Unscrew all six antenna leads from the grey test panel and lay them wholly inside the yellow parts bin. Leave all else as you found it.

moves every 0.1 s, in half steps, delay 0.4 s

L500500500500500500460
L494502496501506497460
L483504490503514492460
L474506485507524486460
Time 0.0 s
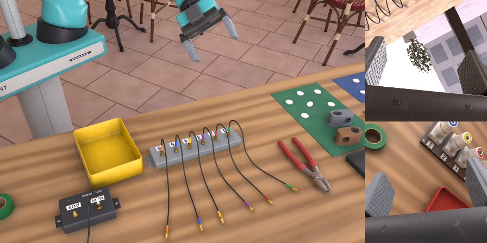C541 R376613357543564436463448423094 L521601432542559431583444502094

L469508483509532481460
L466510481511538478460
L464510480512542478460
L466510480515544474500
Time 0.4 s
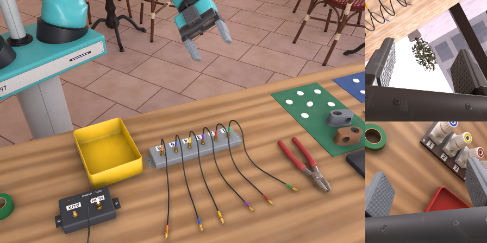C541 R376613357543564436463448423094 L518601431539559429580440495069

L466512481518546471500
L466514481521550467500
L467516483522552465500
L469516483522552463500
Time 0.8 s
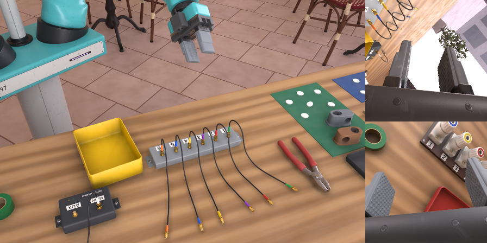C541 R376613357543564436463448423094 L511603427528559425564430468033

L468518485522552463500
L471520486522552465500
L471522486524550464500
L471524486524550464500
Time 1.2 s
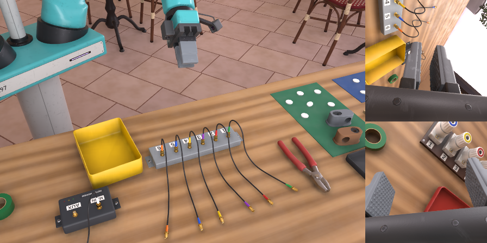C541 R376613357543564436463448423094 L504606423515566426527426439015

L468524485524552464500
L471526486524552464500
L471526486522550463500
L472526485522548463500
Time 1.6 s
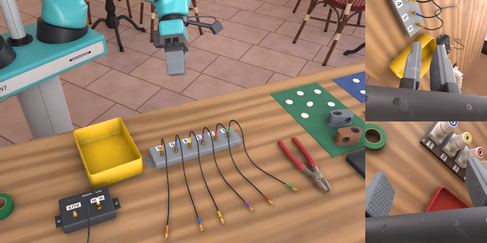C541 R376613357543564436463448423094 L497611420507576435481437425015

L470532484522550463500
L469532483520548466500
L472528484519542468500
L477526486515536472500
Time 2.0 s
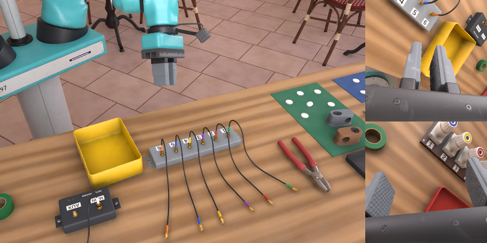C541 R376613357543564436463448423094 L491616417506585447438462432015

L483522490511528478500
L485516491507518486500
L491508495504510494500
L497502499
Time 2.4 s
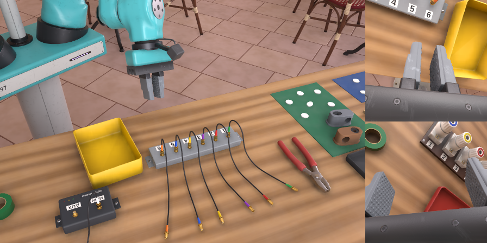C541 R376613357543564436463448423094 L485623413512590458412490453015

L500500500500500500500
hold
hold
L504508490503500501500
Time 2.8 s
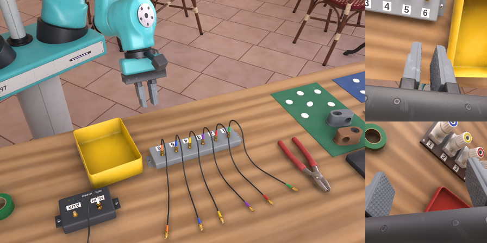C541 R376613357543564436463448423094 L482626411515591461407500464015

L511516480505498502500
L514526471510498504500
L517530467518498506500
L517540458523498508500
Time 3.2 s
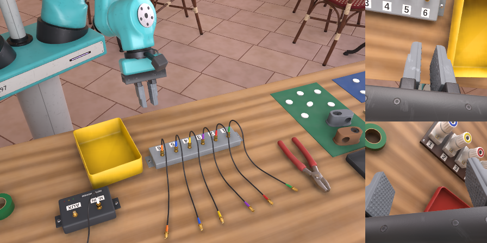C541 R376613357543564436463448423094 L482626411515591461407500464015

L518544456525498509500
L516544459528498510500
L512540467528500510500
L509536475524500510500
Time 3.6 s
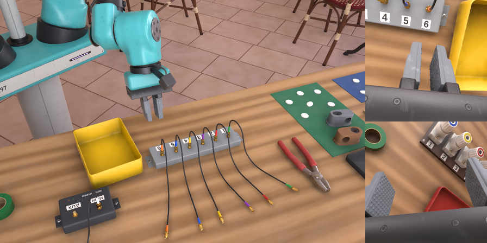C541 R376613357543564436463448423094 L486632405512595470407500463015

L509532479518500508500
L507528484513500505500
L504522490510500502500
L502516495507500501500
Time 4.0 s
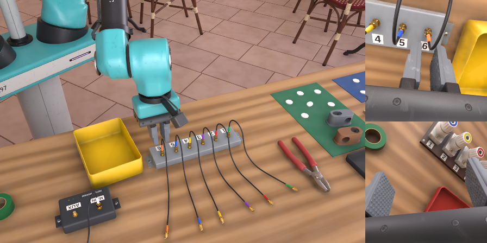C541 R376613357543564436463448423094 L489641397504599490407500462015

L501510497
L501506497
hold
hold
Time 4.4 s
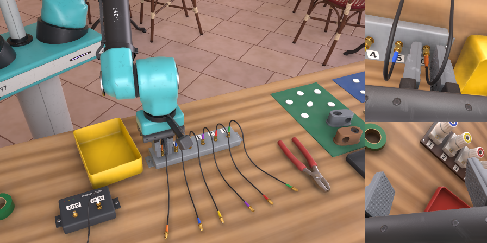C541 R376613357543564436463448423094 L490646394500600499407500462015

hold
L500500500500514500500
L500500500500534500500
L500500500500564500500
L500500500500590500500
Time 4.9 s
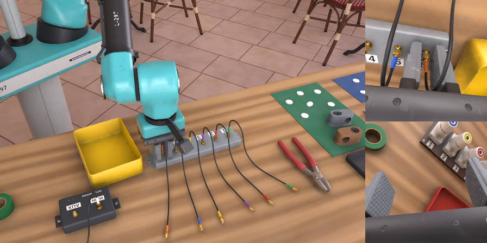C541 R376613357543564436463448423094 L490648393500600500407500462015

L500500500500602500500
L500500500500604500500
L500500500500604500500
L500500500500606500500
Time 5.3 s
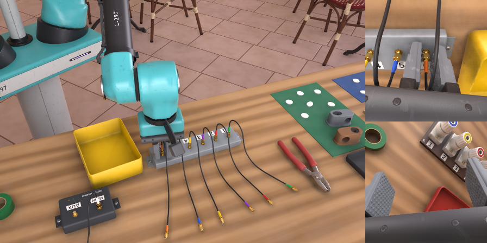C541 R376613357543564436463448423094 L490648393500600500401500488015

L500500500500606500500
L500500500500604500500
L500500500500604500500
L500500500500604500500
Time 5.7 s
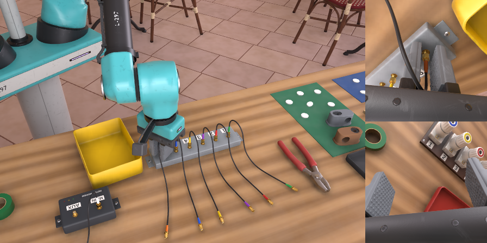C541 R376613357543564436463448423094 L490648393500600500421500561015

L500500500500604500500
L500500500500604500500
L500498500500576500485
L500498500500522500500
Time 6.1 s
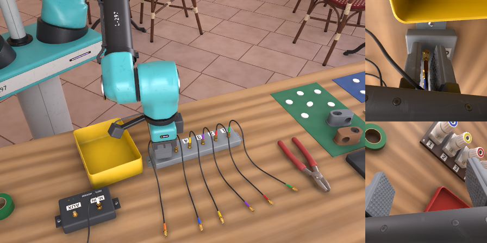C541 R376613357543564436463448423094 L490648393500600500488500599015

L500500500500466500500
L500500500500424500500
L500500500500402500500
L500500500500394500500
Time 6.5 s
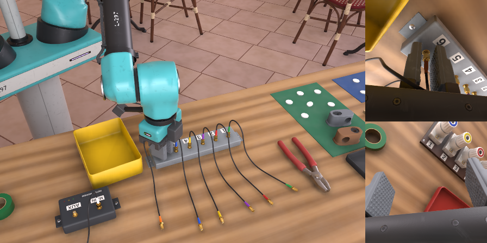C541 R376613357543564436463448423094 L490648393500600501555500583011

L500500500500394500500
L500500500500394500500
L500500500500396500500
L500500500500396500500
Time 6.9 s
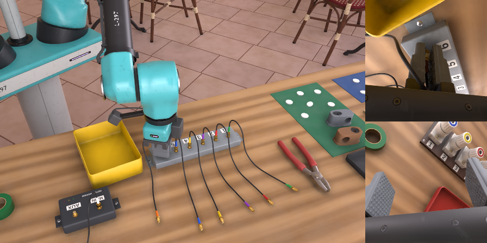C541 R376613357543564436463448423094 L490647393500600500512500599007

L500500500500396500500
L500500500500396500500
L501500502500396500500
L501500502500394500500
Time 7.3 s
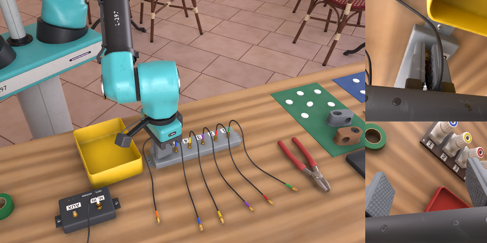C541 R376613357543564436463448423094 L490647393500600500437500578007

L500500500502396499500
L500500500502394499500
L500500500500394500500
L500500500500394500500
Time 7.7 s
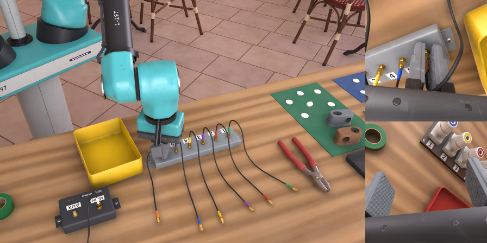C541 R376613357543564436463448423094 L490647393500600500401500510007

L500500500500396500500
L500500500500394500500
L500500500500396500500
L500502500500396500500
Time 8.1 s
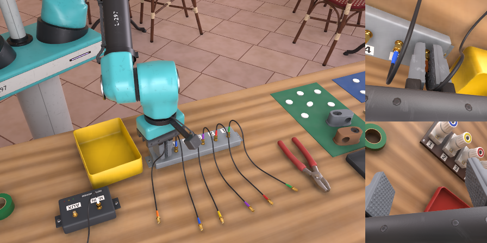C541 R376613357543564436463448423094 L490647393500600500423500436007

L500502500500396500500
L500502500500396500500
L500502500500396500500
L500502500500410500500
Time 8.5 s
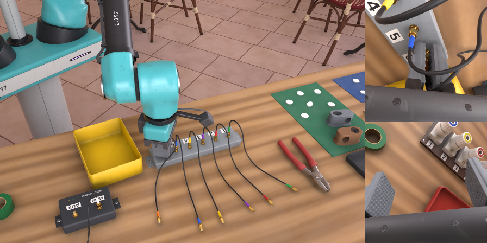C541 R376613357543564436463448423094 L490647393500600500491500400007

L500502500500450500500
hold
hold
hold
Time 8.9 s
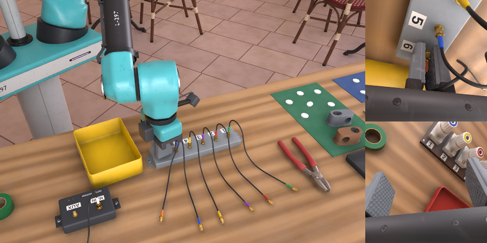C541 R376613357543564436463448423094 L490647393500600500564500423007

L500502500500544500510
L500502500500590500508
L500500500500606500500
L500500500500606500500
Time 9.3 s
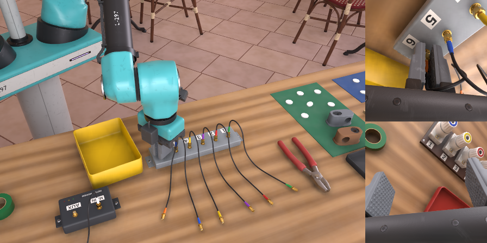C541 R376613357543564436463448423094 L490647393500600500579500439007

L500500500500606500500
L500500500500606500500
L500498500500606500500
L500500500500606500500
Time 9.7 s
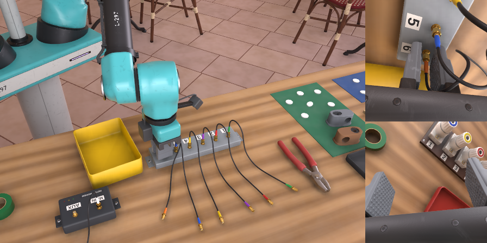C541 R376613357543564436463448423094 L490648393500600500538500408015

L500500500500608500500
L500500500500608500500
L500500500500606500500
L500500500500606500500
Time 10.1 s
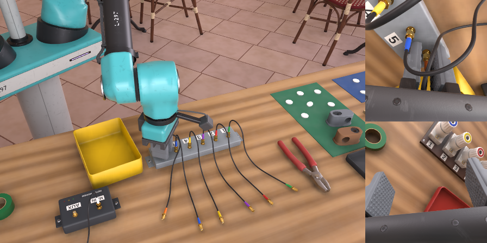C541 R376613357543564436463448423094 L490648393500600500461500408015

L500500500500606500500
L500500500500606500500
L500500500500606500500
L500500500500604500500
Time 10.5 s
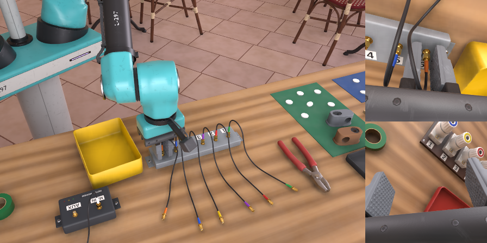C541 R376613357543564436463448423094 L490648393500600500407500464015

L500500500500606500500
L500500500500606500500
L500500500500606500500
L500500500500608500500
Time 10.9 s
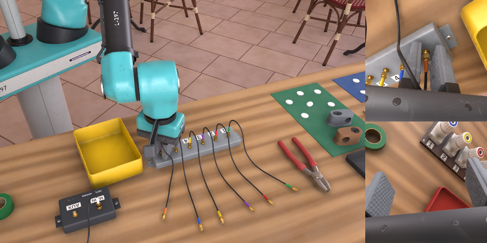C541 R376613357543564436463448423094 L490648393500600500409500542015

L500500500500596500485
L500500500500544500500
L500498500500486500500
L500498500500440500500
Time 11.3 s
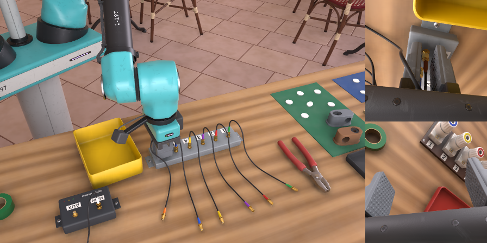C541 R376613357543564436463448423094 L490648393500600500467500594015

L500498500500410500500
L500498500500400500500
L500498500500396500500
L500498500500398500500
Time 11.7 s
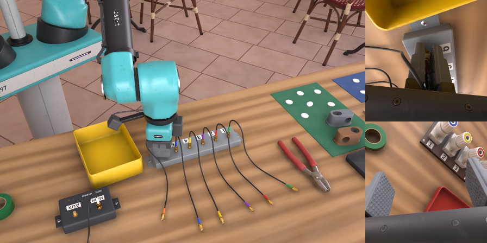C541 R376613357543564436463448423094 L490648393500600500501500600007

L500498500500396500500
L501498502500398500500
L501498502500400500500
L500498500500398500500
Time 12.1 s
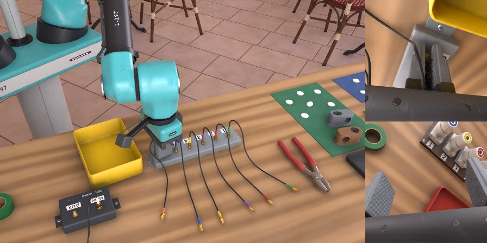C541 R376613357543564436463448423094 L490648393500600500436500576007

L500498500501398502500
L500498500501398502500
L501498502500396500500
L500500500500396500500
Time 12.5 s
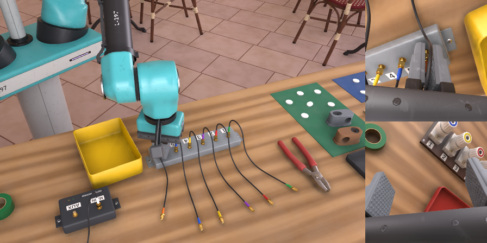C541 R376613357543564436463448423094 L490647393500600500400500510007

L500500500500398500500
L500500500500398500500
L500500500500398500500
L500500500500398500500
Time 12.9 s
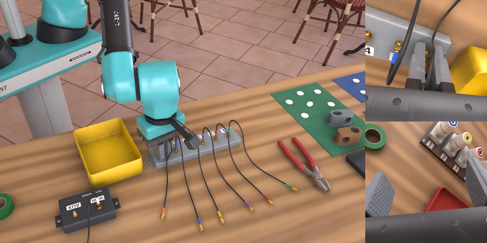C541 R376613357543564436463448423094 L490647393500600500422500437007

L500500500501400502500
L500500500501398502500
L500500500500398500500
L500500500500404500500
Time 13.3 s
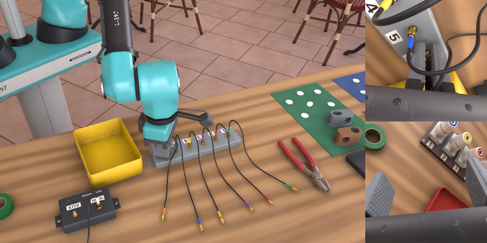C541 R376613357543564436463448423094 L490647393500600500488500401007

L500500500500440500500
L500500500500480500500
L500500500500496500500
hold
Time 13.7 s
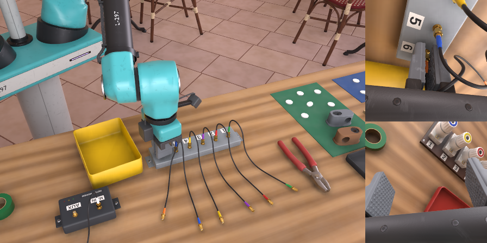C541 R376613357543564436463448423094 L490647393500600500560500420007

hold
L500500500500508500510
L500500500500544500508
L500500500500584500500
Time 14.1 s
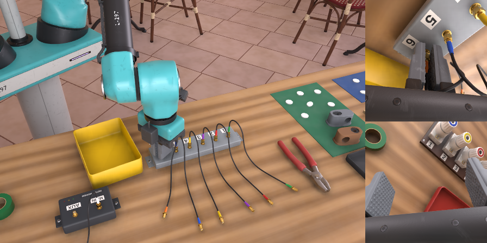C541 R376613357543564436463448423094 L490647393500600500579500439007

L500500500500604500500
L500500500500606500500
L500500500500606500500
L500500500500604500500
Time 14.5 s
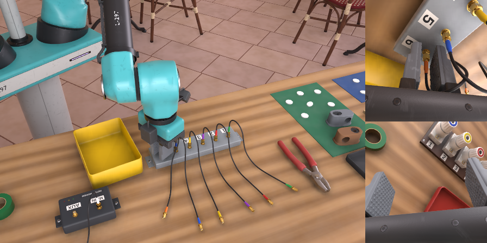C541 R376613357543564436463448423094 L490647393500600500570500429015

L500500500500606500500
L500500500500606500500
L500500500500606500500
L500500500500606500500
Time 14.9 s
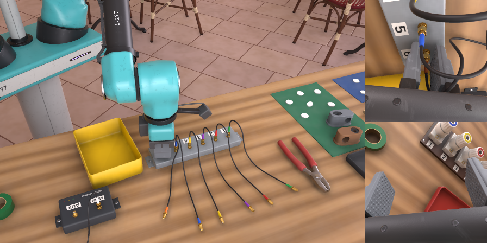C541 R376613357543564436463448423094 L490647393500600500499500400015

L500500500500604500500
L500500500500604500500
L500500500500606500500
L500500500500604500500
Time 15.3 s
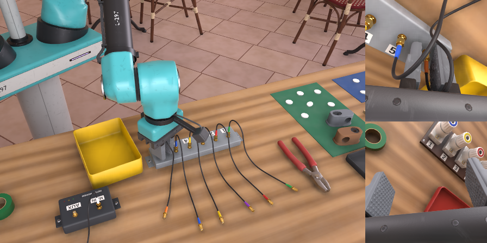C541 R376613357543564436463448423094 L490647393500600500427500431015

L500500500500606500500
L500500500500606500500
L500500500500606500500
L500500500500606500500
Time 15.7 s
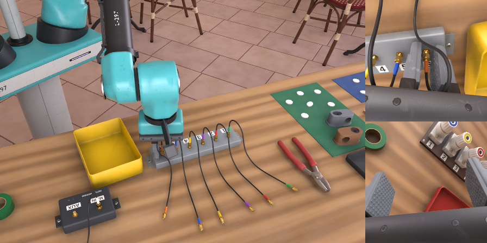C541 R376613357543564436463448423094 L490647393500600500400500503015

L500500500500604500500
L500500500500604500500
L500500500500596500485
L500498500500546500500
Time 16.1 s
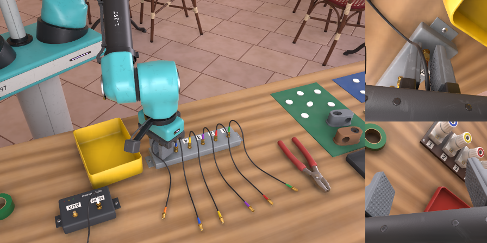C541 R376613357543564436463448423094 L490647393500600500433500574015

L500498500500488500500
L500498500500440500500
L500498500500410500500
L500498500500400500500
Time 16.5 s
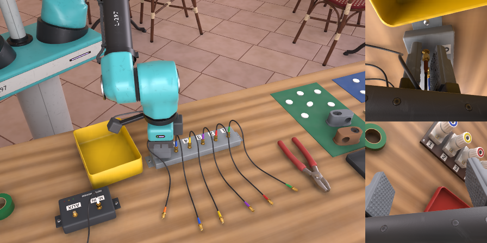C541 R376613357543564436463448423094 L490647393500600500503500600012

L500498500500398500500
L500498500500396500500
L500498500500396500500
L500498500500398500500
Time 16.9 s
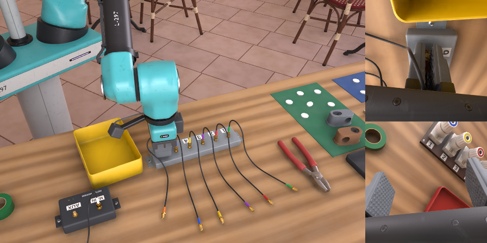C541 R376613357543564436463448423094 L490647393500600500468500595007

L500498500500398500500
L500498500500398500500
L500500500500398500500
L500500500500398500500
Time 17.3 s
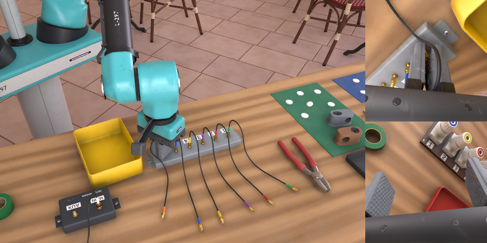C541 R376613357543564436463448423094 L490647393500600500411500546007

L500500500500398500500
L500500500500398500500
L500500500500398500500
L500500500500398500500
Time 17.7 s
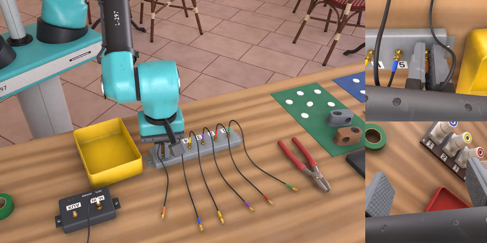C541 R376613357543564436463448423094 L490647393500600500404500471007

L500500500500398500500
L500500500500400500500
L500500500500398500500
L500500500500398500500
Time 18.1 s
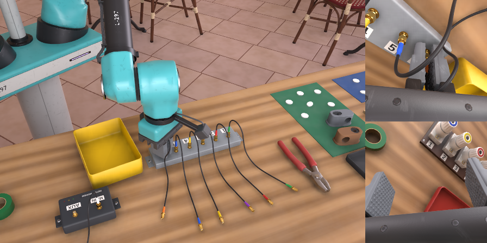C541 R376613357543564436463448423094 L490647393500600500451500413007

L500500500500398500500
L500500500501406502500
L500500500501440502500
L500500500500478500500
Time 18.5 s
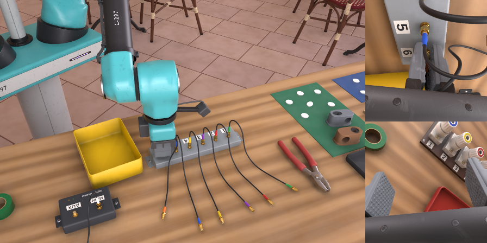C541 R376613357543564436463448423094 L490647393500600500526500403007

hold
hold
L500500500500508500510
L500500500500546500508
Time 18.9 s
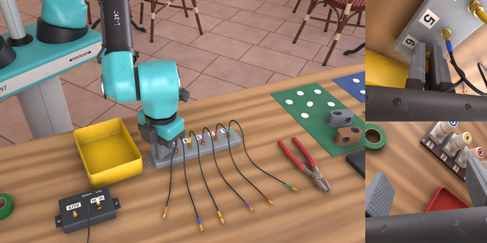C541 R376613357543564436463448423094 L490647393500600500578500437007

L500500500500584500500
L500500500500602500500
L500500500500604500500
L500500500500606500500
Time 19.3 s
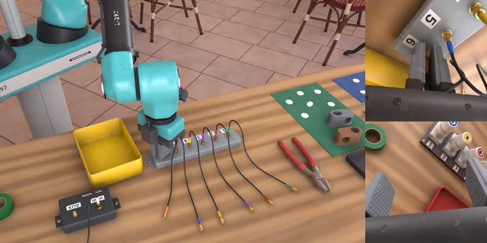C541 R376613357543564436463448423094 L490647393500600500578500438011

L500500500500606500500
L500500500500604500500
L500500500500604500500
L500500500500606500500
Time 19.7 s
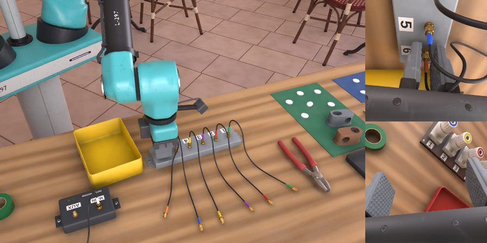C541 R376613357543564436463448423094 L490647393500600500519500402015

L500500500500606500500
L500500500500606500500
L500500500500606500500
L500500500500606500500
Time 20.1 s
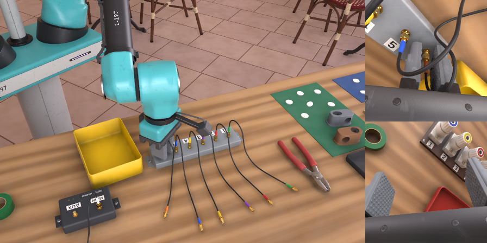C541 R376613357543564436463448423094 L490647393500600500443500418015

L500500500500606500500
L500500500500606500500
L500500500500606500500
L500500500500606500500
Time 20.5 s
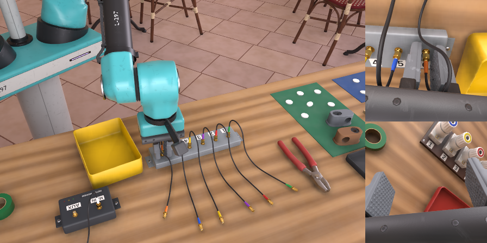C541 R376613357543564436463448423094 L490647393500600500401500483015

L500500500500606500500
L500500500500606500500
L500500500500604500500
L500498500500594500485
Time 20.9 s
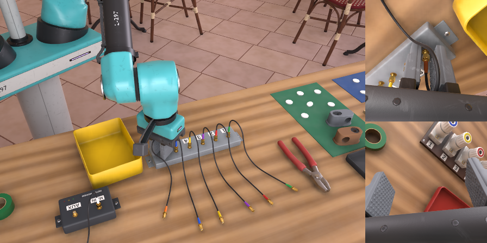C541 R376613357543564436463448423094 L490647393500600500419500559015

L500498500500548500500
L500498500500488500500
L500500500500440500500
L500500500500410500500
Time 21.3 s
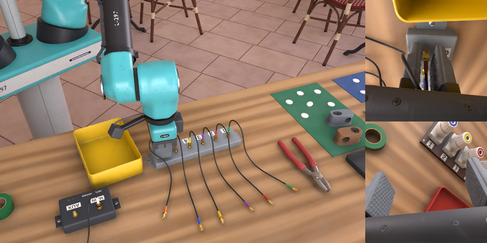C541 R376613357543564436463448423094 L490647393500600500485500599015

L500500500500400500500
L500500500500398500500
L500500500500396500500
L500500500500398500500
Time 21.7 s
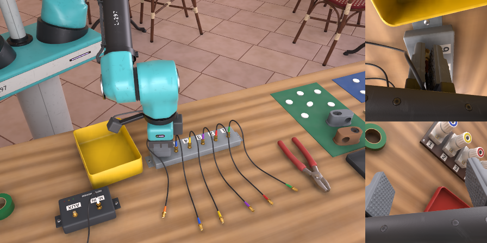C541 R376613357543564436463448423094 L490647393500600500487500599007

L500500500500398500500
L500500500500398500500
L500500500500398500500
L500500500500398500500
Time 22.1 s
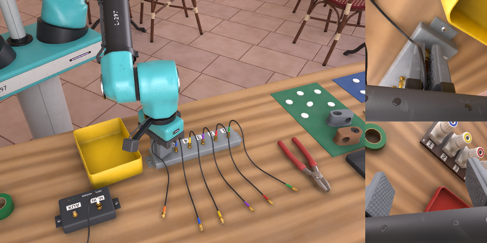C541 R376613357543564436463448423094 L490647393500600500422500562007

L500500500500398500500
L500500500500398500500
L500500500500396500500
L500500500500398500500
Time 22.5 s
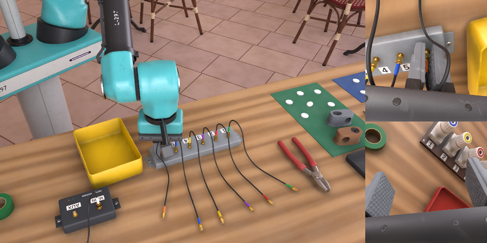C541 R376613357543564436463448423094 L490647393500600500401500490007

L500500500500400500500
L500500500500398500500
L500500500500396500500
L500500500500396500500
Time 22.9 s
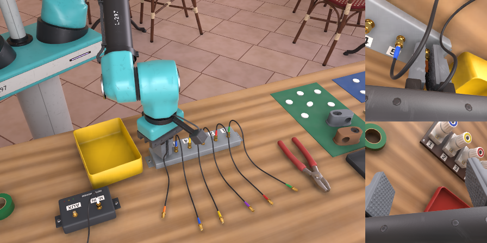C541 R376613357543564436463448423094 L490647393500600500436500423007

L500500500500398500500
L500500500500398500500
L500500500500404500500
L500500500500440500500
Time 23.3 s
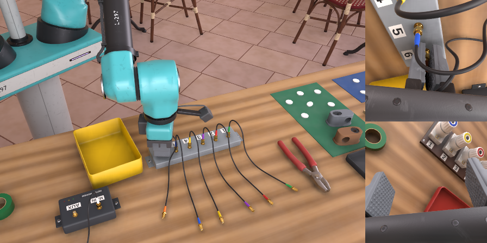C541 R376613357543564436463448423094 L490647393500600500507500400007

hold
hold
hold
L500500500500544500510
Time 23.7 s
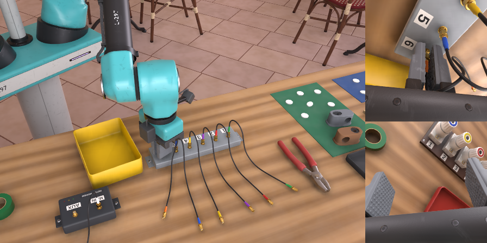C541 R376613357543564436463448423094 L490647393500600500573500432007

L500500500500588500508
L500500500500604500500
L500500500500606500500
L500500500500608500500
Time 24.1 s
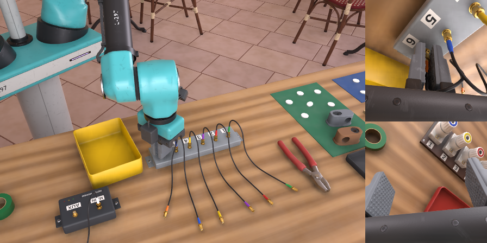C541 R376613357543564436463448423094 L490647393500600500579500439007

L500500500500608500500
L500500500500606500500
L500500500500604500500
L500500500500604500500
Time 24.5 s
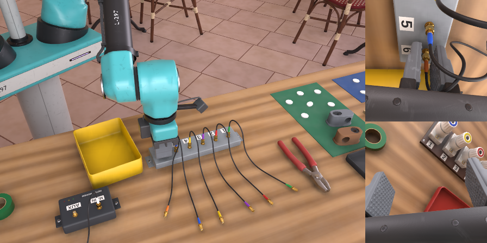C541 R376613357543564436463448423094 L490647393500600500520500402015

L500500500500606500500
L500500500500608500500
L500500500500606500500
L500500500500606500500
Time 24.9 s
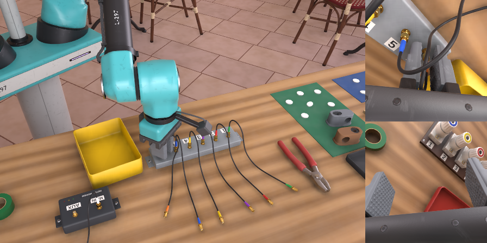C541 R376613357543564436463448423094 L490647393500600500443500418015

L500500500500606500500
L500500500500604500500
L500500500500604500500
L500500500499606498500
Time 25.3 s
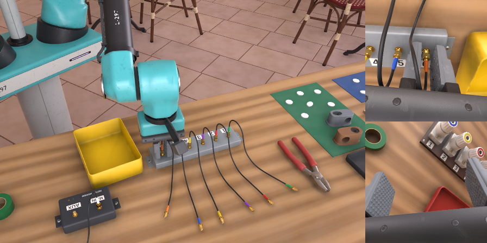C541 R376613357543564436463448423094 L490647393500600500401500484015

L500500500499606498500
L500500500500606500500
L500500500500606500500
L500500500500596500485
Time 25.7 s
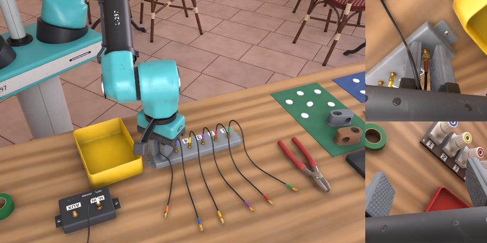C541 R376613357543564436463448423094 L490647393500600500419500559015

L500500500500546500500
L500500500500488500500
L500500500500440500500
L500500500500412500500
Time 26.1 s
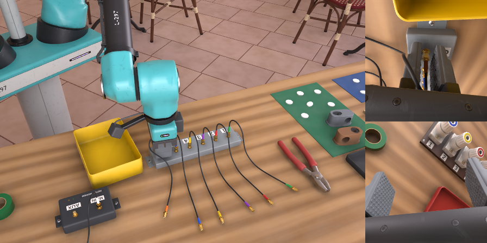C541 R376613357543564436463448423094 L490647393500600500486500599015

L500500500500398500500
L500500500500398500500
L500500500500398500500
L500500500500398500500
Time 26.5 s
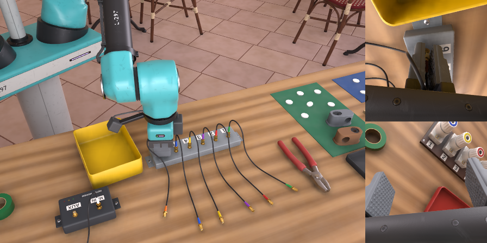C541 R376613357543564436463448423094 L490647393500600500487500599007

L500500500500396500500
L500500500500398500500
L500500500500398500500
L500500500500398500500
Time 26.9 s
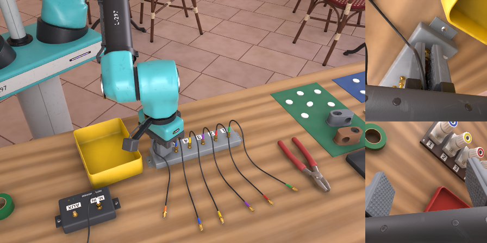C541 R376613357543564436463448423094 L490647393500600500422500563007

L500500500500398500500
L500500500500398500500
L500500500500398500500
L500500500500396500500
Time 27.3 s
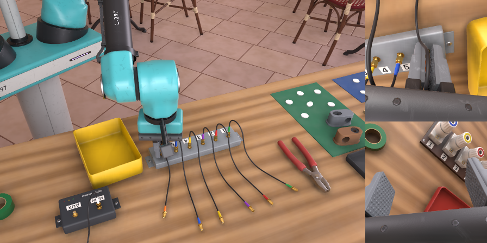C541 R376613357543564436463448423094 L490647393500600500400500490007

L500500500500396500500
L500500500500398500500
L500500500500398500500
L500500500500398500500
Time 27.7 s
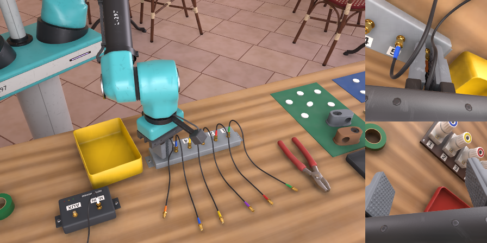C541 R376613357543564436463448423094 L490647393500600500435500424007

L500500500500398500500
L500500500500398500500
L500500500500404500500
L500500500500440500500
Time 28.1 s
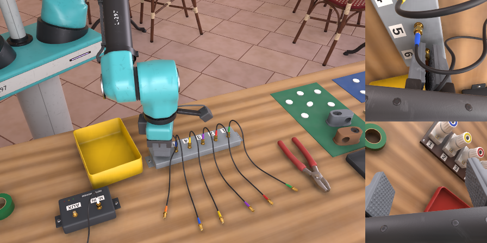C541 R376613357543564436463448423094 L490647393500600500507500400007

hold
hold
L500500500500500500500
L500500500500502500510
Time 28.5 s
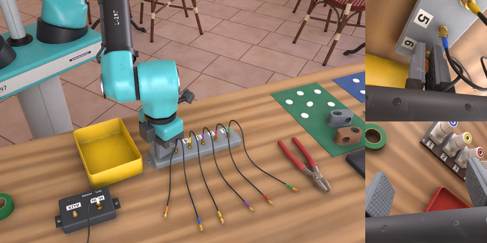C541 R376613357543564436463448423094 L490647393500600500573500432007

L500500500500536500508
L500500500500578500500
L500500500500600500500
L500500500500606500500
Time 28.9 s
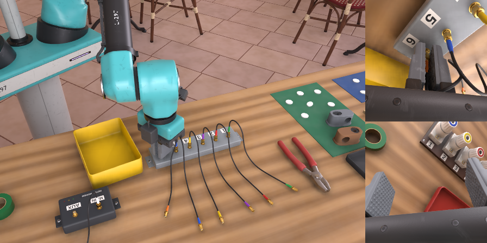C541 R376613357543564436463448423094 L490647393500600500579500439007

L500500500500606500500
L500500500500606500500
L500500500500604500500
L500500500500606500500
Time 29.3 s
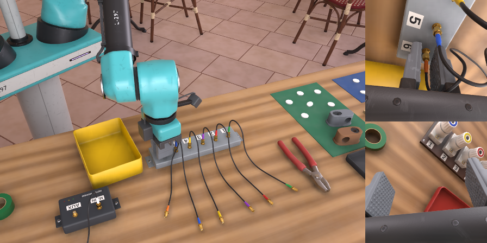C541 R376613357543564436463448423094 L490647393500600500541500409015

L500500500500606500500
L500500500500606500500
L500500500500606500500
L500500500500606500500
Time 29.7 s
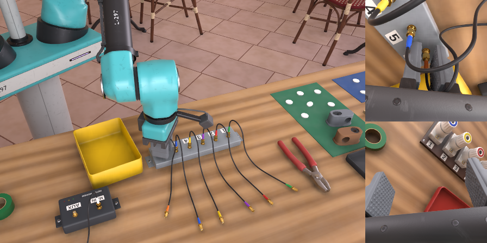C541 R376613357543564436463448423094 L490647393500600500464500407015

L500500500500604500500
L500500500500606500500
L500500500500606500500
L500500500500608500500
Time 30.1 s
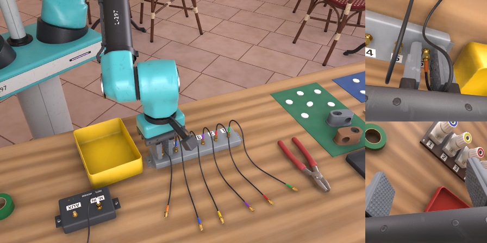C541 R376613357543564436463448423094 L490647393500600500408500461015

L500500500500606500500
L500500500500606500500
L500500500500606500500
L500500500500604500500
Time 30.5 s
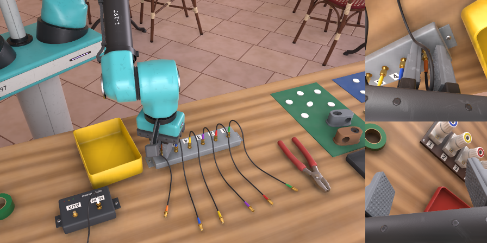C541 R376613357543564436463448423094 L490647393500600500408500538015

L500500500500600500485
L500500500500558500500
L500500500500500500500
L500500500500448500500
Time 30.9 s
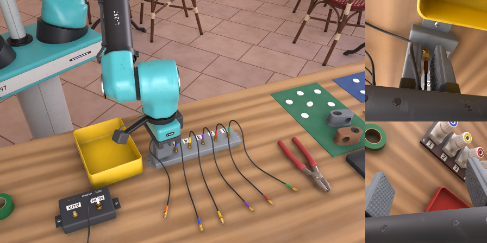C541 R376613357543564436463448423094 L490647393500600500463500593015

L500500500500414500500
L500500500500400500500
L500500500500394500500
L500500500500394500500
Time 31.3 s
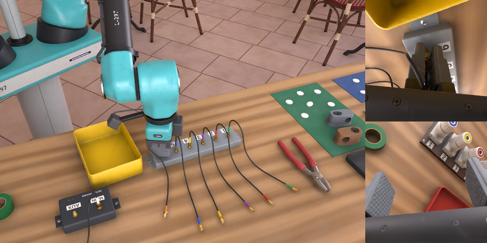C541 R376613357543564436463448423094 L490647393500600501503500600007

L500500500500396500500
L501500502500396500500
L501500502502396499500
L500500500502398499500
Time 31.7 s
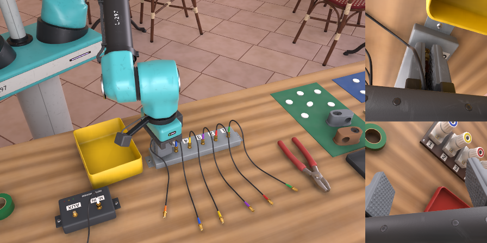C541 R376613357543564436463448423094 L490647393500600500438500578007

L500500500500396500500
L500500500500396500500
L501500502500396500500
L500500500500396500500
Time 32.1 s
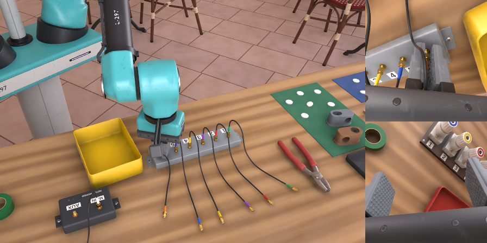C541 R376613357543564436463448423094 L490647393500600500401500512007

L500500500500396500500
L500500500500396500500
L500500500500396500500
L500500500500396500500
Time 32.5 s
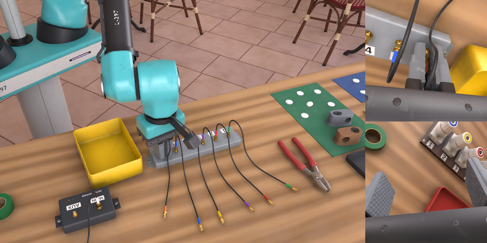C541 R376613357543564436463448423094 L490647393500600500421500438007

L500500500500396500500
L500500500500396500500
L500500500500398500500
L500498500500418500500
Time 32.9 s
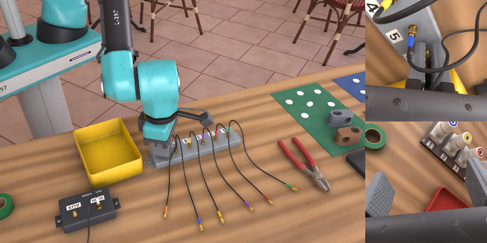C541 R376613357543564436463448423094 L490647393500600500488500401007

L500494500500444500500
L500494500500472500500
hold
hold
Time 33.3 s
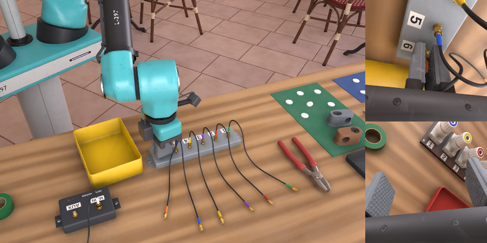C541 R376613357543564436463448423094 L490647393500600500560500420007

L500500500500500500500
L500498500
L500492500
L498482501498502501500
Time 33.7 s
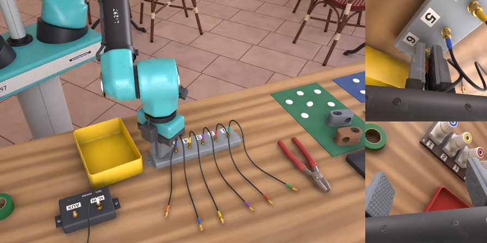C541 R376613357543564436463448423094 L490646393500600500579500439007

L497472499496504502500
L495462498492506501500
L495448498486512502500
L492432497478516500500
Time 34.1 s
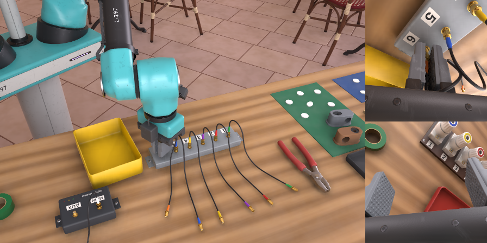C541 R376613357543564436463448423094 L490645393500600500579500439007

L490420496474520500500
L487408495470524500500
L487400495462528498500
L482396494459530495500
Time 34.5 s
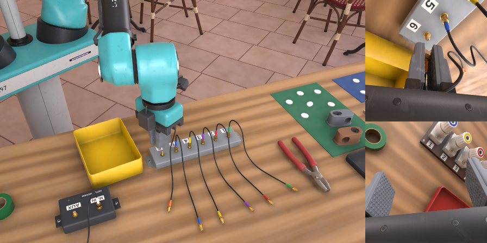C541 R376613357543564436463448423094 L489637393499600493576496435008

L480398493459532491500
L475406491461530490500
L469418489463528489500
L464430487468526485500
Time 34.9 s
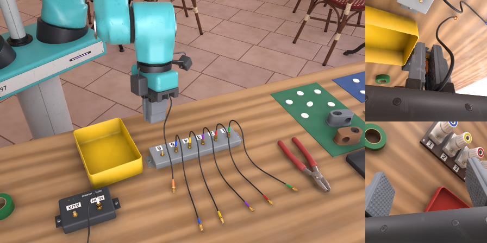C541 R376613357543564436463448423094 L486618392497596471563479425007

L457444485472526484500
L450456484476524484500
L447472483481522484500
L445482482484520483500
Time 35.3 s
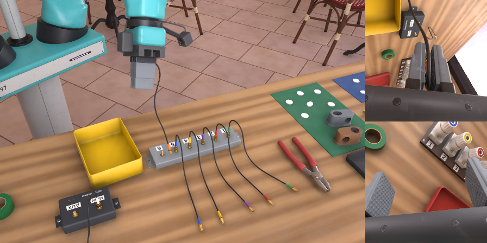C541 R376613357543564436463448423094 L481597390494583445542452423007

L448490485489518483500
L453494485492516486500
L462498487494512490500
L468498490494508492500
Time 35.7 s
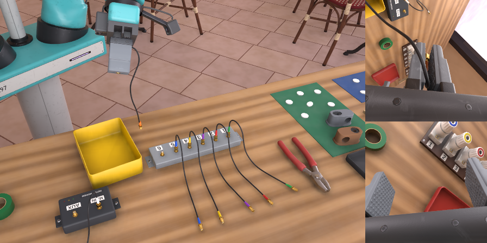C541 R376613357543564436463448423094 L470587386493573432521434428007

L475498493495506493500
L485500495498506494500
L495500498
hold
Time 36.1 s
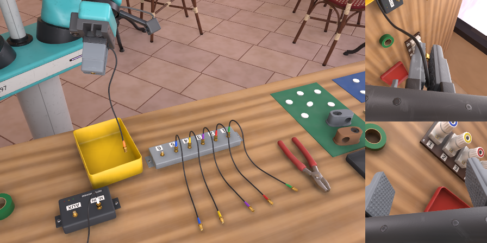C541 R376613357543564436463448423094 L460586383492568427506428431007

hold
hold
hold
hold
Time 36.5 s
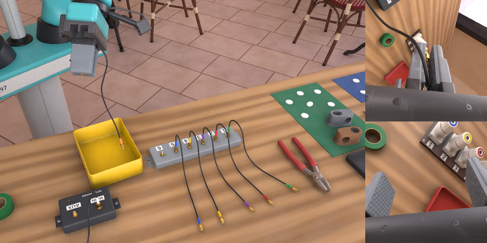C541 R376613357543564436463448423094 L457586382492567426500426433007

hold
hold
hold
hold
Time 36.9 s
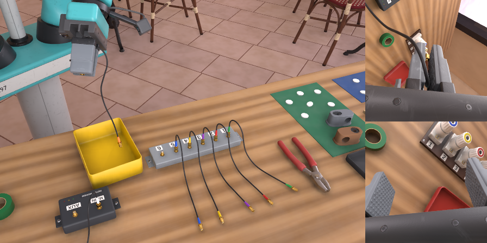C541 R376613357543564436463448423094 L457586382492567426500426433007

L502510499501500502500
L504518500503500503500
L513524499504502505500
L520526496505504507500
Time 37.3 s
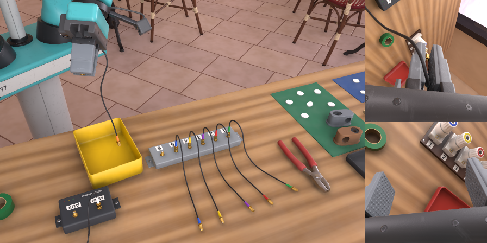C541 R376613357543564436463448423094 L457586382492567426500426433007

L526534494508504508500
L526536494508504510500
L522540491509506511500
L516542487511506511500
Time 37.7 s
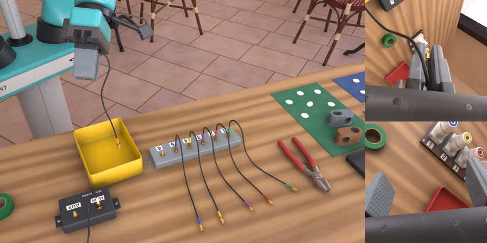C541 R376613357543564436463448423094 L458589382491568428501427431007

L499546483515504509500
L486550482520504507500
L474552478523504503500
L466552475527504502500
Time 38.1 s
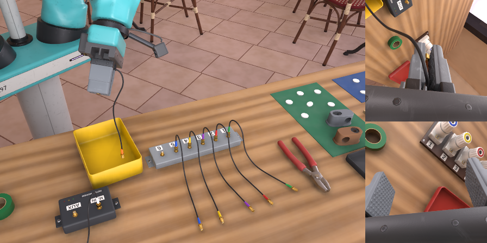C541 R376613357543564436463448423094 L463597380483572432504432427007

L462550477530504500500
L466548480532504500500
L475552487532504500500
L483558496528504499500
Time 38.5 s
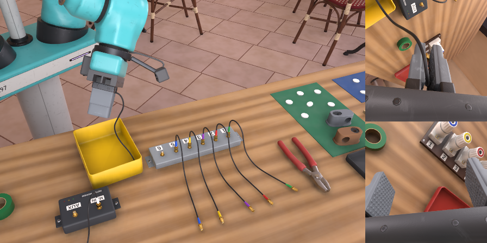C541 R376613357543564436463448423094 L461607376477579444504443418007

L492562512524504501500
L499566529522504500500
L504572546517502499500
L506574556513502499500
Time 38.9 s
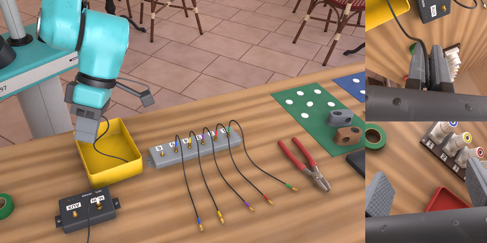C541 R376613357543564436463448423094 L454618372475590465502464407007

L506566556511500500500
L503552549510500498500
L501538539
L500526526504502498500
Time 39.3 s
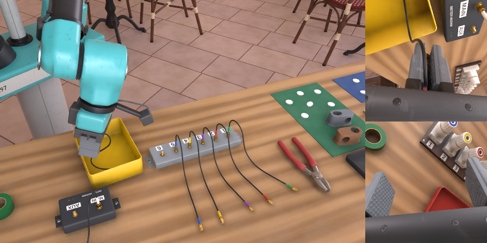C541 R376613357543564436463448423094 L453633378474595480500479402007

L500514515
L500504504503500501500
hold
L500500500
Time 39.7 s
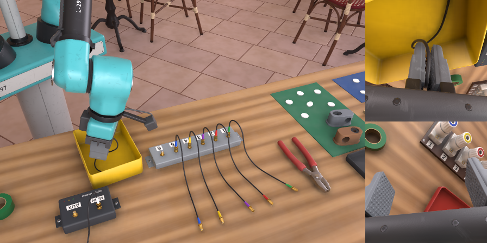C541 R376613357543564436463448423094 L454645388475596486499486401007

hold
L500500500500500500525
hold
hold
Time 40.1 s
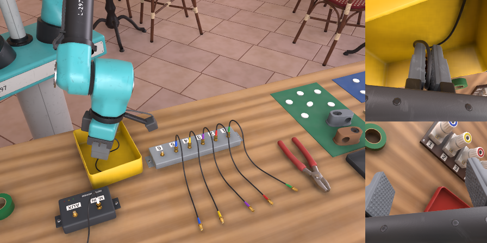C541 R376613357543564436463448423094 L454646390475596488499487401007

hold
hold
hold
hold
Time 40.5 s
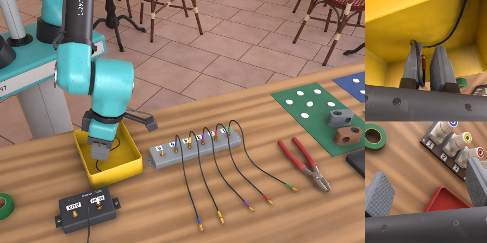C541 R376613357543564436463448423094 L454646390475596488499487401020

hold
L500488500
L502476499
L502460499
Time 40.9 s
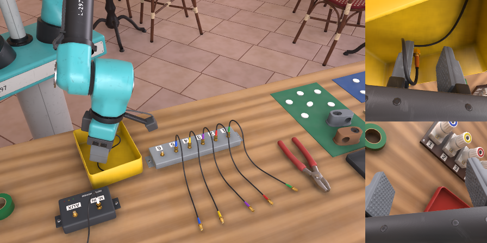C541 R376613357543564436463448423094 L454646390475596488499487401032

L504450498499500498500
L508438499497504497500
L514432503491508495500
L522436506483514490500
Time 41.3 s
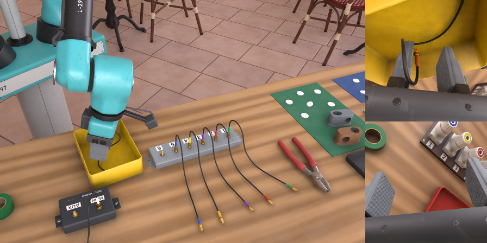C541 R376613357543564436463448423094 L454644390475596488499487401032

L531446511476522484500
L542458517469530478500
L552466522462536470483
L561482527464542465500
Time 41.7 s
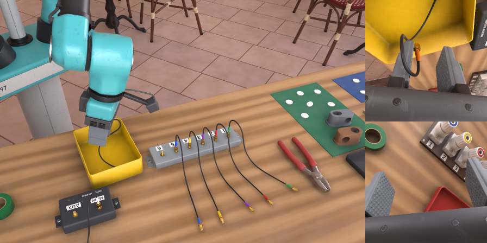C541 R376613357543564436463448423094 L456631390477596486496484401032

L567494531470546458500
L569510532482550456500
L571522531495552457500
L570538527510550461500
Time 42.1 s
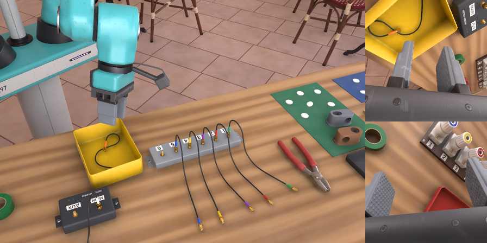C541 R376613357543564436463448423094 L465621394488594467471465411031

L566548525520546466500
L559554512529540475500
L550552501533532486500
L539552488534522494500
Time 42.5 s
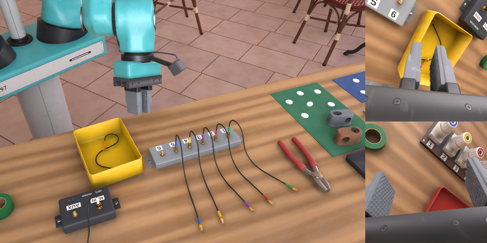C541 R376613357543564436463448423094 L480623400502590456431470435015

L528548480531512502500
L518542475526506506500
L512540476525502507500
L507532480518500506500
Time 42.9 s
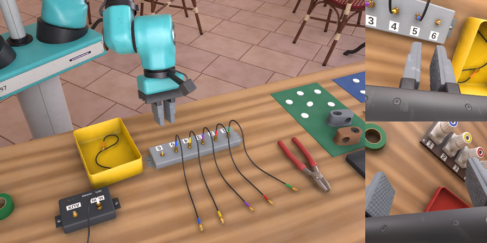C541 R376613357543564436463448423094 L493634403508596473410495457015

L505526487513498505500
L503516492
L500512496503500503500
L499506498503500501500
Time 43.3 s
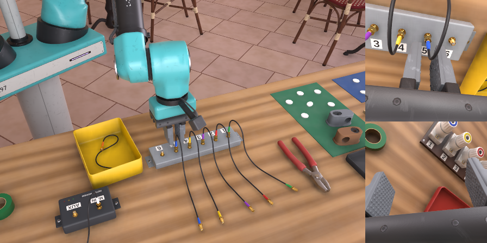C541 R376613357543564436463448423094 L497643399503600493407500463015

L500504500
hold
hold
hold
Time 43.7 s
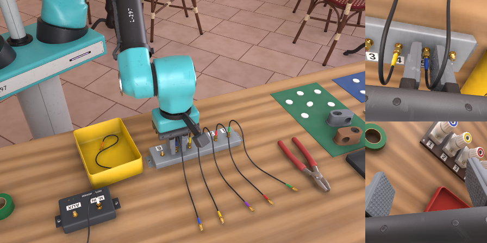C541 R376613357543564436463448423094 L498647397500600500407500462015

L500500500500516500500
L500500500500536500500
L500500500500564500500
L500500500498590501500
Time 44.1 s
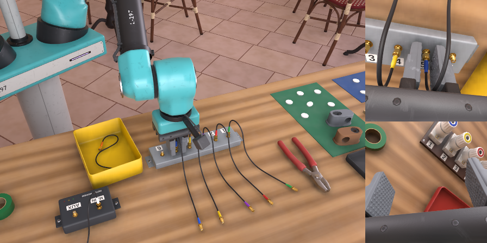C541 R376613357543564436463448423094 L498648397500600501408500462015

L500500500498602501500
L500500500500604500500
L500500500500606500500
L500500500500604500500
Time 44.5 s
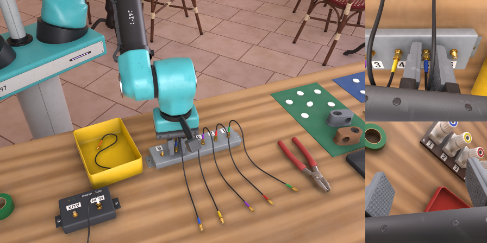C541 R376613357543564436463448423094 L498648397500600501401500488015

L500500500500604500500
L500500500500604500500
L500500500500606500500
L500500500499604498500
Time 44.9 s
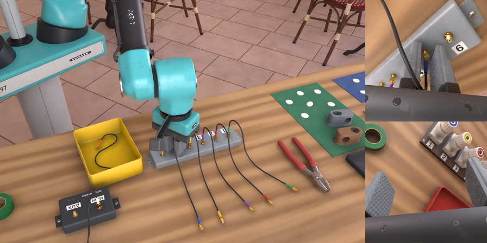C541 R376613357543564436463448423094 L498648397500600500421500561015

L500500500500604500500
L500500500500604500500
L500500500500576500485
L500498500500522500500
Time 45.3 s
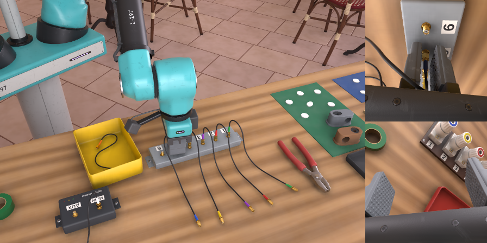C541 R376613357543564436463448423094 L498648397500600501488499599015

L500500500500466500500
L500500500498424501500
L500500500500402500500
L500500500500396500500
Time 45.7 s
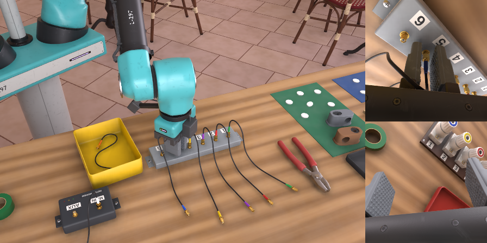C541 R376613357543564436463448423094 L498648397500600500555499583011

L500500500500394500500
L500500500500394500500
L500500500500394500500
L500500500500396500500
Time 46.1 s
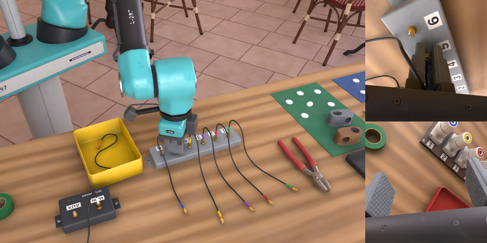C541 R376613357543564436463448423094 L498648397500600500512500599007

L500500500500394500500
L501500502500396500500
L501500502500396500500
L500500500500394500500
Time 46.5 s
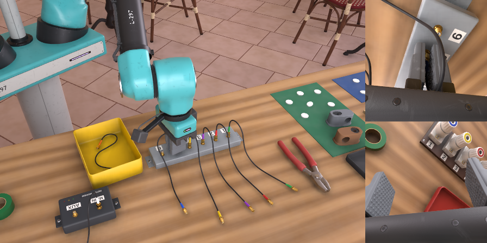C541 R376613357543564436463448423094 L498648396500600500438500578007

L500500500500394500500
L500500500500396500500
L501500502500396500500
L498500501500396500500
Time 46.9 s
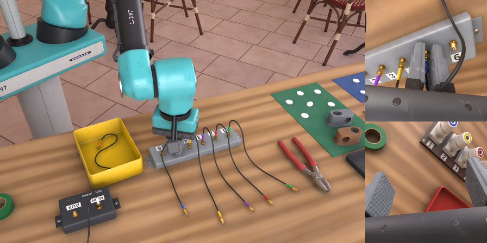C541 R376613357543564436463448423094 L498647396500600500401500511007

L498500501500396500500
L498500501501394502500
L498500501501396502500
L498500501500396500500
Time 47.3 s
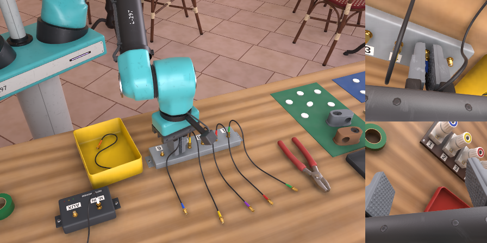C541 R376613357543564436463448423094 L498647396500600500423500437007

L498500501500396500500
L498500501500394500500
L500500500500394500500
L500500500500412500500
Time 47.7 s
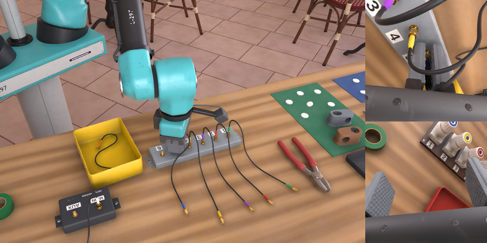C541 R376613357543564436463448423094 L498647397500600500491500400007

L500500500500452500500
hold
hold
hold
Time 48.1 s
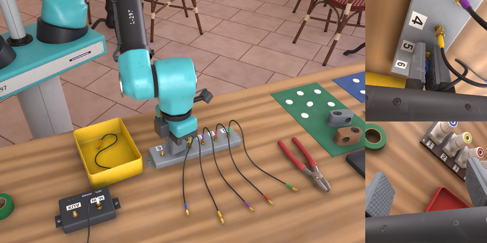C541 R376613357543564436463448423094 L498647397500600500565500424007

L500502500500544500510
L500502500500588500508
L500500500500604500500
L500498500500604500500
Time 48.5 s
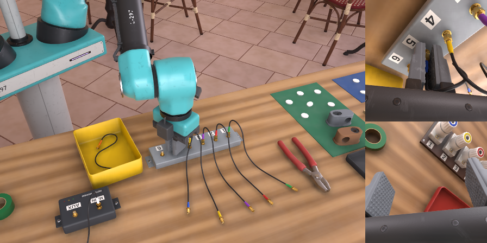C541 R376613357543564436463448423094 L498647397500600500579500439007

L500500500500606500500
L500500500500606500500
L500500500500606500500
L500500500500606500500
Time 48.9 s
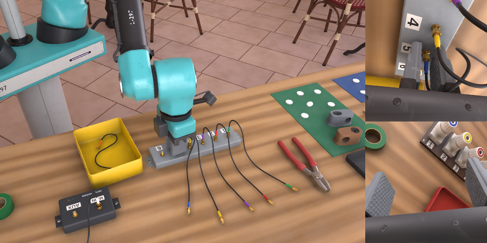C541 R376613357543564436463448423094 L498648397500600500538500408015

L500500500500608500500
L500500500500608500500
L500500500500606500500
L500500500500606500500
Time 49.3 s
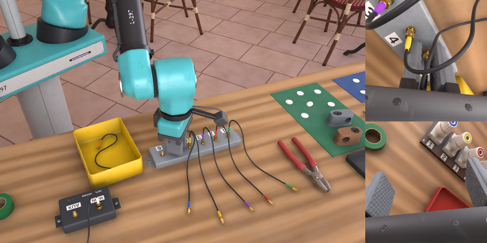C541 R376613357543564436463448423094 L498647397500600500461500408015

L500500500500604500500
L500500500500606500500
L500500500500606500500
L500500500502608499500
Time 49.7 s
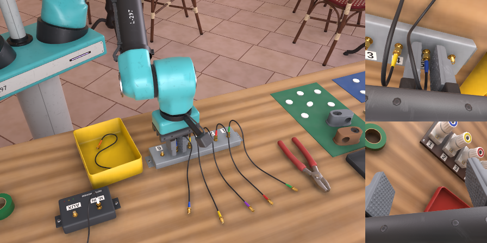C541 R376613357543564436463448423094 L498647397500600500407500464015

L500500500500606500500
L500500500500606500500
L500500500500606500500
L499500498500606500500
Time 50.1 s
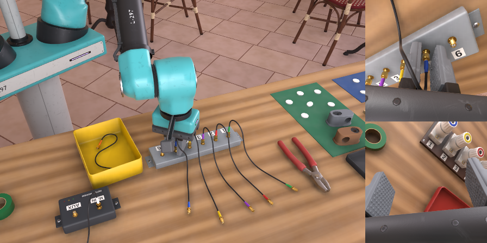C541 R376613357543564436463448423094 L498647397500600500409500542015

L500500500500596500485
L500500500500546500500
L500498500500486500500
L500498500500440500500
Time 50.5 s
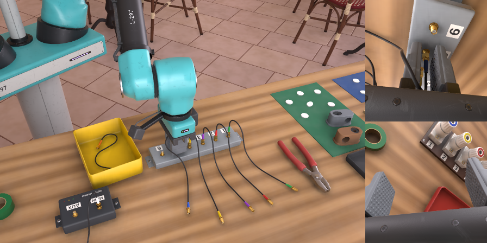C541 R376613357543564436463448423094 L498648397500600500467500594015

L500498500500412500500
L500498500500400500500
L500498500500396500500
L500498500500396500500
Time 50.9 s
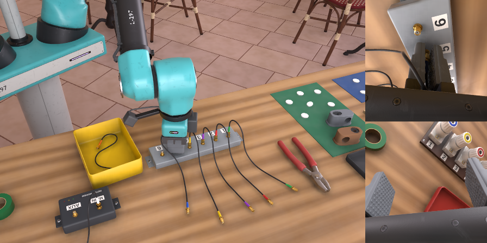C541 R376613357543564436463448423094 L498648397500600500501500600007

L500498500500398500500
L500498500500398500500
L500500500500398500500
L500500500500398500500
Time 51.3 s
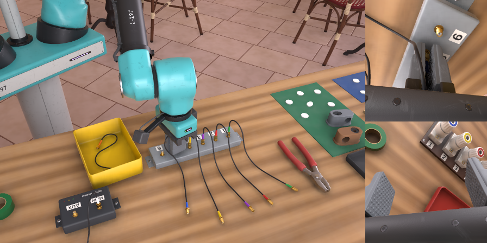C541 R376613357543564436463448423094 L498648397500600500435500576007

L500500500500398500500
L500500500502396499500
L500500500502396499500
L500500500500398500500
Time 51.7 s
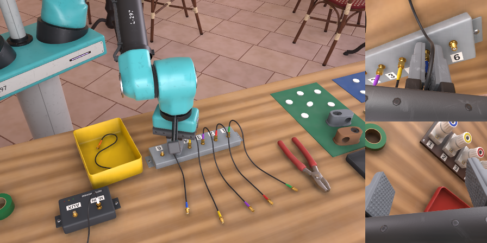C541 R376613357543564436463448423094 L498647396500600500400500510007

L500500500500398500500
L500500500500398500500
L500500500500398500500
L500500500500398500500
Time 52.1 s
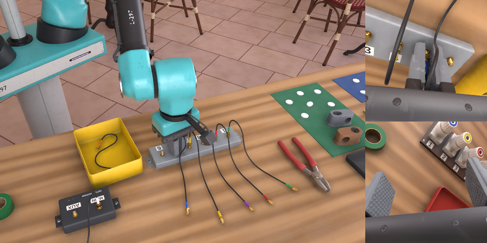C541 R376613357543564436463448423094 L498647396500600500422500437007

L500500500500398500500
L500500500500398500500
L500500500500396500500
L500500500500406500500
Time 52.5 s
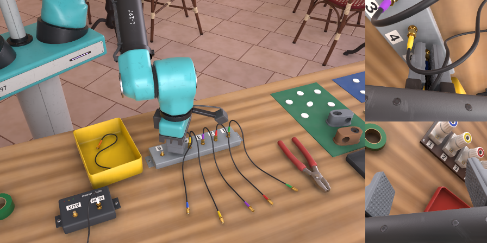C541 R376613357543564436463448423094 L498647397500600500488500401007

L500500500500440500500
hold
hold
L500500500500500500500
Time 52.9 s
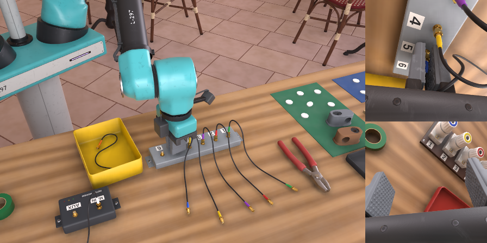C541 R376613357543564436463448423094 L498647397500600500560500420007

hold
L500500500500500500510
L500500500500528500508
L500500500500570500500
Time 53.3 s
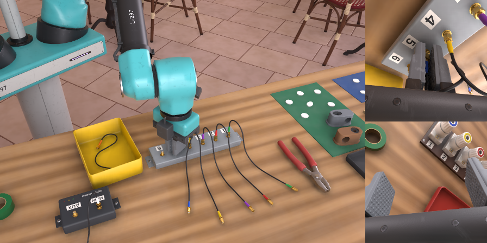C541 R376613357543564436463448423094 L498647397500600500579500439007

L500500500500598500500
L500500500500604500500
L500500500500606500500
L500500500500608500500
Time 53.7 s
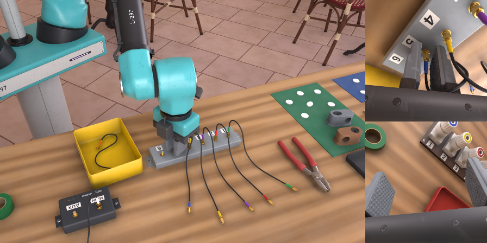C541 R376613357543564436463448423094 L498647397500600500574500433015

L500500500500604500500
L500500500500606500500
L500500500500606500500
L500500500500606500500
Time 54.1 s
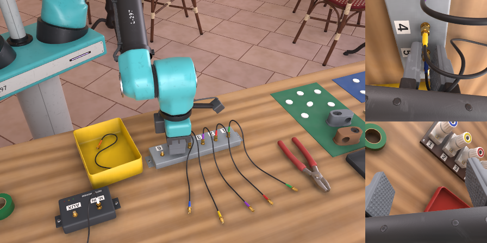C541 R376613357543564436463448423094 L498647397500600500507500400015

L500500500500606500500
L500500500500606500500
L500500500500606500500
L500500500500606500500
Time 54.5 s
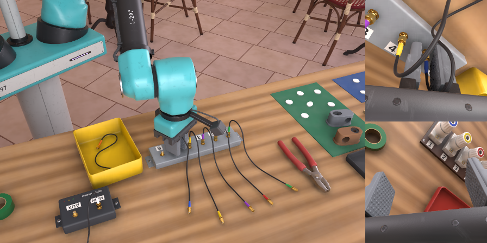C541 R376613357543564436463448423094 L498647397500600500434500425015

L500500500500606500500
L500500500500608500500
L500500500500606500500
L500500500500606500500
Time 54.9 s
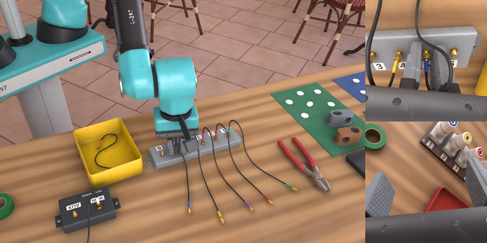C541 R376613357543564436463448423094 L498647397500600500400500495015

L500500500500606500500
L500500500500606500500
L500500500500604500485
L500500500500568500500
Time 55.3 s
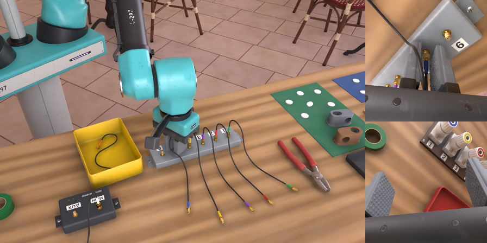C541 R376613357543564436463448423094 L498647397500600500427500568015

L500500500500510500500
L500500500500456500500
L500500500500420500500
L500500500500402500500
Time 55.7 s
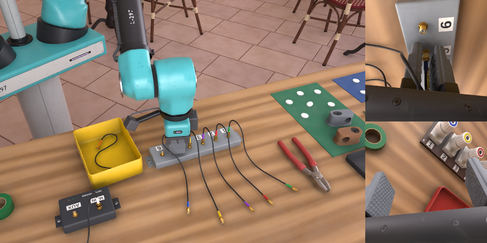C541 R376613357543564436463448423094 L498647397500600500498500600009

L500500500500398500500
L500500500500398500500
L500500500500398500500
L500500500500398500500
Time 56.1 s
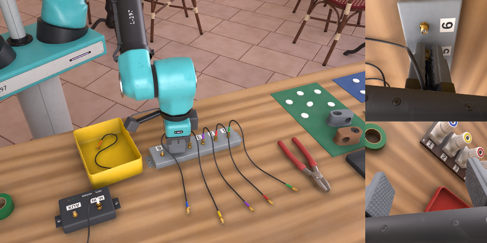C541 R376613357543564436463448423094 L498647397500600500476500597007

L500500500500398500500
L500500500500396500500
L500500500500398500500
L500500500500398500500
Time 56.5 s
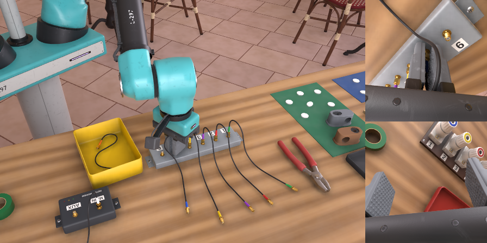C541 R376613357543564436463448423094 L498647397500600500415500553007

L500500500500400500500
L500500500500400500500
L500500500500398500500
L500500500500396500500
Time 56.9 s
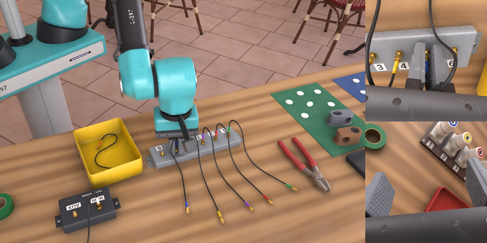C541 R376613357543564436463448423094 L498647397500600500402500478007

L500500500500398500500
L500500500500398500500
L500500500500398500500
L500500500500398500500
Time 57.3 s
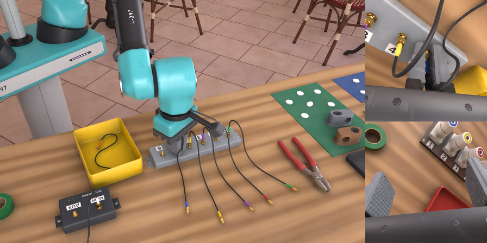C541 R376613357543564436463448423094 L498647397500600500445500417007

L500500500500398500500
L500500500500398500500
L500500500500424500500
L500500500500466500500
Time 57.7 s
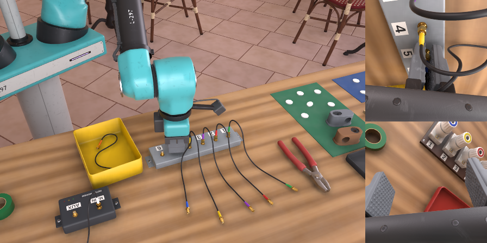C541 R376613357543564436463448423094 L498647397500600500518500402007

hold
hold
L500500500500544500510
L500500500500588500508
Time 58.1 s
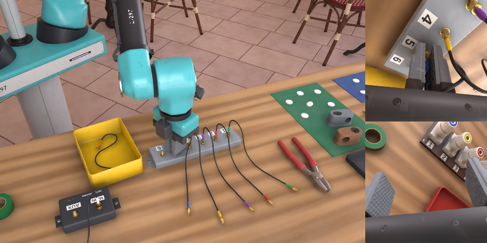C541 R376613357543564436463448423094 L498647397500600500577500436007

L500500500500606500500
L500500500500606500500
L500500500500606500500
L500500500500606500500
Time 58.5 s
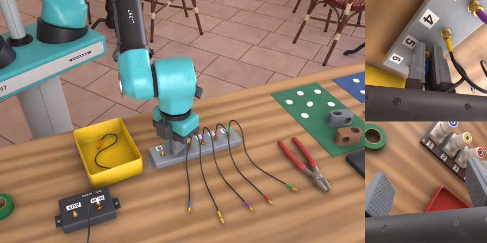C541 R376613357543564436463448423094 L498647397500600500571500429012

L500500500500606500500
L500500500500606500500
L500500500500606500500
L500500500502606499500
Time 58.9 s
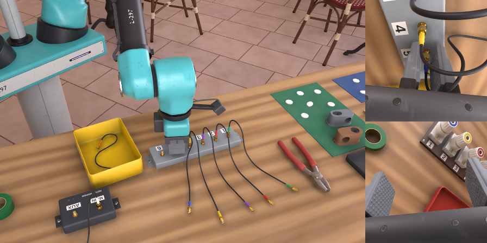C541 R376613357543564436463448423094 L498647397500600500499500400015

L500500500502604499500
L500500500500608500500
L500500500500606500500
L500500500500606500500
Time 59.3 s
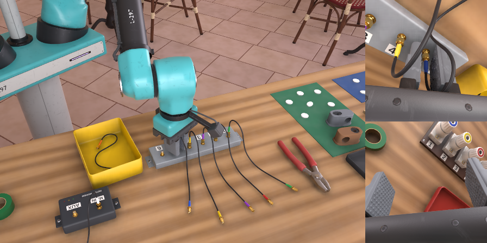C541 R376613357543564436463448423094 L498647397500600500428500431015

L500500500500608500500
L500500500500606500500
L500500500500604500500
L500500500500604500500
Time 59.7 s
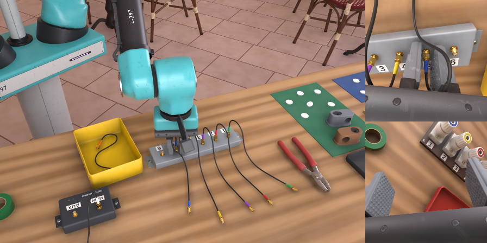C541 R376613357543564436463448423094 L498647397500600500400500503015

L500500500500606500500
L500500500500606500500
L500500500500594500485
L500500500500544500500
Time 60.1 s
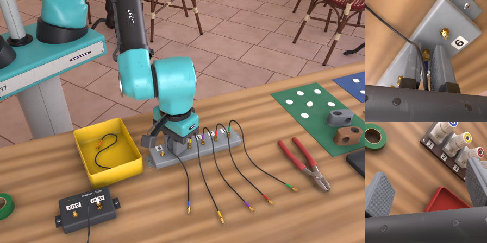C541 R376613357543564436463448423094 L498647397500600500433500574015

L500500500500488500500
L500498500500442500500
L500498500500412500500
L500500500500400500500
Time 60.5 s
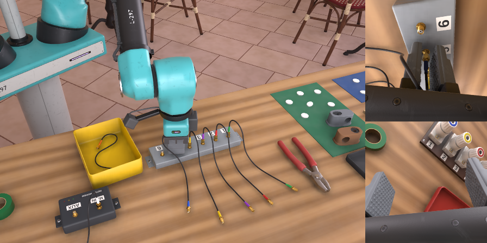C541 R376613357543564436463448423094 L498647397500600500503500600010

L500500500500398500500
L500500500500396500500
L500500500500396500500
L500500500500398500500
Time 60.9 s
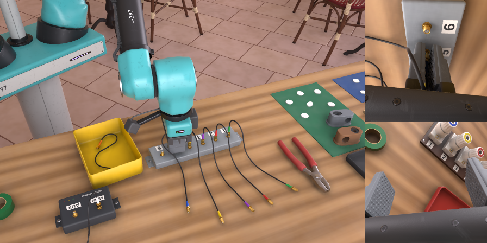C541 R376613357543564436463448423094 L498647397500600500469500595007

L500500500500398500500
L500500500500396500500
L500500500500398500500
L500500500500398500500
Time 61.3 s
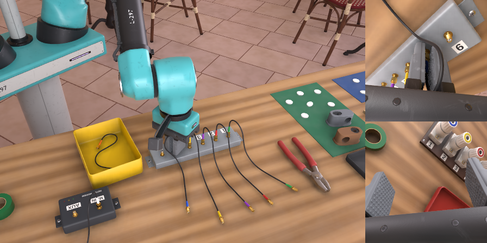C541 R376613357543564436463448423094 L498647396500600500411500546007

L500500500500398500500
L500500500500396500500
L500500500500396500500
L500500500500398500500
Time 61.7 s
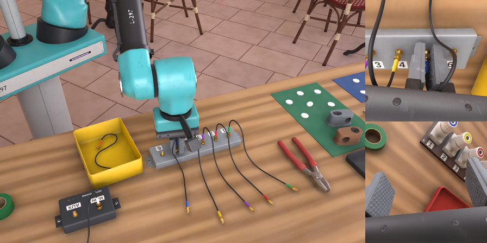C541 R376613357543564436463448423094 L498647396500600500404500472007

L500500500500398500500
L500500500500398500500
L500500500500400500500
L500500500500398500500
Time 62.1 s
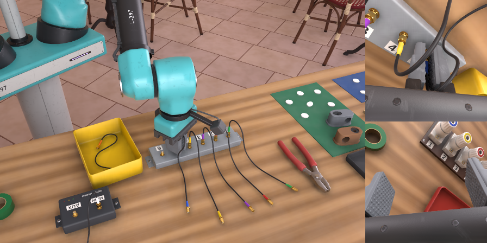C541 R376613357543564436463448423094 L498647397500600500452500413007

L500500500500398500500
L500500500500404500500
L500500500500440500500
hold
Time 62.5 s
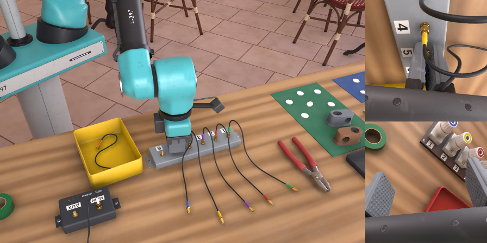C541 R376613357543564436463448423094 L498647397500600500526500403007

hold
hold
L500500500500544500510
L500500500500588500508
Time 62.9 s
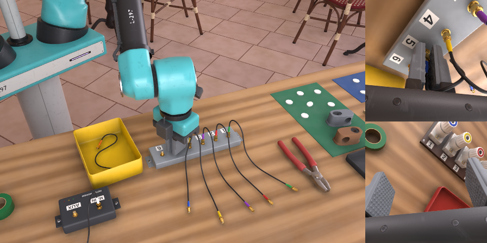C541 R376613357543564436463448423094 L498647397500600500578500438007

L500500500500606500500
L500500500500606500500
L500500500500606500500
L500500500500606500500
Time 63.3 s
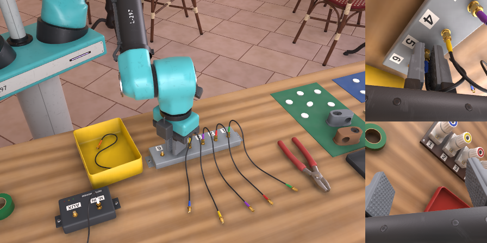C541 R376613357543564436463448423094 L498647397500600500571500430013

L500500500500606500500
L500500500500606500500
L500500500500604500500
L500500500500604500500
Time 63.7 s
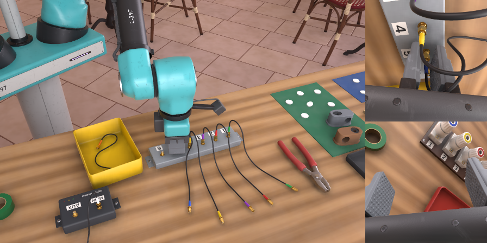C541 R376613357543564436463448423094 L498647397500600500499500400015

L500500500500606500500
L500500500500608500500
L500500500502606499500
L500500500502606499500
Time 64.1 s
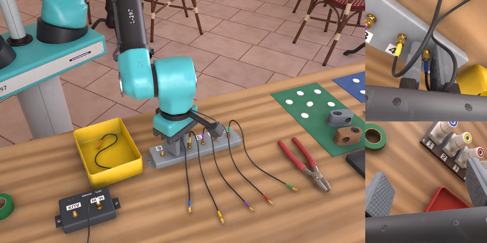C541 R376613357543564436463448423094 L498647397500600500428500431015

L500500500500606500500
L500500500498604501500
L500500500500606500500
L500500500500606500500
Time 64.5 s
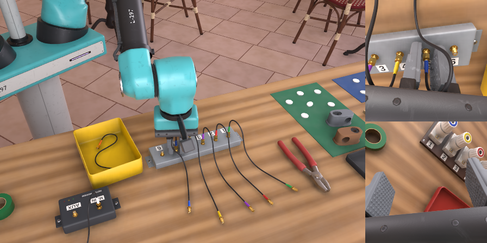C541 R376613357543564436463448423094 L498647397500600500400500503015

L500500500500606500500
L500500500500606500500
L500500500500596500485
L500500500500548500500
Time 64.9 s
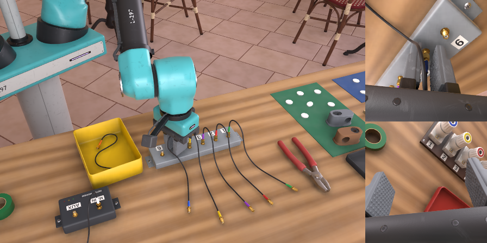C541 R376613357543564436463448423094 L498647397500600500432500574015

L500498500500488500500
L500498500500438500500
L500498500500410500500
L500498500500398500500
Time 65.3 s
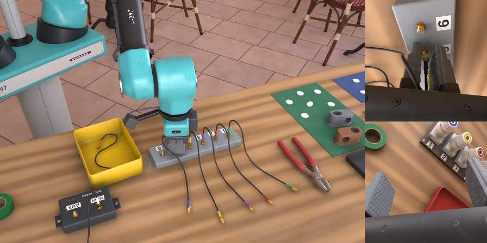C541 R376613357543564436463448423094 L498647397500600500503500600011

L500498500500398500500
L500498500500400500500
L500498500500396500500
L500498500500398500500
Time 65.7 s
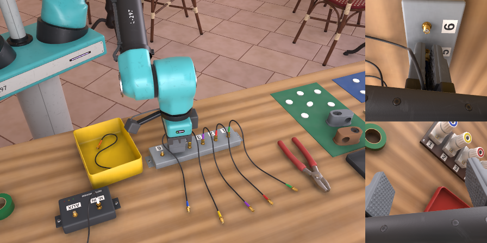C541 R376613357543564436463448423094 L498647397500600500469500595007

L500498500500398500500
L500498500500398500500
L500498500500398500500
L500498500500398500500
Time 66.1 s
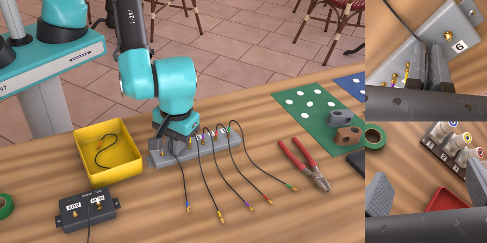C541 R376613357543564436463448423094 L498647397500600500411500546007

L500498500500398500500
L500498500500398500500
L500498500500400500500
L500500500500398500500
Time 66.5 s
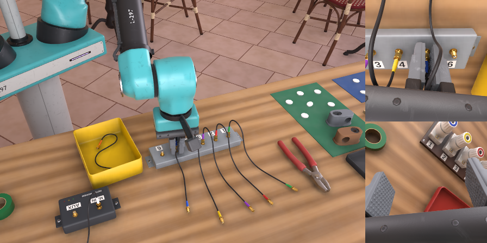C541 R376613357543564436463448423094 L498647397500600500404500471007

L500500500500398500500
L500500500500398500500
L500500500500398500500
L500500500500396500500
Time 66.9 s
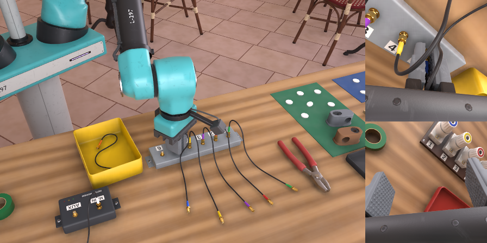C541 R376613357543564436463448423094 L498647397500600500451500413007

L500500500500398500500
L500500500500404500500
L500500500500442500500
L500500500500480500500
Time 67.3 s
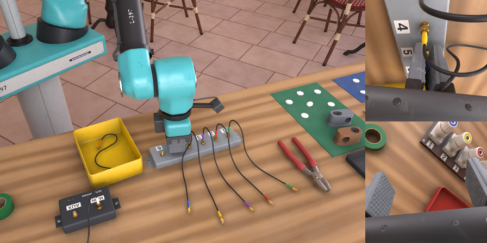C541 R376613357543564436463448423094 L498647397500600500526500403007

hold
hold
L500500500500544500510
L500500500500590500508
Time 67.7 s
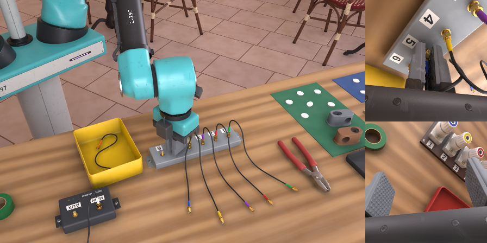C541 R376613357543564436463448423094 L498647397500600500578500438007

L500500500500604500500
L500500500500604500500
L500500500501606502500
L500500500501606502500
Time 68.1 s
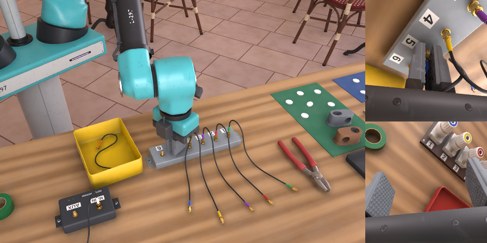C541 R376613357543564436463448423094 L498647397500600500571500429008

L500500500500606500500
L500498500499606498500
L500500500500606500500
L500500500500606500500
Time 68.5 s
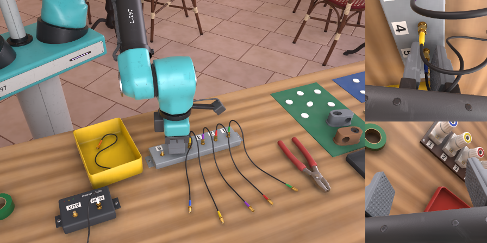C541 R376613357543564436463448423094 L498647397500600500499500400015

L500502500500604500500
L500500500500604500500
L500500500500606500500
L500500500500606500500
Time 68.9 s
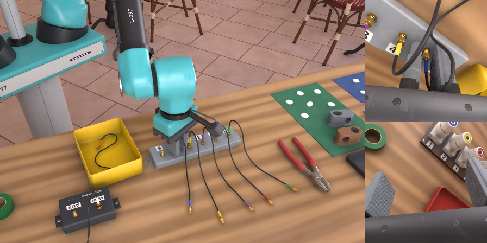C541 R376613357543564436463448423094 L498647397500600500428500431015

L500500500500606500500
L500500500500606500500
L500500500500606500500
L500500500500606500500
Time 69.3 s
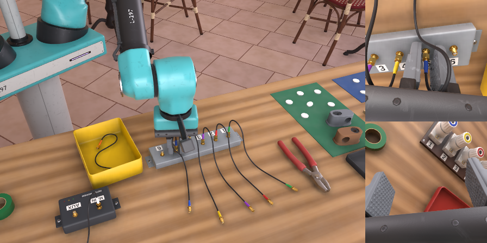C541 R376613357543564436463448423094 L498647397500600500400500503015

L500500500500606500500
L500500500500606500500
L500500500500596500485
L500498500500546500500
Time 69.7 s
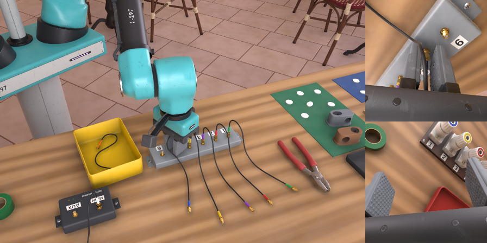C541 R376613357543564436463448423094 L498647397500600500432500574015

L500498500500488500500
L500498500500440500500
L500498500500410500500
L500498500500396500500
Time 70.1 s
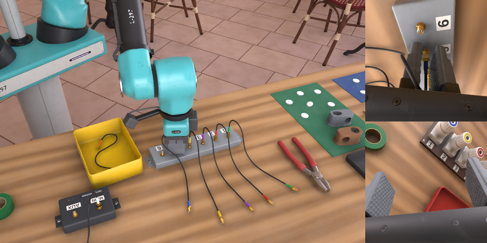C541 R376613357543564436463448423094 L498647397500600500503500600014

L500498500500394500500
L500500500500396500500
L500500500500398500500
L500500500500396500500
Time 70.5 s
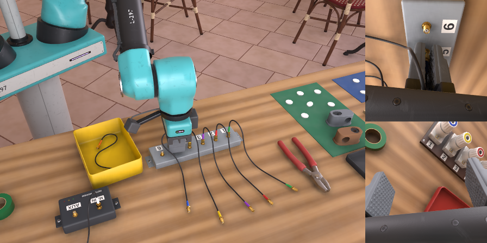C541 R376613357543564436463448423094 L498647397500600500469500595007

L500500500500396500500
L501500502500398500500
L500500500502398499500
L500500500502396499500
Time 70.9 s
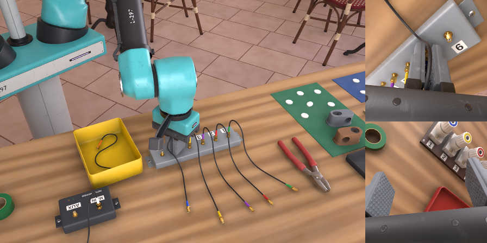C541 R376613357543564436463448423094 L498647396500600500411500545007

L500500500500394500500
L500500500500394500500
L500500500500396500500
L498500501500396500500
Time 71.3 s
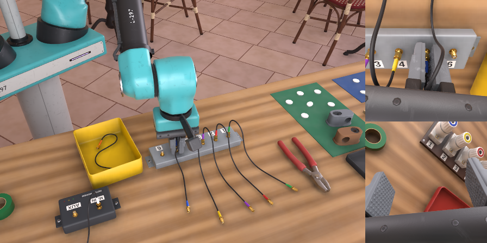C541 R376613357543564436463448423094 L498647396500600500405500470007

L498500501500398500500
L498500501500396500500
L500500500500396500500
L500500500500396500500
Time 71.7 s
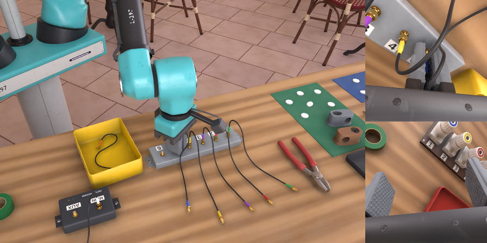C541 R376613357543564436463448423094 L498647397500600500455500411007

L500500500500402500500
L500496500500426500500
L500494500500452500500
L500494500500476500500
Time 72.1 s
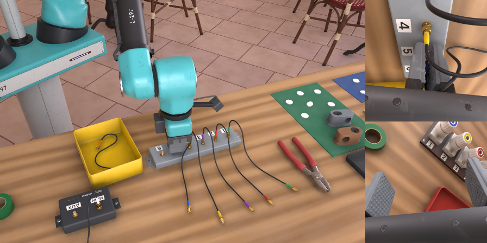C541 R376613357543564436463448423094 L498647397500600500531500405007

hold
hold
hold
L500496500
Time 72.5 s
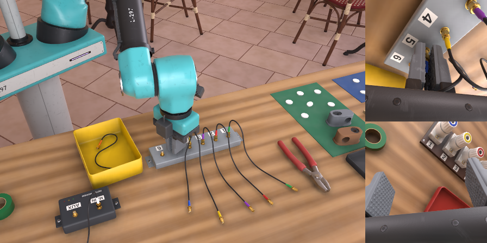C541 R376613357543564436463448423094 L498646397500600500577500436007

L498488501
L497476499497502499500
L497466497494506500500
L495452498487510501500
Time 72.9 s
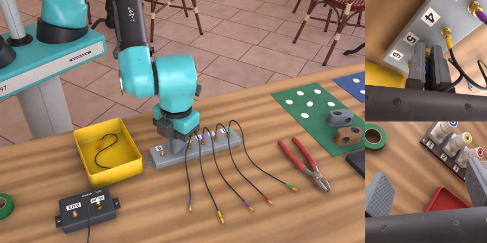C541 R376613357543564436463448423094 L498646397500600500579500439007

L490440498481514501500
L487424495477518501500
L484412493472522501500
L482402492464528497500
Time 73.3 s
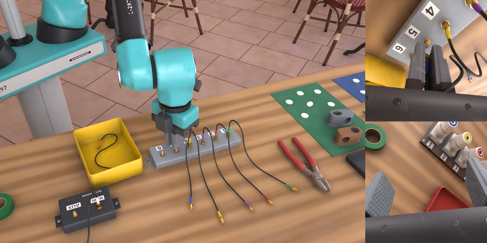C541 R376613357543564436463448423094 L498641396500600498578499437007

L482398492459530495500
L477396492458530493500
L472402490459530491500
L464412487463530489500
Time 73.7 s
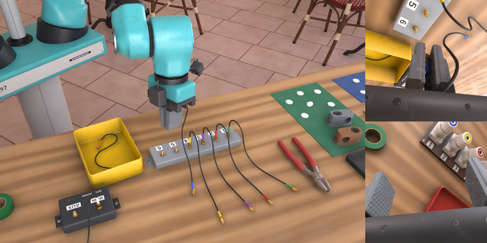C541 R376613357543564436463448423094 L495625395498598481569487429007

L457424485467528488500
L449440482471526486500
L442450481473526483500
L437468478480524482500
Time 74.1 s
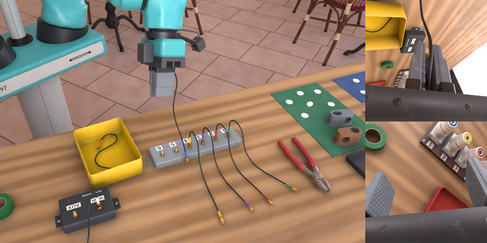C541 R376613357543564436463448423094 L490604393496588453550461423007

L429476475482522482500
L432486476487518484500
L438494480490516487500
L447498483493514488500
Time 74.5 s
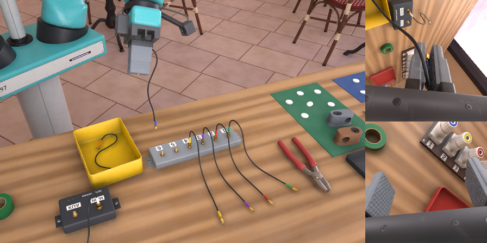C541 R376613357543564436463448423094 L479590390493576435529439426007

L457498485494510490500
L468498490494508492500
L477498492496506495500
L488498496
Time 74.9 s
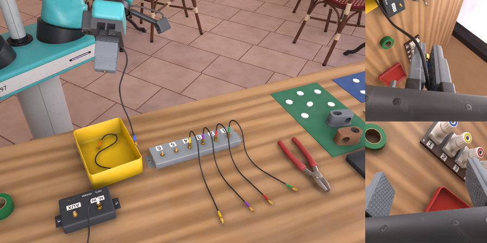C541 R376613357543564436463448423094 L465586385493569428510429430007

hold
hold
hold
hold
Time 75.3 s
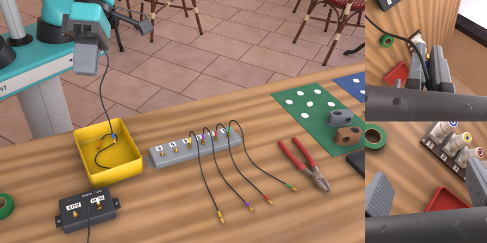C541 R376613357543564436463448423094 L457586382492567426501426433007

hold
hold
hold
hold
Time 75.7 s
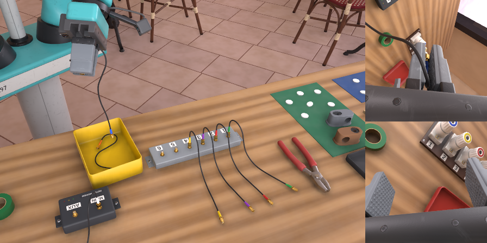C541 R376613357543564436463448423094 L457586382492567426501426433007

L502510499503500501500
L506520500
L513526499504502505500
L519526499507504506500
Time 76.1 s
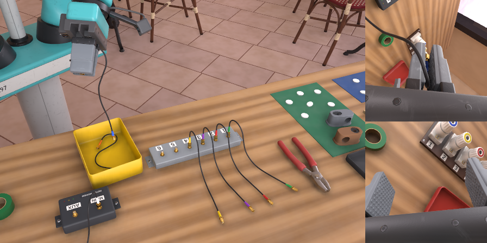C541 R376613357543564436463448423094 L457586382492567426501426433007

L524532496508504508500
L526536494508504510500
L520538492511506511500
L513540488511506511500
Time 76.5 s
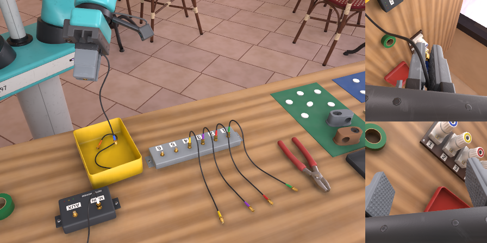C541 R376613357543564436463448423094 L458589382491568427502427432007

L499544483515504509500
L488550481520504507500
L474552478524504505500
L466552475527504502500
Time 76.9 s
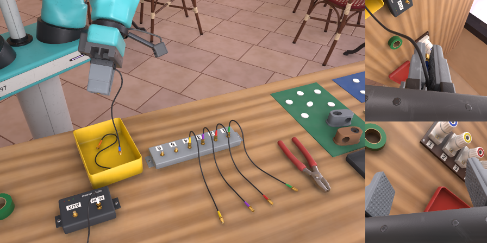C541 R376613357543564436463448423094 L463597381483572433504432427007

L463552474530504500500
L465550478532504500500
L476552488530504500500
L484558498528504499500
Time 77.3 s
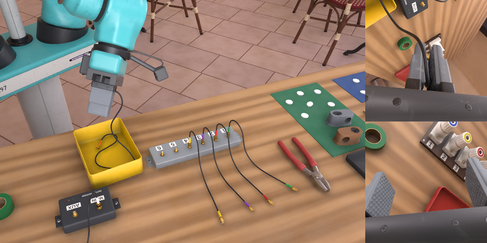C541 R376613357543564436463448423094 L461607377477579444505443418007

L493564514524504501500
L497568529522504500500
L505572548517502499500
L506570556513502499500
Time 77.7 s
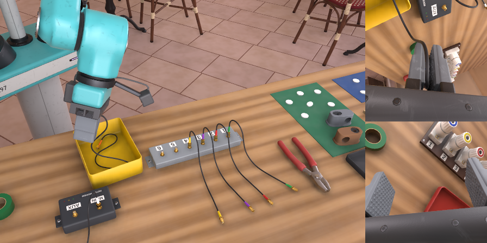C541 R376613357543564436463448423094 L454618372475590465502464407007

L505564559511502500500
L500550552510500498500
L499536539507500497500
L500526526
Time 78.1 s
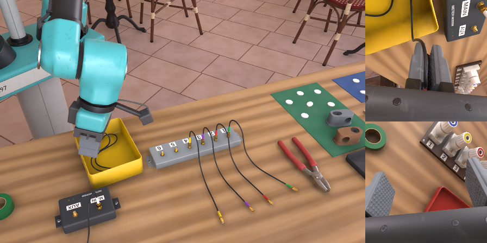C541 R376613357543564436463448423094 L453633378474595480500479402007

L502514514
hold
L500500500
hold
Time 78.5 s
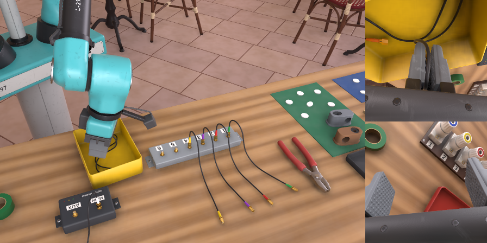C541 R376613357543564436463448423094 L453644389475596487499486401007

hold
L500500500502500499525
hold
hold
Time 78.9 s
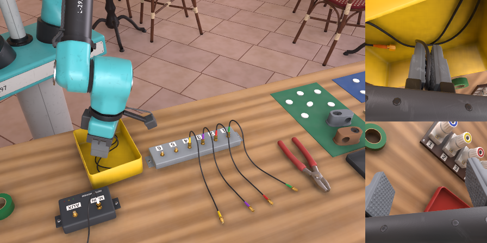C541 R376613357543564436463448423094 L454646391475596487499486401007

hold
hold
hold
hold
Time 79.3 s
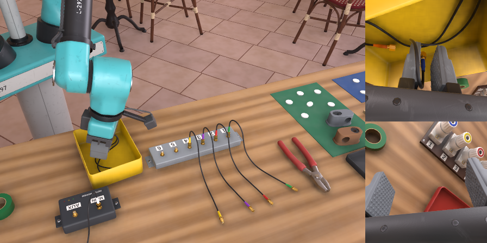C541 R376613357543564436463448423094 L454646391476596488499487401021

hold
L500488500
L502476499
L502462499
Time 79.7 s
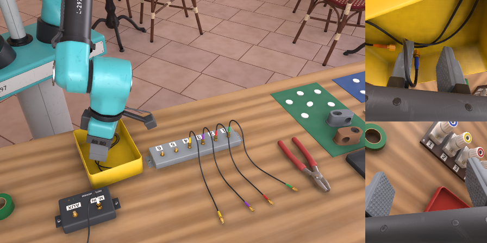C541 R376613357543564436463448423094 L454646391476596488499487401032

L502454499
L506440500497502499500
L511434500495506498500
L519438505489512494500
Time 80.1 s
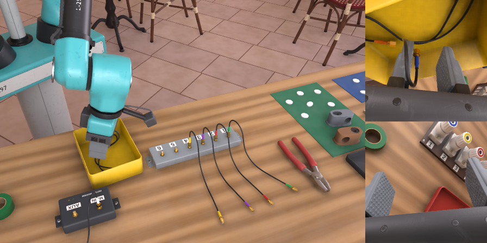C541 R376613357543564436463448423094 L454643391476596488499487401032

L531446511480516489500
L545456516473524481500
L554466521468530474483
L565476525465536467500
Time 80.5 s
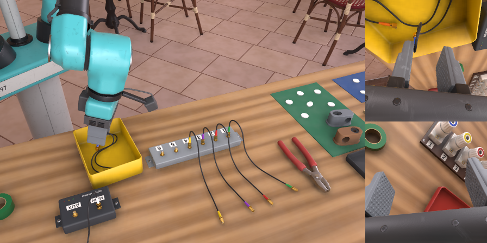C541 R376613357543564436463448423094 L455631391476596486497485401032

L573486530465542462500
L576498532472546459500
L578510533485546459500
L578524533499546461500
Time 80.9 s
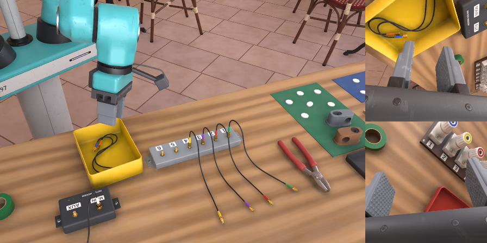C541 R376613357543564436463448423094 L464622394486595472477469408027

L578534533508546462500
L573544526517542469500
L566550518527538476500
L557552507531532485500
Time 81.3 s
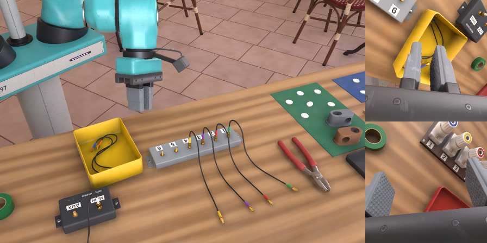C541 R376613357543564436463448423094 L480621401500590456439465429015

L548548495532524493500
L534544484530514500500
L522542476528506506500
L513540475525502507500
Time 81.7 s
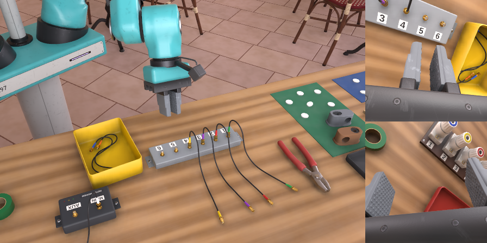C541 R376613357543564436463448423094 L496630407508593465413490451015

L508536477521500509500
L506528482516500507500
L504522490510500504500
L502518495507500501500
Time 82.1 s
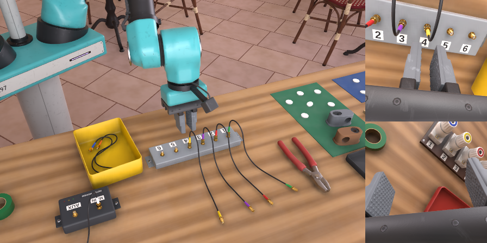C541 R376613357543564436463448423094 L504639404505599486407500462015

L500512496504500500500
hold
L500502500
hold
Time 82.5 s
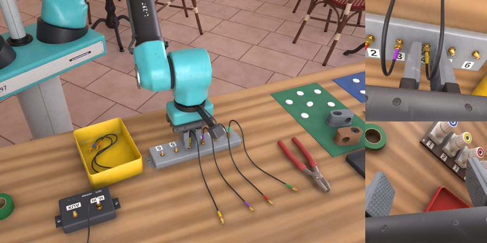C541 R376613357543564436463448423094 L506646400500600498407500462015

hold
L500498500500514500500
L500498500500534500500
L500500500500566500500
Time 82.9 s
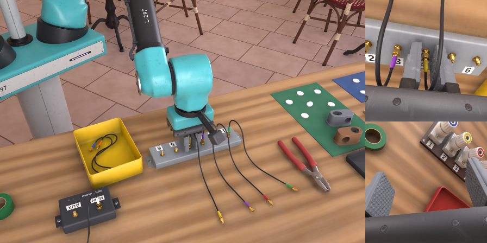C541 R376613357543564436463448423094 L506648400500600500407500462015

L500500500500592500500
L500500500500600500500
L500500500500604500500
L500500500500604500500
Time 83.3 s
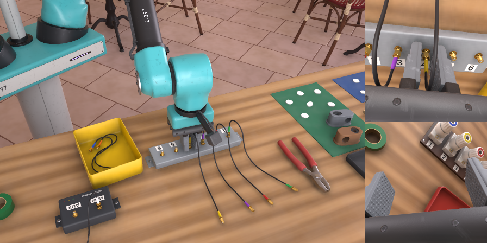C541 R376613357543564436463448423094 L506647400500600500404500474015

L500500500500604500500
L500500500500604500500
L500500500500606500500
L500500500500604500500
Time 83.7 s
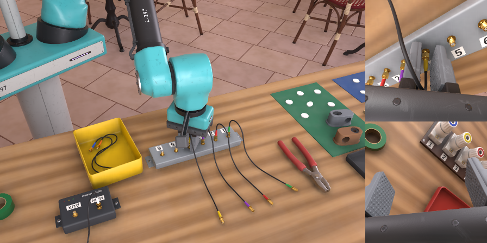C541 R376613357543564436463448423094 L506647400500600500410500544015

L500500500500604500500
L500500500500604500500
L500500500500606500500
L500500500500578500485
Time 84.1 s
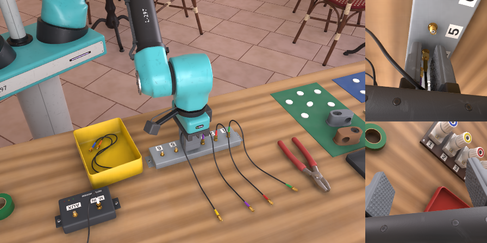C541 R376613357543564436463448423094 L506647400500600500468500595015

L500500500500522500500
L500500500500466500500
L500500500500424500500
L500500500500402500500
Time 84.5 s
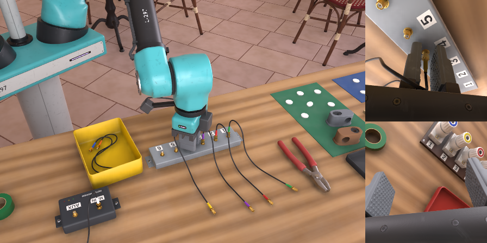C541 R376613357543564436463448423094 L506647400500600500545500589015

L500500500500394500500
L501500502500394500500
L501500502500394500500
L501500502500394500500
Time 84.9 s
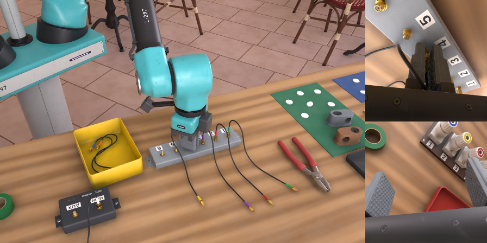C541 R376613357543564436463448423094 L506647400500600500531500595007

L501500502500396500500
L501500502500396500500
L501500502500396500500
L499500503501394502500
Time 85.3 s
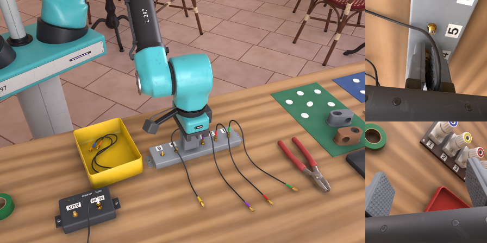C541 R376613357543564436463448423094 L506647400500600500454500589007

L499500503501396502500
L499500503503394501500
L499500503503394501500
L499500503500394500500
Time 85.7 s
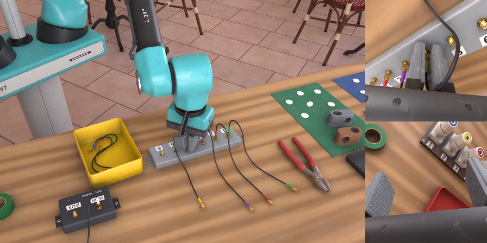C541 R376613357543564436463448423094 L506647400500600500405500530007

L499500503500394500500
L499500503501396502500
L499500503501396502500
L499500503501394502500
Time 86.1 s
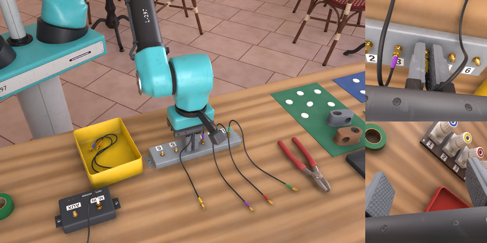C541 R376613357543564436463448423094 L506647400500600500412500453007

L498500501502396499500
L498500501502396499500
L498500501500396500500
L498500501500394500500
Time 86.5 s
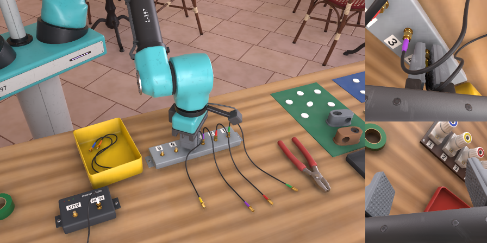C541 R376613357543564436463448423094 L506647400500600500472500404007

L498500501500412500500
L498500501500452500500
L498500501500486500500
hold
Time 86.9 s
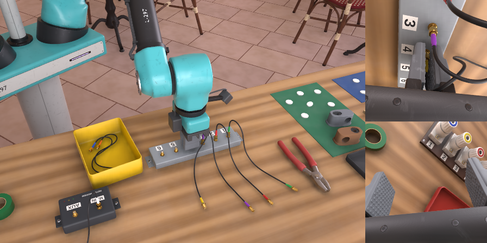C541 R376613357543564436463448423094 L506647400500600500548500412007

hold
L498500501500544500510
L498500501500590500508
L500500500500606500500
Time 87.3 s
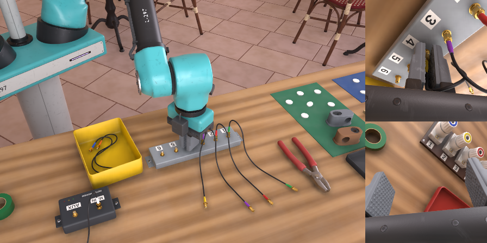C541 R376613357543564436463448423094 L506647400500600500579500439007

L500500500501606502500
L500502500501606502500
L500502500500606500500
L500500500500606500500
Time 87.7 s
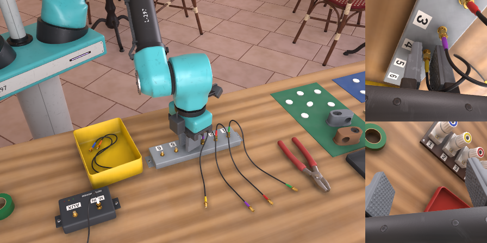C541 R376613357543564436463448423094 L506647400501600500556500417017

L500498500500606500500
L500500500500608500500
L500500500500606500500
L500500500500604500500
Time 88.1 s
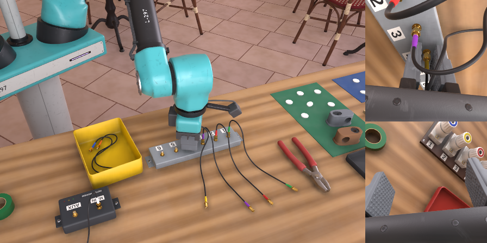C541 R376613357543564436463448423094 L506648400500600500479500402015

L500500500500606500500
L500500500500606500500
L500500500500606500500
L500500500500606500500
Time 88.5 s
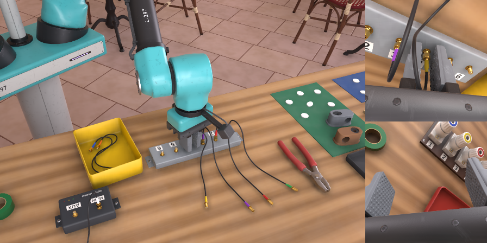C541 R376613357543564436463448423094 L506647400500600500415500447015

L500500500500604500500
L500500500500606500500
L500500500500606500500
L500500500500604500500
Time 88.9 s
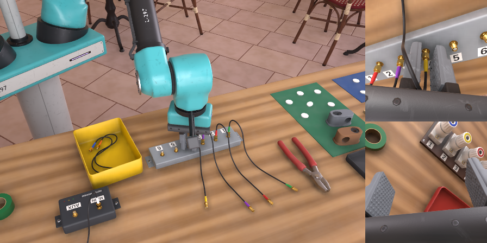C541 R376613357543564436463448423094 L506647400500600500403500523015

L500500500500606500500
L500500500500596500485
L500500500500548500500
L500500500500488500500
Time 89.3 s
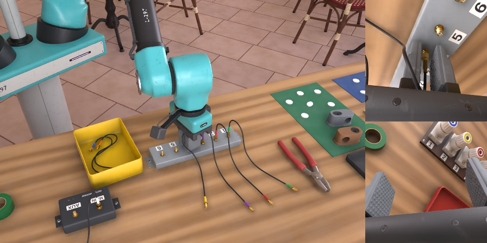C541 R376613357543564436463448423094 L506647400500600500448500586015

L500500500500440500500
L500500500500410500500
L501500502500398500500
L501500502500396500500
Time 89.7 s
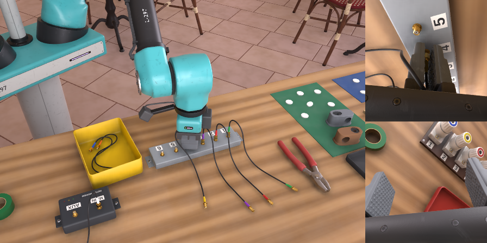C541 R376613357543564436463448423094 L506647400500600500508500600008

L501500502500396500500
L501500502500398500500
L499500503500398500500
L499500503500398500500
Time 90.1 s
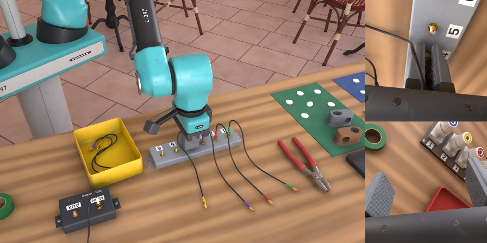C541 R376613357543564436463448423094 L506647400500600500451500587007

L499500503501396502500
L499500503501396502500
L499500503501396502500
L499500503501398502500
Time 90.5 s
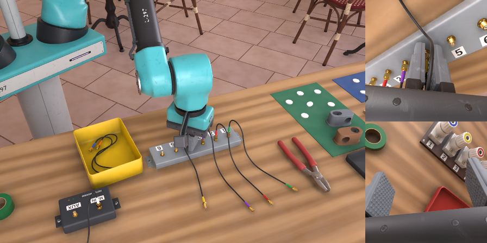C541 R376613357543564436463448423094 L506647400500600500404500529007

L499500503500398500500
L499500503500396500500
L499500503501396502500
L499500503501396502500
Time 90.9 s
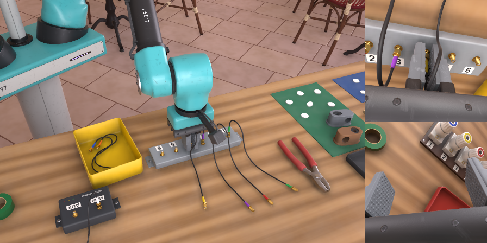C541 R376613357543564436463448423094 L506647400500600500411500454007

L498500501501398502500
L498500501501398502500
L498500501500398500500
L499500503500398500500
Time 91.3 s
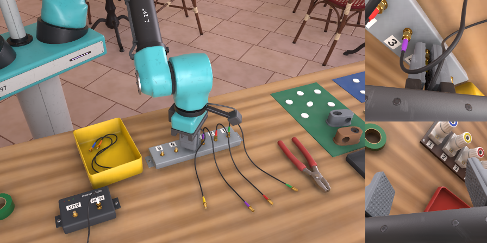C541 R376613357543564436463448423094 L506647400500600500469500405007

L498500501501404502500
L498500501501440502500
L498500501500478500500
hold
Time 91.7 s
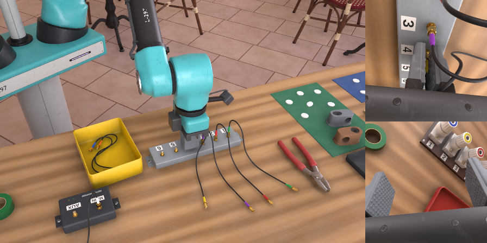C541 R376613357543564436463448423094 L506647400500600500544500410007

hold
L498500501500508500510
L498500501500544500508
L500500500500586500500
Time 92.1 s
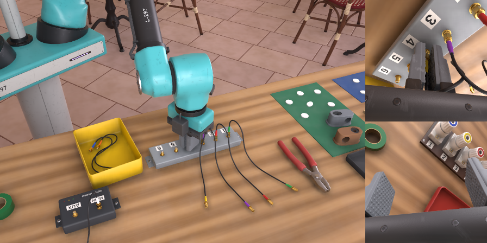C541 R376613357543564436463448423094 L506647400500600500579500439007

L500500500500602500500
L500500500500606500500
L500500500500606500500
L500500500500606500500
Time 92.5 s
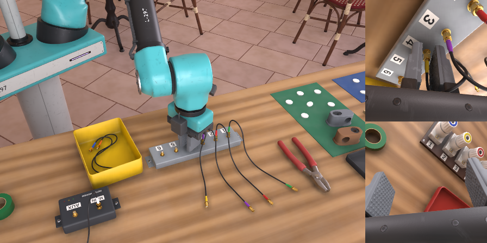C541 R376613357543564436463448423094 L506647400500600500570500429015

L500500500500606500500
L500500500500606500500
L500500500500604500500
L500500500500606500500
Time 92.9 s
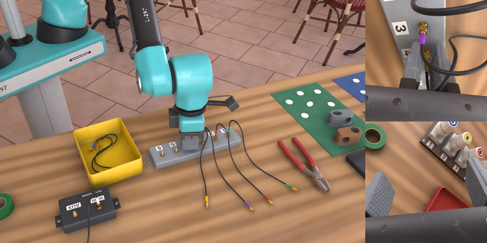C541 R376613357543564436463448423094 L506647400500600500499500400015

L500500500500606500500
L500500500500606500500
L500500500500606500500
L500500500500606500500
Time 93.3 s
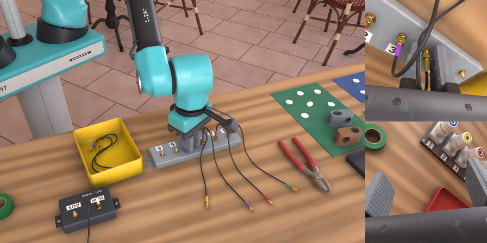C541 R376613357543564436463448423094 L506647400500600500428500431015

L500500500500606500500
L500500500500606500500
L500500500500606500500
L500500500500604500500
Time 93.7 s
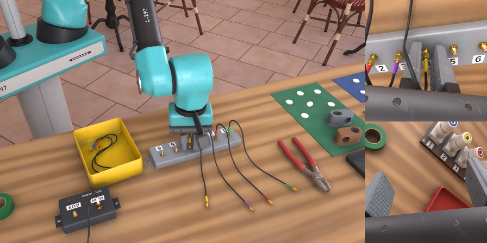C541 R376613357543564436463448423094 L506647400500600500400500503015

L500500500498606501500
L500500500498606501500
L502500499499596498485
L500500500499546498500
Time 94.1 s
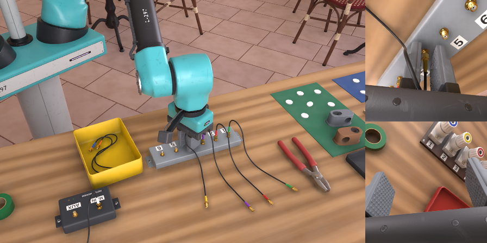C541 R376613357543564436463448423094 L506647400500600501433499574015

L500498500500488500500
L501498502501440502500
L501498502500410500500
L501498502500398500500
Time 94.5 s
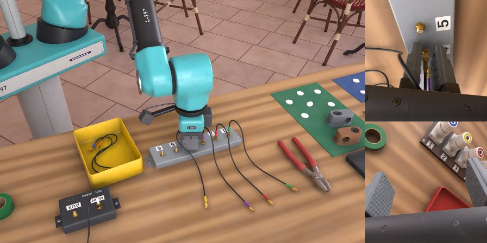C541 R376613357543564436463448423094 L506647400500600500503500600015

L501498502500396500500
L501498502500396500500
L501498502501396502500
L501498502501396502500
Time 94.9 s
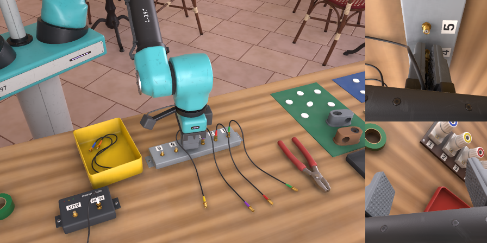C541 R376613357543564436463448423094 L506647400500600500470500595007

L499498503502396499500
L499498503502394499500
L499498503501396502500
L499498503501398502500
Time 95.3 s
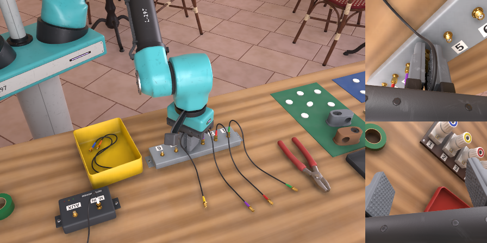C541 R376613357543564436463448423094 L506647400500600500412500547007

L499500503500396500500
L499500503500396500500
L499500503501396502500
L499500503501396502500
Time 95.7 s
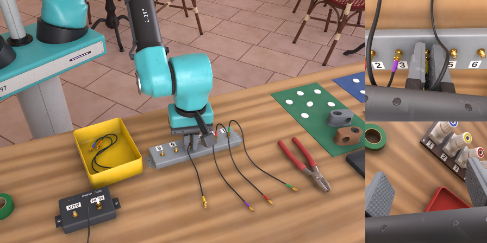C541 R376613357543564436463448423094 L506647400500600500404500473007

L499500503501396502500
L498500501501396502500
L498500501500396500500
L498500501500398500500
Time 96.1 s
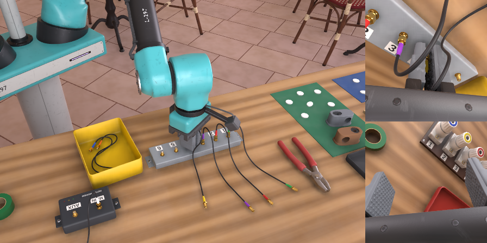C541 R376613357543564436463448423094 L506647400500600500450500413007

L498500501501398502500
L498500501501404502500
L498500501500440500500
L498500501500478500500
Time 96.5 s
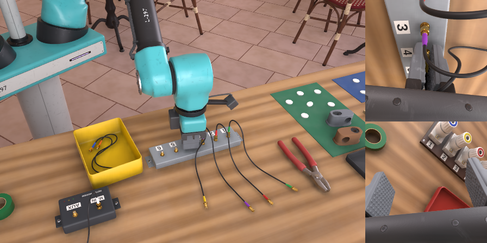C541 R376613357543564436463448423094 L506647400500600500526500403007

hold
hold
L498500501500510500510
L498500501500546500508
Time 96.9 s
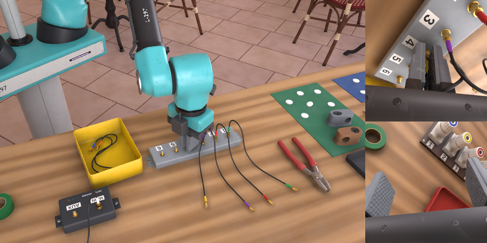C541 R376613357543564436463448423094 L506647400500600500578500438007

L498500501500584500500
L500500500500602500500
L500500500500606500500
L500500500500606500500
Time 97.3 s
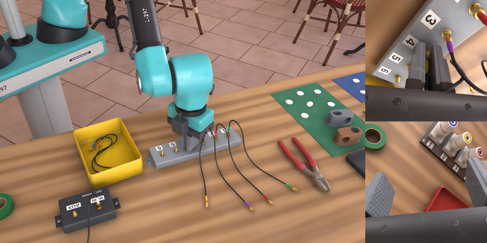C541 R376613357543564436463448423094 L506647400500600500578500438009

L500500500500606500500
L502500499500606500500
L502500499500606500500
L500500500500604500500
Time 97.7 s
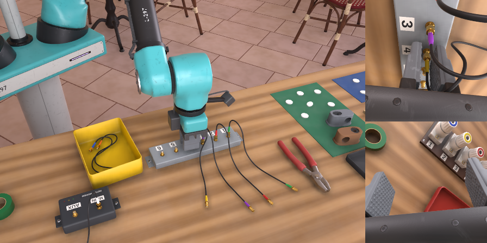C541 R376613357543564436463448423094 L506647400500600500519500402015

L500500500500606500500
L500500500500606500500
L500500500500606500500
L500500500500606500500
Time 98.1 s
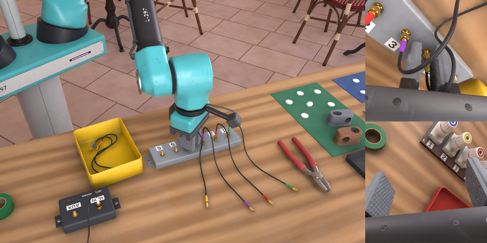C541 R376613357543564436463448423094 L506647400500600500443500418015

L500500500500606500500
L500500500500604500500
L500500500499606498500
L500500500499608498500
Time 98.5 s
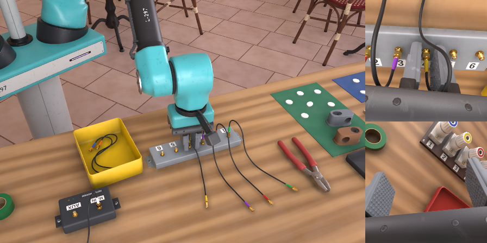C541 R376613357543564436463448423094 L506647400500600500401500483015

L500500500500606500500
L500500500500604500500
L500500500500606500500
L500500500500596500485
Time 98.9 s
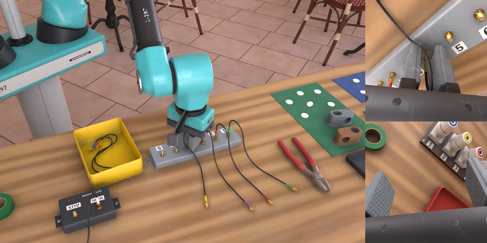C541 R376613357543564436463448423094 L506647400500600500419500559015

L500500500500544500500
L500498500500488500500
L500498500500440500500
L500498500500410500500
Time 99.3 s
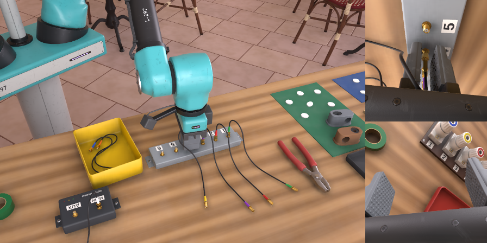C541 R376613357543564436463448423094 L506647400500600500487500599015

L501498502500400500500
L501498502500398500500
L501498502500398500500
L498498501500398500500
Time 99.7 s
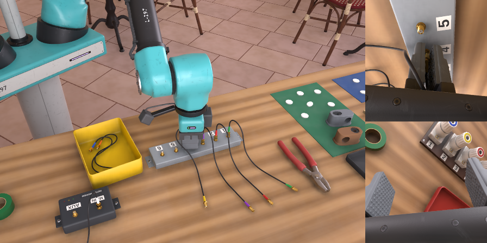C541 R376613357543564436463448423094 L506647400500600500487500599007

L498498501500398500500
L499498503501396502500
L499498503501398502500
L499498503500398500500
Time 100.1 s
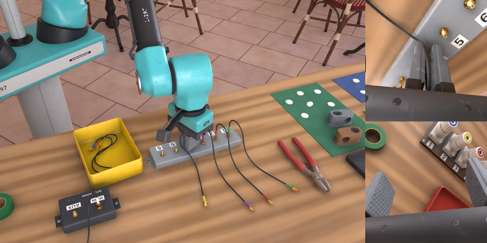C541 R376613357543564436463448423094 L506647400500600500422500562007

L499498503500396500500
L499498503501398502500
L499498503501400502500
L499500503501398502500
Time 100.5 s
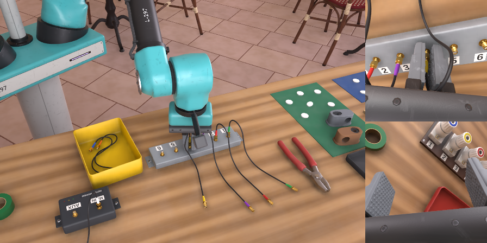C541 R376613357543564436463448423094 L506647400500600500400500491007

L498500501501398502500
L498500501501396502500
L499500503500398500500
L499500503500398500500
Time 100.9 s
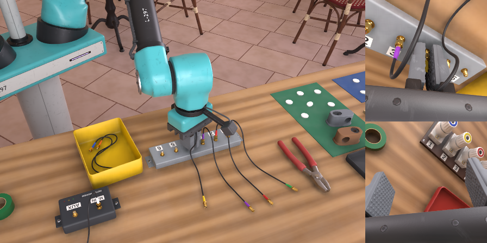C541 R376613357543564436463448423094 L506647400500600500435500424007

L498500501501398502500
L498500501501398502500
L498500501500404500500
L499500503500440500500
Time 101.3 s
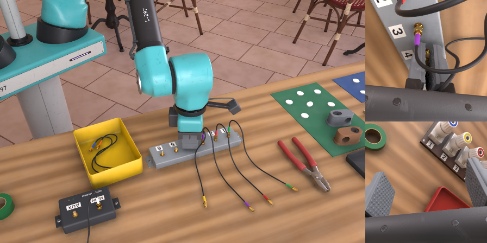C541 R376613357543564436463448423094 L506647400500600500507500400007

hold
hold
L498500501501500502500
hold
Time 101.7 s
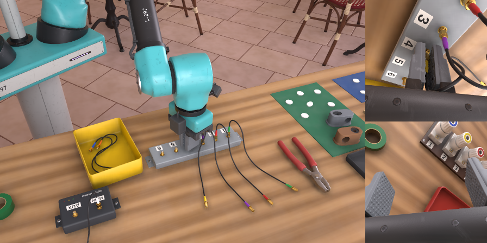C541 R376613357543564436463448423094 L506647400500600500573500432007

hold
L498500501500544500510
L498500501500590500508
L500500500500606500500
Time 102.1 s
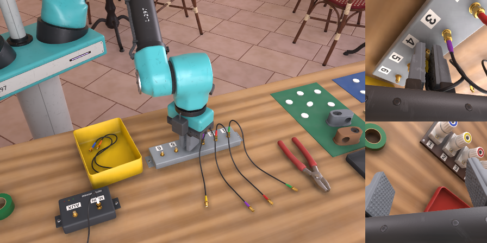C541 R376613357543564436463448423094 L506647400500600500579500439007

L500500500500606500500
L500500500500606500500
L500500500500604500500
L500500500500606500500
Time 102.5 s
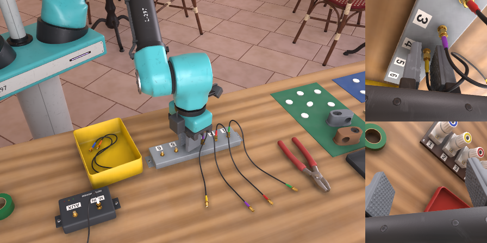C541 R376613357543564436463448423094 L506647400500600500555500417015

L500500500500606500500
L500500500500606500500
L500500500500606500500
L500500500500606500500
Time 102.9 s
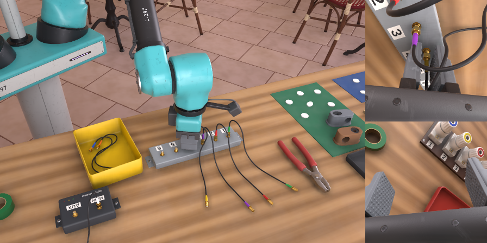C541 R376613357543564436463448423094 L506647400500600500480500402015

L500500500500606500500
L500500500500606500500
L500500500500606500500
L500500500500606500500
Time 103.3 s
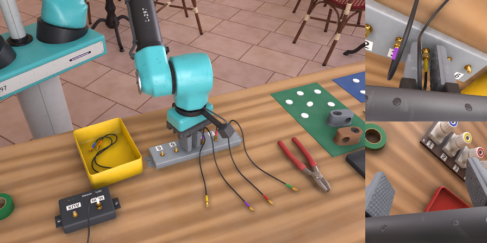C541 R376613357543564436463448423094 L506647400500600500416500446015

L500500500500606500500
L500500500500606500500
L500500500500606500500
L500500500498606501500
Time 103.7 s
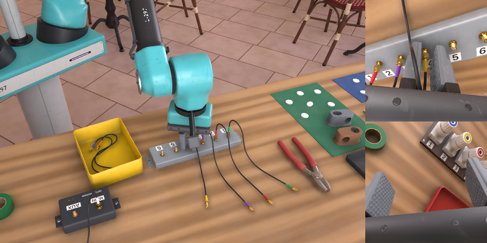C541 R376613357543564436463448423094 L506647400500600500403500523015

L500500500498606501500
L502500499500596500485
L500498500499544498500
L500498500500488500500
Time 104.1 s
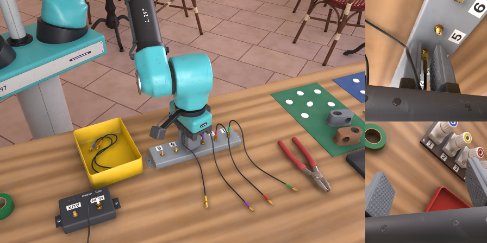C541 R376613357543564436463448423094 L506647400500600501449499586015

L501498502500440500500
L501498502500410500500
L501498502500398500500
L501498502500396500500
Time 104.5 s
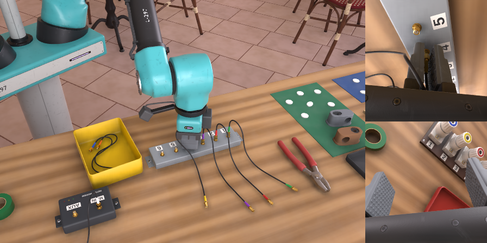C541 R376613357543564436463448423094 L506647400500600500507500600008

L501498502500396500500
L501498502500396500500
L499498503500396500500
L499498503501396502500
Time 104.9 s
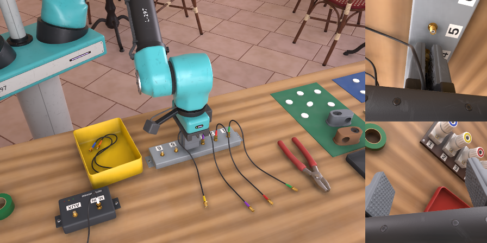C541 R376613357543564436463448423094 L506647400500600500452500588007

L499498503501396502500
L499498503501396502500
L499498503501394502500
L499498503503396501500
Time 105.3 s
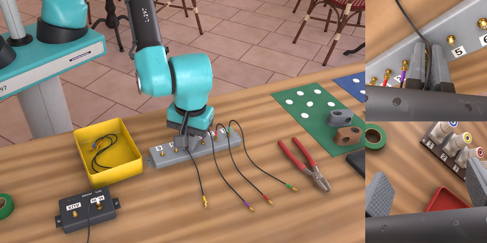C541 R376613357543564436463448423094 L506647400500600500404501530007

L499498503502396499500
L499498503500396500500
L499498503500394500500
L499498503501396502500
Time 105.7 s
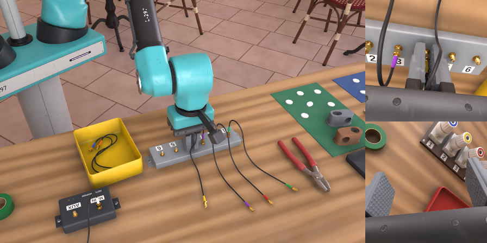C541 R376613357543564436463448423094 L506647400500600500411500454007

L498498501501396502500
L498498501500396500500
L498498501500396500500
L498498501500396500500
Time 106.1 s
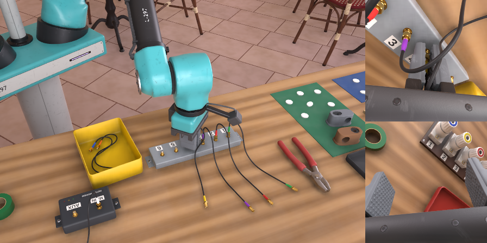C541 R376613357543564436463448423094 L506647400501600500468500405007

L498498501500402500500
L498498501500438500500
hold
hold
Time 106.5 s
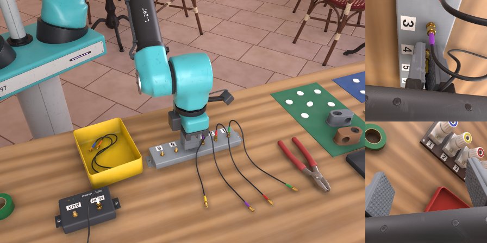C541 R376613357543564436463448423094 L506647400500600500543500410007

hold
L498498501500544500510
L498498501500588500508
L500500500500604500500
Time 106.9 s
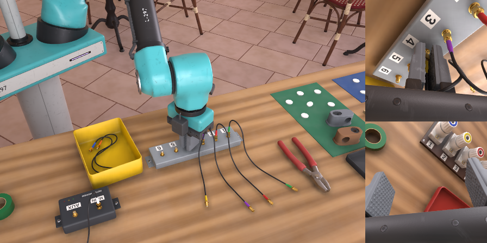C541 R376613357543564436463448423094 L506647400500600500579500439007

L500502500501606502500
L500502500501604502500
L500500500500606500500
L500500500500606500500
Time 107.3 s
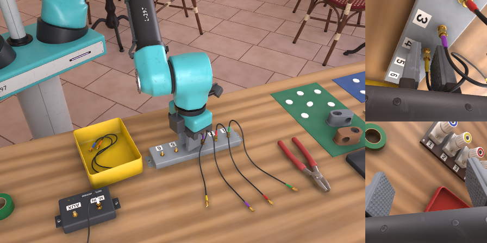C541 R376613357543564436463448423094 L506647400500600500556500417016

L500500500500606500500
L500500500500606500500
L500500500500606500500
L500500500500604500500
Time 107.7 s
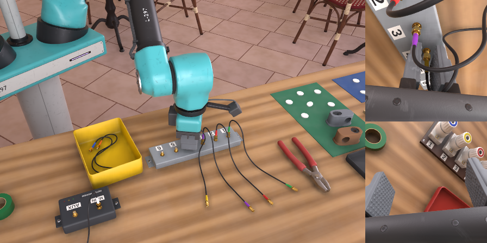C541 R376613357543564436463448423094 L506647400500600500479500402015

L500500500500606500500
L500500500500606500500
L500500500500606500500
L500500500500606500500
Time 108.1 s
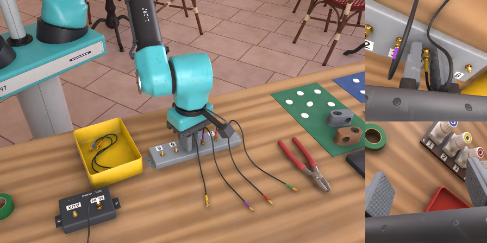C541 R376613357543564436463448423094 L506647400500600500415500447015

L500500500500606500500
L500500500500604500500
L500500500500606500500
L500500500500606500500
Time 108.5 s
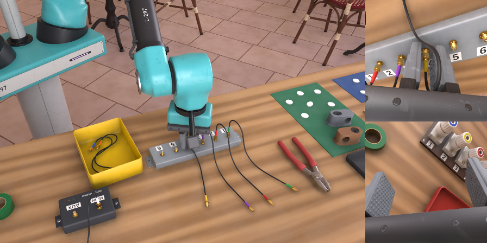C541 R376613357543564436463448423094 L506647400500600500403500523015

L500500500500606500500
L500500500500594500485
L500498500500546500500
L500498500500488500500
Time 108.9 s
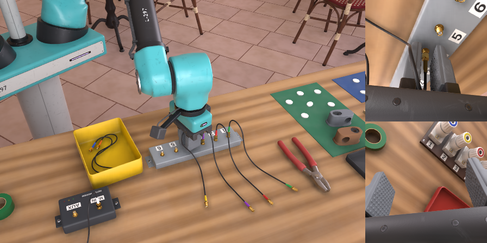C541 R376613357543564436463448423094 L506647400500600500448500586015

L501500502500440500500
L501500502500408500500
L501500502500396500500
L501500502500394500500
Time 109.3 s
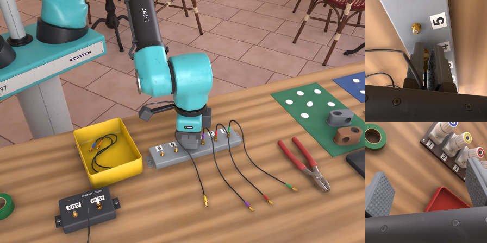C541 R376613357543564436463448423094 L506647400500600500507500600008

L501500502500396500500
L501500502500394500500
L501500502500394500500
L499500503500394500500
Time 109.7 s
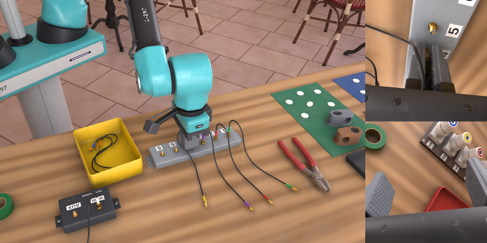C541 R376613357543564436463448423094 L506647400500600500451500587007

L499500503500394500500
L499500503501396502500
L499500503501394502500
L499500503501392502500
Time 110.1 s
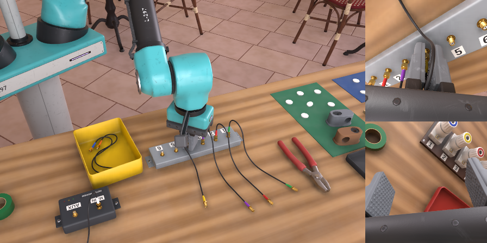C541 R376613357543564436463448423094 L506647400500600500404500528007

L499500503500394500500
L499500503500396500500
L499500503501394502500
L499500503501394502500
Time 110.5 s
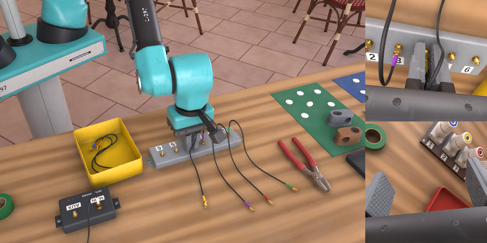C541 R376613357543564436463448423094 L506647400500600500412500452007

L498500501501394502500
L498500501500392500500
L498500501500394500500
L498500501501400502500
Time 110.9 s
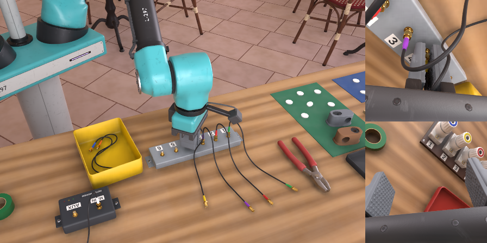C541 R376613357543564436463448423094 L506647400500600500472500404007

L498496501500424500500
L500494500500452500500
L500494500500476500500
hold
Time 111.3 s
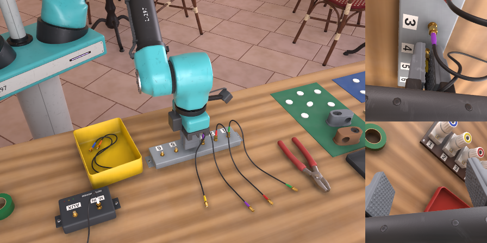C541 R376613357543564436463448423094 L506647400500600500548500412007

hold
hold
L500496500
L500490500
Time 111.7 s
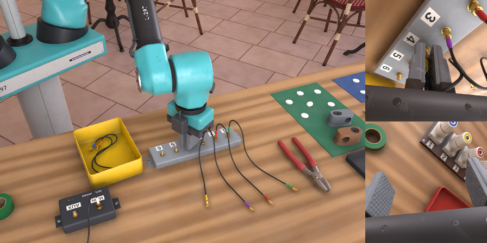C541 R376613357543564436463448423094 L506646400500600500579500439007

L497480499498502501500
L496470500494504500500
L495458498489508500500
L492448497486510502500
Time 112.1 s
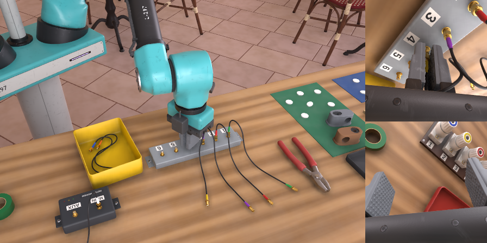C541 R376613357543564436463448423094 L506646400500600500579500439007

L490436496481514501500
L487424495477520501500
L482414492471524499500
L479408491464526497500
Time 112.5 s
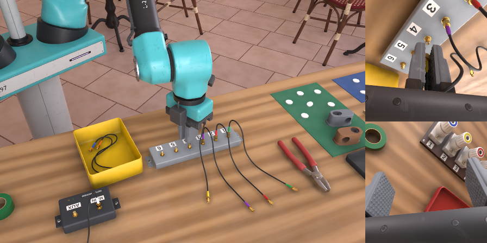C541 R376613357543564436463448423094 L505639400500600495577497436007

L476402490462528496500
L476404490461528494500
L471410488462528492500
L464418487465526488500
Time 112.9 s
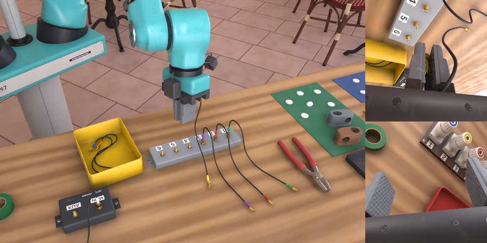C541 R376613357543564436463448423094 L502624398498598479567485427007

L455430484469526487500
L447440483471524486500
L441454479477522486500
L432464476481522484500
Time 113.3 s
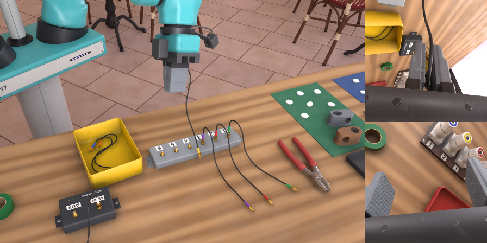C541 R376613357543564436463448423094 L497603396495588452550460423007

L424480473483520485500
L419486473487518484500
L424494473489516485500
L432496476493514488500
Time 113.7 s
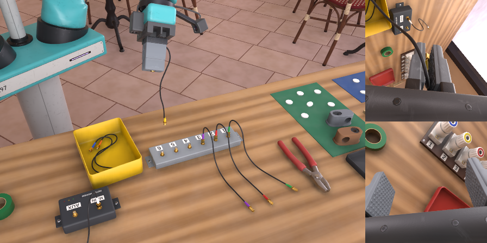C541 R376613357543564436463448423094 L486590392494576436530440426007

L442498481494512490500
L452498483494510492500
L467498488495508493500
L475500491498504494500
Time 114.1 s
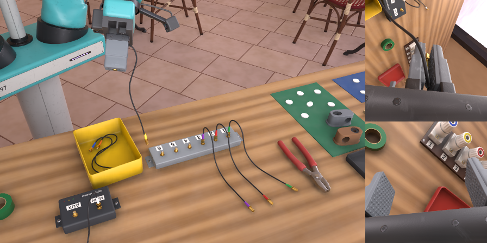C541 R376613357543564436463448423094 L469586386493570429512430430007

L488500496498502496500
hold
hold
L500498500
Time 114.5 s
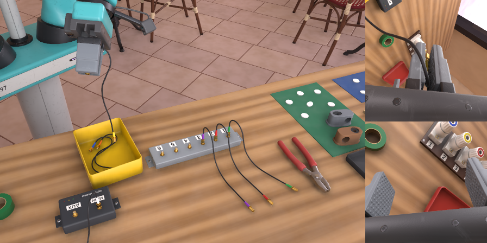C541 R376613357543564436463448423094 L458586382492567427502426432007

hold
hold
hold
hold
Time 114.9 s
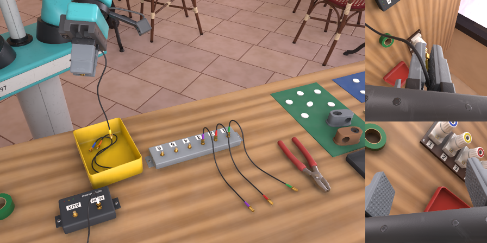C541 R376613357543564436463448423094 L457586382493567426500426433007

hold
hold
hold
hold
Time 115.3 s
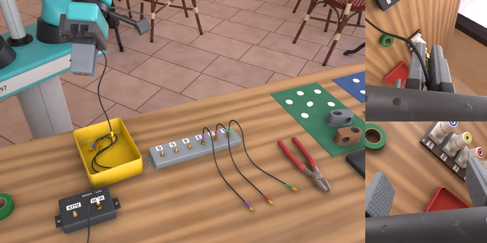C541 R376613357543564436463448423094 L457586382493567426500426433007

L502510499501500502500
L504518500503502503500
L513524499506504504500
L519526499507504506500
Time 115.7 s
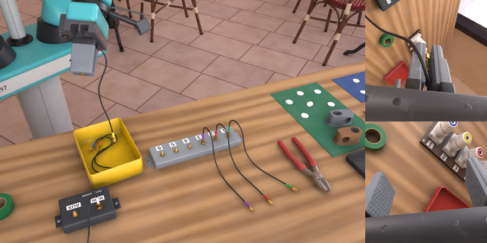C541 R376613357543564436463448423094 L457586382493567426500426433007

L523532497508504510500
L524534496508504510500
L521538493508504510500
L513542490511504511500
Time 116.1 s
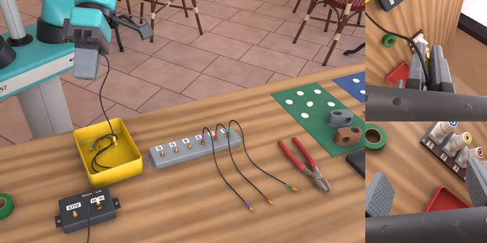C541 R376613357543564436463448423094 L458589382490568428501427431007

L498544486515506509500
L486548482520506507500
L473552477526504505500
L465552473528504504500
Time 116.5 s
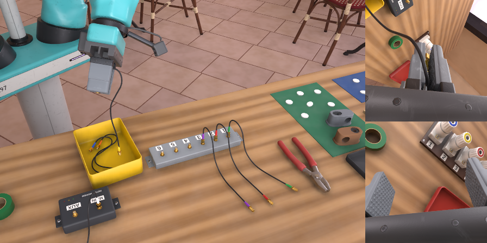C541 R376613357543564436463448423094 L463596381483572432503432427007

L463552474530504500500
L467552479532504500500
L476554488530504499500
L485558500526504500500
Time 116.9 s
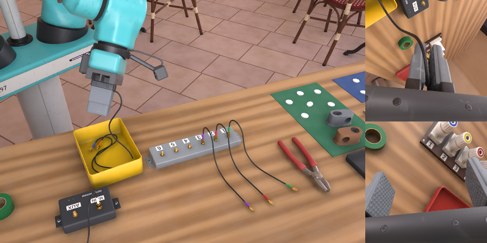C541 R376613357543564436463448423094 L460607377477580444504444417007

L491564515524504501500
L498568531522502500500
L501570549517502499500
L505570559513502499500
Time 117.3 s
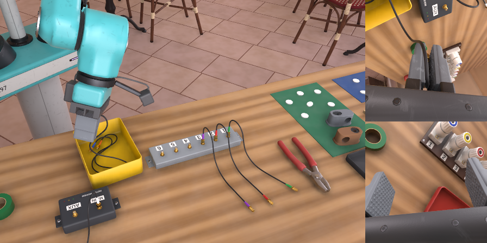C541 R376613357543564436463448423094 L454618373475590465502464407007

L505562559511500500500
L502550551510500498500
L499534539507502497500
L499524529
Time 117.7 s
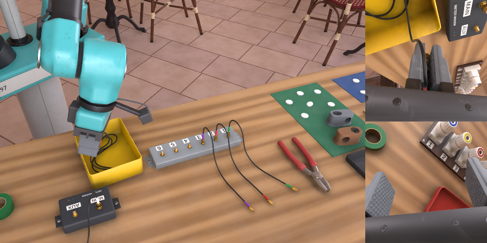C541 R376613357543564436463448423094 L453633379474595480500479402007

L500514515502500499500
hold
hold
L500500500
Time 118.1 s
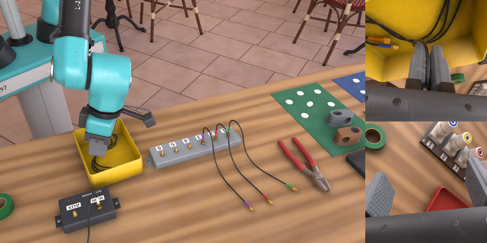C541 R376613357543564436463448423094 L453644390475596487499486401007

hold
L500500500500500500525
hold
hold
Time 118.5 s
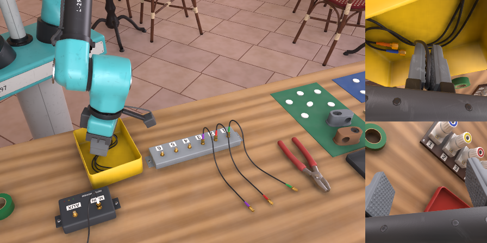C541 R376613357543564436463448423094 L453646392476596488499487401007

hold
hold
hold
hold
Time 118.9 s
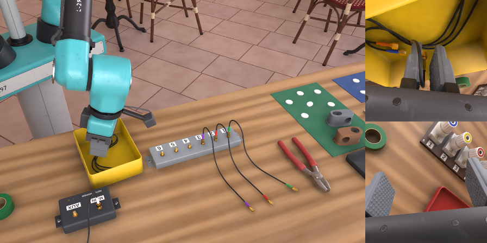C541 R376613357543564436463448423094 L453646392476596488499487401019

hold
L500490500
L502476499
L502460499
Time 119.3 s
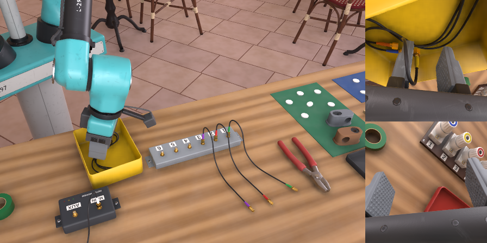C541 R376613357543564436463448423094 L453646392476596488499487401032

L504450498
L506438500497502499500
L514436503494506496500
L527438508487512490500
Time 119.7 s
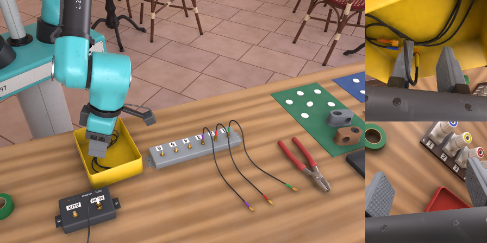C541 R376613357543564436463448423094 L453643392476596488499487401032

L540446514479520487500
L555456518470526480500
L568466524464532471483
L578478531466538464500
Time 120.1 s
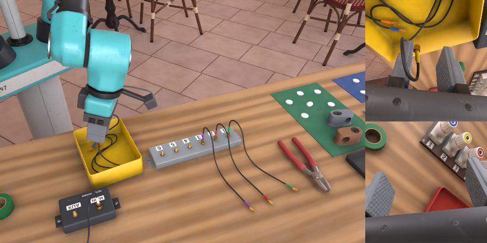C541 R376613357543564436463448423094 L455631392477596486497485401032

L585490534469542461500
L588502535477544460500
L588512535488544460500
L588524535500544463500
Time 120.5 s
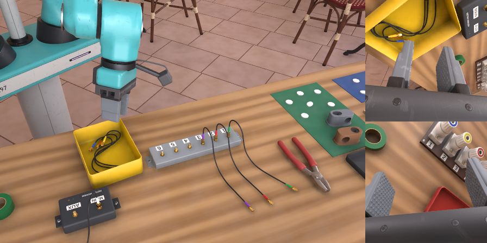C541 R376613357543564436463448423094 L467621396487594469474467409031

L588534535510542466500
L583542528518540471500
L576548521525538477500
L562548509529530486500
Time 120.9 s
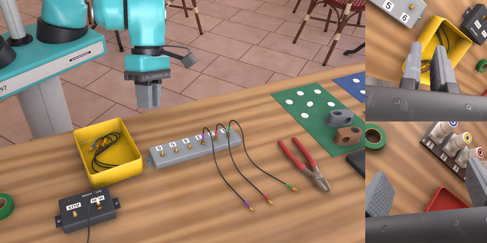C541 R376613357543564436463448423094 L485621404502589455437466430015

L551548498532522493500
L538546487530514500500
L525542477528508506500
L517540473525502509500
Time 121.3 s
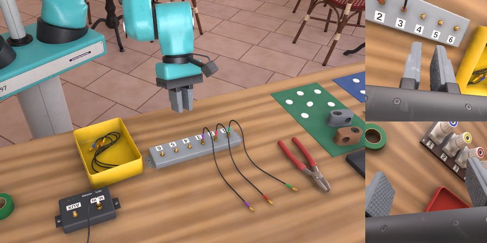C541 R376613357543564436463448423094 L503629410509593465413490452015

L512538476523500508500
L506530482518500506500
L504522488510500504500
L501518493505500502500
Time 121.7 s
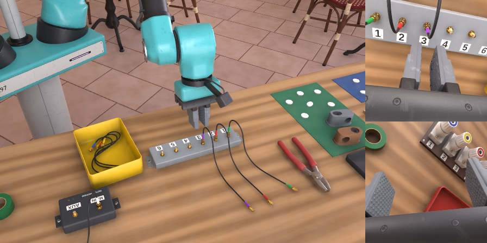C541 R376613357543564436463448423094 L512639408506599485407500462015

L501512497503500501500
L500506500503500501500
L502502499
hold
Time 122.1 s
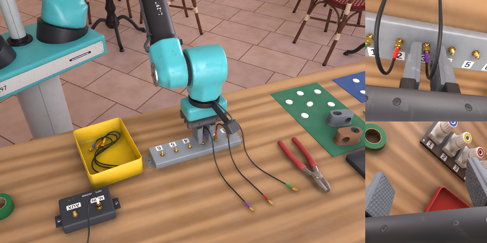C541 R376613357543564436463448423094 L514646404501600498407500462015

hold
L500500500500514500500
L500500500500534500500
L501500497500566500500
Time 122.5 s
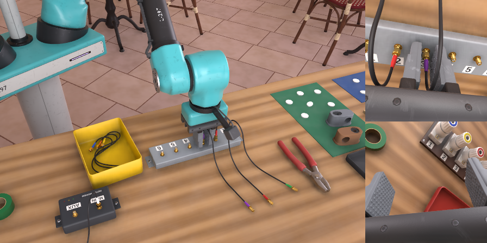C541 R376613357543564436463448423094 L514648403500600500407500462015

L501500497500590500500
L500500500500602500500
L498500501500604500500
L500500500500604500500
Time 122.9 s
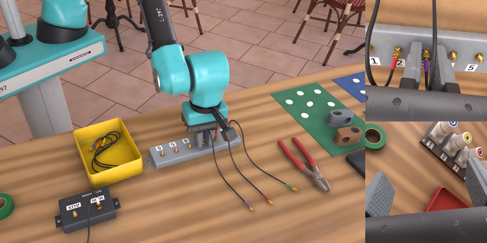C541 R376613357543564436463448423094 L514648403500600500404500474015

L500500500500604500500
L500500500498604501500
L500500500498606501500
L501500502500604500500
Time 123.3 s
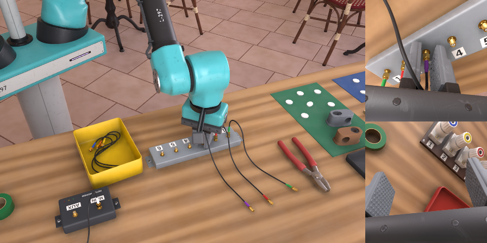C541 R376613357543564436463448423094 L514647403500600500410500544015

L500500500500604500500
L500500500500604500500
L500500500500604500500
L500500500500578500485
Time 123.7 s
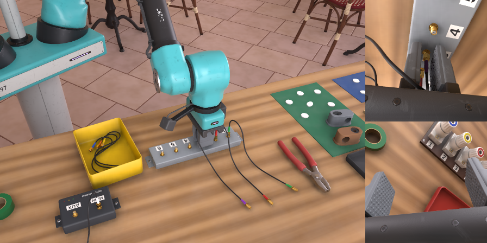C541 R376613357543564436463448423094 L514648403500600500469500595015

L500500500500522500500
L500500500500466500500
L500500500500424500500
L500500500500402500500
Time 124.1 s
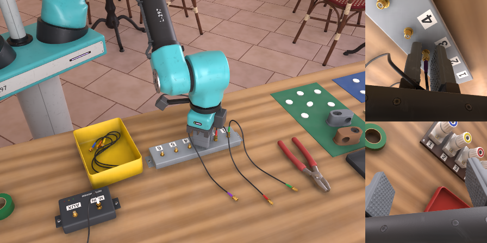C541 R376613357543564436463448423094 L514648403500600501545500589015

L500500500500394500500
L500500500500396500500
L500500500500394500500
L500500500500396500500
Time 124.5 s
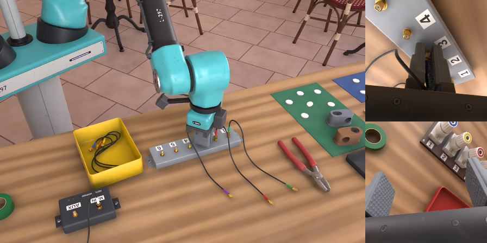C541 R376613357543564436463448423094 L514648403500600500531500595007

L500500500500394500500
L500500500500394500500
L500500500500394500500
L500500500502396499500
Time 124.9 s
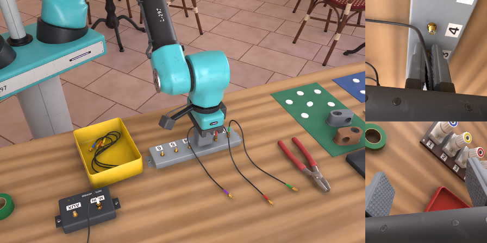C541 R376613357543564436463448423094 L514647403500600500454500589007

L500500500502396499500
L500500500500394500500
L500500500500394500500
L500500500500394500500
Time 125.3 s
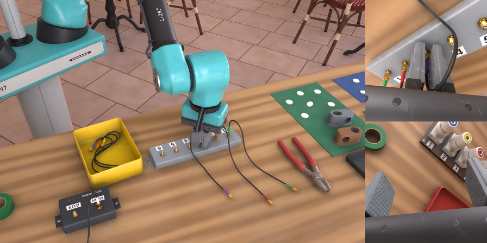C541 R376613357543564436463448423094 L514647403500600500404500529007

L500500500500394500500
L500500500500394500500
L500500500500396500500
L500500500500396500500
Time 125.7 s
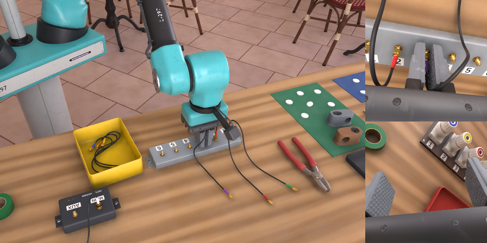C541 R376613357543564436463448423094 L514647403500600500412500453007

L500500500500394500500
L500500500500394500500
L500500500500394500500
L500500500500396500500
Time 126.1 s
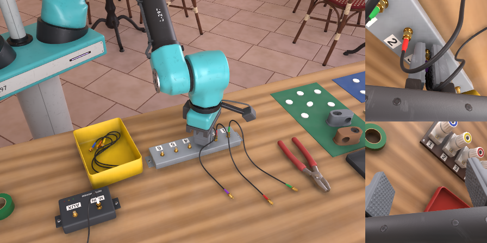C541 R376613357543564436463448423094 L514647403500600500471500404007

L500500500500412500500
L500500500500452500500
L500500500500486500500
hold
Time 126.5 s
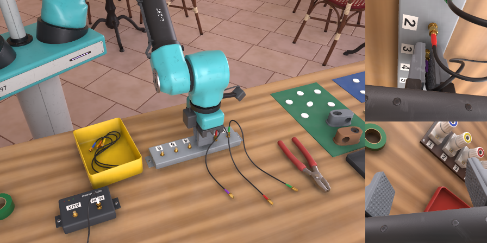C541 R376613357543564436463448423094 L514647403500600500548500412007

hold
L500500500500544500510
L500500500500588500508
L500500500500604500500
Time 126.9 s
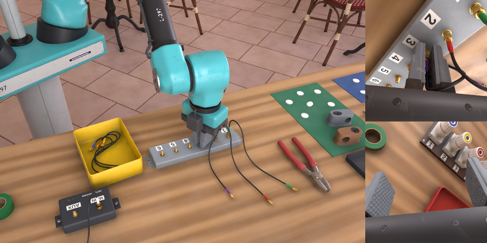C541 R376613357543564436463448423094 L514647403500600500579500439007

L500500500500606500500
L500500500500608500500
L500500500500606500500
L500500500500606500500
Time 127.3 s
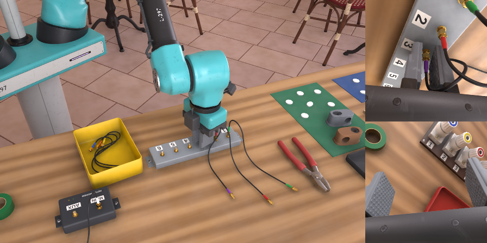C541 R376613357543564436463448423094 L514647403500600500556500417016

L500500500500608500500
L500500500500604500500
L500500500500604500500
L500500500500606500500
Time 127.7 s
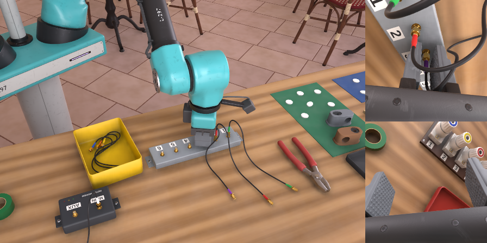C541 R376613357543564436463448423094 L514647403500600500480500402015

L500500500500606500500
L500500500500606500500
L500500500500606500500
L500500500500608500500
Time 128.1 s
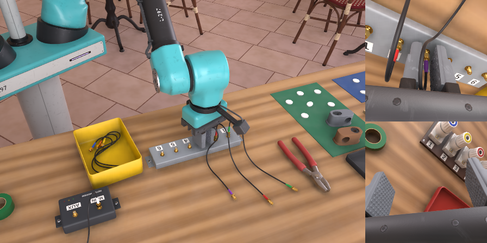C541 R376613357543564436463448423094 L514647403500600500416500446015

L500500500500608500500
L500500500500604500500
L500500500500606500500
L500500500500606500500
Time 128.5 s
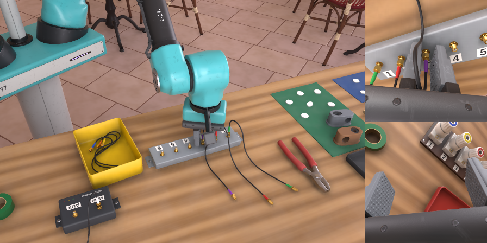C541 R376613357543564436463448423094 L514647403500600500403500522015

L500500500500606500500
L500500500500596500485
L500500500500546500500
L500500500500488500500
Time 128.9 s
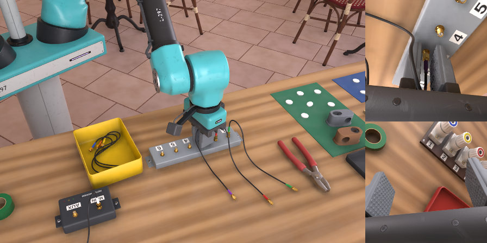C541 R376613357543564436463448423094 L514647403500600500448500586015

L500500500500440500500
L500500500500412500500
L500500500500398500500
L500500500500398500500
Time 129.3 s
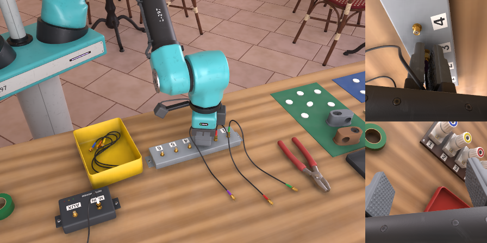C541 R376613357543564436463448423094 L514647403500600500507500600008

L500500500500398500500
L500500500500398500500
L500500500500398500500
L500500500500398500500
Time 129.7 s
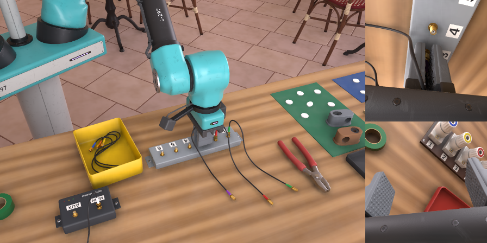C541 R376613357543564436463448423094 L514647403500600500451500587007

L500500500500398500500
L500500500500398500500
L500500500500398500500
L500500500500398500500
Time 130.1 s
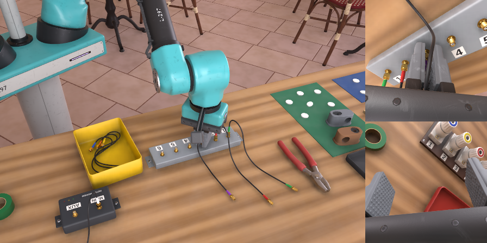C541 R376613357543564436463448423094 L514647403500600500404500528007

L500500500500398500500
L500500500500398500500
L500500500500396500500
L500500500500398500500
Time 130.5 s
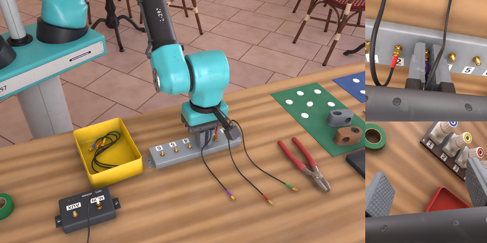C541 R376613357543564436463448423094 L514647403500600500411500454007

L500500500500398500500
L500500500500398500500
L500500500500398500500
L500500500500396500500
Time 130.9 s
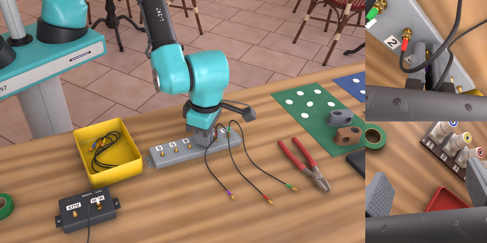C541 R376613357543564436463448423094 L514647403500600500469500405007

L500500500500404500500
L500500500500442500500
L500500500500478500500
hold
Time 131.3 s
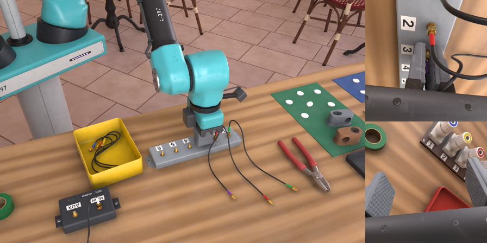C541 R376613357543564436463448423094 L514647403500600500543500410007

hold
L500500500500508500510
L500500500500544500508
L500500500500584500500
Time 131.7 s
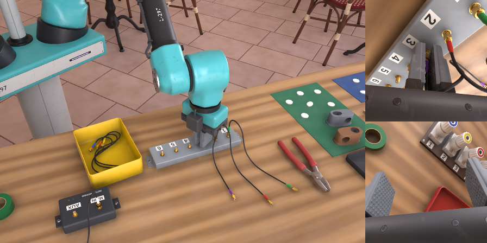C541 R376613357543564436463448423094 L514647403500600500579500439007

L500500500500604500500
L500500500500604500500
L500500500500604500500
L500500500500606500500
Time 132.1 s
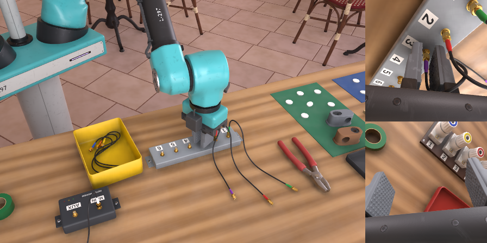C541 R376613357543564436463448423094 L514647403500600500570500429015

L500500500500606500500
L500500500500606500500
L500500500500606500500
L500500500500606500500
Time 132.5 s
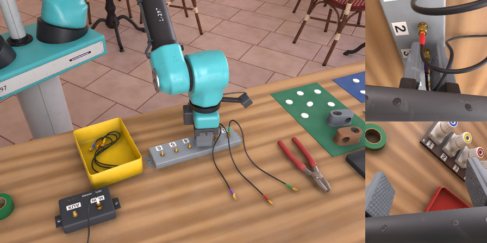C541 R376613357543564436463448423094 L514647403500600500500500400015

L500500500500604500500
L500500500500606500500
L500500500500608500500
L500500500500606500500
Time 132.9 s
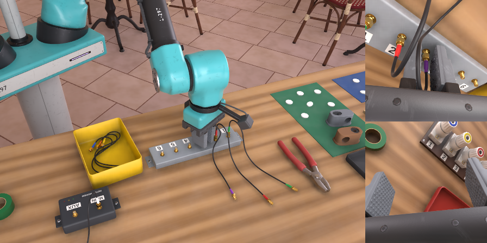C541 R376613357543564436463448423094 L514647403500600500428500431015

L500500500500606500500
L500500500500604500500
L500500500499606498500
L500500500499606498500
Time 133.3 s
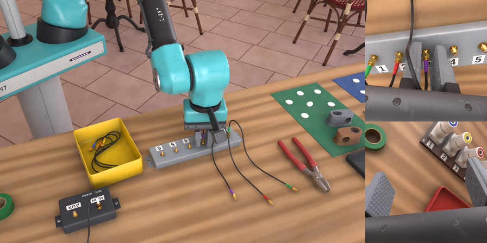C541 R376613357543564436463448423094 L514647403500600500400500503015

L500500500500606500500
L500500500500606500500
L500500500500596500485
L500500500500546500500
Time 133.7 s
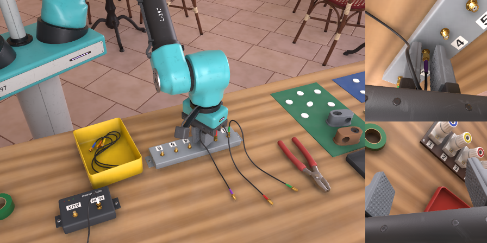C541 R376613357543564436463448423094 L514647403500600500432500574015

L500500500500488500500
L500500500500440500500
L500500500500410500500
L500500500500398500500
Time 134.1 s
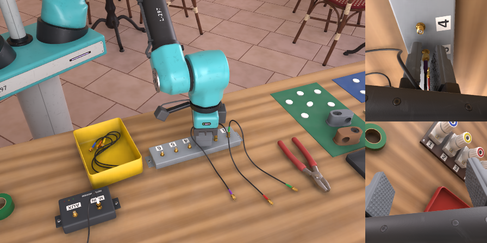C541 R376613357543564436463448423094 L514647403500600500503500600015

L500500500500398500500
L500500500500398500500
L500500500500398500500
L500500500500398500500
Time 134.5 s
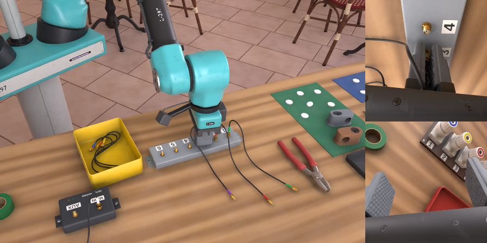C541 R376613357543564436463448423094 L514647403500600500469500595007

L500500500500398500500
L500500500500398500500
L500500500500398500500
L500500500501398502500
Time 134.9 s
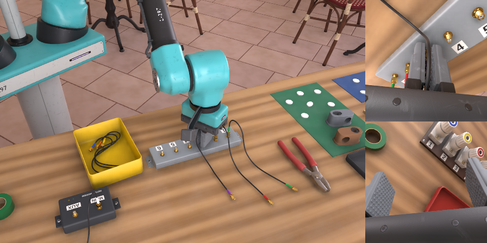C541 R376613357543564436463448423094 L514647403500600500411500547007

L500500500501398502500
L500500500500396500500
L500500500500396500500
L500500500500396500500
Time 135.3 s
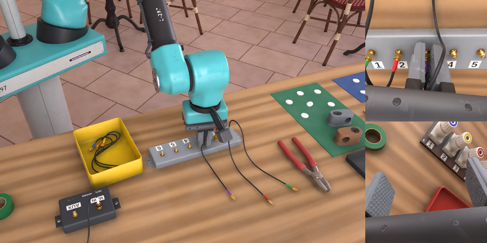C541 R376613357543564436463448423094 L514647403500600500404500472007

L500500500500398500500
L500500500500398500500
L500500500500396500500
L500500500500398500500
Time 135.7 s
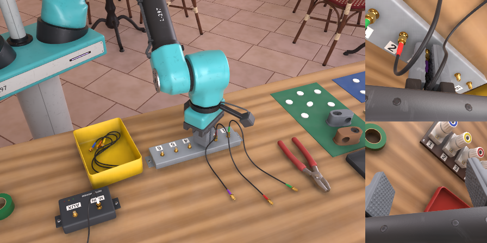C541 R376613357543564436463448423094 L514647403500600500451500413007

L500500500500400500500
L500500500500406500500
L500500500500440500500
hold
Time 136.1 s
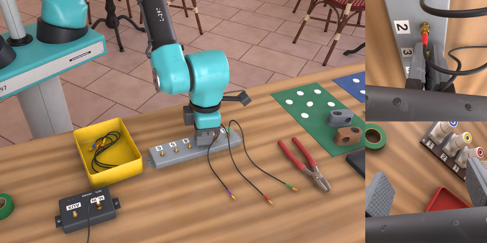C541 R376613357543564436463448423094 L514647403500600500526500404007

hold
hold
L500500500500544500510
L500500500500588500508
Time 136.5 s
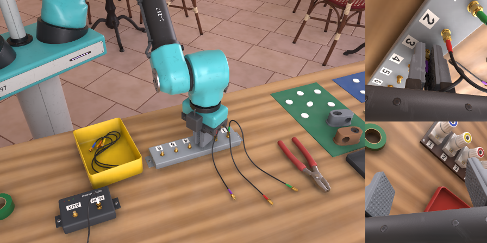C541 R376613357543564436463448423094 L514647403500600500578500438007

L500500500500606500500
L500500500500606500500
L500500500500604500500
L500500500500604500500
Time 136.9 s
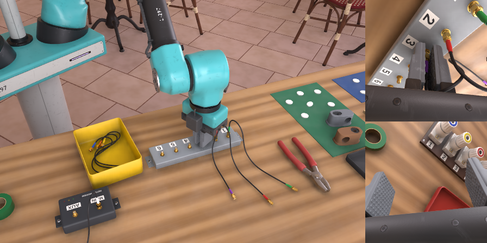C541 R376613357543564436463448423094 L514647403500600500571500430012

L500500500500608500500
L500500500500608500500
L500500500500606500500
L500500500500604500500
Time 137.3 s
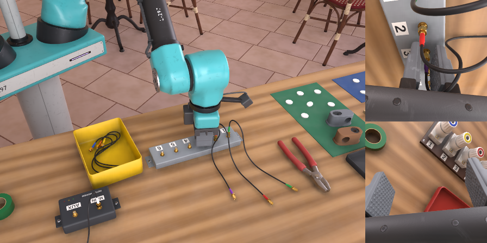C541 R376613357543564436463448423094 L514647403500600500500500400015

L500500500500606500500
L500500500500606500500
L500500500500606500500
L500500500500606500500
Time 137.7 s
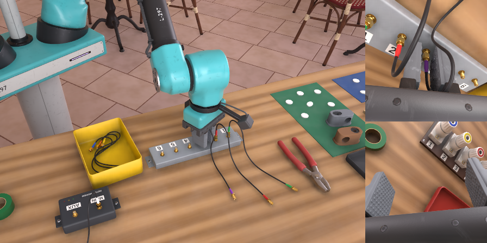C541 R376613357543564436463448423094 L514647403500600500428500431015

L500500500500606500500
L500500500499604498500
L500500500499606498500
L500500500500606500500
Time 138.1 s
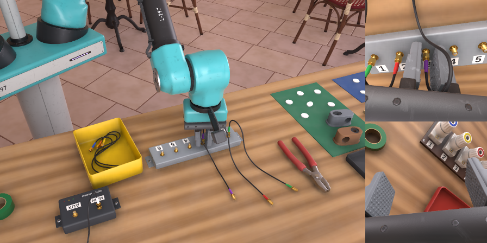C541 R376613357543564436463448423094 L514647403500600500400500503015

L500500500500604500500
L500500500500606500500
L500500500500598500485
L500500500500548500500
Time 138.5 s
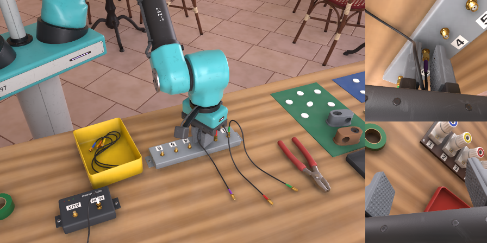C541 R376613357543564436463448423094 L514647403500600500433500574015

L500498500500488500500
L500498500500440500500
L500498500500410500500
L500498500500398500500
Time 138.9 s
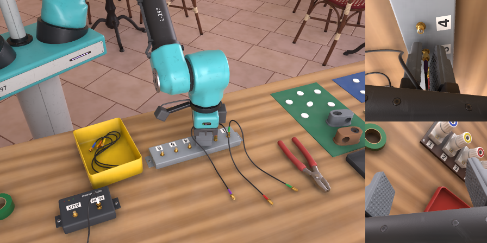C541 R376613357543564436463448423094 L514647403500600500503500600010

L500498500500398500500
L500498500500398500500
L500498500500398500500
L500498500500398500500
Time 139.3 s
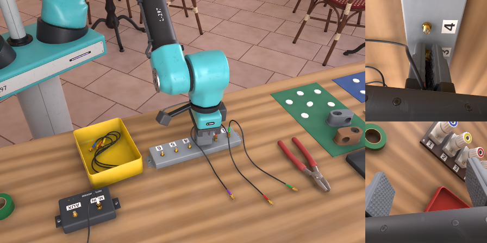C541 R376613357543564436463448423094 L514647403500600500469500595007

L500498500500398500500
L500498500500398500500
L500500500500398500500
L500500500500398500500
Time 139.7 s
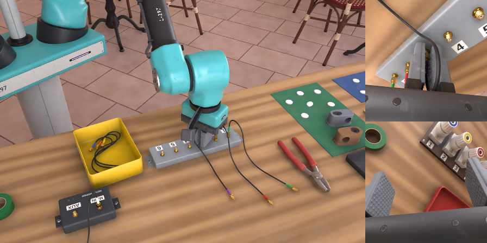C541 R376613357543564436463448423094 L514647403500600500411500546007

L500500500500398500500
L500500500500398500500
L500500500500398500500
L500500500500398500500
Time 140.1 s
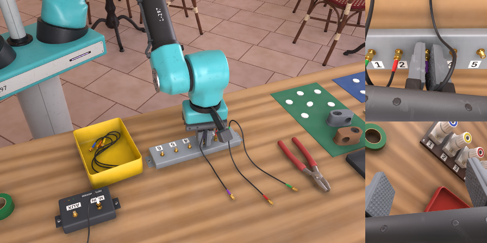C541 R376613357543564436463448423094 L514647403500600500404500471007

L500500500500398500500
L500500500500398500500
L500500500500398500500
L500500500500398500500
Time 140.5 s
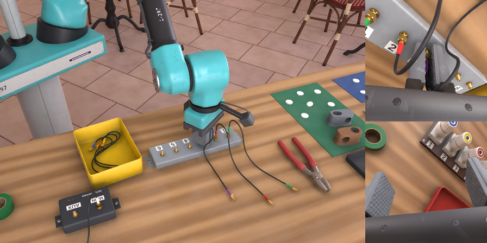C541 R376613357543564436463448423094 L514647403500600500452500413007

L500500500500398500500
L500500500500406500500
L500500500500440500500
hold
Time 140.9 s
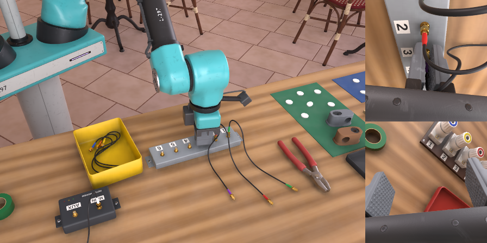C541 R376613357543564436463448423094 L514647403500600500526500403007

hold
hold
L500500500500544500510
L500500500500588500508
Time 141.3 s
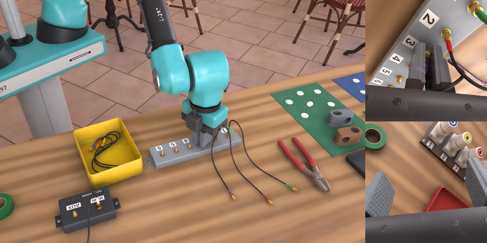C541 R376613357543564436463448423094 L514647403500600500578500438007

L500500500500606500500
L500500500500606500500
L500500500500604500500
L500500500500606500500
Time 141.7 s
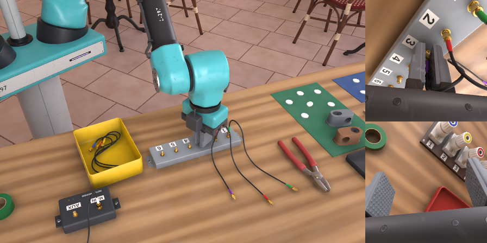C541 R376613357543564436463448423094 L514647403500600500571500429007

L500500500500606500500
L500500500501606502500
L500500500501606502500
L500500500500606500500
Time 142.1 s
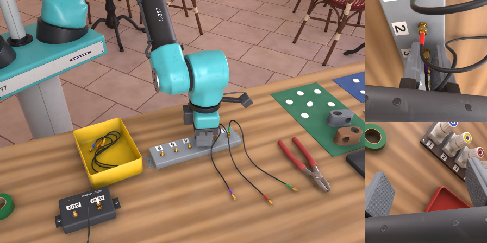C541 R376613357543564436463448423094 L514647403500600500499500400015

L500500500500606500500
L500500500500604500500
L500500500500606500500
L500500500500606500500
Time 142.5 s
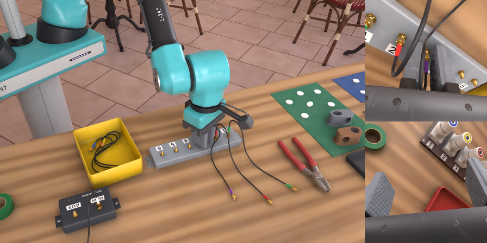C541 R376613357543564436463448423094 L514647403500600500428500430015

L500500500500606500500
L500500500500606500500
L500500500500606500500
L500500500500604500500
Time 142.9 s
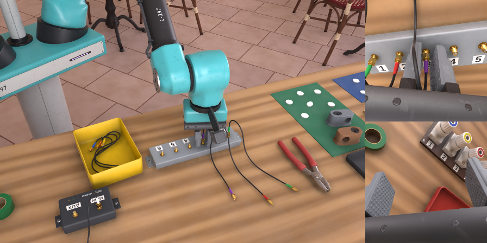C541 R376613357543564436463448423094 L514647403500600500400500503015

L500500500498606501500
L500500500498606501500
L500500500500598500485
L500498500500548500500
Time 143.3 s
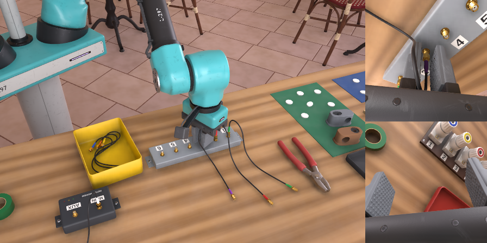C541 R376613357543564436463448423094 L514647403500600500432500574015

L500498500500488500500
L500498500500440500500
L500498500500410500500
L500498500500398500500
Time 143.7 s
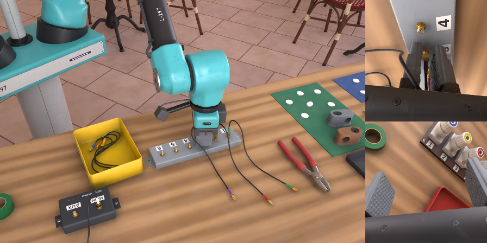C541 R376613357543564436463448423094 L514647403500600500503500600014

L500500500502398499500
L500500500502398499500
L500500500500398500500
L500500500500398500500
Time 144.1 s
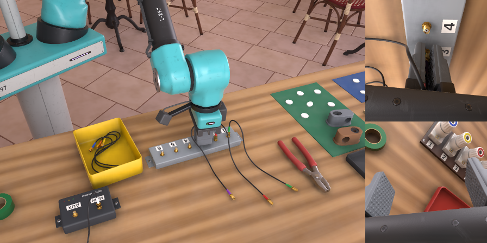C541 R376613357543564436463448423094 L514647403500600500469500595007

L500500500500396500500
L500500500500398500500
L500500500500398500500
L500500500500396500500
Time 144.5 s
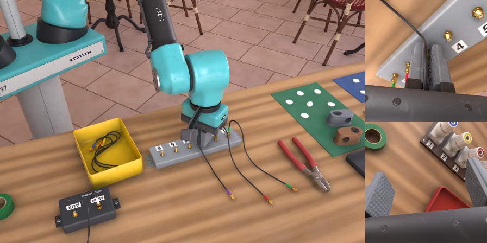C541 R376613357543564436463448423094 L514647403500600500412500547007

L500500500500398500500
L500500500500398500500
L500500500500400500500
L500500500500398500500
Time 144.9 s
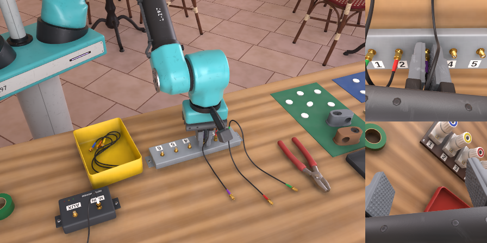C541 R376613357543564436463448423094 L514647403500600500404500471007

L500500500500398500500
L500500500500398500500
L500500500500398500500
L500500500500398500500
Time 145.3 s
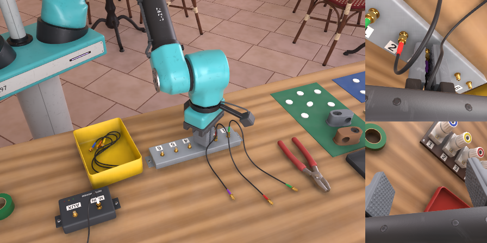C541 R376613357543564436463448423094 L514647403500600500451500413007

L500500500500396500500
L500500500500404500500
L500500500500440500500
hold
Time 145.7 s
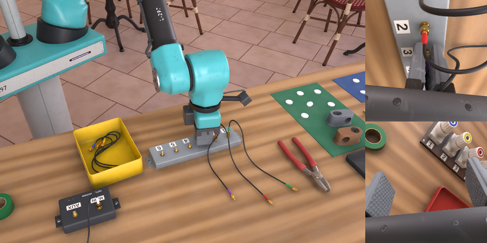C541 R376613357543564436463448423094 L514647403500600500525500403007

hold
L500500500500500500500
hold
L500500500500500500510
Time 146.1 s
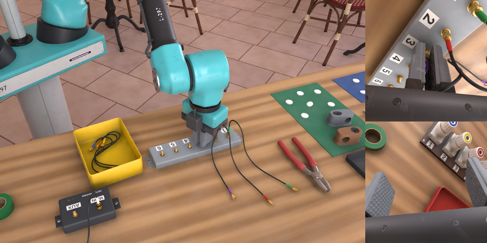C541 R376613357543564436463448423094 L514647403500600500578500438007

L500500500500528500508
L500500500500570500500
L500500500500598500500
L500500500500604500500
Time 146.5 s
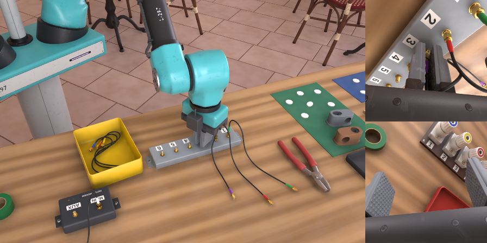C541 R376613357543564436463448423094 L514647403500600500579500439007

L500500500500606500500
L500500500500606500500
L500500500500606500500
L500500500500606500500
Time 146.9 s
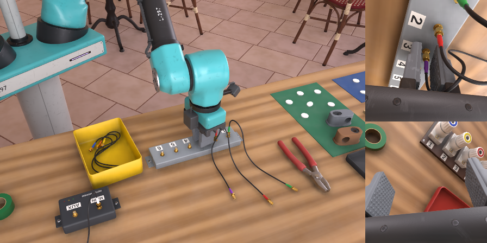C541 R376613357543564436463448423094 L514647403500600500545500411015

L500500500500608500500
L500500500500606500500
L500500500500606500500
L500500500500606500500
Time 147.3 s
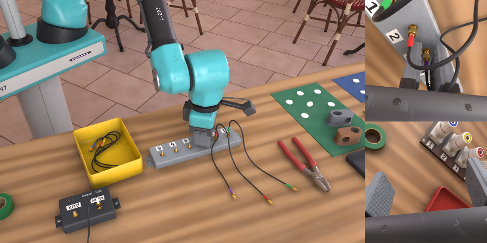C541 R376613357543564436463448423094 L514647403500600500468500405015

L500500500500606500500
L500500500500604500500
L500500500500606500500
L500500500500606500500
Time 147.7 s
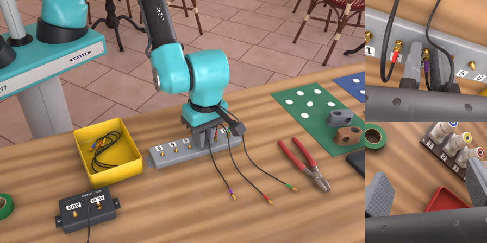C541 R376613357543564436463448423094 L514647403500600500410500457015

L500500500500606500500
L500500500499604498500
L500500500499608498500
L500500500500608500500
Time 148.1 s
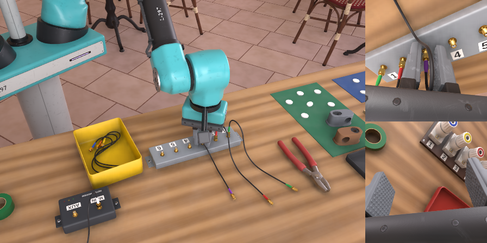C541 R376613357543564436463448423094 L514647403500600500406500534015

L500500500500606500485
L500500500500568500500
L500498500500510500500
L500498500500456500500
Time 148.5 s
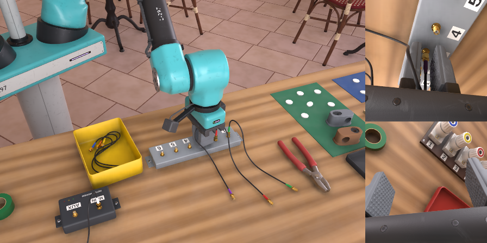C541 R376613357543564436463448423094 L514647403500600500459500591015

L500498500500420500500
L500498500500400500500
L500498500500396500500
L500498500500396500500
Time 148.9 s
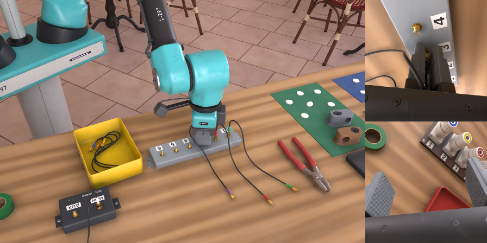C541 R376613357543564436463448423094 L514647403500600500505500600007

L500498500500396500500
L500498500500396500500
L500498500500398500500
L500498500500398500500
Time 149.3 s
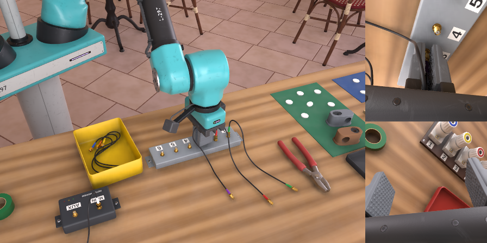C541 R376613357543564436463448423094 L514647403500600500440500580007

L500498500500396500500
L500498500500396500500
L500498500500396500500
L500498500500396500500
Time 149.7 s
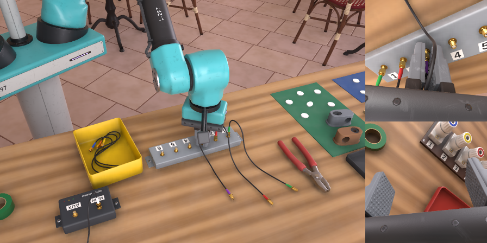C541 R376613357543564436463448423094 L514647403500600500401500515007

L500498500500396500500
L500500500500396500500
L500500500500396500500
L500500500500398500500
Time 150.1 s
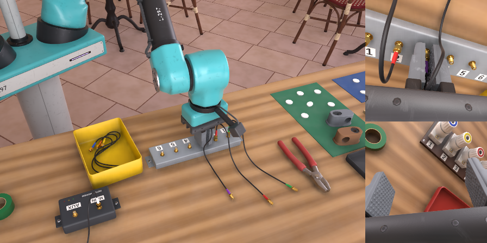C541 R376613357543564436463448423094 L514647403500600500419500442007

L500500500500396500500
L500500500500396500500
L500500500500398500500
L500498500500414500500
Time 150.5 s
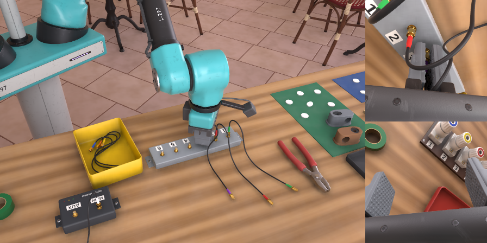C541 R376613357543564436463448423094 L514647403500600500484500401007

L500494500500440500500
L500494500500468500500
L500498500500488500500
hold
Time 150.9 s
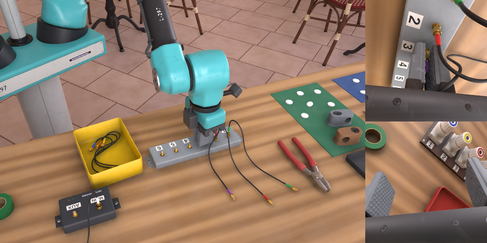C541 R376613357543564436463448423094 L514647403500600500558500419007

hold
L500494500
L500488500
L497478499496502502500
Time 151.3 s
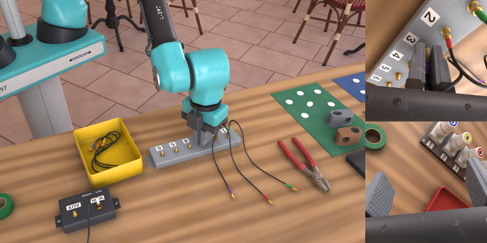C541 R376613357543564436463448423094 L514646403500600500579500439007

L495470498494506500500
L492456497489510500500
L490444496485512500500
L485432495479516502500
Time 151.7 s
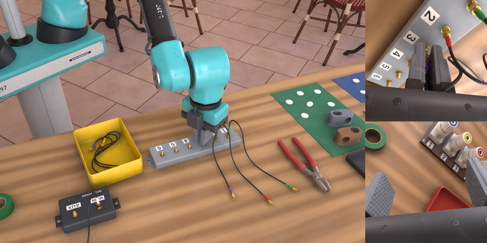C541 R376613357543564436463448423094 L514645403500600500579500439007

L482420492475520502500
L479410491469524498500
L475404491464528496500
L472400490459530495500
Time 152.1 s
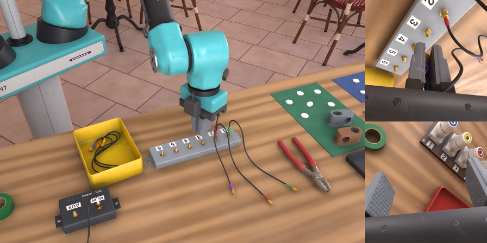C541 R376613357543564436463448423094 L513636402500600492575495434007

L469400487458530493500
L463410485462528492500
L456420483468526490500
L447432481469524487500
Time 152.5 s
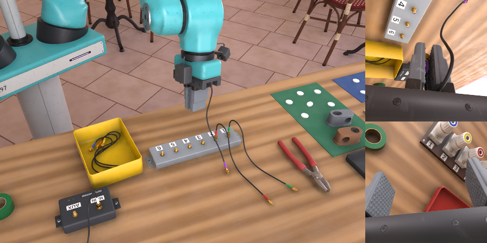C541 R376613357543564436463448423094 L508617401498595470562478425007

L437444478473524487500
L429460475477522486500
L421470472481520484500
L413482469487518484500
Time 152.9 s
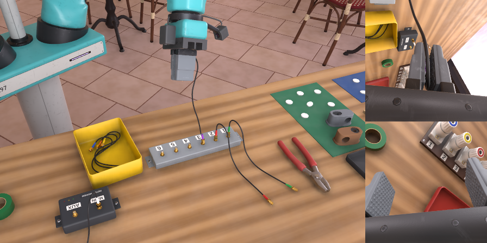C541 R376613357543564436463448423094 L500597397495584445543453423007

L406490467489518485500
L412496469490516487500
L424498473493514488500
L437498478494512490500
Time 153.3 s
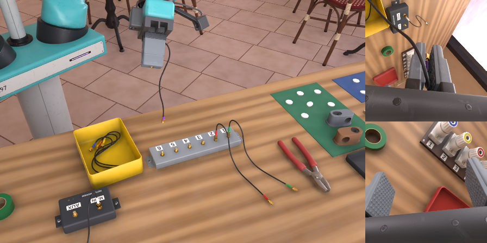C541 R376613357543564436463448423094 L485588392493573432524435428007

L449498482494508492500
L462496486495506493500
L472498490498506494500
L488500496
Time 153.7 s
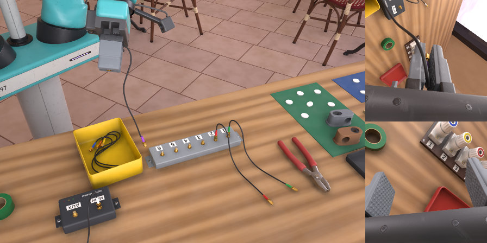C541 R376613357543564436463448423094 L466586385493569428508429431007

L495500498
hold
hold
hold
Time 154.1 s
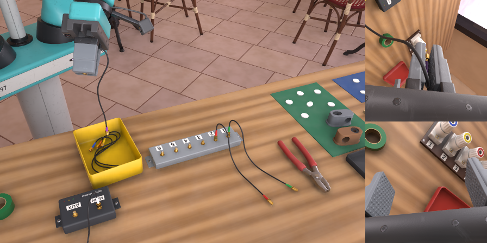C541 R376613357543564436463448423094 L457586382492567426501426433007

hold
hold
hold
hold
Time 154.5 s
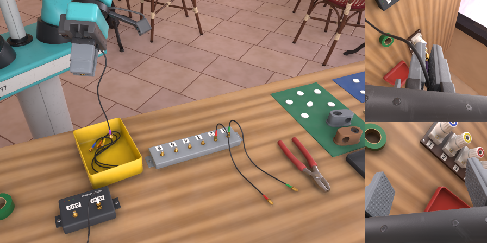C541 R376613357543564436463448423094 L457586382492567426500426433007

L503510501501500502500
L504518500503500503500
L511524500504502505500
L517526499507504506500
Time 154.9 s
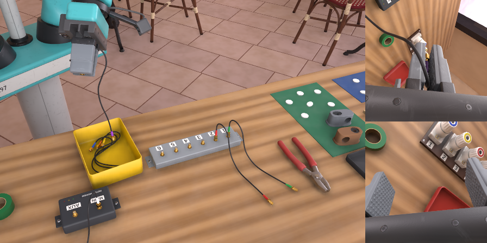C541 R376613357543564436463448423094 L457586382492567426500426433007

L523532499508504508500
L525536498508504510500
L522536495509506511500
L511538491511506511500
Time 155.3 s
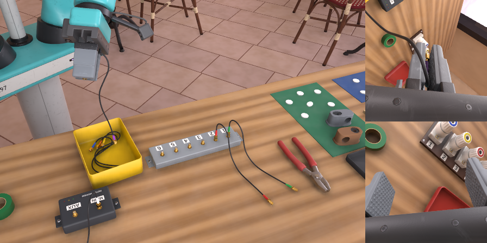C541 R376613357543564436463448423094 L458589382490568428501427431007

L497542486515504509500
L486548482520504507500
L473552477526506505500
L467552472529504501500
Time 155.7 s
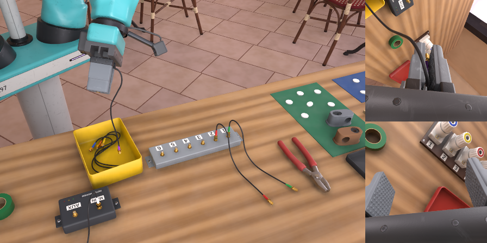C541 R376613357543564436463448423094 L463596382483572432504432427007

L465552473530504500500
L467552477532504500500
L476556488530504499500
L482562499526504500500
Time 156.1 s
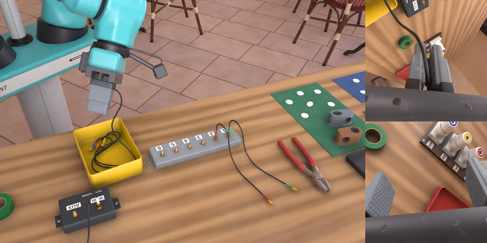C541 R376613357543564436463448423094 L460606378476580444504444417007

L492564516524502501500
L497568534522502500500
L502570551517502499500
L503568559513502501500
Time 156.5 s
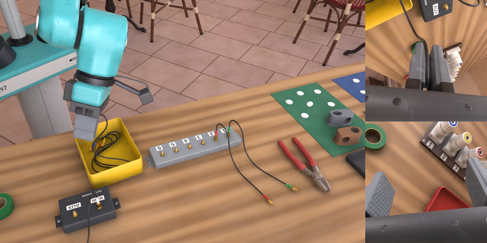C541 R376613357543564436463448423094 L453618373475590465501464407007

L503560559511502500500
L501550554510502498500
L500536541
L499524529504500498500
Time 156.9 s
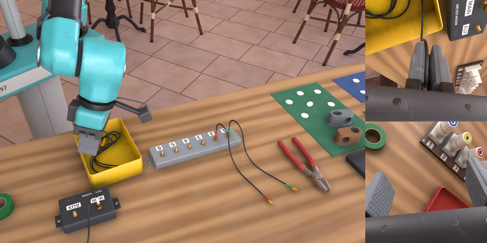C541 R376613357543564436463448423094 L452633380475595480500479402007

L500512515
L500504504502500499500
hold
hold
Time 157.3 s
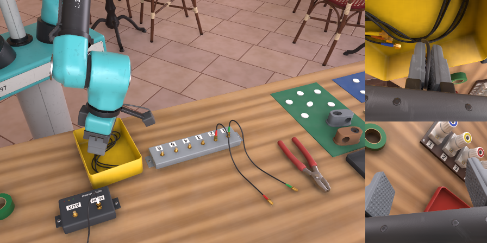C541 R376613357543564436463448423094 L453644391475596487499486401007

L500500500500500500525
hold
hold
hold
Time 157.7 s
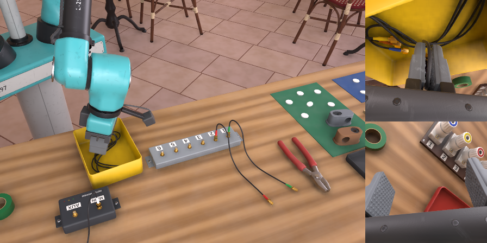C541 R376613357543564436463448423094 L453645393475596488499487401007

hold
hold
L502488499
L502474499
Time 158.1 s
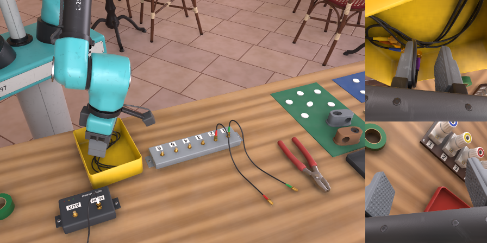C541 R376613357543564436463448423094 L453645393475596488499487401031

L502460499
L504448498
L509438501497504497500
L519432503491508495500
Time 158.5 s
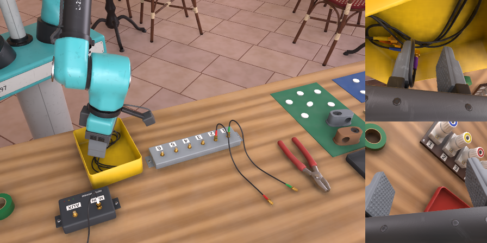C541 R376613357543564436463448423094 L453644393475596488499487401032

L534438510485512491500
L550446516478520483500
L566458523470528475500
L581466529464534470483
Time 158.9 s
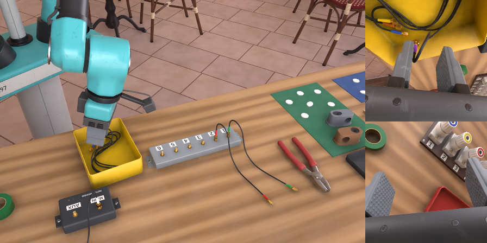C541 R376613357543564436463448423094 L454633393476596487497486401032

L594480535464538465500
L597490536469542461500
L600502537479542459500
L598512538490540461500
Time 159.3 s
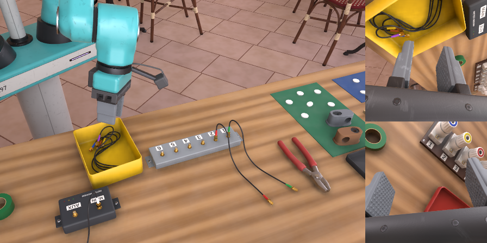C541 R376613357543564436463448423094 L464622396485596475481472406032

L598526538503542464500
L597536536510542468500
L590544530519538473500
L581546523524534479500
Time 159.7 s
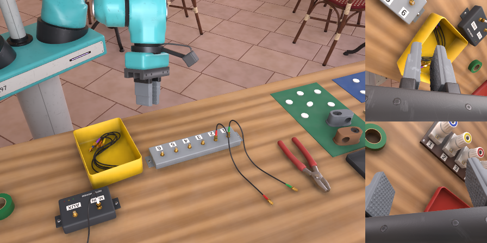C541 R376613357543564436463448423094 L485619404500590456444463425015

L570548512527530487500
L559548502530524494500
L543546489530516500500
L531544481530508505500
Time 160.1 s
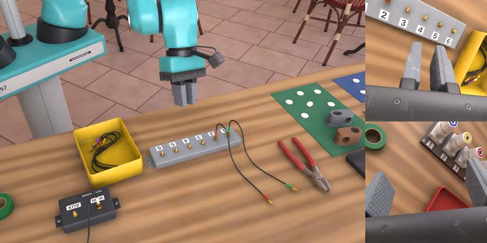C541 R376613357543564436463448423094 L506626412509591460418484446015

L520542475527504508500
L513540475523500508500
L509532479518500506500
L505524485513500505500
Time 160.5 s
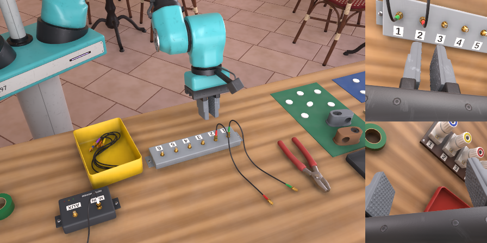C541 R376613357543564436463448423094 L519636412507597479408498461015

L501518493508500503500
L501514497504500500500
hold
hold
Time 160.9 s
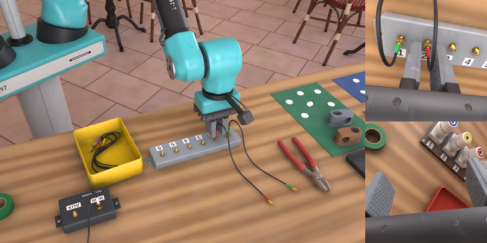C541 R376613357543564436463448423094 L522645408501600496407500462015

hold
hold
hold
hold
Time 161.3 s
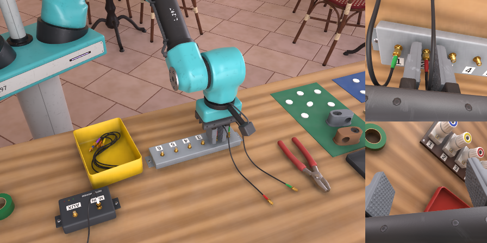C541 R376613357543564436463448423094 L522648407500600500407500462015

hold
hold
hold
L500500500500516500500
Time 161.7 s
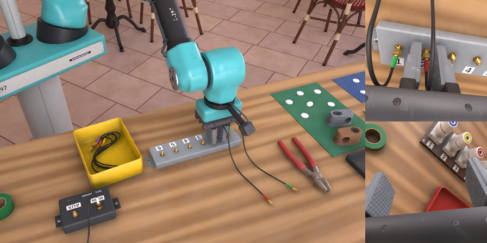C541 R376613357543564436463448423094 L522647407500600500407500462015

L500502500500536500500
L500502500500564500500
L500500500500590500500
L500500500500602500500
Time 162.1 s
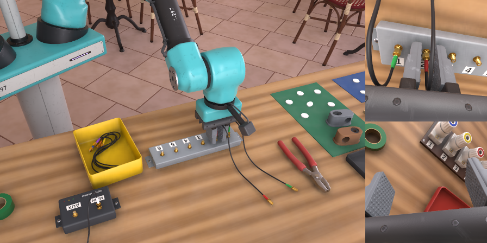C541 R376613357543564436463448423094 L522647407500600500407500462015

L500500500500604500500
L500500500500604500500
L500500500500604500500
L500500500500604500500
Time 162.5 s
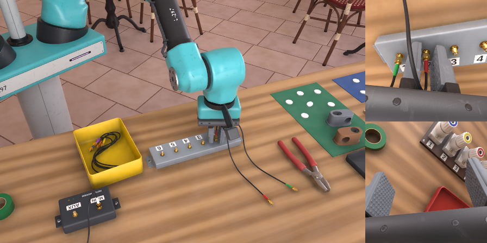C541 R376613357543564436463448423094 L522648407500600500400500507015

L500500500500604500500
L500500500500604500500
L500500500500604500500
L500500500498604501500
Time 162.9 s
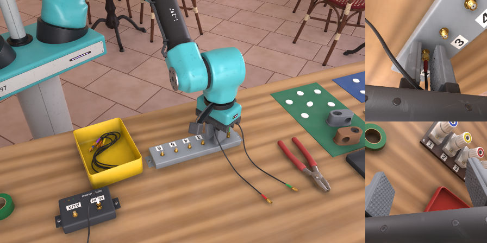C541 R376613357543564436463448423094 L522648407500600500435500576015

L500500500498604501500
L500500500500578500485
L500500500500522500500
L500500500500466500500
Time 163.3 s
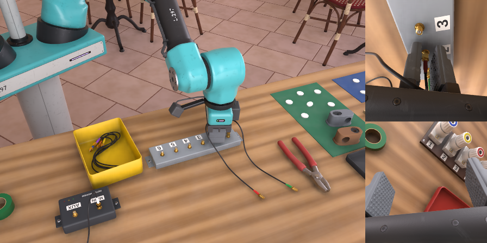C541 R376613357543564436463448423094 L522648407500600501507499600015

L500500500500424500500
L500500500500402500500
L500500500500396500500
L500500500500394500500
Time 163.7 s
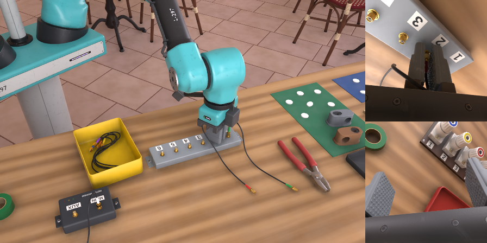C541 R376613357543564436463448423094 L522648407500600500555500584008

L501500502500394500500
L501500502500394500500
L501500502502396499500
L501500502503394501500
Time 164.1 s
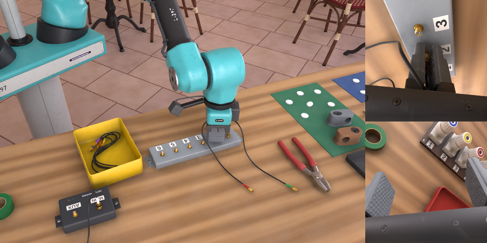C541 R376613357543564436463448423094 L522648406500600500492500600007

L501500502501394502500
L501500502500394500500
L501500502500396500500
L501500502500396500500
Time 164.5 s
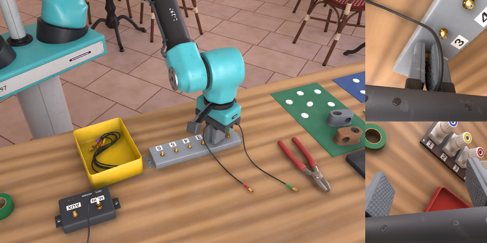C541 R376613357543564436463448423094 L522648406500600500424500564007

L499500503501396502500
L499500503501394502500
L499500503500394500500
L499500503500396500500
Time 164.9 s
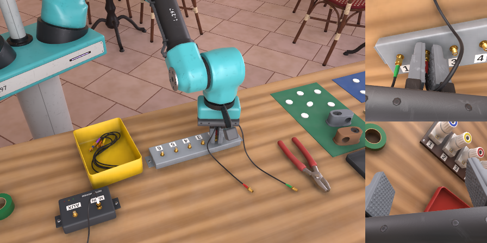C541 R376613357543564436463448423094 L522648406500600500400500490007

L499500503501396502500
L498500501501396502500
L498500501501394502500
L498500501501396502500
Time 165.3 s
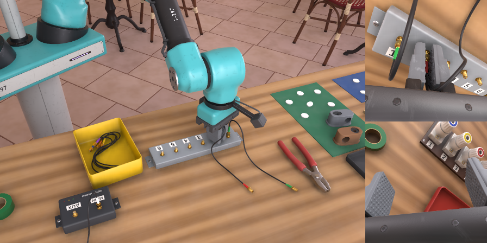C541 R376613357543564436463448423094 L523648406500600499437500422007

L498500501500394500500
L498500501500394500500
L498500501501412502500
L500500500501452502500
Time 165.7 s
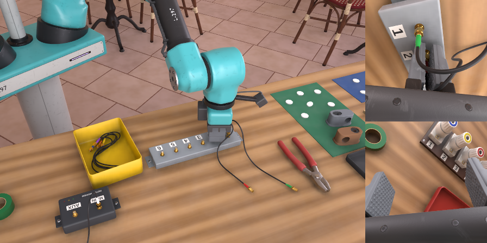C541 R376613357543564436463448423094 L523648406500600500510500401007

L500500500500486500500
hold
hold
L500500500500544500510
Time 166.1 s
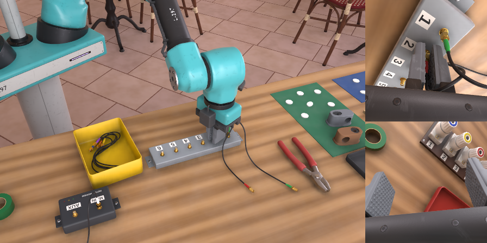C541 R376613357543564436463448423094 L523648407500600500575500434007

L500500500500588500508
L500500500500606500500
L500500500500606500500
L500500500500604500500
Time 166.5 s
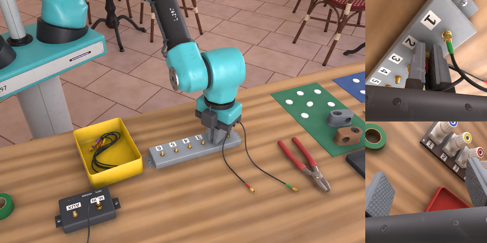C541 R376613357543564436463448423094 L523648407500600500579500439007

L500500500500606500500
L500500500500606500500
L500500500500606500500
L500500500500606500500
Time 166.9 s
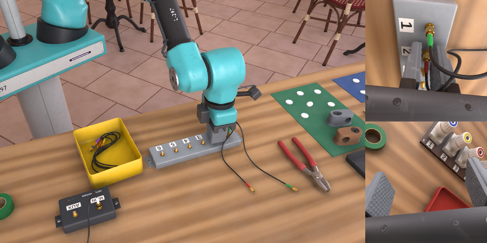C541 R376613357543564436463448423094 L523648407500600500519500402015

L500500500500604500500
L500500500500604500500
L500500500500606500500
L500500500500608500500
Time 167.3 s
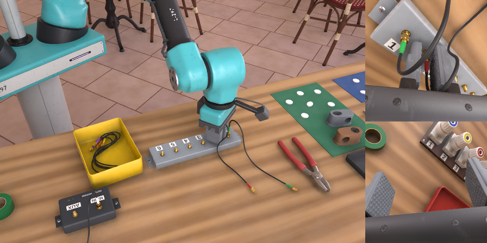C541 R376613357543564436463448423094 L522648407500600500443500418015

L500500500500606500500
L500500500500606500500
L500500500500606500500
L500500500500606500500
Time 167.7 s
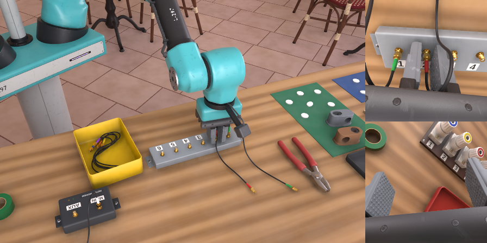C541 R376613357543564436463448423094 L522648407500600500401500483015

L500500500500606500500
L500500500500606500500
L500500500500606500500
L500500500500598500485
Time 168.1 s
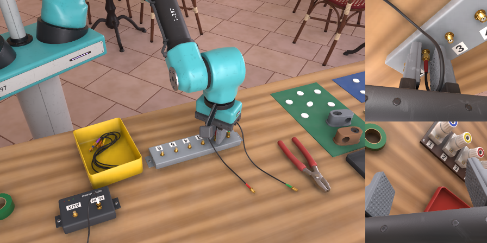C541 R376613357543564436463448423094 L522648407500600500419500559015

L500500500500548500500
L500500500500488500500
L500500500500438500500
L500500500500410500500
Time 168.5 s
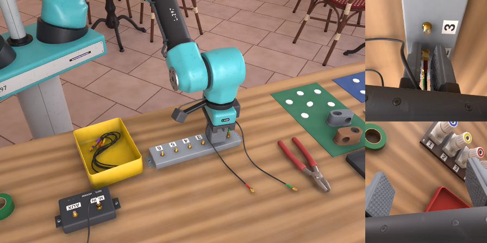C541 R376613357543564436463448423094 L522648407500600500485500599015

L500500500500400500500
L500500500500396500500
L500500500500398500500
L501500502500398500500
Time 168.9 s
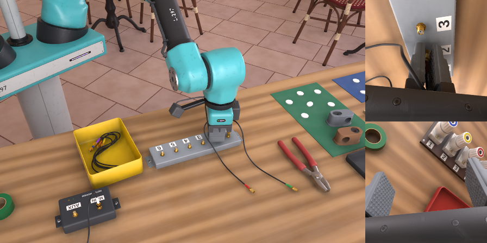C541 R376613357543564436463448423094 L522648406500600500487500599007

L501500502500398500500
L500500500500398500500
L500500500500398500500
L500500500500398500500
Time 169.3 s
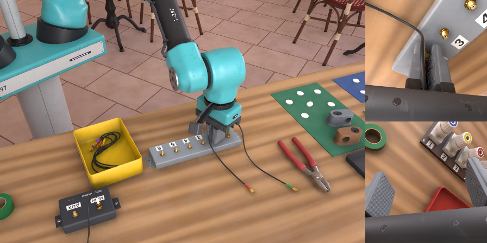C541 R376613357543564436463448423094 L522648406500600500422500562007

L501500502500398500500
L501500502500398500500
L500500500500398500500
L500500500500398500500
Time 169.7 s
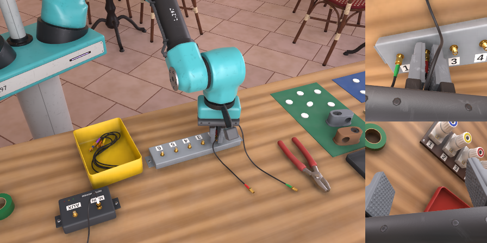C541 R376613357543564436463448423094 L522648406500600500400500490007

L500500500500398500500
L500500500500398500500
L500500500500398500500
L500500500500398500500
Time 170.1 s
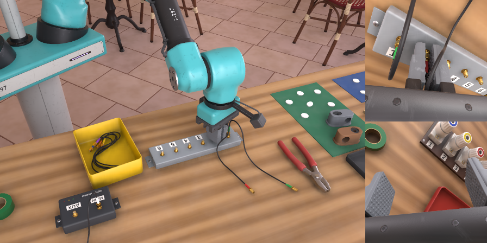C541 R376613357543564436463448423094 L522647406500600500435500424007

L500500500500398500500
L500500500500396500500
L500500500500406500500
L500500500500440500500
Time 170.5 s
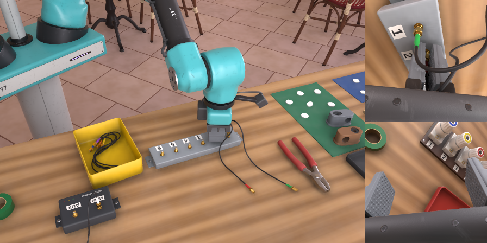C541 R376613357543564436463448423094 L522647406500600500507500400007

L500500500500478500500
hold
hold
L500500500500508500510
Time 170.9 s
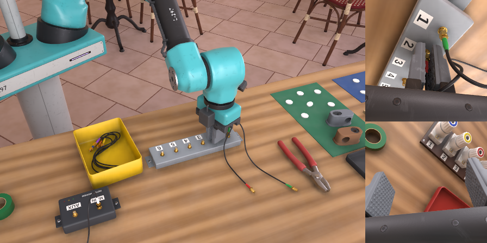C541 R376613357543564436463448423094 L522647406500600500573500431007

L500500500500544500508
L500500500500584500500
L500500500500602500500
L500500500500606500500
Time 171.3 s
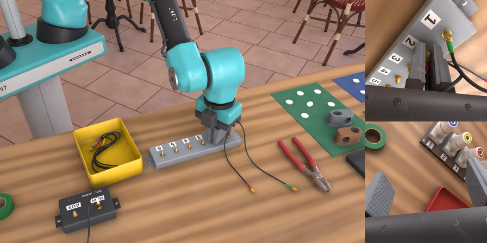C541 R376613357543564436463448423094 L522647406500600500579500439007

L500500500500606500500
L500500500500606500500
L500500500500606500500
L500500500500606500500
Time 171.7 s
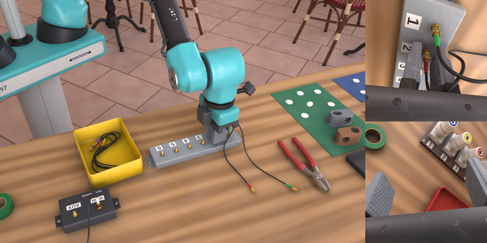C541 R376613357543564436463448423094 L522647406500600500538500407015

L500500500500606500500
L500500500500606500500
L500500500500606500500
L500500500502604499500
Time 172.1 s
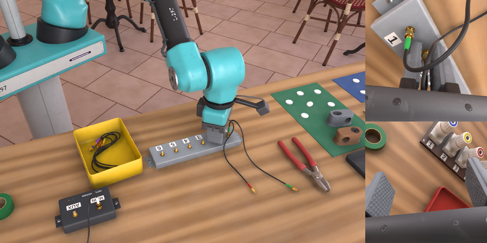C541 R376613357543564436463448423094 L522647406500600500461500408015

L500500500500606500500
L500500500500608500500
L501500502500606500500
L500500500500606500500
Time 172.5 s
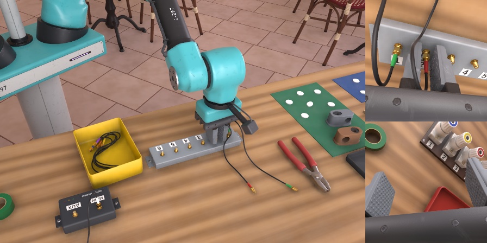C541 R376613357543564436463448423094 L522647406500600500407500464015

L500500500500604500500
L500500500500604500500
L500500500500606500500
L500500500500606500500
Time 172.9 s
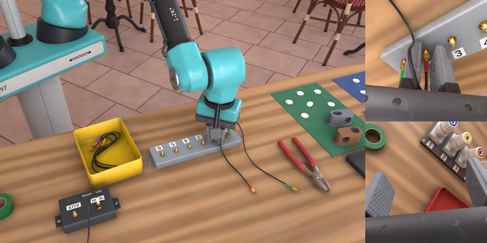C541 R376613357543564436463448423094 L522647407500600500409500542015

L500500500500596500485
L500500500498546501500
L500500500498488501500
L500500500500440500500
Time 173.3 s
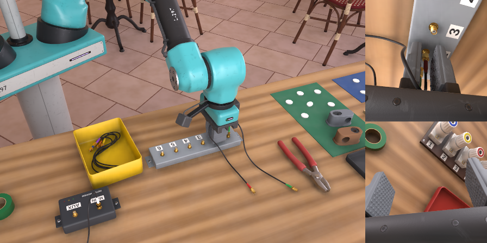C541 R376613357543564436463448423094 L522647407500600500466500594015

L500500500502410499500
L500500500500400500500
L500500500500396500500
L501500502500398500500
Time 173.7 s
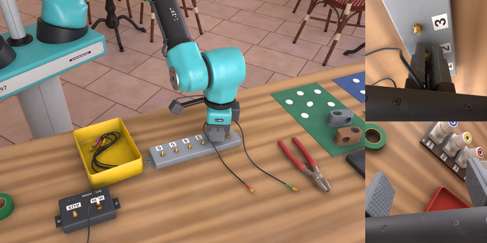C541 R376613357543564436463448423094 L522647406500600500501500600007

L501500502500398500500
L501500502500396500500
L500500500500398500500
L500500500501398502500
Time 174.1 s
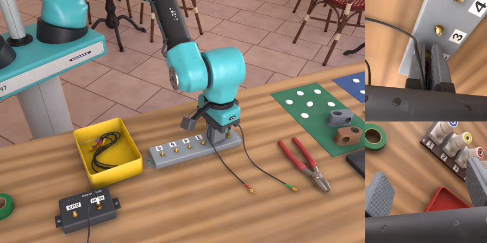C541 R376613357543564436463448423094 L522647406500600500435500576007

L500500500501396502500
L501500502500396500500
L501500502500396500500
L500500500501398502500
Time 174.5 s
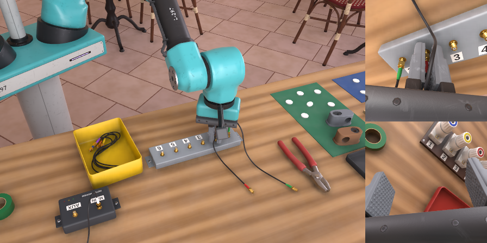C541 R376613357543564436463448423094 L522647406500600500400500510007

L500500500501400502500
L500500500500400500500
L500500500500398500500
L500500500500398500500
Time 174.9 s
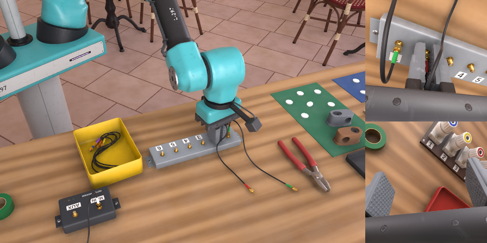C541 R376613357543564436463448423094 L522647406500600500422500437007

L500500500500398500500
L500500500500398500500
L500500500500396500500
L500500500500404500500
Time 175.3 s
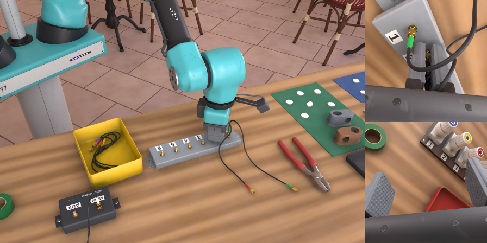C541 R376613357543564436463448423094 L523647406500600500487500401007

L500500500500440500500
L500500500500480500500
hold
hold
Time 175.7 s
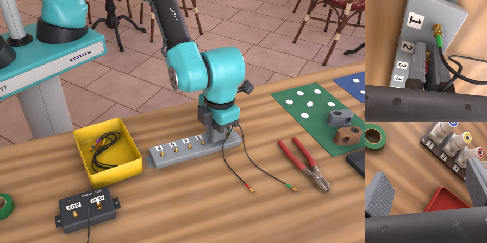C541 R376613357543564436463448423094 L523647406500600500560500420007

L500500500500544500510
L500500500500588500508
L500500500500606500500
L500500500500606500500
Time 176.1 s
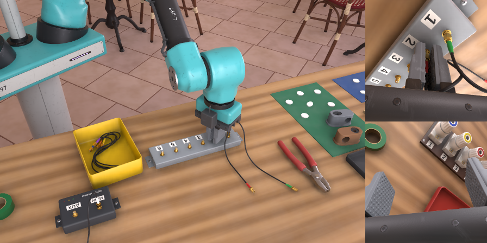C541 R376613357543564436463448423094 L522647406500600500579500439007

L500500500500608500500
L500500500500604500500
L500500500500606500500
L500500500500606500500
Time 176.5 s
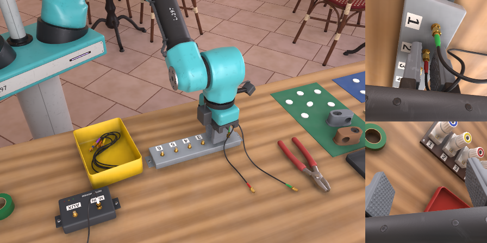C541 R376613357543564436463448423094 L522647406500600500539500408015

L500500500500606500500
L500500500500606500500
L500500500500606500500
L500500500500606500500
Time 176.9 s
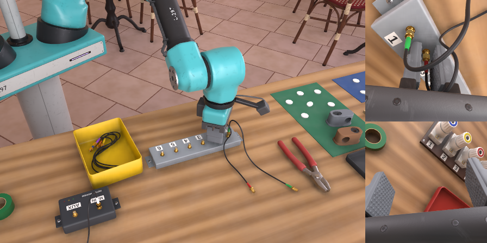C541 R376613357543564436463448423094 L522647406500600500460500408015

L500500500500606500500
L500500500499606498500
L500500500499606498500
L500500500500606500500
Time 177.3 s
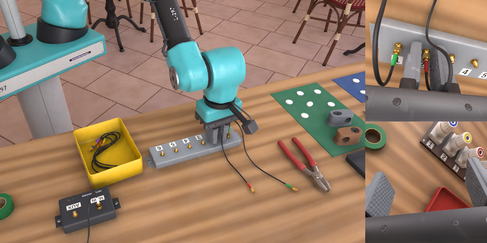C541 R376613357543564436463448423094 L522647407500600500407500464015

L500500500500606500500
L500500500500606500500
L500500500500606500500
L500500500500606500500
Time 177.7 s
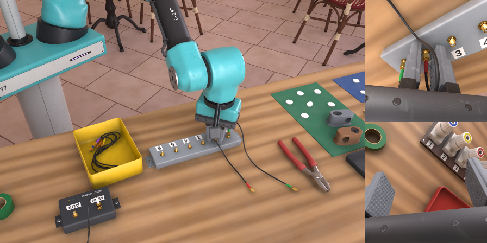C541 R376613357543564436463448423094 L522647407500600500409500542015

L500500500500596500485
L500500500500546500500
L500500500500488500500
L500500500500440500500
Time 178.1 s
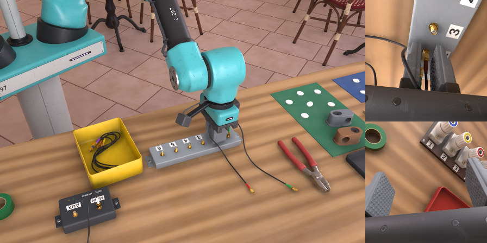C541 R376613357543564436463448423094 L522647407500600500467500594015

L500500500500410500500
L500500500500400500500
L500500500500398500500
L501500502500398500500
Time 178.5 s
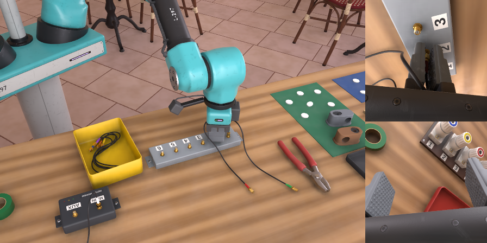C541 R376613357543564436463448423094 L522647406500600500501500600007

L501500502500398500500
L500500500502398499500
L500500500502398499500
L500500500500398500500
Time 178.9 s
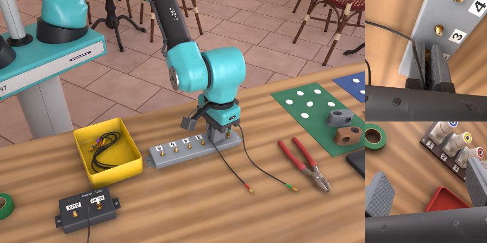C541 R376613357543564436463448423094 L522647406500600500435500576007

L501500502500396500500
L501500502500398500500
L500500500500400500500
L500500500500398500500
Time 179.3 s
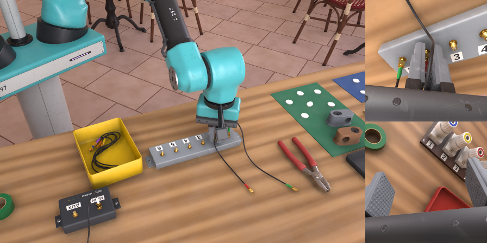C541 R376613357543564436463448423094 L522647406500600500400500510007

L500500500500398500500
L501500502500396500500
L500500500500398500500
L500500500500398500500
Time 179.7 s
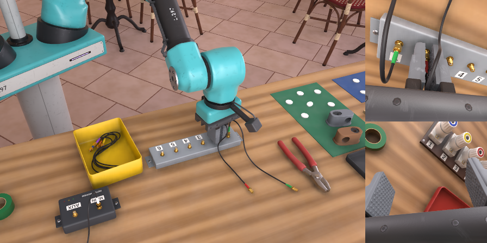C541 R376613357543564436463448423094 L522647406500600500422500437007

L500500500500398500500
L500500500500400500500
L500500500500398500500
L500500500500404500500
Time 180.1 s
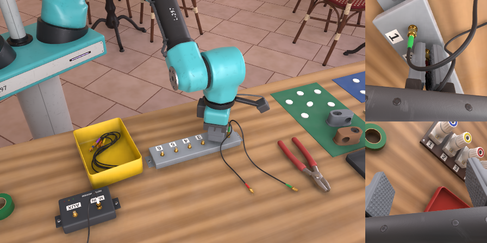C541 R376613357543564436463448423094 L523647406500600500488500401007

L500500500500440500500
hold
hold
hold
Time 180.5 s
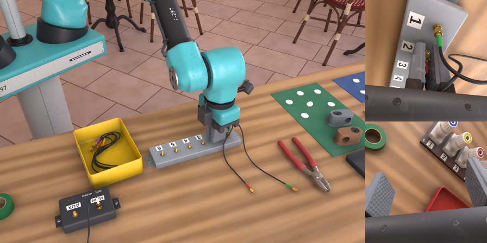C541 R376613357543564436463448423094 L522647406500600500560500420007

L500500500500544500510
L500500500500588500508
L500500500500606500500
L500500500500606500500
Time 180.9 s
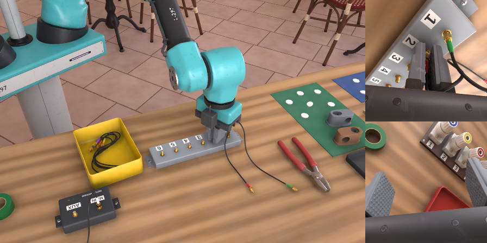C541 R376613357543564436463448423094 L522647406500600500579500439007

L500500500500604500500
L500500500500606500500
L500500500500604500500
L500500500500606500500
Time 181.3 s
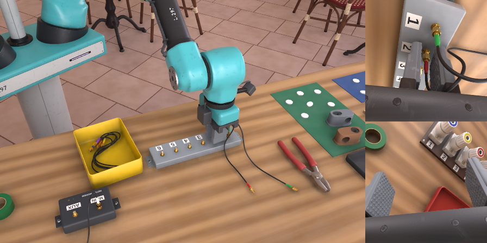C541 R376613357543564436463448423094 L522647406500600500538500407015

L500500500500606500500
L500500500500608500500
L500500500500606500500
L500500500500604500500
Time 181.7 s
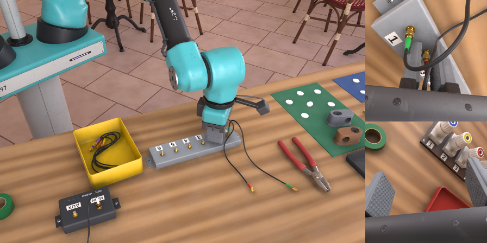C541 R376613357543564436463448423094 L522647406500600500461500408015

L500500500500606500500
L500500500500608500500
L500500500500606500500
L500500500500606500500
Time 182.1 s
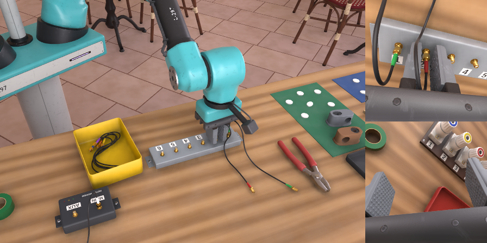C541 R376613357543564436463448423094 L522647407500600500407500464015

L500500500500606500500
L500500500500606500500
L500500500500606500500
L500500500500606500500
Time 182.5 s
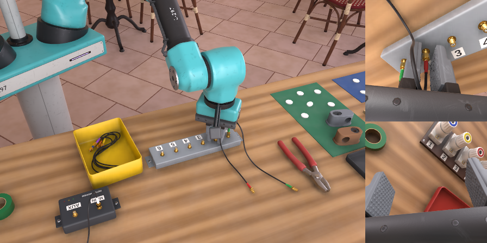C541 R376613357543564436463448423094 L522647407500600500409500542015

L500500500500594500485
L500500500500548500500
L500500500500490500500
L500500500500440500500
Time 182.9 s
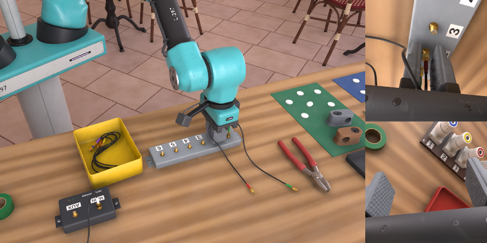C541 R376613357543564436463448423094 L522647407500600500467500594015

L500500500500410500500
L500500500500400500500
L500500500500398500500
L500500500500398500500
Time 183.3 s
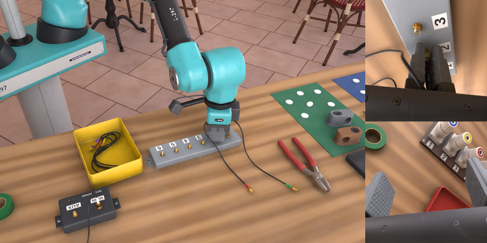C541 R376613357543564436463448423094 L522647406500600500501500600007

L500500500500398500500
L500500500500398500500
L500500500500396500500
L500500500500398500500
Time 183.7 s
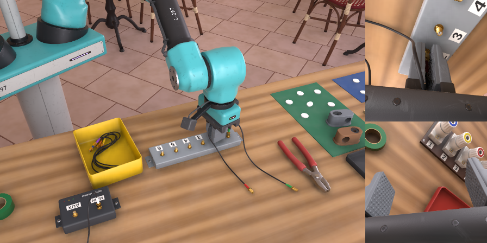C541 R376613357543564436463448423094 L522647406500600500435500576007

L500500500500398500500
L500500500500398500500
L500500500500398500500
L500500500500398500500
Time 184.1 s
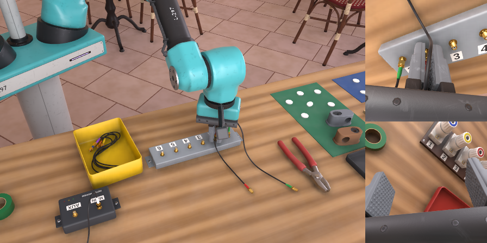C541 R376613357543564436463448423094 L522647406500600500400500509007

L500500500500398500500
L500500500501398502500
L500500500501396502500
L500500500500398500500
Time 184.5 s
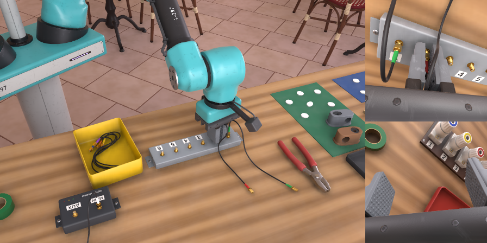C541 R376613357543564436463448423094 L522647406500600500422500437007

L500500500500398500500
L500500500500398500500
L500500500500396500500
L500500500500406500500
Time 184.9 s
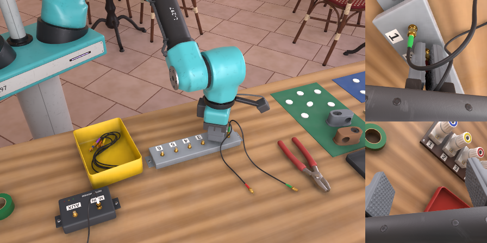C541 R376613357543564436463448423094 L522647406500600500488500401007

L500500500500440500500
hold
hold
L500500500500500500500
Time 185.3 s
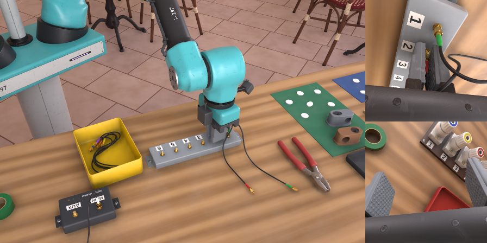C541 R376613357543564436463448423094 L522647406500600500560500420007

hold
L500500500500500500510
L500500500500528500508
L500500500500570500500
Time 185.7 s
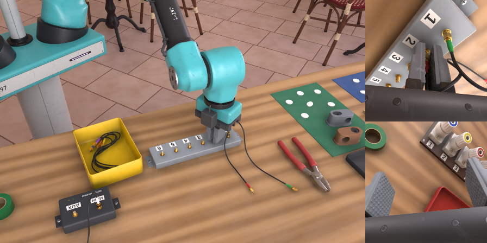C541 R376613357543564436463448423094 L522647406500600500579500439007

L500500500500598500500
L500500500500606500500
L500500500500606500500
L500500500500606500500
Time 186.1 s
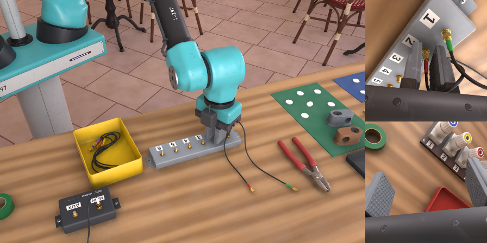C541 R376613357543564436463448423094 L522647406500600500574500433015

L500500500500606500500
L500500500500606500500
L500500500500604500500
L500500500500606500500
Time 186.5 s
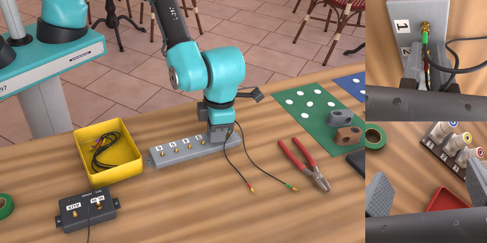C541 R376613357543564436463448423094 L522647406500600500507500400015

L500500500500606500500
L500500500500606500500
L500500500500604500500
L500500500500606500500
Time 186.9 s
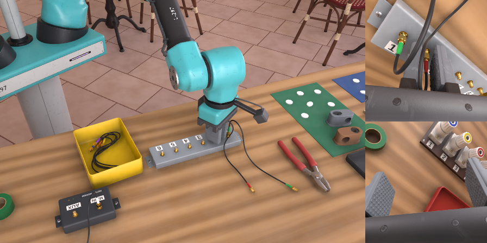C541 R376613357543564436463448423094 L522647406500600500434500425015

L500502500499606498500
L500502500499604498500
L500500500500604500500
L500498500500606500500
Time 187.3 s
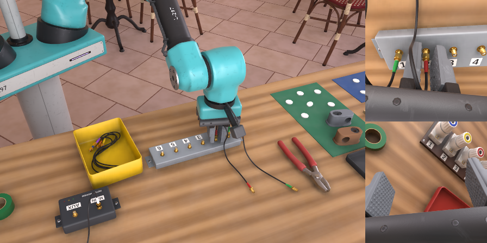C541 R376613357543564436463448423094 L522647406500600500400500495015

L500500500500608500500
L500500500500606500500
L500500500500604500485
L500500500500570500500
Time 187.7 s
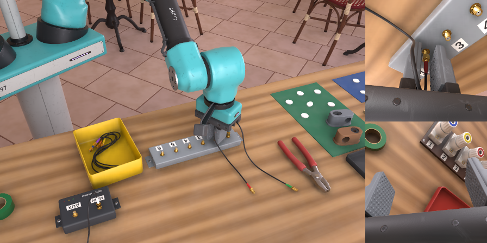C541 R376613357543564436463448423094 L522647406500600500426500568015

L500500500500512500500
L500500500500456500500
L500500500500418500500
L500500500500402500500
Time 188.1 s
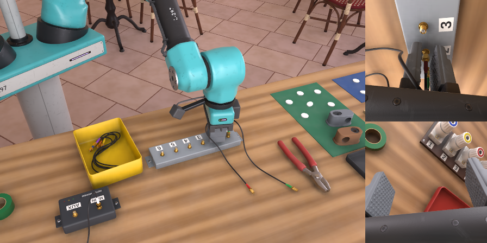C541 R376613357543564436463448423094 L522647407500600500497500600011

L500500500500396500500
L501500502500396500500
L501500502500396500500
L501500502500396500500
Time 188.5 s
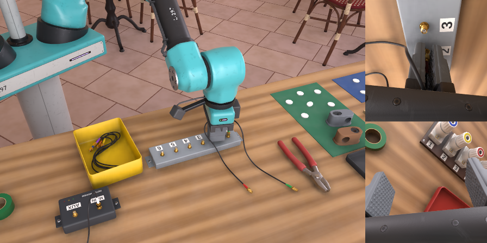C541 R376613357543564436463448423094 L522647406500600500476500597007

L500500500500396500500
L500500500500396500500
L501500502500396500500
L501500502500396500500
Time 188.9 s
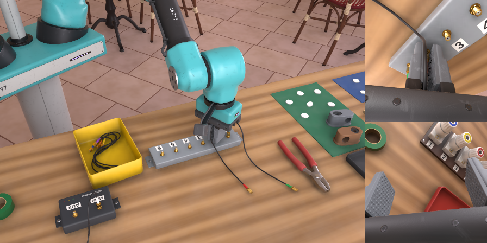C541 R376613357543564436463448423094 L522647406500600500415500552007

L501500502500398500500
L500500500500396500500
L500500500500396500500
L500500500500398500500
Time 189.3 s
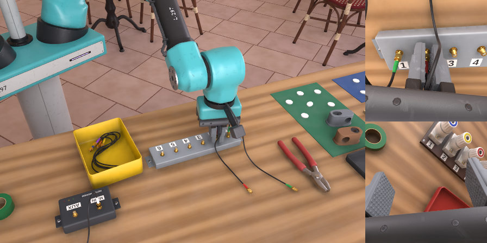C541 R376613357543564436463448423094 L522647406500600500403500476007

L501500502500398500500
L500500500500396500500
L500500500500396500500
L500500500500398500500
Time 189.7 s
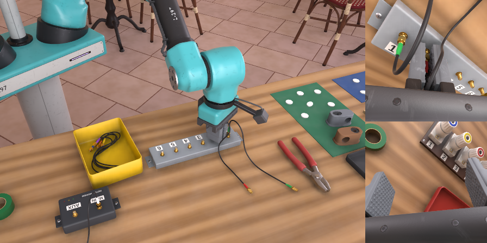C541 R376613357543564436463448423094 L523647406500600500448500415007

L500500500500396500500
L500498500500412500500
L500494500500440500500
L500494500500468500500
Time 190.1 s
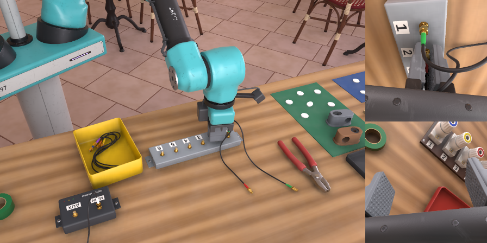C541 R376613357543564436463448423094 L523647406500600500523500403007

L500498500500488500500
hold
hold
L500494500
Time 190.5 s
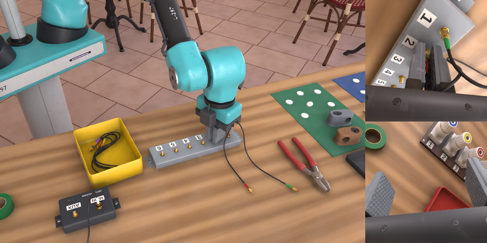C541 R376613357543564436463448423094 L523647406500600500576500435007

L498488501
L497480499496502502500
L497472499494504500500
L492458497489508500500
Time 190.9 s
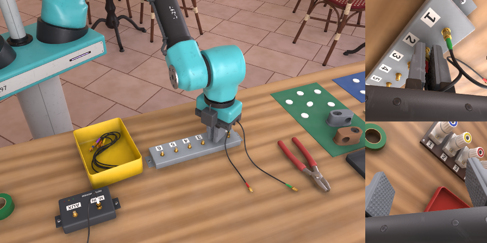C541 R376613357543564436463448423094 L523646406500600500579500439007

L487448495486512502500
L484434493481516501500
L482424492477518501500
L476414490471522499500
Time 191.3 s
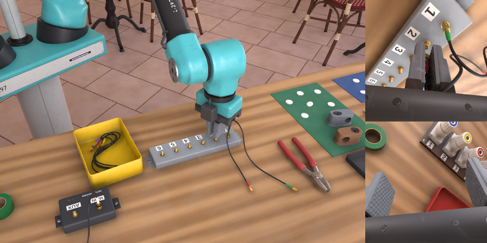C541 R376613357543564436463448423094 L522642406500600498578499438007

L472408490466526497500
L469404489462528496500
L469404489461528494500
L464410487462528492500
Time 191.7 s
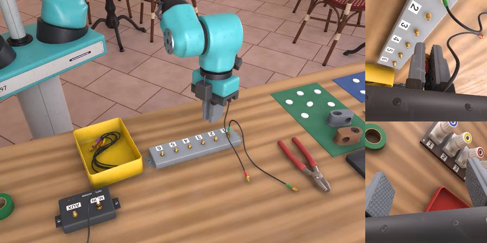C541 R376613357543564436463448423094 L519628405499599484571490430007

L458418483466526490500
L451432481469524489500
L441440479473522487500
L434454475478520488500
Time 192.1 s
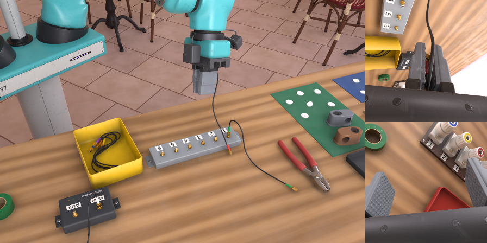C541 R376613357543564436463448423094 L512608403496591459555467423007

L427464474480518489500
L419478471484518487500
L413486469488516487500
L408494466492516486500
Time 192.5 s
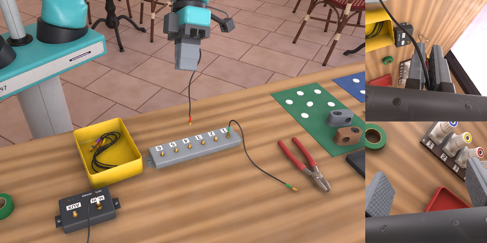C541 R376613357543564436463448423094 L502592398494579439537445425007

L408496466492514486500
L413496469493512488500
L427498474494512490500
L440498479494510492500
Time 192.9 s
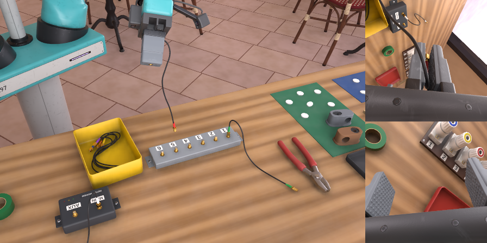C541 R376613357543564436463448423094 L484587392493572431521433428007

L452498483495508493500
L462498486496506495500
L474500489497504497500
L487500495
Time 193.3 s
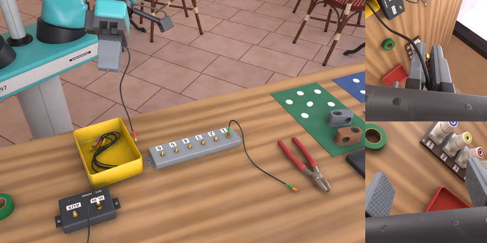C541 R376613357543564436463448423094 L466586385493569428507428431007

L496498500
hold
hold
hold
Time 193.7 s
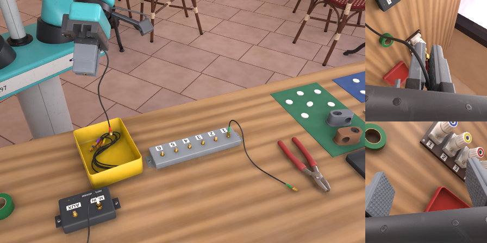C541 R376613357543564436463448423094 L457586382492567426501426433007

hold
hold
hold
hold
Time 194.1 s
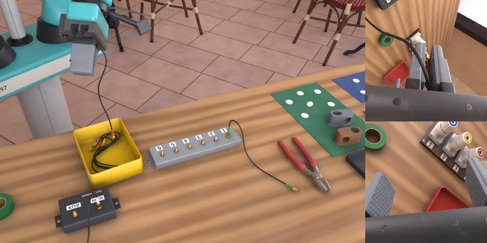C541 R376613357543564436463448423094 L457586382492567426501426433007

hold
L502510499502500499500
L504520500503502501500
L512526502504502505500
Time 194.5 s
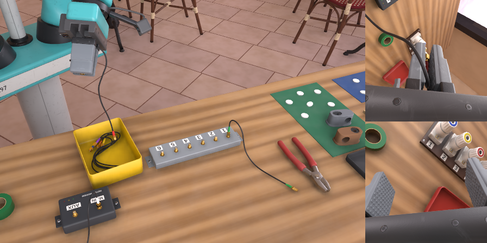C541 R376613357543564436463448423094 L457586382492567426501426433007

L518524501507502506500
L522530500508504508500
L523534499508506510500
L520536496511506511500
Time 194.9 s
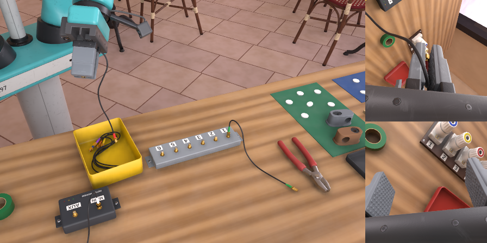C541 R376613357543564436463448423094 L457588382491567427501426432007

L510536494513506510500
L497540488515504509500
L486546482518504508500
L475552476524504505500
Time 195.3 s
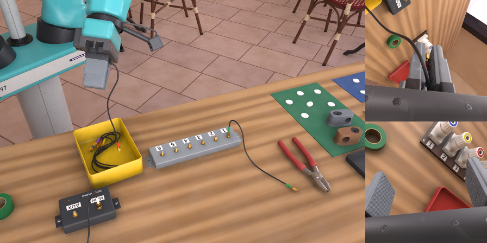C541 R376613357543564436463448423094 L462594382485570431503430428007

L467554472529504503500
L465552473530504500500
L467554477532504500500
L475558487530504499500
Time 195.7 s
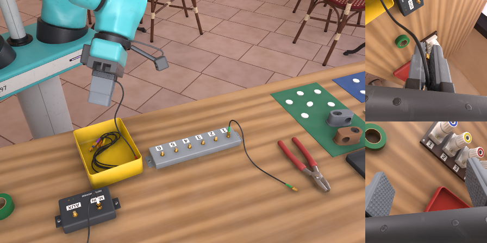C541 R376613357543564436463448423094 L461603380478577440505439421007

L482562499528504499500
L491564519524504501500
L497568536520504501500
L502568551515502500500
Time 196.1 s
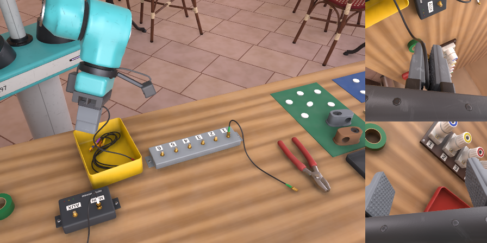C541 R376613357543564436463448423094 L455614374475588459503459409007

L502568562515502500500
L502558562513500499500
L501546554508500499500
L498534542506502498500
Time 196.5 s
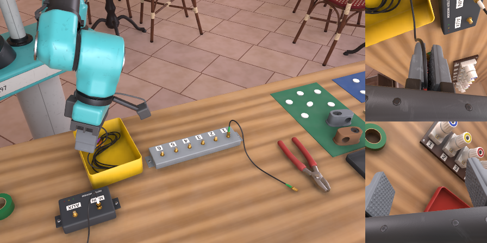C541 R376613357543564436463448423094 L452629377474594477500476403007

L499524529506502498500
L500512515504500498500
hold
L500500500
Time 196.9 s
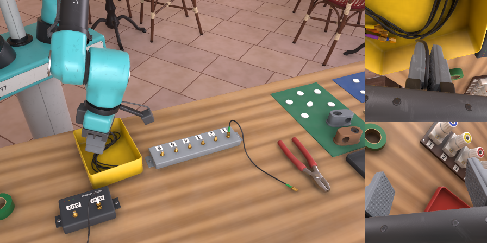C541 R376613357543564436463448423094 L452641390474596485499485401007

hold
hold
L500500500500500500525
hold
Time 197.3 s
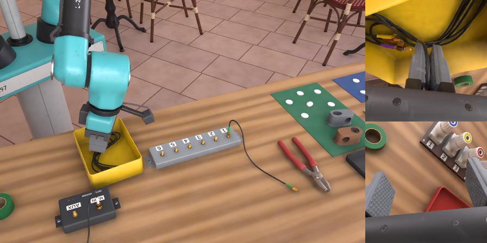C541 R376613357543564436463448423094 L452645394475596488499487401007

hold
hold
hold
hold
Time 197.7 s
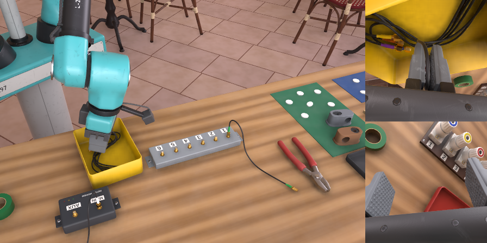C541 R376613357543564436463448423094 L452645394475596488499487401009

hold
hold
L500488500
L502476499
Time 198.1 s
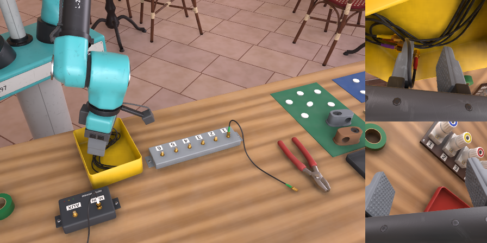C541 R376613357543564436463448423094 L452645394475596488499487401032

L502462499
L502452499
L508438499497502499500
L519432503494506496500
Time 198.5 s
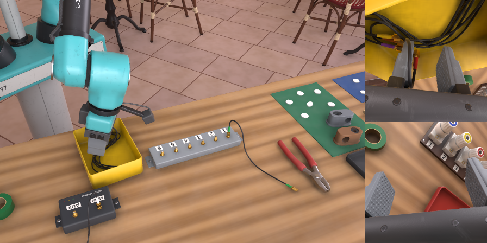C541 R376613357543564436463448423094 L452644394475596488499487401032

L532438509487512490500
L547448515481516486500
L565460521475522480500
L579466528468530474483
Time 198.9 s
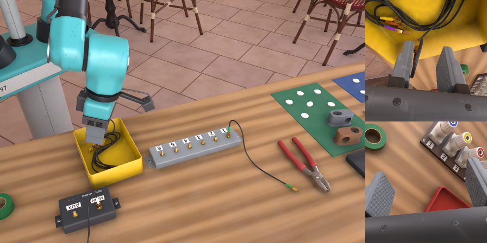C541 R376613357543564436463448423094 L453633394476596487498486401032

L589476532467534468500
L596484534468536464500
L599494535472536464500
L600502537480536463500
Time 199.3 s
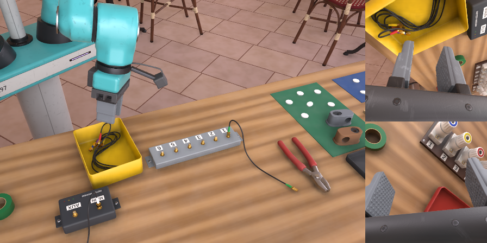C541 R376613357543564436463448423094 L463622397484596476484474405032

L600514537492536464500
L596522534502536469500
L596534534510536472500
L592540534518534475500
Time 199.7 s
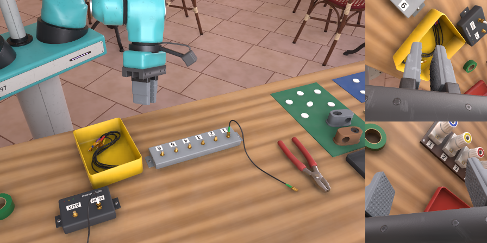C541 R376613357543564436463448423094 L483618404498590457452462421015

L590544530521532478500
L582544520524530484500
L568544509527526491500
L556544499529520497500
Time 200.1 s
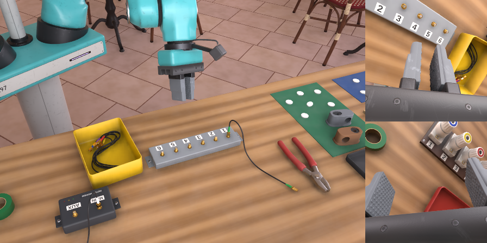C541 R376613357543564436463448423094 L504623412507589455424476439015

L542544487529512501500
L530544479528508506500
L518540475527504508500
L512538476523500508500
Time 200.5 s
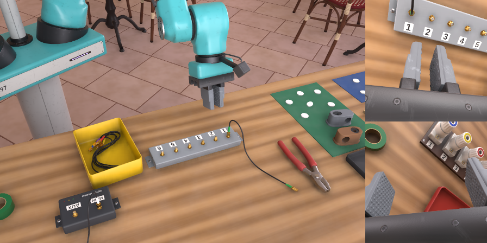C541 R376613357543564436463448423094 L522632417509595470410495456015

L505532481516500507500
L504524488510500504500
L503516492507500501500
L500512496504500500500
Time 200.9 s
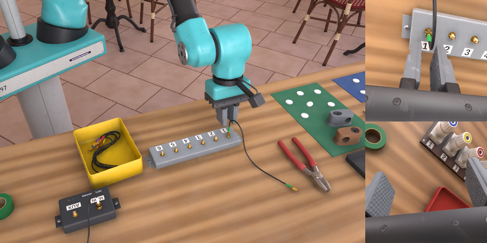C541 R376613357543564436463448423094 L530641413504599490407500462015

L499506498
hold
hold
hold
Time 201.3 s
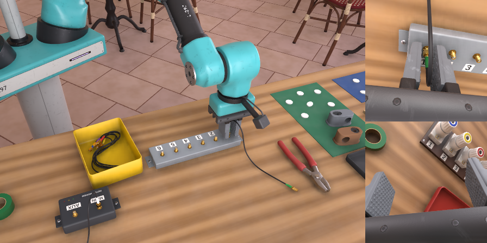C541 R376613357543564436463448423094 L531647410500600499407500462015

L502500499500514500500
L502500499500534500500
L500500500500566500500
L500498500500592500500
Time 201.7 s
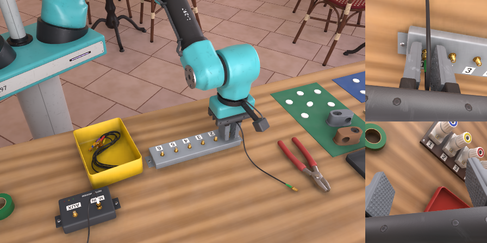C541 R376613357543564436463448423094 L530648410500600500407500462015

L500500500500602500500
L500500500500604500500
L500500500500604500500
L500500500500604500500
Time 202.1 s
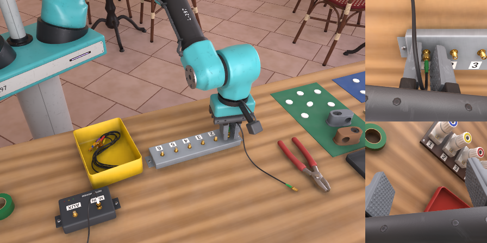C541 R376613357543564436463448423094 L531648410500600500401500489015

L500500500500602500500
L500500500500604500500
L500500500500604500500
L500500500500604500500
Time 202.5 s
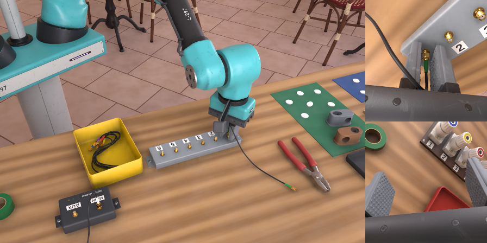C541 R376613357543564436463448423094 L531648410500600500421500562015

L500500500500604500500
L500500500500604500500
L500500500500578500485
L500500500500524500500
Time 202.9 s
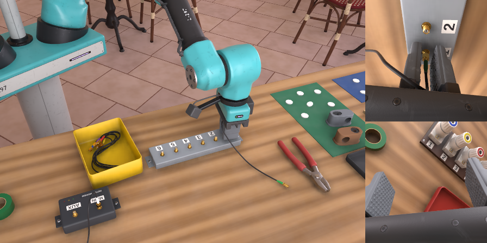C541 R376613357543564436463448423094 L531648410500600500488500599015

L500500500500466500500
L500500500500424500500
L500500500500402500500
L500500500500394500500
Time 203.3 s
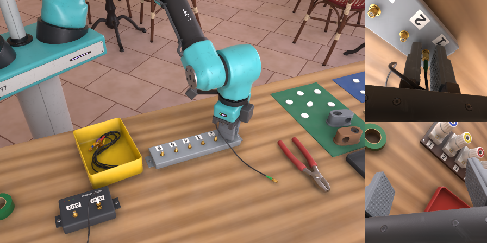C541 R376613357543564436463448423094 L531648410500600500555500583012

L500500500500394500500
L500500500500394500500
L500500500500396500500
L500500500500394500500
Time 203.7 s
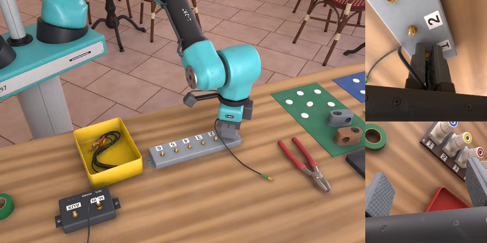C541 R376613357543564436463448423094 L531648410500600500512500599007

L500500500500394500500
L500500500500396500500
L500500500500396500500
L500500500500396500500
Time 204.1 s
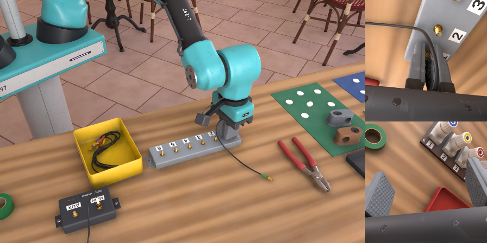C541 R376613357543564436463448423094 L531648410500600500438500578007

L500500500500396500500
L500500500500396500500
L500500500500394500500
L500500500501396502500
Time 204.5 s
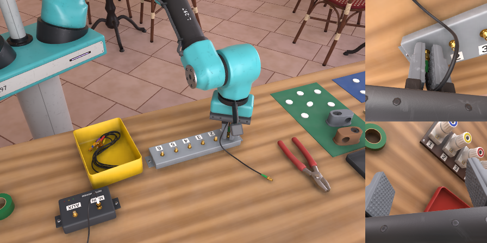C541 R376613357543564436463448423094 L531648410500600500401500510007

L500500500501394502500
L500500500500394500500
L500500500500394500500
L500500500500396500500
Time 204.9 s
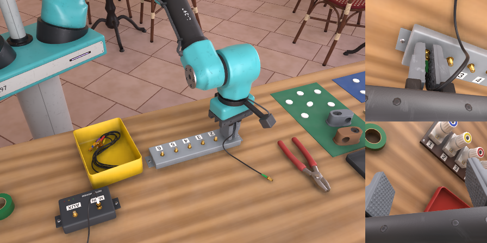C541 R376613357543564436463448423094 L531647410500600500422500437007

L500500500500394500500
L500500500500394500500
L500500500500396500500
L500502500500412500500
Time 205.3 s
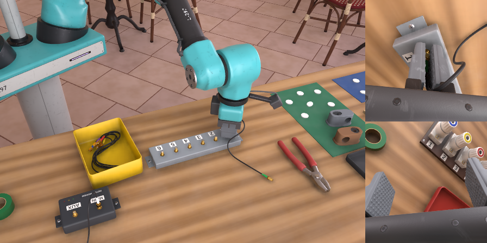C541 R376613357543564436463448423094 L531647410500600500491500400007

L500502500500452500500
L500502500500486500500
hold
hold
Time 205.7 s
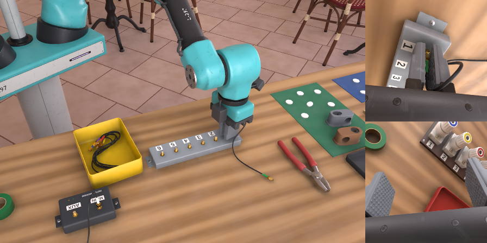C541 R376613357543564436463448423094 L531647410500600500564500423007

L500502500500544500510
L500502500500588500508
L500500500500606500500
L500498500500608500500
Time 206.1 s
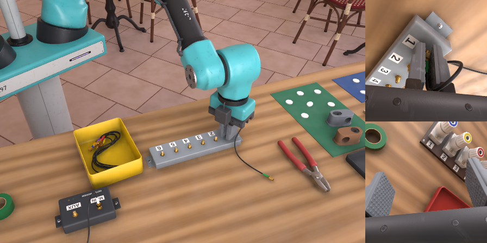C541 R376613357543564436463448423094 L531647410500600500579500439007

L500498500500606500500
L500500500500606500500
L500500500500606500500
L500500500500604500500
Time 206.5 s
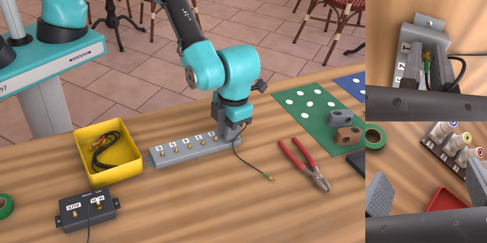C541 R376613357543564436463448423094 L531648410500600500539500408015

L500500500500606500500
L500500500500606500500
L500500500500606500500
L500500500500606500500
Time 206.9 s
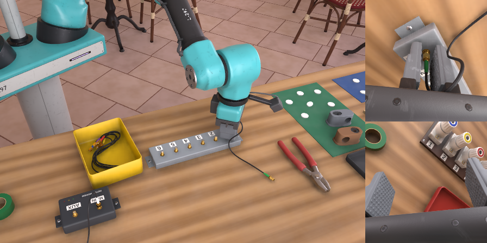C541 R376613357543564436463448423094 L531648410500600500461500408015

L500500500500604500500
L500500500500608500500
L500500500500606500500
L500500500500604500500
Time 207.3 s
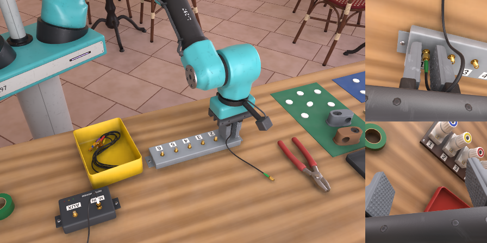C541 R376613357543564436463448423094 L531647410500600500406500465015

L500500500500606500500
L500500500500608500500
L500500500500606500500
L500500500500606500500
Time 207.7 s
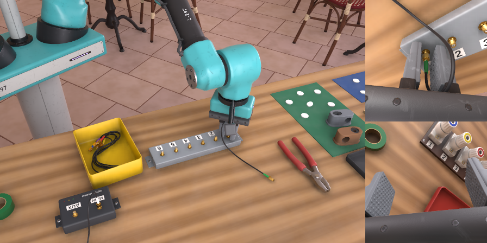C541 R376613357543564436463448423094 L531647410500600500409500542015

L500500500498594501485
L500500500498548501500
L500500500500490500500
L500500500500440500500
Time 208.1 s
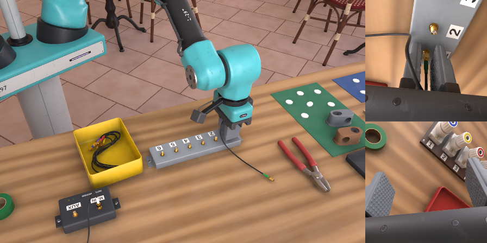C541 R376613357543564436463448423094 L531648410500600501467499594015

L500500500500410500500
L500500500500398500500
L500500500500398500500
L500500500502398499500
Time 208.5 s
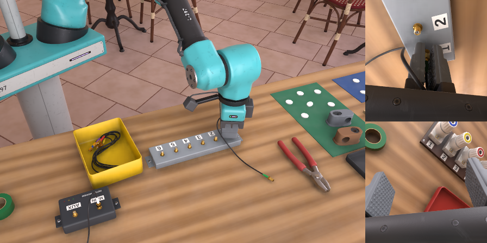C541 R376613357543564436463448423094 L531648410500600500501500600007

L500500500502398499500
L500500500500398500500
L500500500500398500500
L500500500500398500500
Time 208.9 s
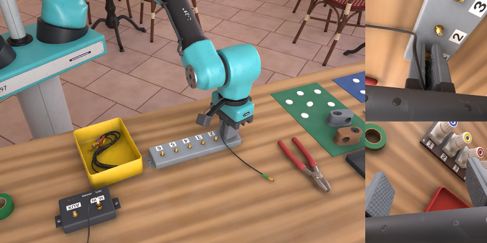C541 R376613357543564436463448423094 L531647410500600500435500576007

L500500500500396500500
L500500500500396500500
L500500500500398500500
L500500500500398500500
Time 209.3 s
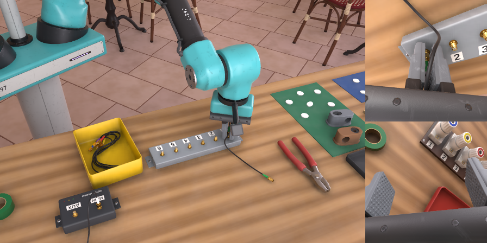C541 R376613357543564436463448423094 L531647410500600500401500510007

L500500500500400500500
L500500500500398500500
L500500500500396500500
L500500500500396500500
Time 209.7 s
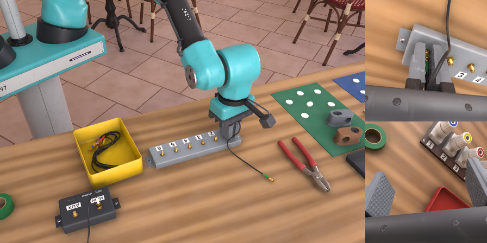C541 R376613357543564436463448423094 L531647410500600500422500437007

L500500500500398500500
L500500500500398500500
L500500500500396500500
L500500500500404500500
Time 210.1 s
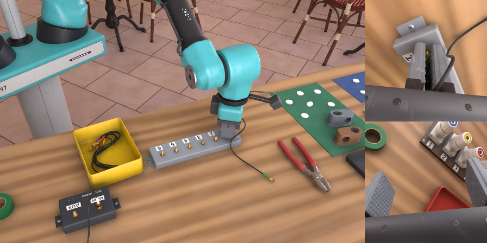C541 R376613357543564436463448423094 L531647410500600500488500401007

L500500500500442500500
L500500500500480500500
hold
hold
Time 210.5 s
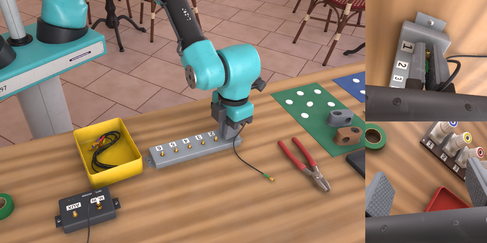C541 R376613357543564436463448423094 L531647410500600500561500421007

L500500500500508500510
L500500500500544500508
L500500500500584500500
L500500500500602500500
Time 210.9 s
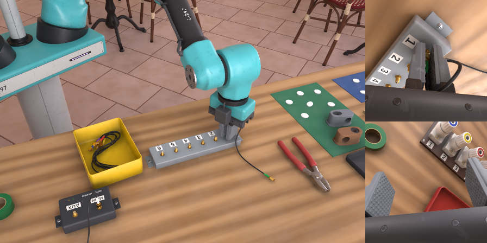C541 R376613357543564436463448423094 L531647410500600500579500439007

L500500500500604500500
L500500500500606500500
L500500500500606500500
L500500500500606500500
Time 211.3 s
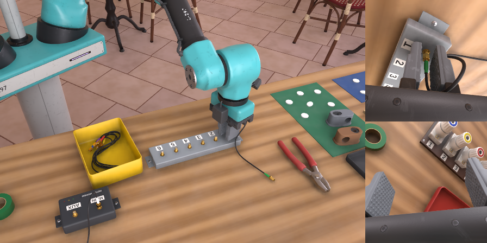C541 R376613357543564436463448423094 L531647410500600500555500417015

L500500500500606500500
L500500500500604500500
L500500500500604500500
L500500500500604500500
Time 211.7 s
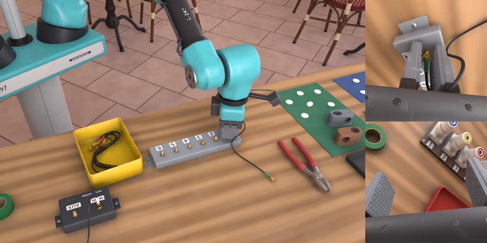C541 R376613357543564436463448423094 L531647410500600500479500402015

L500500500500606500500
L500500500500606500500
L500500500500606500500
L500500500500606500500
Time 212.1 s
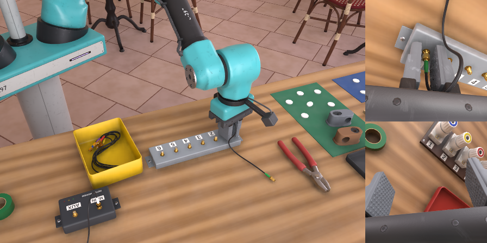C541 R376613357543564436463448423094 L531647410500600500416500446015

L500500500500606500500
L500500500500606500500
L500500500500606500500
L500500500500604500500
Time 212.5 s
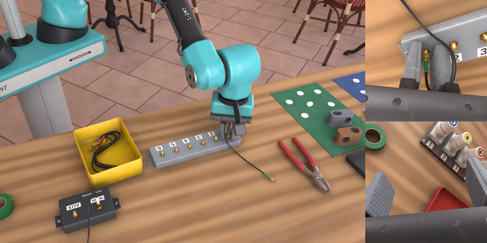C541 R376613357543564436463448423094 L531647410500600500403500523015

L500500500500606500500
L500500500500596500485
L500500500500546500500
L500500500500488500500
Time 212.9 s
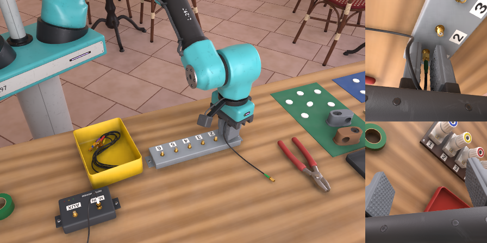C541 R376613357543564436463448423094 L531647410500600500449500586015

L500500500500440500500
L500500500500412500500
L500500500500400500500
L500500500500398500500
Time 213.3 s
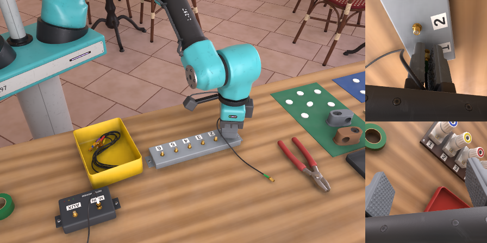C541 R376613357543564436463448423094 L531647410500600500507500600008

L500500500500398500500
L500500500500396500500
L500500500500398500500
L500500500500398500500
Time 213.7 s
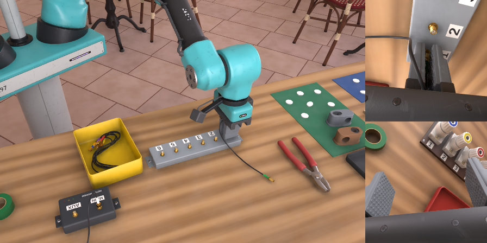C541 R376613357543564436463448423094 L531647410500600500451500587007

L500500500500398500500
L500500500500398500500
L500500500500396500500
L500500500500396500500
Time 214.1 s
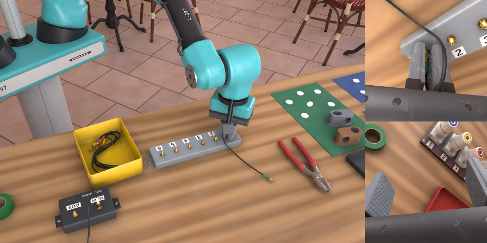C541 R376613357543564436463448423094 L531647410500600500404500529007

L500500500500398500500
L500500500501398502500
L500500500501398502500
L500500500500398500500
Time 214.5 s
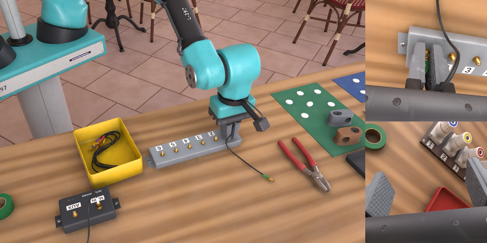C541 R376613357543564436463448423094 L531647410500600500412500453007

L500500500500398500500
L500500500500396500500
L500500500500400500500
L500500500500398500500
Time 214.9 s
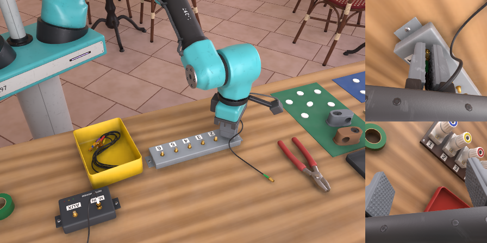C541 R376613357543564436463448423094 L531647410500600500469500405007

L500500500500404500500
L500500500500440500500
hold
hold
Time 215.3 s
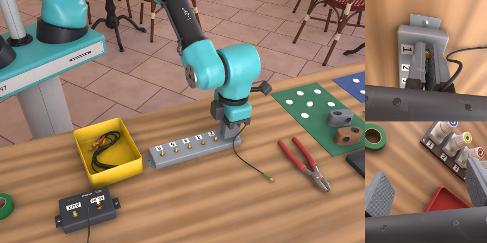C541 R376613357543564436463448423094 L531647410500600500544500410007

hold
L500500500500544500510
L500500500500588500508
L500500500500604500500
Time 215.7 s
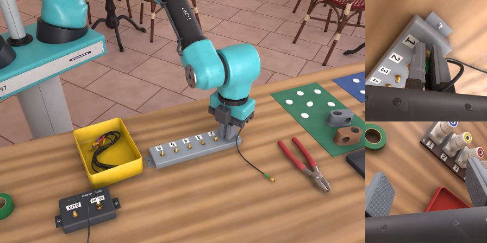C541 R376613357543564436463448423094 L531647410500600500579500439007

L500500500500606500500
L500500500500606500500
L500500500500606500500
L500500500500606500500
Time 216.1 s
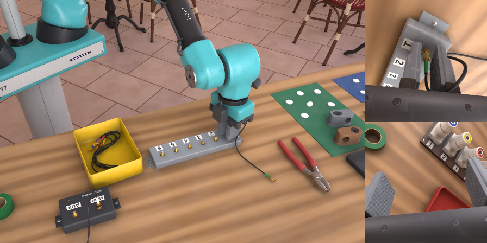C541 R376613357543564436463448423094 L531647410500600500556500417015

L500500500500606500500
L500500500500604500500
L500500500500604500500
L500500500500606500500
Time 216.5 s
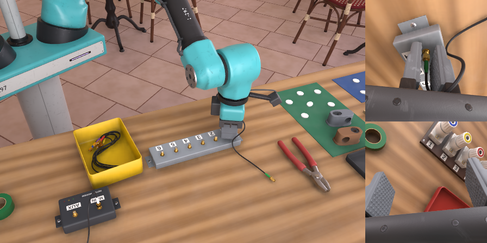C541 R376613357543564436463448423094 L531647410500600500479500402015

L500500500500606500500
L500500500500606500500
L500500500499606498500
L500500500499606498500
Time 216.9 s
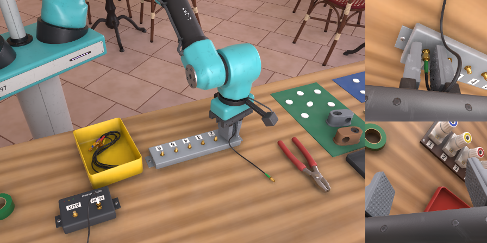C541 R376613357543564436463448423094 L531647410500600500416500446015

L500500500500606500500
L500500500500606500500
L500500500500606500500
L500500500500606500500
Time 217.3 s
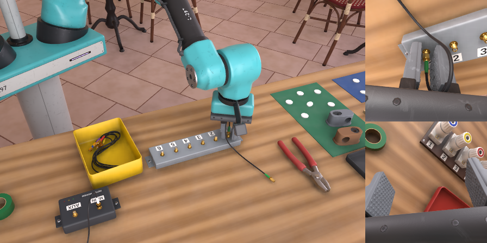C541 R376613357543564436463448423094 L531647410500600500403500523015

L500500500500604500500
L500500500500596500485
L500500500500546500500
L500500500500488500500
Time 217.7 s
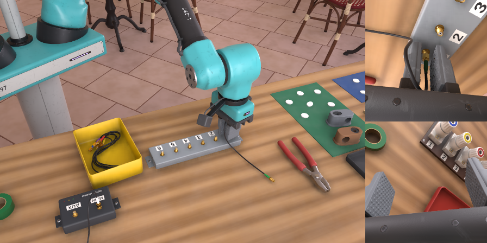C541 R376613357543564436463448423094 L531647410500600500449500586015

L500498500500440500500
L500498500500410500500
L500498500500398500500
L500498500500398500500
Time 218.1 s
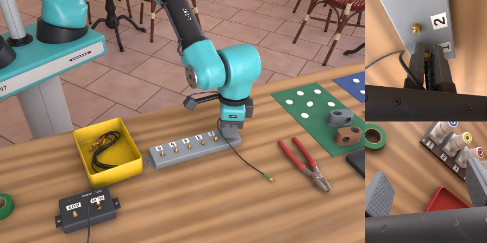C541 R376613357543564436463448423094 L531647410500600500508500600008

L500498500500398500500
L500500500500398500500
L500500500500396500500
L500500500500398500500
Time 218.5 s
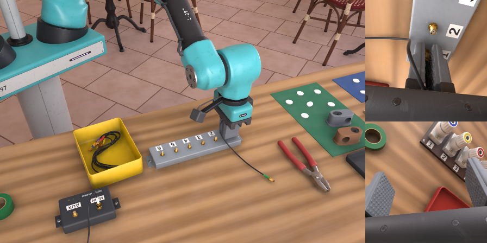C541 R376613357543564436463448423094 L531647410500600500451500587007

L500500500500398500500
L500500500500398500500
L500500500500398500500
L500500500500398500500
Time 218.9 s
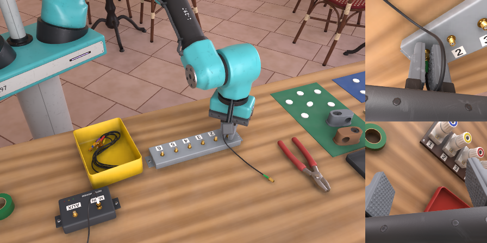C541 R376613357543564436463448423094 L531647410500600500404500528007

L500500500501396502500
L500500500501398502500
L500500500500398500500
L500500500500398500500
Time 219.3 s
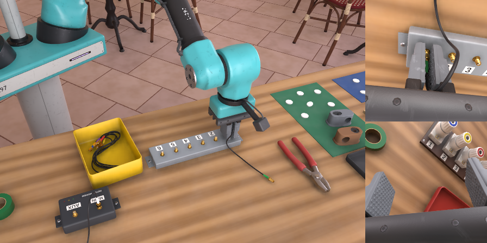C541 R376613357543564436463448423094 L531647410500600500411500454007

L500500500500398500500
L500500500500396500500
L500500500500398500500
L500500500500400500500
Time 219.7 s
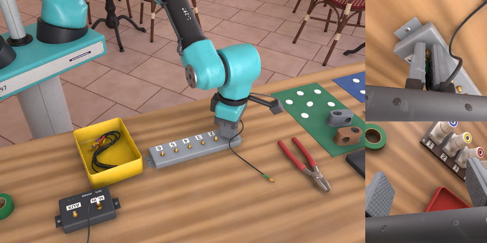C541 R376613357543564436463448423094 L531647410500600500469500405007

L500500500500406500500
L500500500500440500500
L500500500500478500500
hold
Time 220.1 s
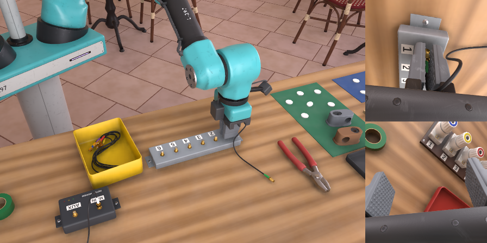C541 R376613357543564436463448423094 L531647410500600500544500410007

hold
L500500500500544500510
L500500500500588500508
L500500500500606500500
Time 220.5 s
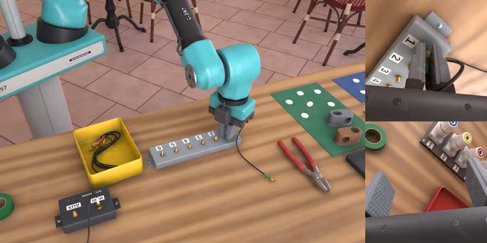C541 R376613357543564436463448423094 L531647410500600500579500439007

L500500500500606500500
L500500500500606500500
L500500500500604500500
L500500500500606500500
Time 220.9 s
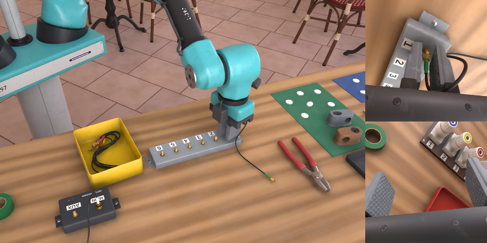C541 R376613357543564436463448423094 L531647410500600500556500417015

L500500500500606500500
L500500500500606500500
L500500500500606500500
L500500500500606500500
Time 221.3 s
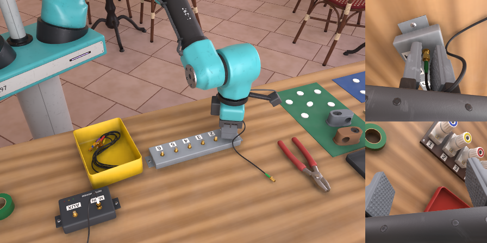C541 R376613357543564436463448423094 L531647410500600500479500402015

L500500500500606500500
L500500500500604500500
L500500500500604500500
L500500500500604500500
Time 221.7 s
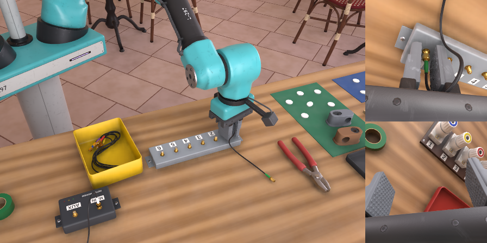C541 R376613357543564436463448423094 L531647410500600500415500447015

L500500500499606498500
L500500500499606498500
L500500500500608500500
L500500500500606500500
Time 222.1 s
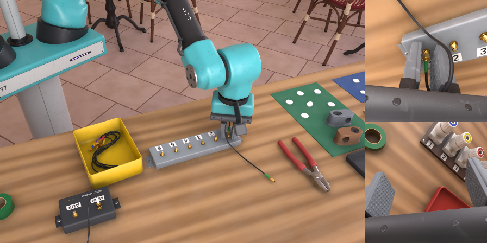C541 R376613357543564436463448423094 L531647410500600500403500523015

L500500500500606500500
L500500500500594500485
L500500500500546500500
L500498500500488500500
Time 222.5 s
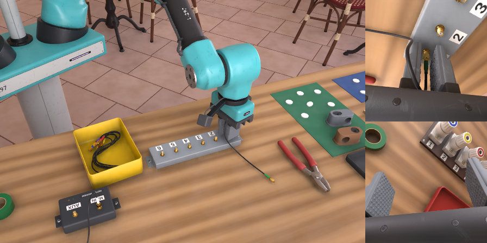C541 R376613357543564436463448423094 L531647410500600500448500586015

L500498500500440500500
L500498500500410500500
L500498500500400500500
L500498500500398500500
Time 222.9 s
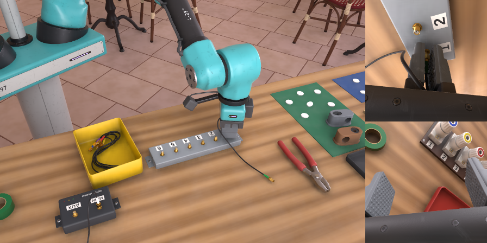C541 R376613357543564436463448423094 L531647410500600500507500600007

L500498500500398500500
L500498500500396500500
L500498500500396500500
L500498500500398500500
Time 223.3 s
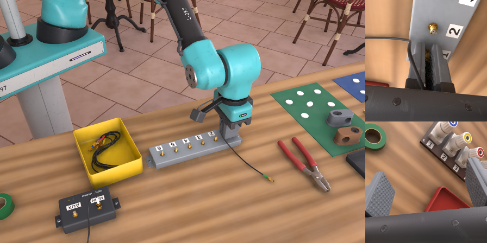C541 R376613357543564436463448423094 L531647410500600500451500587007

L500498500500398500500
L500498500500398500500
L500498500500398500500
L500498500500398500500
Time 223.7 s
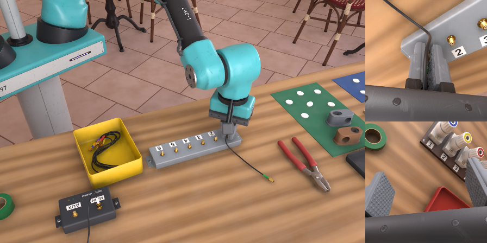C541 R376613357543564436463448423094 L531647410500600500404500529007

L500498500500398500500
L500498500500396500500
L500498500500396500500
L500500500500398500500
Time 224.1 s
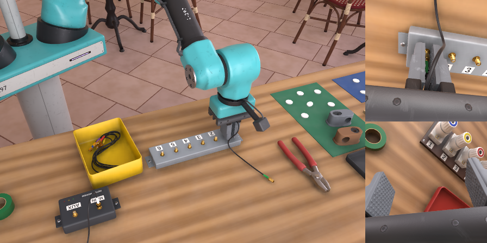C541 R376613357543564436463448423094 L531647410500600500411500454007

L500500500500398500500
L500500500500398500500
L500500500500398500500
L500500500500398500500
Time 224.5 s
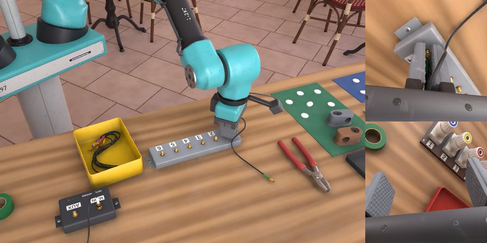C541 R376613357543564436463448423094 L531647410500600500469500405007

L500500500500406500500
L500500500500440500500
L500500500500478500500
hold
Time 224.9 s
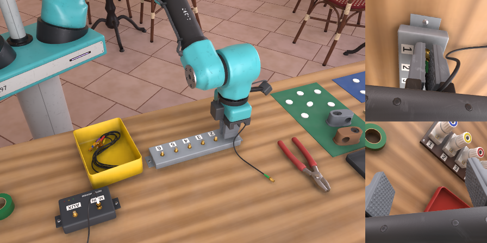C541 R376613357543564436463448423094 L531647410500600500544500410007

hold
L500500500500508500510
L500500500500544500508
L500500500500584500500
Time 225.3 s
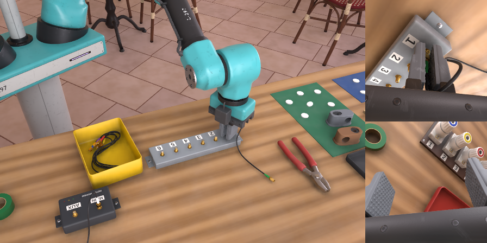C541 R376613357543564436463448423094 L531647410500600500579500439007

L500500500500602500500
L500500500500606500500
L500500500500606500500
L500500500500606500500
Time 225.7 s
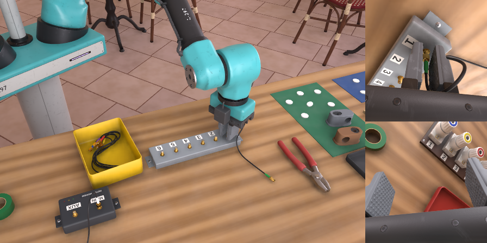C541 R376613357543564436463448423094 L531647410500600500570500429015

L500500500500606500500
L500500500500608500500
L500500500500606500500
L500500500500604500500
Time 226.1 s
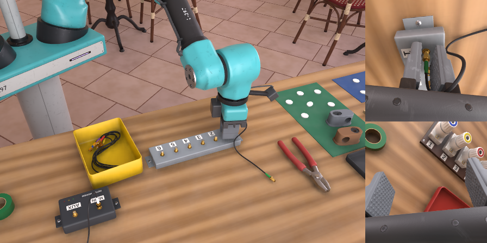C541 R376613357543564436463448423094 L531647410500600500499500400015

L500500500500604500500
L500500500500606500500
L500500500500608500500
L500500500500606500500
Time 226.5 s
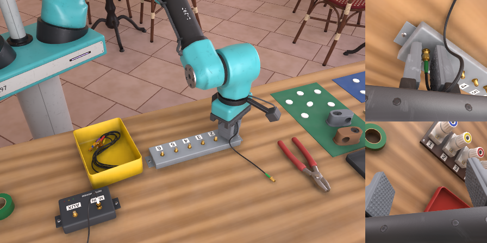C541 R376613357543564436463448423094 L531647410500600500427500431015

L500500500500606500500
L500500500500606500500
L500500500500604500500
L500500500500606500500
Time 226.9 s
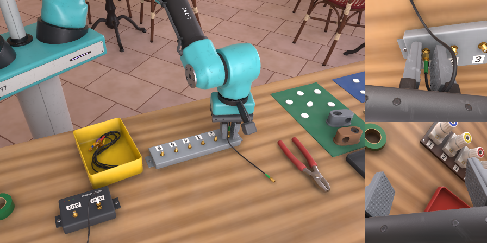C541 R376613357543564436463448423094 L531647410500600500400500503015

L500500500500606500500
L500500500500606500500
L500500500499596498485
L500500500499546498500
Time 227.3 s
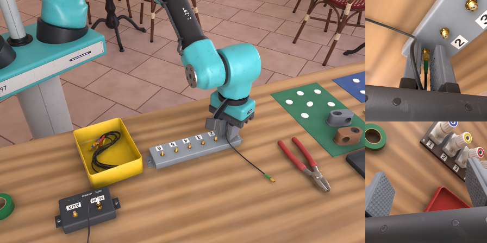C541 R376613357543564436463448423094 L531647410500600500433500574015

L500498500500488500500
L500498500500440500500
L500498500500410500500
L500498500500398500500
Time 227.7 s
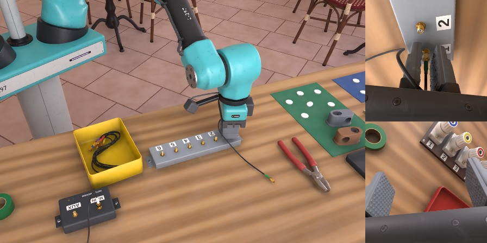C541 R376613357543564436463448423094 L531647410500600500503500600013

L500498500500394500500
L500498500500396500500
L500498500500396500500
L500498500500396500500
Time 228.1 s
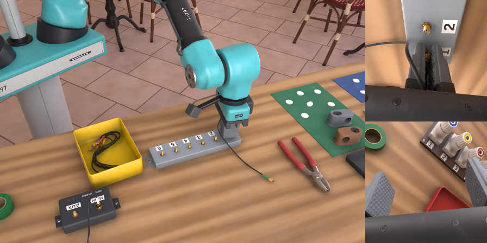C541 R376613357543564436463448423094 L530647410500600500469500595007

L501498502500396500500
L501498502500398500500
L500498500500396500500
L500498500500396500500
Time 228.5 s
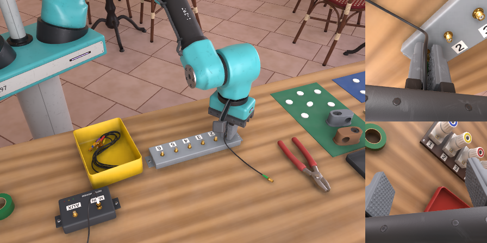C541 R376613357543564436463448423094 L531647410500600500411500545007

L500498500500396500500
L500498500500396500500
L500498500500398500500
L498498501500398500500
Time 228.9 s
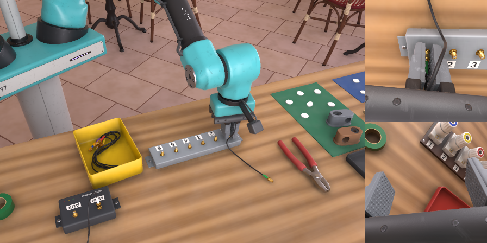C541 R376613357543564436463448423094 L531647410500600500405500469007

L498498501500396500500
L500500500500394500500
L500500500500396500500
L500500500500396500500
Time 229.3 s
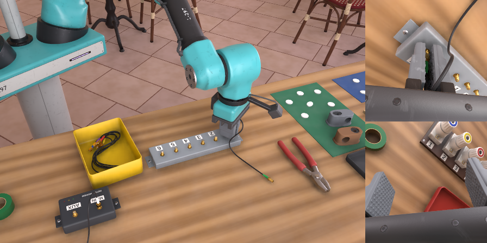C541 R376613357543564436463448423094 L531647410500600500454500411007

L500498500500402500500
L498496501500426500500
L498494501500452500500
L500496500500476500500
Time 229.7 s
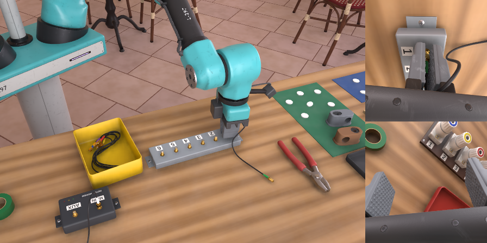C541 R376613357543564436463448423094 L531647410500600500530500405007

hold
hold
L500500500
L500496500
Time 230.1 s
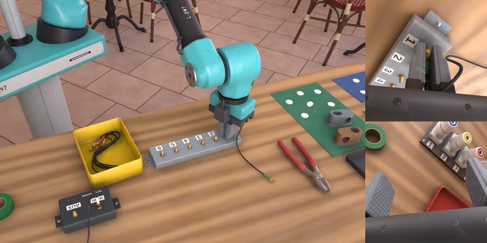C541 R376613357543564436463448423094 L530646410500600500577500436007

L500488500
L497478499496502500500
L495468498494504500500
L490456496490508502500
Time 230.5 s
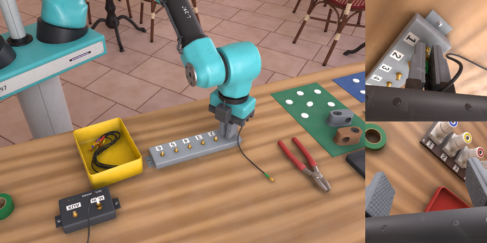C541 R376613357543564436463448423094 L531646410500600500579500439007

L484444493484514502500
L482430492478518500500
L477418492474520500500
L471410488467524498500
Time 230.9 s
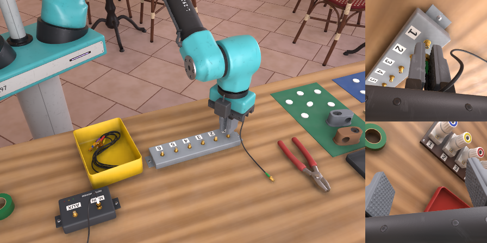C541 R376613357543564436463448423094 L530642410500600498578499438007

L469404487464526497500
L466402486461528494500
L462402486460530493500
L455408484462528492500
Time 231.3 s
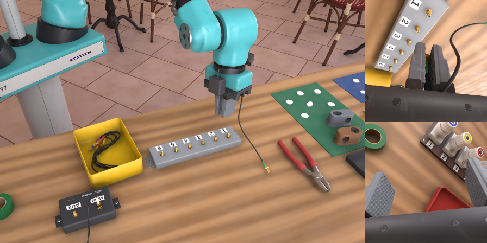C541 R376613357543564436463448423094 L526627408498598483570489429007

L449422480466526490500
L441434477471524488500
L431446474475522487500
L423460471478518488500
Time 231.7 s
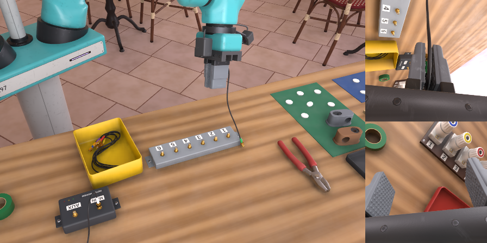C541 R376613357543564436463448423094 L518606405496590456553464423007

L418470469482516488500
L408482466488516487500
L403492464491516489500
L401498465493514488500
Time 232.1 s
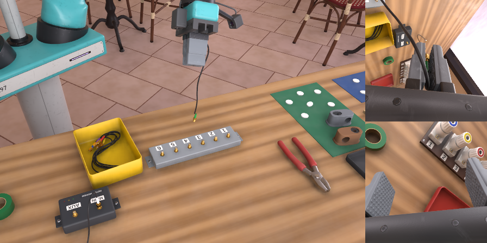C541 R376613357543564436463448423094 L505591400494578438534443425007

L401496465493514488500
L411496468493512488500
L423498471494512490500
L434498477494510492500
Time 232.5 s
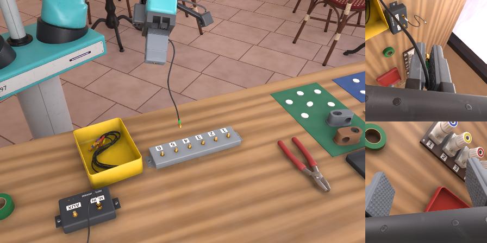C541 R376613357543564436463448423094 L486587393493572431520433428007

L447498481495506493500
L461498484496504495500
L472500490497504497500
L485500495
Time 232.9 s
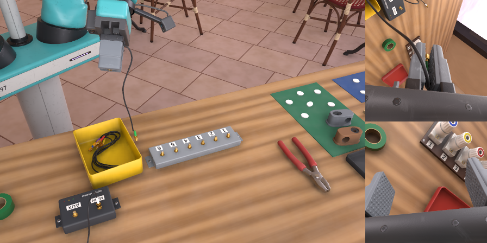C541 R376613357543564436463448423094 L467586386493569428507428431007

hold
hold
hold
hold
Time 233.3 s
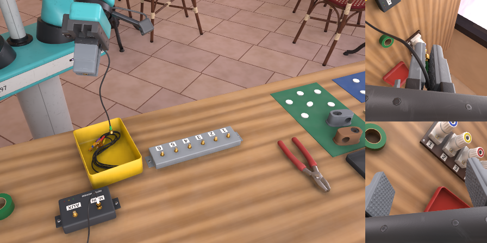C541 R376613357543564436463448423094 L457586382492567426501426433007

hold
hold
hold
hold
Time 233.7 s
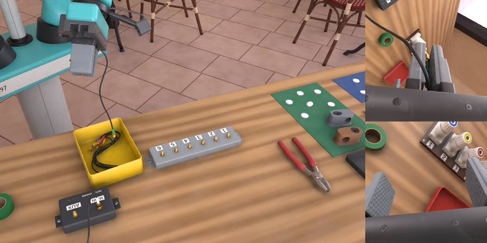C541 R376613357543564436463448423094 L457586382492567426501426433007

hold
L503508501503502501500
L505518502503502503500
L512526502504502505500
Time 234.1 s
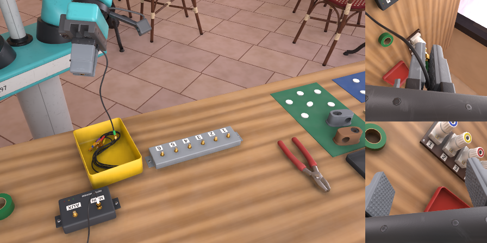C541 R376613357543564436463448423094 L457586382492567426501426433007

L516528502507504506500
L522530502508504508500
L522532502508504510500
L518534497510504509500
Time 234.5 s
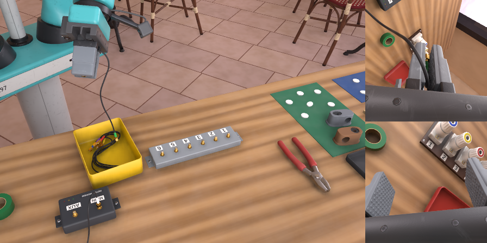C541 R376613357543564436463448423094 L457588382491568427501427432007

L510536494513506510500
L495538489515506509500
L484544483518504508500
L473550477524504505500
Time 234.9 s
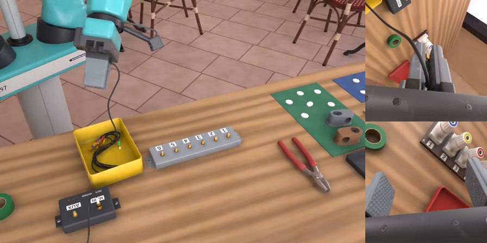C541 R376613357543564436463448423094 L462594383485571431503430428007

L469552472529504501500
L466554471530504500500
L469556476532504500500
L476560488530504499500
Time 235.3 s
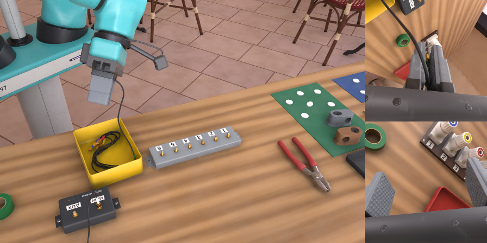C541 R376613357543564436463448423094 L461603380478577440505439421007

L481562501528504499500
L491564519524504501500
L496568536520502501500
L501568554515502500500
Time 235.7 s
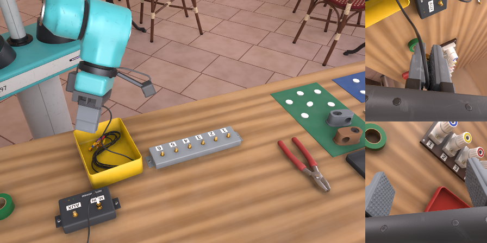C541 R376613357543564436463448423094 L454614374475588460503459409007

L503568564514502498500
L502556562513502499500
L499544555508500499500
L499534544506500498500
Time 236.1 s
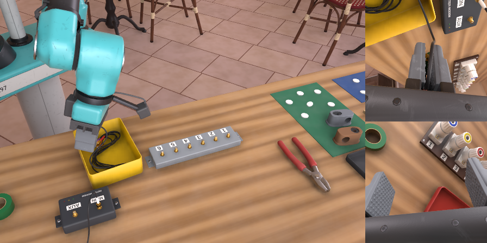C541 R376613357543564436463448423094 L452628378474594477500476403007

L497524529504502498500
L498512516
L500502504502500499500
hold
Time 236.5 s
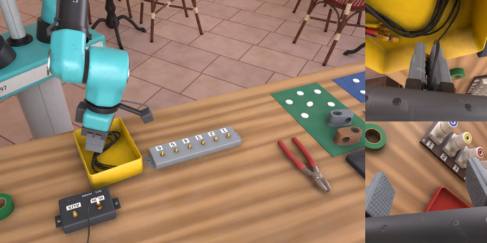C541 R376613357543564436463448423094 L452641391475596486499485401007

hold
hold
L500500500500500500525
hold
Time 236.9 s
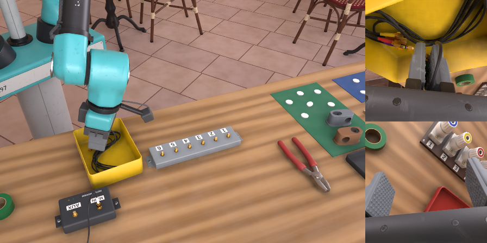C541 R376613357543564436463448423094 L452644395475596488499487401007

hold
hold
hold
hold
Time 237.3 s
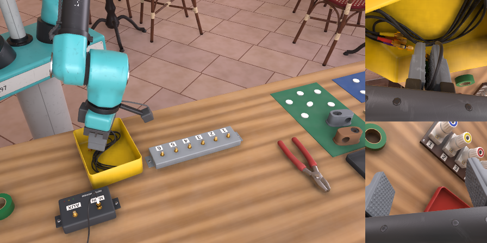C541 R376613357543564436463448423094 L452644395476596488499487401007

hold
hold
hold
hold
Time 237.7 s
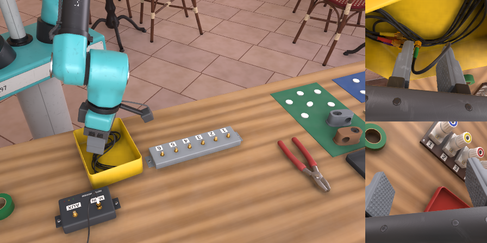C541 R376613357543564436463448423094 L452644395476596488499487401032

hold
hold
hold
hold
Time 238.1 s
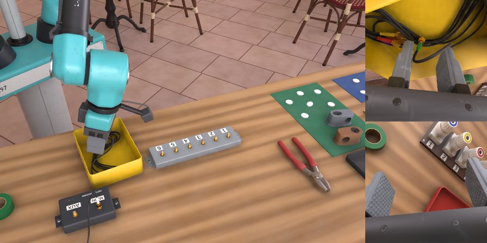C541 R376613357543564436463448423094 L452644395476596488499487401032

hold
hold
hold
hold
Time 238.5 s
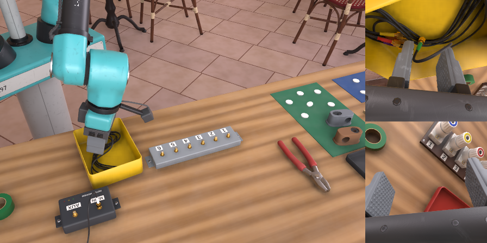C541 R376613357543564436463448423094 L452644395476596488499487401032

hold
hold
hold
hold
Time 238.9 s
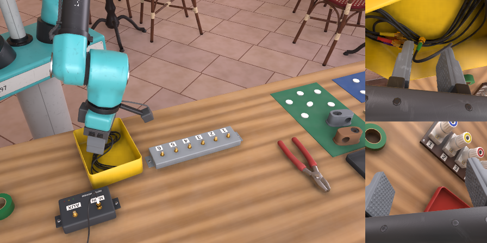C541 R376613357543564436463448423094 L452644395476596488499487401032

hold
hold
hold
hold
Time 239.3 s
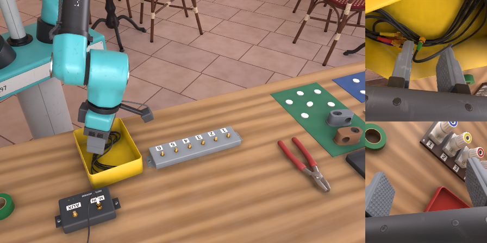C541 R376613357543564436463448423094 L452644395476596488499487401032

hold
hold
hold
hold
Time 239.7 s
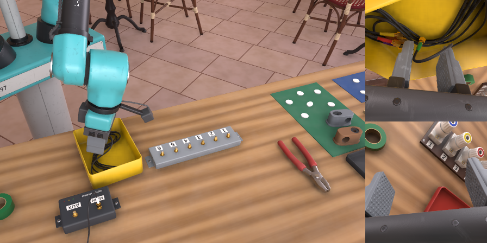C541 R376613357543564436463448423094 L452644395476596488499487401032

hold
hold
hold
hold
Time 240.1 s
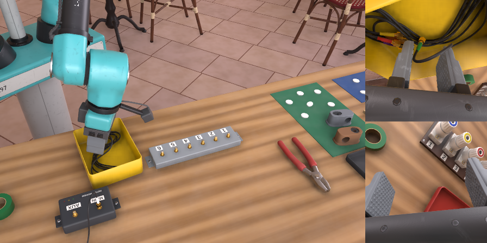C541 R376613357543564436463448423094 L452644395476596488499487401032

hold
hold
hold
hold
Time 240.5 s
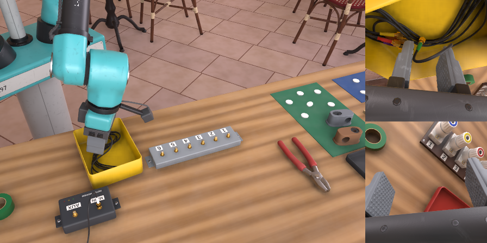C541 R376613357543564436463448423094 L452644395476596488499487401032

hold
hold
hold
hold
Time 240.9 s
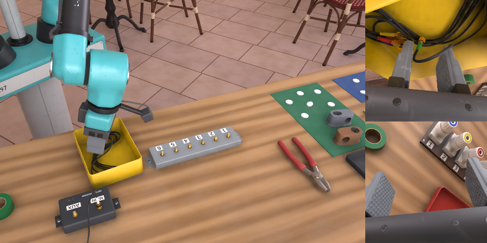C541 R376613357543564436463448423094 L452644395476596488499487401032

hold
hold
hold
hold
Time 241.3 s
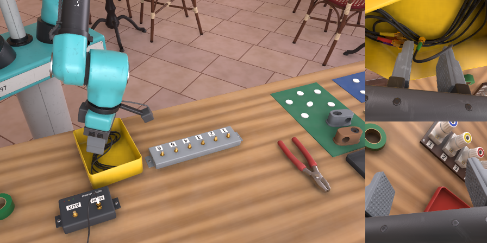C541 R376613357543564436463448423094 L452644395476596488499487401032

hold
hold
hold
hold
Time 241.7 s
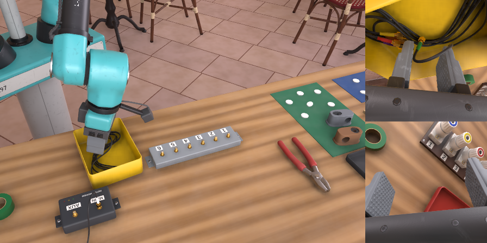C541 R376613357543564436463448423094 L452644395476596488499487401032

L500496500
L502486499
L502470499
L502456499
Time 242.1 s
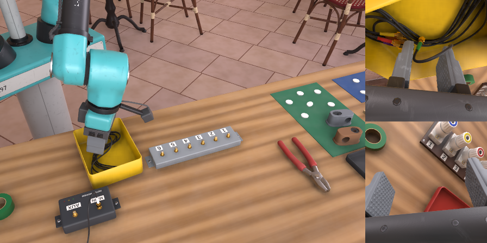C541 R376613357543564436463448423094 L452644395476596488499487401032

L502444499498500501500
L502434504496500502500
L500428511493498503500
L500434522488498503500
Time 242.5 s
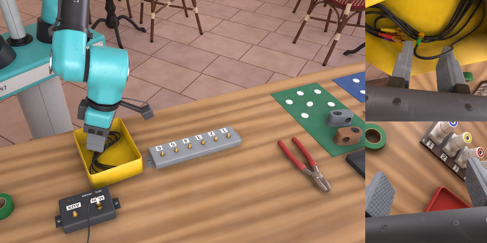C541 R376613357543564436463448423094 L452641395476596488499487401032

L498442531482498503500
L493450542476498504500
L492454553470496506500
L490458560466496507500
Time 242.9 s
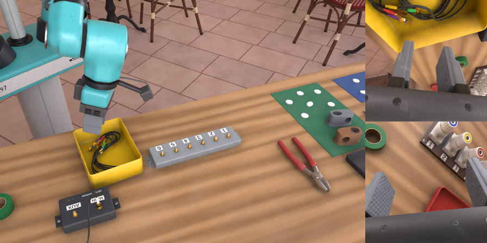C541 R376613357543564436463448423094 L452627396475596485499484401032

L488462561464496508500
L487462564463496509500
L490464560466496507500
L491468551473498507500
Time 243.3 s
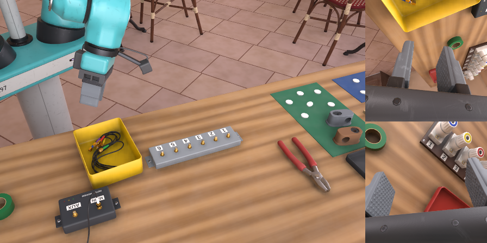C541 R376613357543564436463448423094 L451616405473590467502467406032

L492476538479500507500
L494482528483500505500
L497490519488500503500
L499496507494500502500
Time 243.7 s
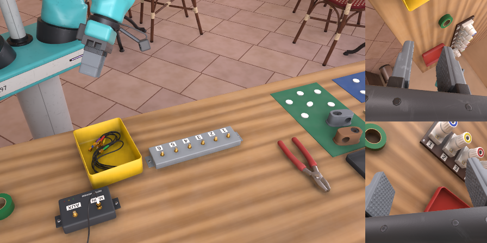C541 R376613357543564436463448423094 L448608418470577443507443418032

hold
hold
hold
hold
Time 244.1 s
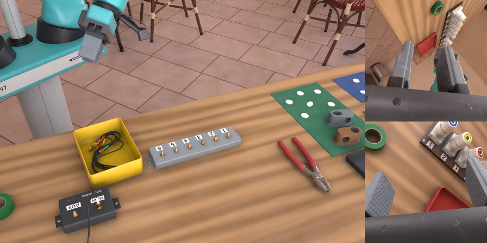C541 R376613357543564436463448423094 L447604425468568434510433427032

hold
hold
hold
hold
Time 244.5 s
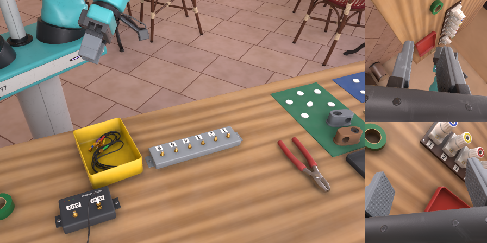C541 R376613357543564436463448423094 L447604425467567433510432427032

hold
hold
hold
hold
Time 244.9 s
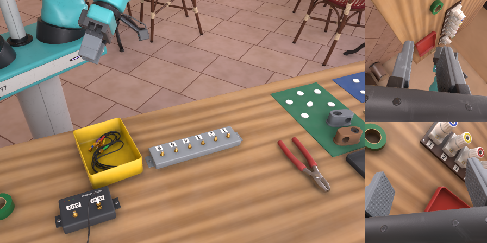C541 R376613357543564436463448423094 L447604425467567433510432427032

hold
hold
hold
hold
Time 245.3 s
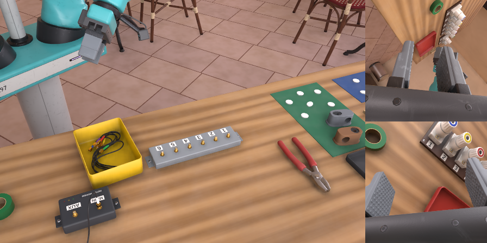C541 R376613357543564436463448423094 L447604425467567433510432427032

hold
hold
hold
hold
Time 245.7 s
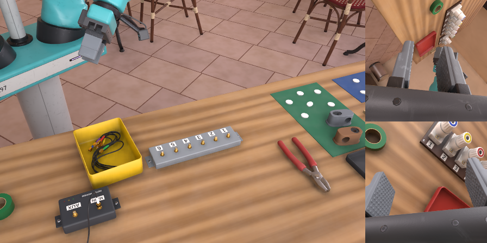C541 R376613357543564436463448423094 L447604425467567433510432427032

hold
hold
hold
hold
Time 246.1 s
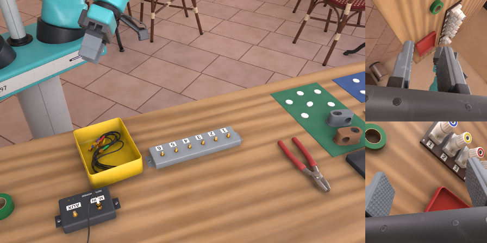C541 R376613357543564436463448423094 L447604425467567433510432427032

done
